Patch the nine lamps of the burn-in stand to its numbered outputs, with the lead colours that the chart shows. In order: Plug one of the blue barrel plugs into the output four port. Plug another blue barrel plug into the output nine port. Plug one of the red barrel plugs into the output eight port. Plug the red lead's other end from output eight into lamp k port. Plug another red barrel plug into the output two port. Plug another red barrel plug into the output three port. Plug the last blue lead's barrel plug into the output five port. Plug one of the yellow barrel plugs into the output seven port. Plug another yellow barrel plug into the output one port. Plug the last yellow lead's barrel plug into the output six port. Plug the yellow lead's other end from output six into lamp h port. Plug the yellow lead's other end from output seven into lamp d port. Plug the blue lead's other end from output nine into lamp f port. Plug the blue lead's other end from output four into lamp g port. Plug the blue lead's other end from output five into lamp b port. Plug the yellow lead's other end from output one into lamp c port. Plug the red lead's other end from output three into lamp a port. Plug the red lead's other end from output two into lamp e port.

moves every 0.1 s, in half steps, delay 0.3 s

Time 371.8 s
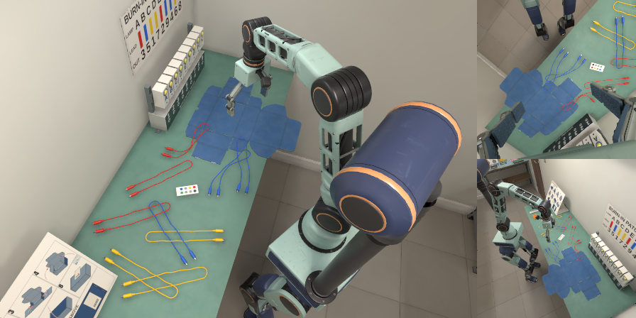C555 R523708448500600500425500434138e560617371

hold
R500504500
R500512500e500512500
R500524500e500526500
R500534500e500536500
R500544500e500540500
R500550500e498542501
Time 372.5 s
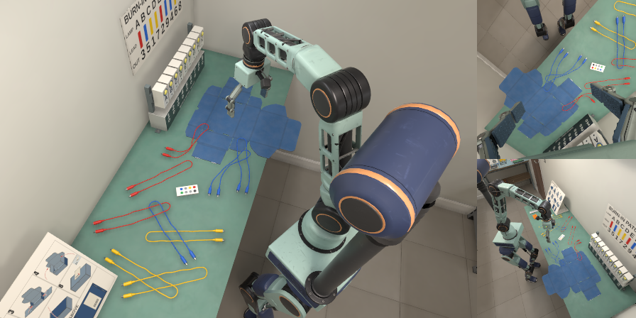C555 R523711448500600500425500434138e560620371

R500546500e498542501
R500544500e500542500
R500542500e500542500
R500540500e500540500
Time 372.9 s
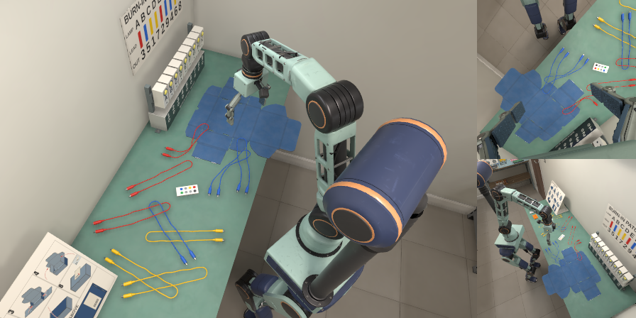C555 R523721448500600500425500434138e560629371

R500542500e500540500
R500538500e502540499
R500540500e500542500
R500540500e500542500
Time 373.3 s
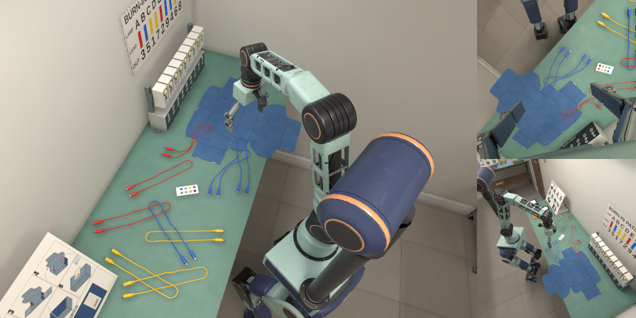C555 R523731448500600500425500434138e560638371

R500542500e500542500
R500540500e500540500
R500538500e502540499
R500540500e500540500
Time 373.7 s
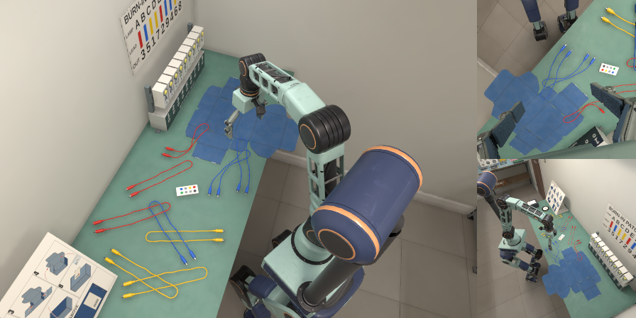C555 R523740448500600500425500434138e560647371

R500538500e500540500
R500528500e503538498
R500516500e503528498
hold
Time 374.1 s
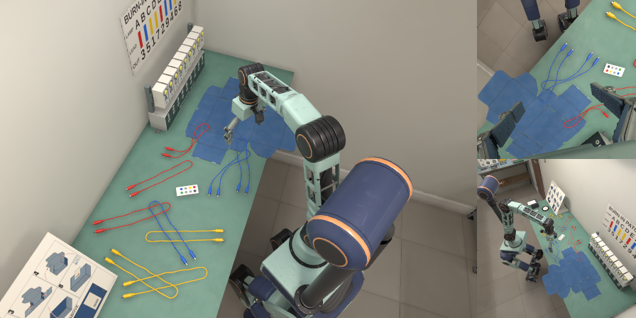C555 R523749448500600500425500434138e560656371

hold
hold
hold
hold
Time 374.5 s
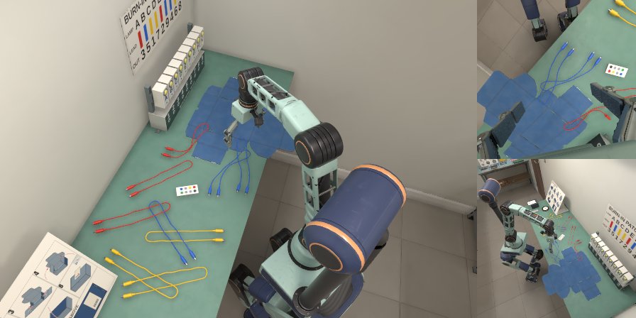C555 R523750448500600500425500434138e560660371

hold
B501497502
B502494505
B502490509
B503487512
B504483514
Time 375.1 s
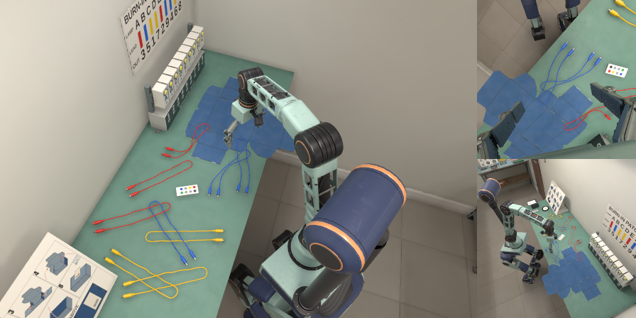C555 R523750448500600500425500434138e561660372

B506480517
B507477520
B507475522
B507472524
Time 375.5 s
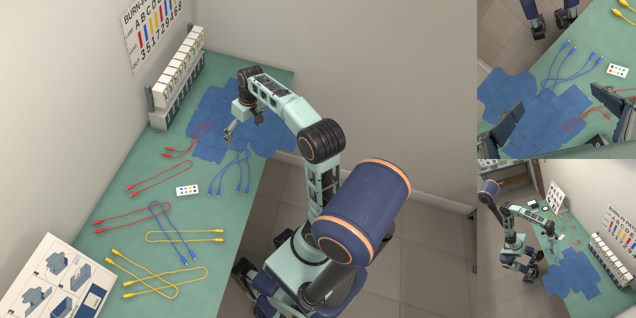C555 R522750451500600500428500431138e564660377

B508469527
B509467529
B510467529
B510465530
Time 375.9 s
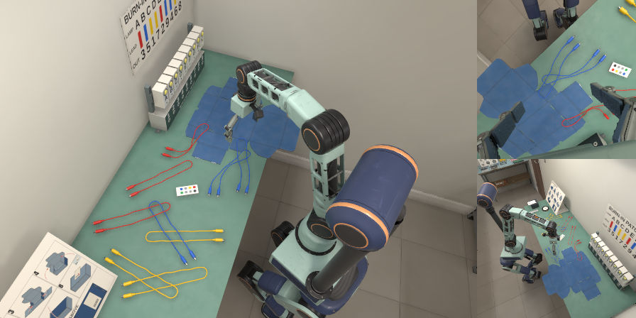C555 R522750456500600500433500426138e568660386

B510463532
B511462533
B511462533
B511462533
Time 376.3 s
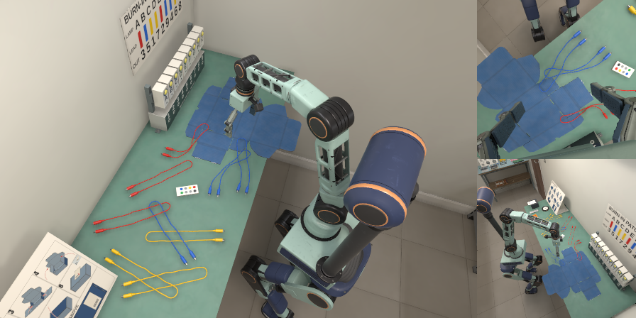C555 R520751463500600500440500420138e573660398

B510463533
B510464532
B510464531
B510465530
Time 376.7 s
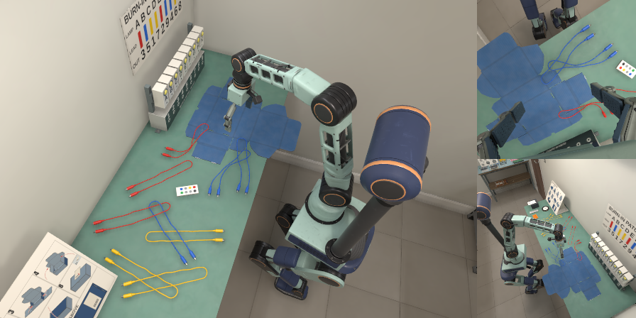C555 R518751471500600500448500414138e577660411

B510467529
B509469527
B508471526
B507473524
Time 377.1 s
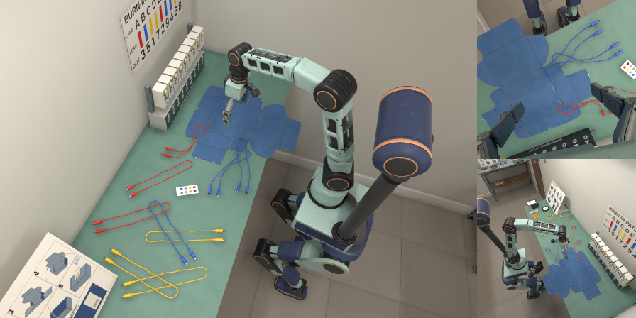C555 R514751478500600500457500410138e579660423

B506476521
B506478519
B505481516
B504484513
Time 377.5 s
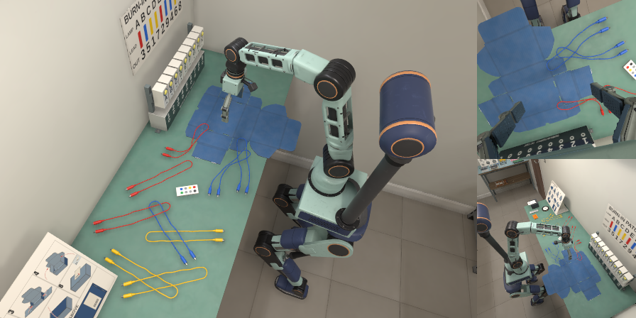C555 R511751482500600500464500407138e580660433

B503488511
B502492508
B502495504
hold
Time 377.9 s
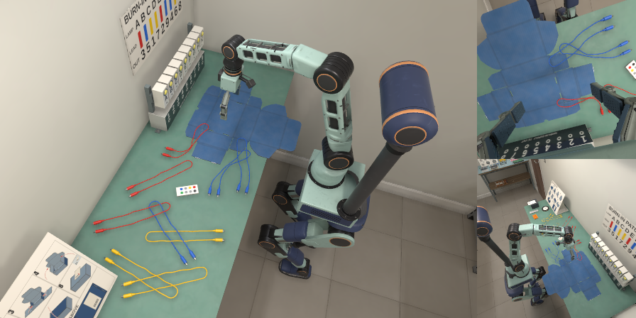C555 R510751486500600500468500405138e581660439

hold
hold
hold
R500508486497490492460
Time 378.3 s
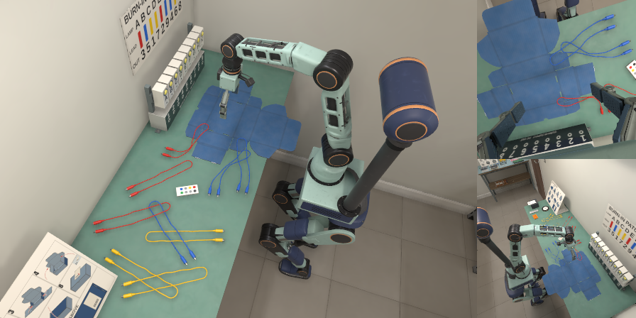C555 R509751487500600500469500405138e581660440

R501514468495478482460
R501524451496466472460
R504530437496458464460
R505534427499452462460
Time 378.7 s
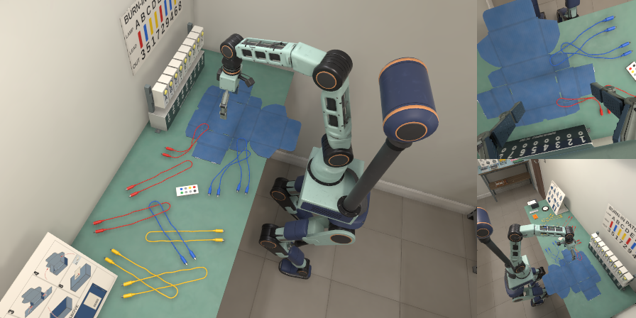C555 R509752484504600498475499403134e577661440

R506534422501448468460
R510534414502444484460
R515536411500442500460
R520534407495440511463
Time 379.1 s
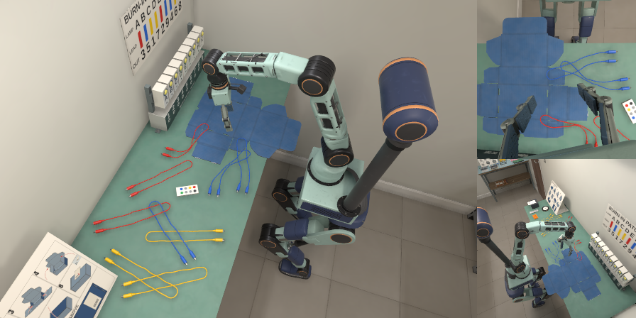C555 R510758470530595503508500400080e567666436

R519530416489442517500
R519528420484444523500
R519526423476446525500
R517520439468454528500
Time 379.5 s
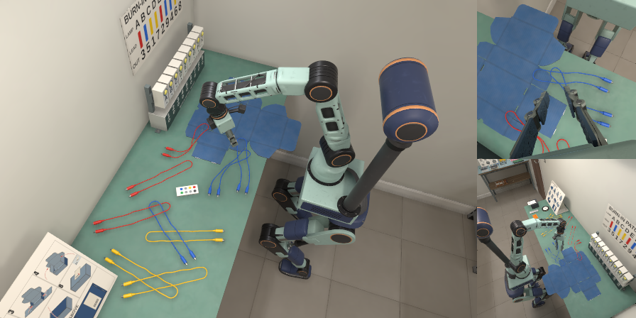C555 R514766450525596515551500414023e578661431

R516518448462462530500
R516516456455464530500
R514516460451466527500
R512518463449468524500
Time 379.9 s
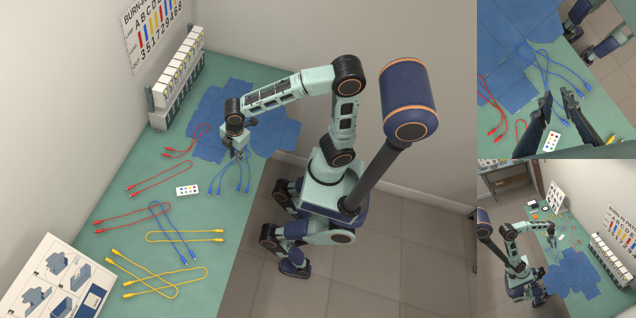C555 R518771435501600501580500440022e595656434

R508522466449468521500
R504538473456474517500
R502552482467482512500
R501552490481490508500
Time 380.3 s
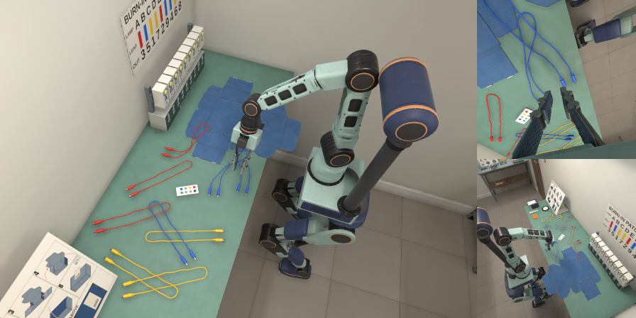C555 R522776426487593465593499463022e596656437

R499538498492496503500
R500520500
R500506500
hold
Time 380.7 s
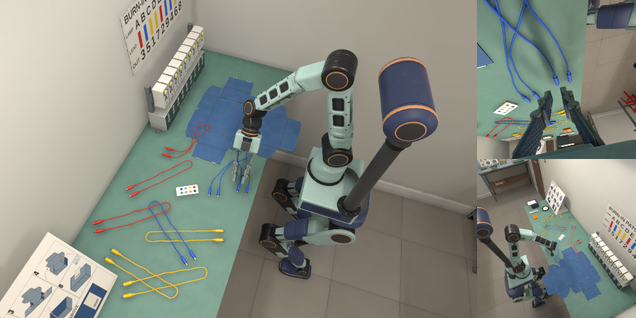C555 R522786422486582445597500475022e581660439

hold
hold
R503502498
R506504494500502500500
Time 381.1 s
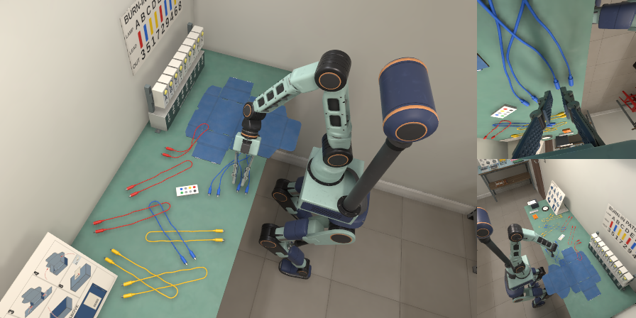C555 R522787422486582444597500475022e581660440

R507504493
R505506497500502500500
R500510500
R500512500
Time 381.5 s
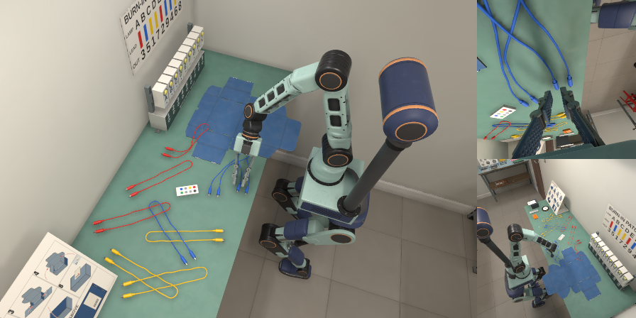C555 R524788421485582444597500474022e581660439

R500510500
R500510500
R500512500e487504494
R500512500
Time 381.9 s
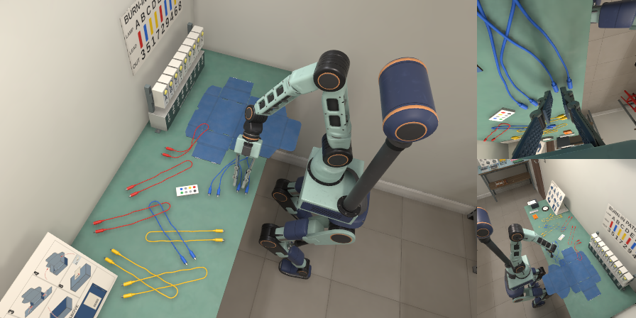C555 R524790421485582445596500473022e579660440

R499512498
R500510500
R500510500
R500512500
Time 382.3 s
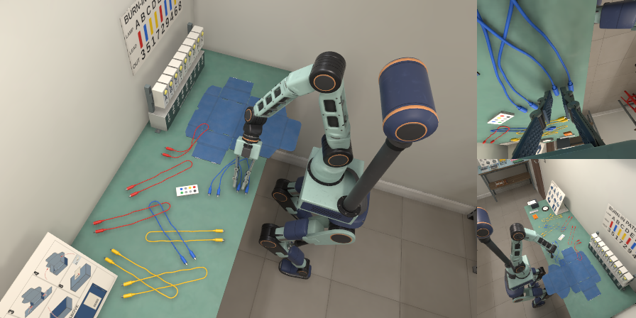C555 R524793421485582444596500473022e576661439

R500500500
hold
hold
hold
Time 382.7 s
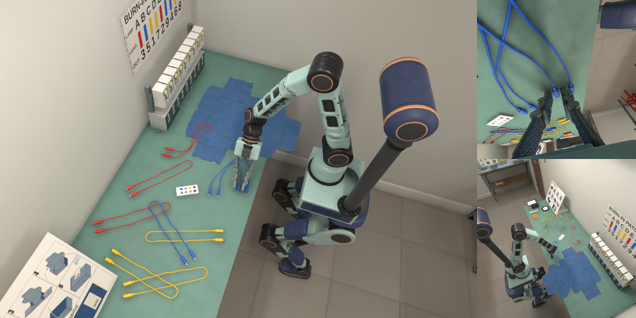C555 R524794421485582444596499473022e576662439

hold
hold
R501500504
R503500508500500500479
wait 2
R500500500
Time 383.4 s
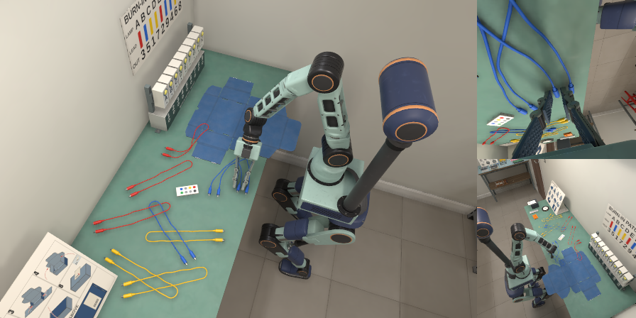C555 R524794422485582445596500473022e576662440

hold
hold
R500496500
R500474500
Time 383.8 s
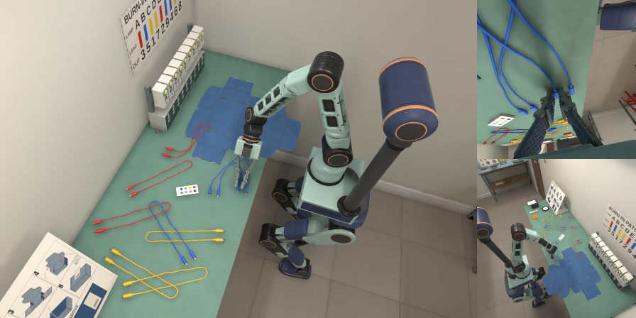C555 R524794422485582445596500473011e576662440

R499444503
R498414511500504500500
R490400525500510500500
R476416559500524500500
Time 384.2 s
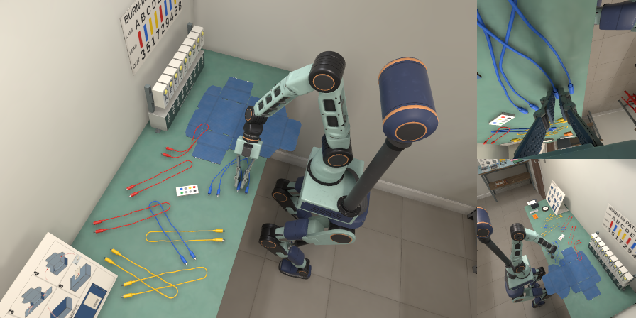C555 R524791422485582444596500473011e578661439

R462446592499540498500
R456478608497548499500
R452496616500552500500
R451502618500554500500
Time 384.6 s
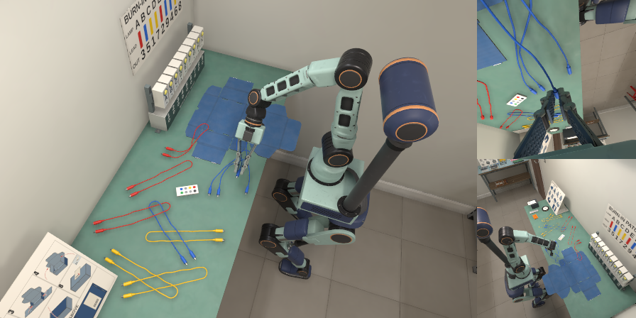C555 R520771431477582448592500460011e596656439

R451502621503554501500
R452504620503554501500
R451504618503554501500
R449502620501554502500
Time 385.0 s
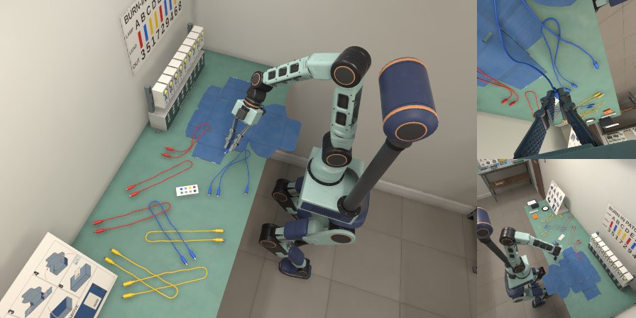C555 R510770457459582459570499428011e590657443

R451502618501552502500
R451502621503554501500e454516511
R450502617503554501500e452518508
R450502617503554501500e449522510
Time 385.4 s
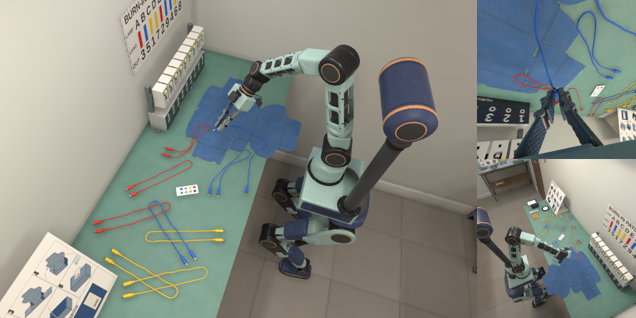C555 R499770483447582479536499407011e582660447

R449504615501552502500e443528511
R440518609501548502500
R434534592503538501500
R434546567503526501500
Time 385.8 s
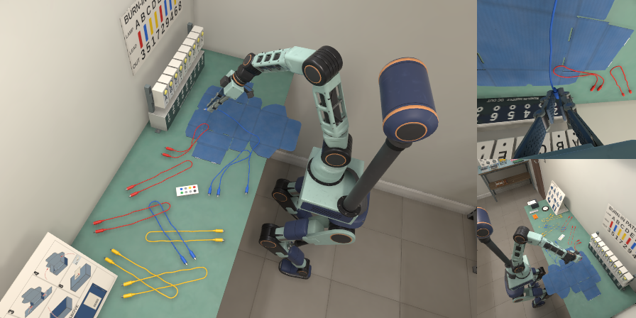C555 R490771506443582498502499400011e573664449

R443550540504514502500
R456542520
R471530510501502502500
R484516501
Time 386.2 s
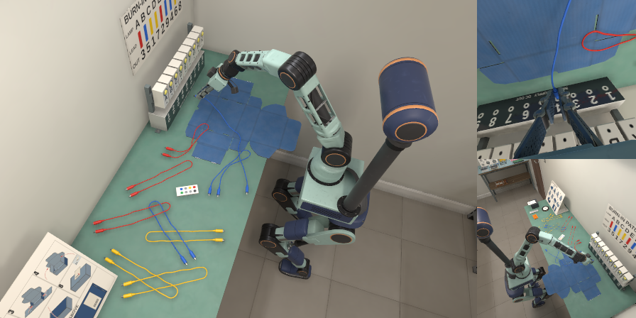C555 R475779527446583515472499404011e554677455

R494506499
hold
hold
hold
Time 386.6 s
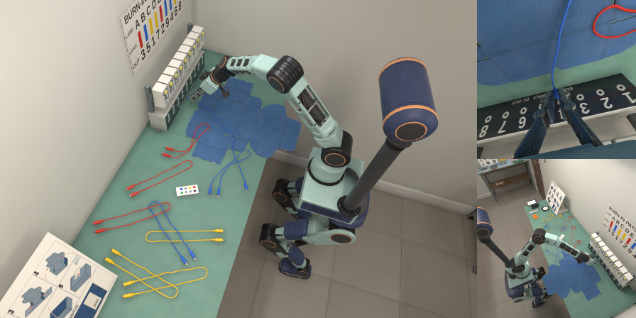C555 R469785529445582517470500405011e551680456

hold
R489500502
R477500505
R477500505
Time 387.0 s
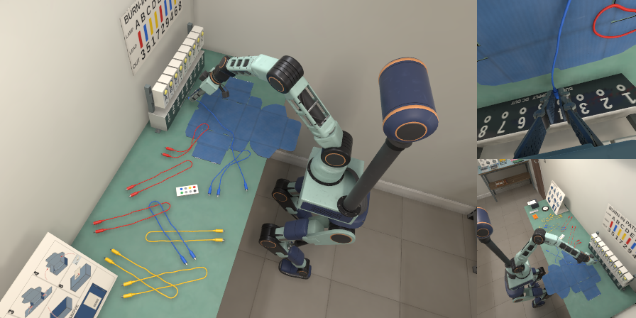C555 R469785529445582517470500405011e551680457

R483500504
R483498504
R482498505
R476496507
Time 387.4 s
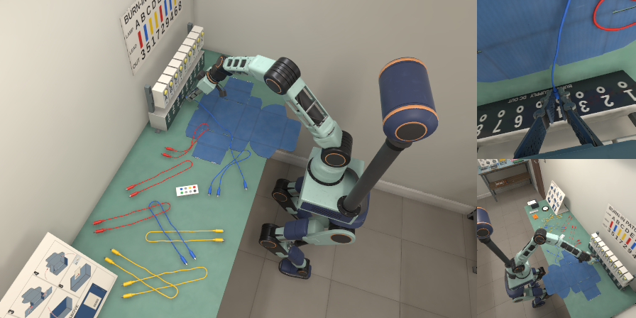C555 R465785530445582517470500405011e548683457

R474496508
R476496507502502503500
hold
hold
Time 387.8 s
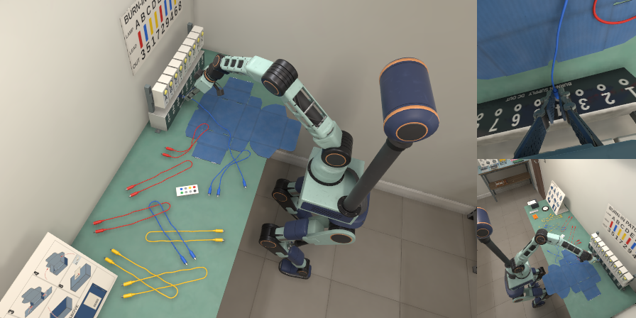C555 R463784531446583516470499405011e546685457

hold
hold
R492498503
R498502501503500505511
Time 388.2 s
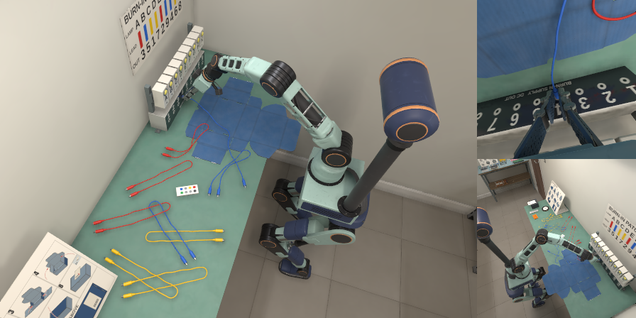C555 R463784531447583517470500405011e545686457

hold
R500502500
hold
R504496499
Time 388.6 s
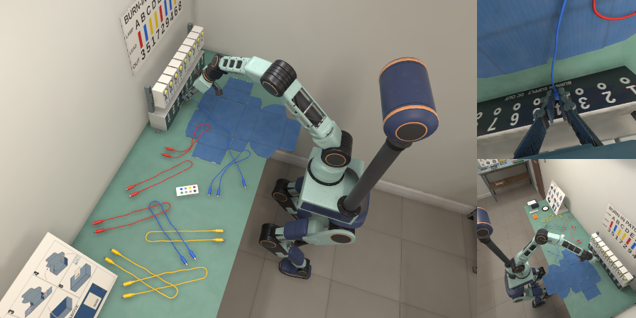C555 R462785531446582517470500405018e546685457

R516480495e509486489
R527460487500498500500e523470480
R543442467500490500500e544452476
R551440447499480498500
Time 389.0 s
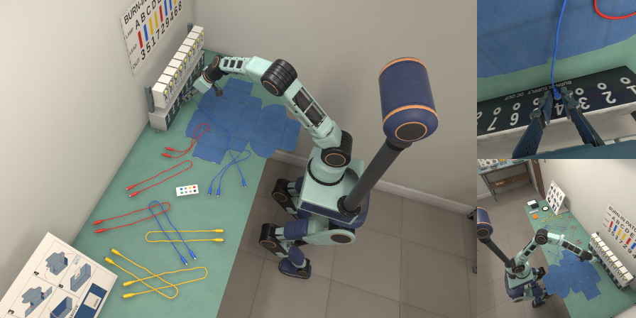C555 R463784531445582518470500405022e547683456

R544458418497466499500
R533486397499454498500
R527502384499448498500
R523506382499446498500
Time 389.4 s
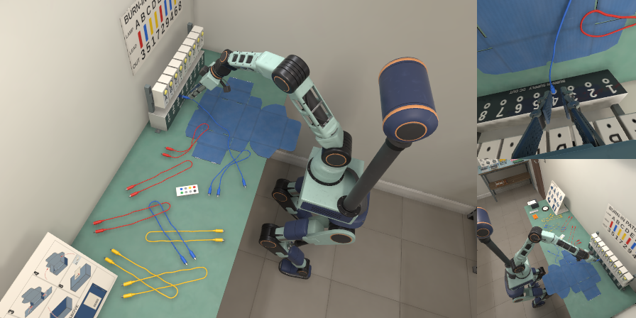C555 R472772522444582512480501402022e559672451

R523508382499444498500
R521510383499444498500e514490488
R522508380497444499500e508494487
R520508381497446499500
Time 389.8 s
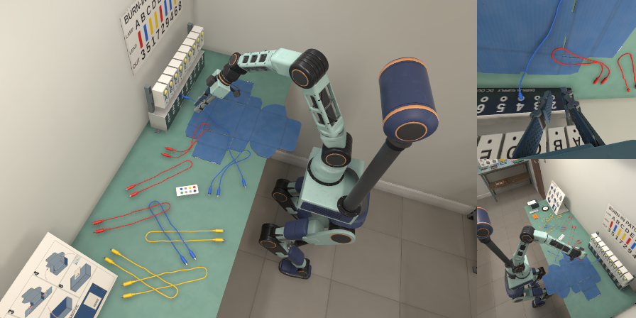C555 R478772497444582490519501402022e568666449

R520508381499446498500
R521508383499444498500
R521506386499446498500
R521506383499446498500
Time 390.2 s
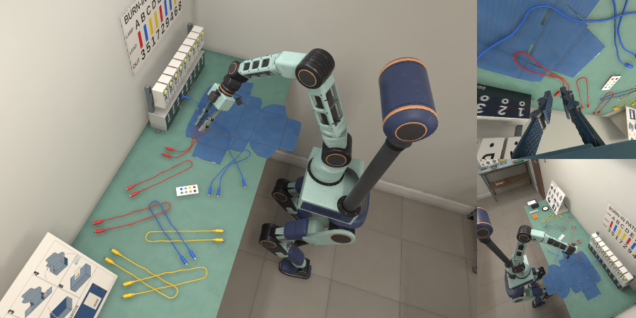C555 R483773471452582468557501418022e570665446

R521506386500446500500
R521508386498446501500
R521514383497446499500e475510476
R518524397499452498500e468516473
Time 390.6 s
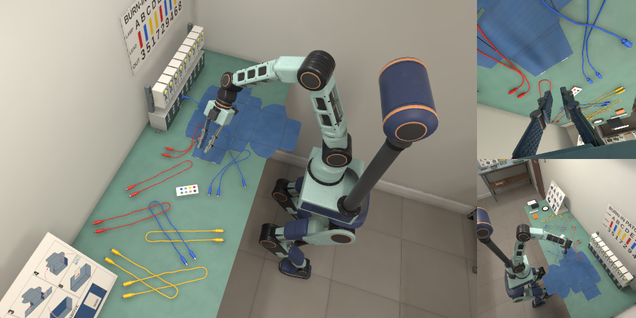C555 R488775445470582452585500447022e569665443

R513544425500466500500
R508558454500478500500
R504554481
R501540494
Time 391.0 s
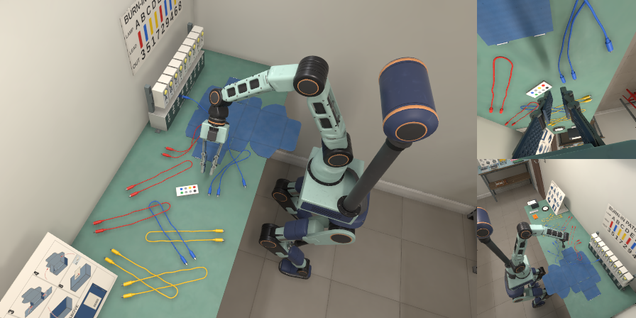C555 R492779422490582444599500483022e563668438

R500520500
R499506503500500500500
hold
hold
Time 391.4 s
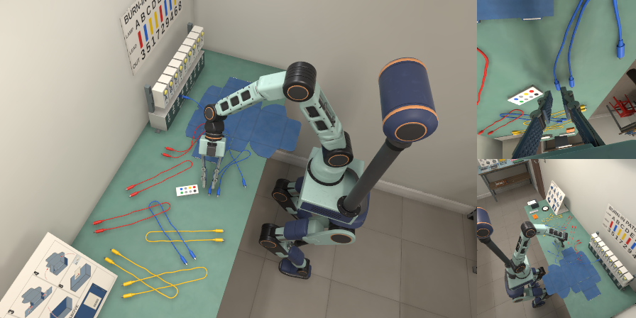C555 R493789417494582443599500489022e558671439

hold
R503500498
R509502496500502500500
R511504495500504500500
R506506498
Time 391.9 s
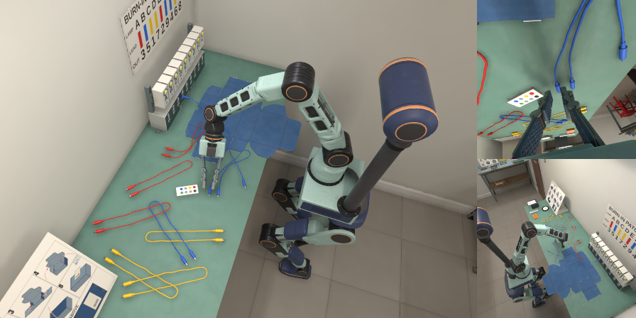C555 R493789418494582443599500490022e558671439

R500508500
R500512500
R500512500
R500512500
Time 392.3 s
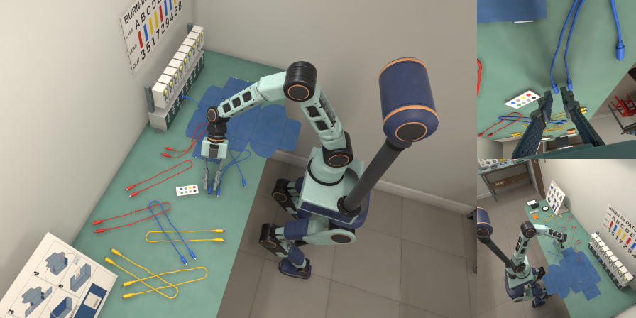C555 R495790417493582443599500488022e558671439

R500512500
R500510500
R500510500
R500500500
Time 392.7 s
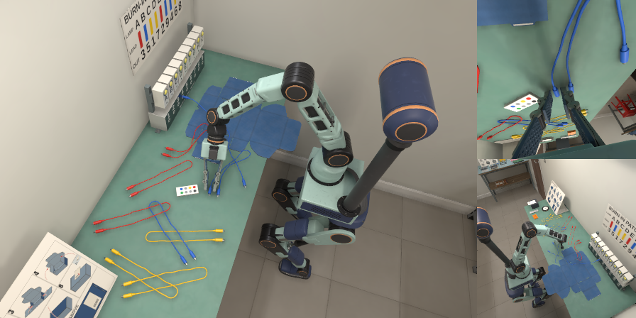C555 R494793417493582443599500488022e557672439

hold
hold
hold
hold
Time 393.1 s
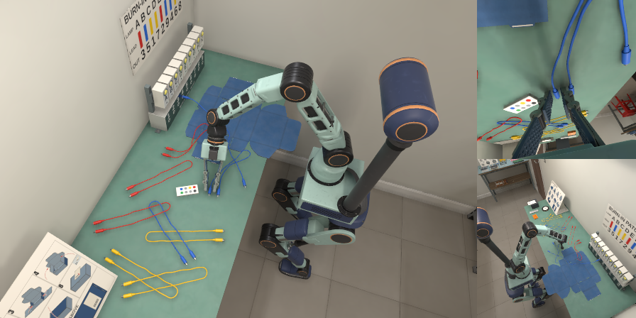C555 R494793417493582443599500488022e557672439

hold
R502500499500500500478
hold
hold
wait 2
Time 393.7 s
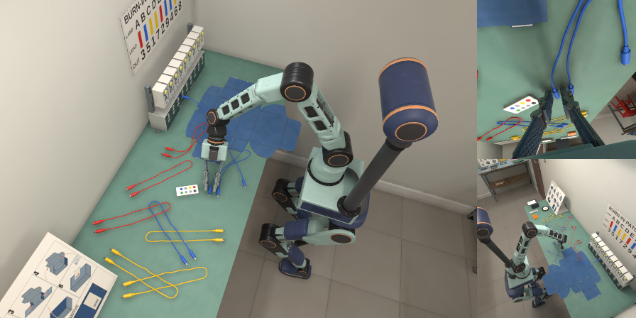C555 R495793417493582443599500488012e557672439

hold
R498488501
R500462500
R500432500
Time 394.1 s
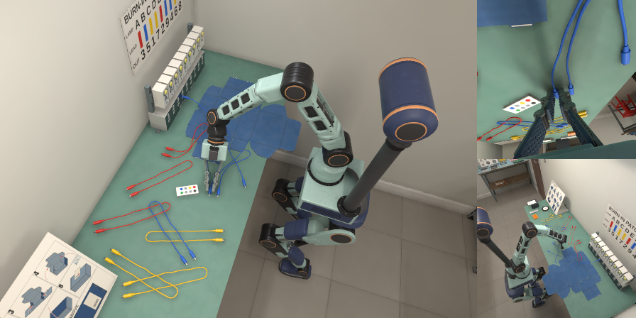C555 R495793417493582443599500488011e557672439

R500404500
R502386499
R502378499
R500378500
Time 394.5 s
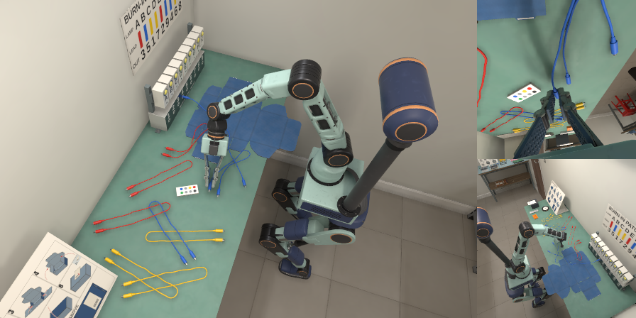C555 R494780417493582443599500488011e565667438

R499374503
R502386518497504499500
R502398547497514499500
R503430577499522498500
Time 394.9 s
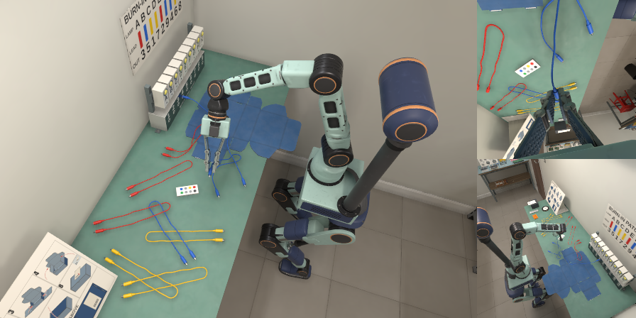C555 R495752417493582444599500487011e578661437

R503478603499530498500
R502514619500534500500
R503526625500536500500
R505526621500536500500
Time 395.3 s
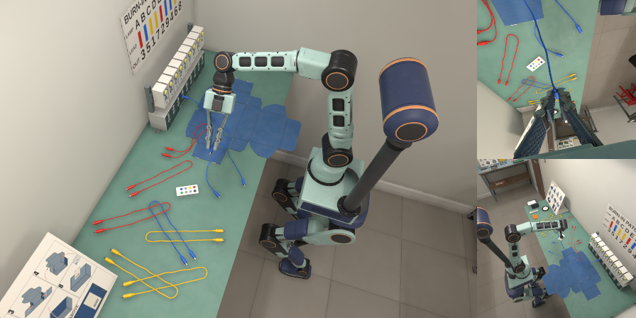C555 R495737433484582445596500472011e585658440

R505528624501538502500e488504515
R504528622502536499500e482508517
R503528620502536499500e479510523
R503528625502536499500
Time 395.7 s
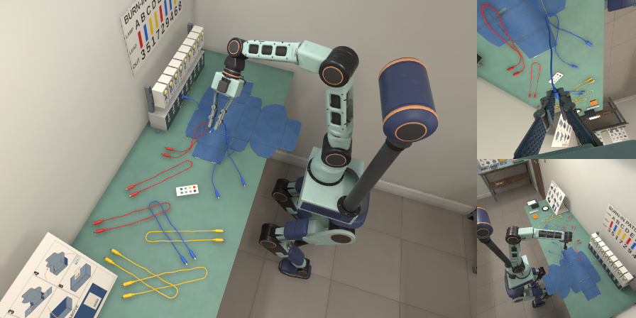C555 R496743460469581451584500447011e584659444

R505528624503538501500
R504528622503538501500
R504526622503538501500
R503526620500536500500
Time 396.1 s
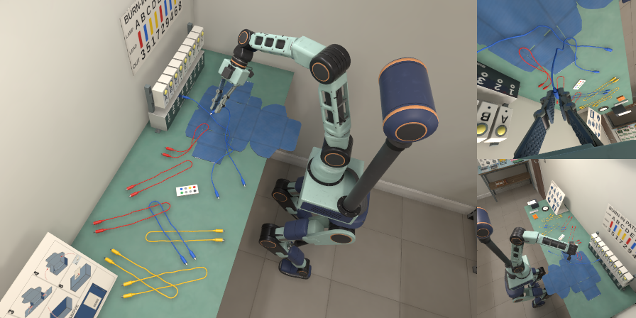C555 R497749487458582461567499426011e579662450

R502526623500536500500
R503526620503536501500e469528540
R504526622503538501500e469530540
R504528622503538501500e472532545
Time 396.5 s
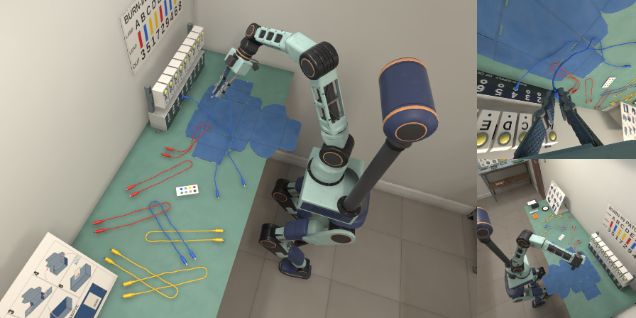C555 R497755514449582474544499410011e572667460

R504528622503538501500e474536548
R503526620501536502500e477540549
R503526620501536502500e478544550
R501526621503538501500e478548550
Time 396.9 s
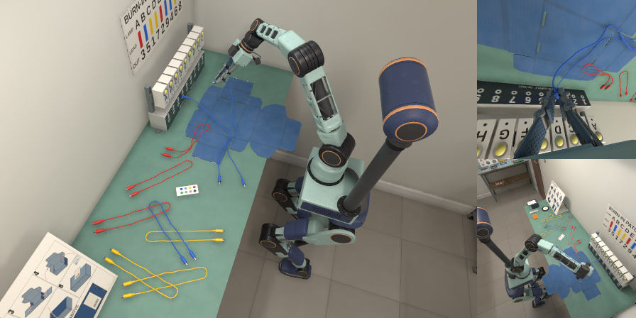C555 R498760538444582488520499402011e567673467

R500526620503538501500e481552548
R493532617503536501500e480562554
R478546608503530501500
R464556591503524501500
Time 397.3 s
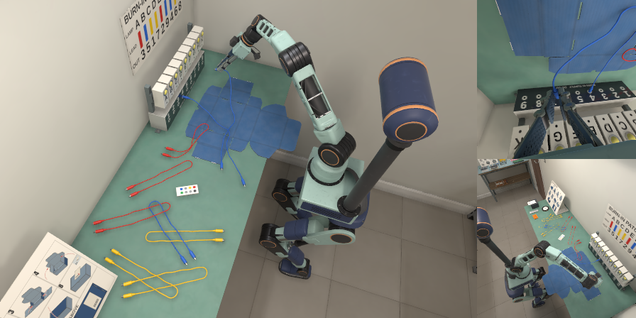C555 R499767569444582506489499401011e561687483

R454560561501516502500
R454554535502510503500
R461540516
R474522508
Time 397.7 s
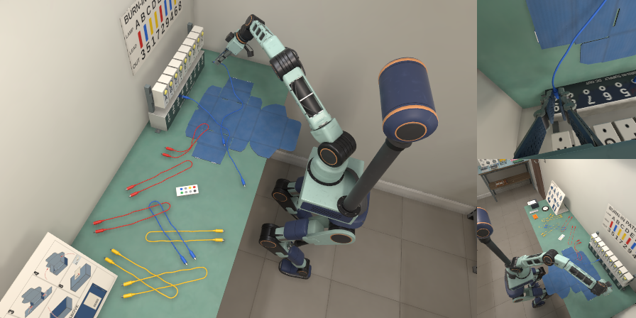C555 R495777587446583515472499404011e557700493

R488508500
hold
hold
hold
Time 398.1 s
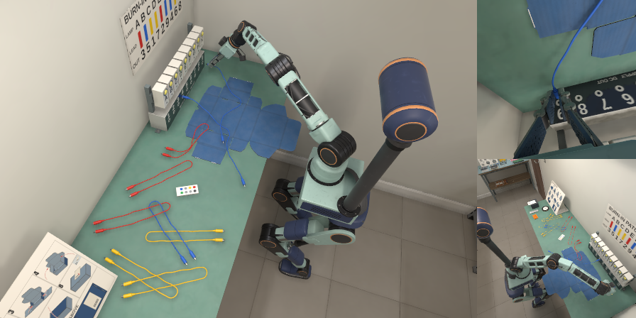C555 R488785591445582517469500405011e555711498

R488500508
R477498513
R479500512
R483500507
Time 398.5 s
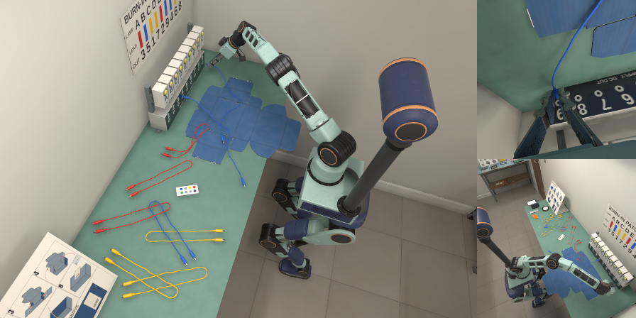C555 R487784592445582517469500405011e555712498

R482500505
R480498506
R476498507
R472498509
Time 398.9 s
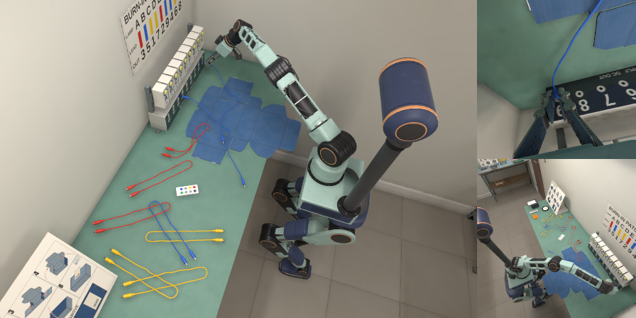C555 R483784594446582517469500405011e555718501

R473498506502500503500
hold
hold
R489500502503500505500
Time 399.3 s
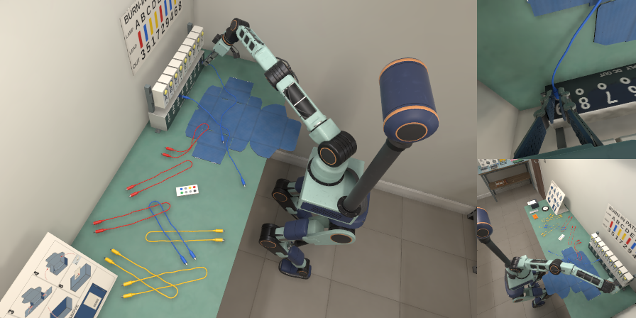C555 R481784595447583516469499405011e556723504

R497502499503500505511
R499502498
hold
hold
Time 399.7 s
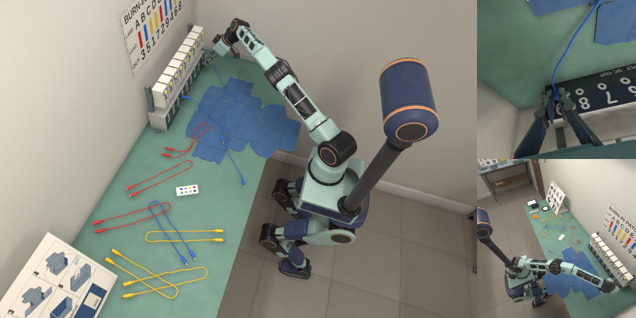C555 R481784594446582517469500405013e555720502

R502496499
R514478496
R526456485
R530438459e492414448
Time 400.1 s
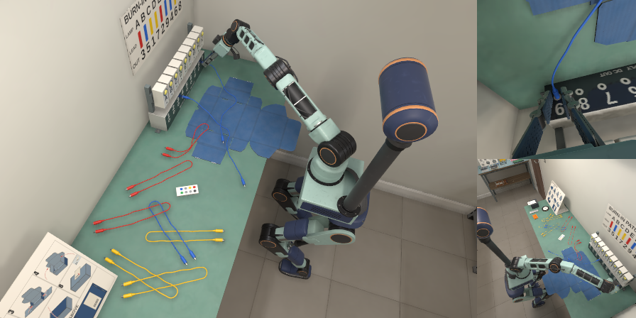C555 R481784594445582518469500405022e555719502

R525438429e487398422
R504456404e485402409
R482484390e486420406
R465502384499500498500e487438411
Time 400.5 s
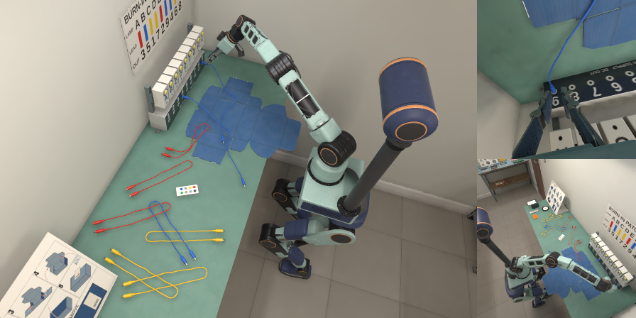C555 R487773585445582518470500405022e554701491

R462506384e492450415
R463506383e497456418
R463506383e502460422
R462506384e504464426
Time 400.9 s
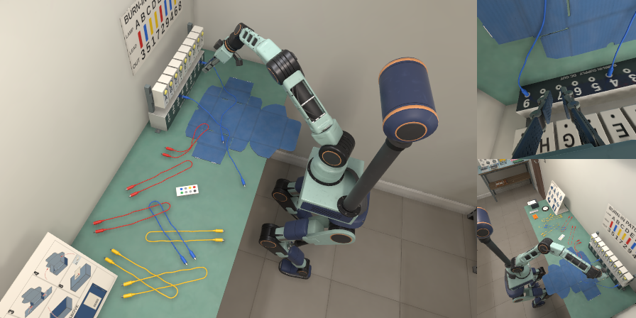C555 R481771560445581518469501405022e552686471

R462506384e505470432
R462506384e508476432
R462504384498500501500e509480434
R463506383e509482437
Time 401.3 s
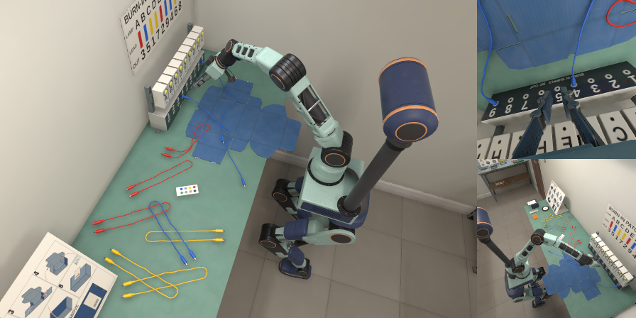C555 R473773534446582518469501405022e553678454

R463506383e507486438
R463506386e505492439
R462506384e504496437
R462506381e503500436
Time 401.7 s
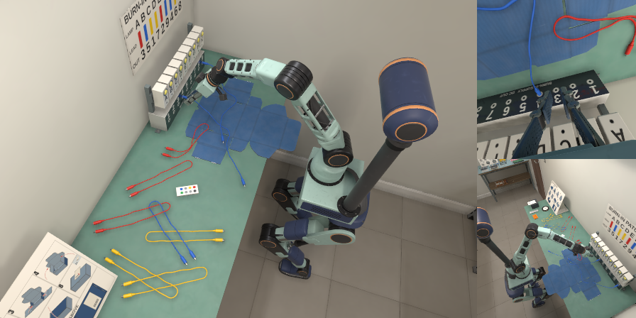C555 R465774508445582518469500405022e555673440

R462506381e499506433
R463514386e495512434
R466524393500498500500e491518439
R473544415
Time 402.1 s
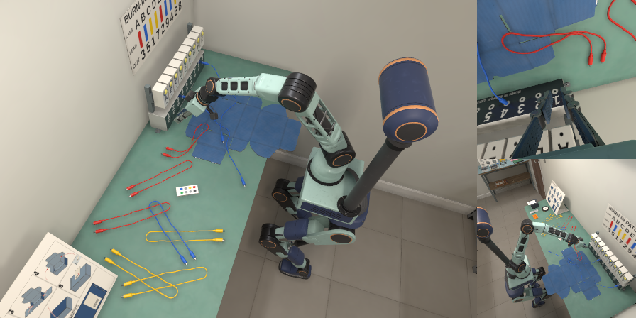C555 R457775482445582518470500405022e556673425

R483558444
R490552478
R497540492
R500520500
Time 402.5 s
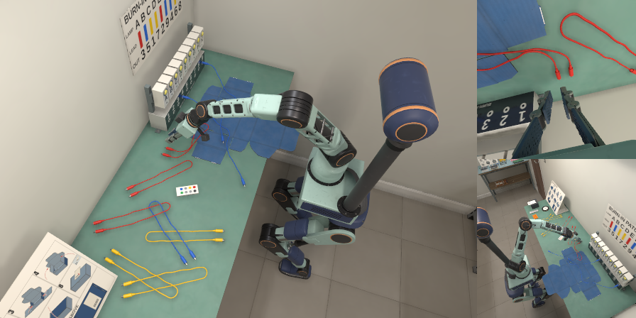C555 R451784464445582518470501405022e553678415

hold
hold
hold
R502500499
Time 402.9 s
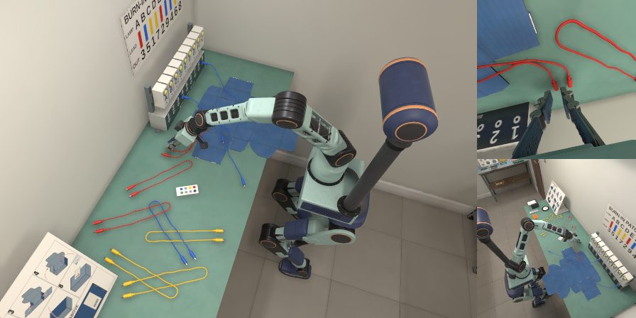C555 R450789463445582518470500405022e550679417

R503502498
R507502496500502500500
R509502496
R508506497
R502510499
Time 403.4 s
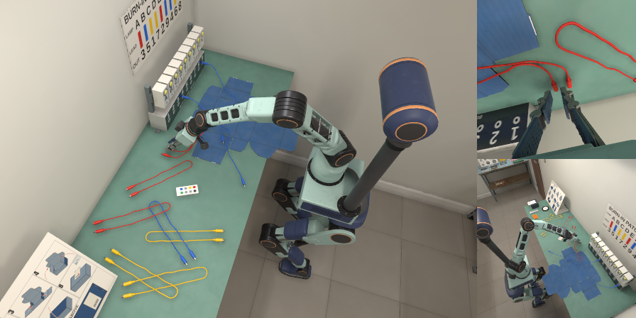C555 R451790463445582518470500405022e551679417

R500512500
R500512500
R500510500
R500510500
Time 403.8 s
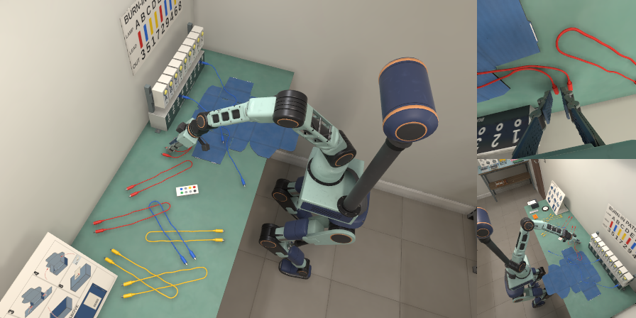C555 R452791462445582518469500405022e551679418

R500512500
R500512500
R500508500
R500500500
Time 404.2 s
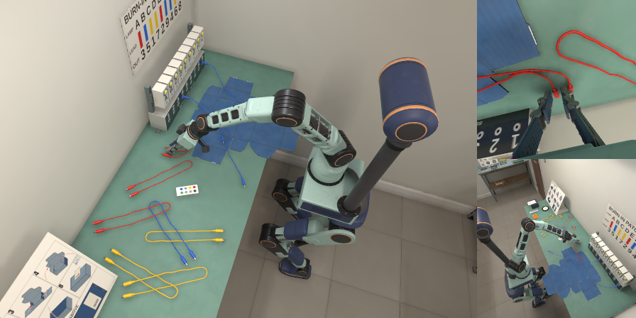C555 R452794462445582518469501405022e550679419

hold
hold
hold
hold
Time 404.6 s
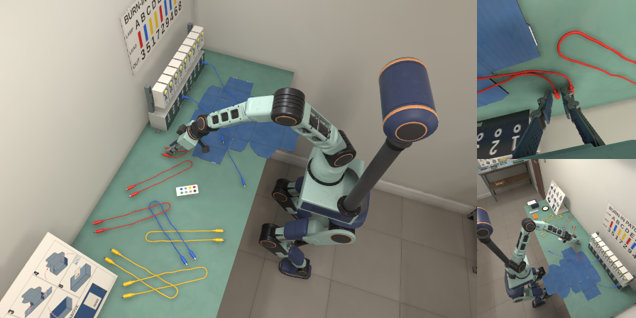C555 R452794462445582518469500405022e550679420

hold
R497500499
R496500501500498500478
hold
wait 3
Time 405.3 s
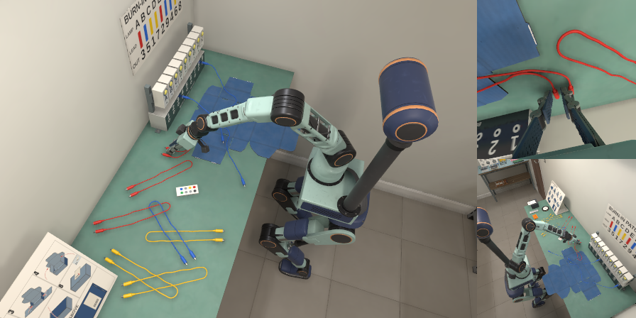C555 R452794462445582518470500405021e549679420

hold
R498496501
R500474500
R501448502
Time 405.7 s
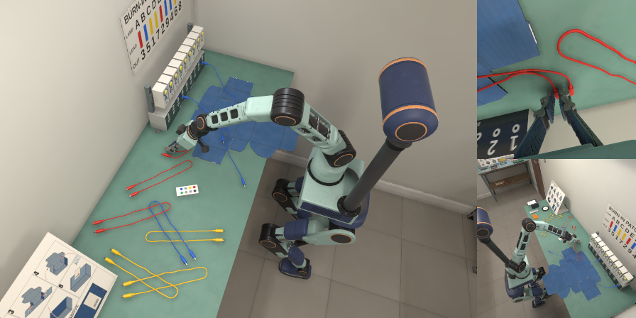C555 R452794462445582517470500405011e549679420

R507420510
R511404524
R522418555499502498500
R530442586e520478534
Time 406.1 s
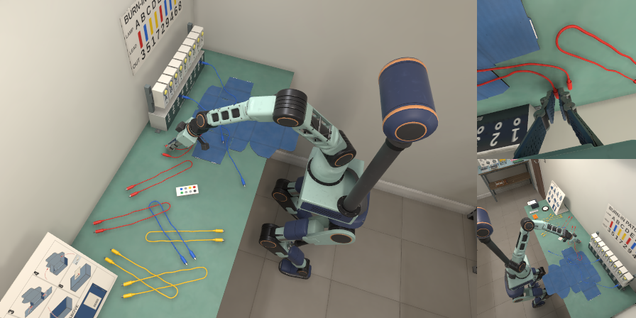C555 R452786463445582517470500404011e554676416

R538470604e512482554
R541492609e506486563
R543502613e501492567
R542502611e497498562
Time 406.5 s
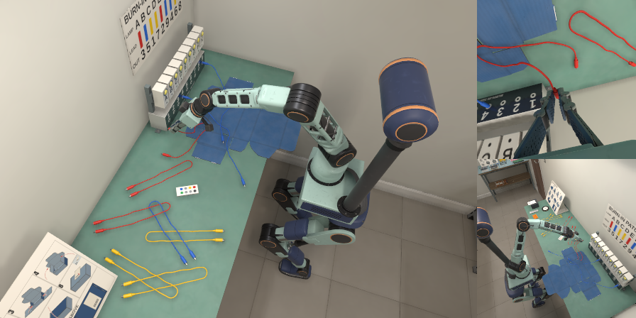C555 R457770477445582517470500405011e559671423

R542502611e494504559
R542502614e492508560
R542502611e492512560
R543502613e492514560
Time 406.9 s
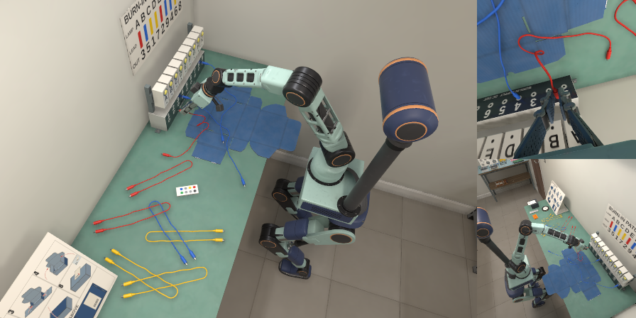C555 R466770502446582517470500405011e559670437

R544502610e490518562
R543502608e489522563
R541502609503502501500e490526564
R543504613e491532570
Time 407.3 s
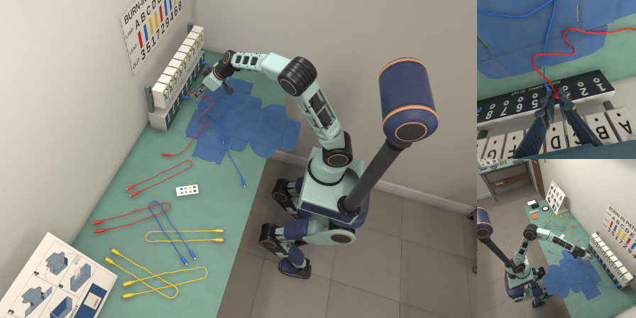C555 R474770523446582517470499405011e557673447

R542504611e494536574
R539504611e495542575
R527516609
R509532604
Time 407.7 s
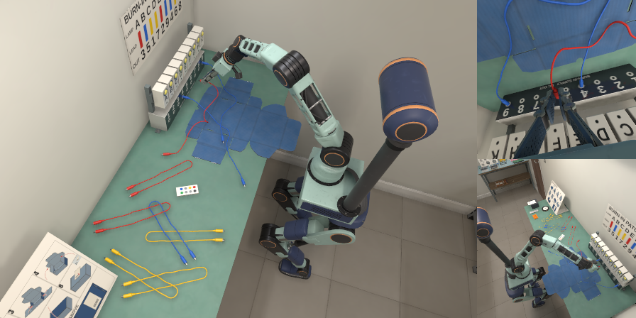C555 R485771551446582517469500405011e555681466

R485546579
R466550551503500501500
R464540526503500501500
R472528512
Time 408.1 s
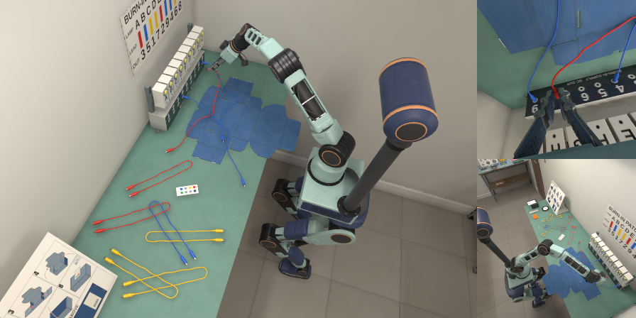C555 R489776574446582517469499405011e553695484

R483512504
hold
R499500498
hold
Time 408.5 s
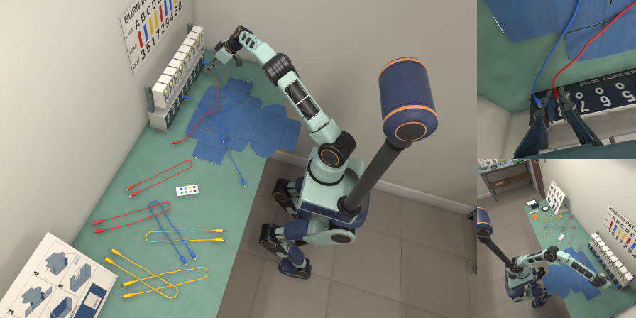C555 R483784580446582518469500405011e551702488

hold
R496500501
R489502502
R488502503
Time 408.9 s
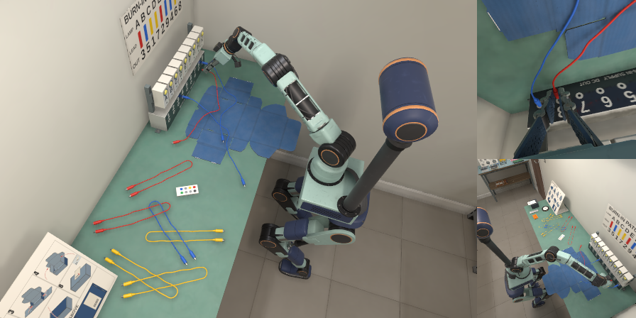C555 R482784580445582518469500405011e550703488

R486500504
R484500505
R480500506
R476498507
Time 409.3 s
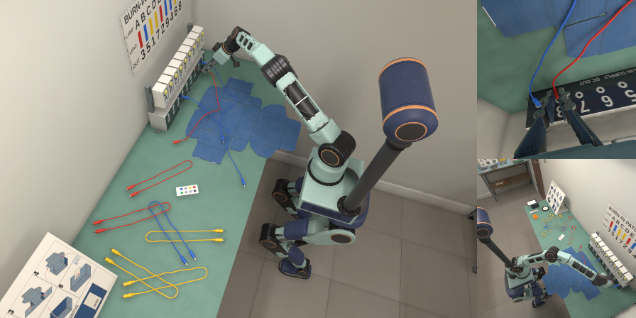C555 R481784580445582518469500405011e550704488

R473498506
R474498505
hold
hold
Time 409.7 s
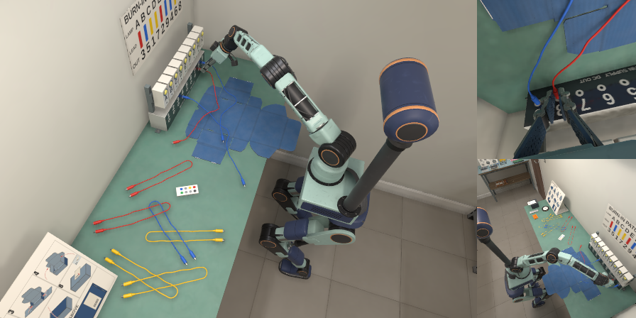C555 R478784581447583517469500405011e549708490

R491500501
R497502499501500504511
R499502498
R499502498501500502500
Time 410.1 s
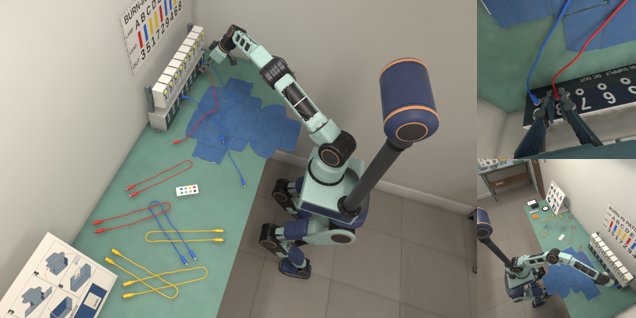C555 R478784582447583517469500405011e549708490

hold
R502494499
R514478496
R526458485500498500500e506462477
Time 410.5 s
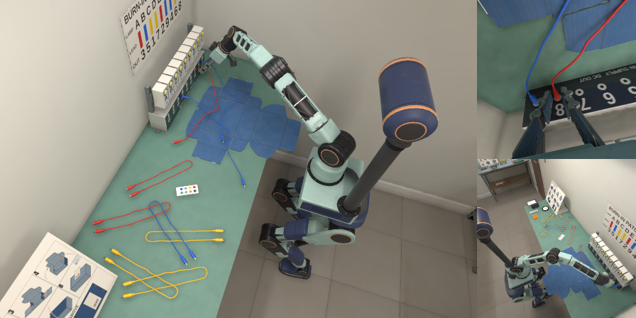C555 R478785581446582517469500405022e549707490

R532440457500494500500
R528438429499490503500
R505458403499484503500
R482488390499480503500
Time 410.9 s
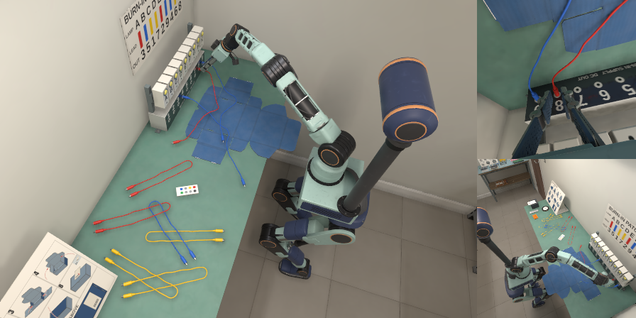C555 R482778579445582517470500405022e551699485

R468506382499478503500e505456442
R467508381499478503500
R465508382499478503500
R465508382499476503500
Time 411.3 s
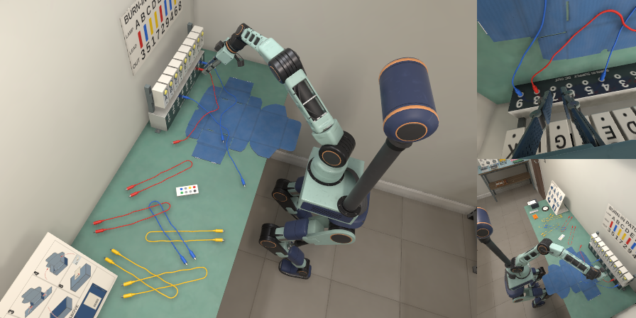C555 R481771557441580511482500402022e554684471

R467508381499476503500
R467508381498478504500e507480460
R467506385498478504500
R466508383499478503500
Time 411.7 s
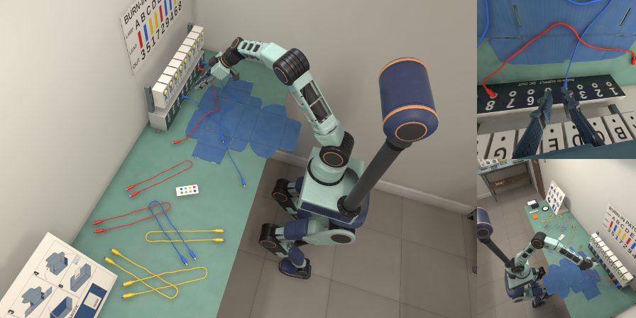C555 R474773530438578501499501400022e557677461

R466508383499478503500
R467508385498478504500
R467514385498478504500e494498473
R469526391497478502500
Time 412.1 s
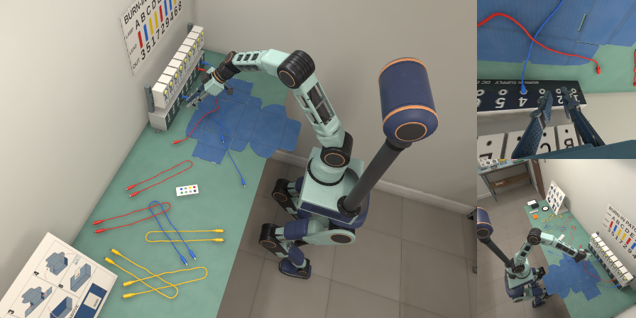C555 R467775507436577492513501401022e558674455

R475544418498484501500
R485558448498490501500
R492554474
R498540494
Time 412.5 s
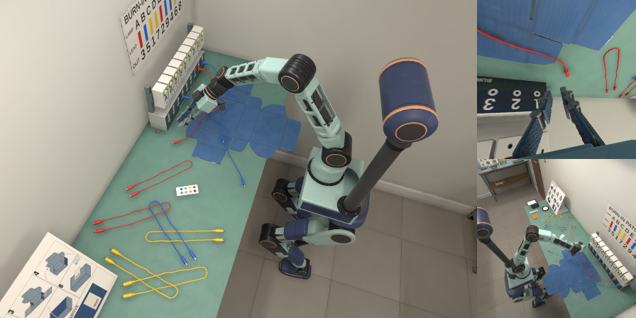C555 R459779480437575479531500405022e556674449

R500520500
R500506500
hold
hold
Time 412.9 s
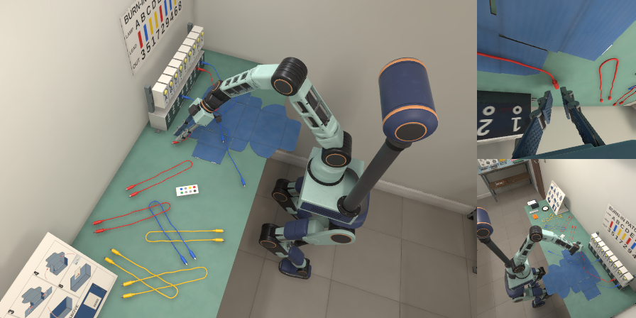C555 R458790475438575477534500406022e552678451

R500502500501498502500
R501506497501494502500
R502510496500494500500
R501512497
R500512500
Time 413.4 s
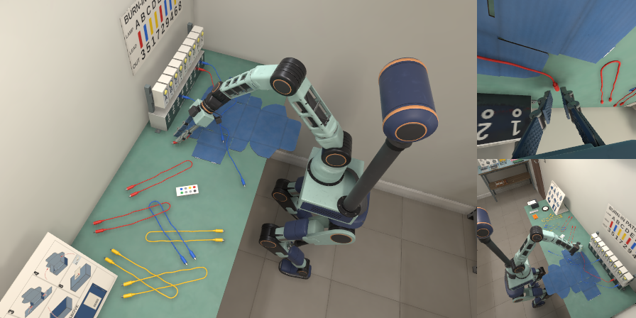C555 R458790475437574477535500406022e552678451

R500512500
R500510500
R500510500
R500510500
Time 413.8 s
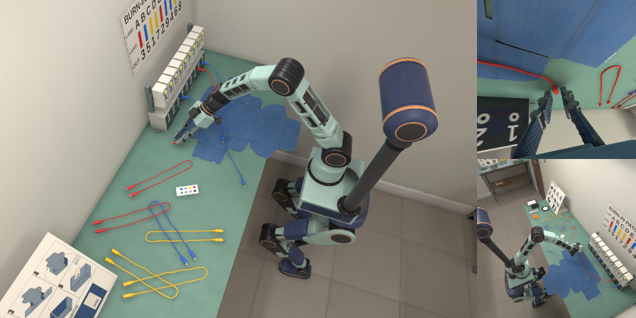C555 R458792474438574475537500407022e551679452

R500500500
hold
hold
hold
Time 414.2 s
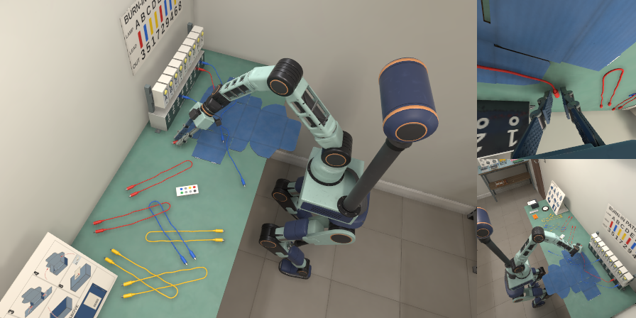C555 R458794474438574475537500407022e550680453

hold
hold
R500500500500500500478
hold
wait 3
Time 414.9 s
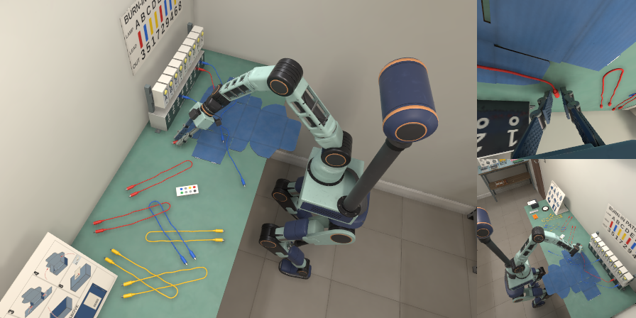C555 R458794474438574475537500407020e550680453

hold
hold
R500486507
R502464518
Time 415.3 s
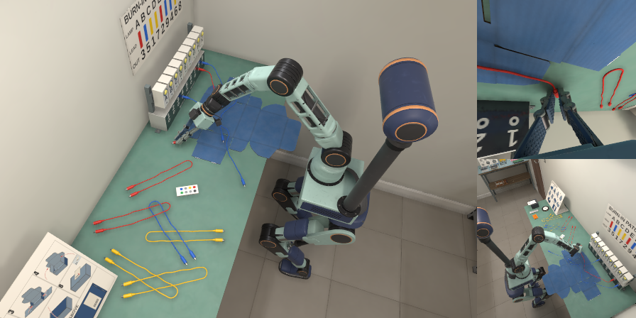C555 R458794474438574475537500407011e550680453

R505436530
R506414542
R510404551
R511402560499502498500
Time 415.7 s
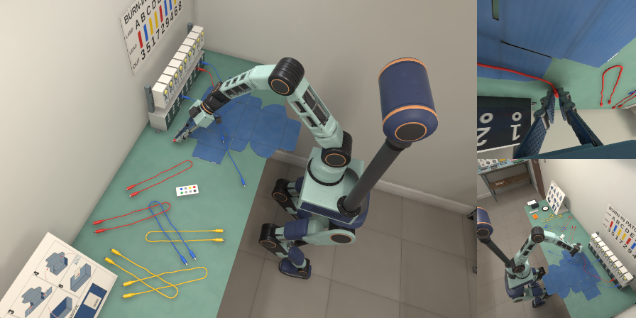C555 R458789477438574476537500407010e553677452

R517410570499506498500
R525426582500510500500
R533446593501514502500e513496516
R538466602500518500500
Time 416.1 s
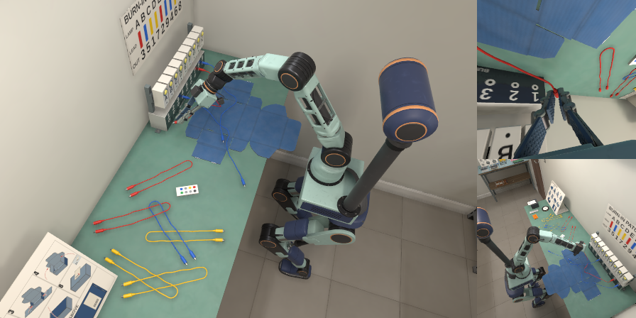C555 R460770487438574476536500407010e559673453

R541482605500520500500
R544488610500522500500
R543488608500524500500
R544486610501524502500
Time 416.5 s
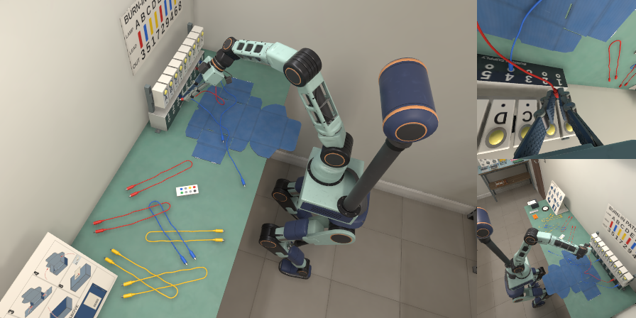C555 R467757507436575482526500403010e562671456

R543488606501522502500e497514531
R544488610500524500500
R542490607502522499500
R544488610503522501500
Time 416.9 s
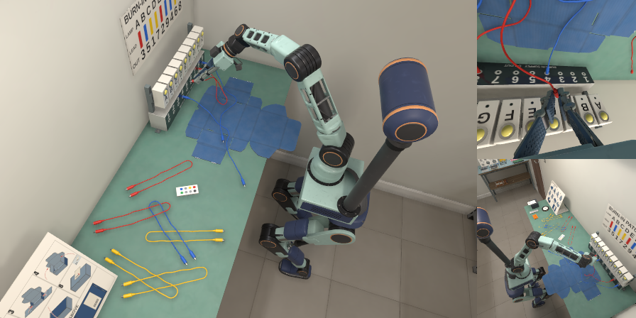C555 R478754535433574495507500400010e563674466

R545488609501524502500
R544488607500524500500
R537492610502524499500e494538549
R526500612503522501500e491550556
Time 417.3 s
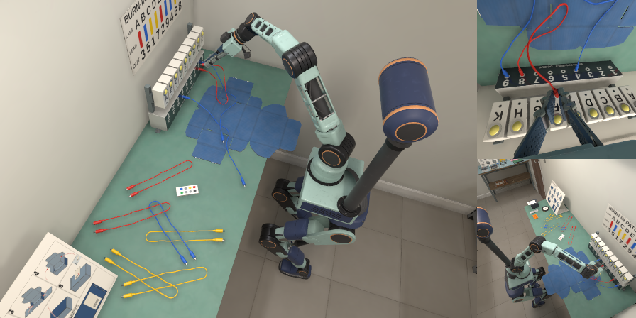C555 R487751559434574506490500400010e563679475

R501514595501518502500
R475528571501514502500
R463532541
R464526521
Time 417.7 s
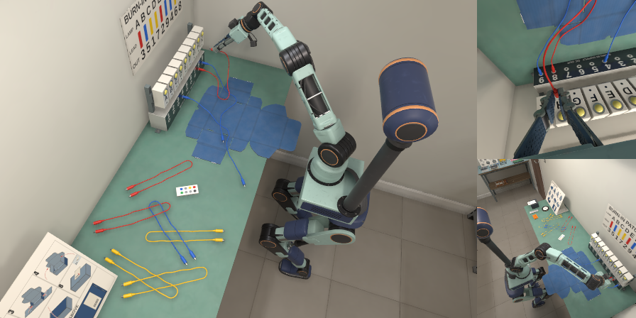C555 R495751583436575517474499404010e562691488

R478514510
R489506502
hold
hold
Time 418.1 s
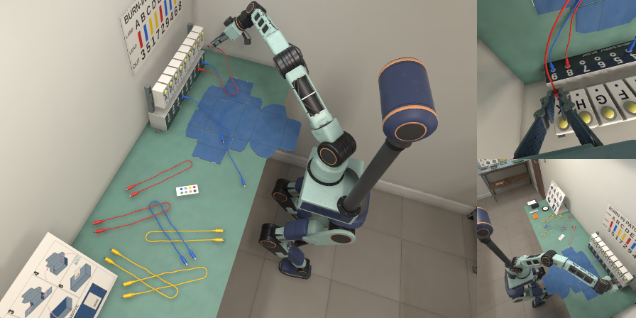C555 R488757592437575520469500405010e560699494

R491500501
R484500505
R483500507
R484500505
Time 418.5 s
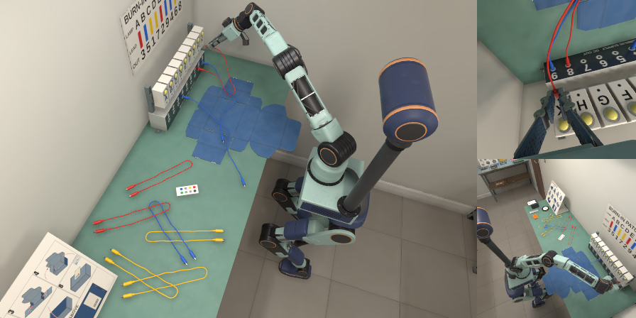C555 R487757592436574520469500405010e560699494

R484500505
R480498506
R474498508501502502500
R471498507
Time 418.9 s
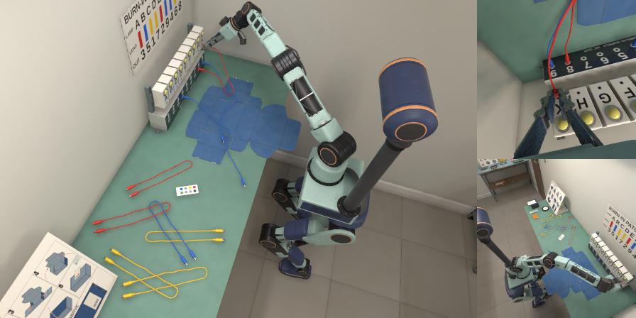C555 R484757593437575520469500405011e559704497

hold
R481498503
hold
hold
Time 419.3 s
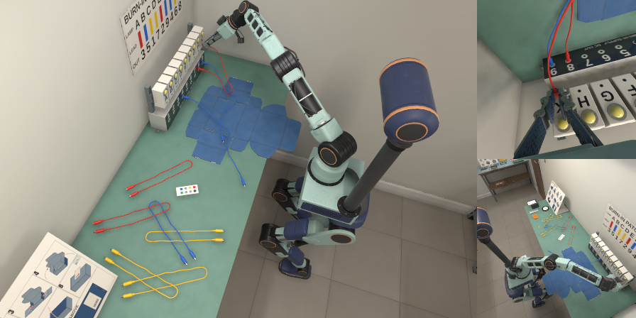C555 R482757594438576520468500405011e559707499

R488500500
R496502498503498505511
R498502497
R500502500
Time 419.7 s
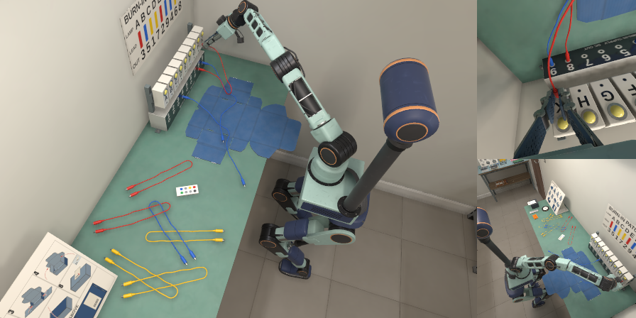C555 R482757594438576520468500405011e559707498

hold
R504496499
R518482495
R536462489
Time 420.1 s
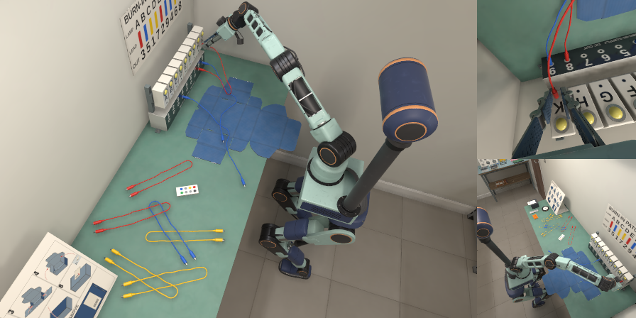C555 R481757594436574521469500405022e559705498

R557442481
R576430477e524430460
R588430473
R591438471499500498500
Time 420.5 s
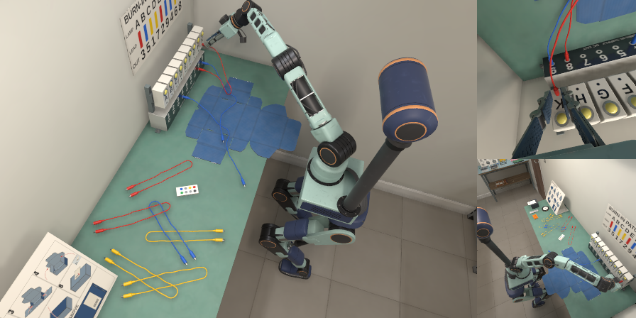C555 R487751592436574521469500405022e562696493

R588450473
R573462476497500499500
R556474483
R538482489
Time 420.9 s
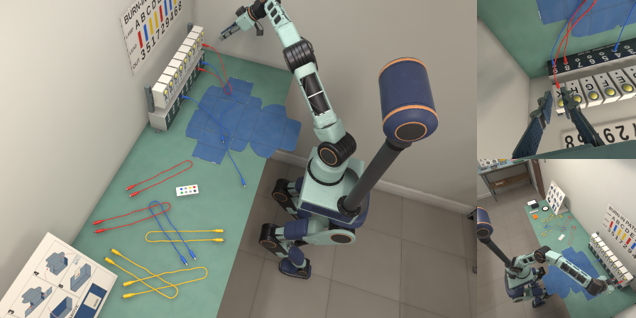C555 R506737586436574521469501405022e569681484

R516492495
R504498499
hold
hold
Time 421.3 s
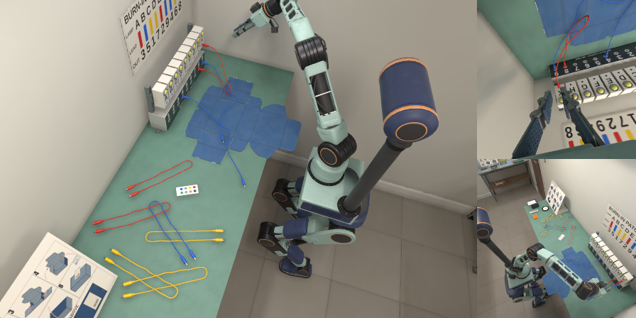C555 R516732582436574521469500405022e573677481

hold
B504505500
B511513500
B518521500
B523526500
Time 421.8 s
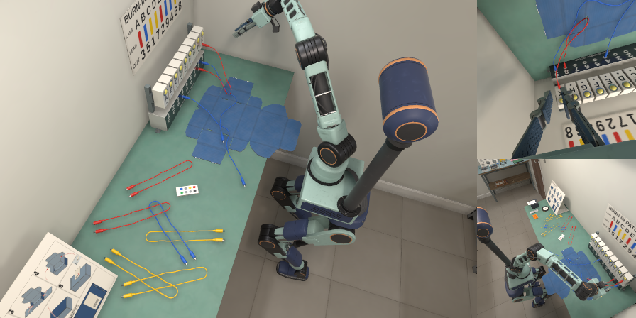C555 R517731582436574520469500405022e573677480

B524528500
B523527500
B518522500
B512514499
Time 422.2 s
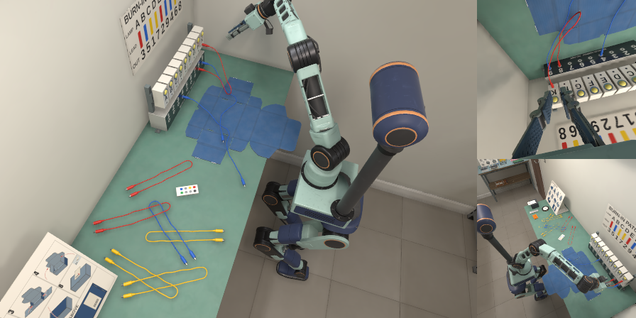C555 R506731576436574520469500405022e561677473

hold
hold
R503500501500500500500
hold
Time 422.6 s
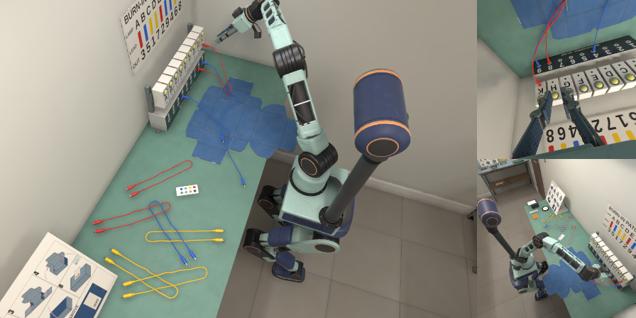C555 R496731570436574521469500405022e553677468

hold
hold
R492506477499496498500
R481512450499492498500
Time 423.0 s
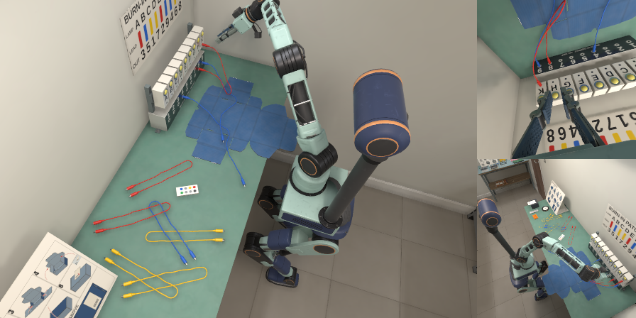C555 R497731570436574521469500405022e554677469

R471516423501488497500
R464520406499486496500
R459522395498484494500
R459524391497484492500
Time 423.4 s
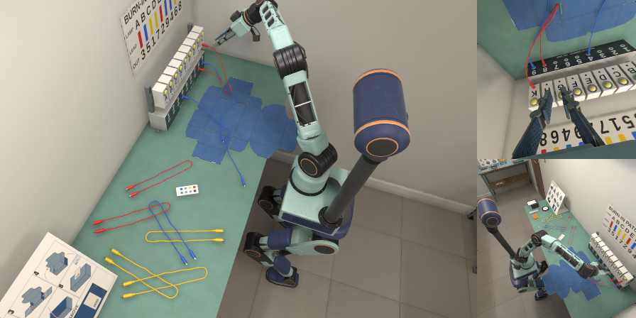C555 R494734560436575517474500403022e554672462

R460524392497484492500e504478445
R457526392498482494500
R458526393498482494500
R461524394498484494500
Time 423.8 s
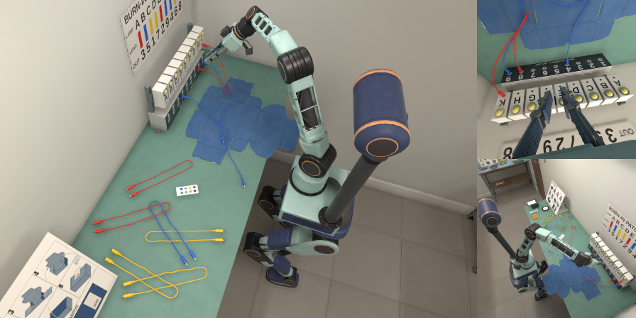C555 R485739536438578509486501401022e556666449

R457524392498482494500
R459522395498482494500
R458524393498484494500
R457524392498484494500
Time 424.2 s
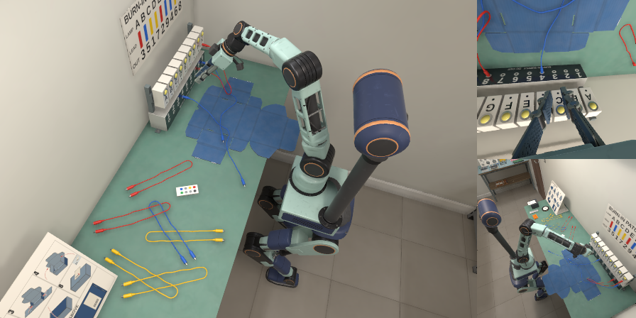C555 R475745512441581501499501400022e559662439

R453522392499482496500
R450520394501482497500e490498473
R445518395499482498500
R437516398499482498500
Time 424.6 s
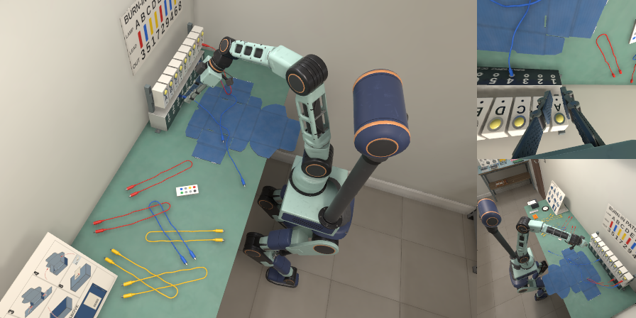C555 R467749492444583495510500401022e561661434

R436512406500484500500
R431510399499482503500
R431512402499482503500
R432510408499484503500
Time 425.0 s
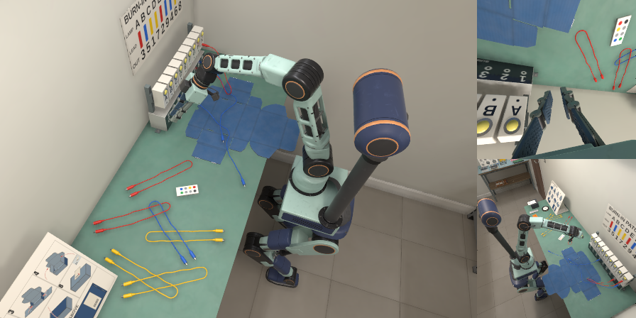C555 R453753466447584487525500403022e556661428

R433510405499482503500
R431510399498482501500e454526478
R432512404498482501500e452528474
R434514407499482503500e452530479
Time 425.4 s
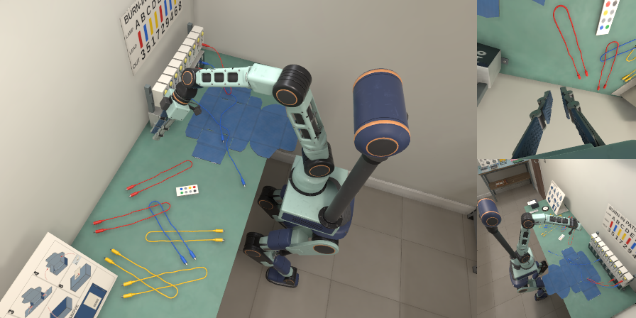C555 R437756444448583479538500407022e548665425

R437530412498484504500e452534481
R445552421498486504500
R462582446499490503500
R481600474
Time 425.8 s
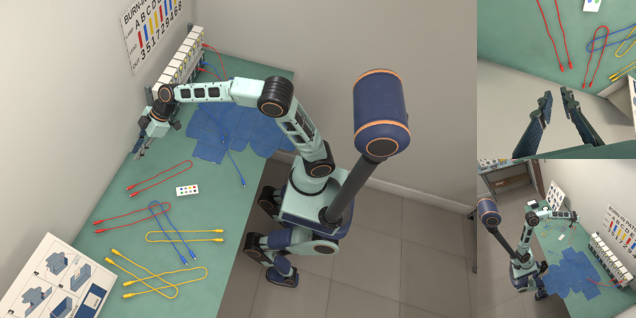C555 R423760424451583472550500413022e536672420

R493602493
R498588501
R501562504
R499540503
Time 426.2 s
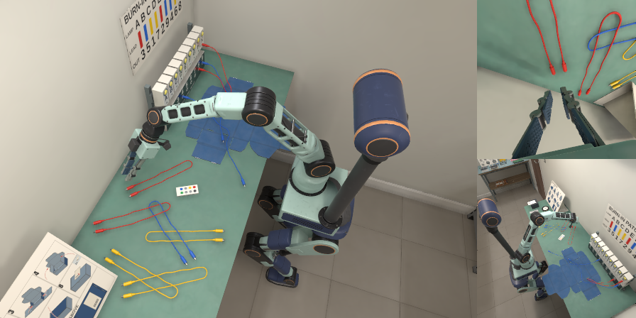C555 R417780415452582469554500416022e527681419

R501522502
hold
hold
hold
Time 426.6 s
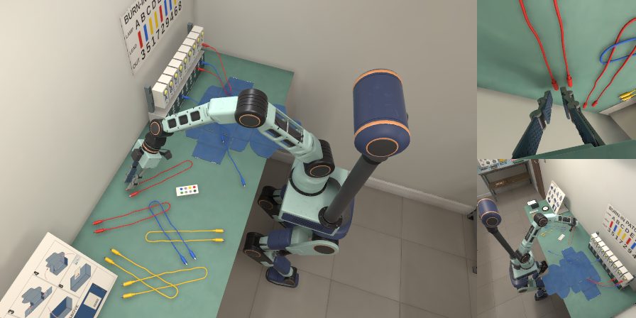C555 R417790416452582469553500415022e523684422

hold
R503504501500498500500
R506508501
R504512499
R502512499
R500512500e495506496
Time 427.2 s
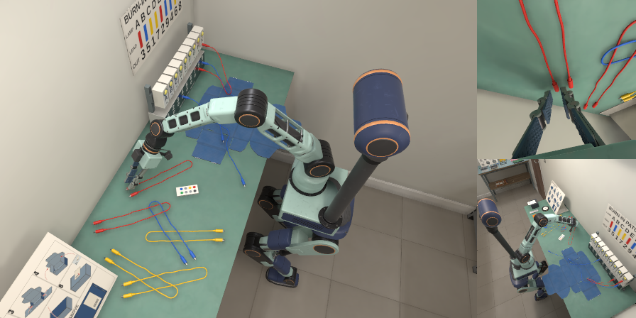C555 R418790416452582469554500416022e523684422

R501510502e495506496
R500510500
R500512500
R499512498
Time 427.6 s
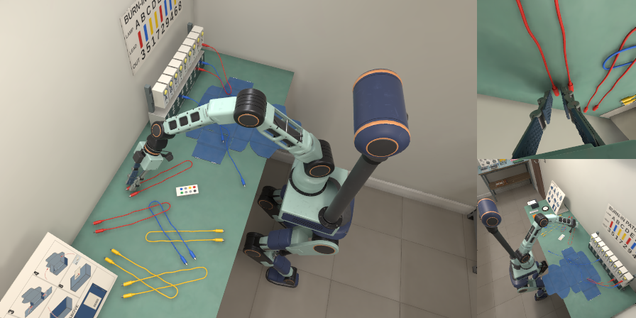C555 R418793416452582469554500416022e522685422

R500500500
hold
hold
hold
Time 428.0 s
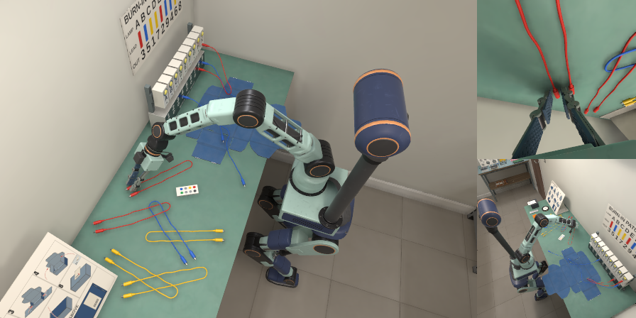C555 R418794416451582469554500416022e522686422

hold
hold
R503500501
R503500501500500500478
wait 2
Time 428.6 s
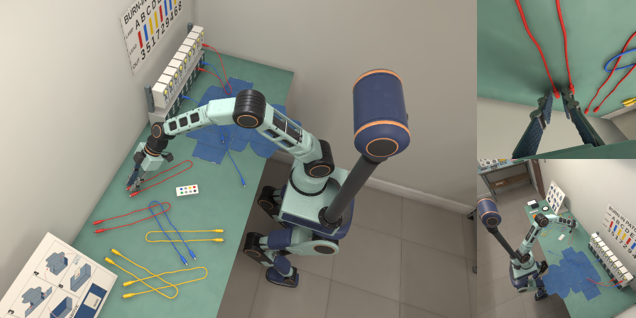C555 R418794416452582469554500416022e522685422

hold
hold
hold
R500496500
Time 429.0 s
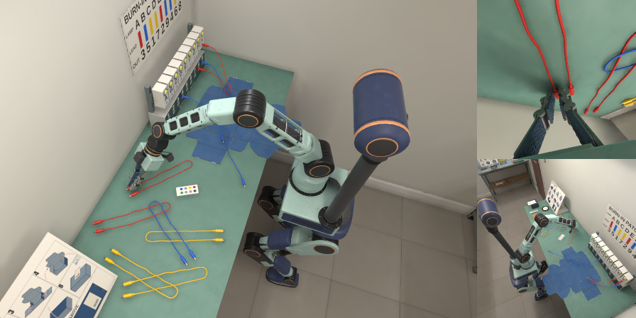C555 R419794416452582469554500416011e522685422

R501474502
R504448502
R512420514500504500500
R519408533500510500500
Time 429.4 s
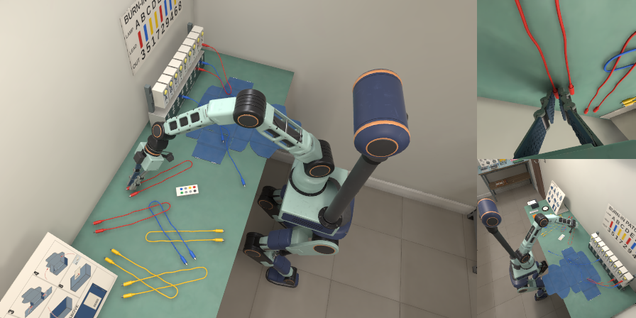C555 R419792416452582469554500416011e523684422

R538422561499518498500
R552454586499524498500
R558482598500528500500e549464513
R562496601500530500500e542472513
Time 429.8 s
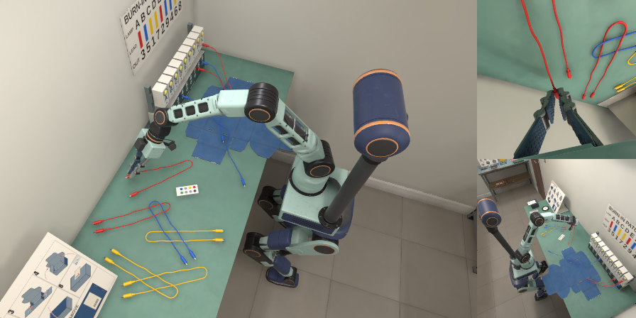C555 R424774424449582473547500412010e533675422

R563502602499530498500e539476515
R564500604499532498500
R563500602502530499500
R563500602502530499500
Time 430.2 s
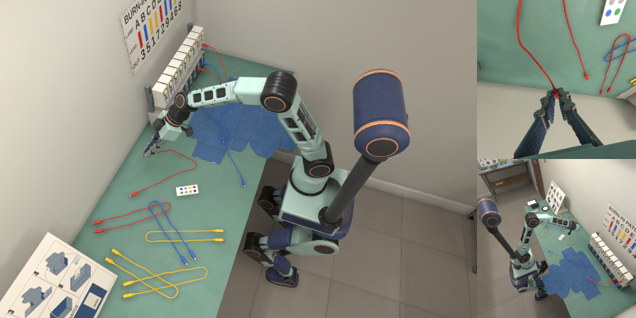C555 R437772446444582485526500403011e544668425

R563502602499532498500
R563502602499532498500
R563500602502530499500
R562502605502530499500e511496509
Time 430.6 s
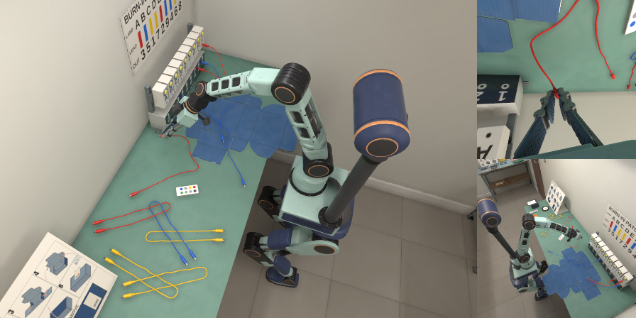C555 R451772469442582498502499400011e551664430

R550514606502530499500
R533530601502528499500
R500542579500520500500
R474550551500512500500
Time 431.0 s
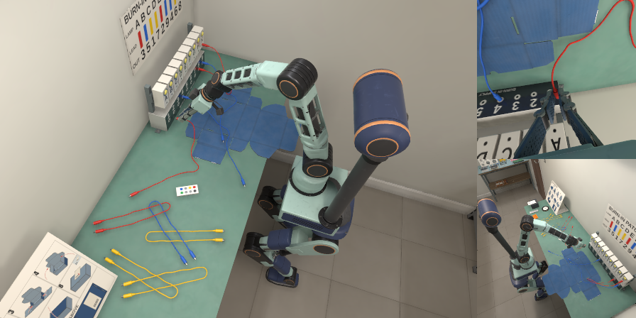C555 R464773492444582511479500402011e553664433

R467544529
R473530513
R485512503
hold
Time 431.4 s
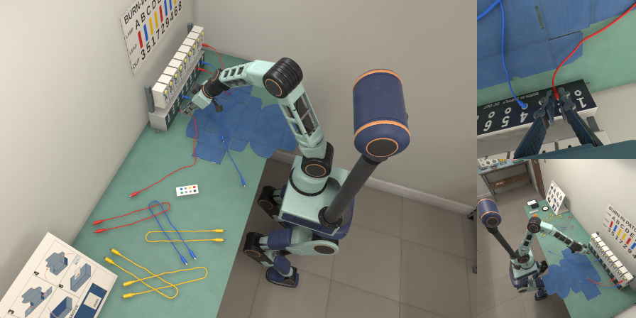C555 R461783505446582517469499405011e543670440

hold
hold
R498502497
R497502492
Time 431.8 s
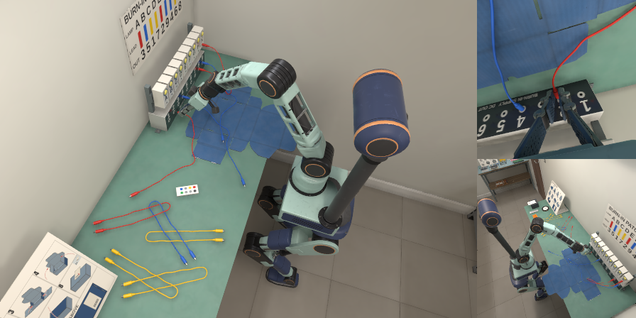C555 R460784506445582518469500405011e542671441

R496502493
R494500499
R491500504
R486500504
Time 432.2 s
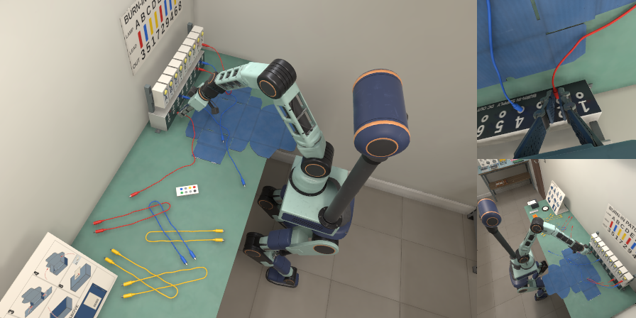C555 R459784504445582517469500405011e541671441

R482498505
R480496506
R476494507
R474494508
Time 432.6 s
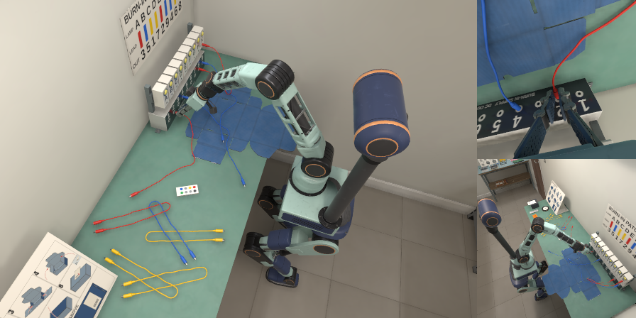C555 R457785505446582517469500405011e539673441

R474494508
hold
hold
R489498502
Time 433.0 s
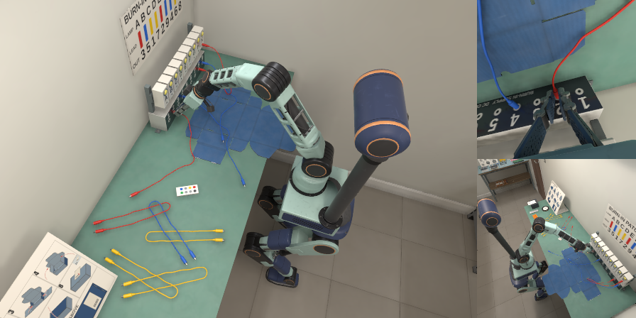C555 R455784506447583516469499405011e537674440

R497500499503500505511
R497502499
hold
R501500502
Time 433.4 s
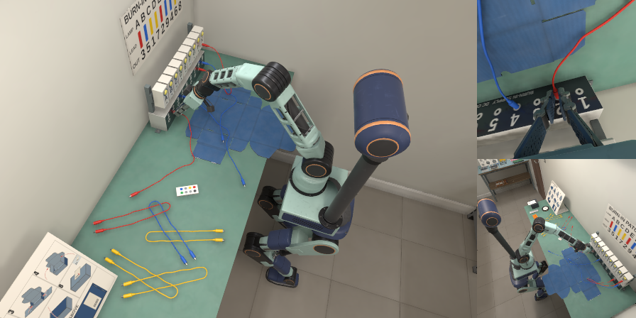C555 R455784506446582517469500405012e538674440

R504494499
R514478493
R527458482500498500500
R534444456500492500500e548462464
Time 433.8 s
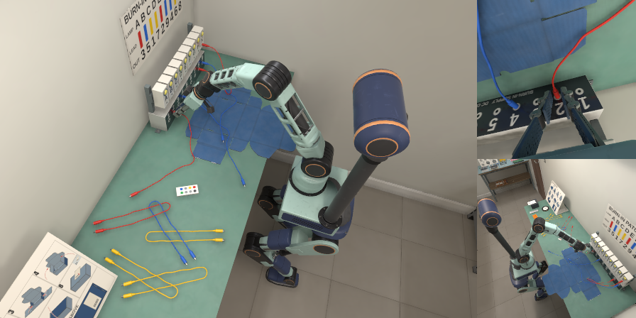C555 R455784506446582518469500405022e539673441

R529442428500484500500
R504468401499476498500
R482494385499468498500
R468512379499466498500
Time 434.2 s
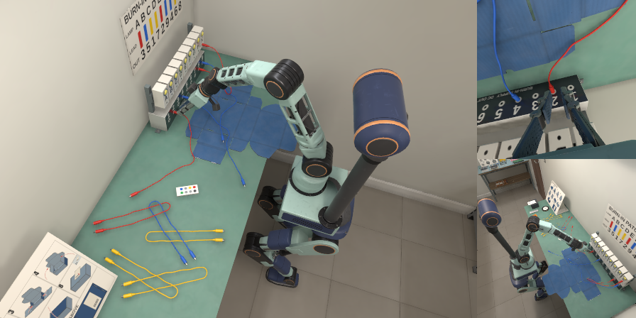C555 R461773497444581515475500403022e549665434

R466512379499466498500
R462510384500470500500
R455508384498476501500e485506474
R447506387498484501500
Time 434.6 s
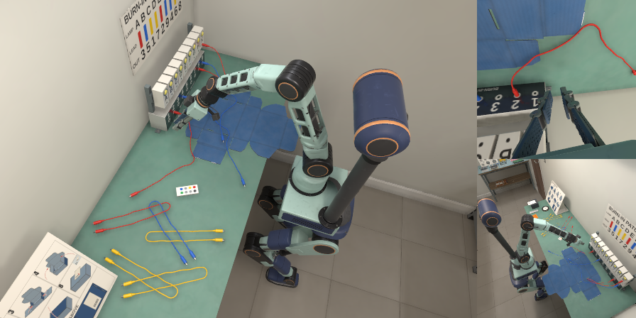C555 R456773471443582501500500400022e553663430

R442504390500490500500
R438504392500492500500
R437502393500492500500
R438502395500494500500
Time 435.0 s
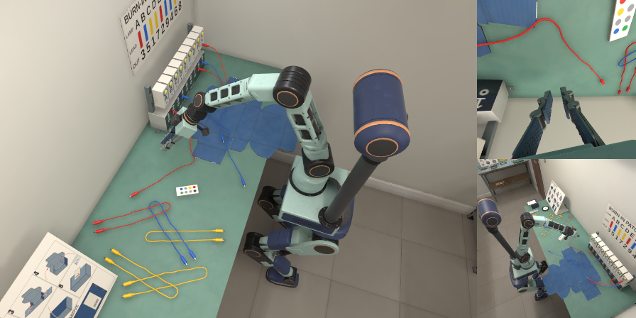C555 R444775446443582493513500401022e549665423

R436500391498494501500
R436500391498494501500e464530442
R438500395500494500500e465536437
R437502390501494502500e468540440
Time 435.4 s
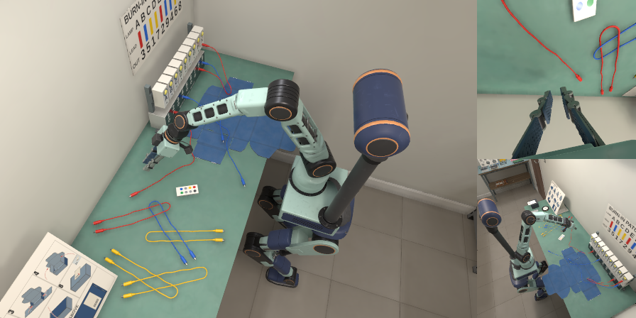C555 R430775422444582490518500402022e541670413

R438502395499494503500e467544443
R438500395498494501500
R438502392499494503500
R440510394501494502500
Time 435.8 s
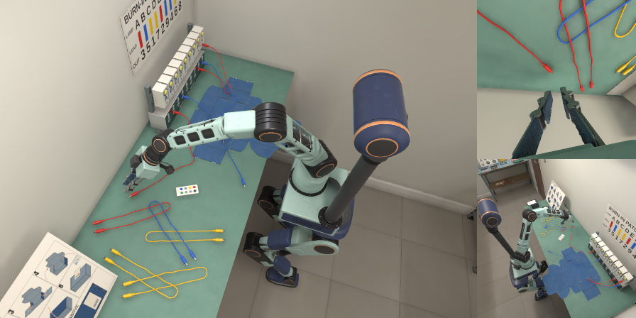C555 R417776399445582487522500403022e533679399

R442518402499494503500
R455540424499494503500
R470556450
R486552478
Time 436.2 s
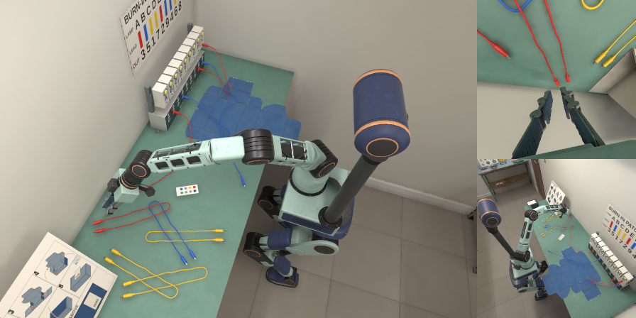C555 R403778376445582485527500404022e525693388

R494538494
R498520501
hold
hold
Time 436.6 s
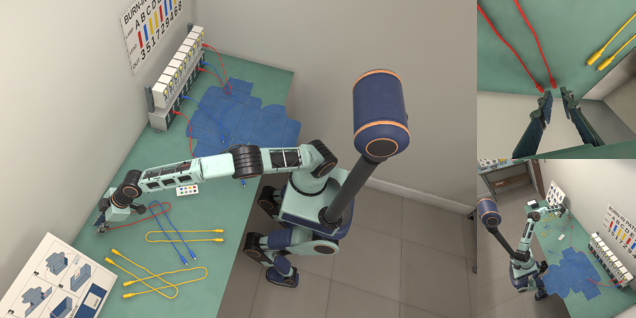C555 R399789369445582484528500404022e520702385

hold
hold
R504502502
R509502506500502500500
R509504506500504500500
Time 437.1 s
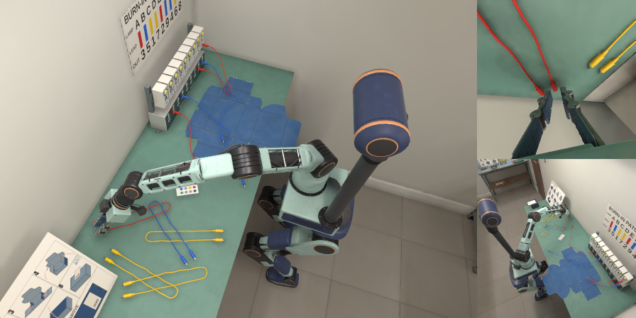C555 R399790369445582484528500404022e520702385

R504506502
R500512500
R500512500
R500512500
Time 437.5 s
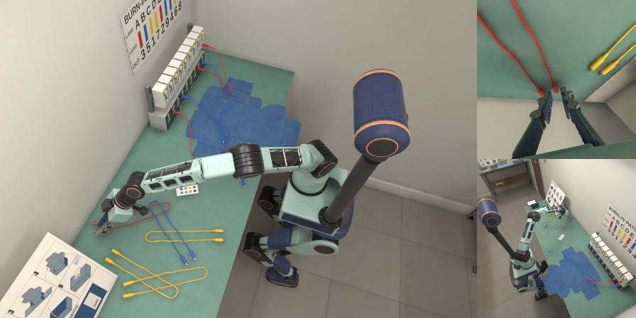C555 R400791370444582485526500404022e521701385

R500512500
R498512501
R498510501
R500508500e498506494
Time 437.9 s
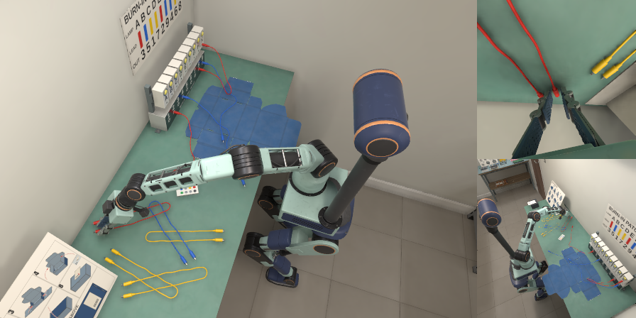C555 R400793370445582485526500404022e520702385

R500500500
hold
hold
hold
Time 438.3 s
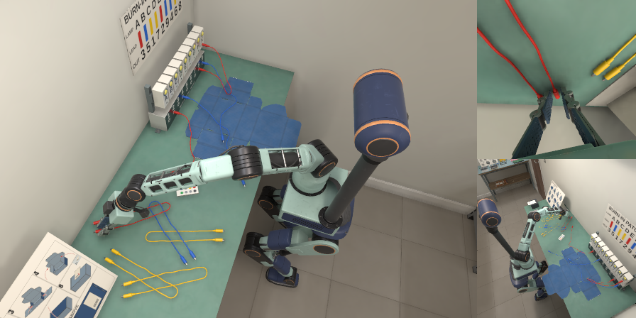C555 R400794370444582485526500403022e520702384

hold
hold
R500500500500500500478
hold
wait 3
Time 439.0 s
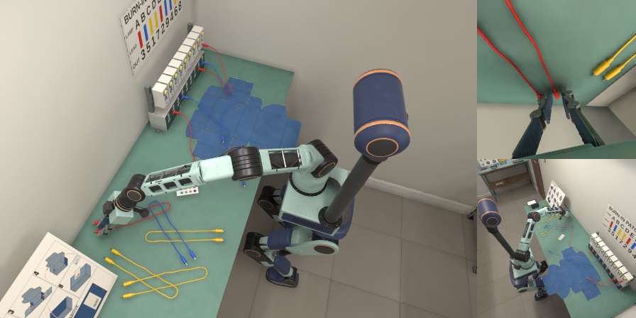C555 R400794370445582485526500404019e520702384

hold
R500486500
R501460502
R506432513500502500500
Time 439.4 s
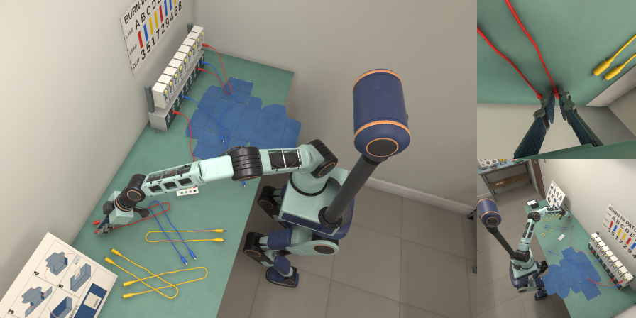C555 R400794370445582485526500403011e520702384

R515410531499504498500
R530418557499506498500
R544444586500510500500
R554474603500512500500
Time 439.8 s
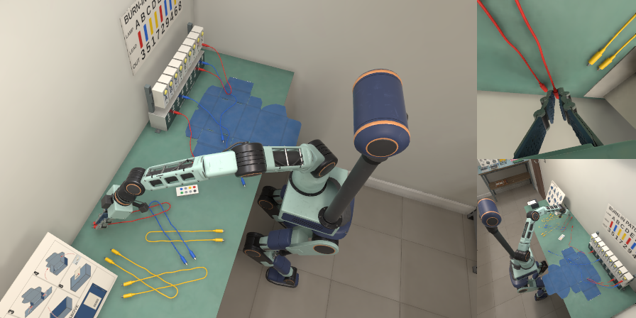C555 R401783372444582486525500403011e522698385

R558492613501514497500
R559500615501514497500
R559502612501514497500
R559502612502512499500
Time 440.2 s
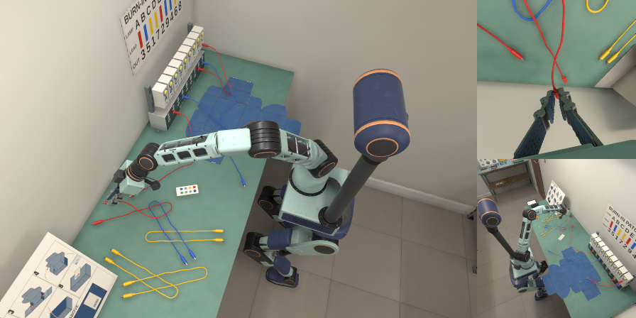C555 R413772394443582490517500401011e533680395

R559502615502514499500e531468544
R558500610499514498500e529472541
R558500610499512498500e529474543
R558502613500512500500
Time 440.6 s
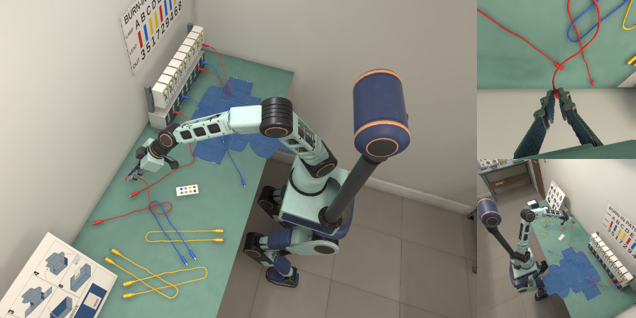C555 R426773419442582496507500400011e541671406

R558502613502514499500
R559500612501514497500
R560500613501514497500
R560502613500514500500
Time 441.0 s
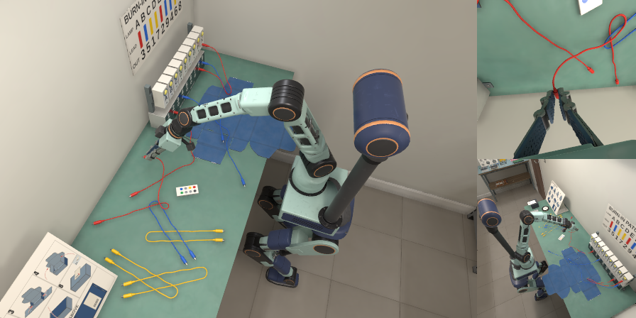C555 R439773443442582502497500400011e547666416

R559502612500514500500
R559500612502512499500
R558500610502512499500e509498528
R559502612500514500500e503502527
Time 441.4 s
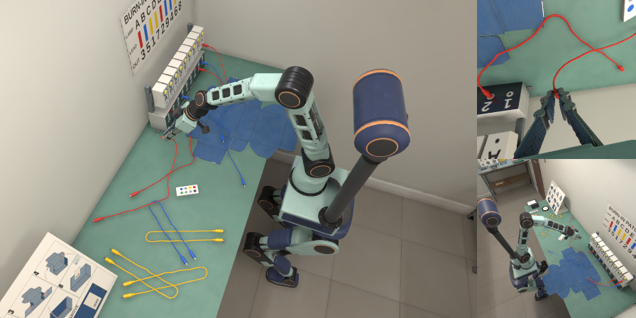C555 R452773468443582507487500401011e553663426

R559502612500514500500
R553506613502514499500
R543516616502514499500
R516530600502510499500
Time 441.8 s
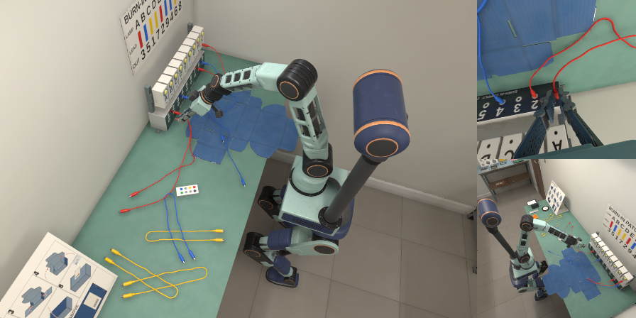C555 R465773492444582513477500403011e554663433

R486544574502506499500
R468546545
R467534522501504502500
R478518507501502502500
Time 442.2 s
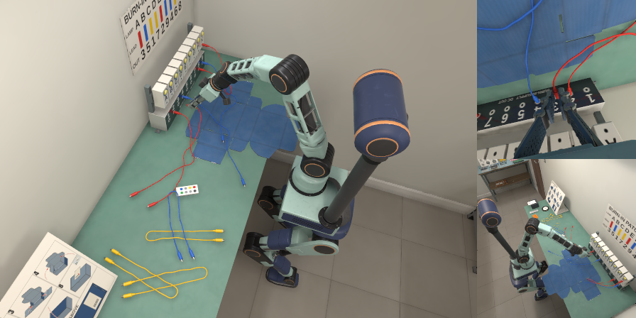C555 R469779514446582517470500405011e547669443

R491506501
hold
hold
R499500498
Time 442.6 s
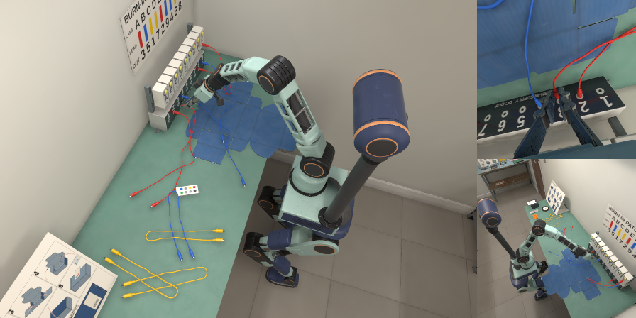C555 R464784517446582518469500405011e542673447

hold
R496500501
R489502502
R484502505
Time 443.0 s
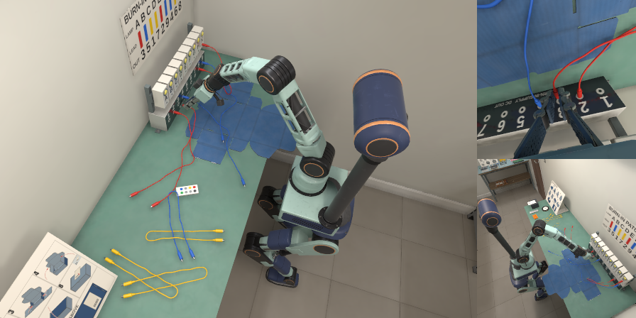C555 R464784517446582518469500405011e542673447

R483500507
R484498505
R482498505
R477496505
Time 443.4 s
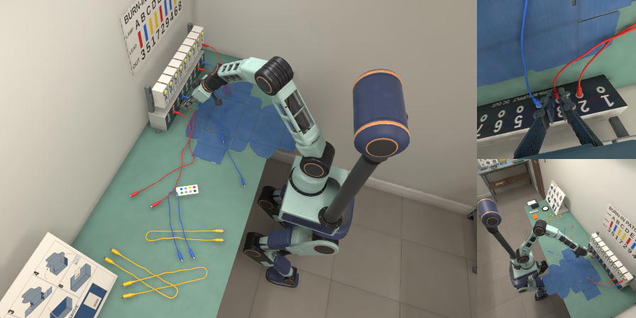C555 R461784518446582518469500405011e540675447

R474496508
R472496509
R480496506
hold
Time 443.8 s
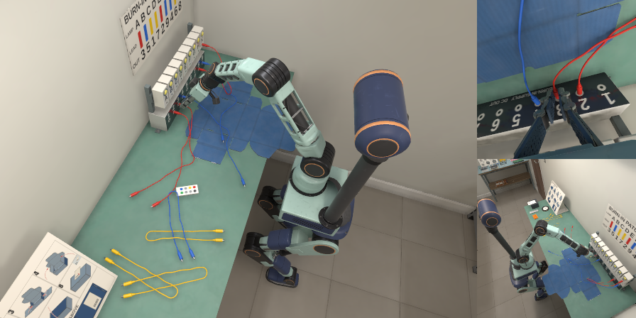C555 R459784518447583517469500405011e537676447

hold
R489500502e500500500
R496502501502500506511
R497502499
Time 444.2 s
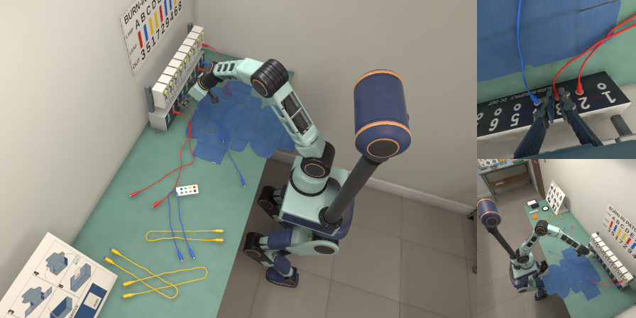C555 R459784518447583517469500405011e537677447

hold
hold
R504496499
R516478495
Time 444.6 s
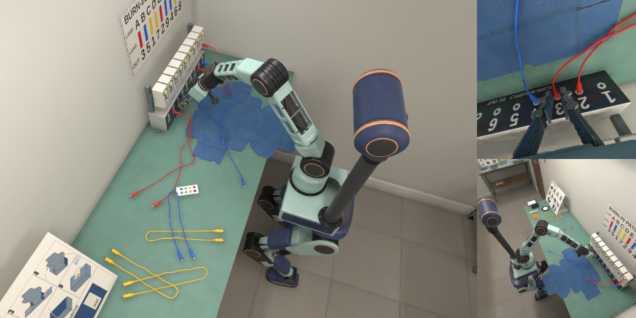C555 R458785518446582517469500405022e537676447

R529456486500498500500
R541440461500488500500
R548438435500478500500
R537460406500464500500
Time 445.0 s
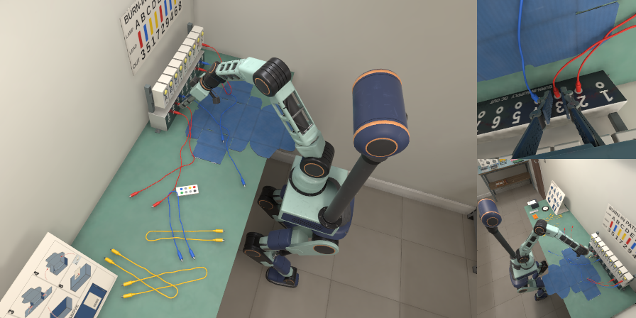C555 R461781518445582517469500405022e539675446

R519488384499452498500
R510504376499448498500
R509504372499446498500
R507504373499446498500
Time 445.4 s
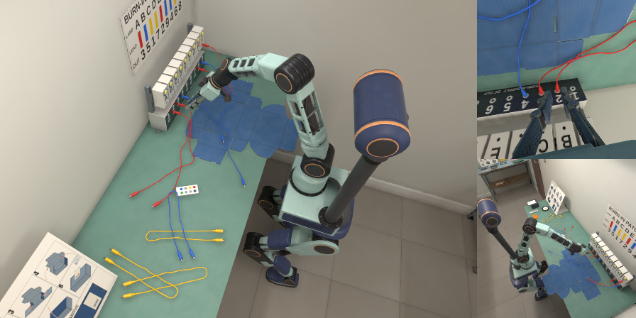C555 R469771498442582503495500400022e555664439

R506506371499444498500
R508508370499444498500e501496483
R509506372497446499500
R507506373497446499500
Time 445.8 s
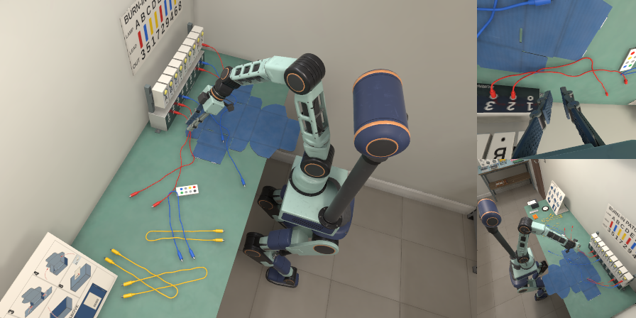C555 R471772473445582484530501405022e560662436

R508506375500446500500
R507506373500446500500
R507504373499446498500
R508504377499448498500
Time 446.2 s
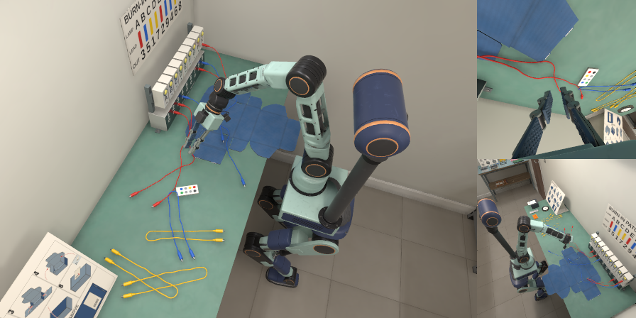C555 R473773442459582461569501428022e560661432

R508506377498448501500
R507504373498446501500
R507506373499446498500
R507506376499448498500e460518469
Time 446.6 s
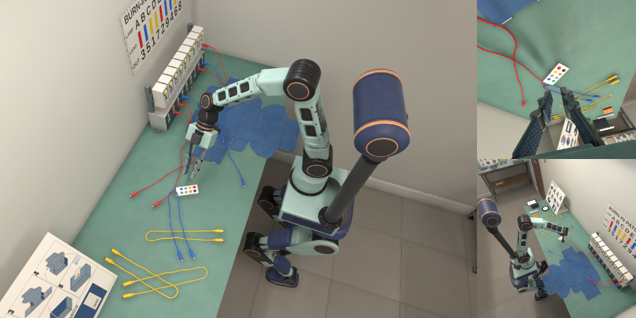C555 R475774417475582449590500457022e557661429

R508506375498448501500e457522464
R510504376498448501500
R508504377500448500500
R507512380500450500500
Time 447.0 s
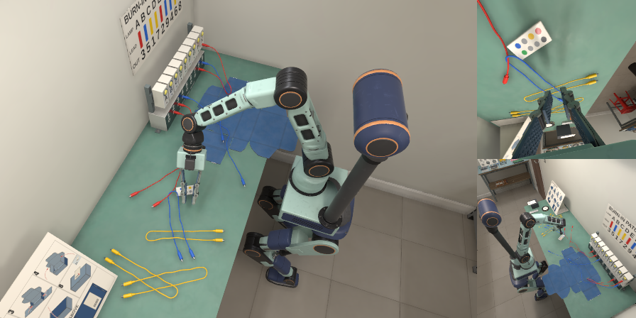C555 R477775386501582443600500501022e547666422

R507520383498452501500
R505542413498466501500
R504558445498478501500
R502554477
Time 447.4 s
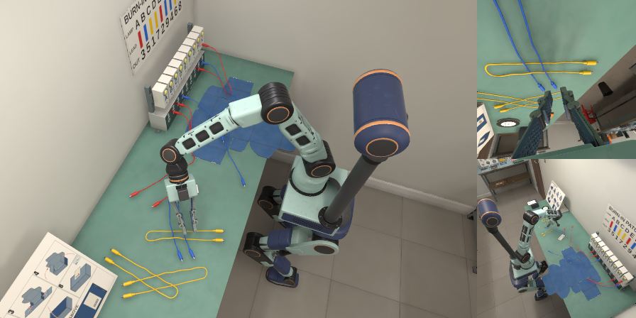C555 R479778360523582448592500539022e536674413

R500542493498498501500e482518488
R500522500
hold
hold
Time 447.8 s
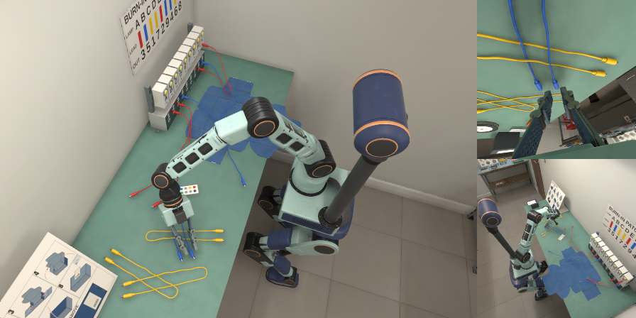C555 R479789352528582450587500549022e528681408

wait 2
R500502500
R503506498502502499500
R505510497
R504512499500502500500
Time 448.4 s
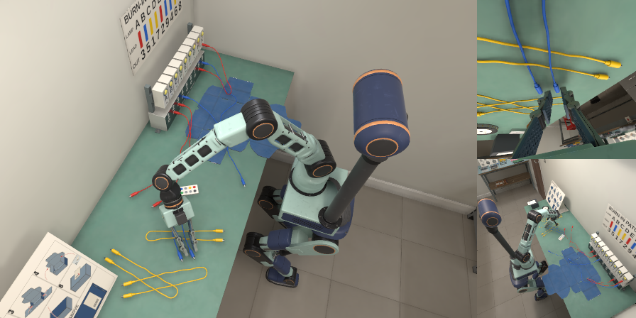C555 R479789352528582450587500549022e528681408

R500510500
R498510501
R500512500
R500512500
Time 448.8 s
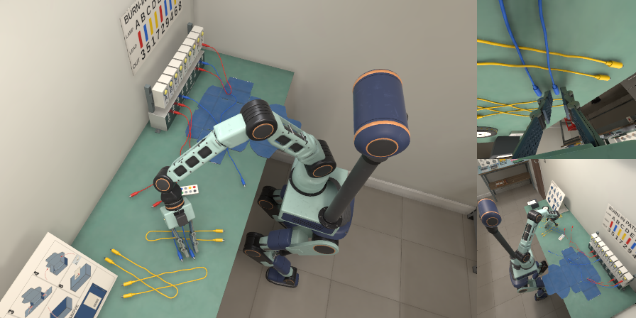C555 R480792352527582450588500547022e528681408

R500510500
R500500500
hold
hold
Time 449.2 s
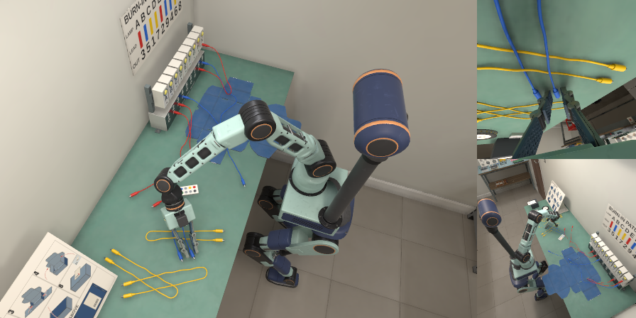C555 R480793352527582449588500547022e527682408

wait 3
R498500501
R498500504500498500478
hold
hold
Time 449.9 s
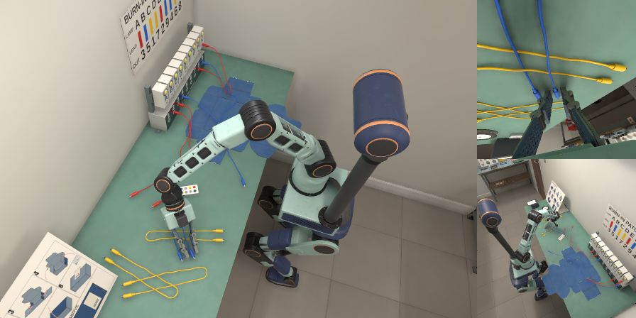C555 R480793352527582450588500547022e527682408

hold
hold
hold
R500496500
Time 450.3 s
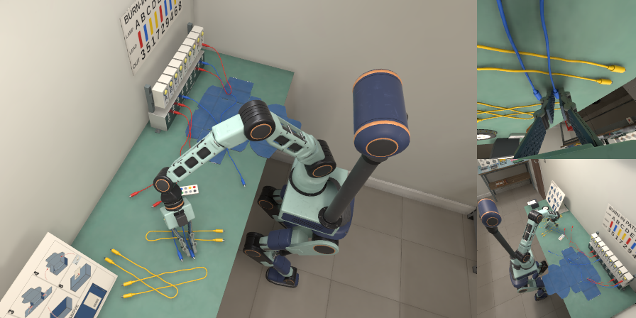C555 R480793352528582450588500548011e527682408

R500476500
R499450498500502500500
R498420494500504500500
R498402489500506500500
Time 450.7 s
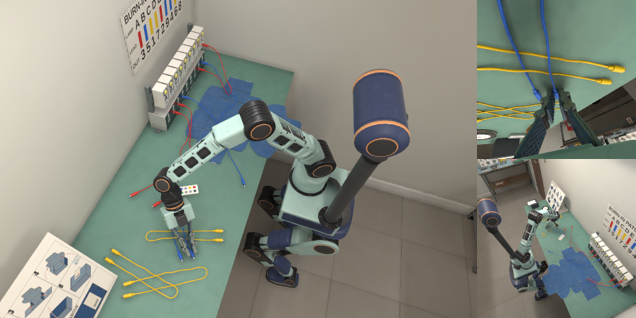C555 R480792352528582450588500548011e528681408

R493392483500510500500
R489390476499514498500
R488392472499516498500
R487394470499518498500e536478493
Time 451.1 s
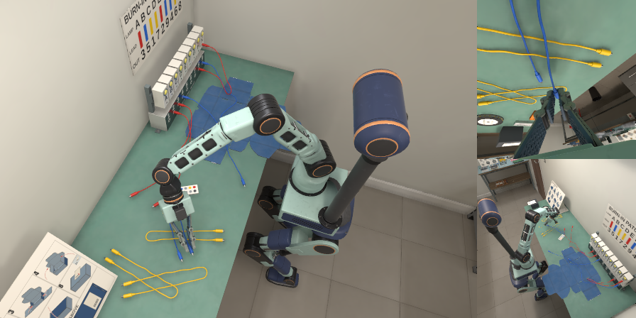C555 R479774351525582449590500544011e536674410

R486392471500520500500e535480491
R486392471500520500500e530484495
R486390471498520501500
R487394470497518499500
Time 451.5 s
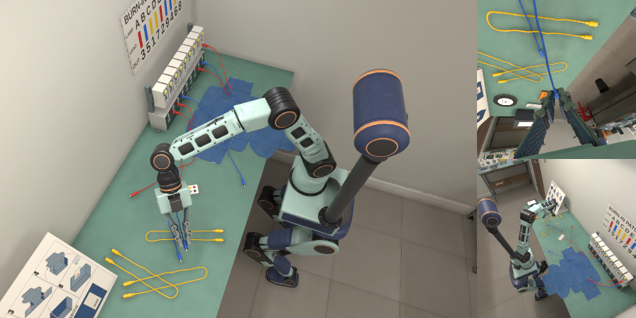C555 R476750345518582446595500532011e544668409

R486392468499518498500
R486398471500518500500
R488410474498518501500
R490424478498514501500
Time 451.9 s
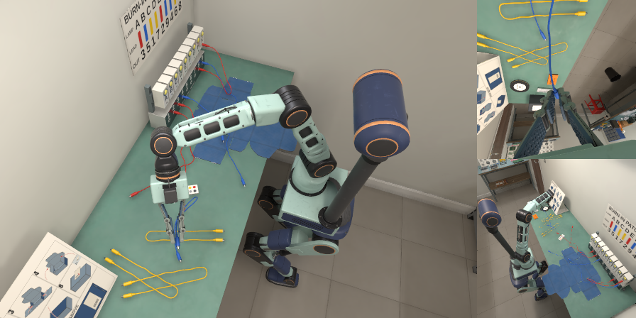C555 R473726338510582444598500518011e548667407

R492444484500510500500
R495464489499506498500
R498482494
R499496498
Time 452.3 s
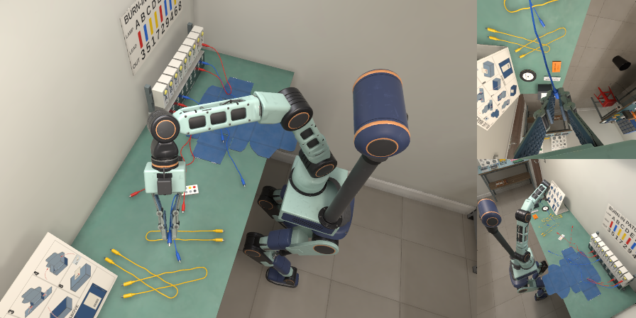C555 R471707333503582443600500506011e548667405

hold
hold
hold
hold
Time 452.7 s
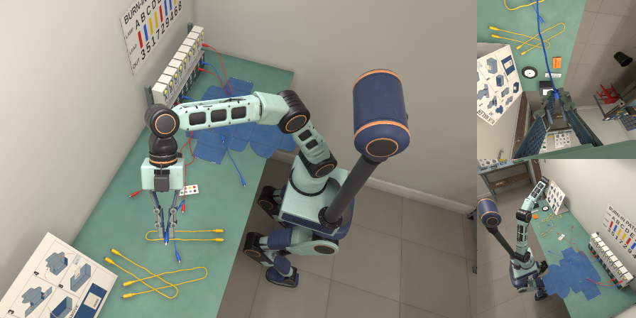C555 R470703332503582443600500504011e547668405

hold
hold
hold
hold
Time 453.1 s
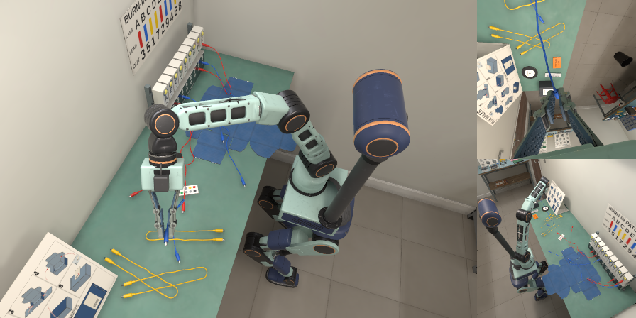C555 R470704332503582443600500504011e547668405

hold
hold
Re499498510
R500500500500502500500e494498520
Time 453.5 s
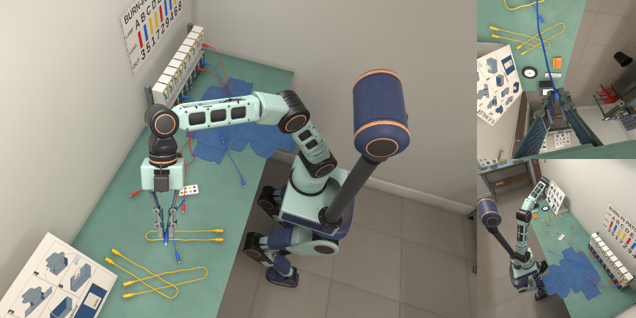C555 R470704332503582443600500504011e547668405

Re492500524
R498500501e489504524
Re487504523
R498502501e485504524
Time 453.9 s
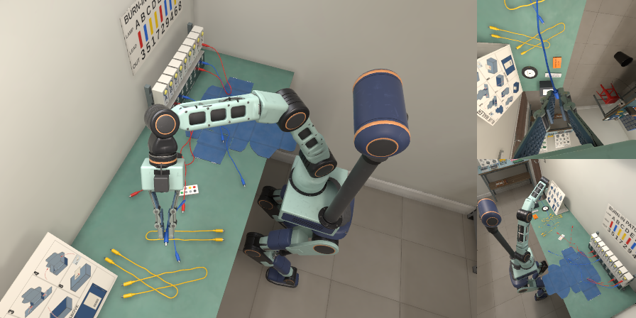C555 R470703332502582443600500503011e546668408

Re485506524
Re484508523
R500500500e484508523
Re482510524
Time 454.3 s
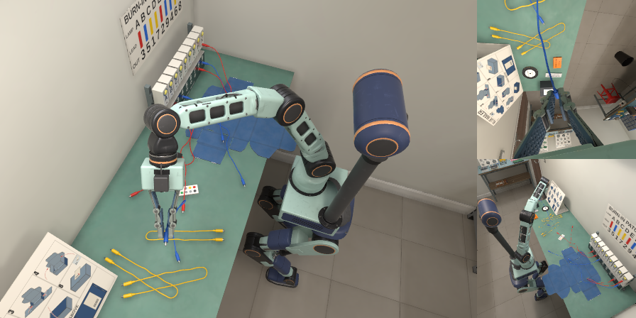C555 R470704332502582443600500503011e543669413

Re480512525
R498502501e479512523
Re478514522
Re477516523
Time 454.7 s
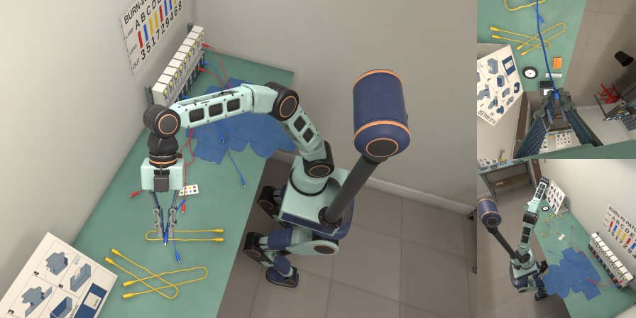C555 R470703332502582443600500504011e539671419

Re475518521
R500502500e474520519
Re473522518
R506506506502502499500e484512520
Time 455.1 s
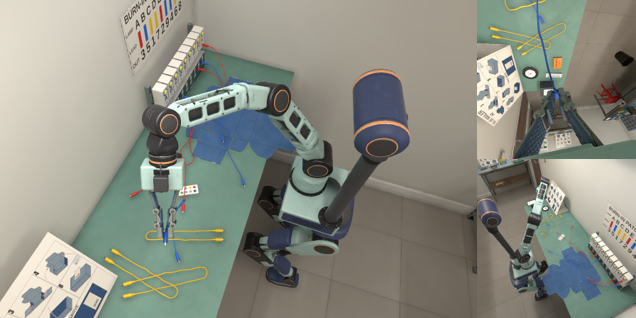C555 R470703332502582443600500504011e535673422

R519518518509508499500e512490528
R534534537516514499500e544468534
R552550557525520498500e574452535
R562560569529526497500e589446525
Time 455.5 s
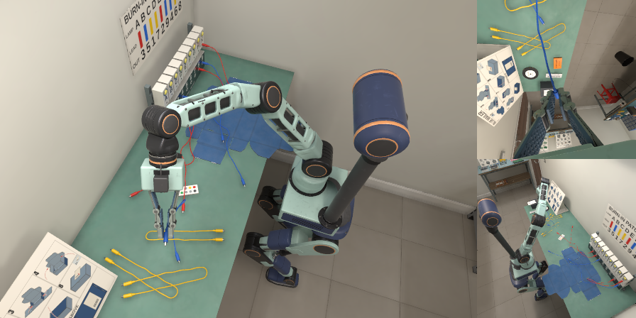C555 R471705333501583444600500502011e532676429

R566564571531526496500e591450512
R565566577532526494500e590456498
R562564579531528492500e585464487
R559564586529530490500
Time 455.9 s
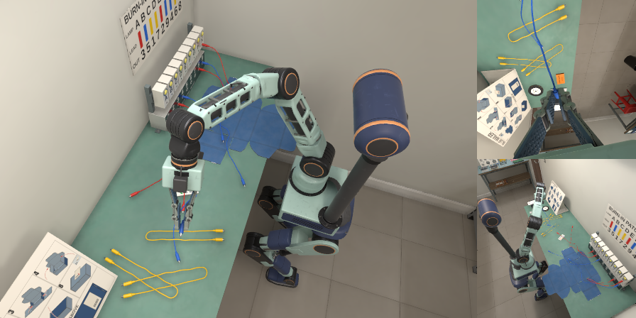C555 R483717346494592460599500485011e551665435

R552562590524530489500e577476478
R544560593521530488500e561484491
R536554591517530489500e534496516
R530550593513530491500e521502536
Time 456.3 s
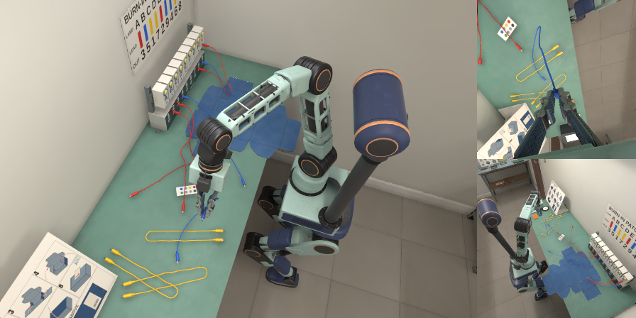C555 R496732364493598482593500464011e571658431

R526548601512530492500e518504548
R521546604510532493500
R515546610507534493500
R509542612504532495500
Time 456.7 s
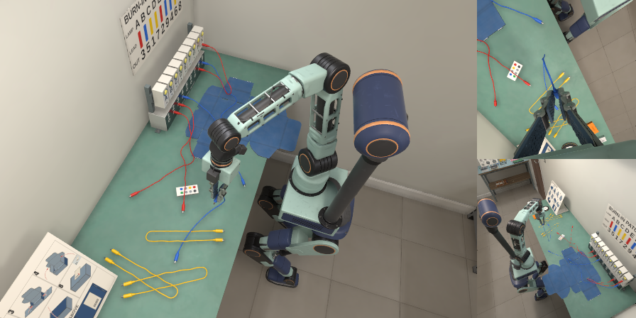C555 R503744384497600495582500443011e577657438

R504538615503532498500
R499536615503532501500
R497532612501532502500e532504515
R495530616499532503500e532502508
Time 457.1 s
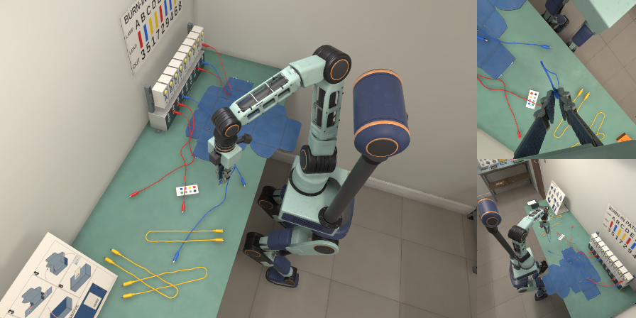C555 R506754409500600499565499424011e581660450

R492526615499530506500e527506518
R489526618498530508500e522508526
R488522620498530511500
R486520620499528513500
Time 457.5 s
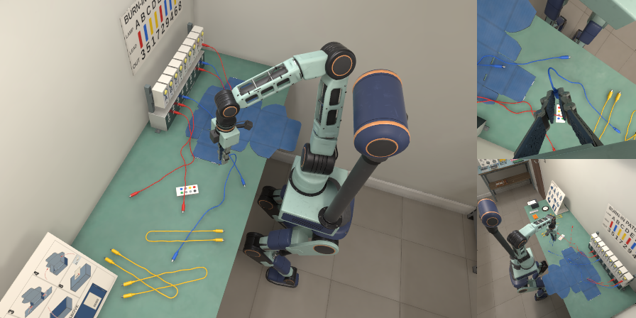C555 R505761434498600498545499411011e587661455

R483518619500526514500
R480516619499528517500
R478512620500528519500
R477510621500526519500
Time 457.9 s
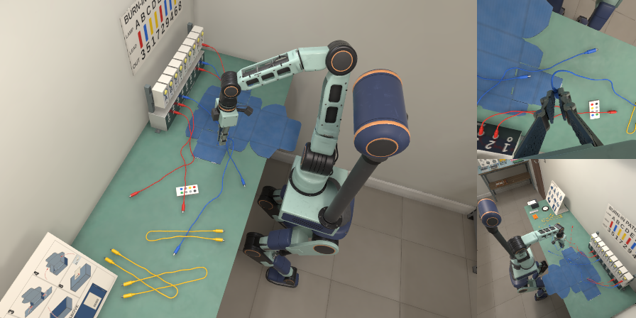C555 R502766460490599496525499403011e591665463

R474508617500524522500
R472508617501524523500e516528542
R470508618504524524500e513530542
R467510617505524523500e508532541
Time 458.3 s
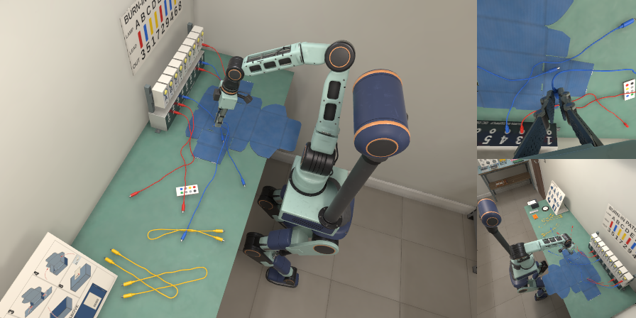C555 R497768486476597498505499400011e594670471

R463512615507522524500e498532540
R459518613507522524500e490534540
R453526610507522522500e478538543
R448534599508520519500
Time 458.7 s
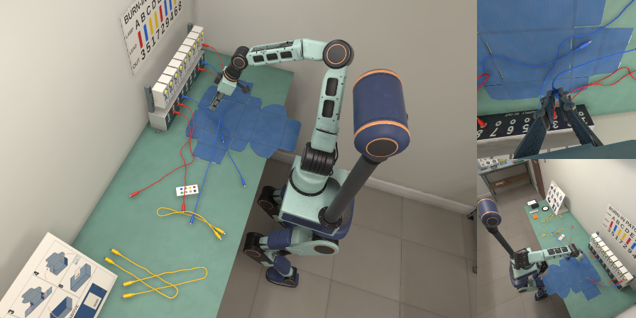C555 R491770509461592503489499401011e596676479

R446540578507514514500
R451540554507508510500
R459536532
R471526514501502502500
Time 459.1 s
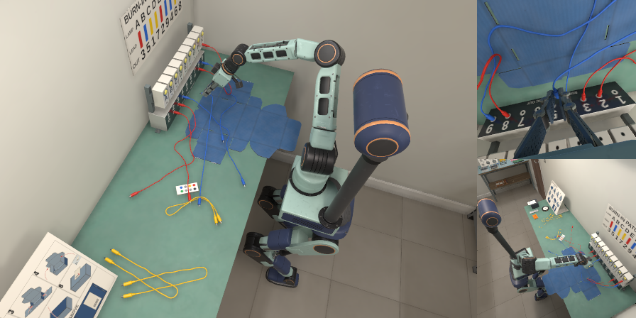C555 R480777535448584514472499404011e590687491

R482512505501502502500
hold
hold
hold
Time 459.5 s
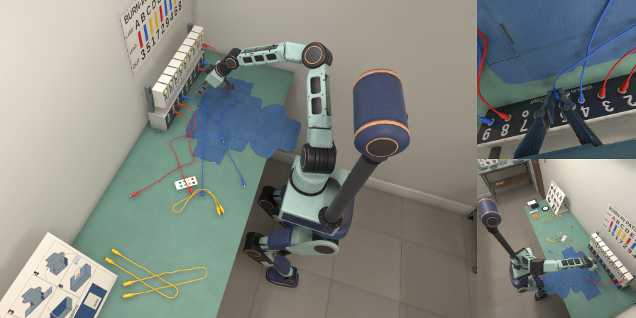C555 R473784541446582517469499405011e584692495

R500500500
hold
hold
R491494501
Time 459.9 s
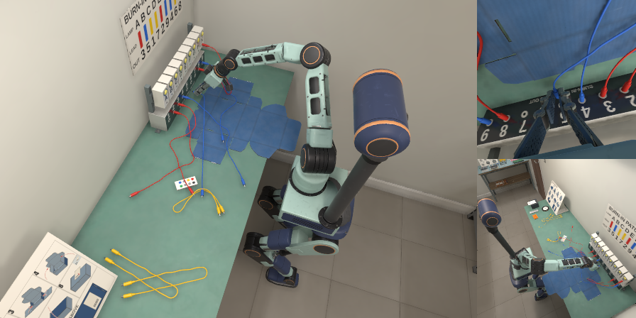C555 R473784541445582518469500405011e583692495

R482486502500498500500
R481488503
R485496503
R488500503
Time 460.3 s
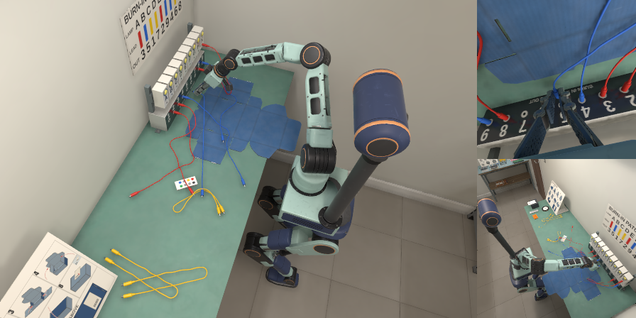C555 R471783541445582518469500405011e582692495

R486500504
R483500507
R482498505
R478498507
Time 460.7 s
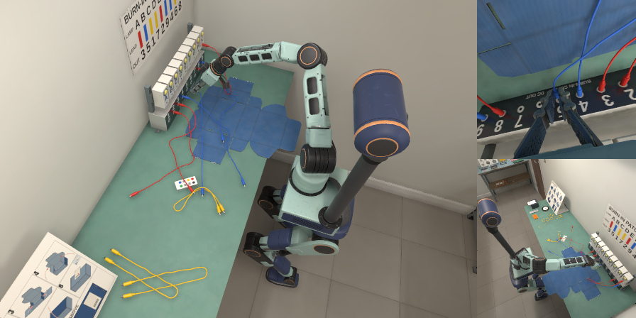C555 R468782542445582517470500405011e580693495

R475498509
R477498508
hold
hold
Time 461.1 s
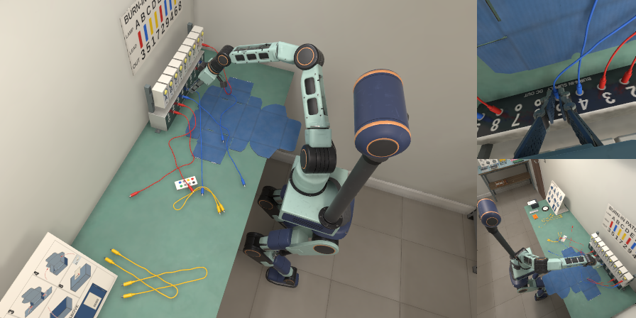C555 R466782543447583516470499405011e577695496

hold
hold
hold
hold
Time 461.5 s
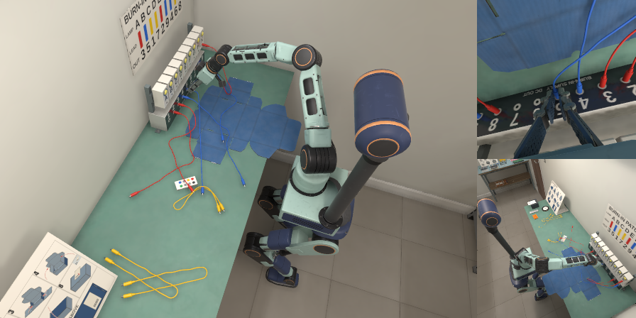C555 R465782543447583516470499405011e576695496

hold
hold
R492498503
R498500501503500505511
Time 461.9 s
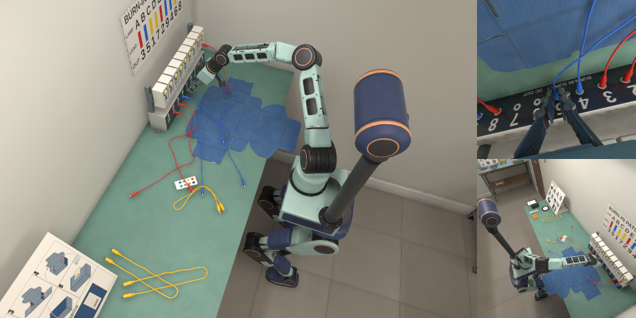C555 R465782543447583516470499405011e576695496

R500500500
hold
hold
R502496499
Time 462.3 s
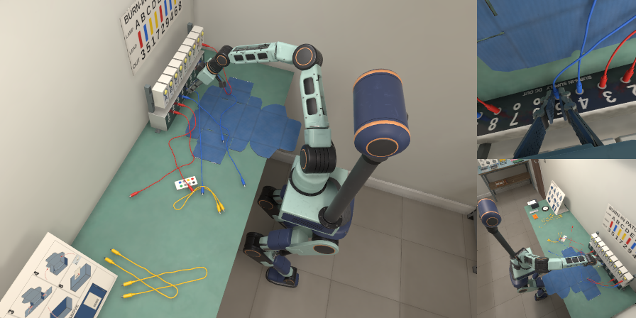C555 R465782543445582517470500405021e577694496

R514480496
R529460486500498500500
R545442466500490500500e558470483
R551440443497480499500
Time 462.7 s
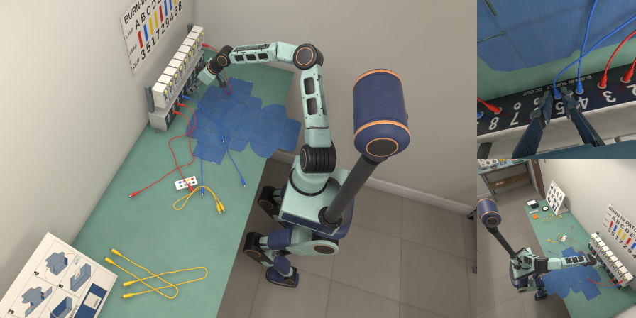C555 R465782543445582517470500405022e577694496

R548460416497466499500
R538484394497454499500
R529502385497448499500
R526508380497444499500e552536521
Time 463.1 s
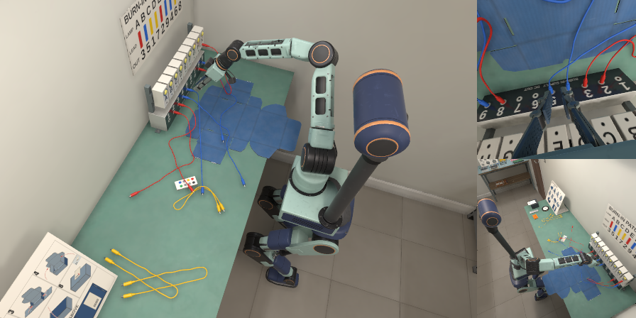C555 R476769530443582509484501401022e593687491

R527508377497444499500e543542525
R527506381497446499500
R528506379497444499500
R526508380497444499500
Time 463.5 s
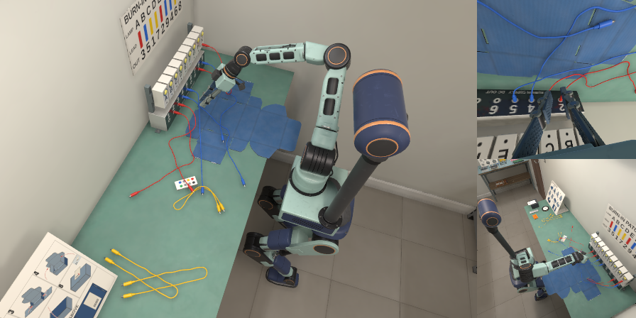C555 R482770508444582490518501402022e602690493

R524508381497444499500
R526506380497444499500e488538525
R528506379497444499500
R527506381497446499500
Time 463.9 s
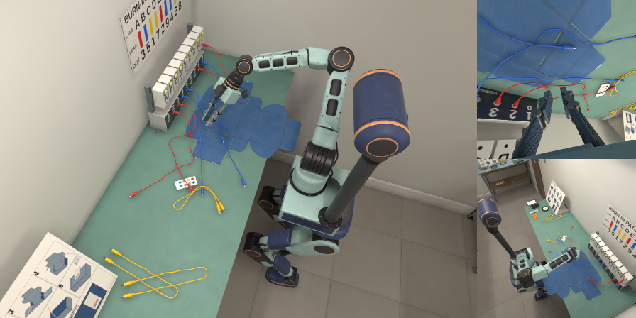C555 R489771479454582467560501420022e607698497

R526506380497446499500
R526506383497446499500
R527506384499446498500
R527506384499448498500e422518513
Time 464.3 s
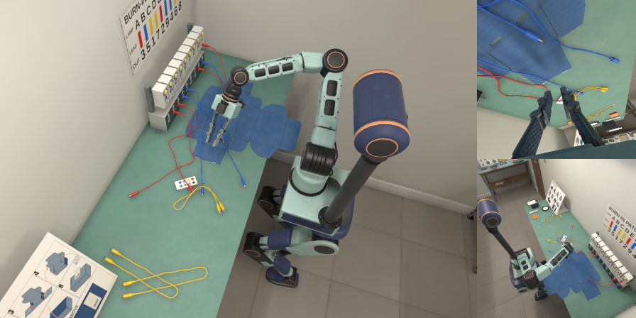C555 R495773453471582451587501451022e601703501

R526506380497446499500
R525506385497448499500
R527506384499448498500
R525506385500448500500
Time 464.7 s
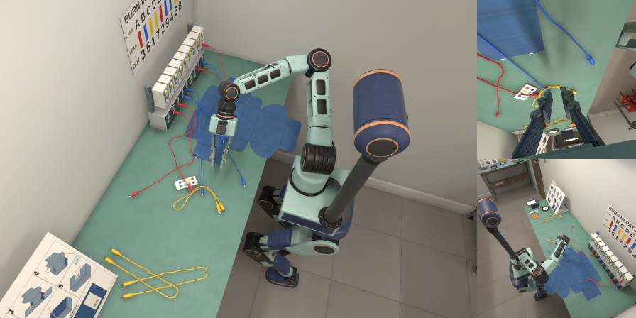C555 R501774427494582443599500489022e584707504

R525512385498448501500
R524522395497454499500
R519542420497466499500
R510560453500480500500e436532480
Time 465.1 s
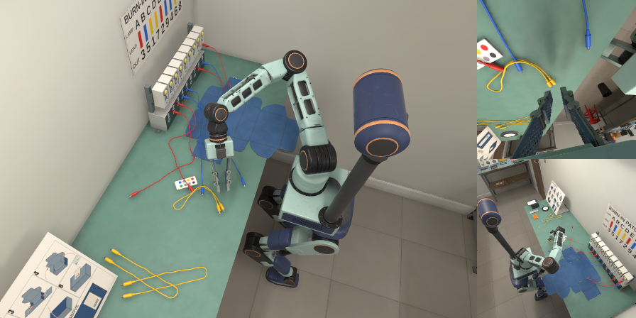C555 R507776402517582446596500529022e559708499

R504554481498490501500
R501538494
R500520500
R500506500501502502500
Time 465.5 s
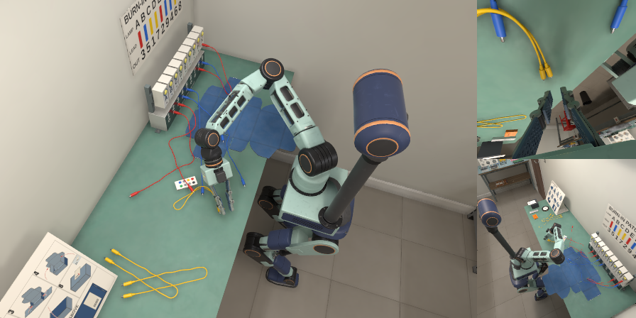C555 R510787389528582449588499547022e543714493

hold
hold
hold
Re506460484
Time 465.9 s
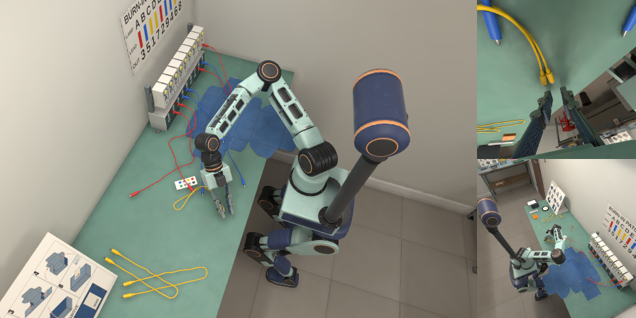C555 R510789389527582449588500547022e543715493

Re510422465
R498498501e511412455
Re510416450
Re511424447
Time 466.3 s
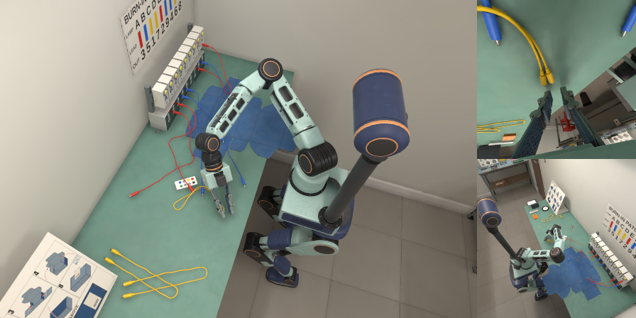C555 R510789389527582449588500547022e544706489

R500498500e510428443
Re509436441
Re507440438
R500498500e506446436
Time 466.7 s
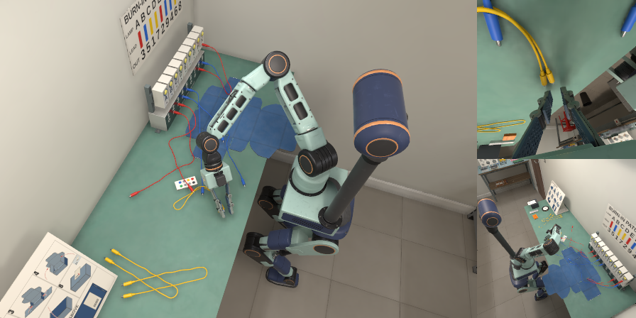C555 R510789389527582449588500547022e546689478

R500498500498500501500e505452435
Re505456435
Re504462433
R500498500e503468436
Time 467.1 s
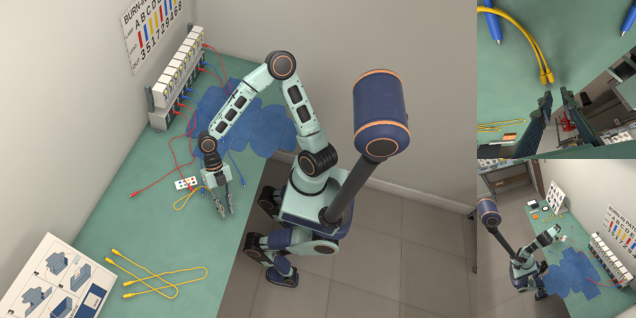C555 R510789389527582449588500547022e548677464

R497498499e503472436
Re501476437
Re502480441
Re501484444
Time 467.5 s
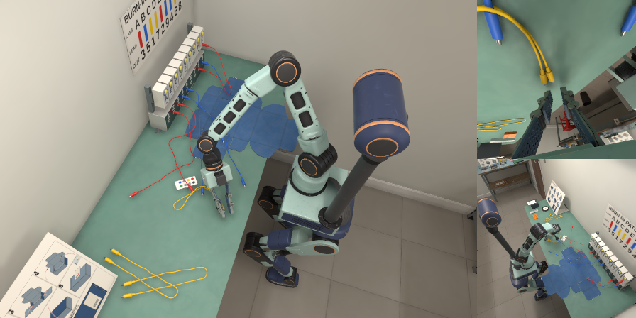C555 R510789389527582449589500546022e548670450

R500498500e501486447
Re502490453
hold
hold
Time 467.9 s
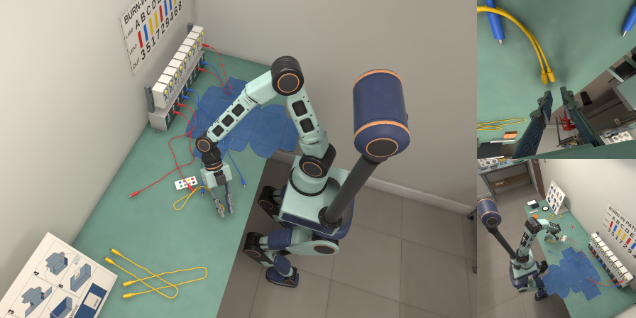C555 R510789389527582449589500546022e548667437

hold
R500502500501500502497
R500506500501502502500
R501510502
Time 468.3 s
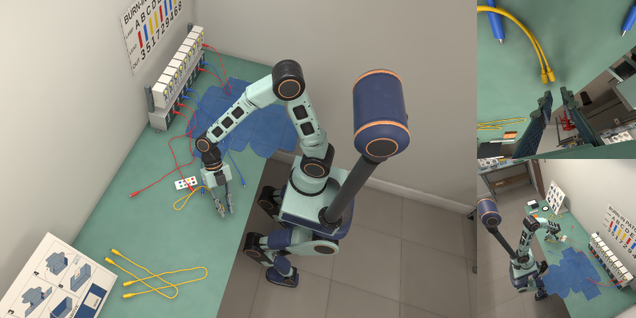C555 R510789389527582449589500547022e548666434

R501512502500502500500
R500512500
R500512500
R500512500
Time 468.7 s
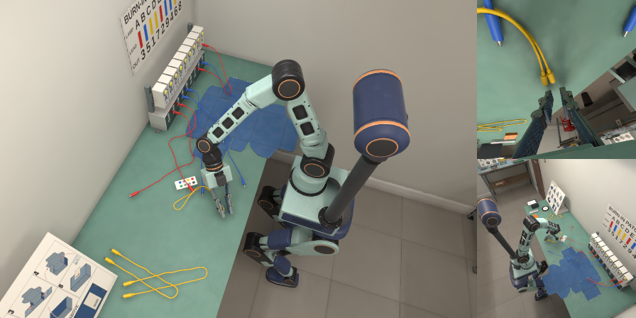C555 R510791390526582449589500545019e548667435

R500512500
R500510500
R500500500
hold
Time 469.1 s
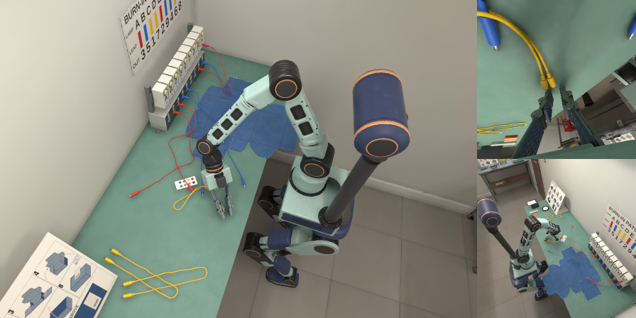C555 R510793389526582449589500545019e546668435

hold
hold
hold
hold
R497500507
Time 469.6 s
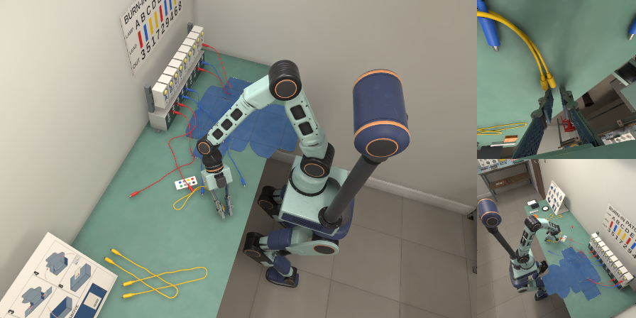C555 R510793389526582449589500545019e546667435

R494500513
R489500519
R488500522
R489500524
R489500524
R488502522
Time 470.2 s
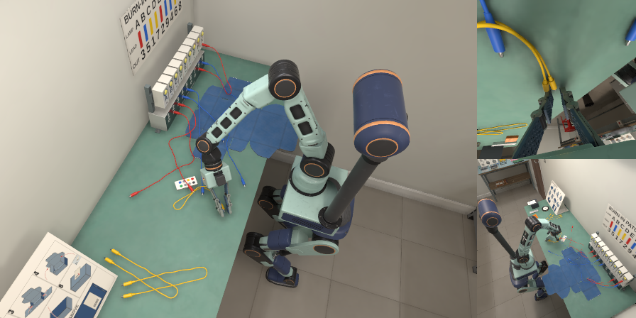C555 R508793393526582449589500545019e546668437

R490502521
R490502518500502500500
R491504515
hold
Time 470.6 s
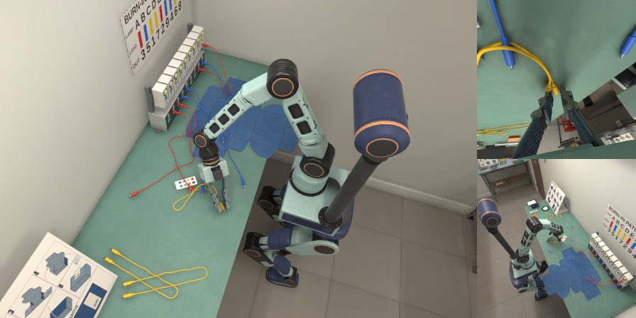C555 R506793397526582449589500546019e545669439

hold
hold
R497502507503498501500
R497502509503498501481
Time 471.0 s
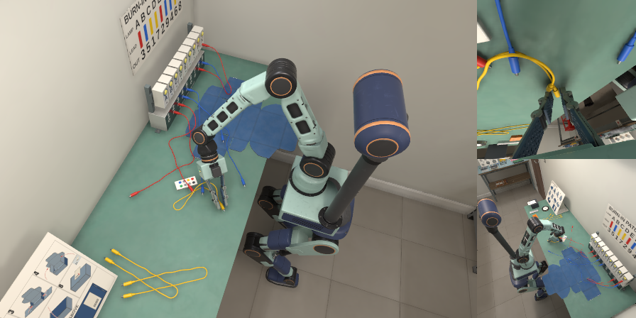C555 R505793399526581448589501545019e544669440

R497504507
hold
hold
hold
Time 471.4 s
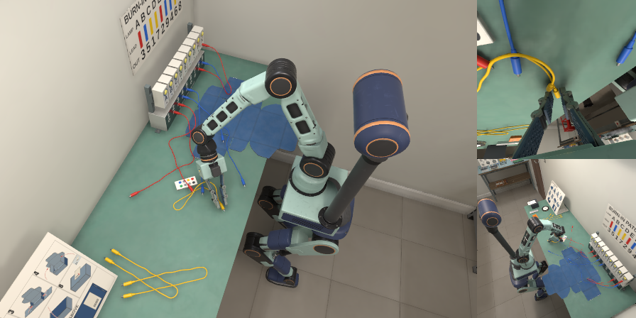C555 R505793400526582449589501546012e544670440

hold
hold
hold
R497490478
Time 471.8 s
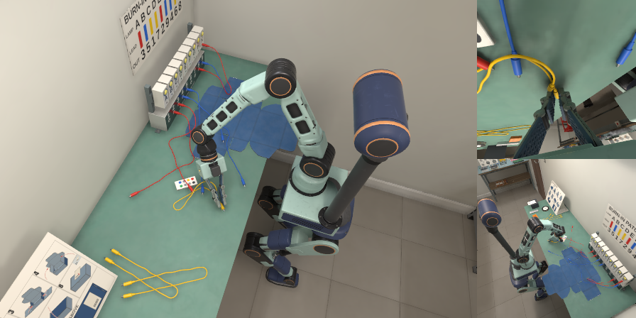C555 R505793400526582449589501546010e544670440

R495474456
R488452434500504500500
R480432422498508501500
R471420423500510500500
R466414427499512498500
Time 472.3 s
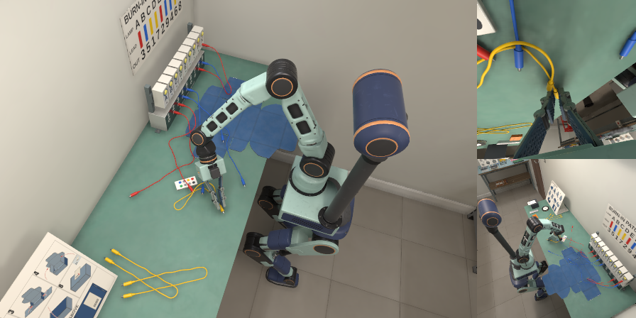C555 R504789394526582449589500545010e547667436

R464414430497514499500
R462412432497516499500
R462412432497516499500
R463416433498514501500
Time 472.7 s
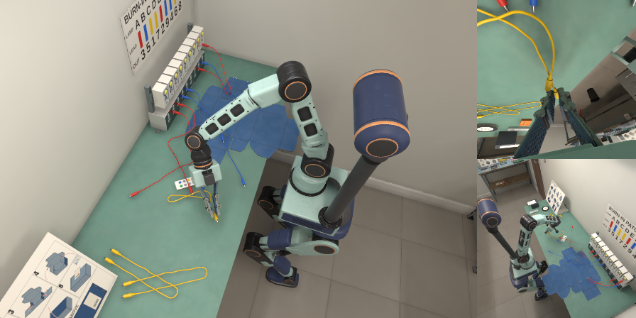C555 R497771378521582448593500538010e553663429

R467426443498514501500
R474440453498512501500
R480456466498508501500
R486470476500504500500
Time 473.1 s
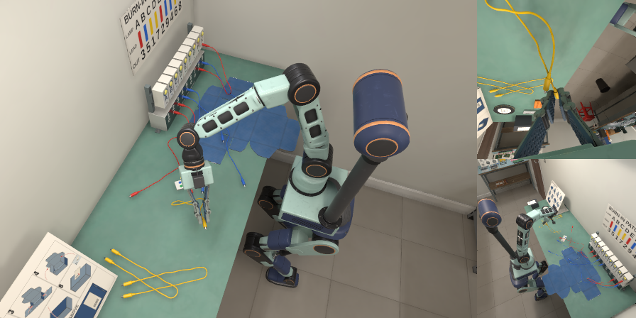C555 R489752363515582445596500527010e556662425

R494484487
R498496497
hold
hold
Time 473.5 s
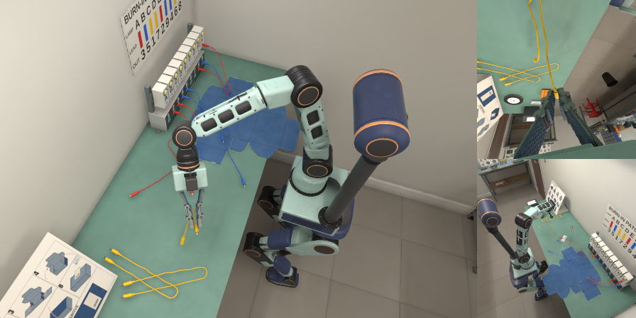C555 R485743356512582445598500522010e556662423

hold
hold
hold
hold
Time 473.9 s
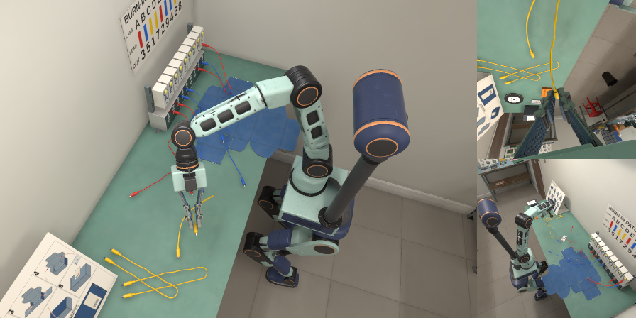C555 R485743356512582444598500522010e556662423

hold
hold
hold
hold
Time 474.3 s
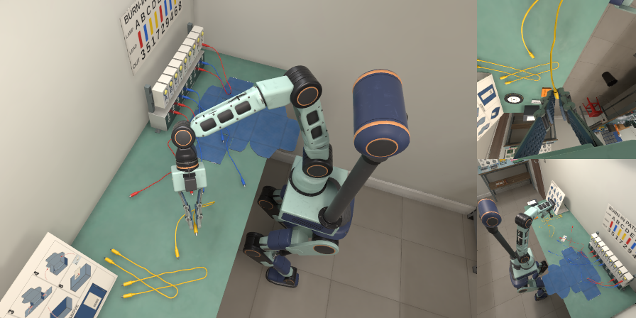C555 R485743356512582444598500522010e556662423

hold
hold
hold
hold
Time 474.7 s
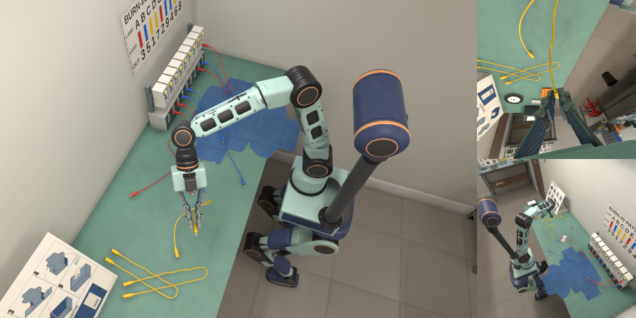C555 R485743356512582444598500522010e556662423

hold
hold
hold
hold
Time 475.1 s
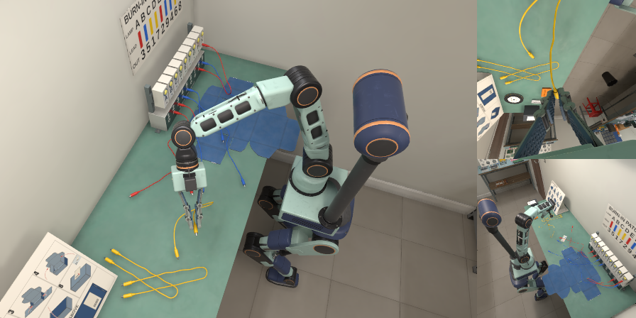C555 R485743356512582444598500522010e556662423

R517512515500496500500
R536526533500492500500
R554538553500488500500
R567548566499484498500
R574552576499484498500
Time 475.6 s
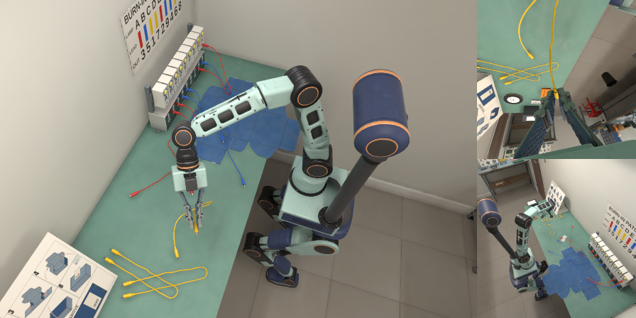C555 R488745358513582445597501524010e559661424

R574552583502484499500
R572548587502486499500
R566546593502488499500
R558540596502490499500
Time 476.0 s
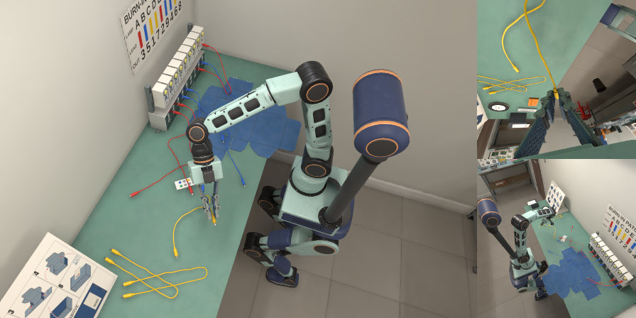C555 R502756373519582445594501534010e567658426

R555538602
R550532608
R543528613
R534522617503504498500
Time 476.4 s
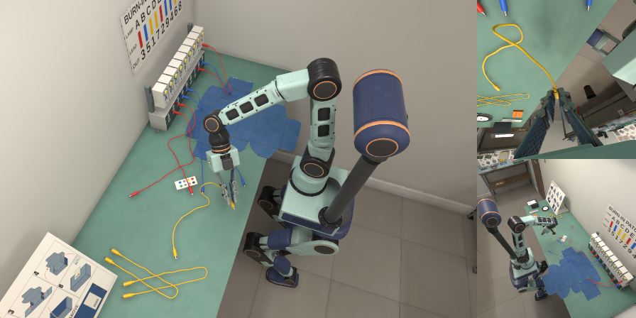C555 R516766393523581447591501541010e572657428

R528516618503508498500
R520510621503512498500
R513506625502516499500
R506506625502522499500
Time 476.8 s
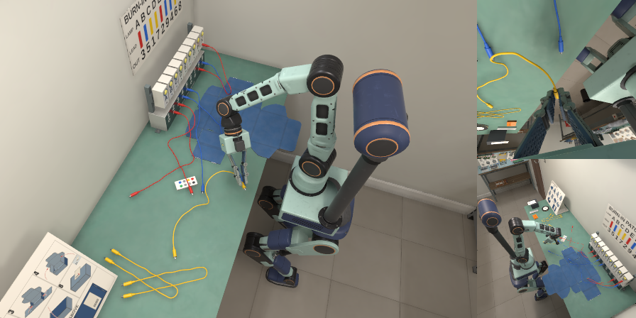C555 R525771418522581446592501539010e573657433

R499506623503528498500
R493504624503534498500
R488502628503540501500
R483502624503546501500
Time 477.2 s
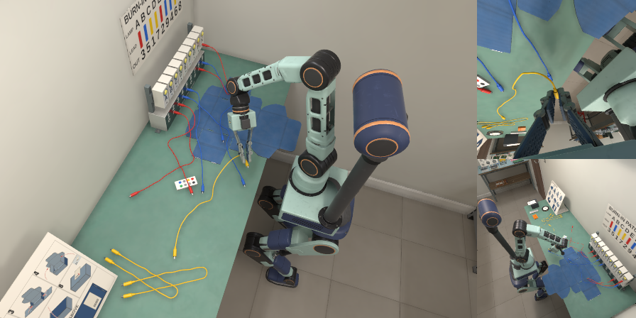C555 R528772445514581443597501525010e569660442

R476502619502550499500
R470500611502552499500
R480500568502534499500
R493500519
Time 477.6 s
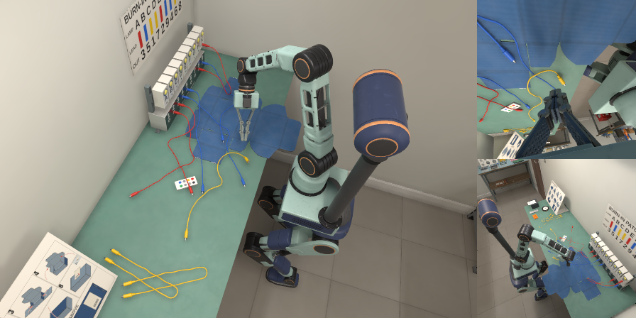C555 R524773471496582442600500494000e566665455

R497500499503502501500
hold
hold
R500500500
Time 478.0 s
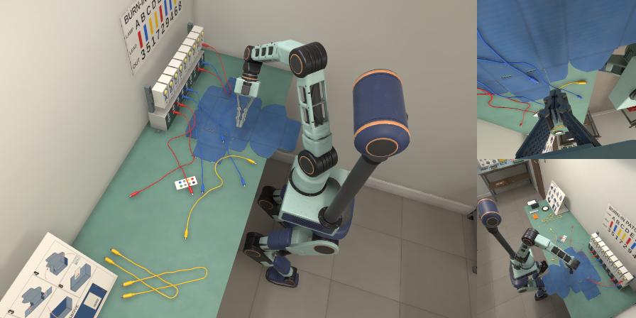C555 R521773483485582444597500474000e566666458

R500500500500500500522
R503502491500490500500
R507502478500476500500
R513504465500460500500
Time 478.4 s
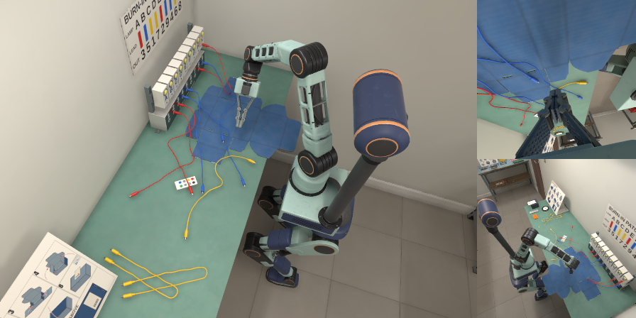C555 R521773483485582445597500474000e566666458

R518504455499448498500
R521506448499440498500
R521506445500438500500
R521504445500438500500
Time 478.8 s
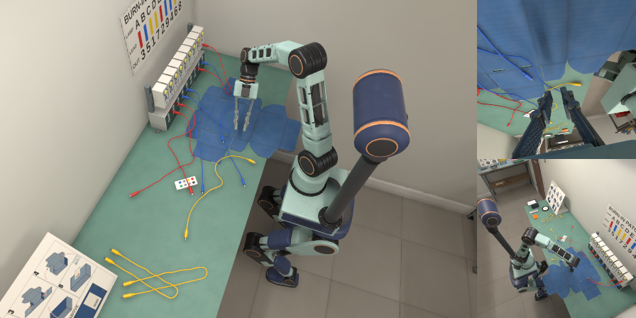C555 R523773478498582443600500496022e564666457

R521504445500438500500
R521510445500438500500
R520516446499440498500
R516536458499452498500
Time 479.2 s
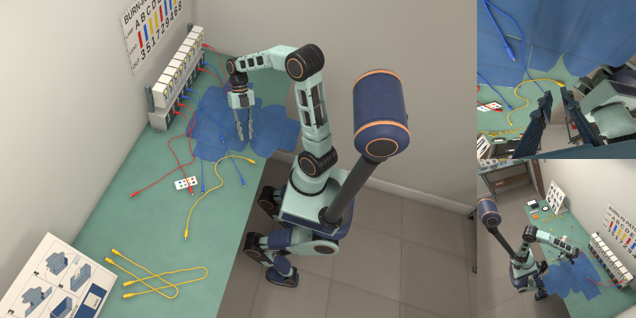C555 R528775466524582448591500542022e562665452

R512560471500466500500
R506560484500482500500
R501544494500494500500
R500524500
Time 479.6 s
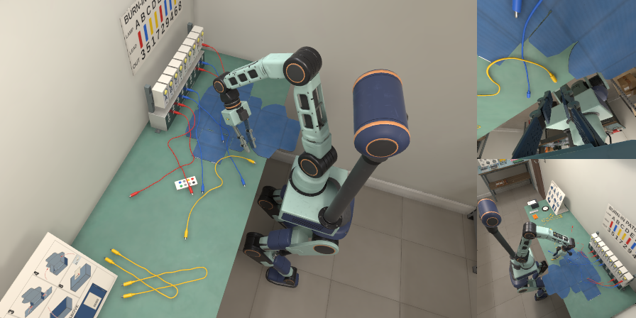C555 R532781455543582462566500575022e558666449

hold
hold
hold
R502504499500494500500
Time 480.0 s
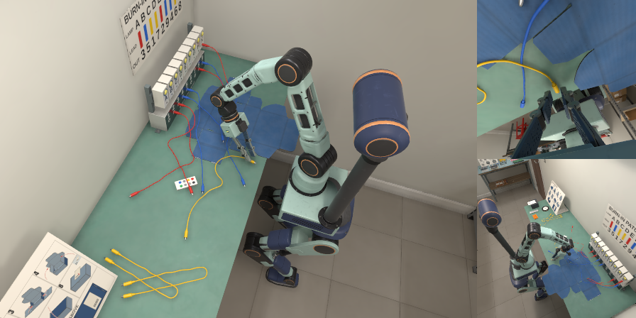C555 R533789454545582464562500578022e554668451

R501508497500488500500
R499510498500490500500
R501510502
R500512500
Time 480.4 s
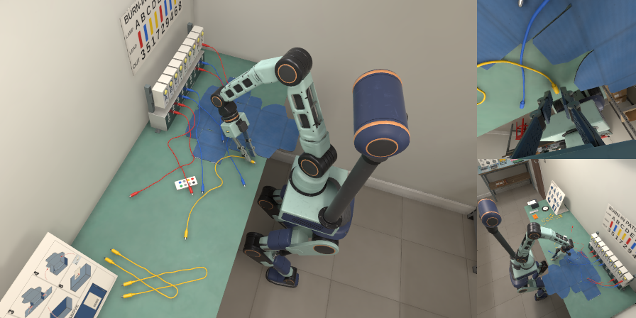C555 R533790454546582466560500580022e554668451

R500512500
R500512500e499506513
R500512500e504506517
R501510502e503506515
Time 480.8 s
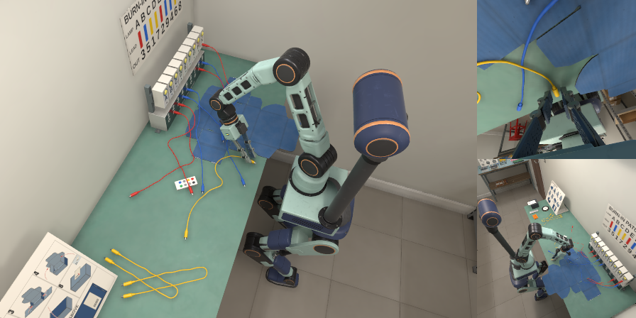C555 R533792454547582467557500582022e552669453

R500500500e498498497
Re497498492
hold
hold
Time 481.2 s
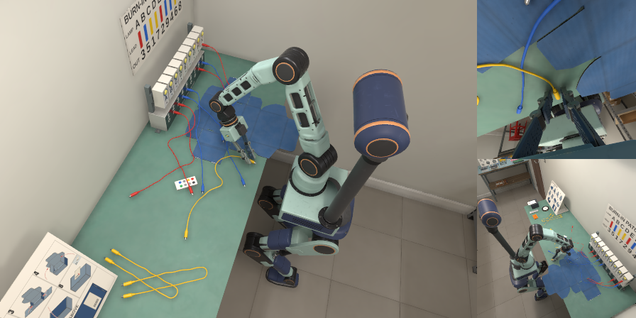C555 R533793454547582467557500582022e553670454

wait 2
R502500499
R502500499500498500478e506500506
R502500499
hold
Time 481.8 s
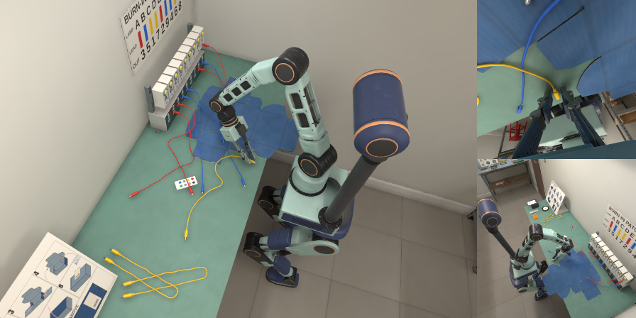C555 R533793453547582467557500582022e553670454

hold
hold
hold
R500496500
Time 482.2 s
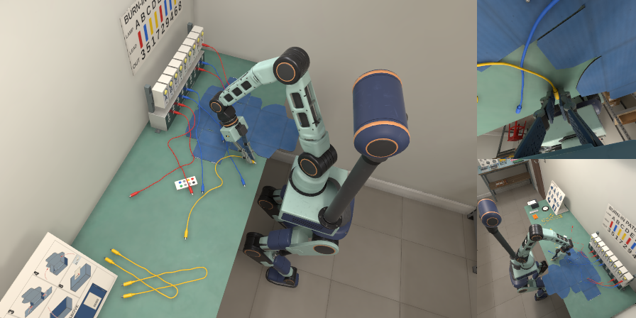C555 R533793453547582467556500583011e554670455

R501476504500504500500
R502452513500510500500
R508438541500526500500
R512436569500542500500
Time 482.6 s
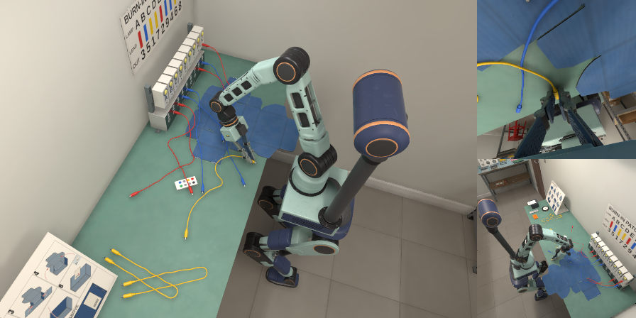C555 R533791454547582467557500582011e555669454

R515448584497554499500
R515460591499560498500
R511474593499562498500
R505482590500560500500
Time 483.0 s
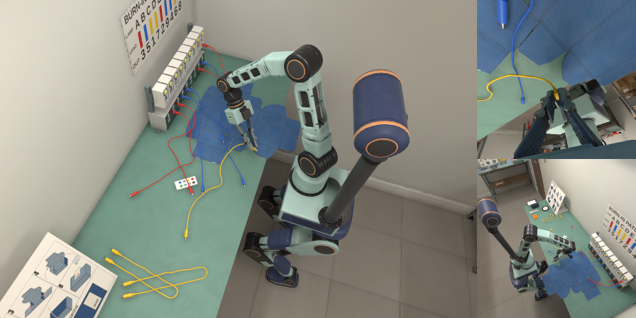C555 R535778467535582455578500562011e564666455

R495486587502558499500
R486488584502558499500
R477490582500560500500
R472492581501560502500
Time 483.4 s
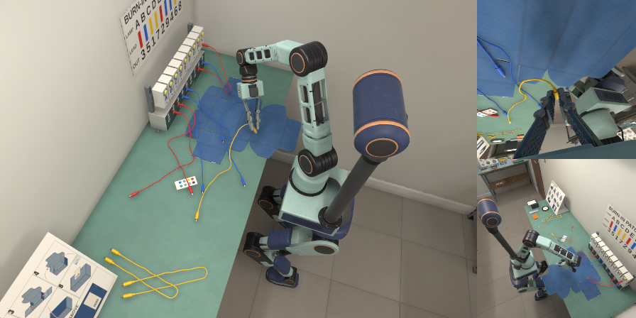C555 R536773487511582444598500520011e567669464

R467496577501560502500
R460498577503562501500
R455498577503560501500
R451498575501560502500
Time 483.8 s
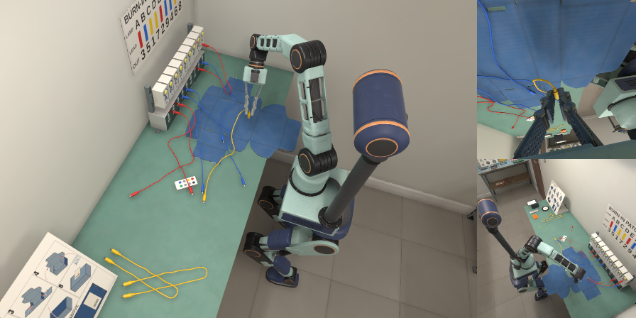C555 R530771505485582444597500474011e569673472

R449500575501562502500
R447500573503562501500
R447500573503560501500
R446500571501560502500
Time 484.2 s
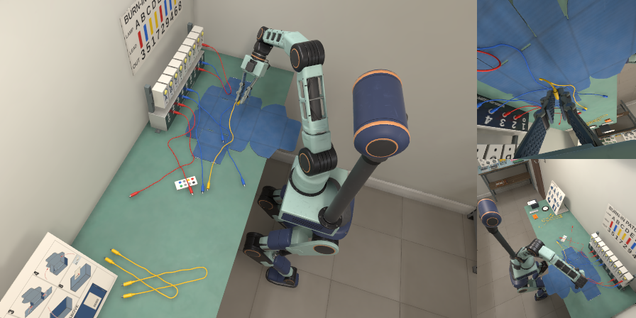C555 R519771522462582456575499434011e569676476

R445502572501562502500
R445502572503560501500
R440504576503562501500
R434510577503562501500e461506492
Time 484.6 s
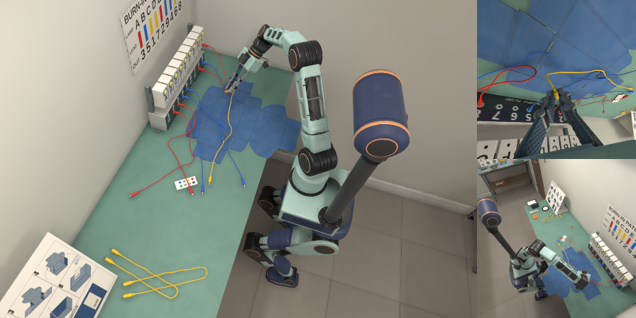C555 R508771538447582478537499407011e568677477

R427518579503560501500
R421526573503556501500
R427534560503542501500
R437536542504526499500
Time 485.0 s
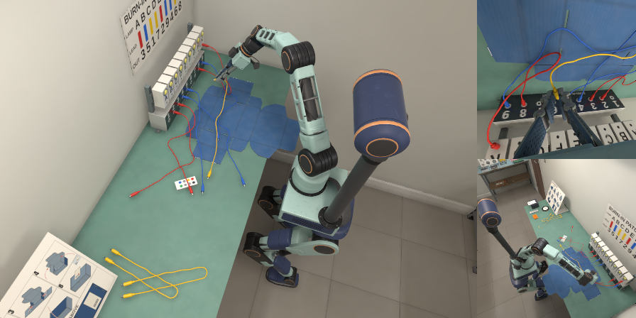C555 R494773555443582503493499400011e560680477

R454532525503514501500
R467524512
R482514502
R493506497502500499500
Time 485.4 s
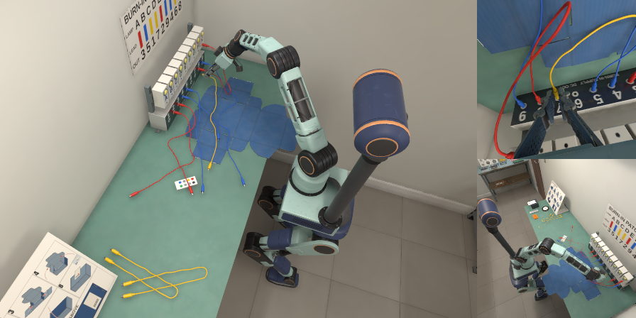C555 R481780565445582517470499405011e550688480

R499500498
hold
hold
hold
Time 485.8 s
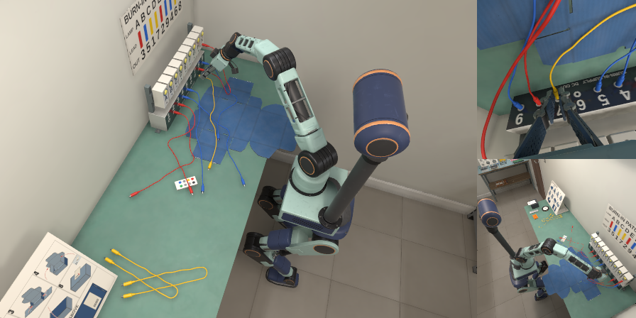C555 R479782566445582518469500405011e549689480

R500502500499500498500
R499508506496502491500
R495512511495502482500
R489508509496502486500
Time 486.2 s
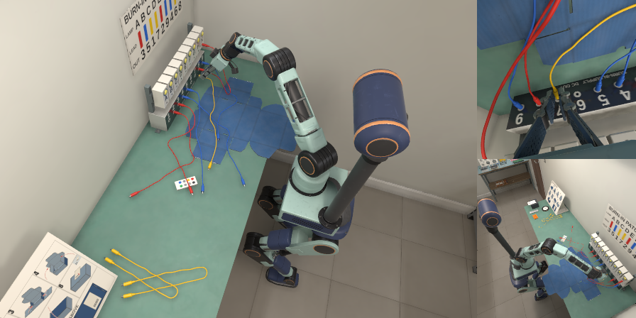C555 R479782566446582517469500405011e549689480

R489502505
R488500503
R486500504
R483500504
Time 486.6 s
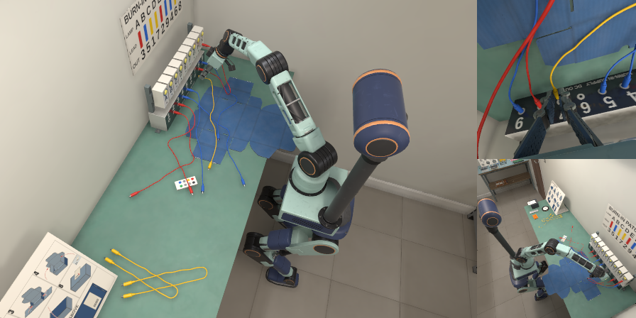C555 R477784568453587515468500405011e543695481

R482498505
R477496508
R474496508
R477496508
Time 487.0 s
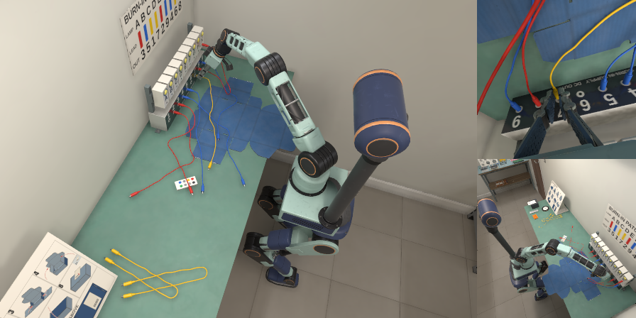C555 R474784568454587515468499405011e542697482

R483498507
hold
hold
R492498503
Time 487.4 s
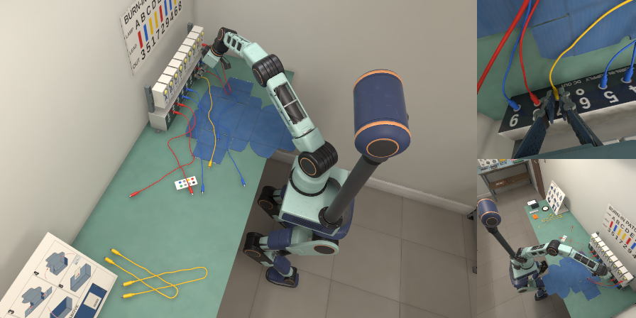C555 R473784569455588514468499405011e541699483

R498500501502500503511
R500500500
hold
hold
R501496502
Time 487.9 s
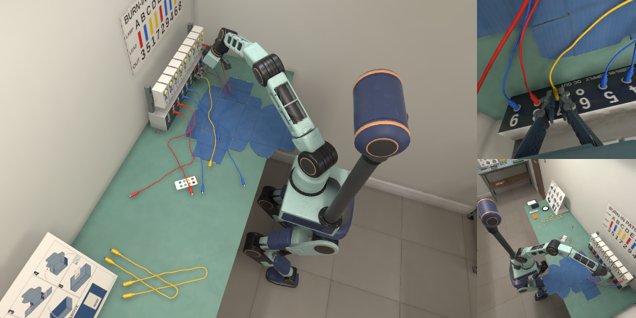C555 R473784569454587515468500405015e541698482

R506474498
R512446497
R518414495
R523396492
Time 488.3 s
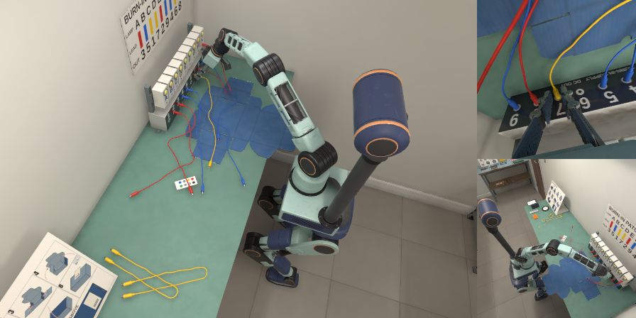C555 R473783569453587515468499405022e542697482

R522388483e515458468
R521388470
R507412438499496496500
R496442407498492494500
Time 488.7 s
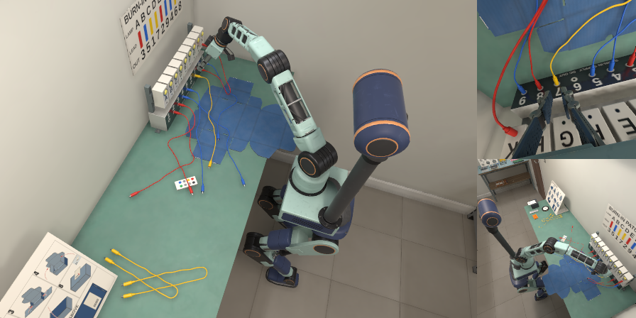C555 R477764567453587516468500405022e546688476

R480474386497490495500
R476498384497492495500
R474508381498492494500
R473508376497490492500
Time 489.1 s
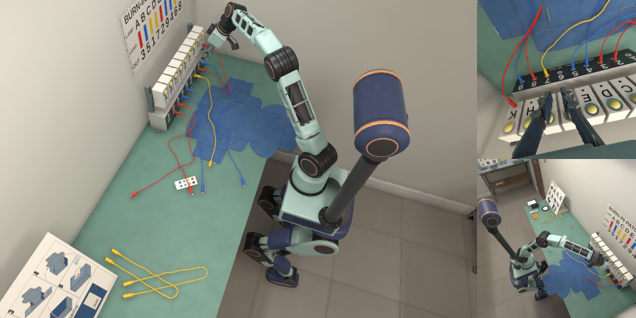C555 R478747552455588514472500404022e550675462

R475506378497490492500
R475508382498490494500
R475508378497490495500
R473506376497490495500
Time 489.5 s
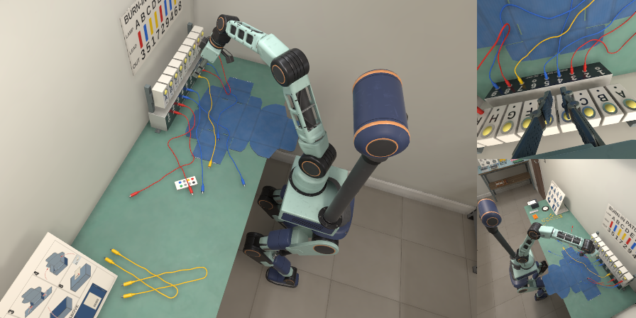C555 R472748525458590510478501402022e553667447

R473506379498490494500
R474506381499490496500
R475506378499490498500
R477506378497490499500
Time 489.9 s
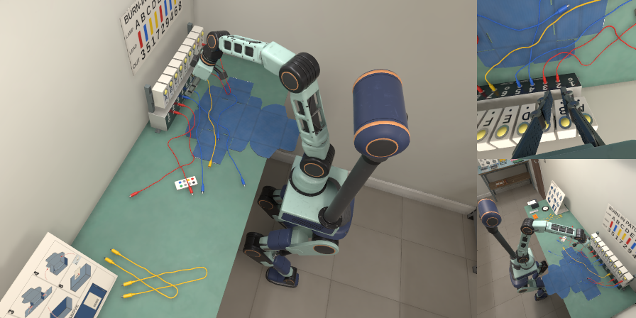C555 R467749498460592506486501401022e558662436

R476506380498492501500
R475506382498492501500
R476506380498490501500
R476506380498490501500
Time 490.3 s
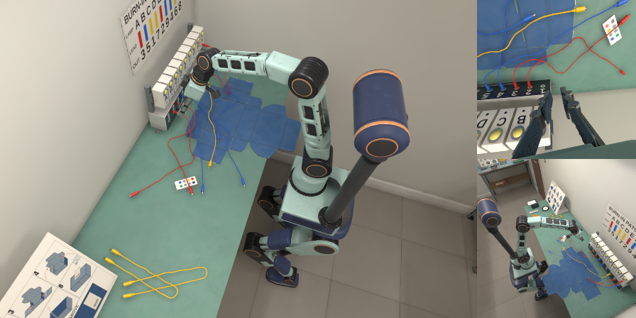C555 R462751471461592503493500400022e563659429

R476508380498490501500
R474506381499490503500
R475506378499490503500
R475506378498490501500e486506468
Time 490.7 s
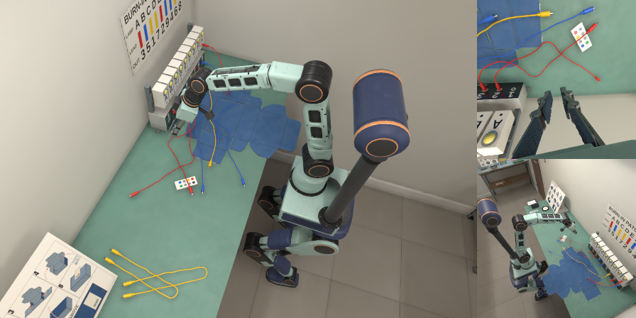C555 R456752444460592500500500400022e564659424

R476506380500490500500
R477506381501492502500
R477506381498492504500
R477506378498490504500
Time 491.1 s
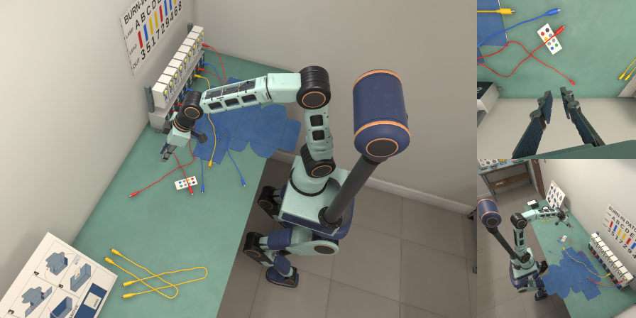C555 R451754418459591497507500400022e561660417

R476506380499490506500
R476506377498490508500
R476506380498490511500
R477506378498490511500
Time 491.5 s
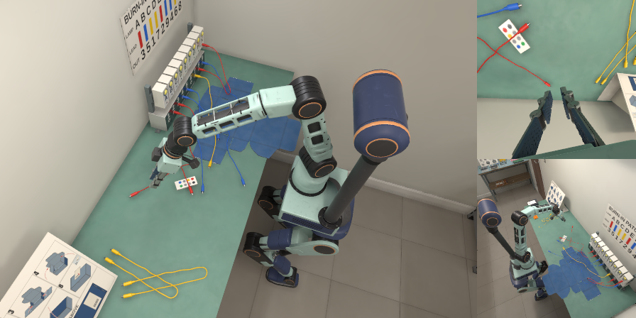C555 R446755391458590494514500401022e556663409

R476506377497490509500
R477506381498490508500
R477506381497490509500
R478508380497490509500
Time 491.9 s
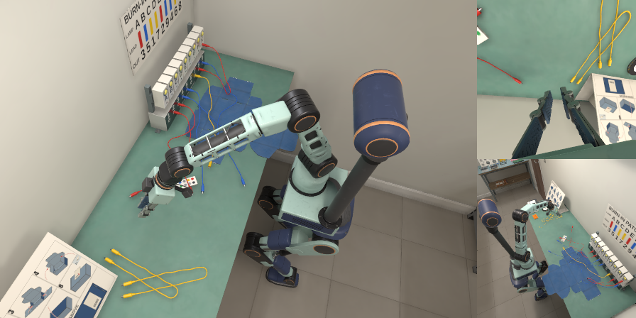C555 R441756364452587490521500402022e551668399

R479522385497490509500
R480544393497492509500
R486576428497494507500
R491602458
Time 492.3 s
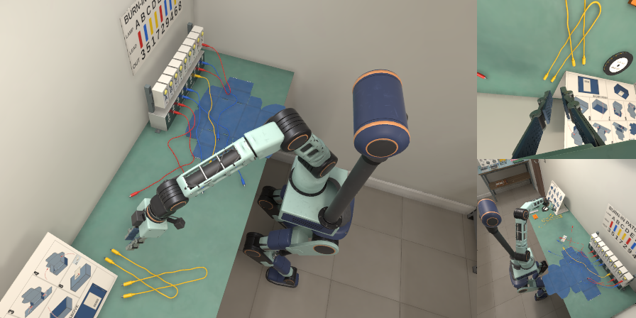C555 R436758337448584485528500404022e545676387

R494602487499498503500
R499590498
R499562503
R501542502
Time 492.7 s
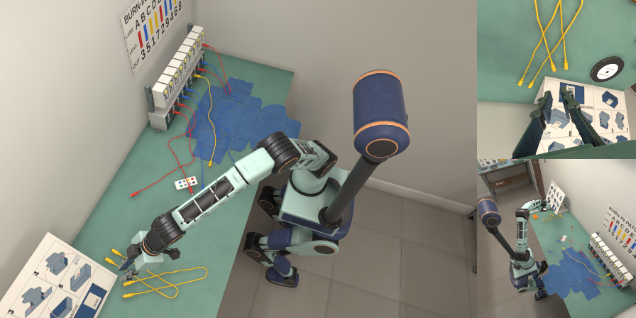C555 R433776323446582483531500405022e539686378

R501522502
hold
hold
hold
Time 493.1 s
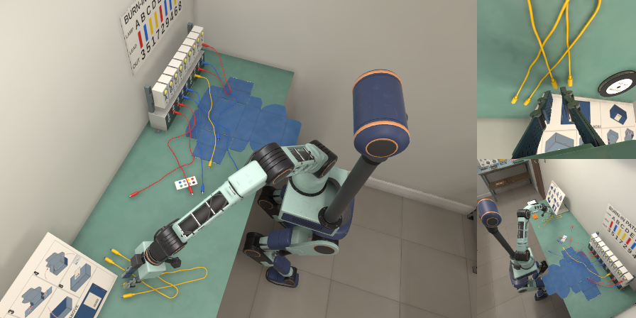C555 R433789323446582482531500405022e537689375

R501502502
R504502502
R507502503
R509504503500502500500
R506508501
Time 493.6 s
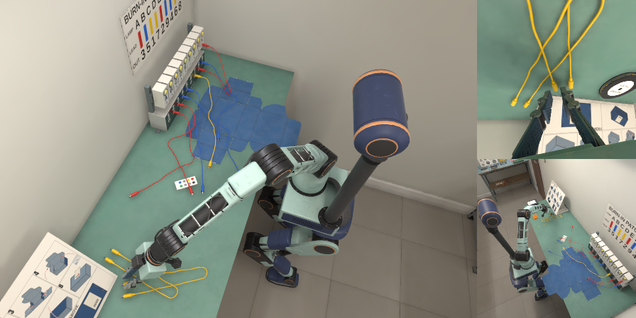C555 R433789323446582482531500405022e537689375

R502510499
R500512500
R500512500
R500512500
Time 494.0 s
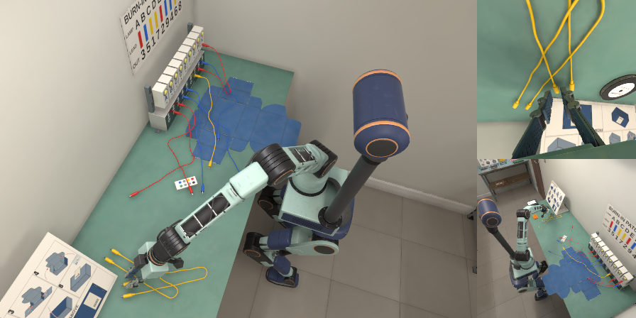C555 R435790324445582483531500405022e538689375

R500510500
R500510500
R500512500
R500512500
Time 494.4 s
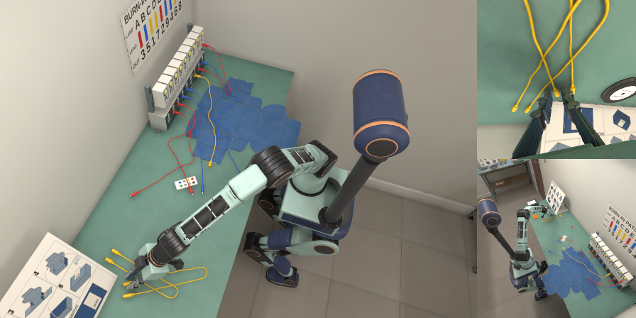C555 R435793324446582483531500405022e538690374

R500500500
hold
hold
hold
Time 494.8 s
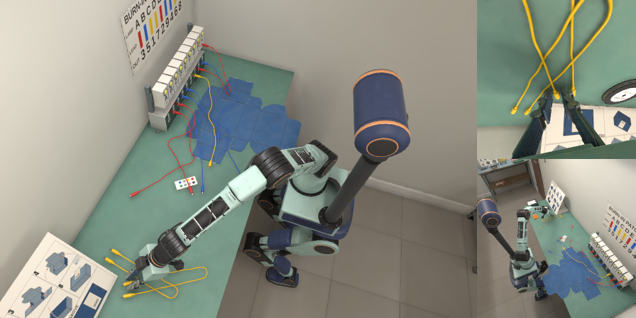C555 R435794324445582482531500405022e537690374

hold
hold
R497500502
R496500501500500500478
R496500501
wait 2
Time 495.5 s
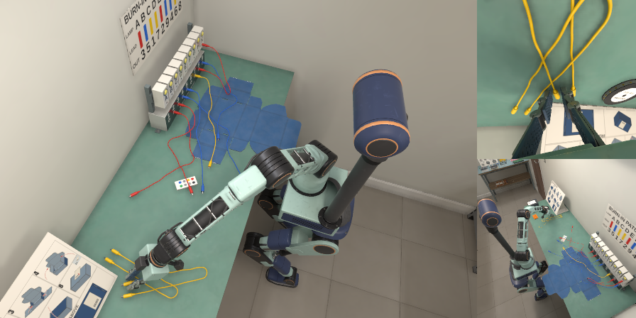C555 R435794324446582483531500405022e537690374

hold
hold
R500496500
R499474503
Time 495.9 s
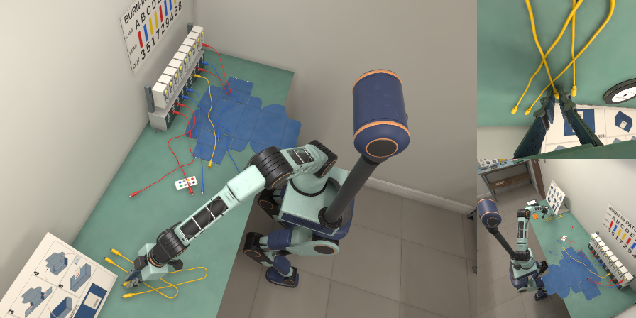C555 R434794324446582483531500405011e537691374

R497446507
R493414514500502500500
R487398523500504500500
R482386534500504500500
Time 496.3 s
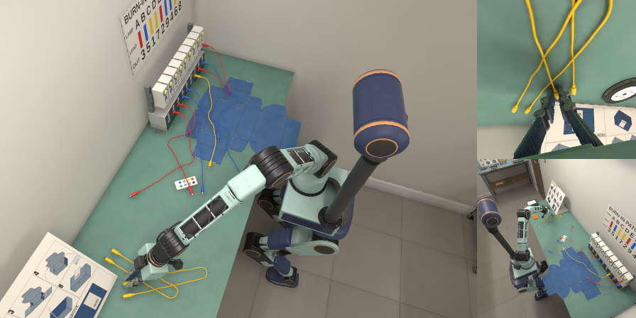C555 R434790324445582483531500405011e538688376

R478386539499504498500
R476388540499506498500
R475388545500508500500
R474396555500508500500
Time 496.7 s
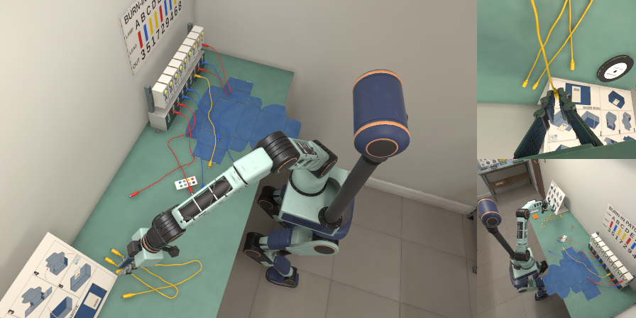C555 R431767330445582484528500404011e541680384

R471402569500510500500
R470418585500512500500
R469432595501514502500
R469454606500516500500
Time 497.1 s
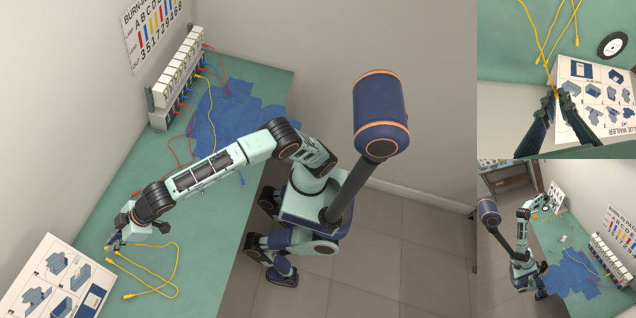C555 R425743341444582487523499403011e541676392

R471472615500518500500
R472486621500520500500
R477500621502520499500
R482512622503518501500
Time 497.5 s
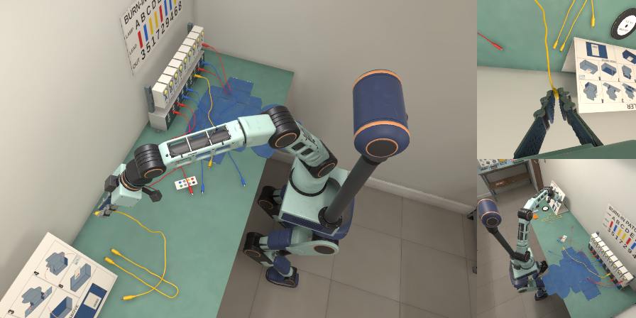C555 R418730363443582493512499401011e540674399

R491518621501518502500
R503522620500518500500
R514530620500518500500
R527538614500516500500
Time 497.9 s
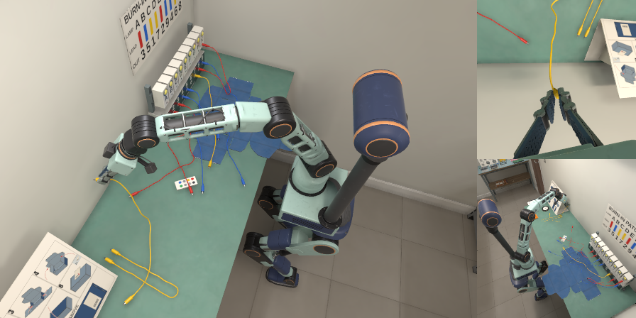C555 R413731390443582501498500400011e540672406

R542540611500516500500
R552546605502514499500
R560550595502512499500
R566552589502510499500
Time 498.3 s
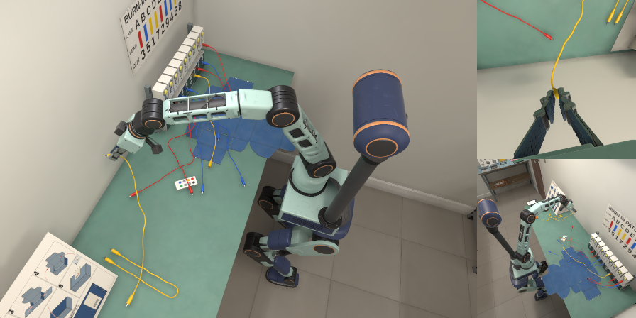C555 R417738416443582508485500401011e546667413

R570554588499510498500
R569556586499508498500
R566554586501506497500
R564552590501506497500
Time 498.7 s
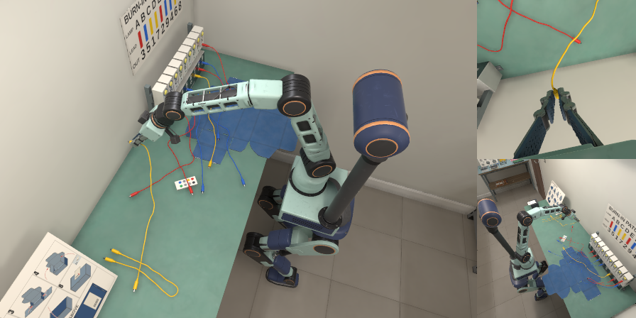C555 R431749437444581514476500403011e554663419

R560550595499506498500
R553550599500504500500
R549550604500504500500
R543550606
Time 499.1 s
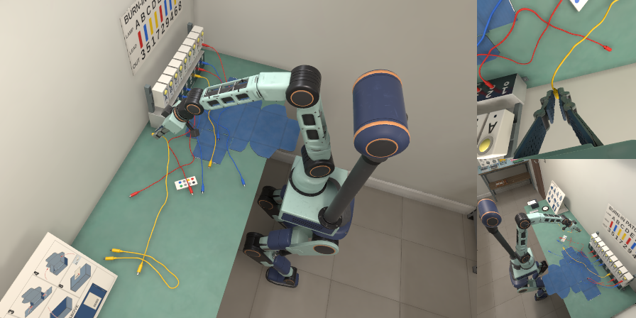C555 R446761457445582516471500404011e559661426

R531552602
R516554586
R506556568
R496548541
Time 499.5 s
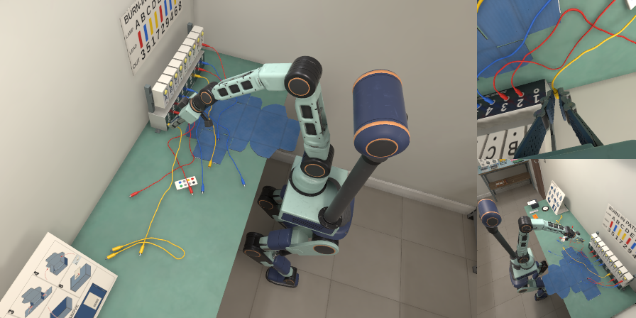C555 R456772480445582518469500405011e558663439

R488534518
R492518506
R498504501
hold
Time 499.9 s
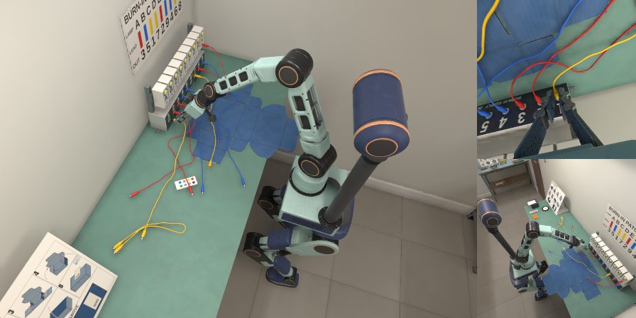C555 R456783492445582517469500405011e553668450

hold
R497498499
R494498499
R491500501
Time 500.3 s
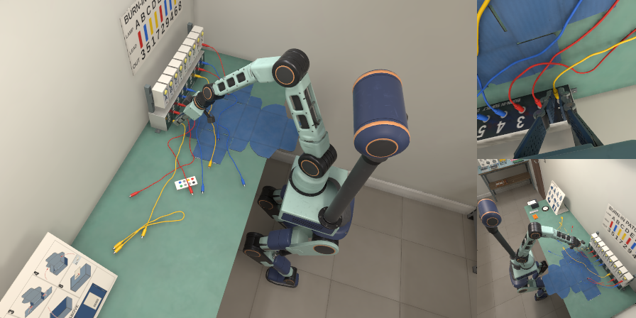C555 R455784493445582518469500405011e552669451

R488500503
R483498504500498500500
R482496505
R477494508
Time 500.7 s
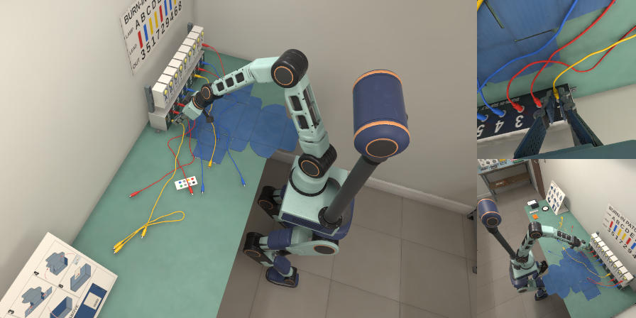C555 R453784493445582518469500405011e551669450

R475494509
R477494508
hold
hold
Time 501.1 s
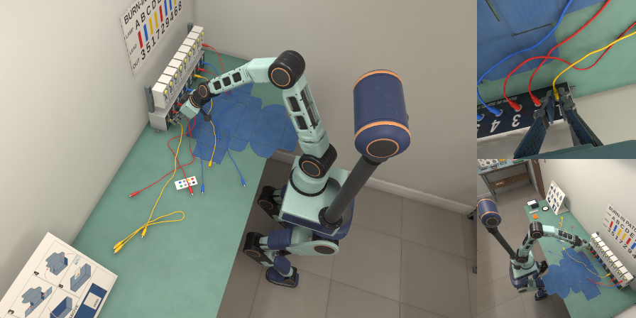C555 R451784493447583516470499405011e549670450

R493498504
R499500503502502503511
R499500503
R499500503501500502500
hold
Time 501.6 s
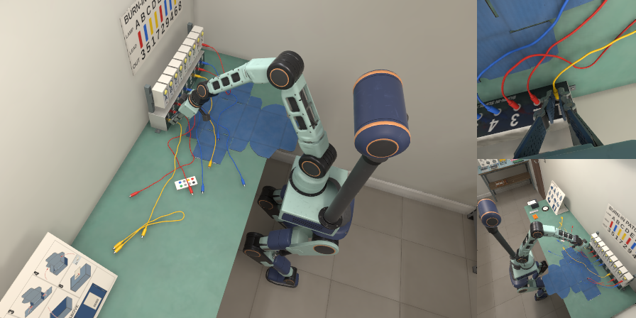C555 R451784493446583517470500405011e549670450

R503496498
R513478491
R525458483500498500500
R529440457500492500500
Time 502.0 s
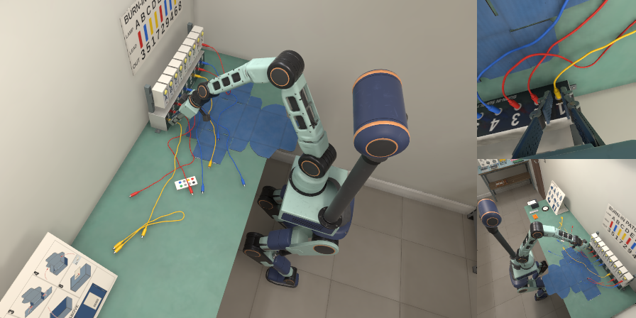C555 R451784494446582517469500405022e549670450

R522438428500486500500
R497460401500480500500
R471490387499476498500
R458504382499474498500
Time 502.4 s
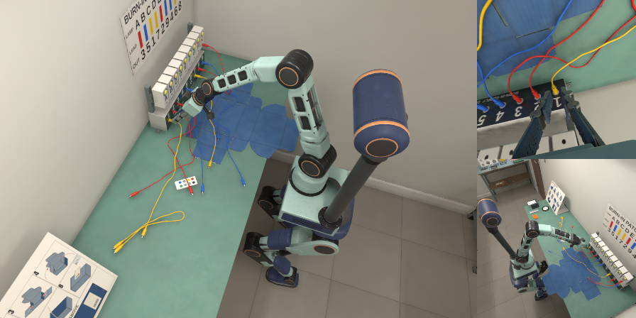C555 R456774487445582515474500404022e559663443

R456506383500472500500
R456506383500472500500
R457506384500474500500e474508479
R456504378498472501500e470510479
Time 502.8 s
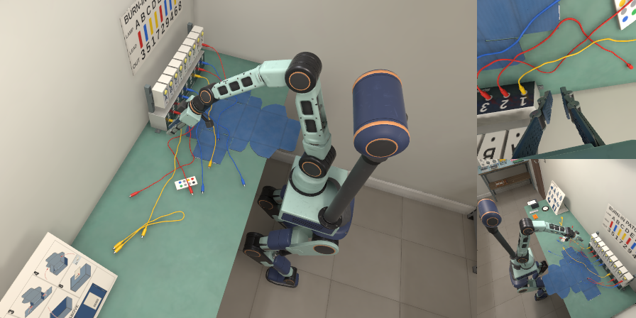C555 R450771462443582505492500400022e558663438

R458504382498472501500
R457504384500474500500
R457506384500474500500
R457506384498472501500
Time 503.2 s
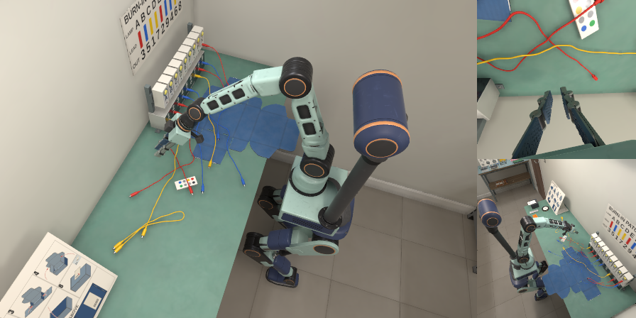C555 R441772436443582493512500401022e551665433

R456506383498472501500
R459506383500474500500
R458504382500474500500
R458504382498472501500
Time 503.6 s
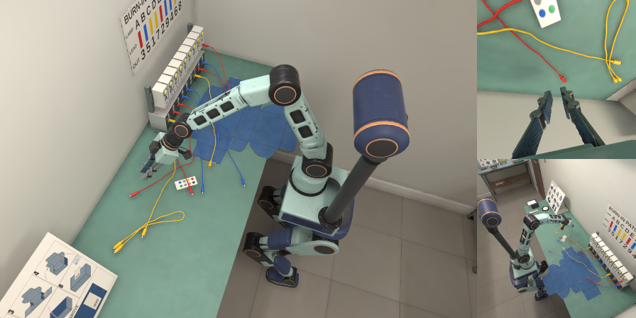C555 R431773410446582481532500405022e542670429

R458506382498472501500
R458506386499474503500
R457506384499474503500
R457512384500474500500
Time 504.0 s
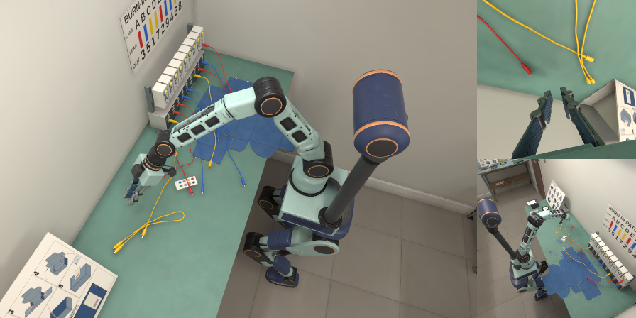C555 R422774384451582471551500414022e530678422

R462522391500474500500
R471544416498480501500
R480558448497488502500
R489554476498494504500
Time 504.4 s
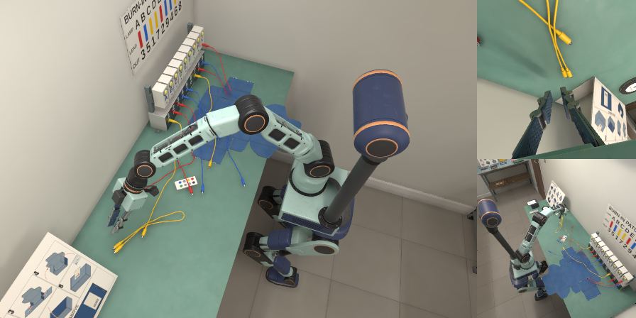C555 R413777359459583462567500426022e518692413

R496540493
R500520500
hold
R501500502
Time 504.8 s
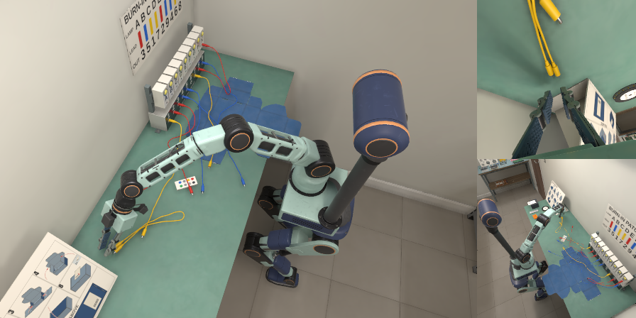C555 R409788348461582458574500432022e512701410

hold
R500500500500500500497
R499504498
R497508495
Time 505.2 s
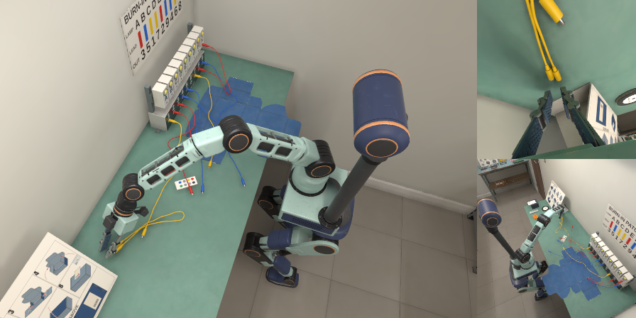C555 R409789348461582458573500432022e512701410

R495510496
R499510498
R500510500
R500512500
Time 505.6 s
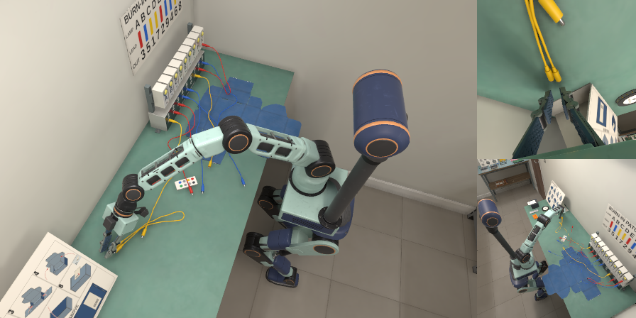C555 R409790348461582458573500432019e511703410

R500512500
R500512500
R500500500
hold
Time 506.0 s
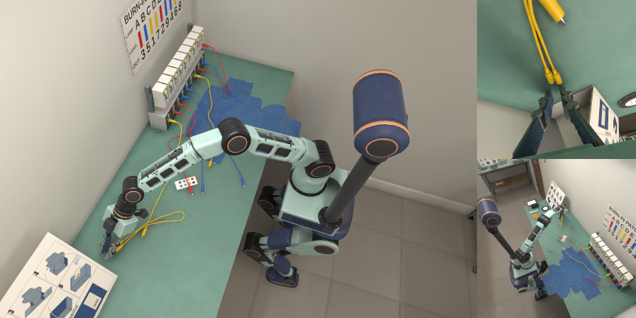C555 R409793348461582458573500432019e511703410

hold
hold
hold
hold
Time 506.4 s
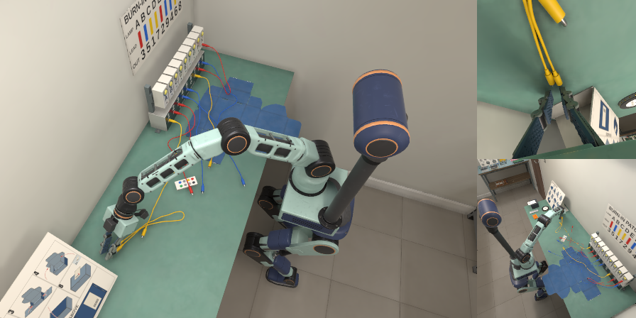C555 R409793348461582458573500432019e511703410

R506500506
R510500512
R515500519
R519500521
R523500523
R520500523
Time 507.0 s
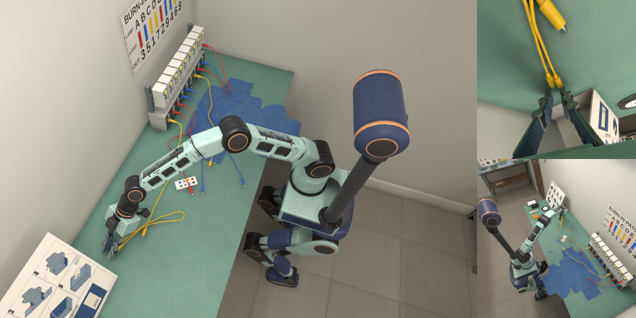C555 R411793350461582458573500432019e512701412

R518500524
R519504518501500497500
R515504516
R512506514
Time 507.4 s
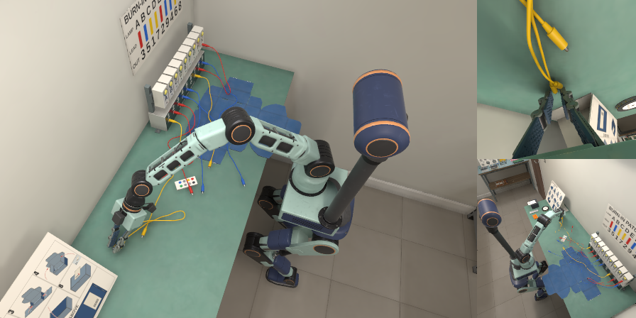C555 R415792355460581458573500432019e515696416

R508506512
hold
hold
hold
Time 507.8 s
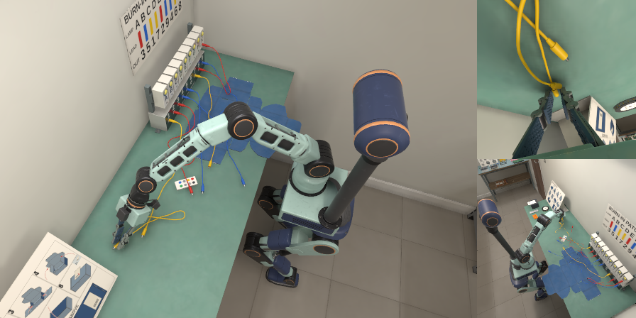C555 R418792357461582458573500432019e516694418

hold
hold
hold
hold
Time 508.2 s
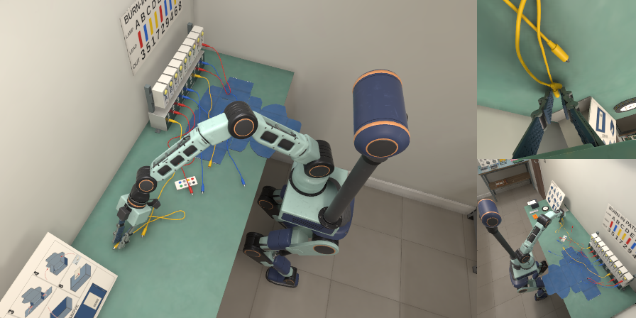C555 R418792357461582458573500432019e516694419

R502506503502500499481
hold
hold
hold
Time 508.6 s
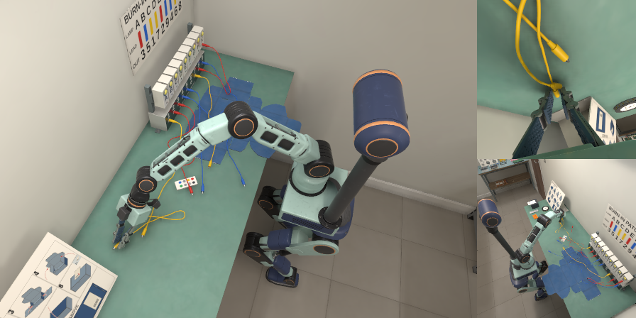C555 R418792357461582458573500432017e516694419

hold
hold
hold
hold
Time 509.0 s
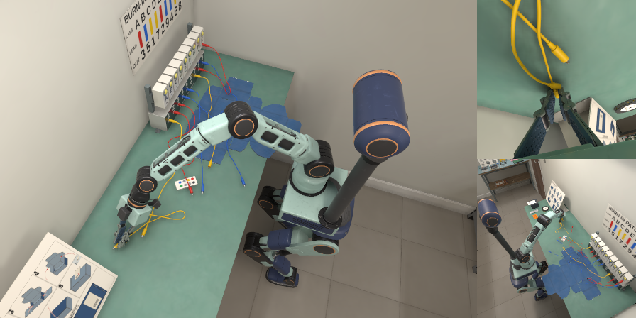C555 R418793358461582458573500432011e516694419

R510486486500498500500
R522466468500496500500
R533438452500492500500
R542422444500484500500
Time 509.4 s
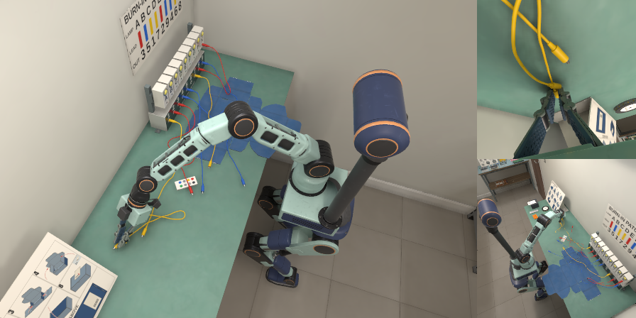C555 R419792357461582458574500432011e516693418

R545412441500476500500
R548408442500472500500
R547406445499472498500
R547406448499470498500
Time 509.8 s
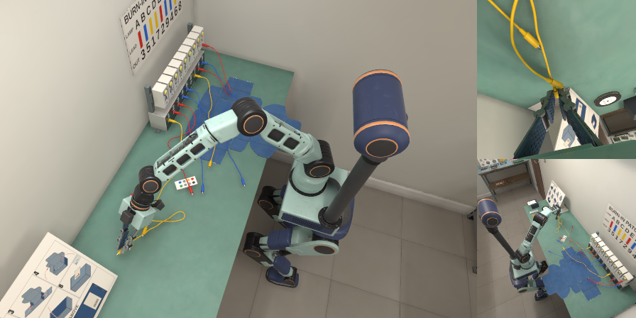C555 R428776345466582454581500441011e523685416

R546406446499470498500
R546408446499470498500
R543420453500474500500
R535436462500480500500
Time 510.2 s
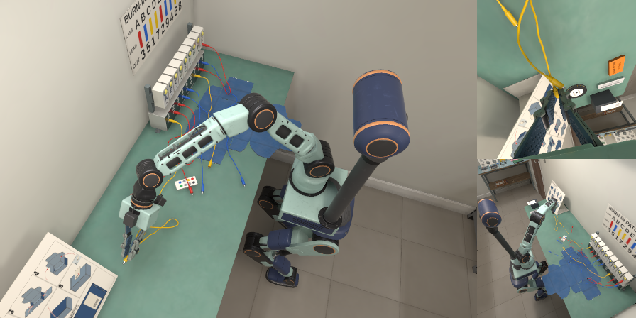C555 R438755333477582447592500460011e528680415

R523454470499484498500
R514468481499488498500
R508484490
hold
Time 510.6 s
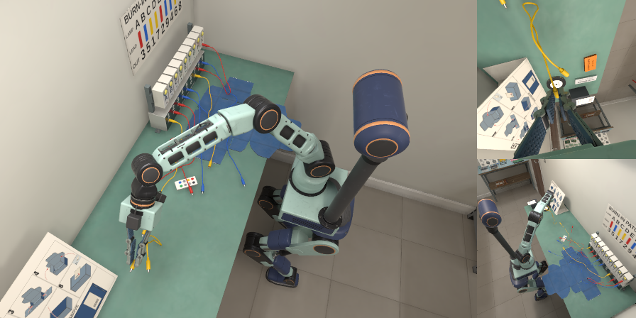C555 R446740325486582445597500476011e529680412

hold
hold
hold
hold
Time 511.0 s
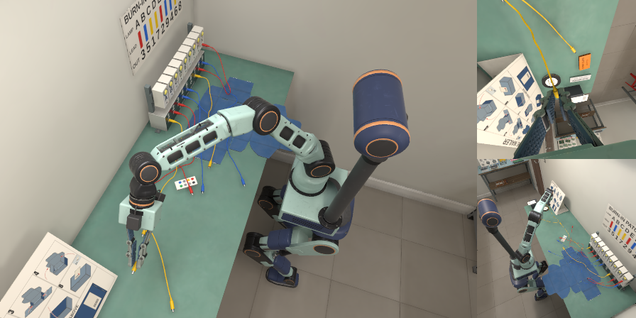C555 R447738324488582444598500478011e529680411

hold
R518508517500496500500
R540518536500490500500
R562526557500484500500
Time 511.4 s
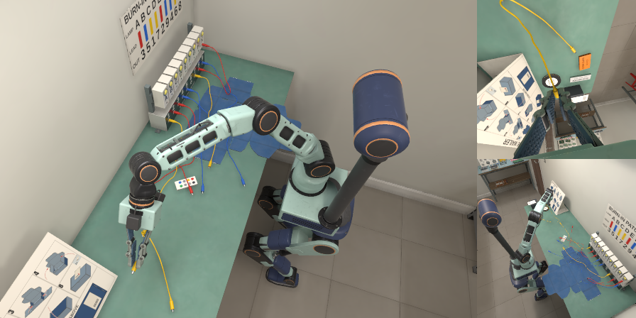C555 R447738324488582444598500478011e529680411

R578534571500478500500
R587536577499476498500
R589536580501474497500
R590538582502474496500
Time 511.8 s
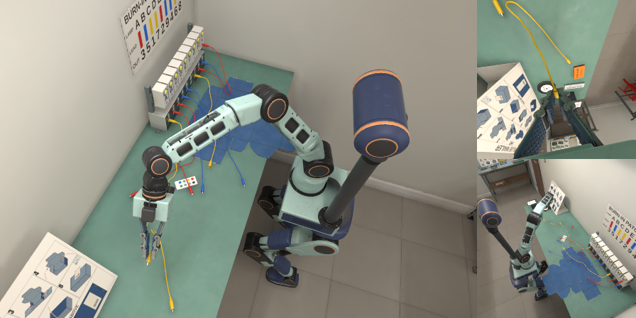C555 R460744335493582443599501489011e537672422

R590540582501474497500
R588536583501476497500
R586536587502478499500
R581534590502480499500
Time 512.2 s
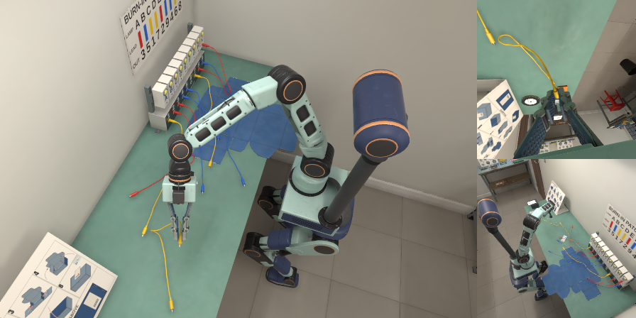C555 R479752353503582442600501507011e549666432

R577532595501482497500
R573530600501484497500
R569528605501486497500
R564524609502488499500
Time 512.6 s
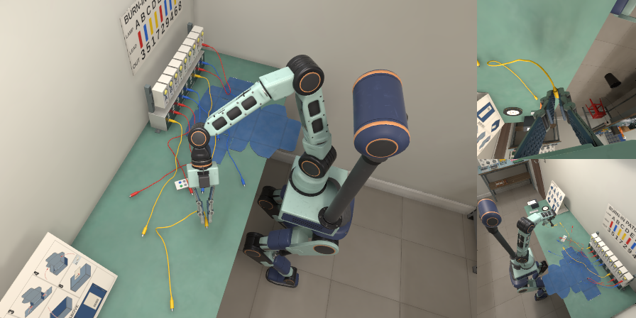C555 R497760373511582444598501520011e562661436

R557522611502492499500
R552520615
R545518619
R537516622501500497500
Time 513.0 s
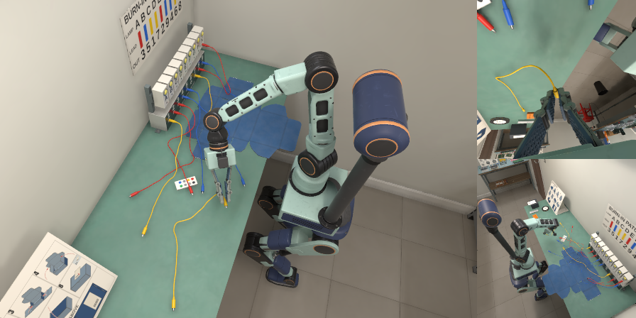C555 R511766396515582444596501528011e572658436

R531514623502504499500
R523512626502510499500
R518508625503516498500
R510508628503522498500
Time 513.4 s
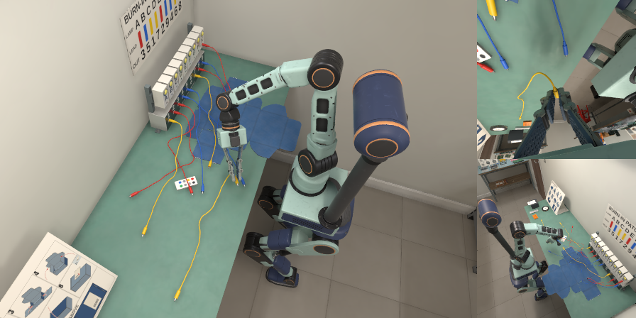C555 R519770422514581444597501526011e575658440

R504508626502528499500
R498508631502538499500
R491506628502544499500
R481502623502550499500
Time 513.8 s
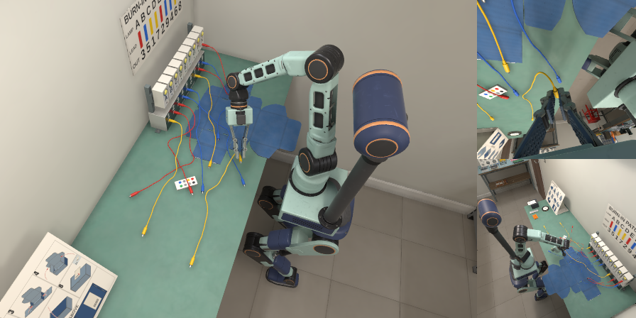C555 R522772449505582442600500509011e576661451

R472500621502558499500
R464500620503564501500
R462500609503564501500
R457498605503566501500
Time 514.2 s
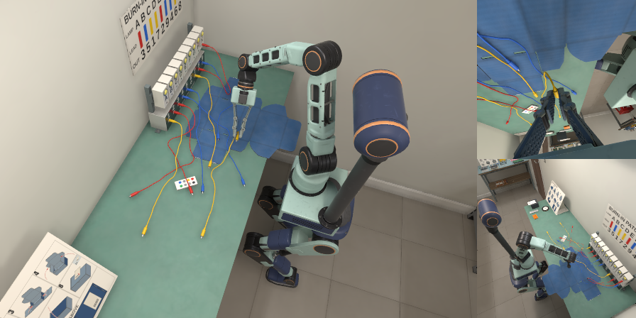C555 R518772477484582444596499471011e577666462

R457498602501566502500
R457496602501566502500
R457496602503566501500
R456496601503566501500
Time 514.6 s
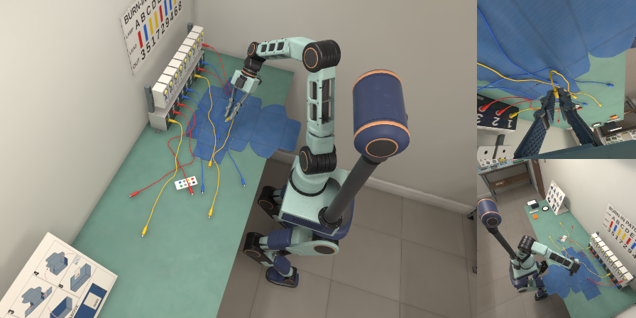C555 R509772500460582459571499430011e578668467

R455498602503566501500
R453502603503566501500
R446506603503566501500
R437516601503562501500
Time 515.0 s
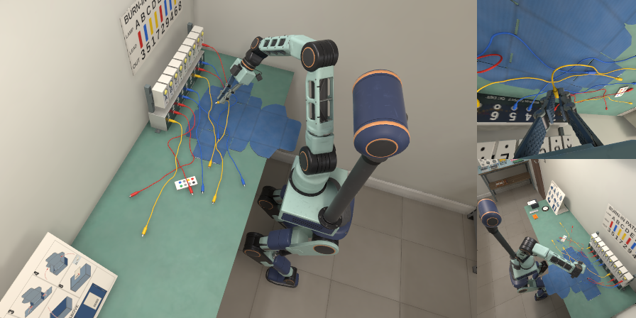C555 R501772520446582480535499406011e577670469

R431526598503558501500
R432536578503546501500
R441540553503528501500
R453536531503514501500
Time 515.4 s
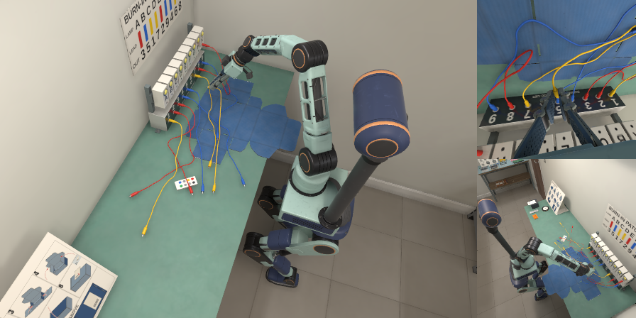C555 R487775545444582509483499401011e567675474

R467528515
R483514504501502502500
hold
hold
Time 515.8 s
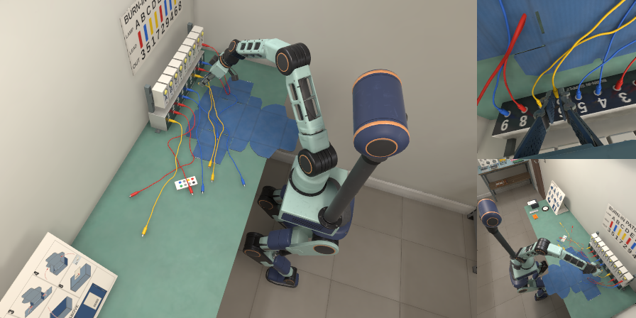C555 R477783553446582517470500405011e558682478

hold
hold
hold
R484498505
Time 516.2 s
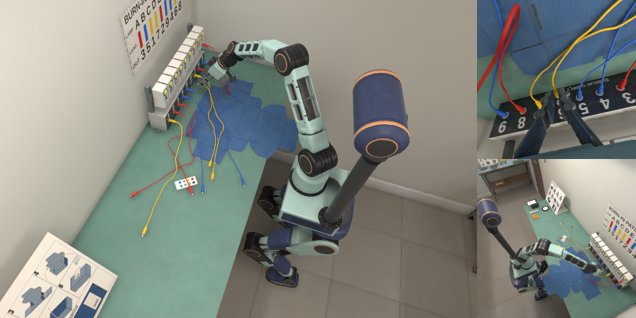C555 R476784553445582517469500405011e558683478

R471498510
R471500507
R480498506
R484498505
R480498506
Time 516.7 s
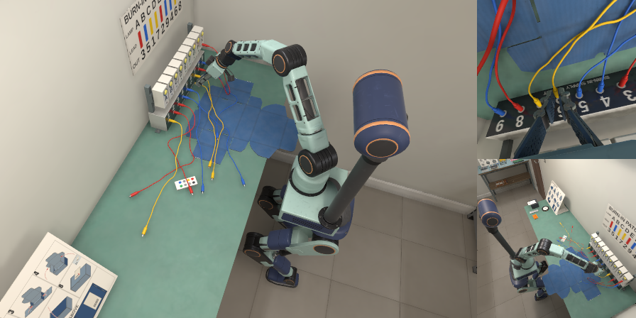C555 R472784555445582517470500405011e555685479

R475496509
R472496509
R473496506
hold
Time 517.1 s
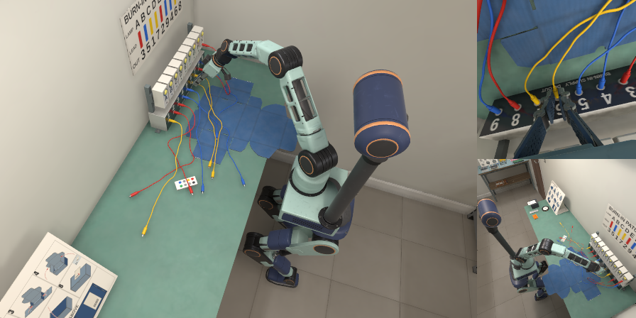C555 R470783555446583517470499405011e552687480

hold
hold
hold
hold
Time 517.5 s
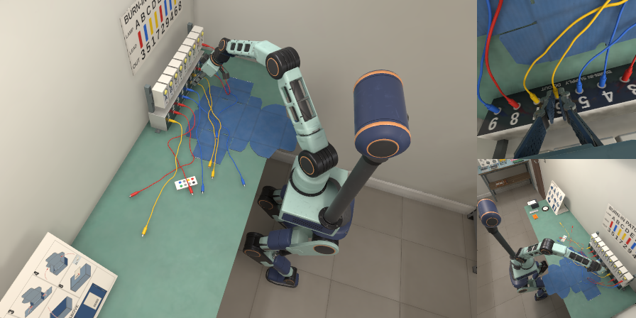C555 R469783556447583516469499405011e551688480

hold
hold
hold
hold
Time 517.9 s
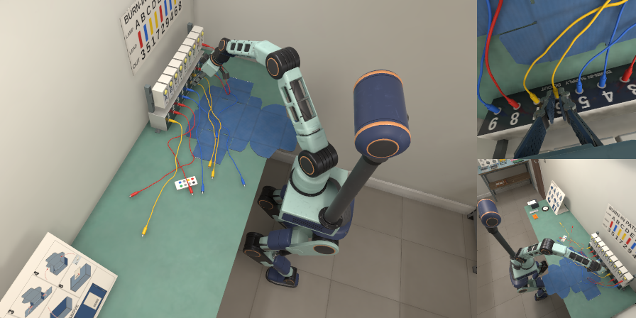C555 R469783556447583516469499405011e551688480

hold
hold
hold
hold
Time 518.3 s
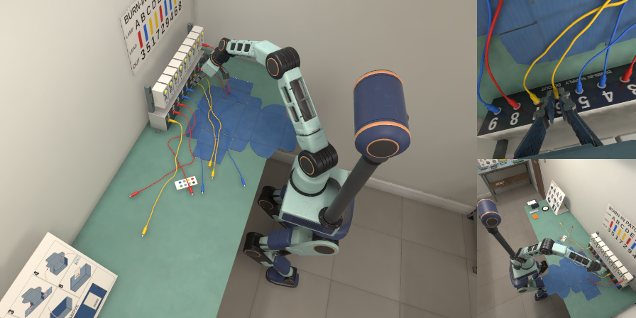C555 R469783556447583516469499405011e551688480

hold
hold
hold
hold
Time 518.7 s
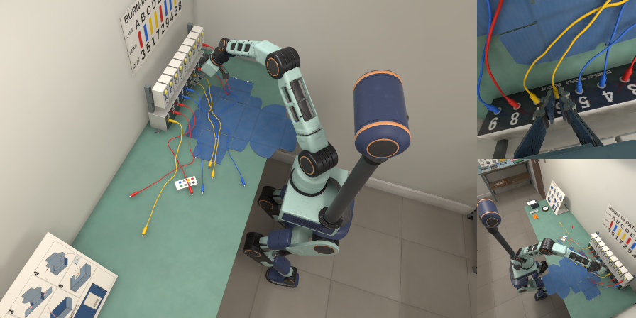C555 R469783556447583516469499405011e551688480

hold
hold
hold
hold
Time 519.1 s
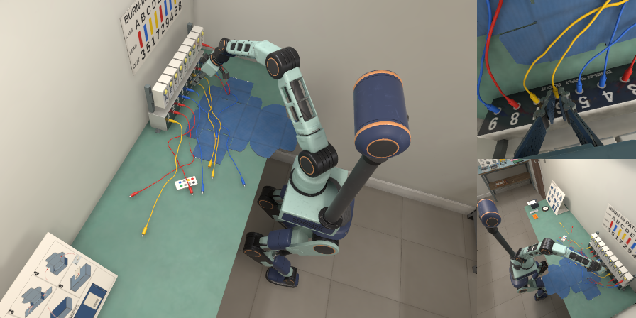C555 R469783556447583516469499405011e551688480

hold
R488498500
R496500498503500505511
R497502499
hold
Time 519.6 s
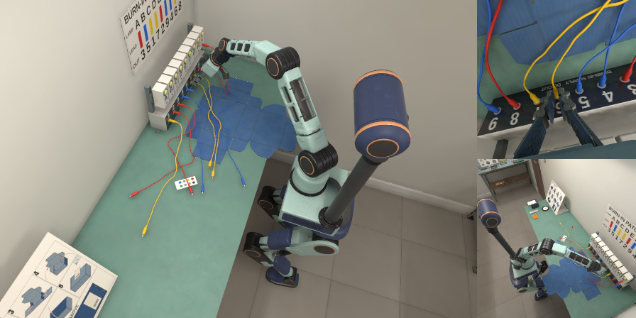C555 R469783556447583517469500405011e552687479

hold
R503496498
R514478493
R529458486500498500500
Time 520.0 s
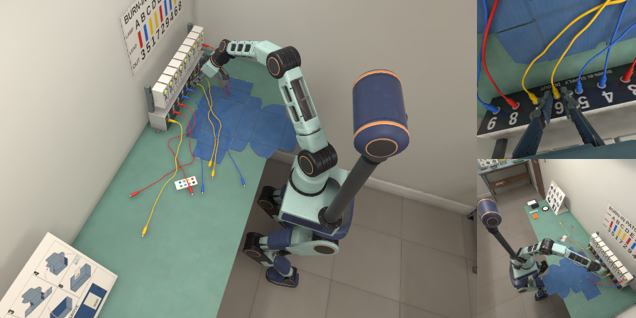C555 R469784556446582518469500405022e552687480

R545440466500490500500
R551438443500478500500
R543460412498464501500
R530488389497452499500
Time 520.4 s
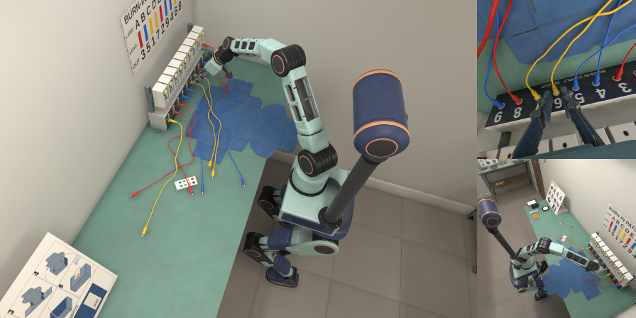C555 R475775552445582516472501404022e558680475

R522504380499446498500
R518506378499444498500
R518508378497444499500
R518508378497442499500e506488484
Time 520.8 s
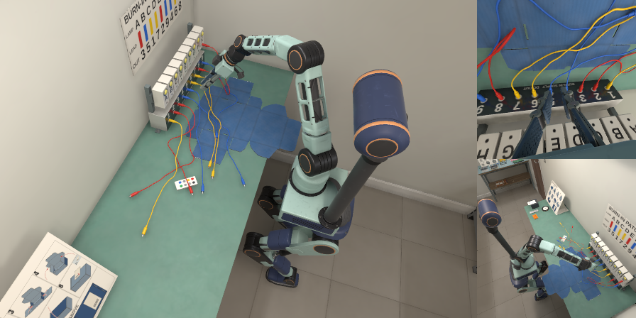C555 R482770529443582498505501400022e569671469

R518508378497442499500
R517508376497444499500
R518508378499444498500
R519508380499444498500
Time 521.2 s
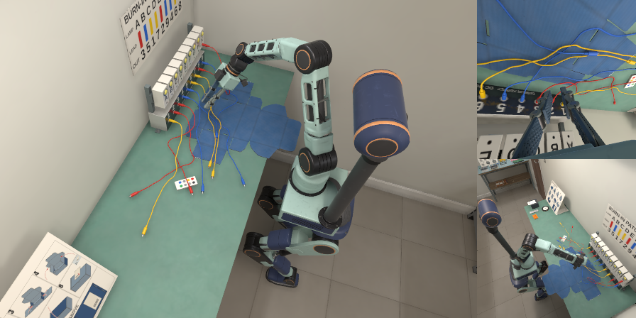C555 R486772503448582475545501411022e571668464

R518508378499442498500
R518506378497444499500
R518506378497444499500
R518510382499446498500
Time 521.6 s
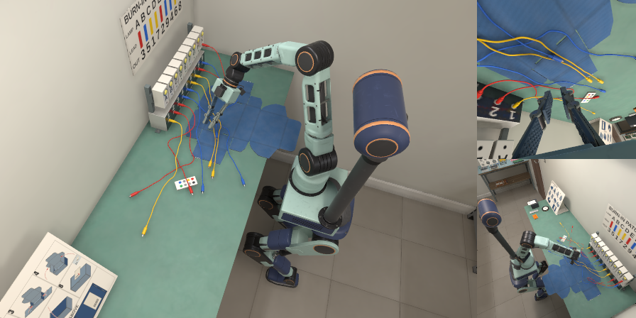C555 R490773476463582456578501437022e571666460

R517514384499448498500
R516522389499450498500
R512544420499462498500
R507560452500478500500
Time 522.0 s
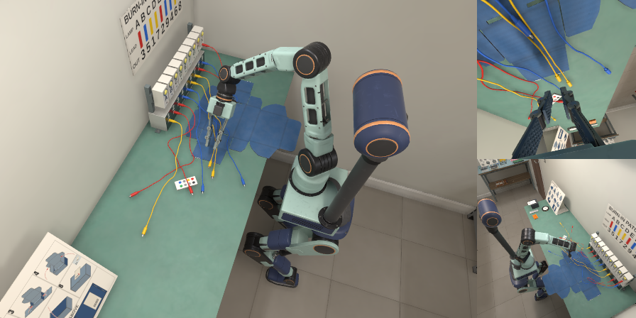C555 R495776450485582445596500474022e567665456

R503556476498490501500
R502540492
R500520500500500500500
hold
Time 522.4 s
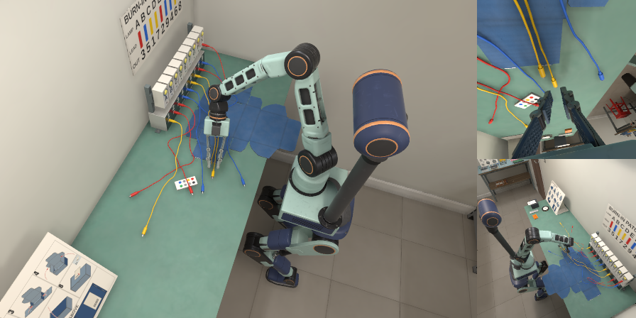C555 R497786437496582443600500494022e561669460

hold
hold
R498502501500502500500
R496506501500506500500
R496510501500506500500
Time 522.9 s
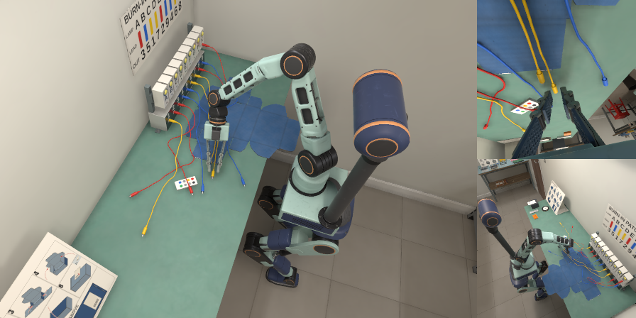C555 R497789437496582443600500494022e559670461

R497512499
R500512500
R502510499
R500510500
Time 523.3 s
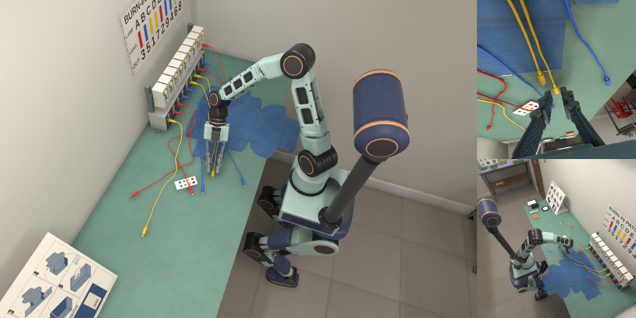C555 R496791437494582443600500490022e559671462

R500512500
R500512500
R500500500
hold
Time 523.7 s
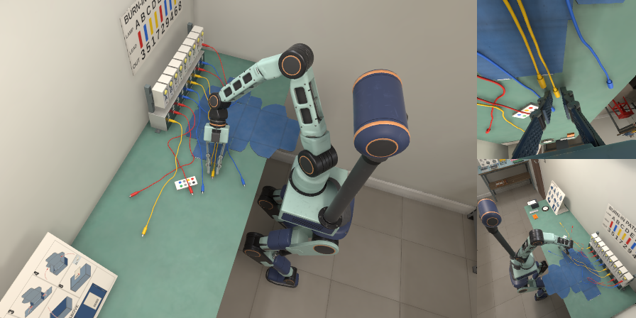C555 R496793437495582443600500491022e558672463

hold
hold
hold
hold
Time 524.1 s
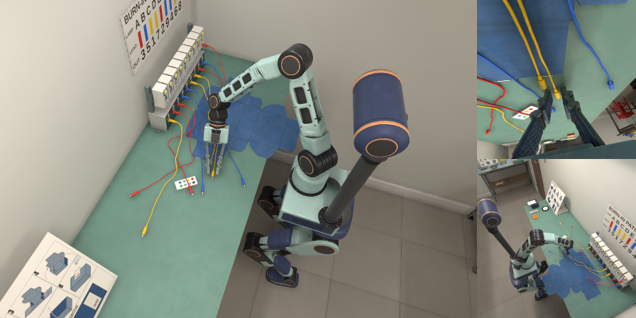C555 R496793437494582443600500490022e558672463

R500500500500500500478
hold
hold
hold
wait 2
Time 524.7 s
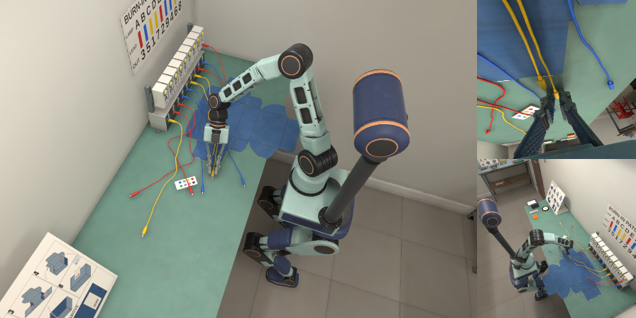C555 R496793437494582443600500490011e558672463

R500498500
R498482508
R494458520
R492432534
R488410544
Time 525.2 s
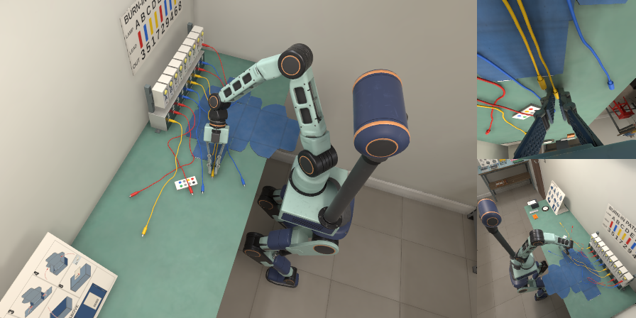C555 R496792437495582443600500491011e559671462

R488400547
R487396549
R488398554499502498500
R489398560499504498500
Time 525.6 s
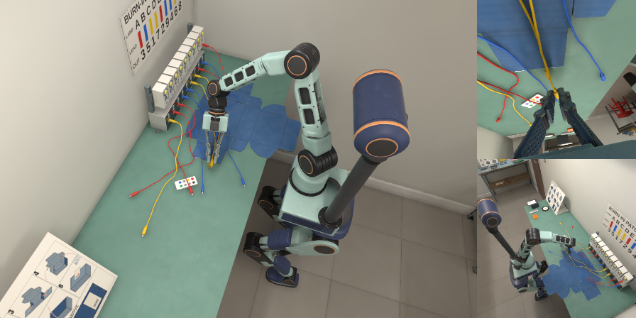C555 R494776445494582443600500490011e564667458

R491414570497512499500
R493430588498524501500
R499456604498536501500
R502482616500546500500
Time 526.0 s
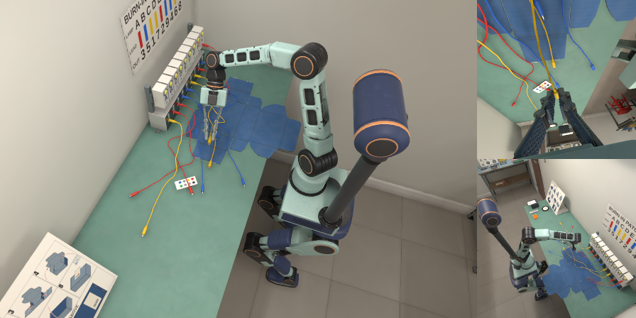C555 R491754458493582444599500488011e567665456

R504498619500552500500
R506502618500554500500
R505502617500552500500
R505504621502554499500
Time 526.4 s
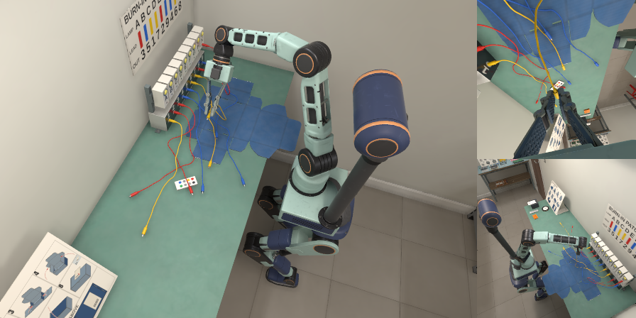C555 R491746481477582448591500459011e570667461

R505504621503554501500
R506502618503554501500
R505502621501554502500
R505502621501556502500
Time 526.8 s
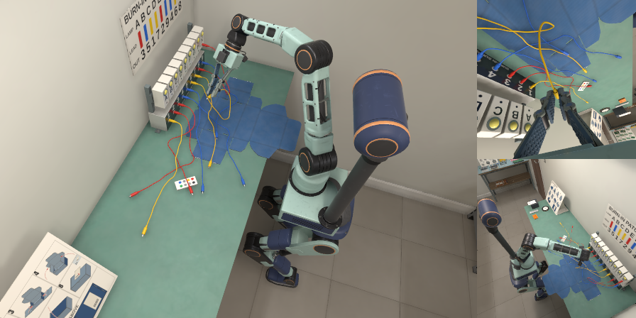C555 R492746507458582461568499427011e572669467

R504502619503554501500
R505502617502554499500
R504502619502554499500
R503502618503554501500
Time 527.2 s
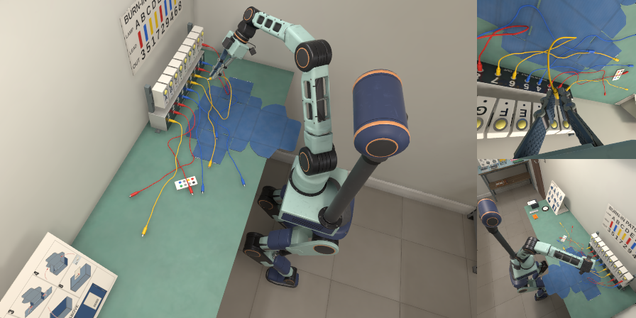C555 R493747531447582478537499407011e573672471

R493508617503552501500
R480516611503548501500
R465528588503536501500
R452536558503522501500
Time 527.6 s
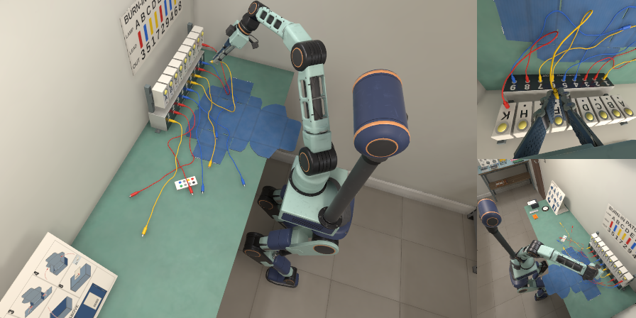C555 R494747560443582503493499400011e569679480

R453534534503510501500
R462526518503504501500
R478512507
hold
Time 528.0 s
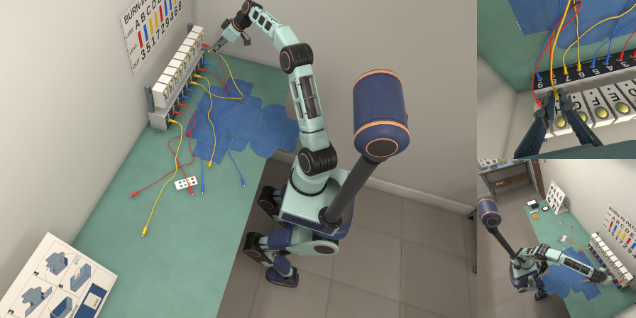C555 R486754577445582516470499405011e561690487

hold
hold
R493502504
R487504509
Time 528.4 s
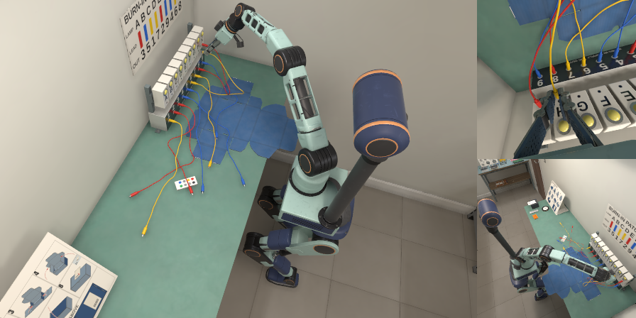C555 R483756579445582518469500405011e559691488

R482504509
R483500507
R483498504
R482498505
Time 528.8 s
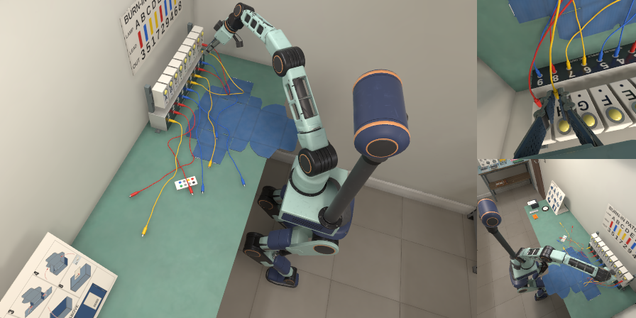C555 R481756580445582517469500405011e557695489

R476498507
R474498508
R476498507
hold
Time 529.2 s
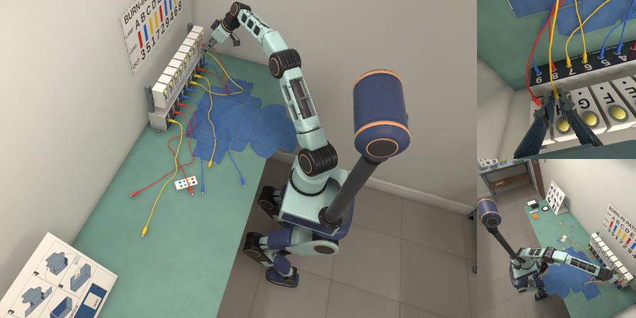C555 R478756581446583517470500405011e555699491

hold
R492498503
R498500501502500503511
R500500500
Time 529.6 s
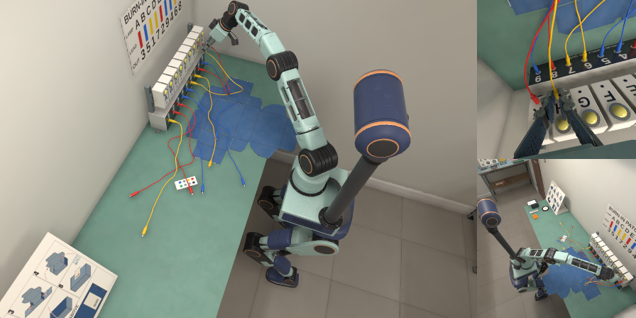C555 R477756581447583517469499405011e554700492

hold
hold
R503496501
R516478495
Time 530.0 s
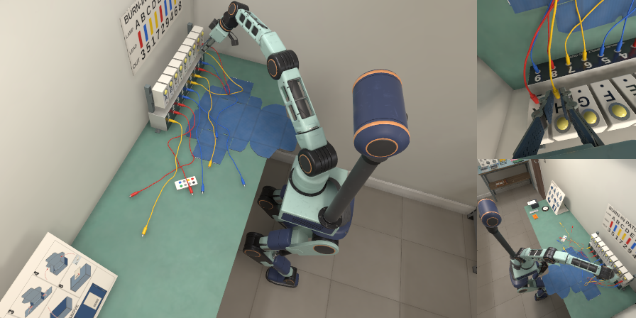C555 R477756581446582517470500405022e555698491

R531458485501498502500
R541442461501490502500
R545442434500480500500
R535466405499466498500
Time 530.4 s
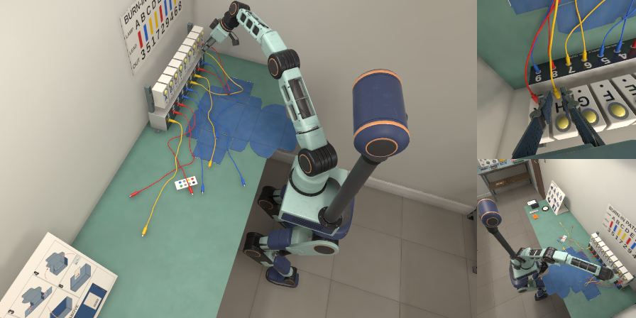C555 R479753580445582517470500405022e558693489

R519496387499456498500
R508514377497452499500
R507514376497450499500
R508516377498450497500
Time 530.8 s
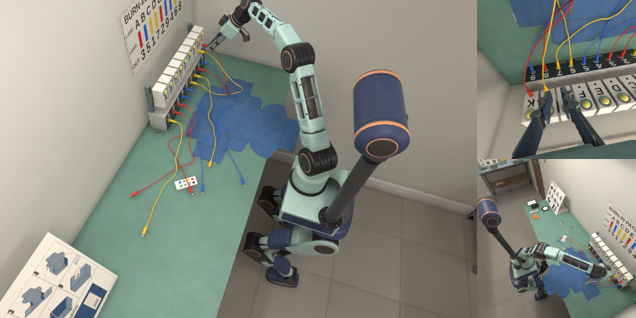C555 R487744564443582508488501401022e567679479

R505518377496450498500
R505516377497450499500
R507516376497450499500
R507516376499450498500
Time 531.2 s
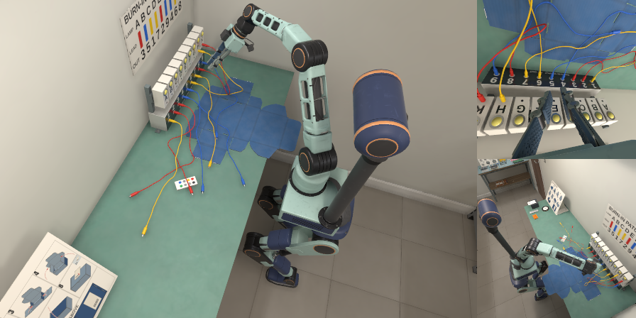C555 R489747537444582487524501403022e572672471

R505516377499450498500
R505516377497450499500
R505516377497450499500
R505516377499450498500
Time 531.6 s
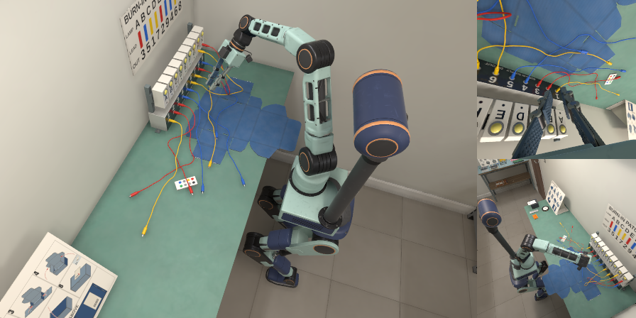C555 R490751509453582468558501418022e573667464

R505516380499452498500
R505516377499452498500
R506518379499452498500
R503530388499456498500
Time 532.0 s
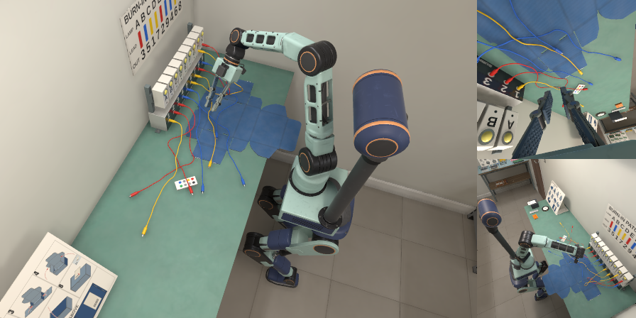C555 R492754486466582454581501441022e573665459

R502552398497460499500
R502582434497472499500
R502604467500486500500
R501602490500496500500
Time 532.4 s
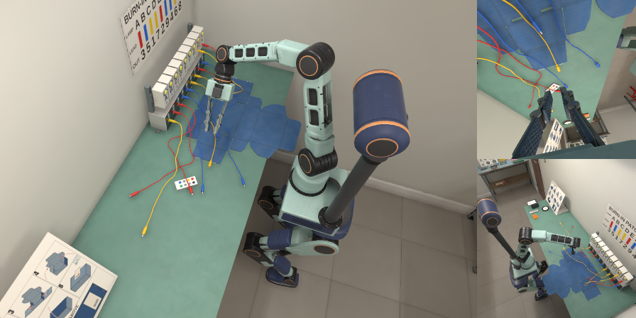C555 R493760456487582445597500477022e568664455

R501588497
R501564502
R501542502
R500520500
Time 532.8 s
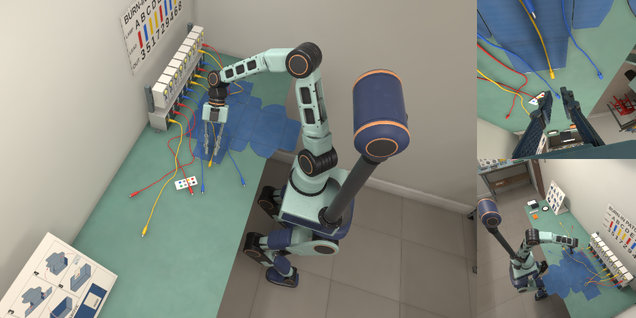C555 R493781449493582443599499487022e561671464

hold
hold
hold
hold
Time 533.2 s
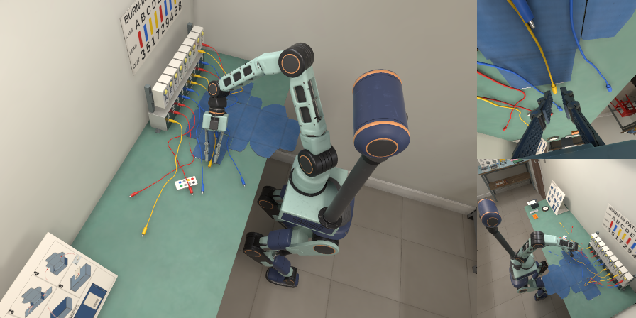C555 R493789449493582443599500487022e559673466

R497504499500506500500
R496508498500512500500
R497510499500510500500
R500512500
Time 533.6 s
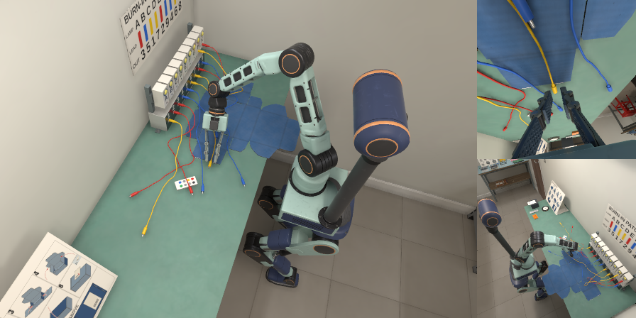C555 R493789449492582443599500485022e559673466

R500512500
R500510500
R500510500
R500512500
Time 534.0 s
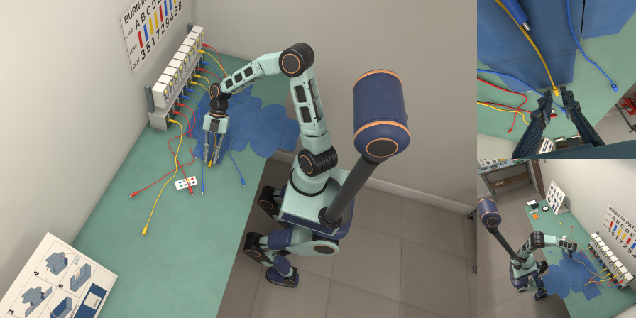C555 R493792449489582443598500481022e559673467

R500500500
hold
hold
hold
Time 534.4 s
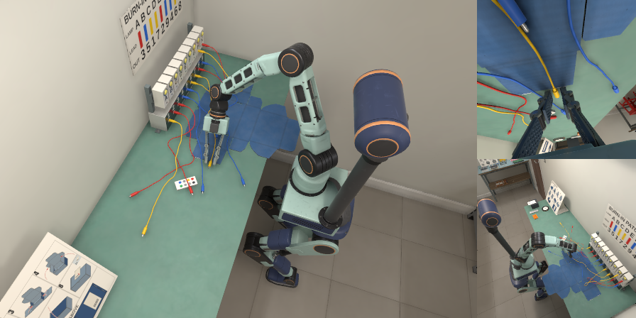C555 R493792449489582443598500481022e559674467

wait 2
R499500506
R500500507500500500478
hold
R501500502
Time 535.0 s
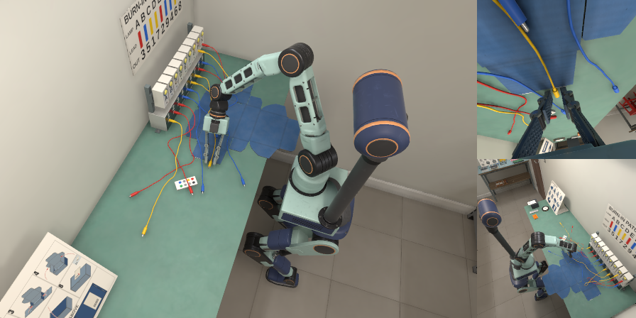C555 R493792449489582443598500481022e559674467

hold
hold
hold
R499496503
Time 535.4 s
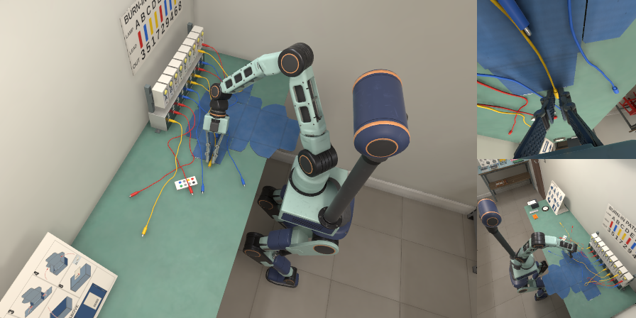C555 R493792450489582443598500481010e559674467

R498478511
R494454523
R492426534
R490406547
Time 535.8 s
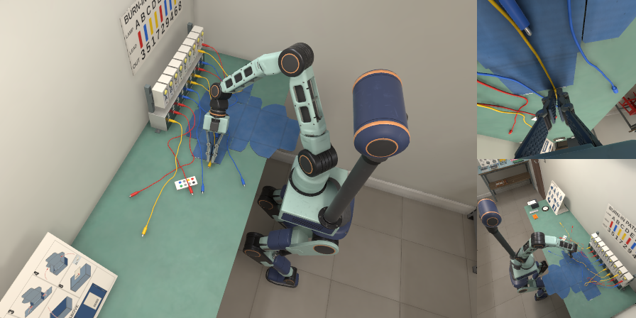C555 R493790451489582443598500481005e560673467

R489400553500502500500
R489400560500508500500
R487412571500524500500
R485428579498542501500
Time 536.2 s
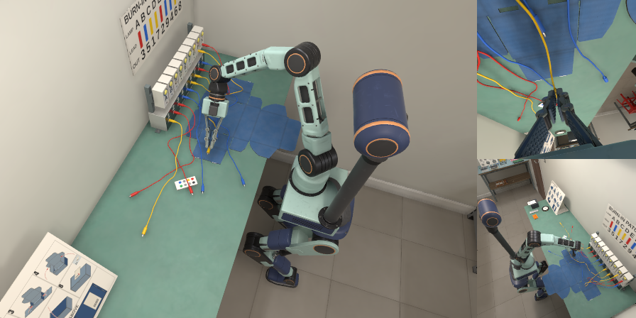C555 R490771461488582444598500480005e564669463

R485456579498554501500
R486478576500558500500
R484486578500562500500
R486486574500560500500
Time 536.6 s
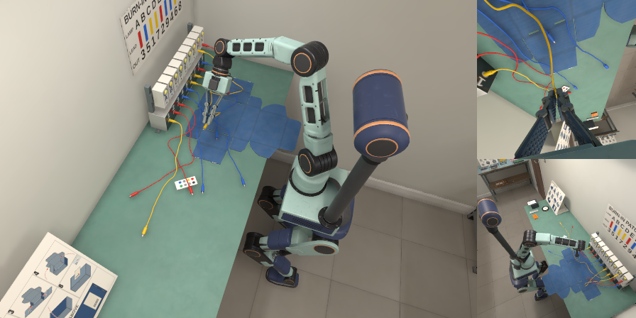C555 R487756477473582449589500454005e569666460

R489488574501560502500
R487488575501562502500
R486486574502562499500
R485486575502562499500
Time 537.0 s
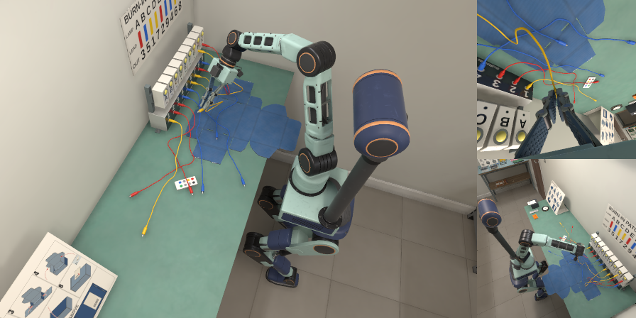C555 R484753494453582466558500418004e573664457

R486486574503562501500
R485488575501562502500
R475494574501560502500
R464504576502556499500
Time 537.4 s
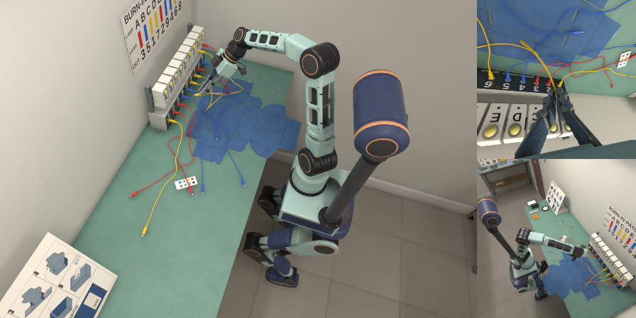C555 R481750511443582492514500401004e574662453

R453520562502542499500
R455524537503522501500
R477516515
R496504501
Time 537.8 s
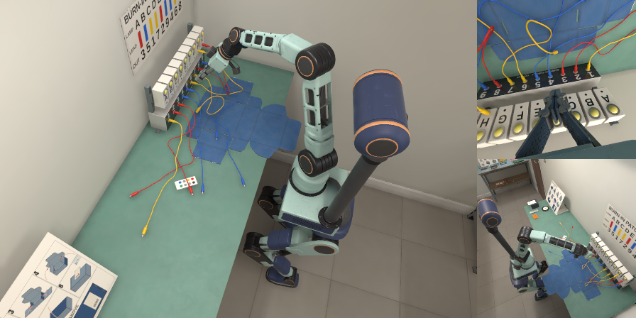C555 R474751526445582514474499403000e568664455

hold
hold
R500500500
hold
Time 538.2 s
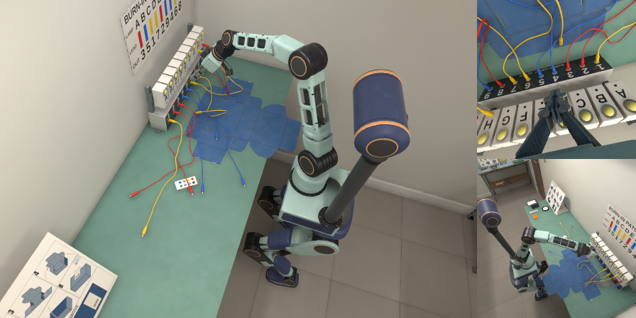C555 R471753528445582517471500404000e565665456

hold
hold
hold
hold
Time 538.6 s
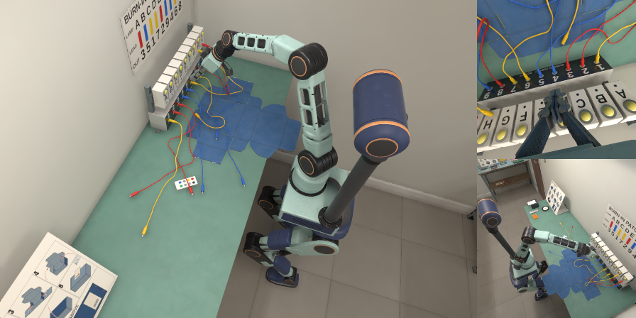C555 R471753528445582517471500404000e565665456

R503518486500514500522
R508536473500528500500
R511548459500540500500
R517558453500550500500
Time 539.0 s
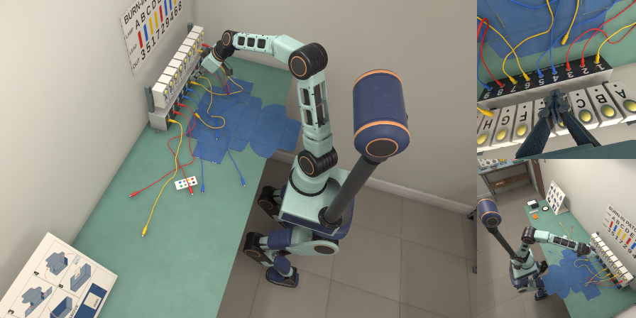C555 R471754527446582519467500406000e565665454

R514562452500548500500
R512562456500542500500e459502448
R512562463501540497500e448510450
R509566470502532499500
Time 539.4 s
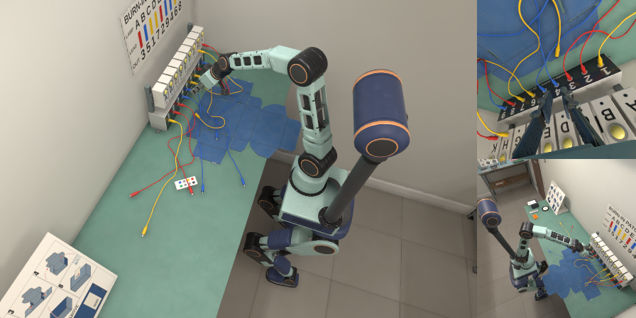C555 R474767517454582535438500421022e561662443

R503572479500522500500
R502564489500514500500
R502548496
R502528499
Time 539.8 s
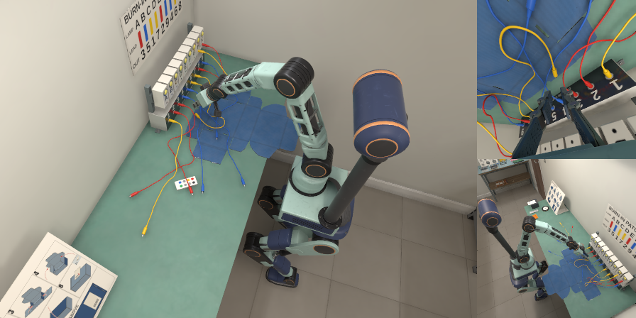C555 R476782510464582545422500437022e549666434

R501510502
hold
hold
R489486509500498500497
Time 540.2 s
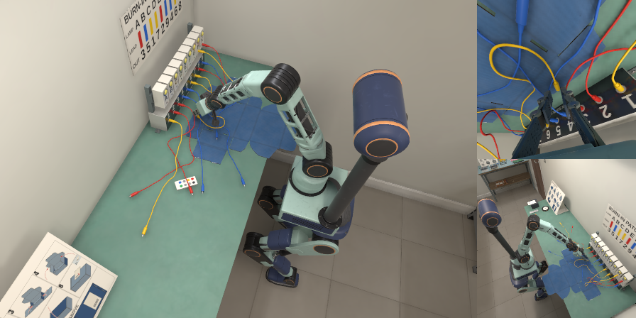C555 R476788510465582546420500440022e543669433

R479476519500496500500
R479494516500496500500
R488518510500496500500
R493518504
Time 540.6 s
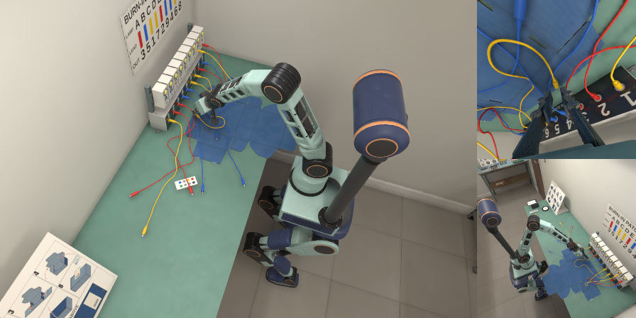C555 R474786512464582546421500438019e544669435

hold
hold
hold
R501502502
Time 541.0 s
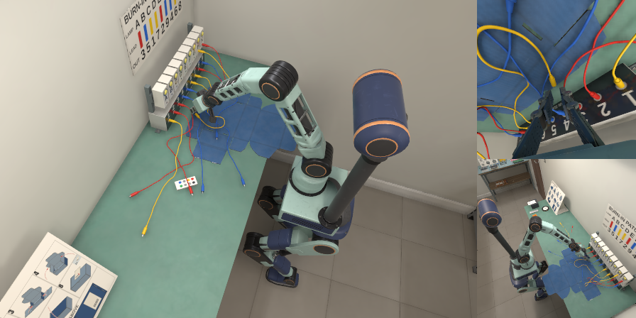C555 R472788513464582545422500437019e542670437

R501506502500502500500
R500510500500504500500
R500512500
R500512500
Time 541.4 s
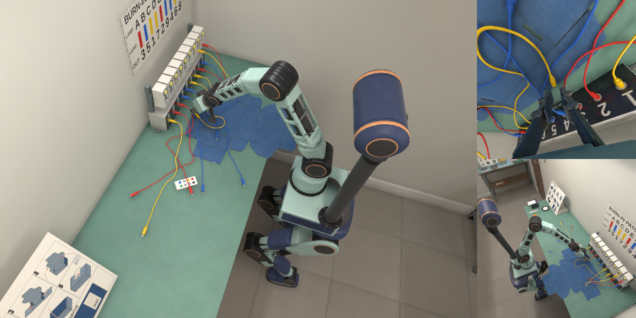C555 R472788513464582545422500437019e543670437

R500512500
R499512498
R499512498
R500512500
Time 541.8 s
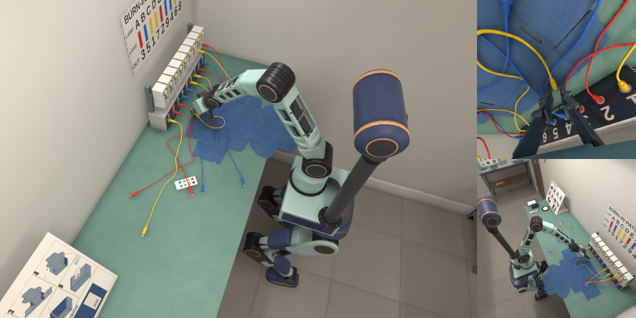C555 R472791513464581546421500438019e540672437

R500512500
R498510501
R500500500
hold
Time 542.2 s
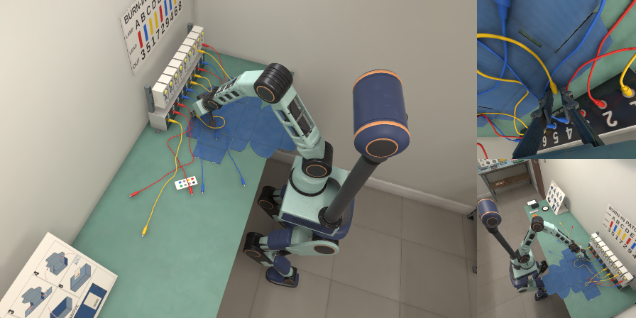C555 R472793513464581546421500438019e539673437

hold
hold
hold
hold
R502500496
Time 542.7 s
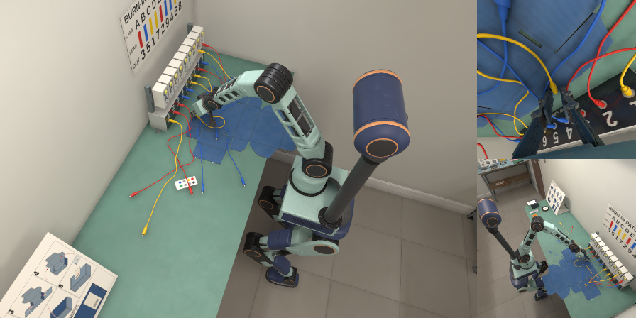C555 R472793513464581546421500438019e539673437

R508500490
R512500485
R512500485
R510500486
R508500490
hold
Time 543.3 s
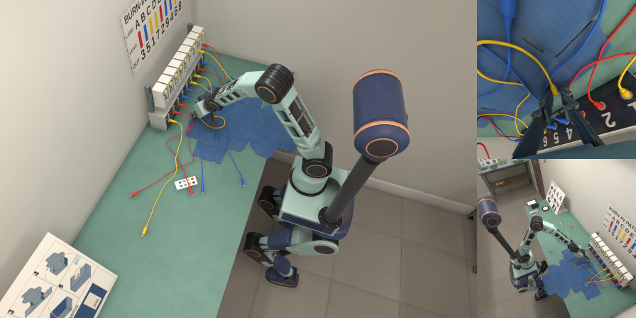C555 R474793511464581546421500438019e540671435

R502500499
hold
hold
R503502498499494498500
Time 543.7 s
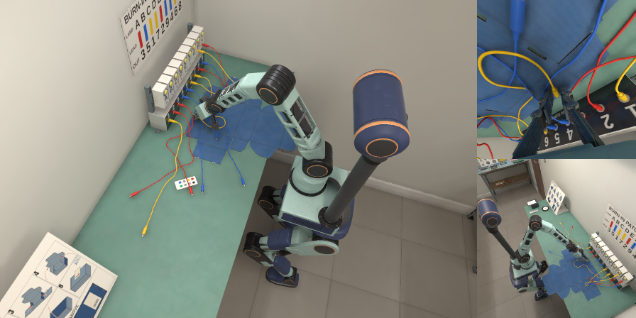C555 R476793509464581546421500438019e540671434

R507502496499488498481
hold
R503500498
hold
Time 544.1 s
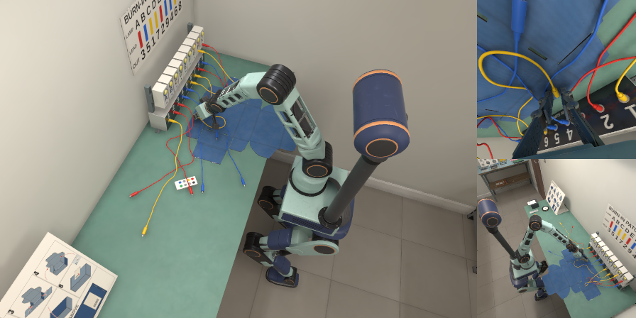C555 R476793509463582544423500436019e543670436

hold
hold
hold
hold
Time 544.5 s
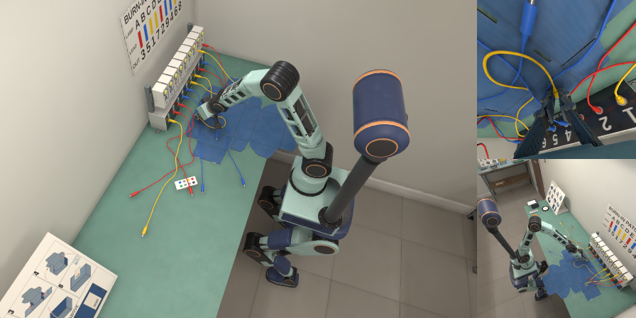C555 R477793508462582543425500434011e543670436

R500476500
R500448500
R500418500
R500400500500498500500
R502392506498494501500
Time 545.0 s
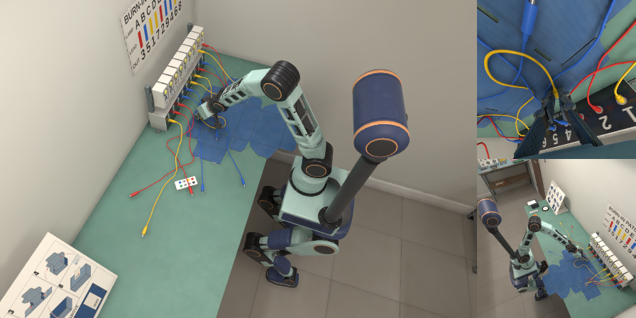C555 R477790508462582543425500434011e547667435

R503392515498488501500
R503410529500476500500
R503434537500466500500
R500448548500460500500
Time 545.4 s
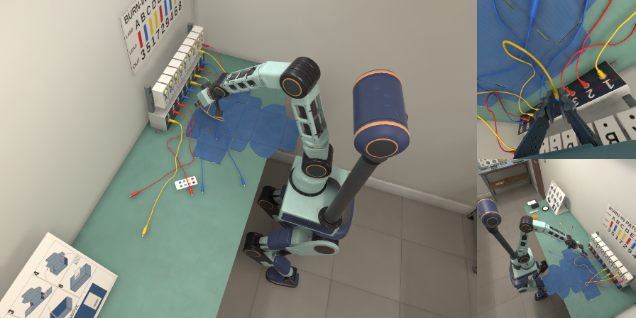C555 R477767509461582542427500432011e563660434

R492460558500452500500
R480480561498450501500
R463504556499462503500
R451522542501476502500e460534560
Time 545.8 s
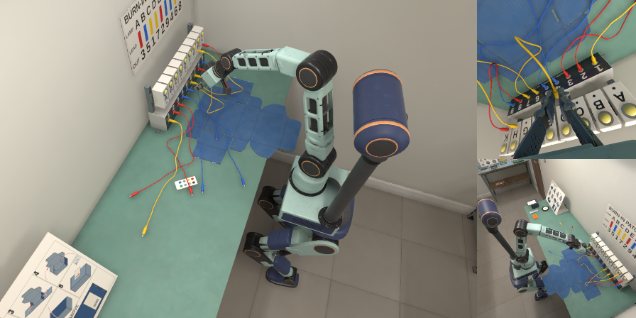C555 R477753518452582530447501415011e569660443

R458528523503488501500
R471522510
R486508504
hold
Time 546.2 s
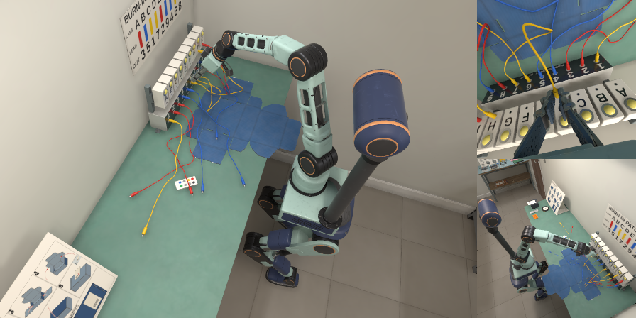C555 R470753529446582517469499405011e563666455

R501500502
hold
hold
R500500500501500502500
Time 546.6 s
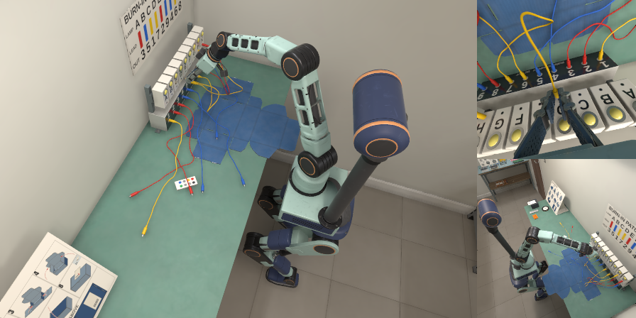C555 R466756530445582517471500404011e560668458

R499502496503500508500
R501504494503500512500
R498502497
R491500501
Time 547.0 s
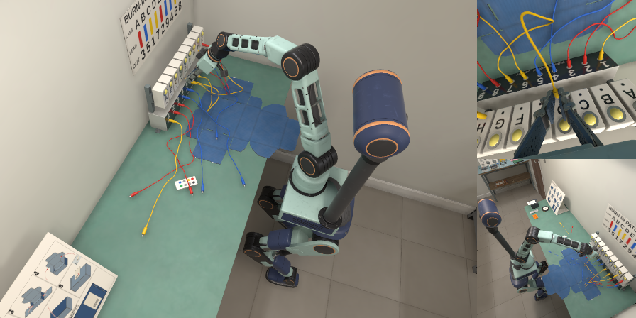C555 R466756530444581517471500404011e561668458

R486500504
R486502504
R483500504
R482498505
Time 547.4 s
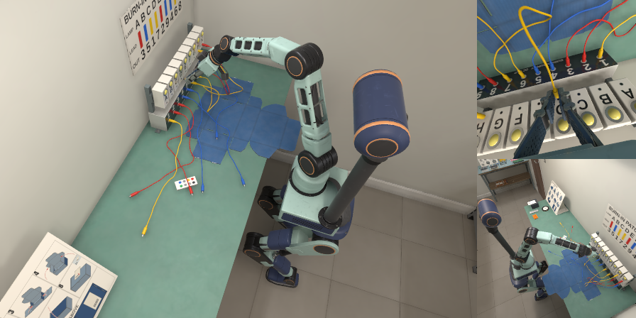C555 R465756530440578518470500404011e562668458

R478498507501500502500
R474496508
R476498507
hold
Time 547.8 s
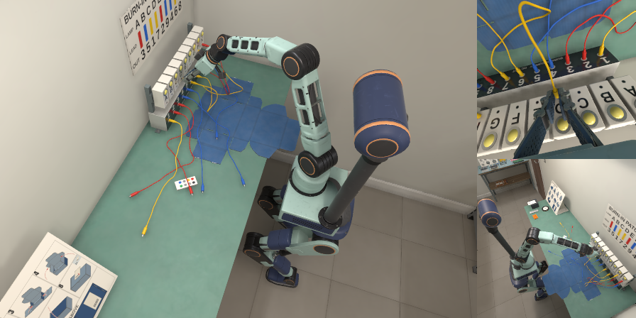C555 R463757531441579518471500404011e560669459

hold
R491498501
R497500499502500503511
hold
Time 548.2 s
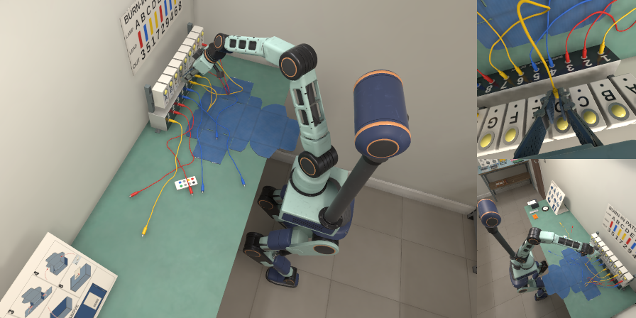C555 R461757531442579518471500404011e559670460

hold
R501500502
R503496501
R517480493
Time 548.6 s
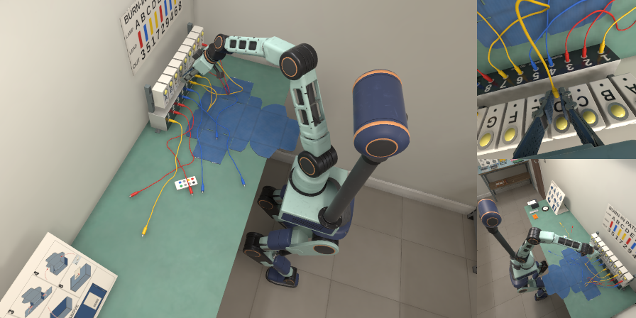C555 R461757531441578518471500404022e559669460

R534460487500496500500
R554446474500482500500
R566448462499464498500
R557470455499448498500
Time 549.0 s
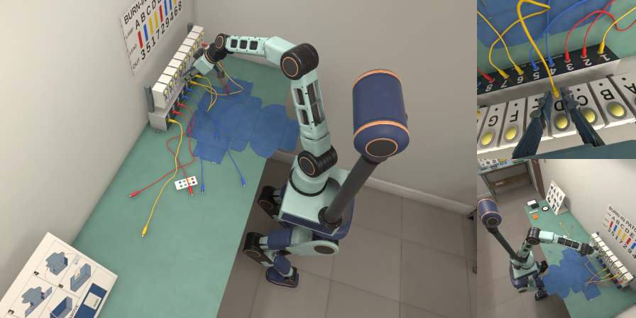C555 R463754530440578518471500404022e563667457

R541502454498438497500
R531518456498434497500
R530518454499434498500
R530520454499434498500
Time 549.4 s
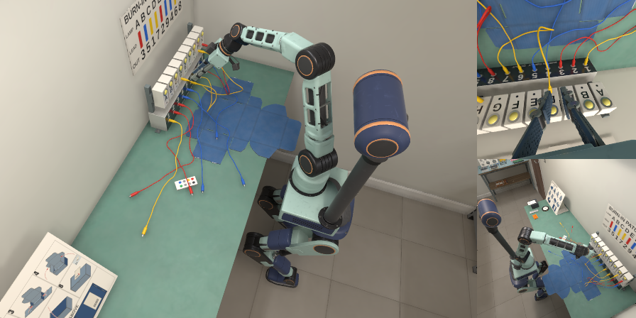C555 R476745521438579500500501400022e571664457

R531520456499434496500
R530520454499432496500
R530520454501436497500
R530520454501436497500
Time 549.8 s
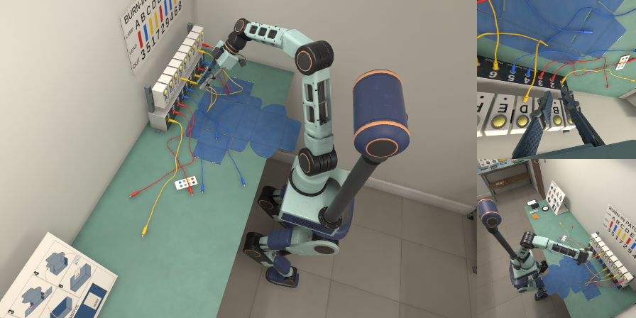C555 R482749511447580471548501412022e570669466

R530518454501434497500
R528518455501434497500
R528520455502436499500
R530532454500434500500
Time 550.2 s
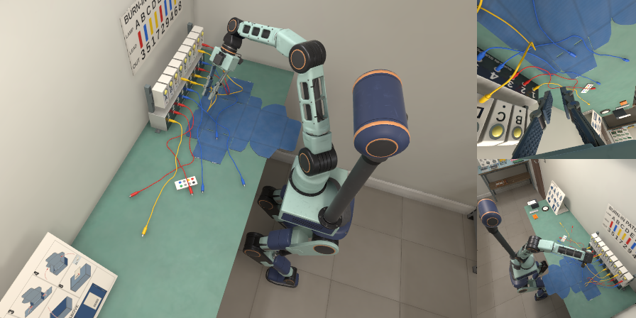C555 R489753501468581451585500447022e566675473

R529550457501440497500
R519582471501458497500
R511610481500474500500
R504608495500490500500
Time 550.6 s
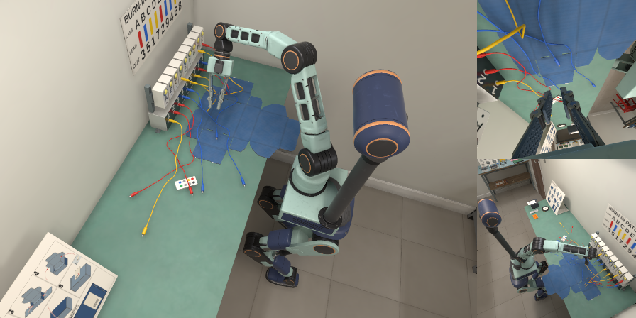C555 R495759492495582442600501493022e561679475

R502588499
R500566500
R501540502
R501520502
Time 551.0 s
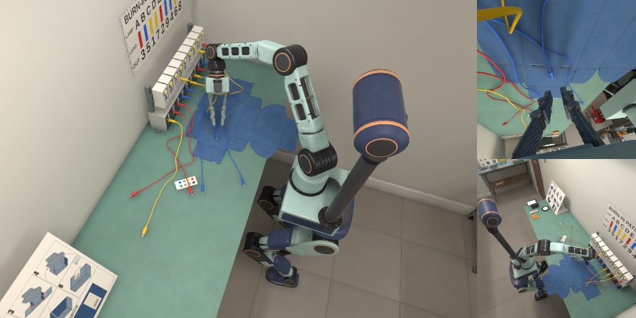C555 R498781488506582442599500510022e556686481

hold
R500500500
hold
R499500498
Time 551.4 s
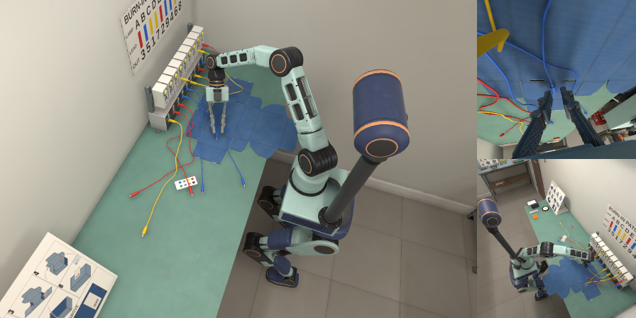C555 R498789488506582443600500510022e555688483

R498502497500504500500
R494502494500506500500
R494504494500506500500
R495508496
R499510498
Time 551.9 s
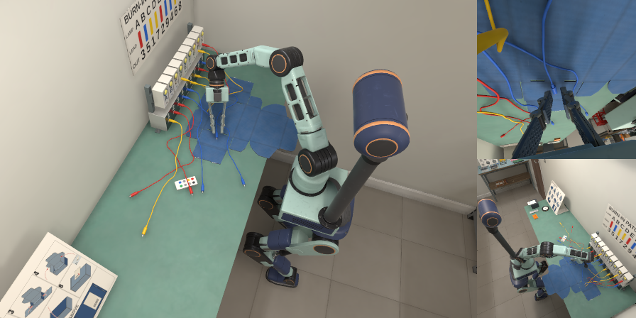C555 R498789488505582443600500508022e555688483

R500512500
R500512500
R500512500
R500512500
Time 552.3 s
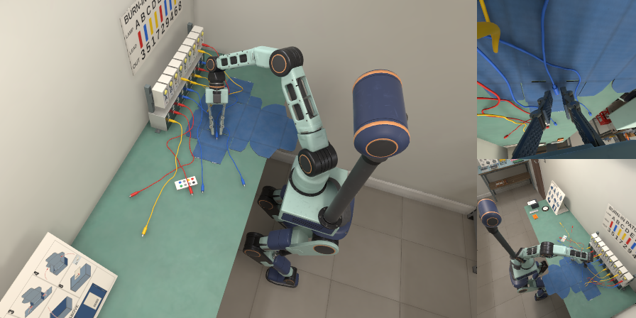C555 R497791487503582443600500506022e555689483

R500500500
hold
hold
hold
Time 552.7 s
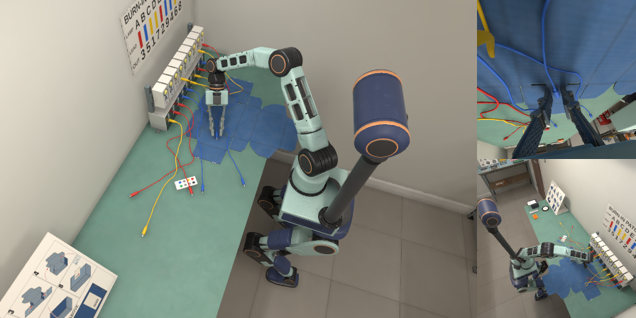C555 R497792487503582442600500506022e555689483

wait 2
R501500502
R502500503500500500490
R501500504500500500478
hold
R500500500
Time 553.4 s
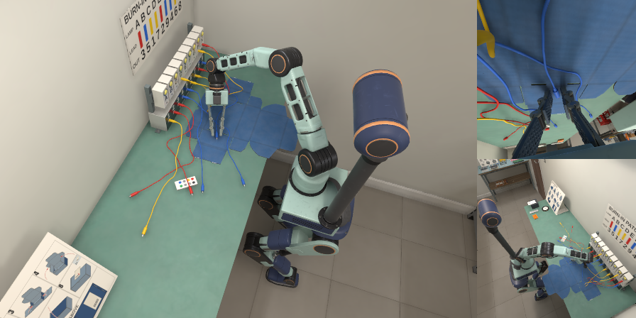C555 R497792487503582443600500506022e555689483

hold
hold
R498496501
R498478511
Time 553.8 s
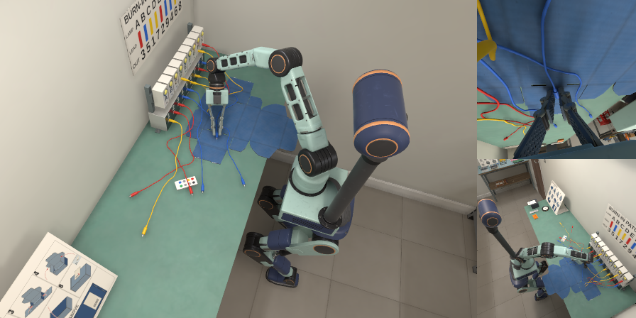C555 R497792487503582443600500506011e555689484

R495454522
R494428535
R491408544
R490398550
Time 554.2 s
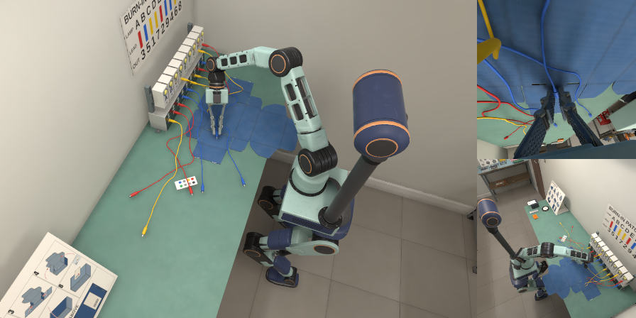C555 R497789489503582443600500506011e555688483

R490396550
R489396553500502500500
R489400553500508500500
R490418557499526498500
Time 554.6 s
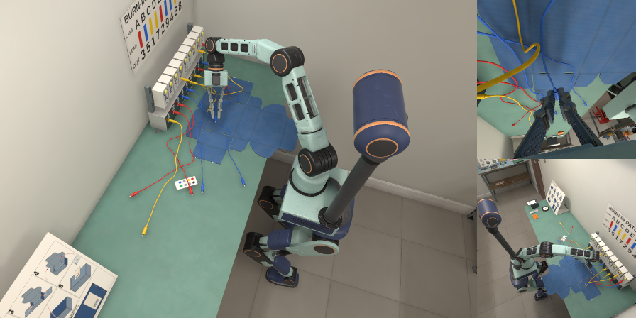C555 R494769499503582443600500506011e555688483

R490438562497544499500
R492468558498554501500
R493492548500558500500
R494502545500560500500
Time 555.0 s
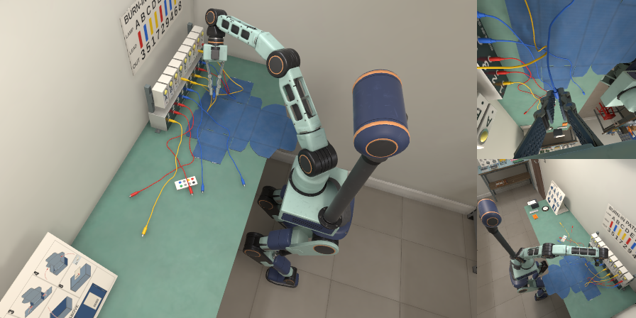C555 R492748512495582443600500491011e554693487

R494502545501562502500
R495502544501562502500
R495502544503560501500
R494502545503560501500
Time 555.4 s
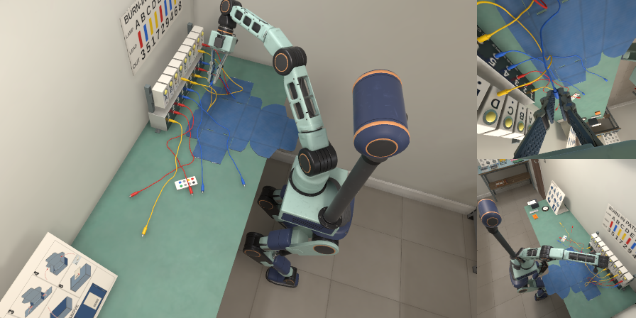C555 R490746523471582450586499449011e563687486

R495502544503562501500
R494502542501562502500
R494502542500560500500
R494502542502560499500
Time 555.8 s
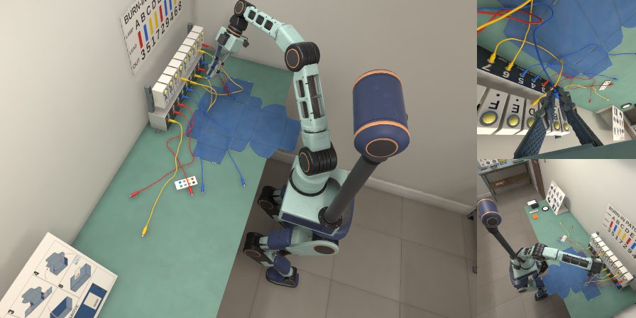C555 R489747532452582469554500416011e570678479

R493502543502560499500
R484506544502560499500
R473518546502556499500
R455530541503544501500
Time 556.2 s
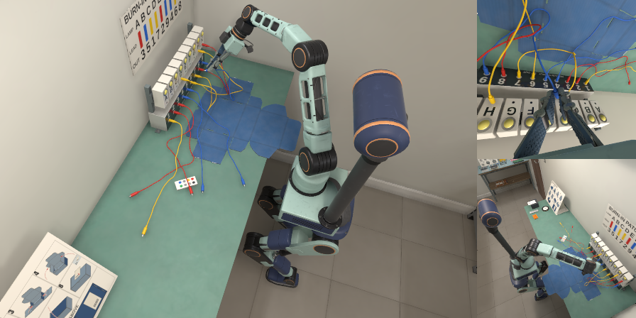C555 R488747542443582494510500401011e571672471

R445538534503528501500
R453534524500512500500
R466524513500504500500
R484512505
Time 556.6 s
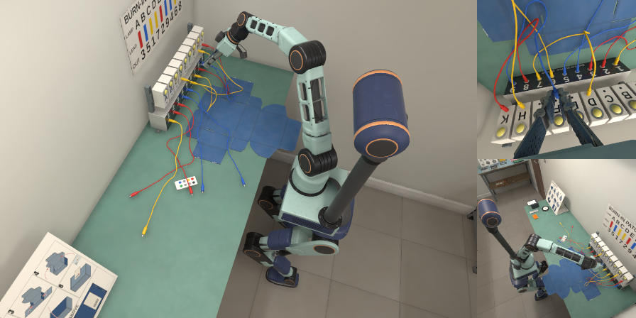C555 R481752551445582515473500404011e564673470

R494504499
hold
hold
R492500503
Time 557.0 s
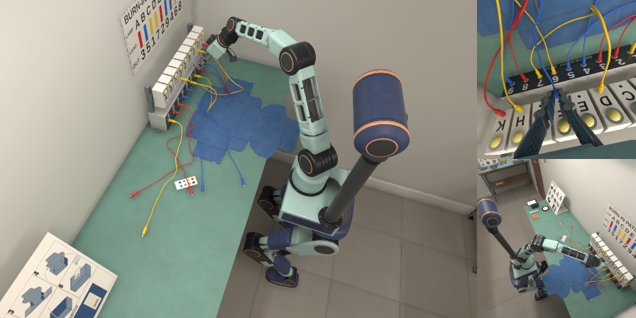C555 R475757554445582517470500405011e561676472

R483498507
R480500506
R484500505
R484500505
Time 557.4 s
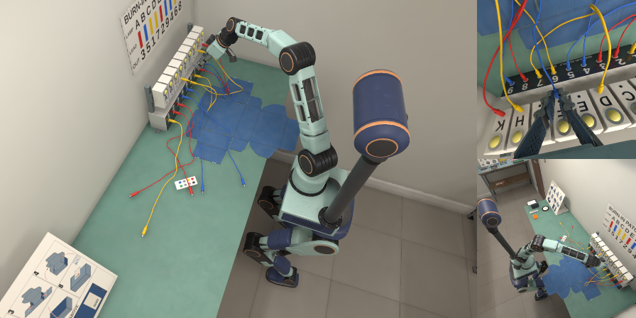C555 R474756554445582517470500405011e560677473

R480498506
R476496507
R471496507
R473498506
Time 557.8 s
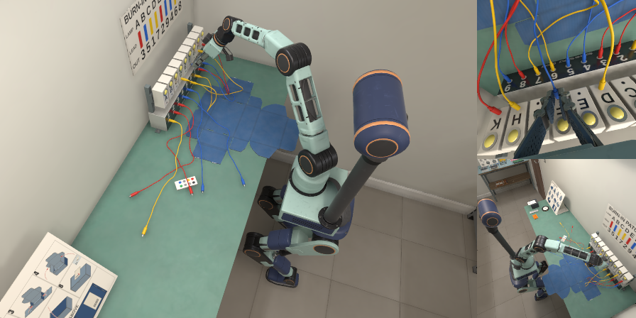C555 R471756555446582517470500405011e557679474

R481498503503500505500
hold
hold
R488498500
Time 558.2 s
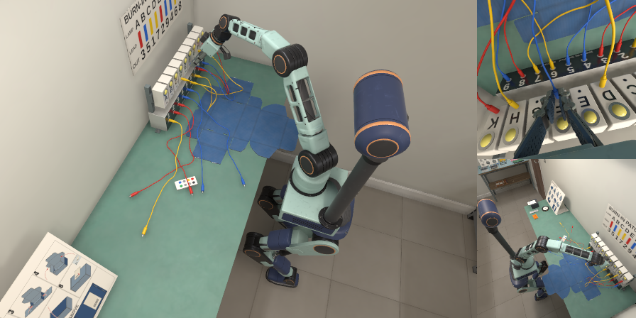C555 R469756556447583516470500405011e556681475

R496500498503500505511
R496500498
R497500499
hold
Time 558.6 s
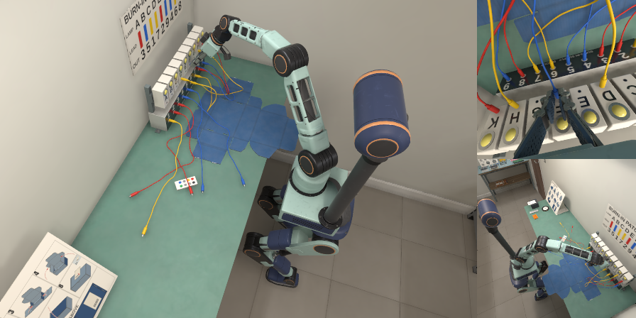C555 R469756556446582517470500405011e557679474

R504496499
R514478493
R531456485498496501500
R551442464498488501500
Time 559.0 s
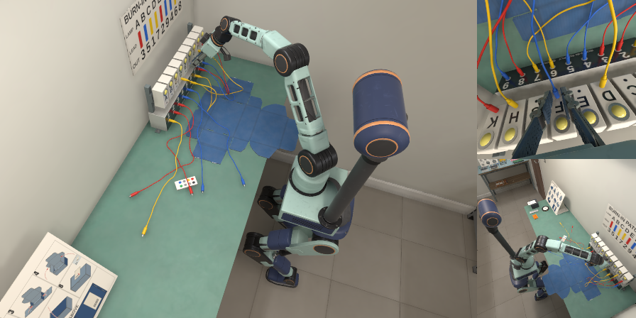C555 R469756556445582518470501405022e557679474

R563442439499476498500
R561464412499460498500
R552494394499446498500
R548512384499438498500
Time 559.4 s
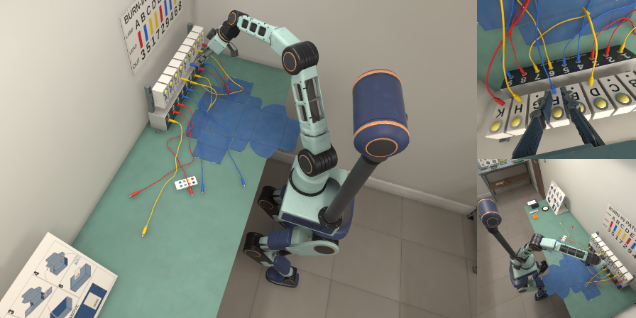C555 R479745548444582513479501402022e566671467

R546516381497436499500
R546518377497436499500
R545516379497438499500
R545514379497438499500
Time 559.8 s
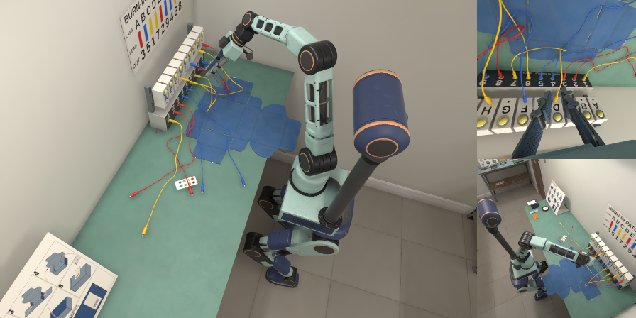C555 R490745523444582489521501402022e575665460

R546516381499436498500
R546516381498436497500
R544516382498436497500
R544516382497436499500
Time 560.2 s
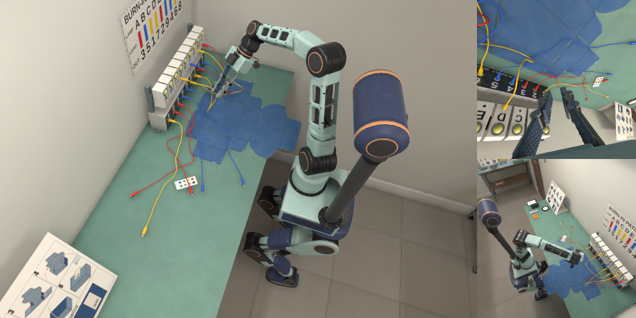C555 R500749497455582465563502422022e579662454

R546516377497436499500
R546514381499438498500
R544514382499438498500
R544516382499438498500
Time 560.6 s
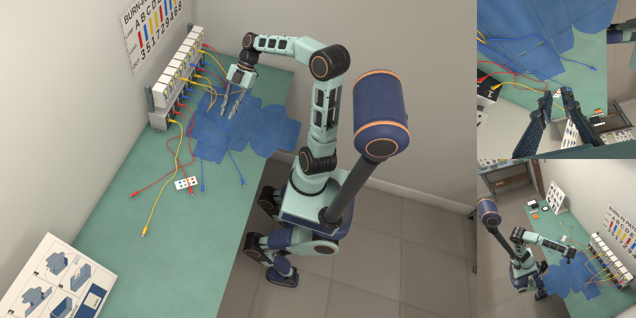C555 R510752471476582448591501459022e580659447

R543518383499440498500
R542530386499442498500
R538548401499446498500
R524578434499464498500
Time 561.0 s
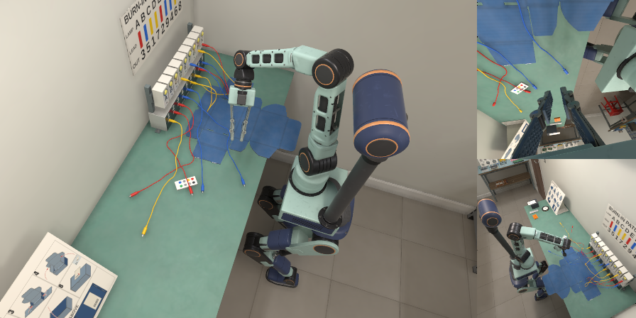C555 R519755448499582443600501499022e580658439

R513606465499482498500
R504606488
R502590499
R501564502501500502500
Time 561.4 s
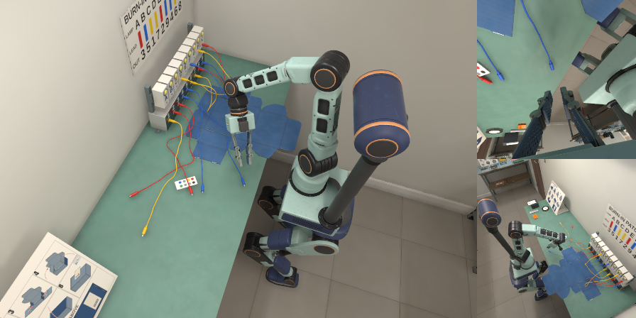C555 R526772429519582446595499532022e575659441

R500544500
R498520501
hold
hold
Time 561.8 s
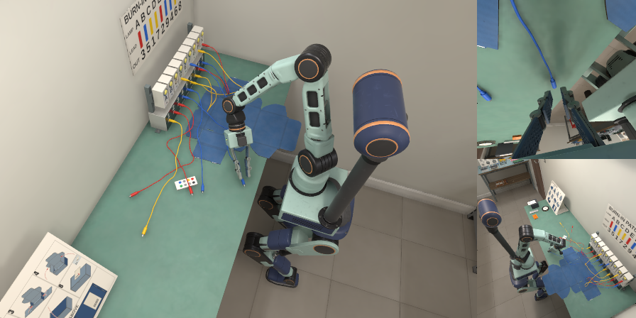C555 R526788429520581445594500533022e567664452

R500500500
R499502506501506502500
R499504510500510500500
R499504510500510500500
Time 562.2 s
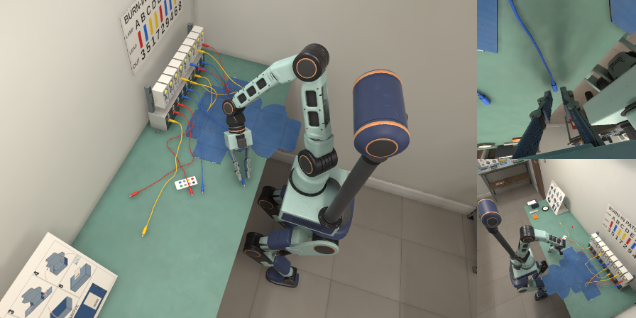C555 R526788429519582446594500533022e567664452

R498508504
R500510500
R500512500
R500512500
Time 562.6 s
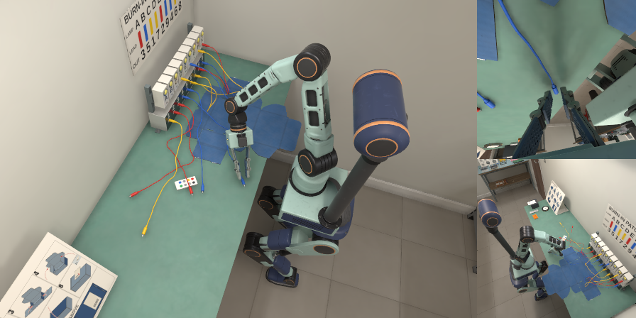C555 R526790431515582445596500527022e568664453

R500512500
R500510500
R500510500
R500510500
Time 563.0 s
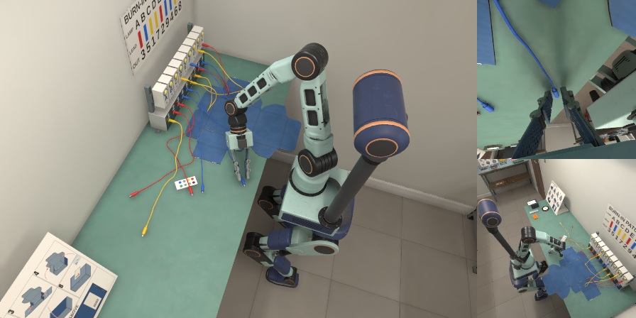C555 R526792431515582445596500527022e566665455

hold
R500500500
hold
hold
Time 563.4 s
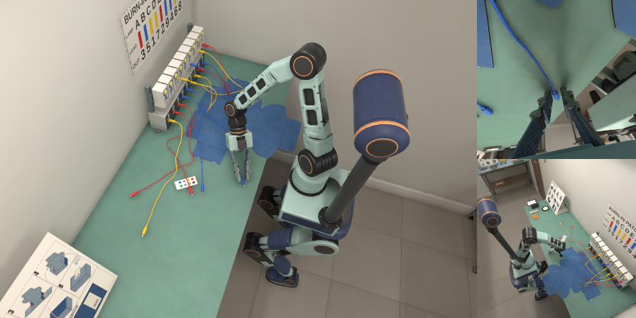C555 R526793431516582445596500527022e566666456

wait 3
R498500497
R498498494
R500500493
R498502494500500500478
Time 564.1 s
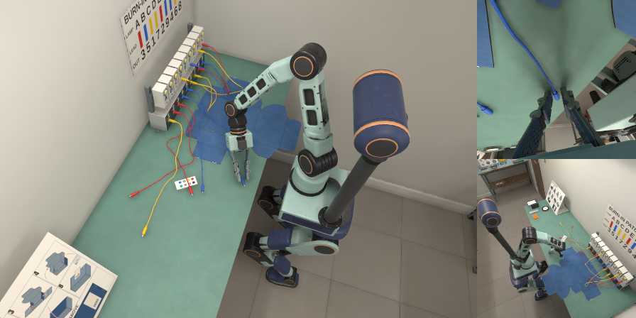C555 R526793431515582445596500527022e566665456

hold
R499500498
hold
hold
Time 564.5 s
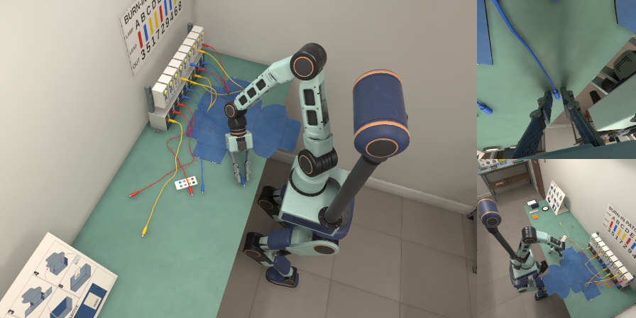C555 R526793429516582445596500527018e565665455

hold
R498496501
R494476509
R486452519
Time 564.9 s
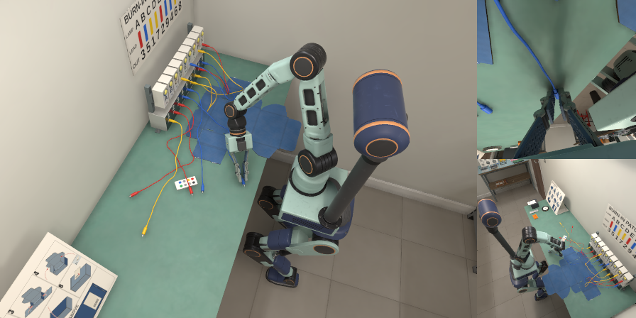C555 R526793429516582445596500527011e566665455

R479426530
R474408541500502500500
R471404555499510498500
R470412570499518498500
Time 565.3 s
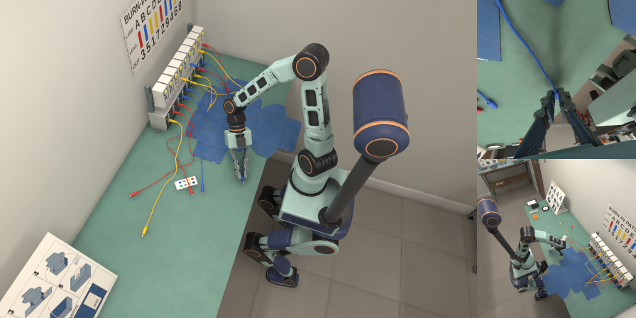C555 R524786432515582445596500527011e569662450

R470434589497532499500
R473456604497546499500
R473472616498554501500
R474482617500558500500
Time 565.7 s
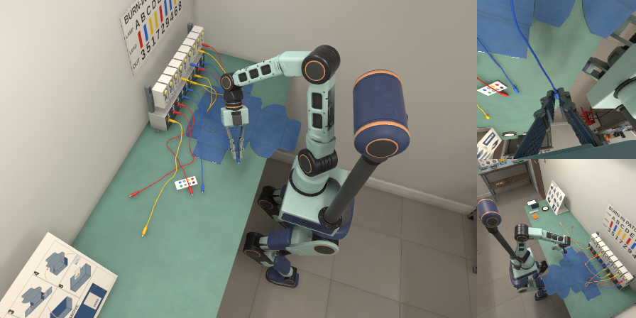C555 R518768443511582445598500520011e573660447

R474484620500562500500
R474486617501560502500
R474486620503560501500
R474486617502560499500
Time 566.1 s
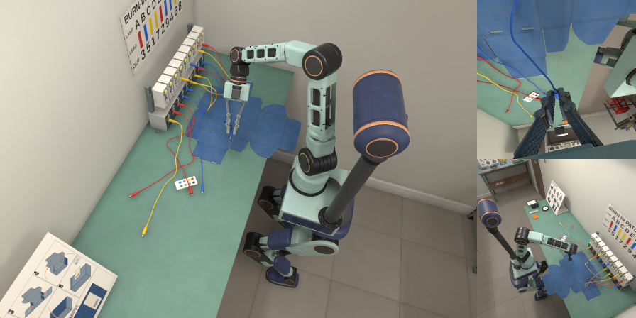C555 R511760471486582444597500475011e575663455

R474484617500562500500
R473484616501562502500
R471484620503562501500
R471484620503562501500
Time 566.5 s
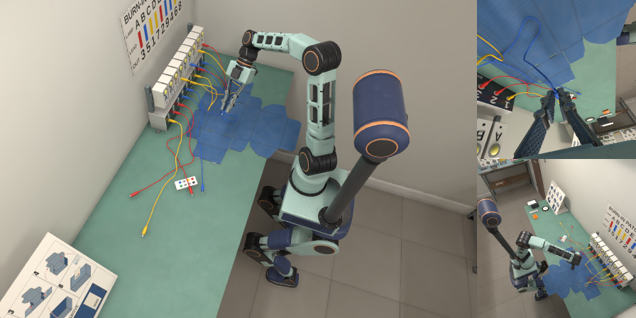C555 R505756497463582456576499435011e576665461

R473484619503562501500
R473484616503562501500
R471482620503562501500
R468484619503562501500
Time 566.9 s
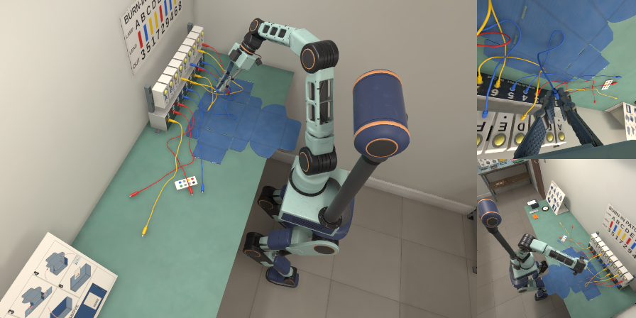C555 R499753523447582477539499408011e575668466

R461492615503558501500
R452504608503552501500
R445520580503536501500
R440530554503522501500
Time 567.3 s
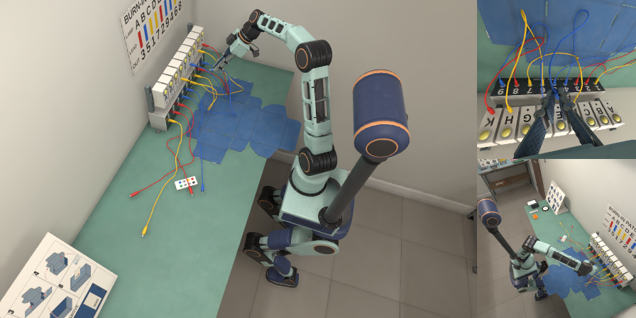C555 R494749546443582500499499400011e572671470

R448530530
R466524513
R483512504
hold
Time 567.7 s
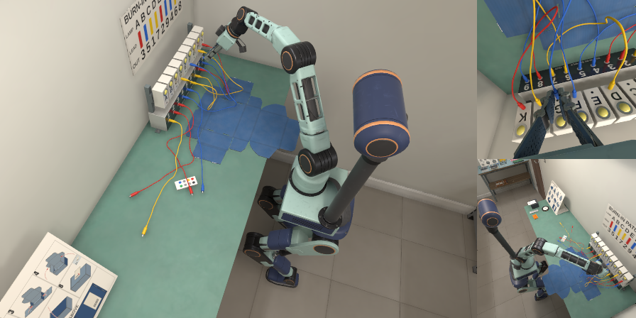C555 R481754565445582516471499404011e560681478

hold
hold
R495502503500502500500
R490504507
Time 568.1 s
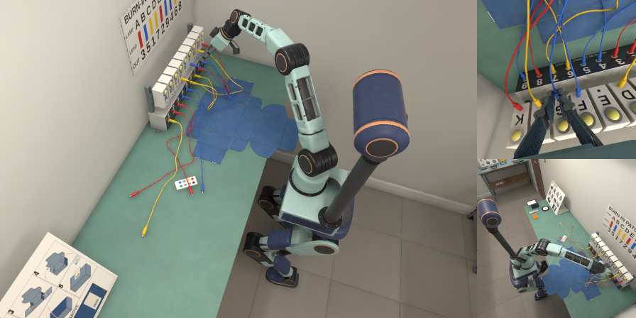C555 R478756566445582517470500405011e559683479

R487504506
R486500504
R483498504
R480498506
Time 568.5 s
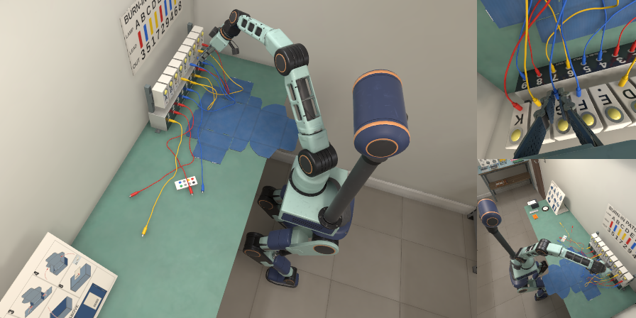C555 R477756567445582517469500405011e557684480

R476498507
R471498507
hold
hold
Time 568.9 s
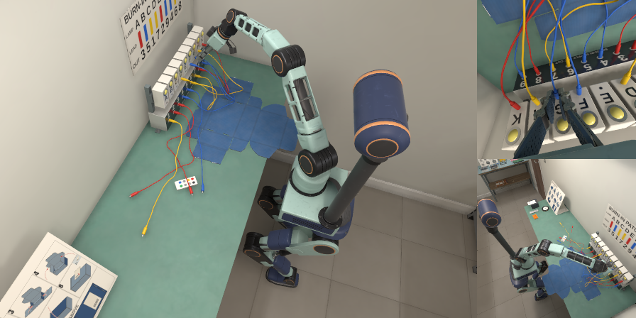C555 R475756568446583517469500405011e555687481

hold
R488498500
R494500499502500503511
R496500498
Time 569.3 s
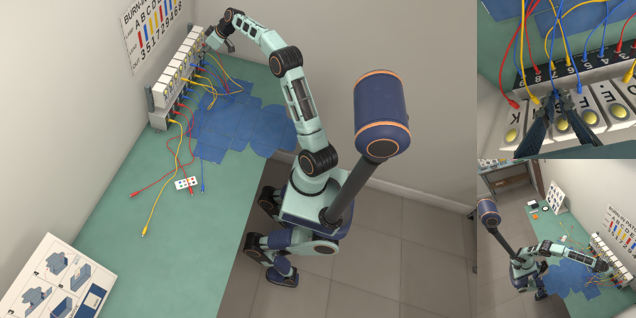C555 R473756568447583517469500405011e554688481

hold
R494500499499498503500
hold
hold
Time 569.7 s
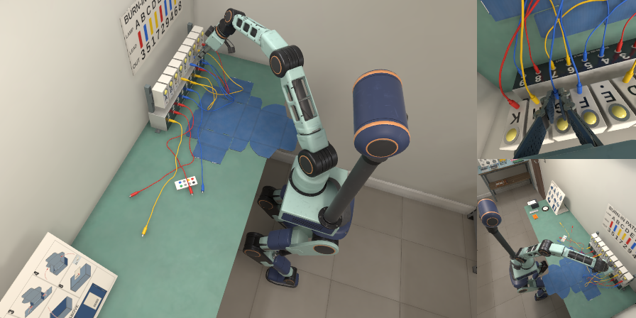C555 R473756568446582518469500405011e555686481

hold
hold
R504496499
R516478495
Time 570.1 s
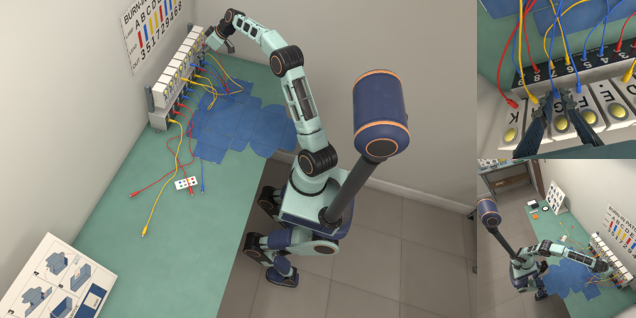C555 R473756568445582517470500405022e555687481

R528458484500498500500
R540442459500490500500
R546442431500480500500
R533464404500466500500
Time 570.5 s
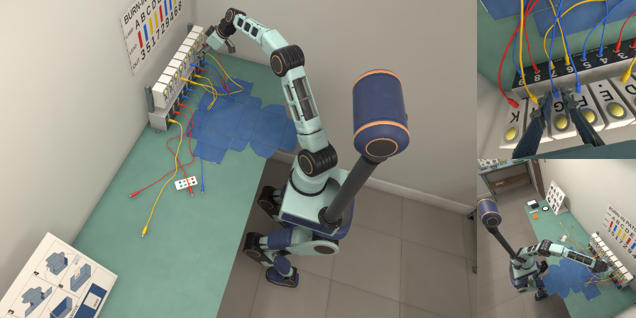C555 R475753567445582517470500405022e558683479

R515494385499456498500
R505512377497452499500
R503514374497450499500
R503516374499448498500
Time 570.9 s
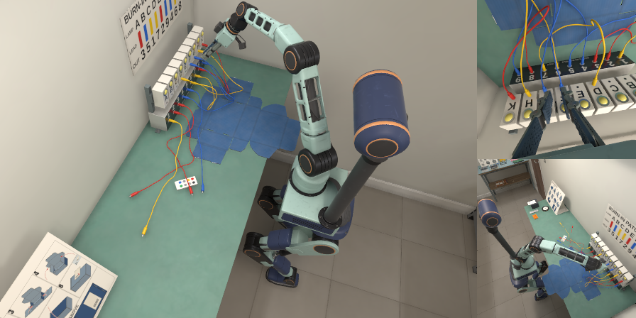C555 R483744550443582507489501401022e567672469

R501514375499450498500
R501514370497450499500
R501514375497450499500
R503516374497450499500
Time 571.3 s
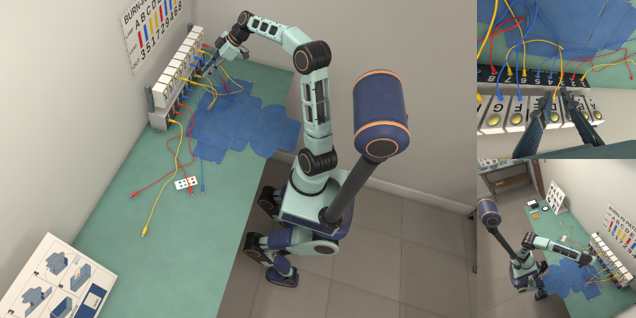C555 R484747523444582486526501403022e571666461

R503514374499450498500
R503514374499450498500
R501514375499450498500
R502514376499452498500
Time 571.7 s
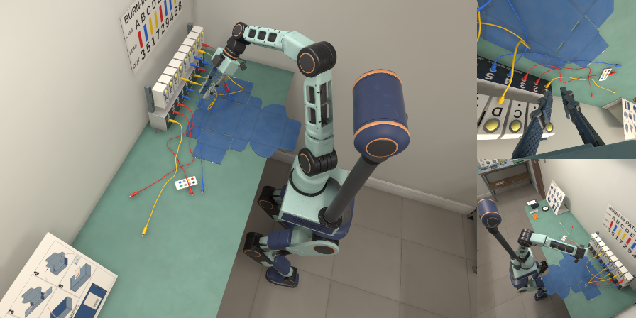C555 R484750495453582467559501419022e572663455

R501512377499452498500
R501514375497452499500
R502516376497452499500
R503514378500452500500
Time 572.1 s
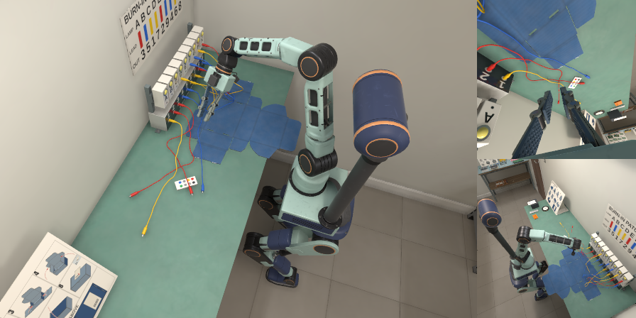C555 R485753467469582453584501446022e571662450

R502516376500452500500
R501530382499454498500
R502548398499460498500
R500580431498474501500
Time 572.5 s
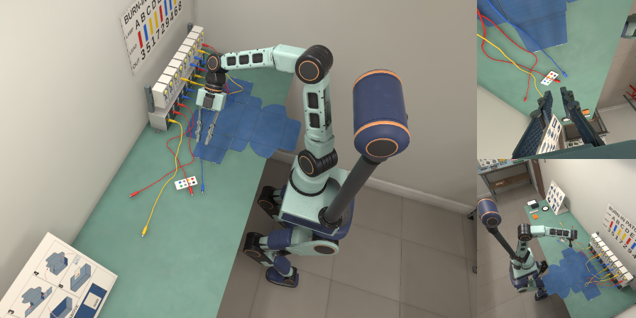C555 R486756440488582444598501480022e566662447

R500604464498486501500
R501606487
R499588498
R499562503
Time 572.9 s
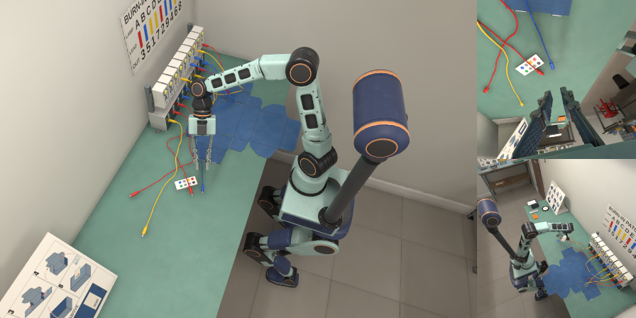C555 R486770420503582443600500506022e556667451

R501542502
R501522502503500501500
hold
hold
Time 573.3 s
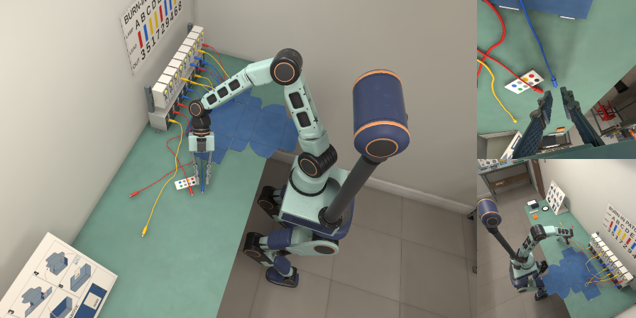C555 R486787420504581442600500507022e549673457

hold
R500500500500502500496
R499504498500504500500
R499508498500504500500
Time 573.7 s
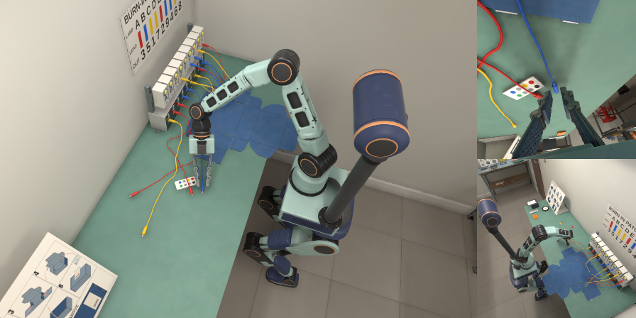C555 R486789420504582443600500507022e549673457

R500512500500504500500
R500512500
R500512500
R500512500
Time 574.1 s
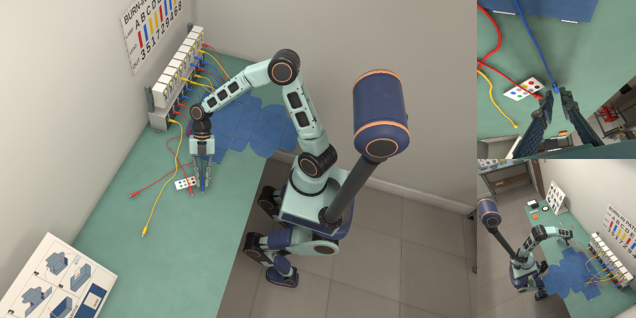C555 R486790419503582443600500505018e548673457

R500512500
R500510500
R500512500
R500500500
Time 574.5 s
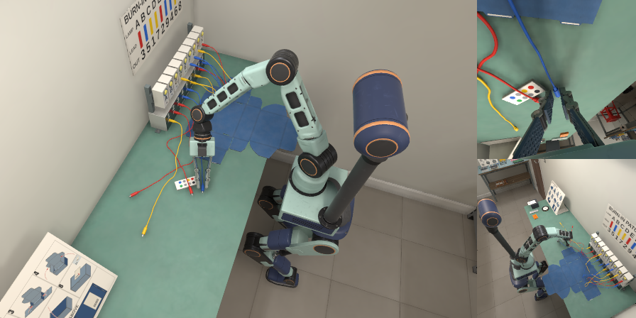C555 R486793420502582443600500504018e547675458

hold
hold
hold
hold
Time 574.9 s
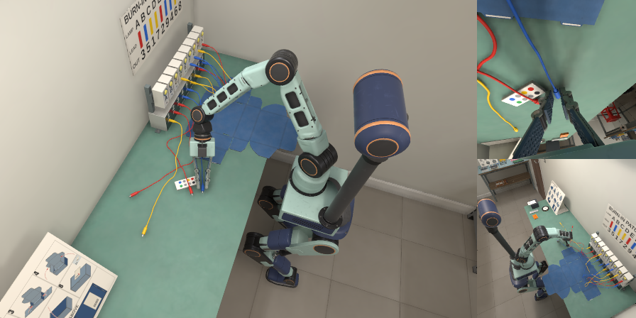C555 R486793420502582443600500504018e547675458

hold
R502500499500498500500
R501500497500496500482
R501500497
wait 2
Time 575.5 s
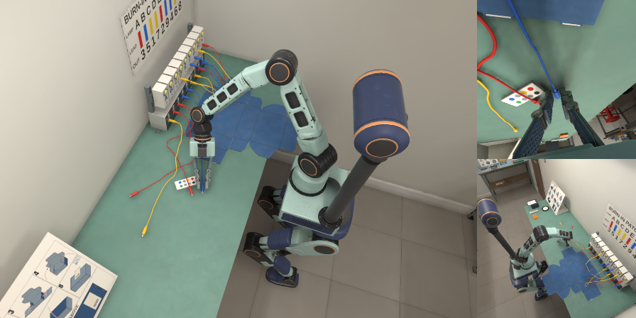C555 R486793419503582443600500505018e547675458

hold
hold
R499496503
R498478511
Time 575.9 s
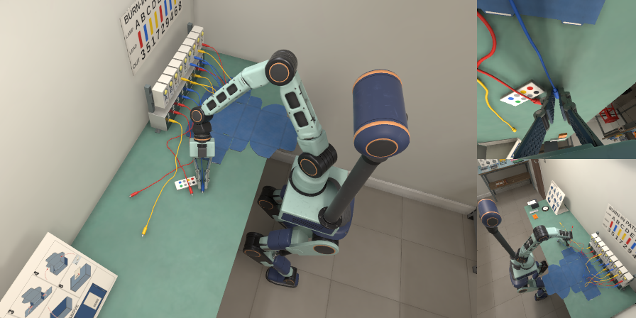C555 R486793419503582443600500506011e547675458

R495454522
R493426533
R489408545
R489400555500504500500
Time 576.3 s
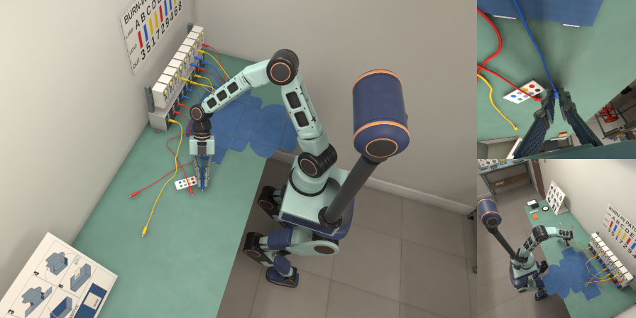C555 R486788422503582443600500506011e550673457

R487404561499512498500
R487416571497530499500
R485438579497546499500
R486458581498556501500
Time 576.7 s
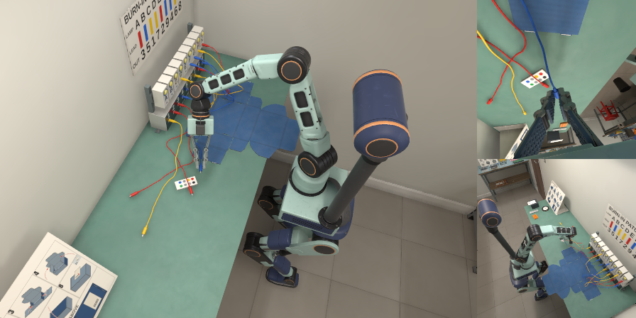C555 R483767433500582443600500501011e558668454

R488478573500558500500
R485486572500560500500
R485486572500560500500
R487486571500560500500
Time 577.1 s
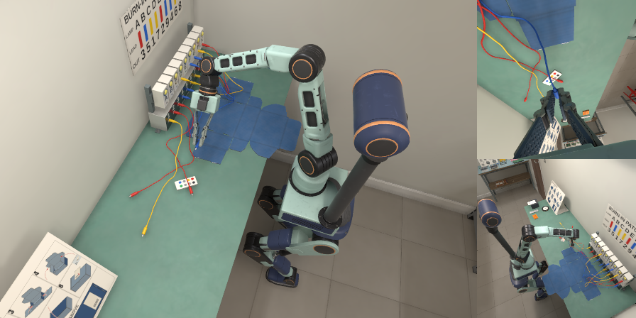C555 R480757450479582447593500463011e566663451

R488486573503562501500
R487486571503560501500
R487486568500560500500
R487486571500560500500
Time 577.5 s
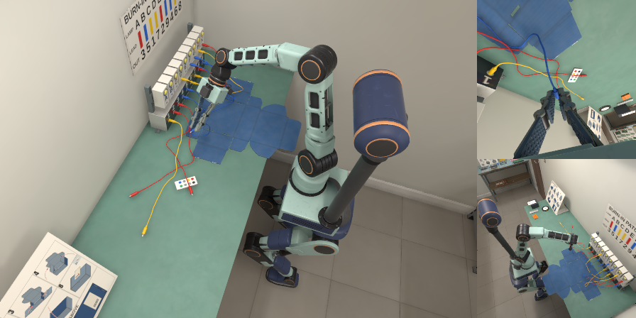C555 R477754466457582462566500425011e572660446

R487486571502560499500
R486486569502560499500
R485486572503560501500
R476492573501560502500
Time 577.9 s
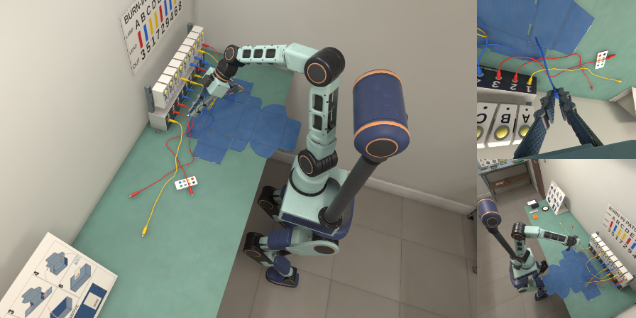C555 R474751482445582485526499403011e575659441

R466502572500558500500
R453520562502542499500
R445532544503524501500
R454530525501512502500
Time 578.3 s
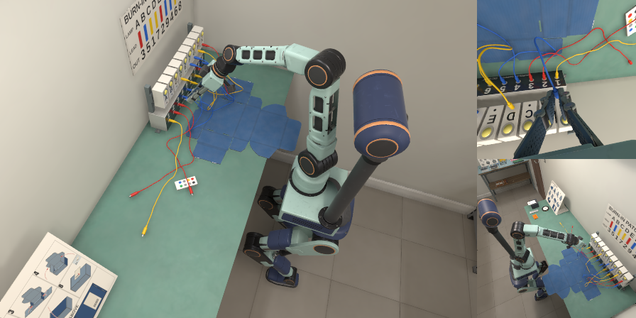C555 R469750498444582510481499402011e572659441

R470522513
R483512504
hold
hold
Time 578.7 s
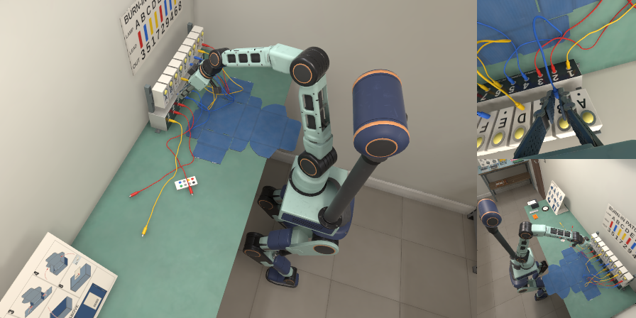C555 R459756505445582517469500405011e563663447

hold
hold
hold
R497502502
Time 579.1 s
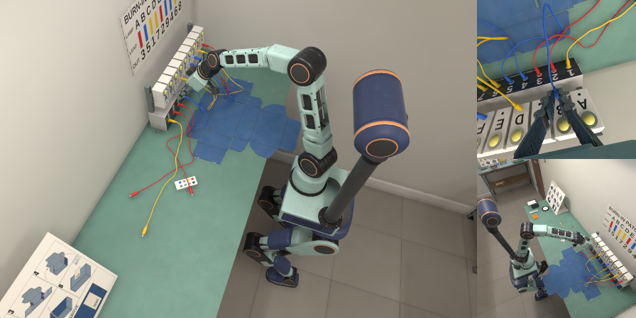C555 R458756504445582517469500405011e563663447

R492504503
R488502503
R486500504502500499500
R483500507
R480500506
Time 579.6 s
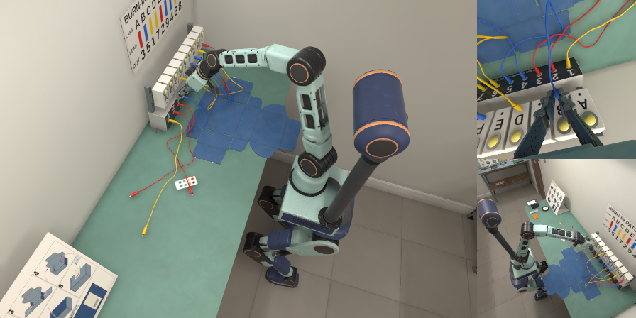C555 R457757505445582517470500405011e562664448

R477498508
R472498509
hold
hold
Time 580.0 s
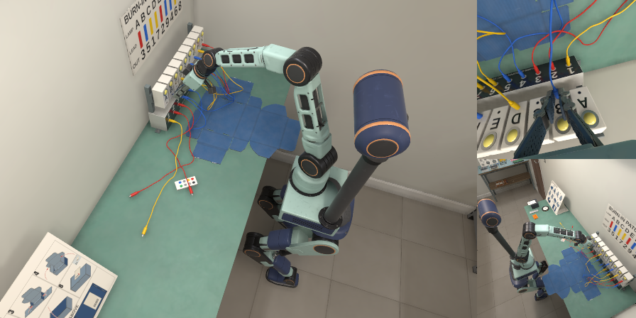C555 R455756506446583517470500405011e559665449

hold
R491500504
R498502501502500506511
hold
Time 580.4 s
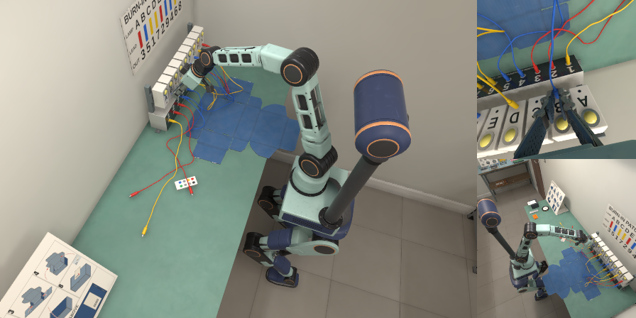C555 R454756506447583517470500405011e558666449

R498500501501500502500
hold
R503496498
R514478493
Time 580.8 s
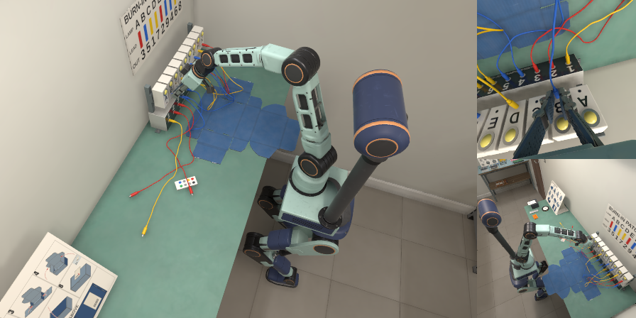C555 R453757506445582517470500405022e559665449

R528456484500498500500
R536440457500488500500
R531442427500478500500
R511468400499466498500
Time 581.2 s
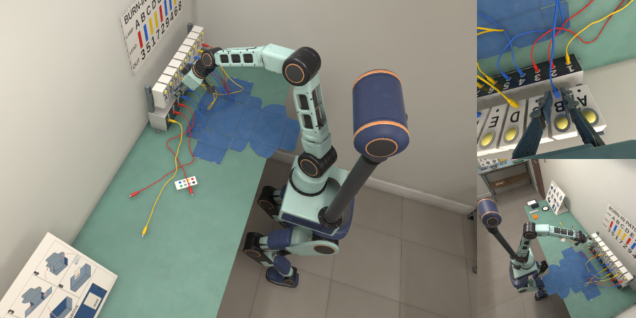C555 R456753505445582518470500405022e563663446

R488498383499456498500
R476514377497452499500
R474516373497452499500
R473516376499454498500
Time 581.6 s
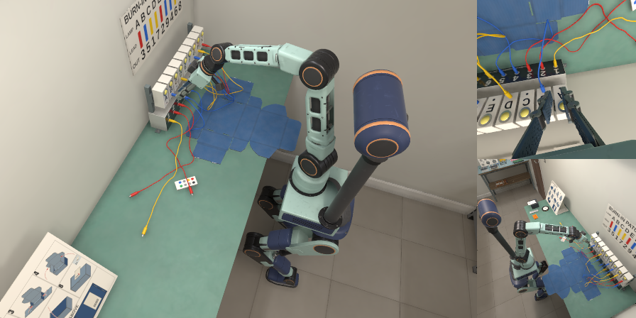C555 R460744487443582507489501401022e571659439

R473518376500452500500
R477516378498452501500
R476516380497454499500
R474514381499454498500
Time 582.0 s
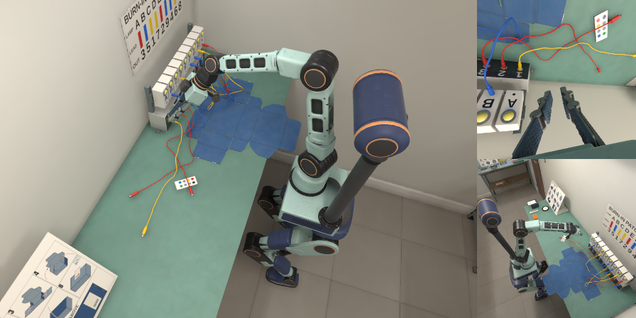C555 R455747460445582486525501403022e569659438

R475516378500454500500
R476516377498454501500
R476516380498454501500
R474516381500454500500
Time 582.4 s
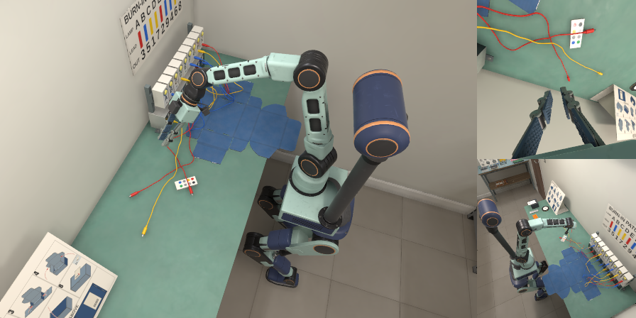C555 R449751433454582468558500418022e561662440

R476516380500454500500
R476516377498454501500
R476518380498456501500
R476532384500458500500
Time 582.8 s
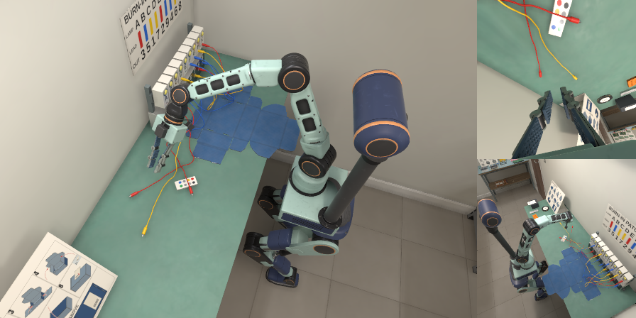C555 R444754406468582453582500443022e547669442

R478550397500462500500
R484582429498472501500
R492606467498486501500
R498602489
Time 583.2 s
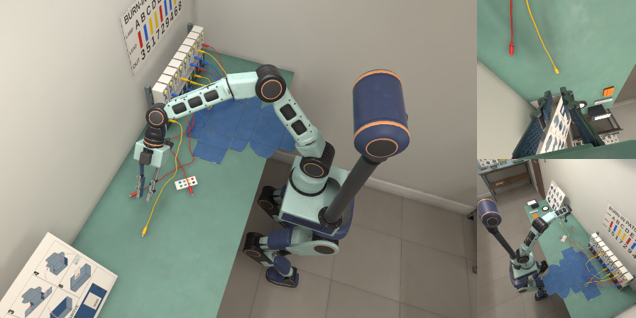C555 R439760380486583445597500474022e529681438

R499588498
R501566502
R501544502
R499520503
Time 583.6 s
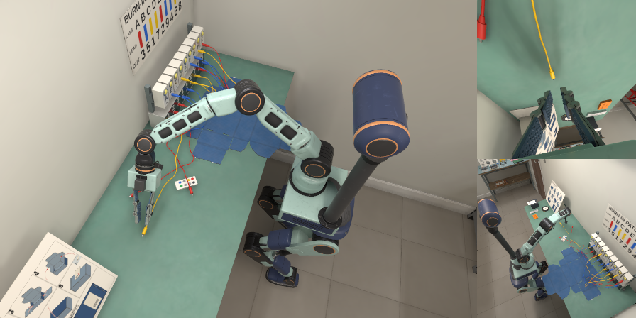C555 R437781372491582444599499484022e520691438

hold
hold
R500500500
hold
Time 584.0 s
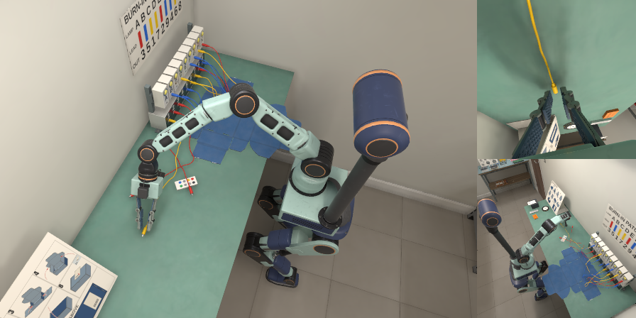C555 R437789373491582443599500484022e518693439

R499504498500504500500
R497508495500510500500
R498510494500508500500
R501510497500504500500
R500512500
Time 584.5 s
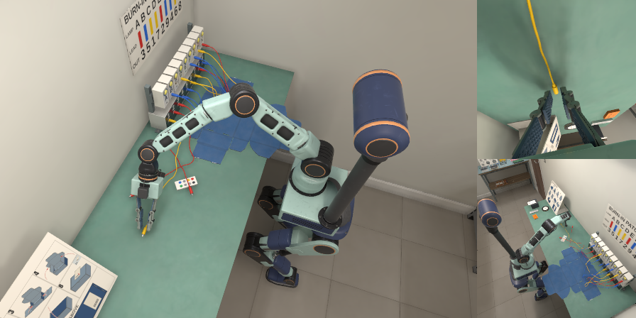C555 R437790372489582444598500481022e518693439

R500510500
R500510500
R500510500
R500500500
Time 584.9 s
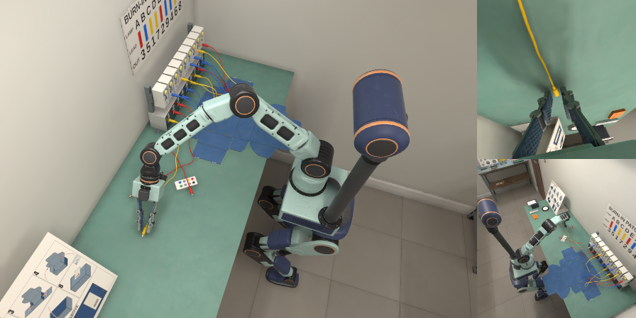C555 R437792372488582444598500478022e518694439

hold
hold
hold
hold
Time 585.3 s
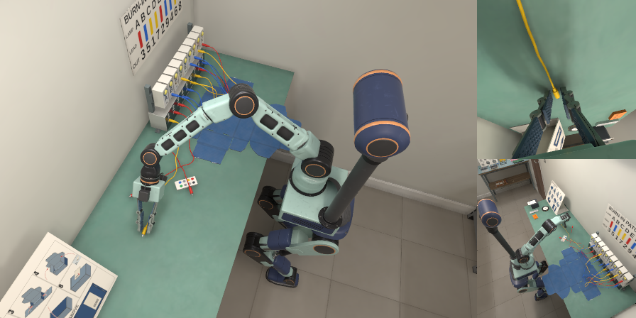C555 R437793372488582444598500478022e518694439

hold
R499500503
R501500504500500500478
hold
R498500501
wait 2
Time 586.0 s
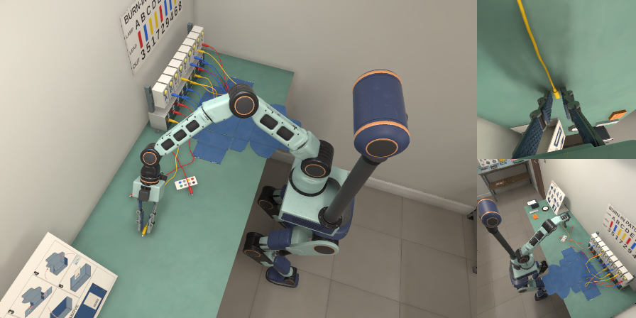C555 R437793372488582444598500478017e518694439

hold
R500496500
R499474503
R497446507500502500500
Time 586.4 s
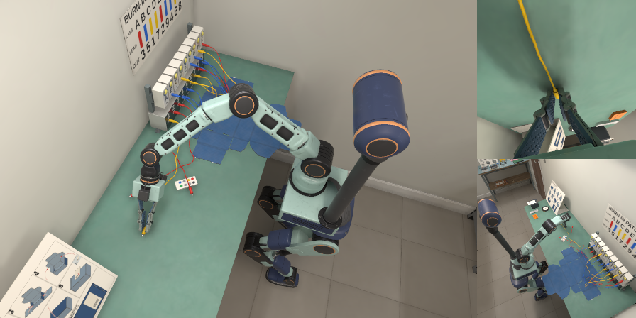C555 R437793372488582444598500478011e518694439

R493418519500508500500
R489400531500512500500
R485394543500516500500
R481394555500522500500
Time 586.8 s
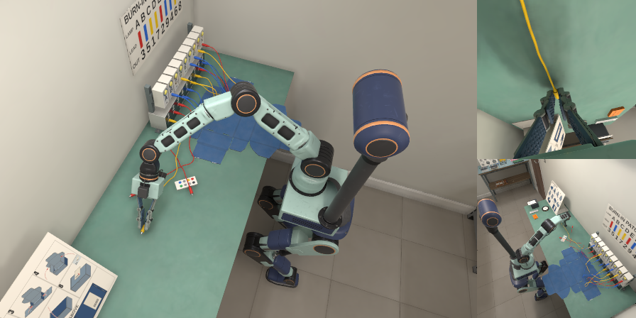C555 R437784374487582444597500477011e522688439

R490408572500526500500
R500418587500532500500
R513436599499536498500
R526452608499538498500
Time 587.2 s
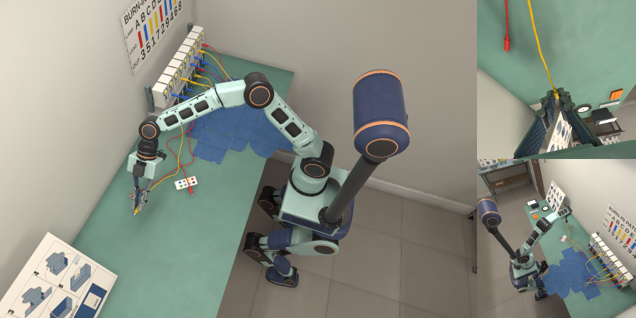C555 R433762384478582447593501463011e532678440

R535468611500538500500
R542478611500538500500
R545488612500540500500
R548492612500538500500
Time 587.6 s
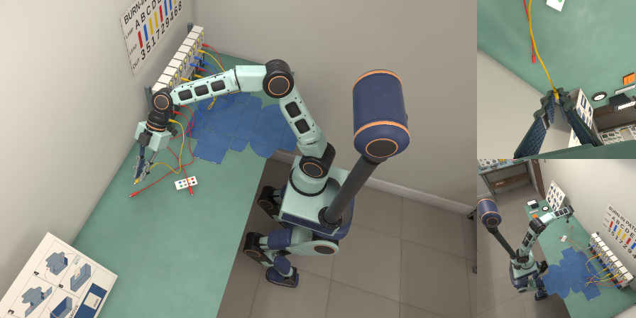C555 R437749407465582455579500438011e549668442

R547494611502538499500
R546496613501540497500
R547498611501538497500
R546500613502538499500
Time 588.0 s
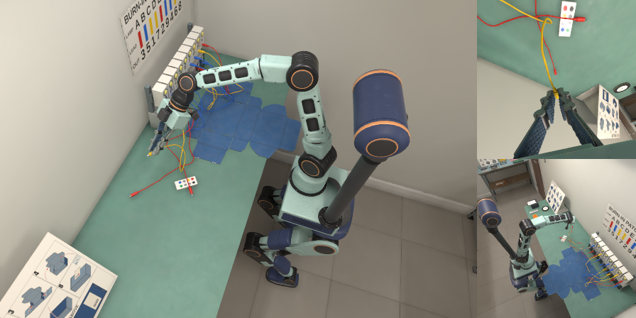C555 R447746432452581467557500418011e564661439

R543500613500538500500
R543500616500538500500
R543502616502538499500
R540502615502536499500
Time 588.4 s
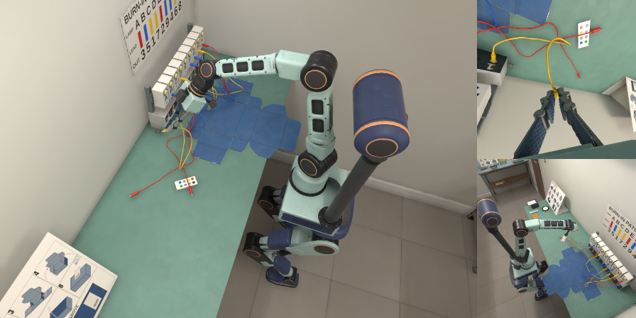C555 R457746457445582483530500405011e572658437

R535506616502536499500
R534510621500538500500
R523514619500536500500
R511522615502534499500
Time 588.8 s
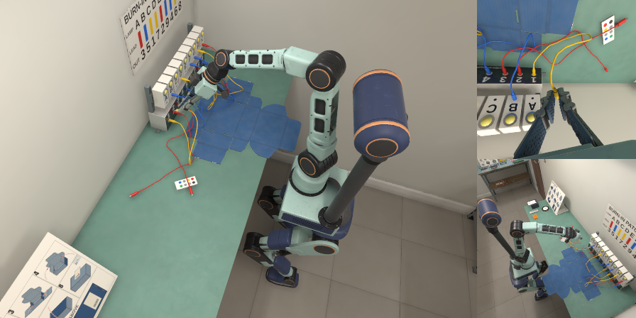C555 R466746483443582499502500400011e574658438

R491530595502526499500
R473534568503518501500
R468530538503510501500
R472524519
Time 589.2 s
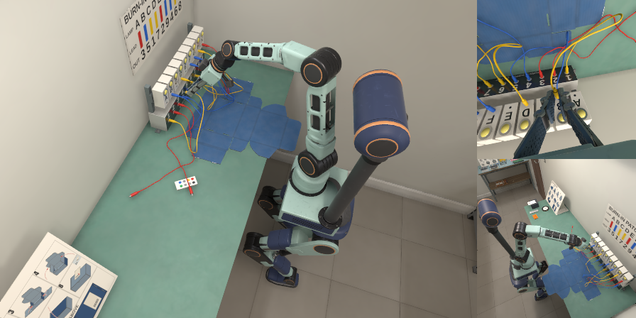C555 R470750508444582513476499403011e569661447

R483512507
hold
hold
hold
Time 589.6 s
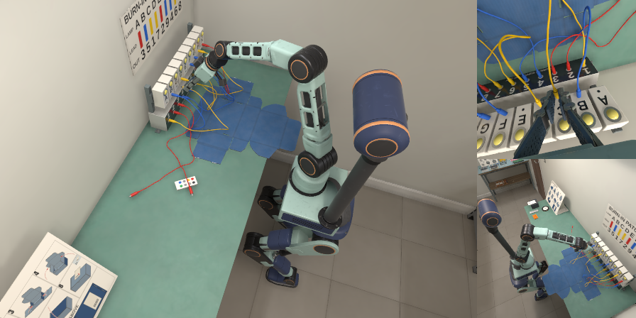C555 R464756517445582517470500405011e563665452

R491502501
R483500504
R482500505
R484500505
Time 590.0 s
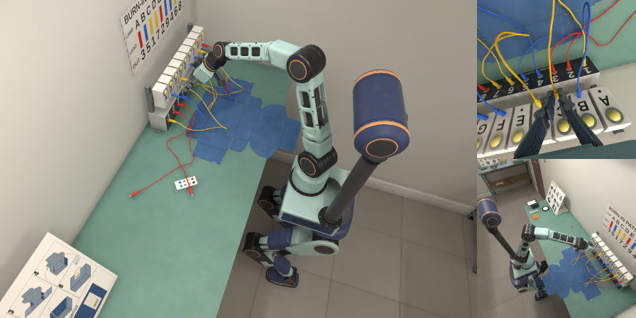C555 R464756516445582517470500405011e563665452

R484500505
R479498504
R476498507
R472498509
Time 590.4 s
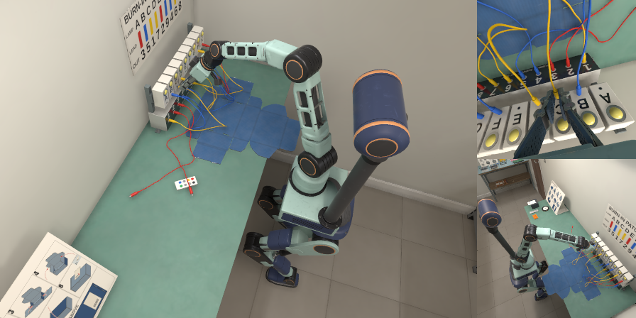C555 R460756518445582517470500405011e561666453

R474498508
hold
hold
R489498502
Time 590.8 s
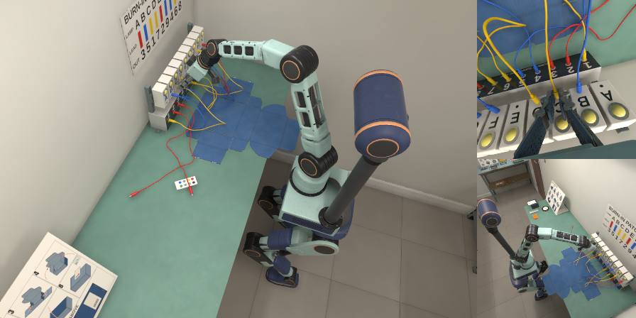C555 R458756518447583516470500405011e558668454

R497500499503500505511
hold
hold
hold
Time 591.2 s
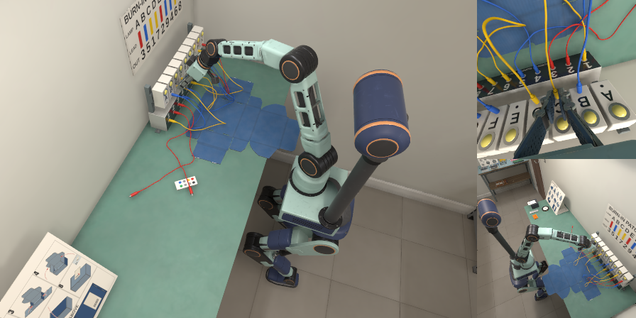C555 R458756518446582517470500405014e559667454

R503496498
R516478495
R529458486500498500500
R542442465500486500500
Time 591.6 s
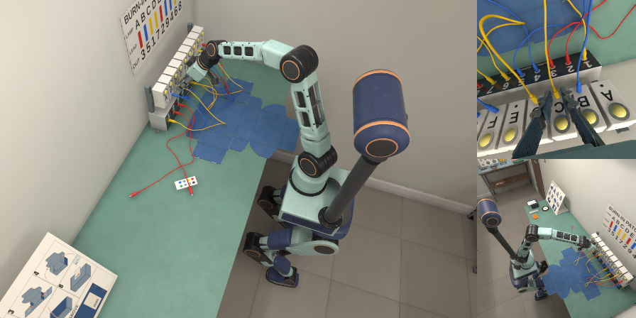C555 R458756518445582517470500405022e559667454

R548442442500470500500
R535466422498456501500
R517496410497442499500
R506514407499438498500
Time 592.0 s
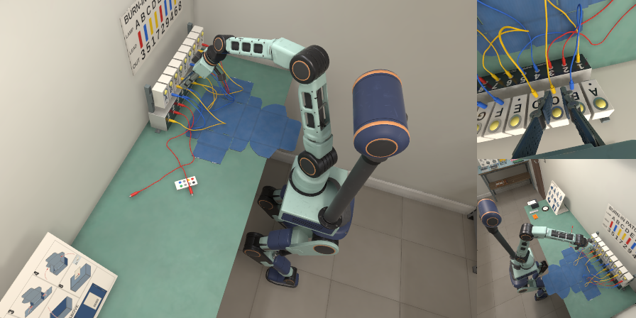C555 R466745511444582512481501402022e568662447

R505516406499438498500
R504514404499436498500
R503516407497436499500
R504516408497438499500
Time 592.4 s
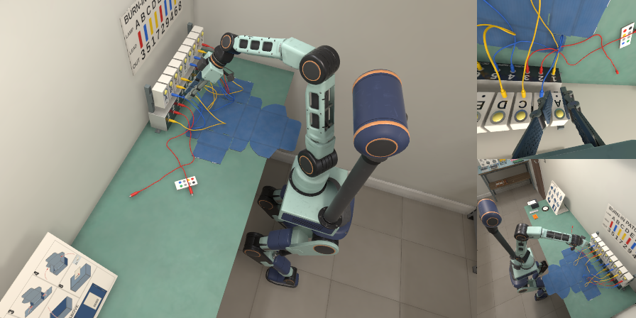C555 R469746490444582487525501403022e572661446

R504516408499438498500
R504516404500436500500
R506518407500438500500
R506516407499440498500
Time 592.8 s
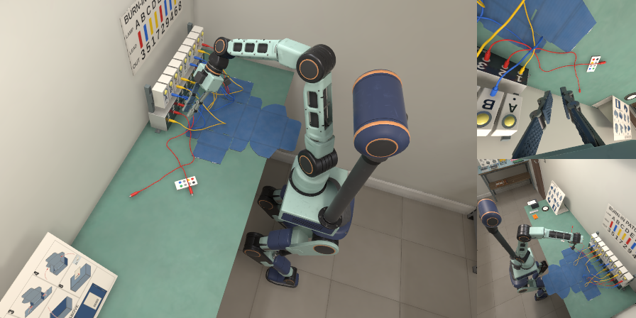C555 R470749473455582465562500421022e570662449

R504516408499440498500
R505516406499438498500
R505516406499438498500
R506516407500438500500
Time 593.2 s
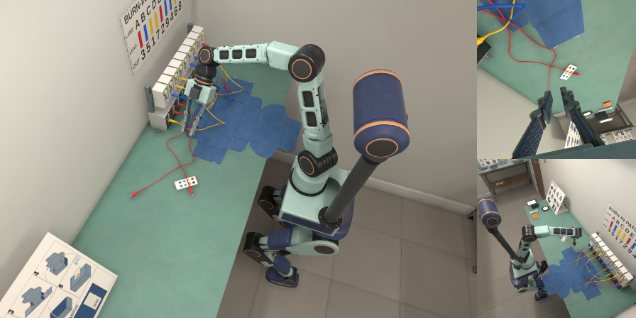C555 R471753449479582447593500464022e562666453

R504518408498440501500
R504534408497442499500
R503556421499448498500
R503584446500464500500
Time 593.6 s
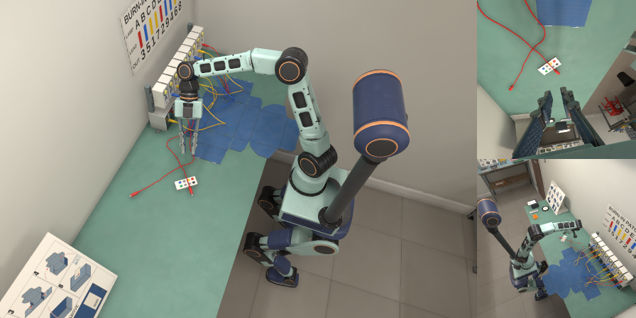C555 R473756428506582443599500511022e551671455

R501604473500482500500
R502604492
R499586498
R501560502
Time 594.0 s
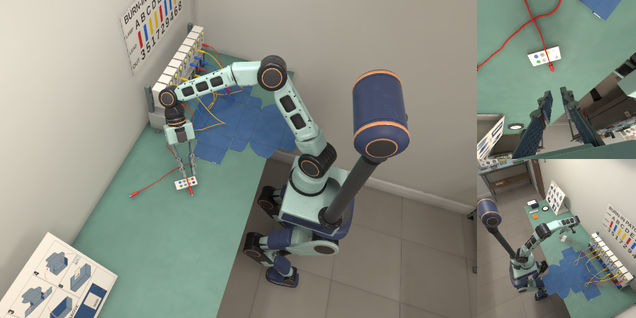C555 R474773416523582447592499539022e537680456

R499542503
R499520503501500502500
R500506500
hold
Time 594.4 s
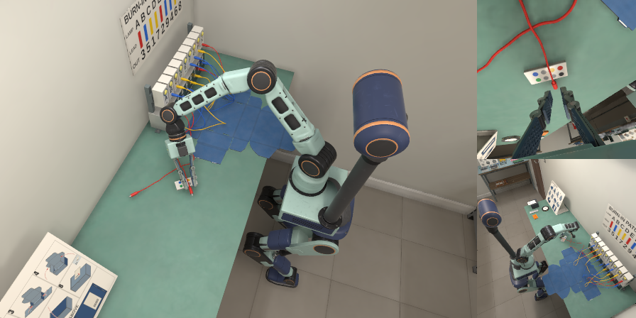C555 R473787416523581447592499539022e533685458

hold
R500500500
R499504498500502500500
R498508497500504500500
R499510498
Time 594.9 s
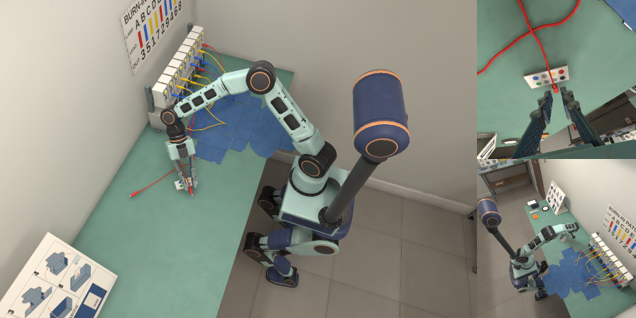C555 R473789416522582447592500539022e532686459

R500512500
R500512500
R500512500
R500510500
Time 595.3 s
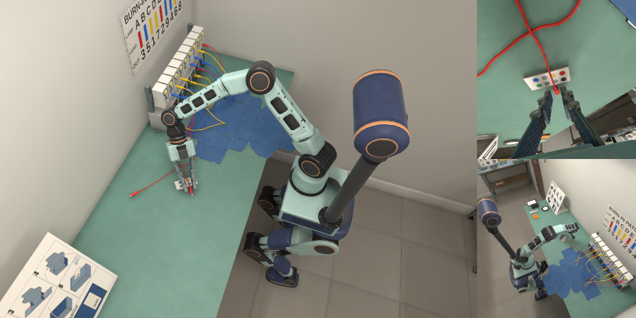C555 R473791415522582447593500537022e532687459

R500510500
R500512500
R500500500
hold
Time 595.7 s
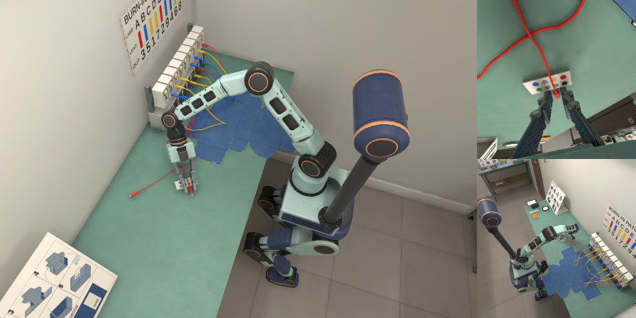C555 R473793415521582447593500537022e531688459

hold
hold
hold
hold
R502496499513502506500
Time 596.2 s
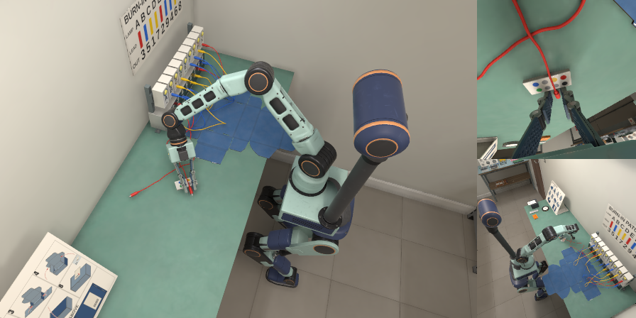C555 R473793415521582447593500537022e531688459

R503492498525502510500
R504490495529504512500
R502494499527504511500
R502496499516502506500
hold
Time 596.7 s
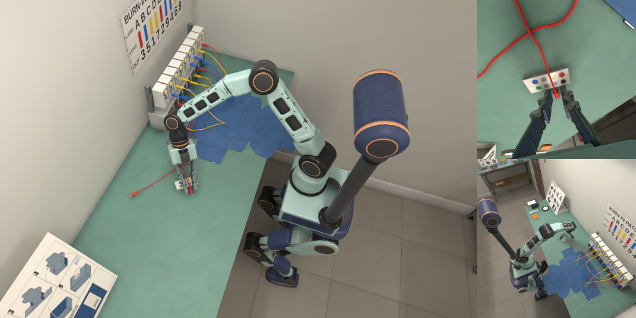C555 R474792415515590459594500535022e535680452

R499500503
R501500502500500500478
R500500500
hold
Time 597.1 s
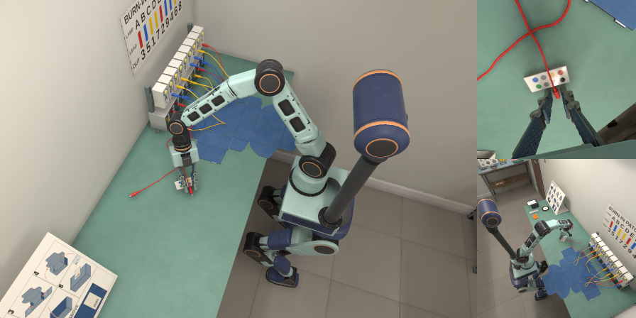C555 R474791415512593466594500535022e537677449

hold
hold
hold
hold
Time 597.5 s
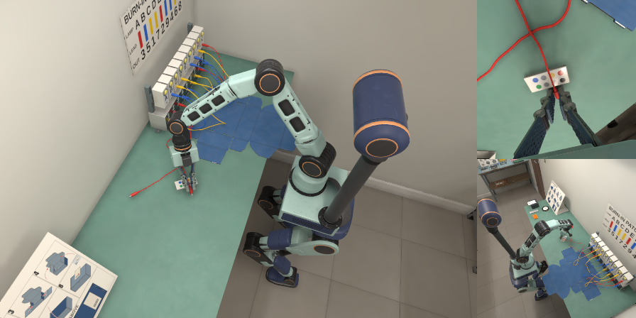C555 R474791415512593466594500534011e537677449

hold
R498476511
R495448525
R492422539
R489406548
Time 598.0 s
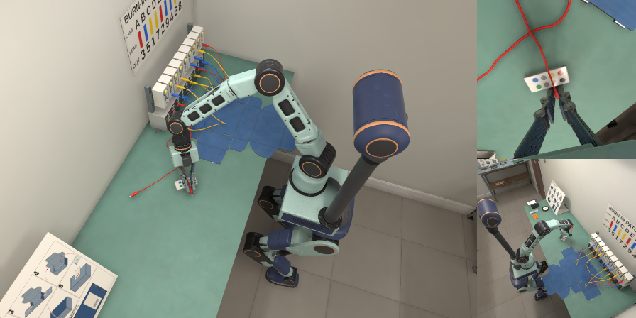C555 R474789416512593466594500534010e538676449

R490394554499500498500
R491396559499506498500
R489404567499522498500
R490420572496540498500
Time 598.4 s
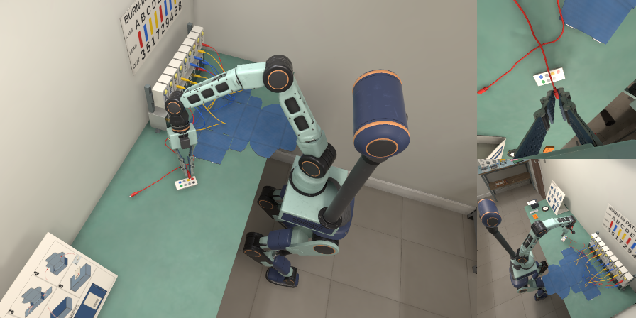C555 R472770426512593466594501534010e545672449

R492450568494552499500
R495476561494560499500
R495492554496564501500
R496496553497564502500
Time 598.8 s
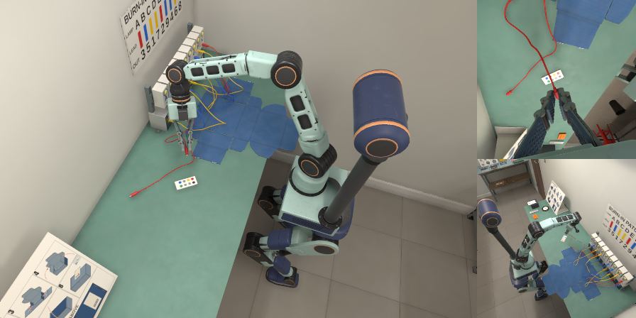C555 R469753441503592462600500508010e551669450

R496494553497562502500
R496494553497562502500
R497494554497564502500
R498494552497562502500
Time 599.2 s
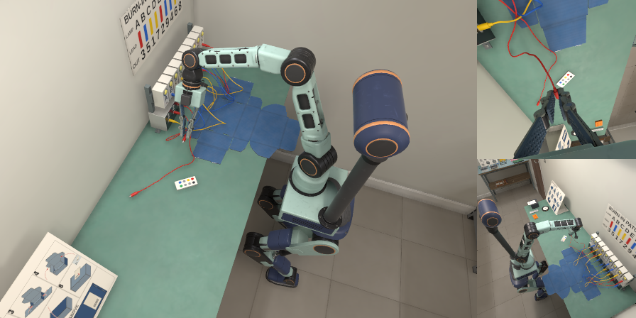C555 R468751452483591462592500461010e559665449

R496494553498562504500
R496494553498562504500
R499494553498564504500
R499494553501564504500
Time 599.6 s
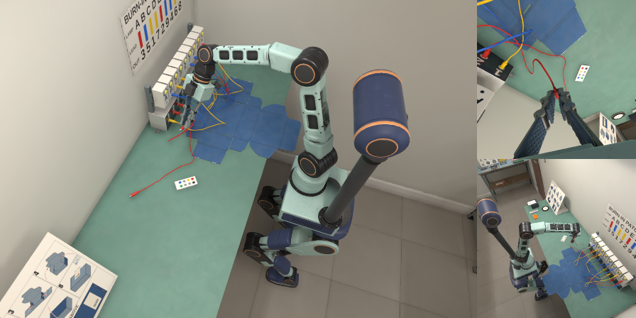C555 R468750464465589472563500422010e566661445

R498494552501562504500
R496494553501564504500
R490500554501562504500
R481508555501560504500
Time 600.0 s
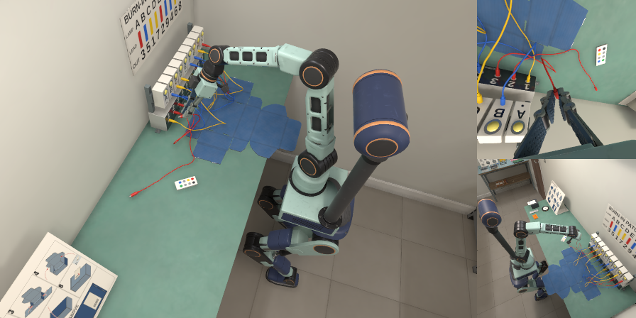C555 R467749476453588491519500402010e571659439

R464524550502548503500
R448534541501530502500
R453534526501514502500
R468524514
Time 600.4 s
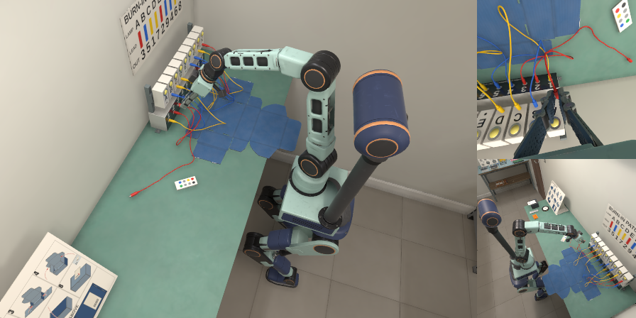C555 R463751488451586512476500403010e568659438

R483512504
hold
hold
hold
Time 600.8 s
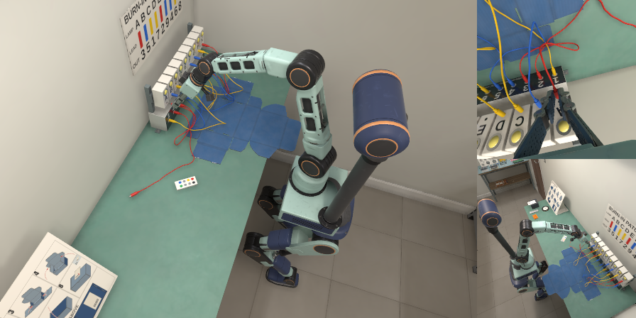C555 R455756492451586515470500405010e561663442

hold
R498498501
R493498504500502500500
R489498505
R486500504
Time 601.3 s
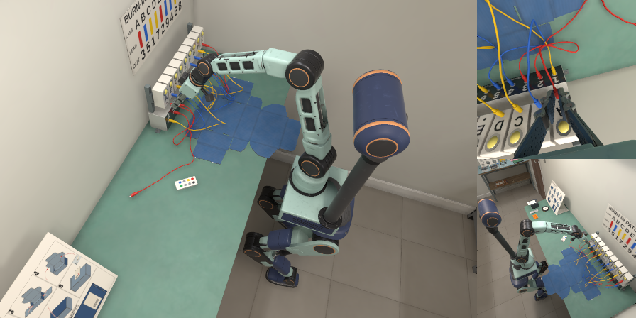C555 R455756492451586515470500405010e561663442

R483500504
R480500506
R477498508
R472498509
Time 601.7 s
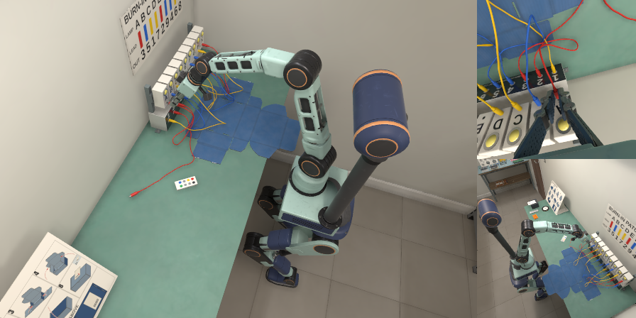C555 R453756493451586516469500405010e558664443

R474498508502500503500
hold
hold
R492500503
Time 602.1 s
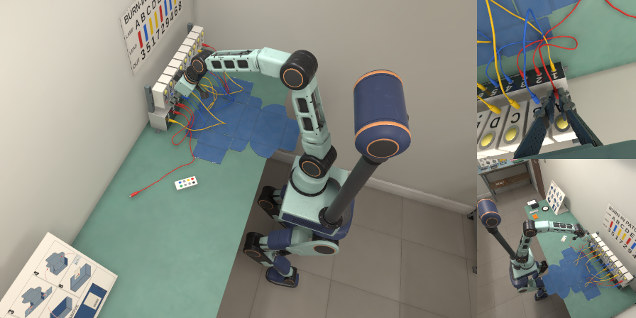C555 R451756493453587515469500405010e556665444

R500502500502500506512
hold
R500500500
hold
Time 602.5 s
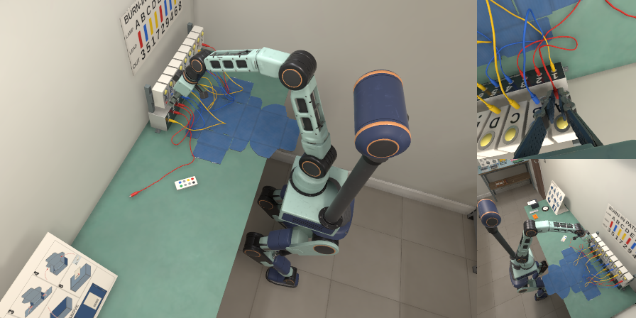C555 R451756493452587515469500405010e557664444

R503496498
R513478494
R523456485500496500500
R523440459501488502500
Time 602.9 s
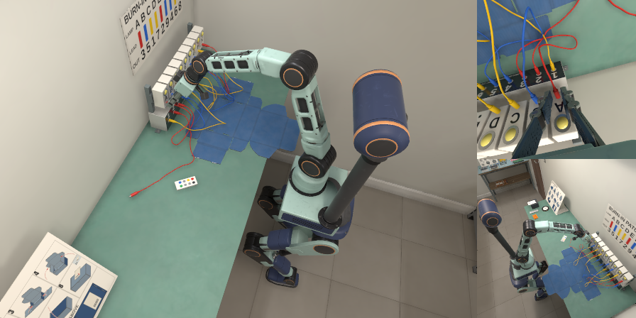C555 R451756493451586516469500405022e557664444

R513442429500480500500
R487474403500472500500
R462506391499464503500
R450522387499462503500
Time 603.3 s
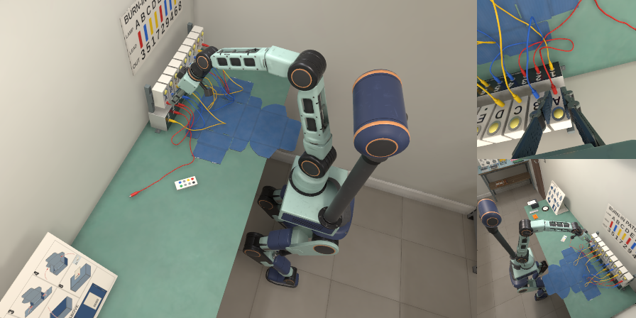C555 R455747489450585514473500404022e564661440

R449524390499462503500
R450524387499462503500
R451524389499462503500
R451522389498462504500
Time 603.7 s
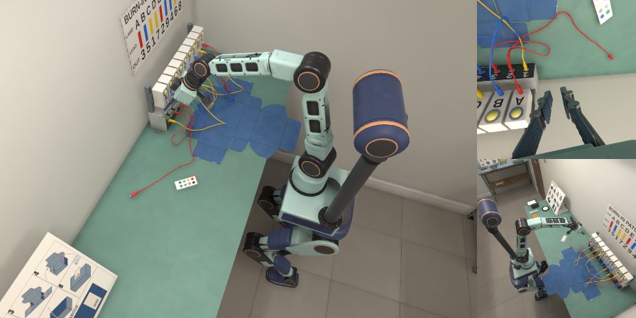C555 R447746463447585500501501400022e563661437

R448524388498462504500
R449524390498462504500
R451528389498462504500
R454540398498464504500
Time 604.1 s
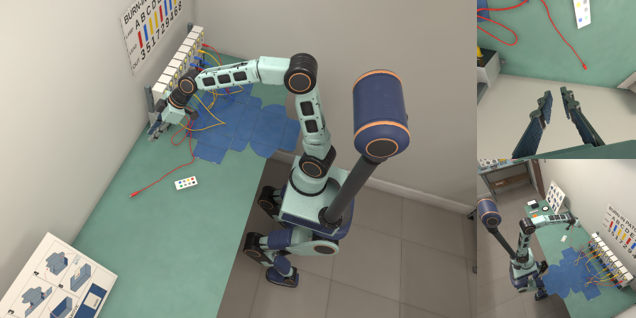C555 R436752438448584484530500404022e554665439

R461560411498468501500
R472588439498478501500
R485606469499490503500
R496602491
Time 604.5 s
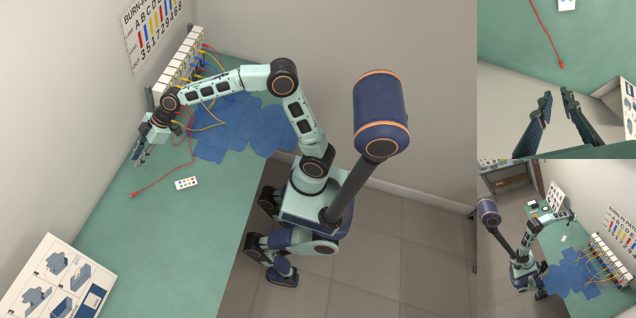C555 R426759415453583469555500417022e539673441

R501590497
R502566503
R501542504500500500500
R501522502
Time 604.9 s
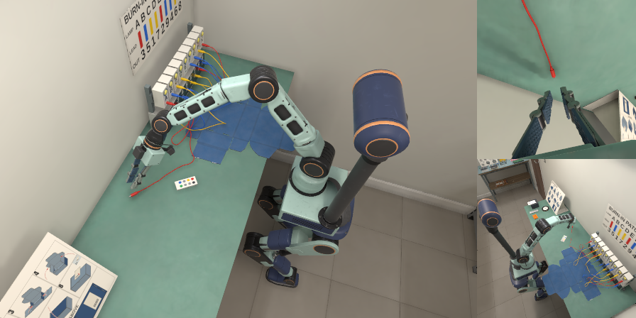C555 R423781408455582465561500421022e530682444

hold
hold
hold
hold
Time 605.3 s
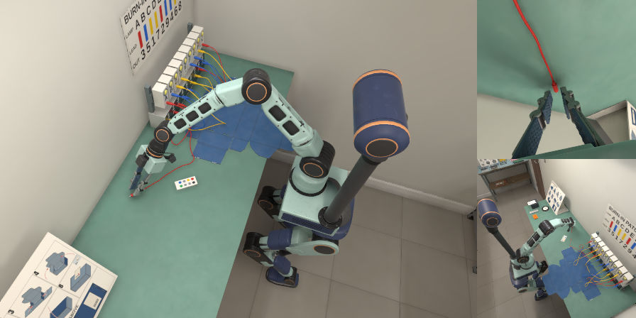C555 R423789408455582465561500421022e528684446

R500504500500506500500
R501510502500510500500
R500512500
R500510500500502500500
R500512500
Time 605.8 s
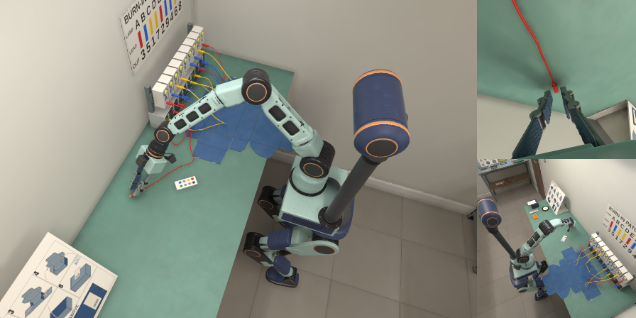C555 R423789408454582466559500419022e528684445

R500512500
R500512500
R500510500
R500510500
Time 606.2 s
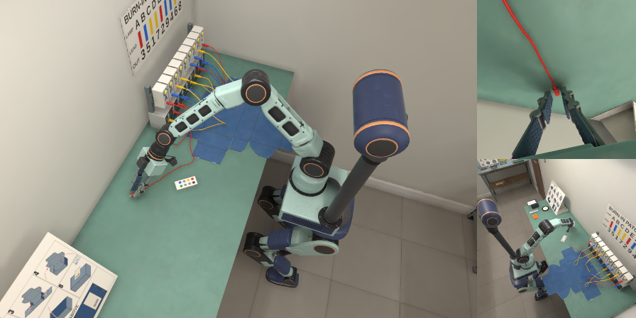C555 R423791408453582467557500418022e527685445

R500500500
hold
hold
hold
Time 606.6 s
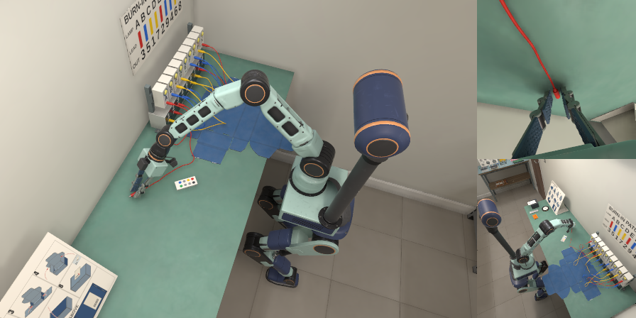C555 R423793408453582467558500418022e527685445

hold
hold
R500500500500500500478
hold
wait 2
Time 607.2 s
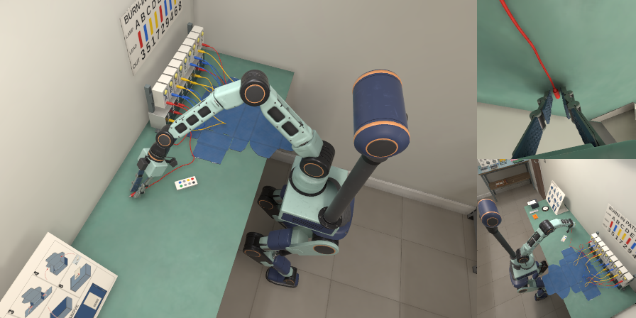C555 R423793408453582467558500418020e527685445

hold
hold
R500486500
R503462501
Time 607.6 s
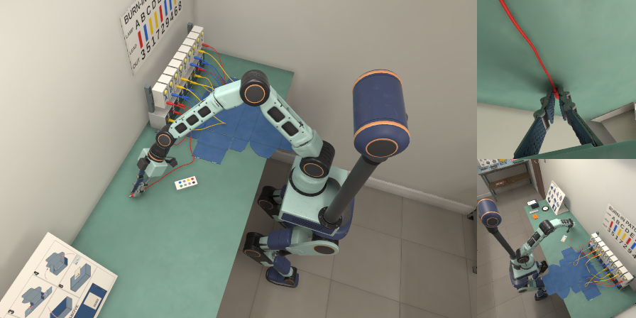C555 R423793409453582467558500418011e527685445

R510432508500502500500
R519408518500506500500
R530396528500510500500
R540396538499512498500
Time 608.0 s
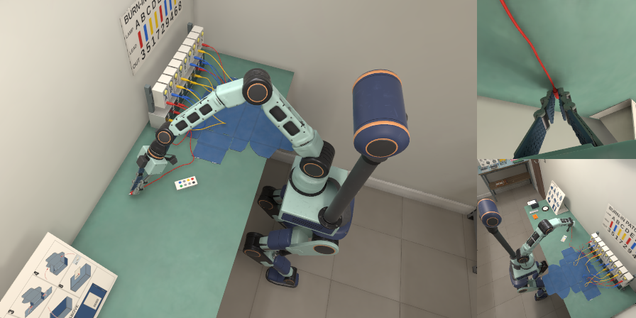C555 R424785409453582468557500418011e531681444

R549410552499514498500
R558424570501516497500
R562440584501518497500
R563456592501520494500
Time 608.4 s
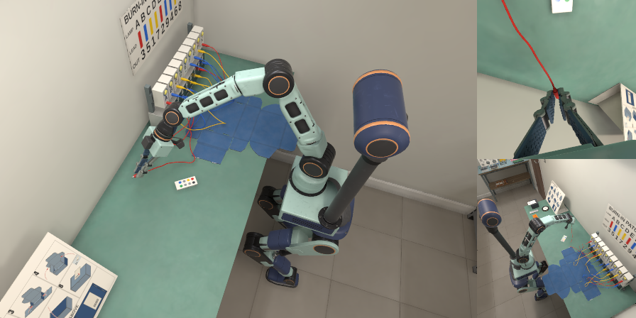C555 R432763418450582472549500413011e547669441

R564468597501520494500
R565474599501520494500
R563480600501518494500
R563486602501520494500
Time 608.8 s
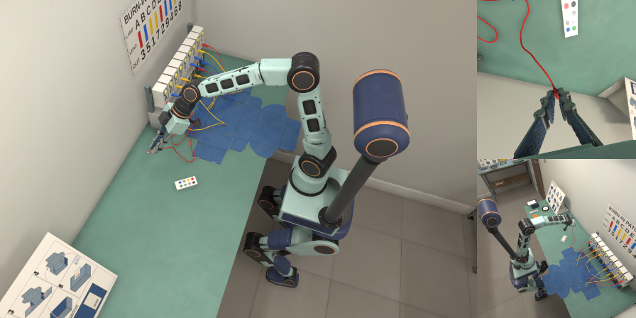C555 R446752437448583480536500407011e563661438

R562490605501520494500
R563490607501520494500
R558492606501520494500
R553492606501522494500
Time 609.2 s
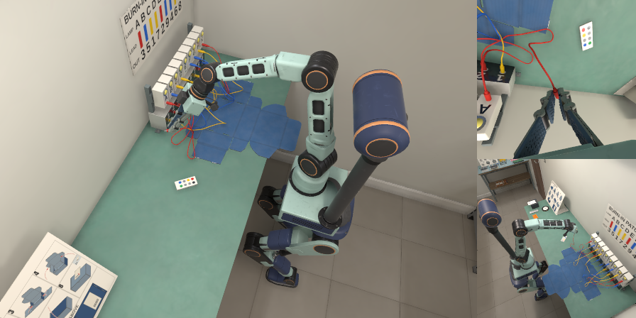C555 R459749457449585488523500403011e570659437

R551494610501522497500
R549496611502522499500
R544498614502522499500
R537498614501522502500
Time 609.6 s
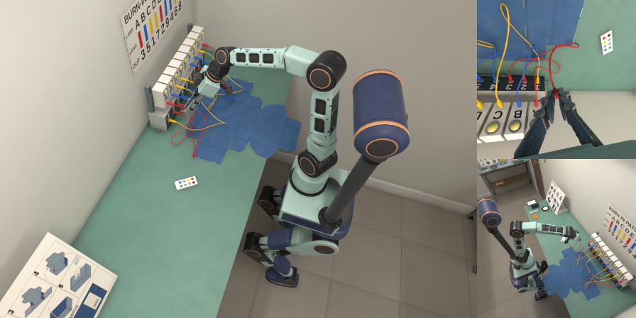C555 R472747483450587497506500400011e575658438

R529500617501524504500
R522504620502524506500
R508512617503522508500
R495520616504522509500
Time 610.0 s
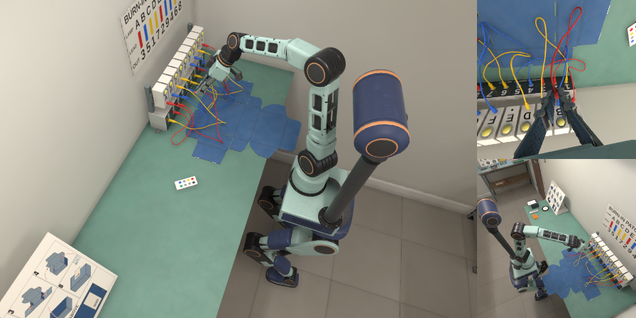C555 R481746509449586505489499401011e574660445

R479528603504520507500
R464534576503514505500
R457534547502508503500
R463526524
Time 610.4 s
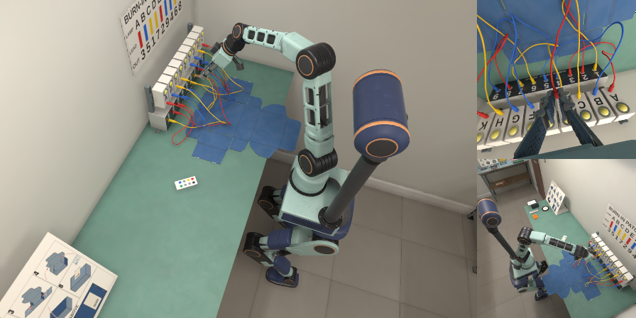C555 R480750534446583514473499404011e569665458

R475516509
hold
hold
hold
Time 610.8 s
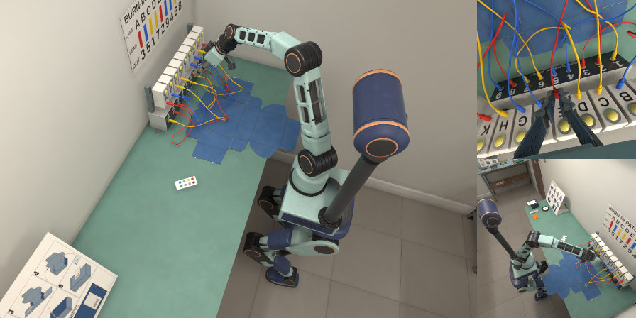C555 R473756541446582517470499405011e563671465

hold
hold
hold
R488500503
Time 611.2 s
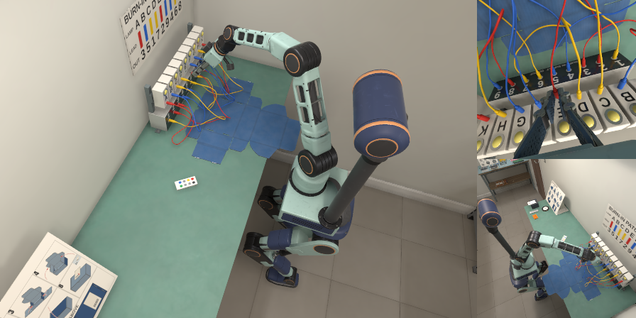C555 R472756541445582517470500405011e563671465

R477500508
R477502508
R483500507503502501500
R484498505
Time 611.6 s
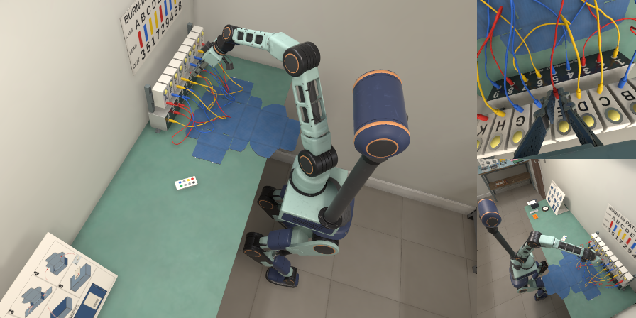C555 R470756542445582517470499405011e561672466

R481498508
R477496508
R474496508
R476498507
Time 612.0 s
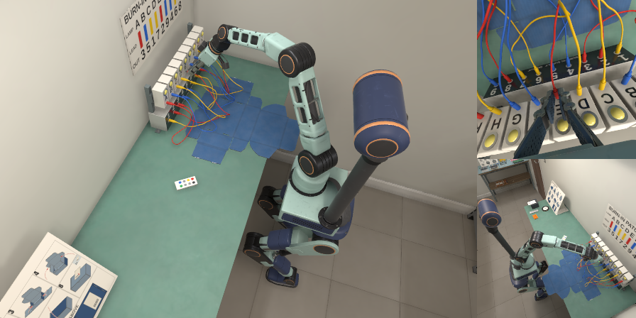C555 R467756543446582517469500405011e559674467

hold
R484498505
hold
hold
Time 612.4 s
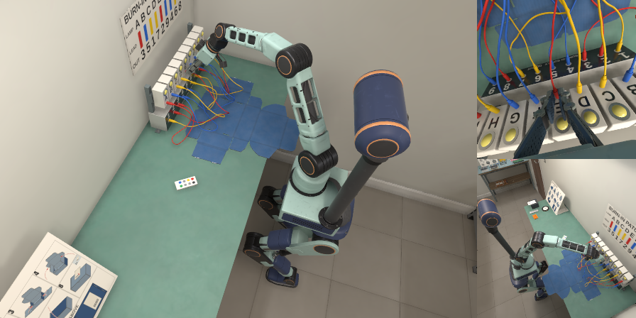C555 R465756543447583517469500405011e557675467

R492500503
R500500500501500504511
hold
R499500498501500502500
hold
R503496498
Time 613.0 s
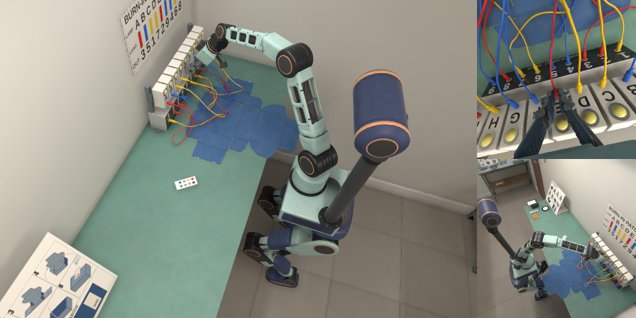C555 R465756543446582517469500405013e558674467

R515480497
R531460492
R549438484
R565424479
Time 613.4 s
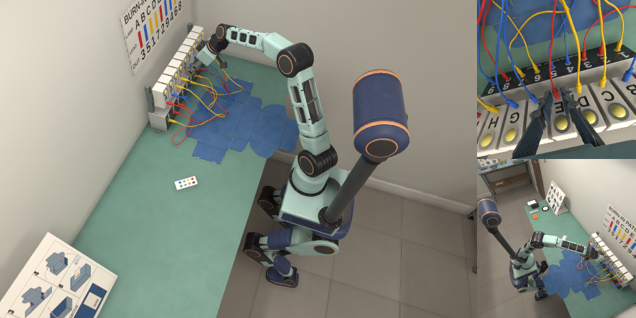C555 R466756543446582518469500405022e559673466

R576424474
R583430474
R577444475
R565456479
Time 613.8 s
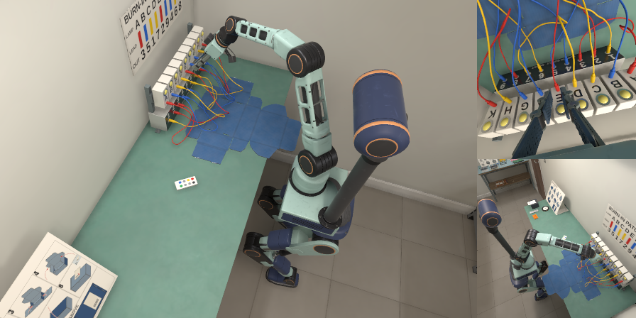C555 R478742539445582518469500405022e569665456

R548468485
R534478490
R516490495
hold
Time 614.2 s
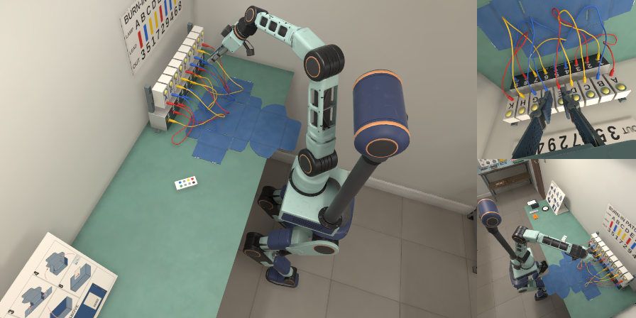C555 R493730534445582518469501405022e577660447

hold
hold
hold
hold
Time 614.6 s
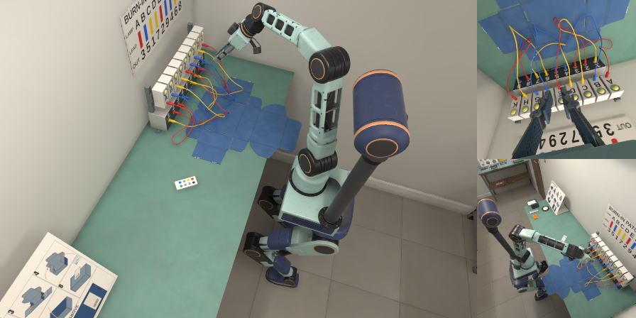C555 R496728533446582518469501405022e578659445

hold
hold
hold
hold
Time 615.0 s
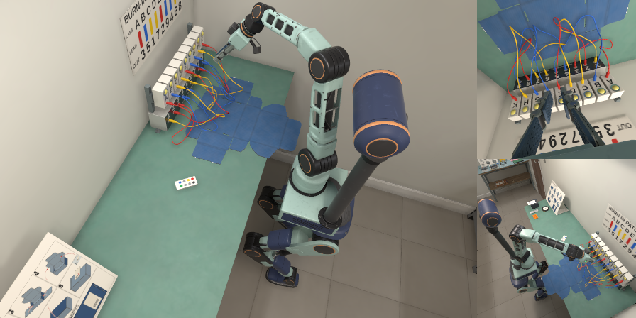C555 R496728533446582518469500405022e578659446

hold
hold
hold
hold
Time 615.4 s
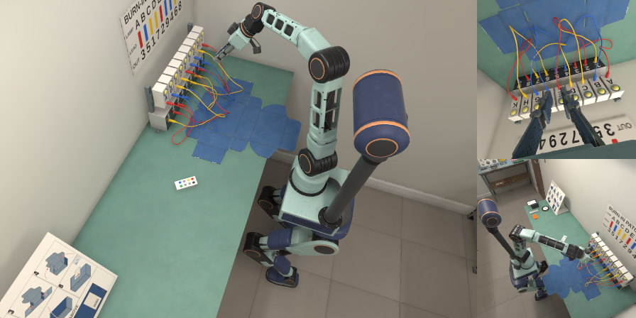C555 R496728533446582518469500405022e578659446

done
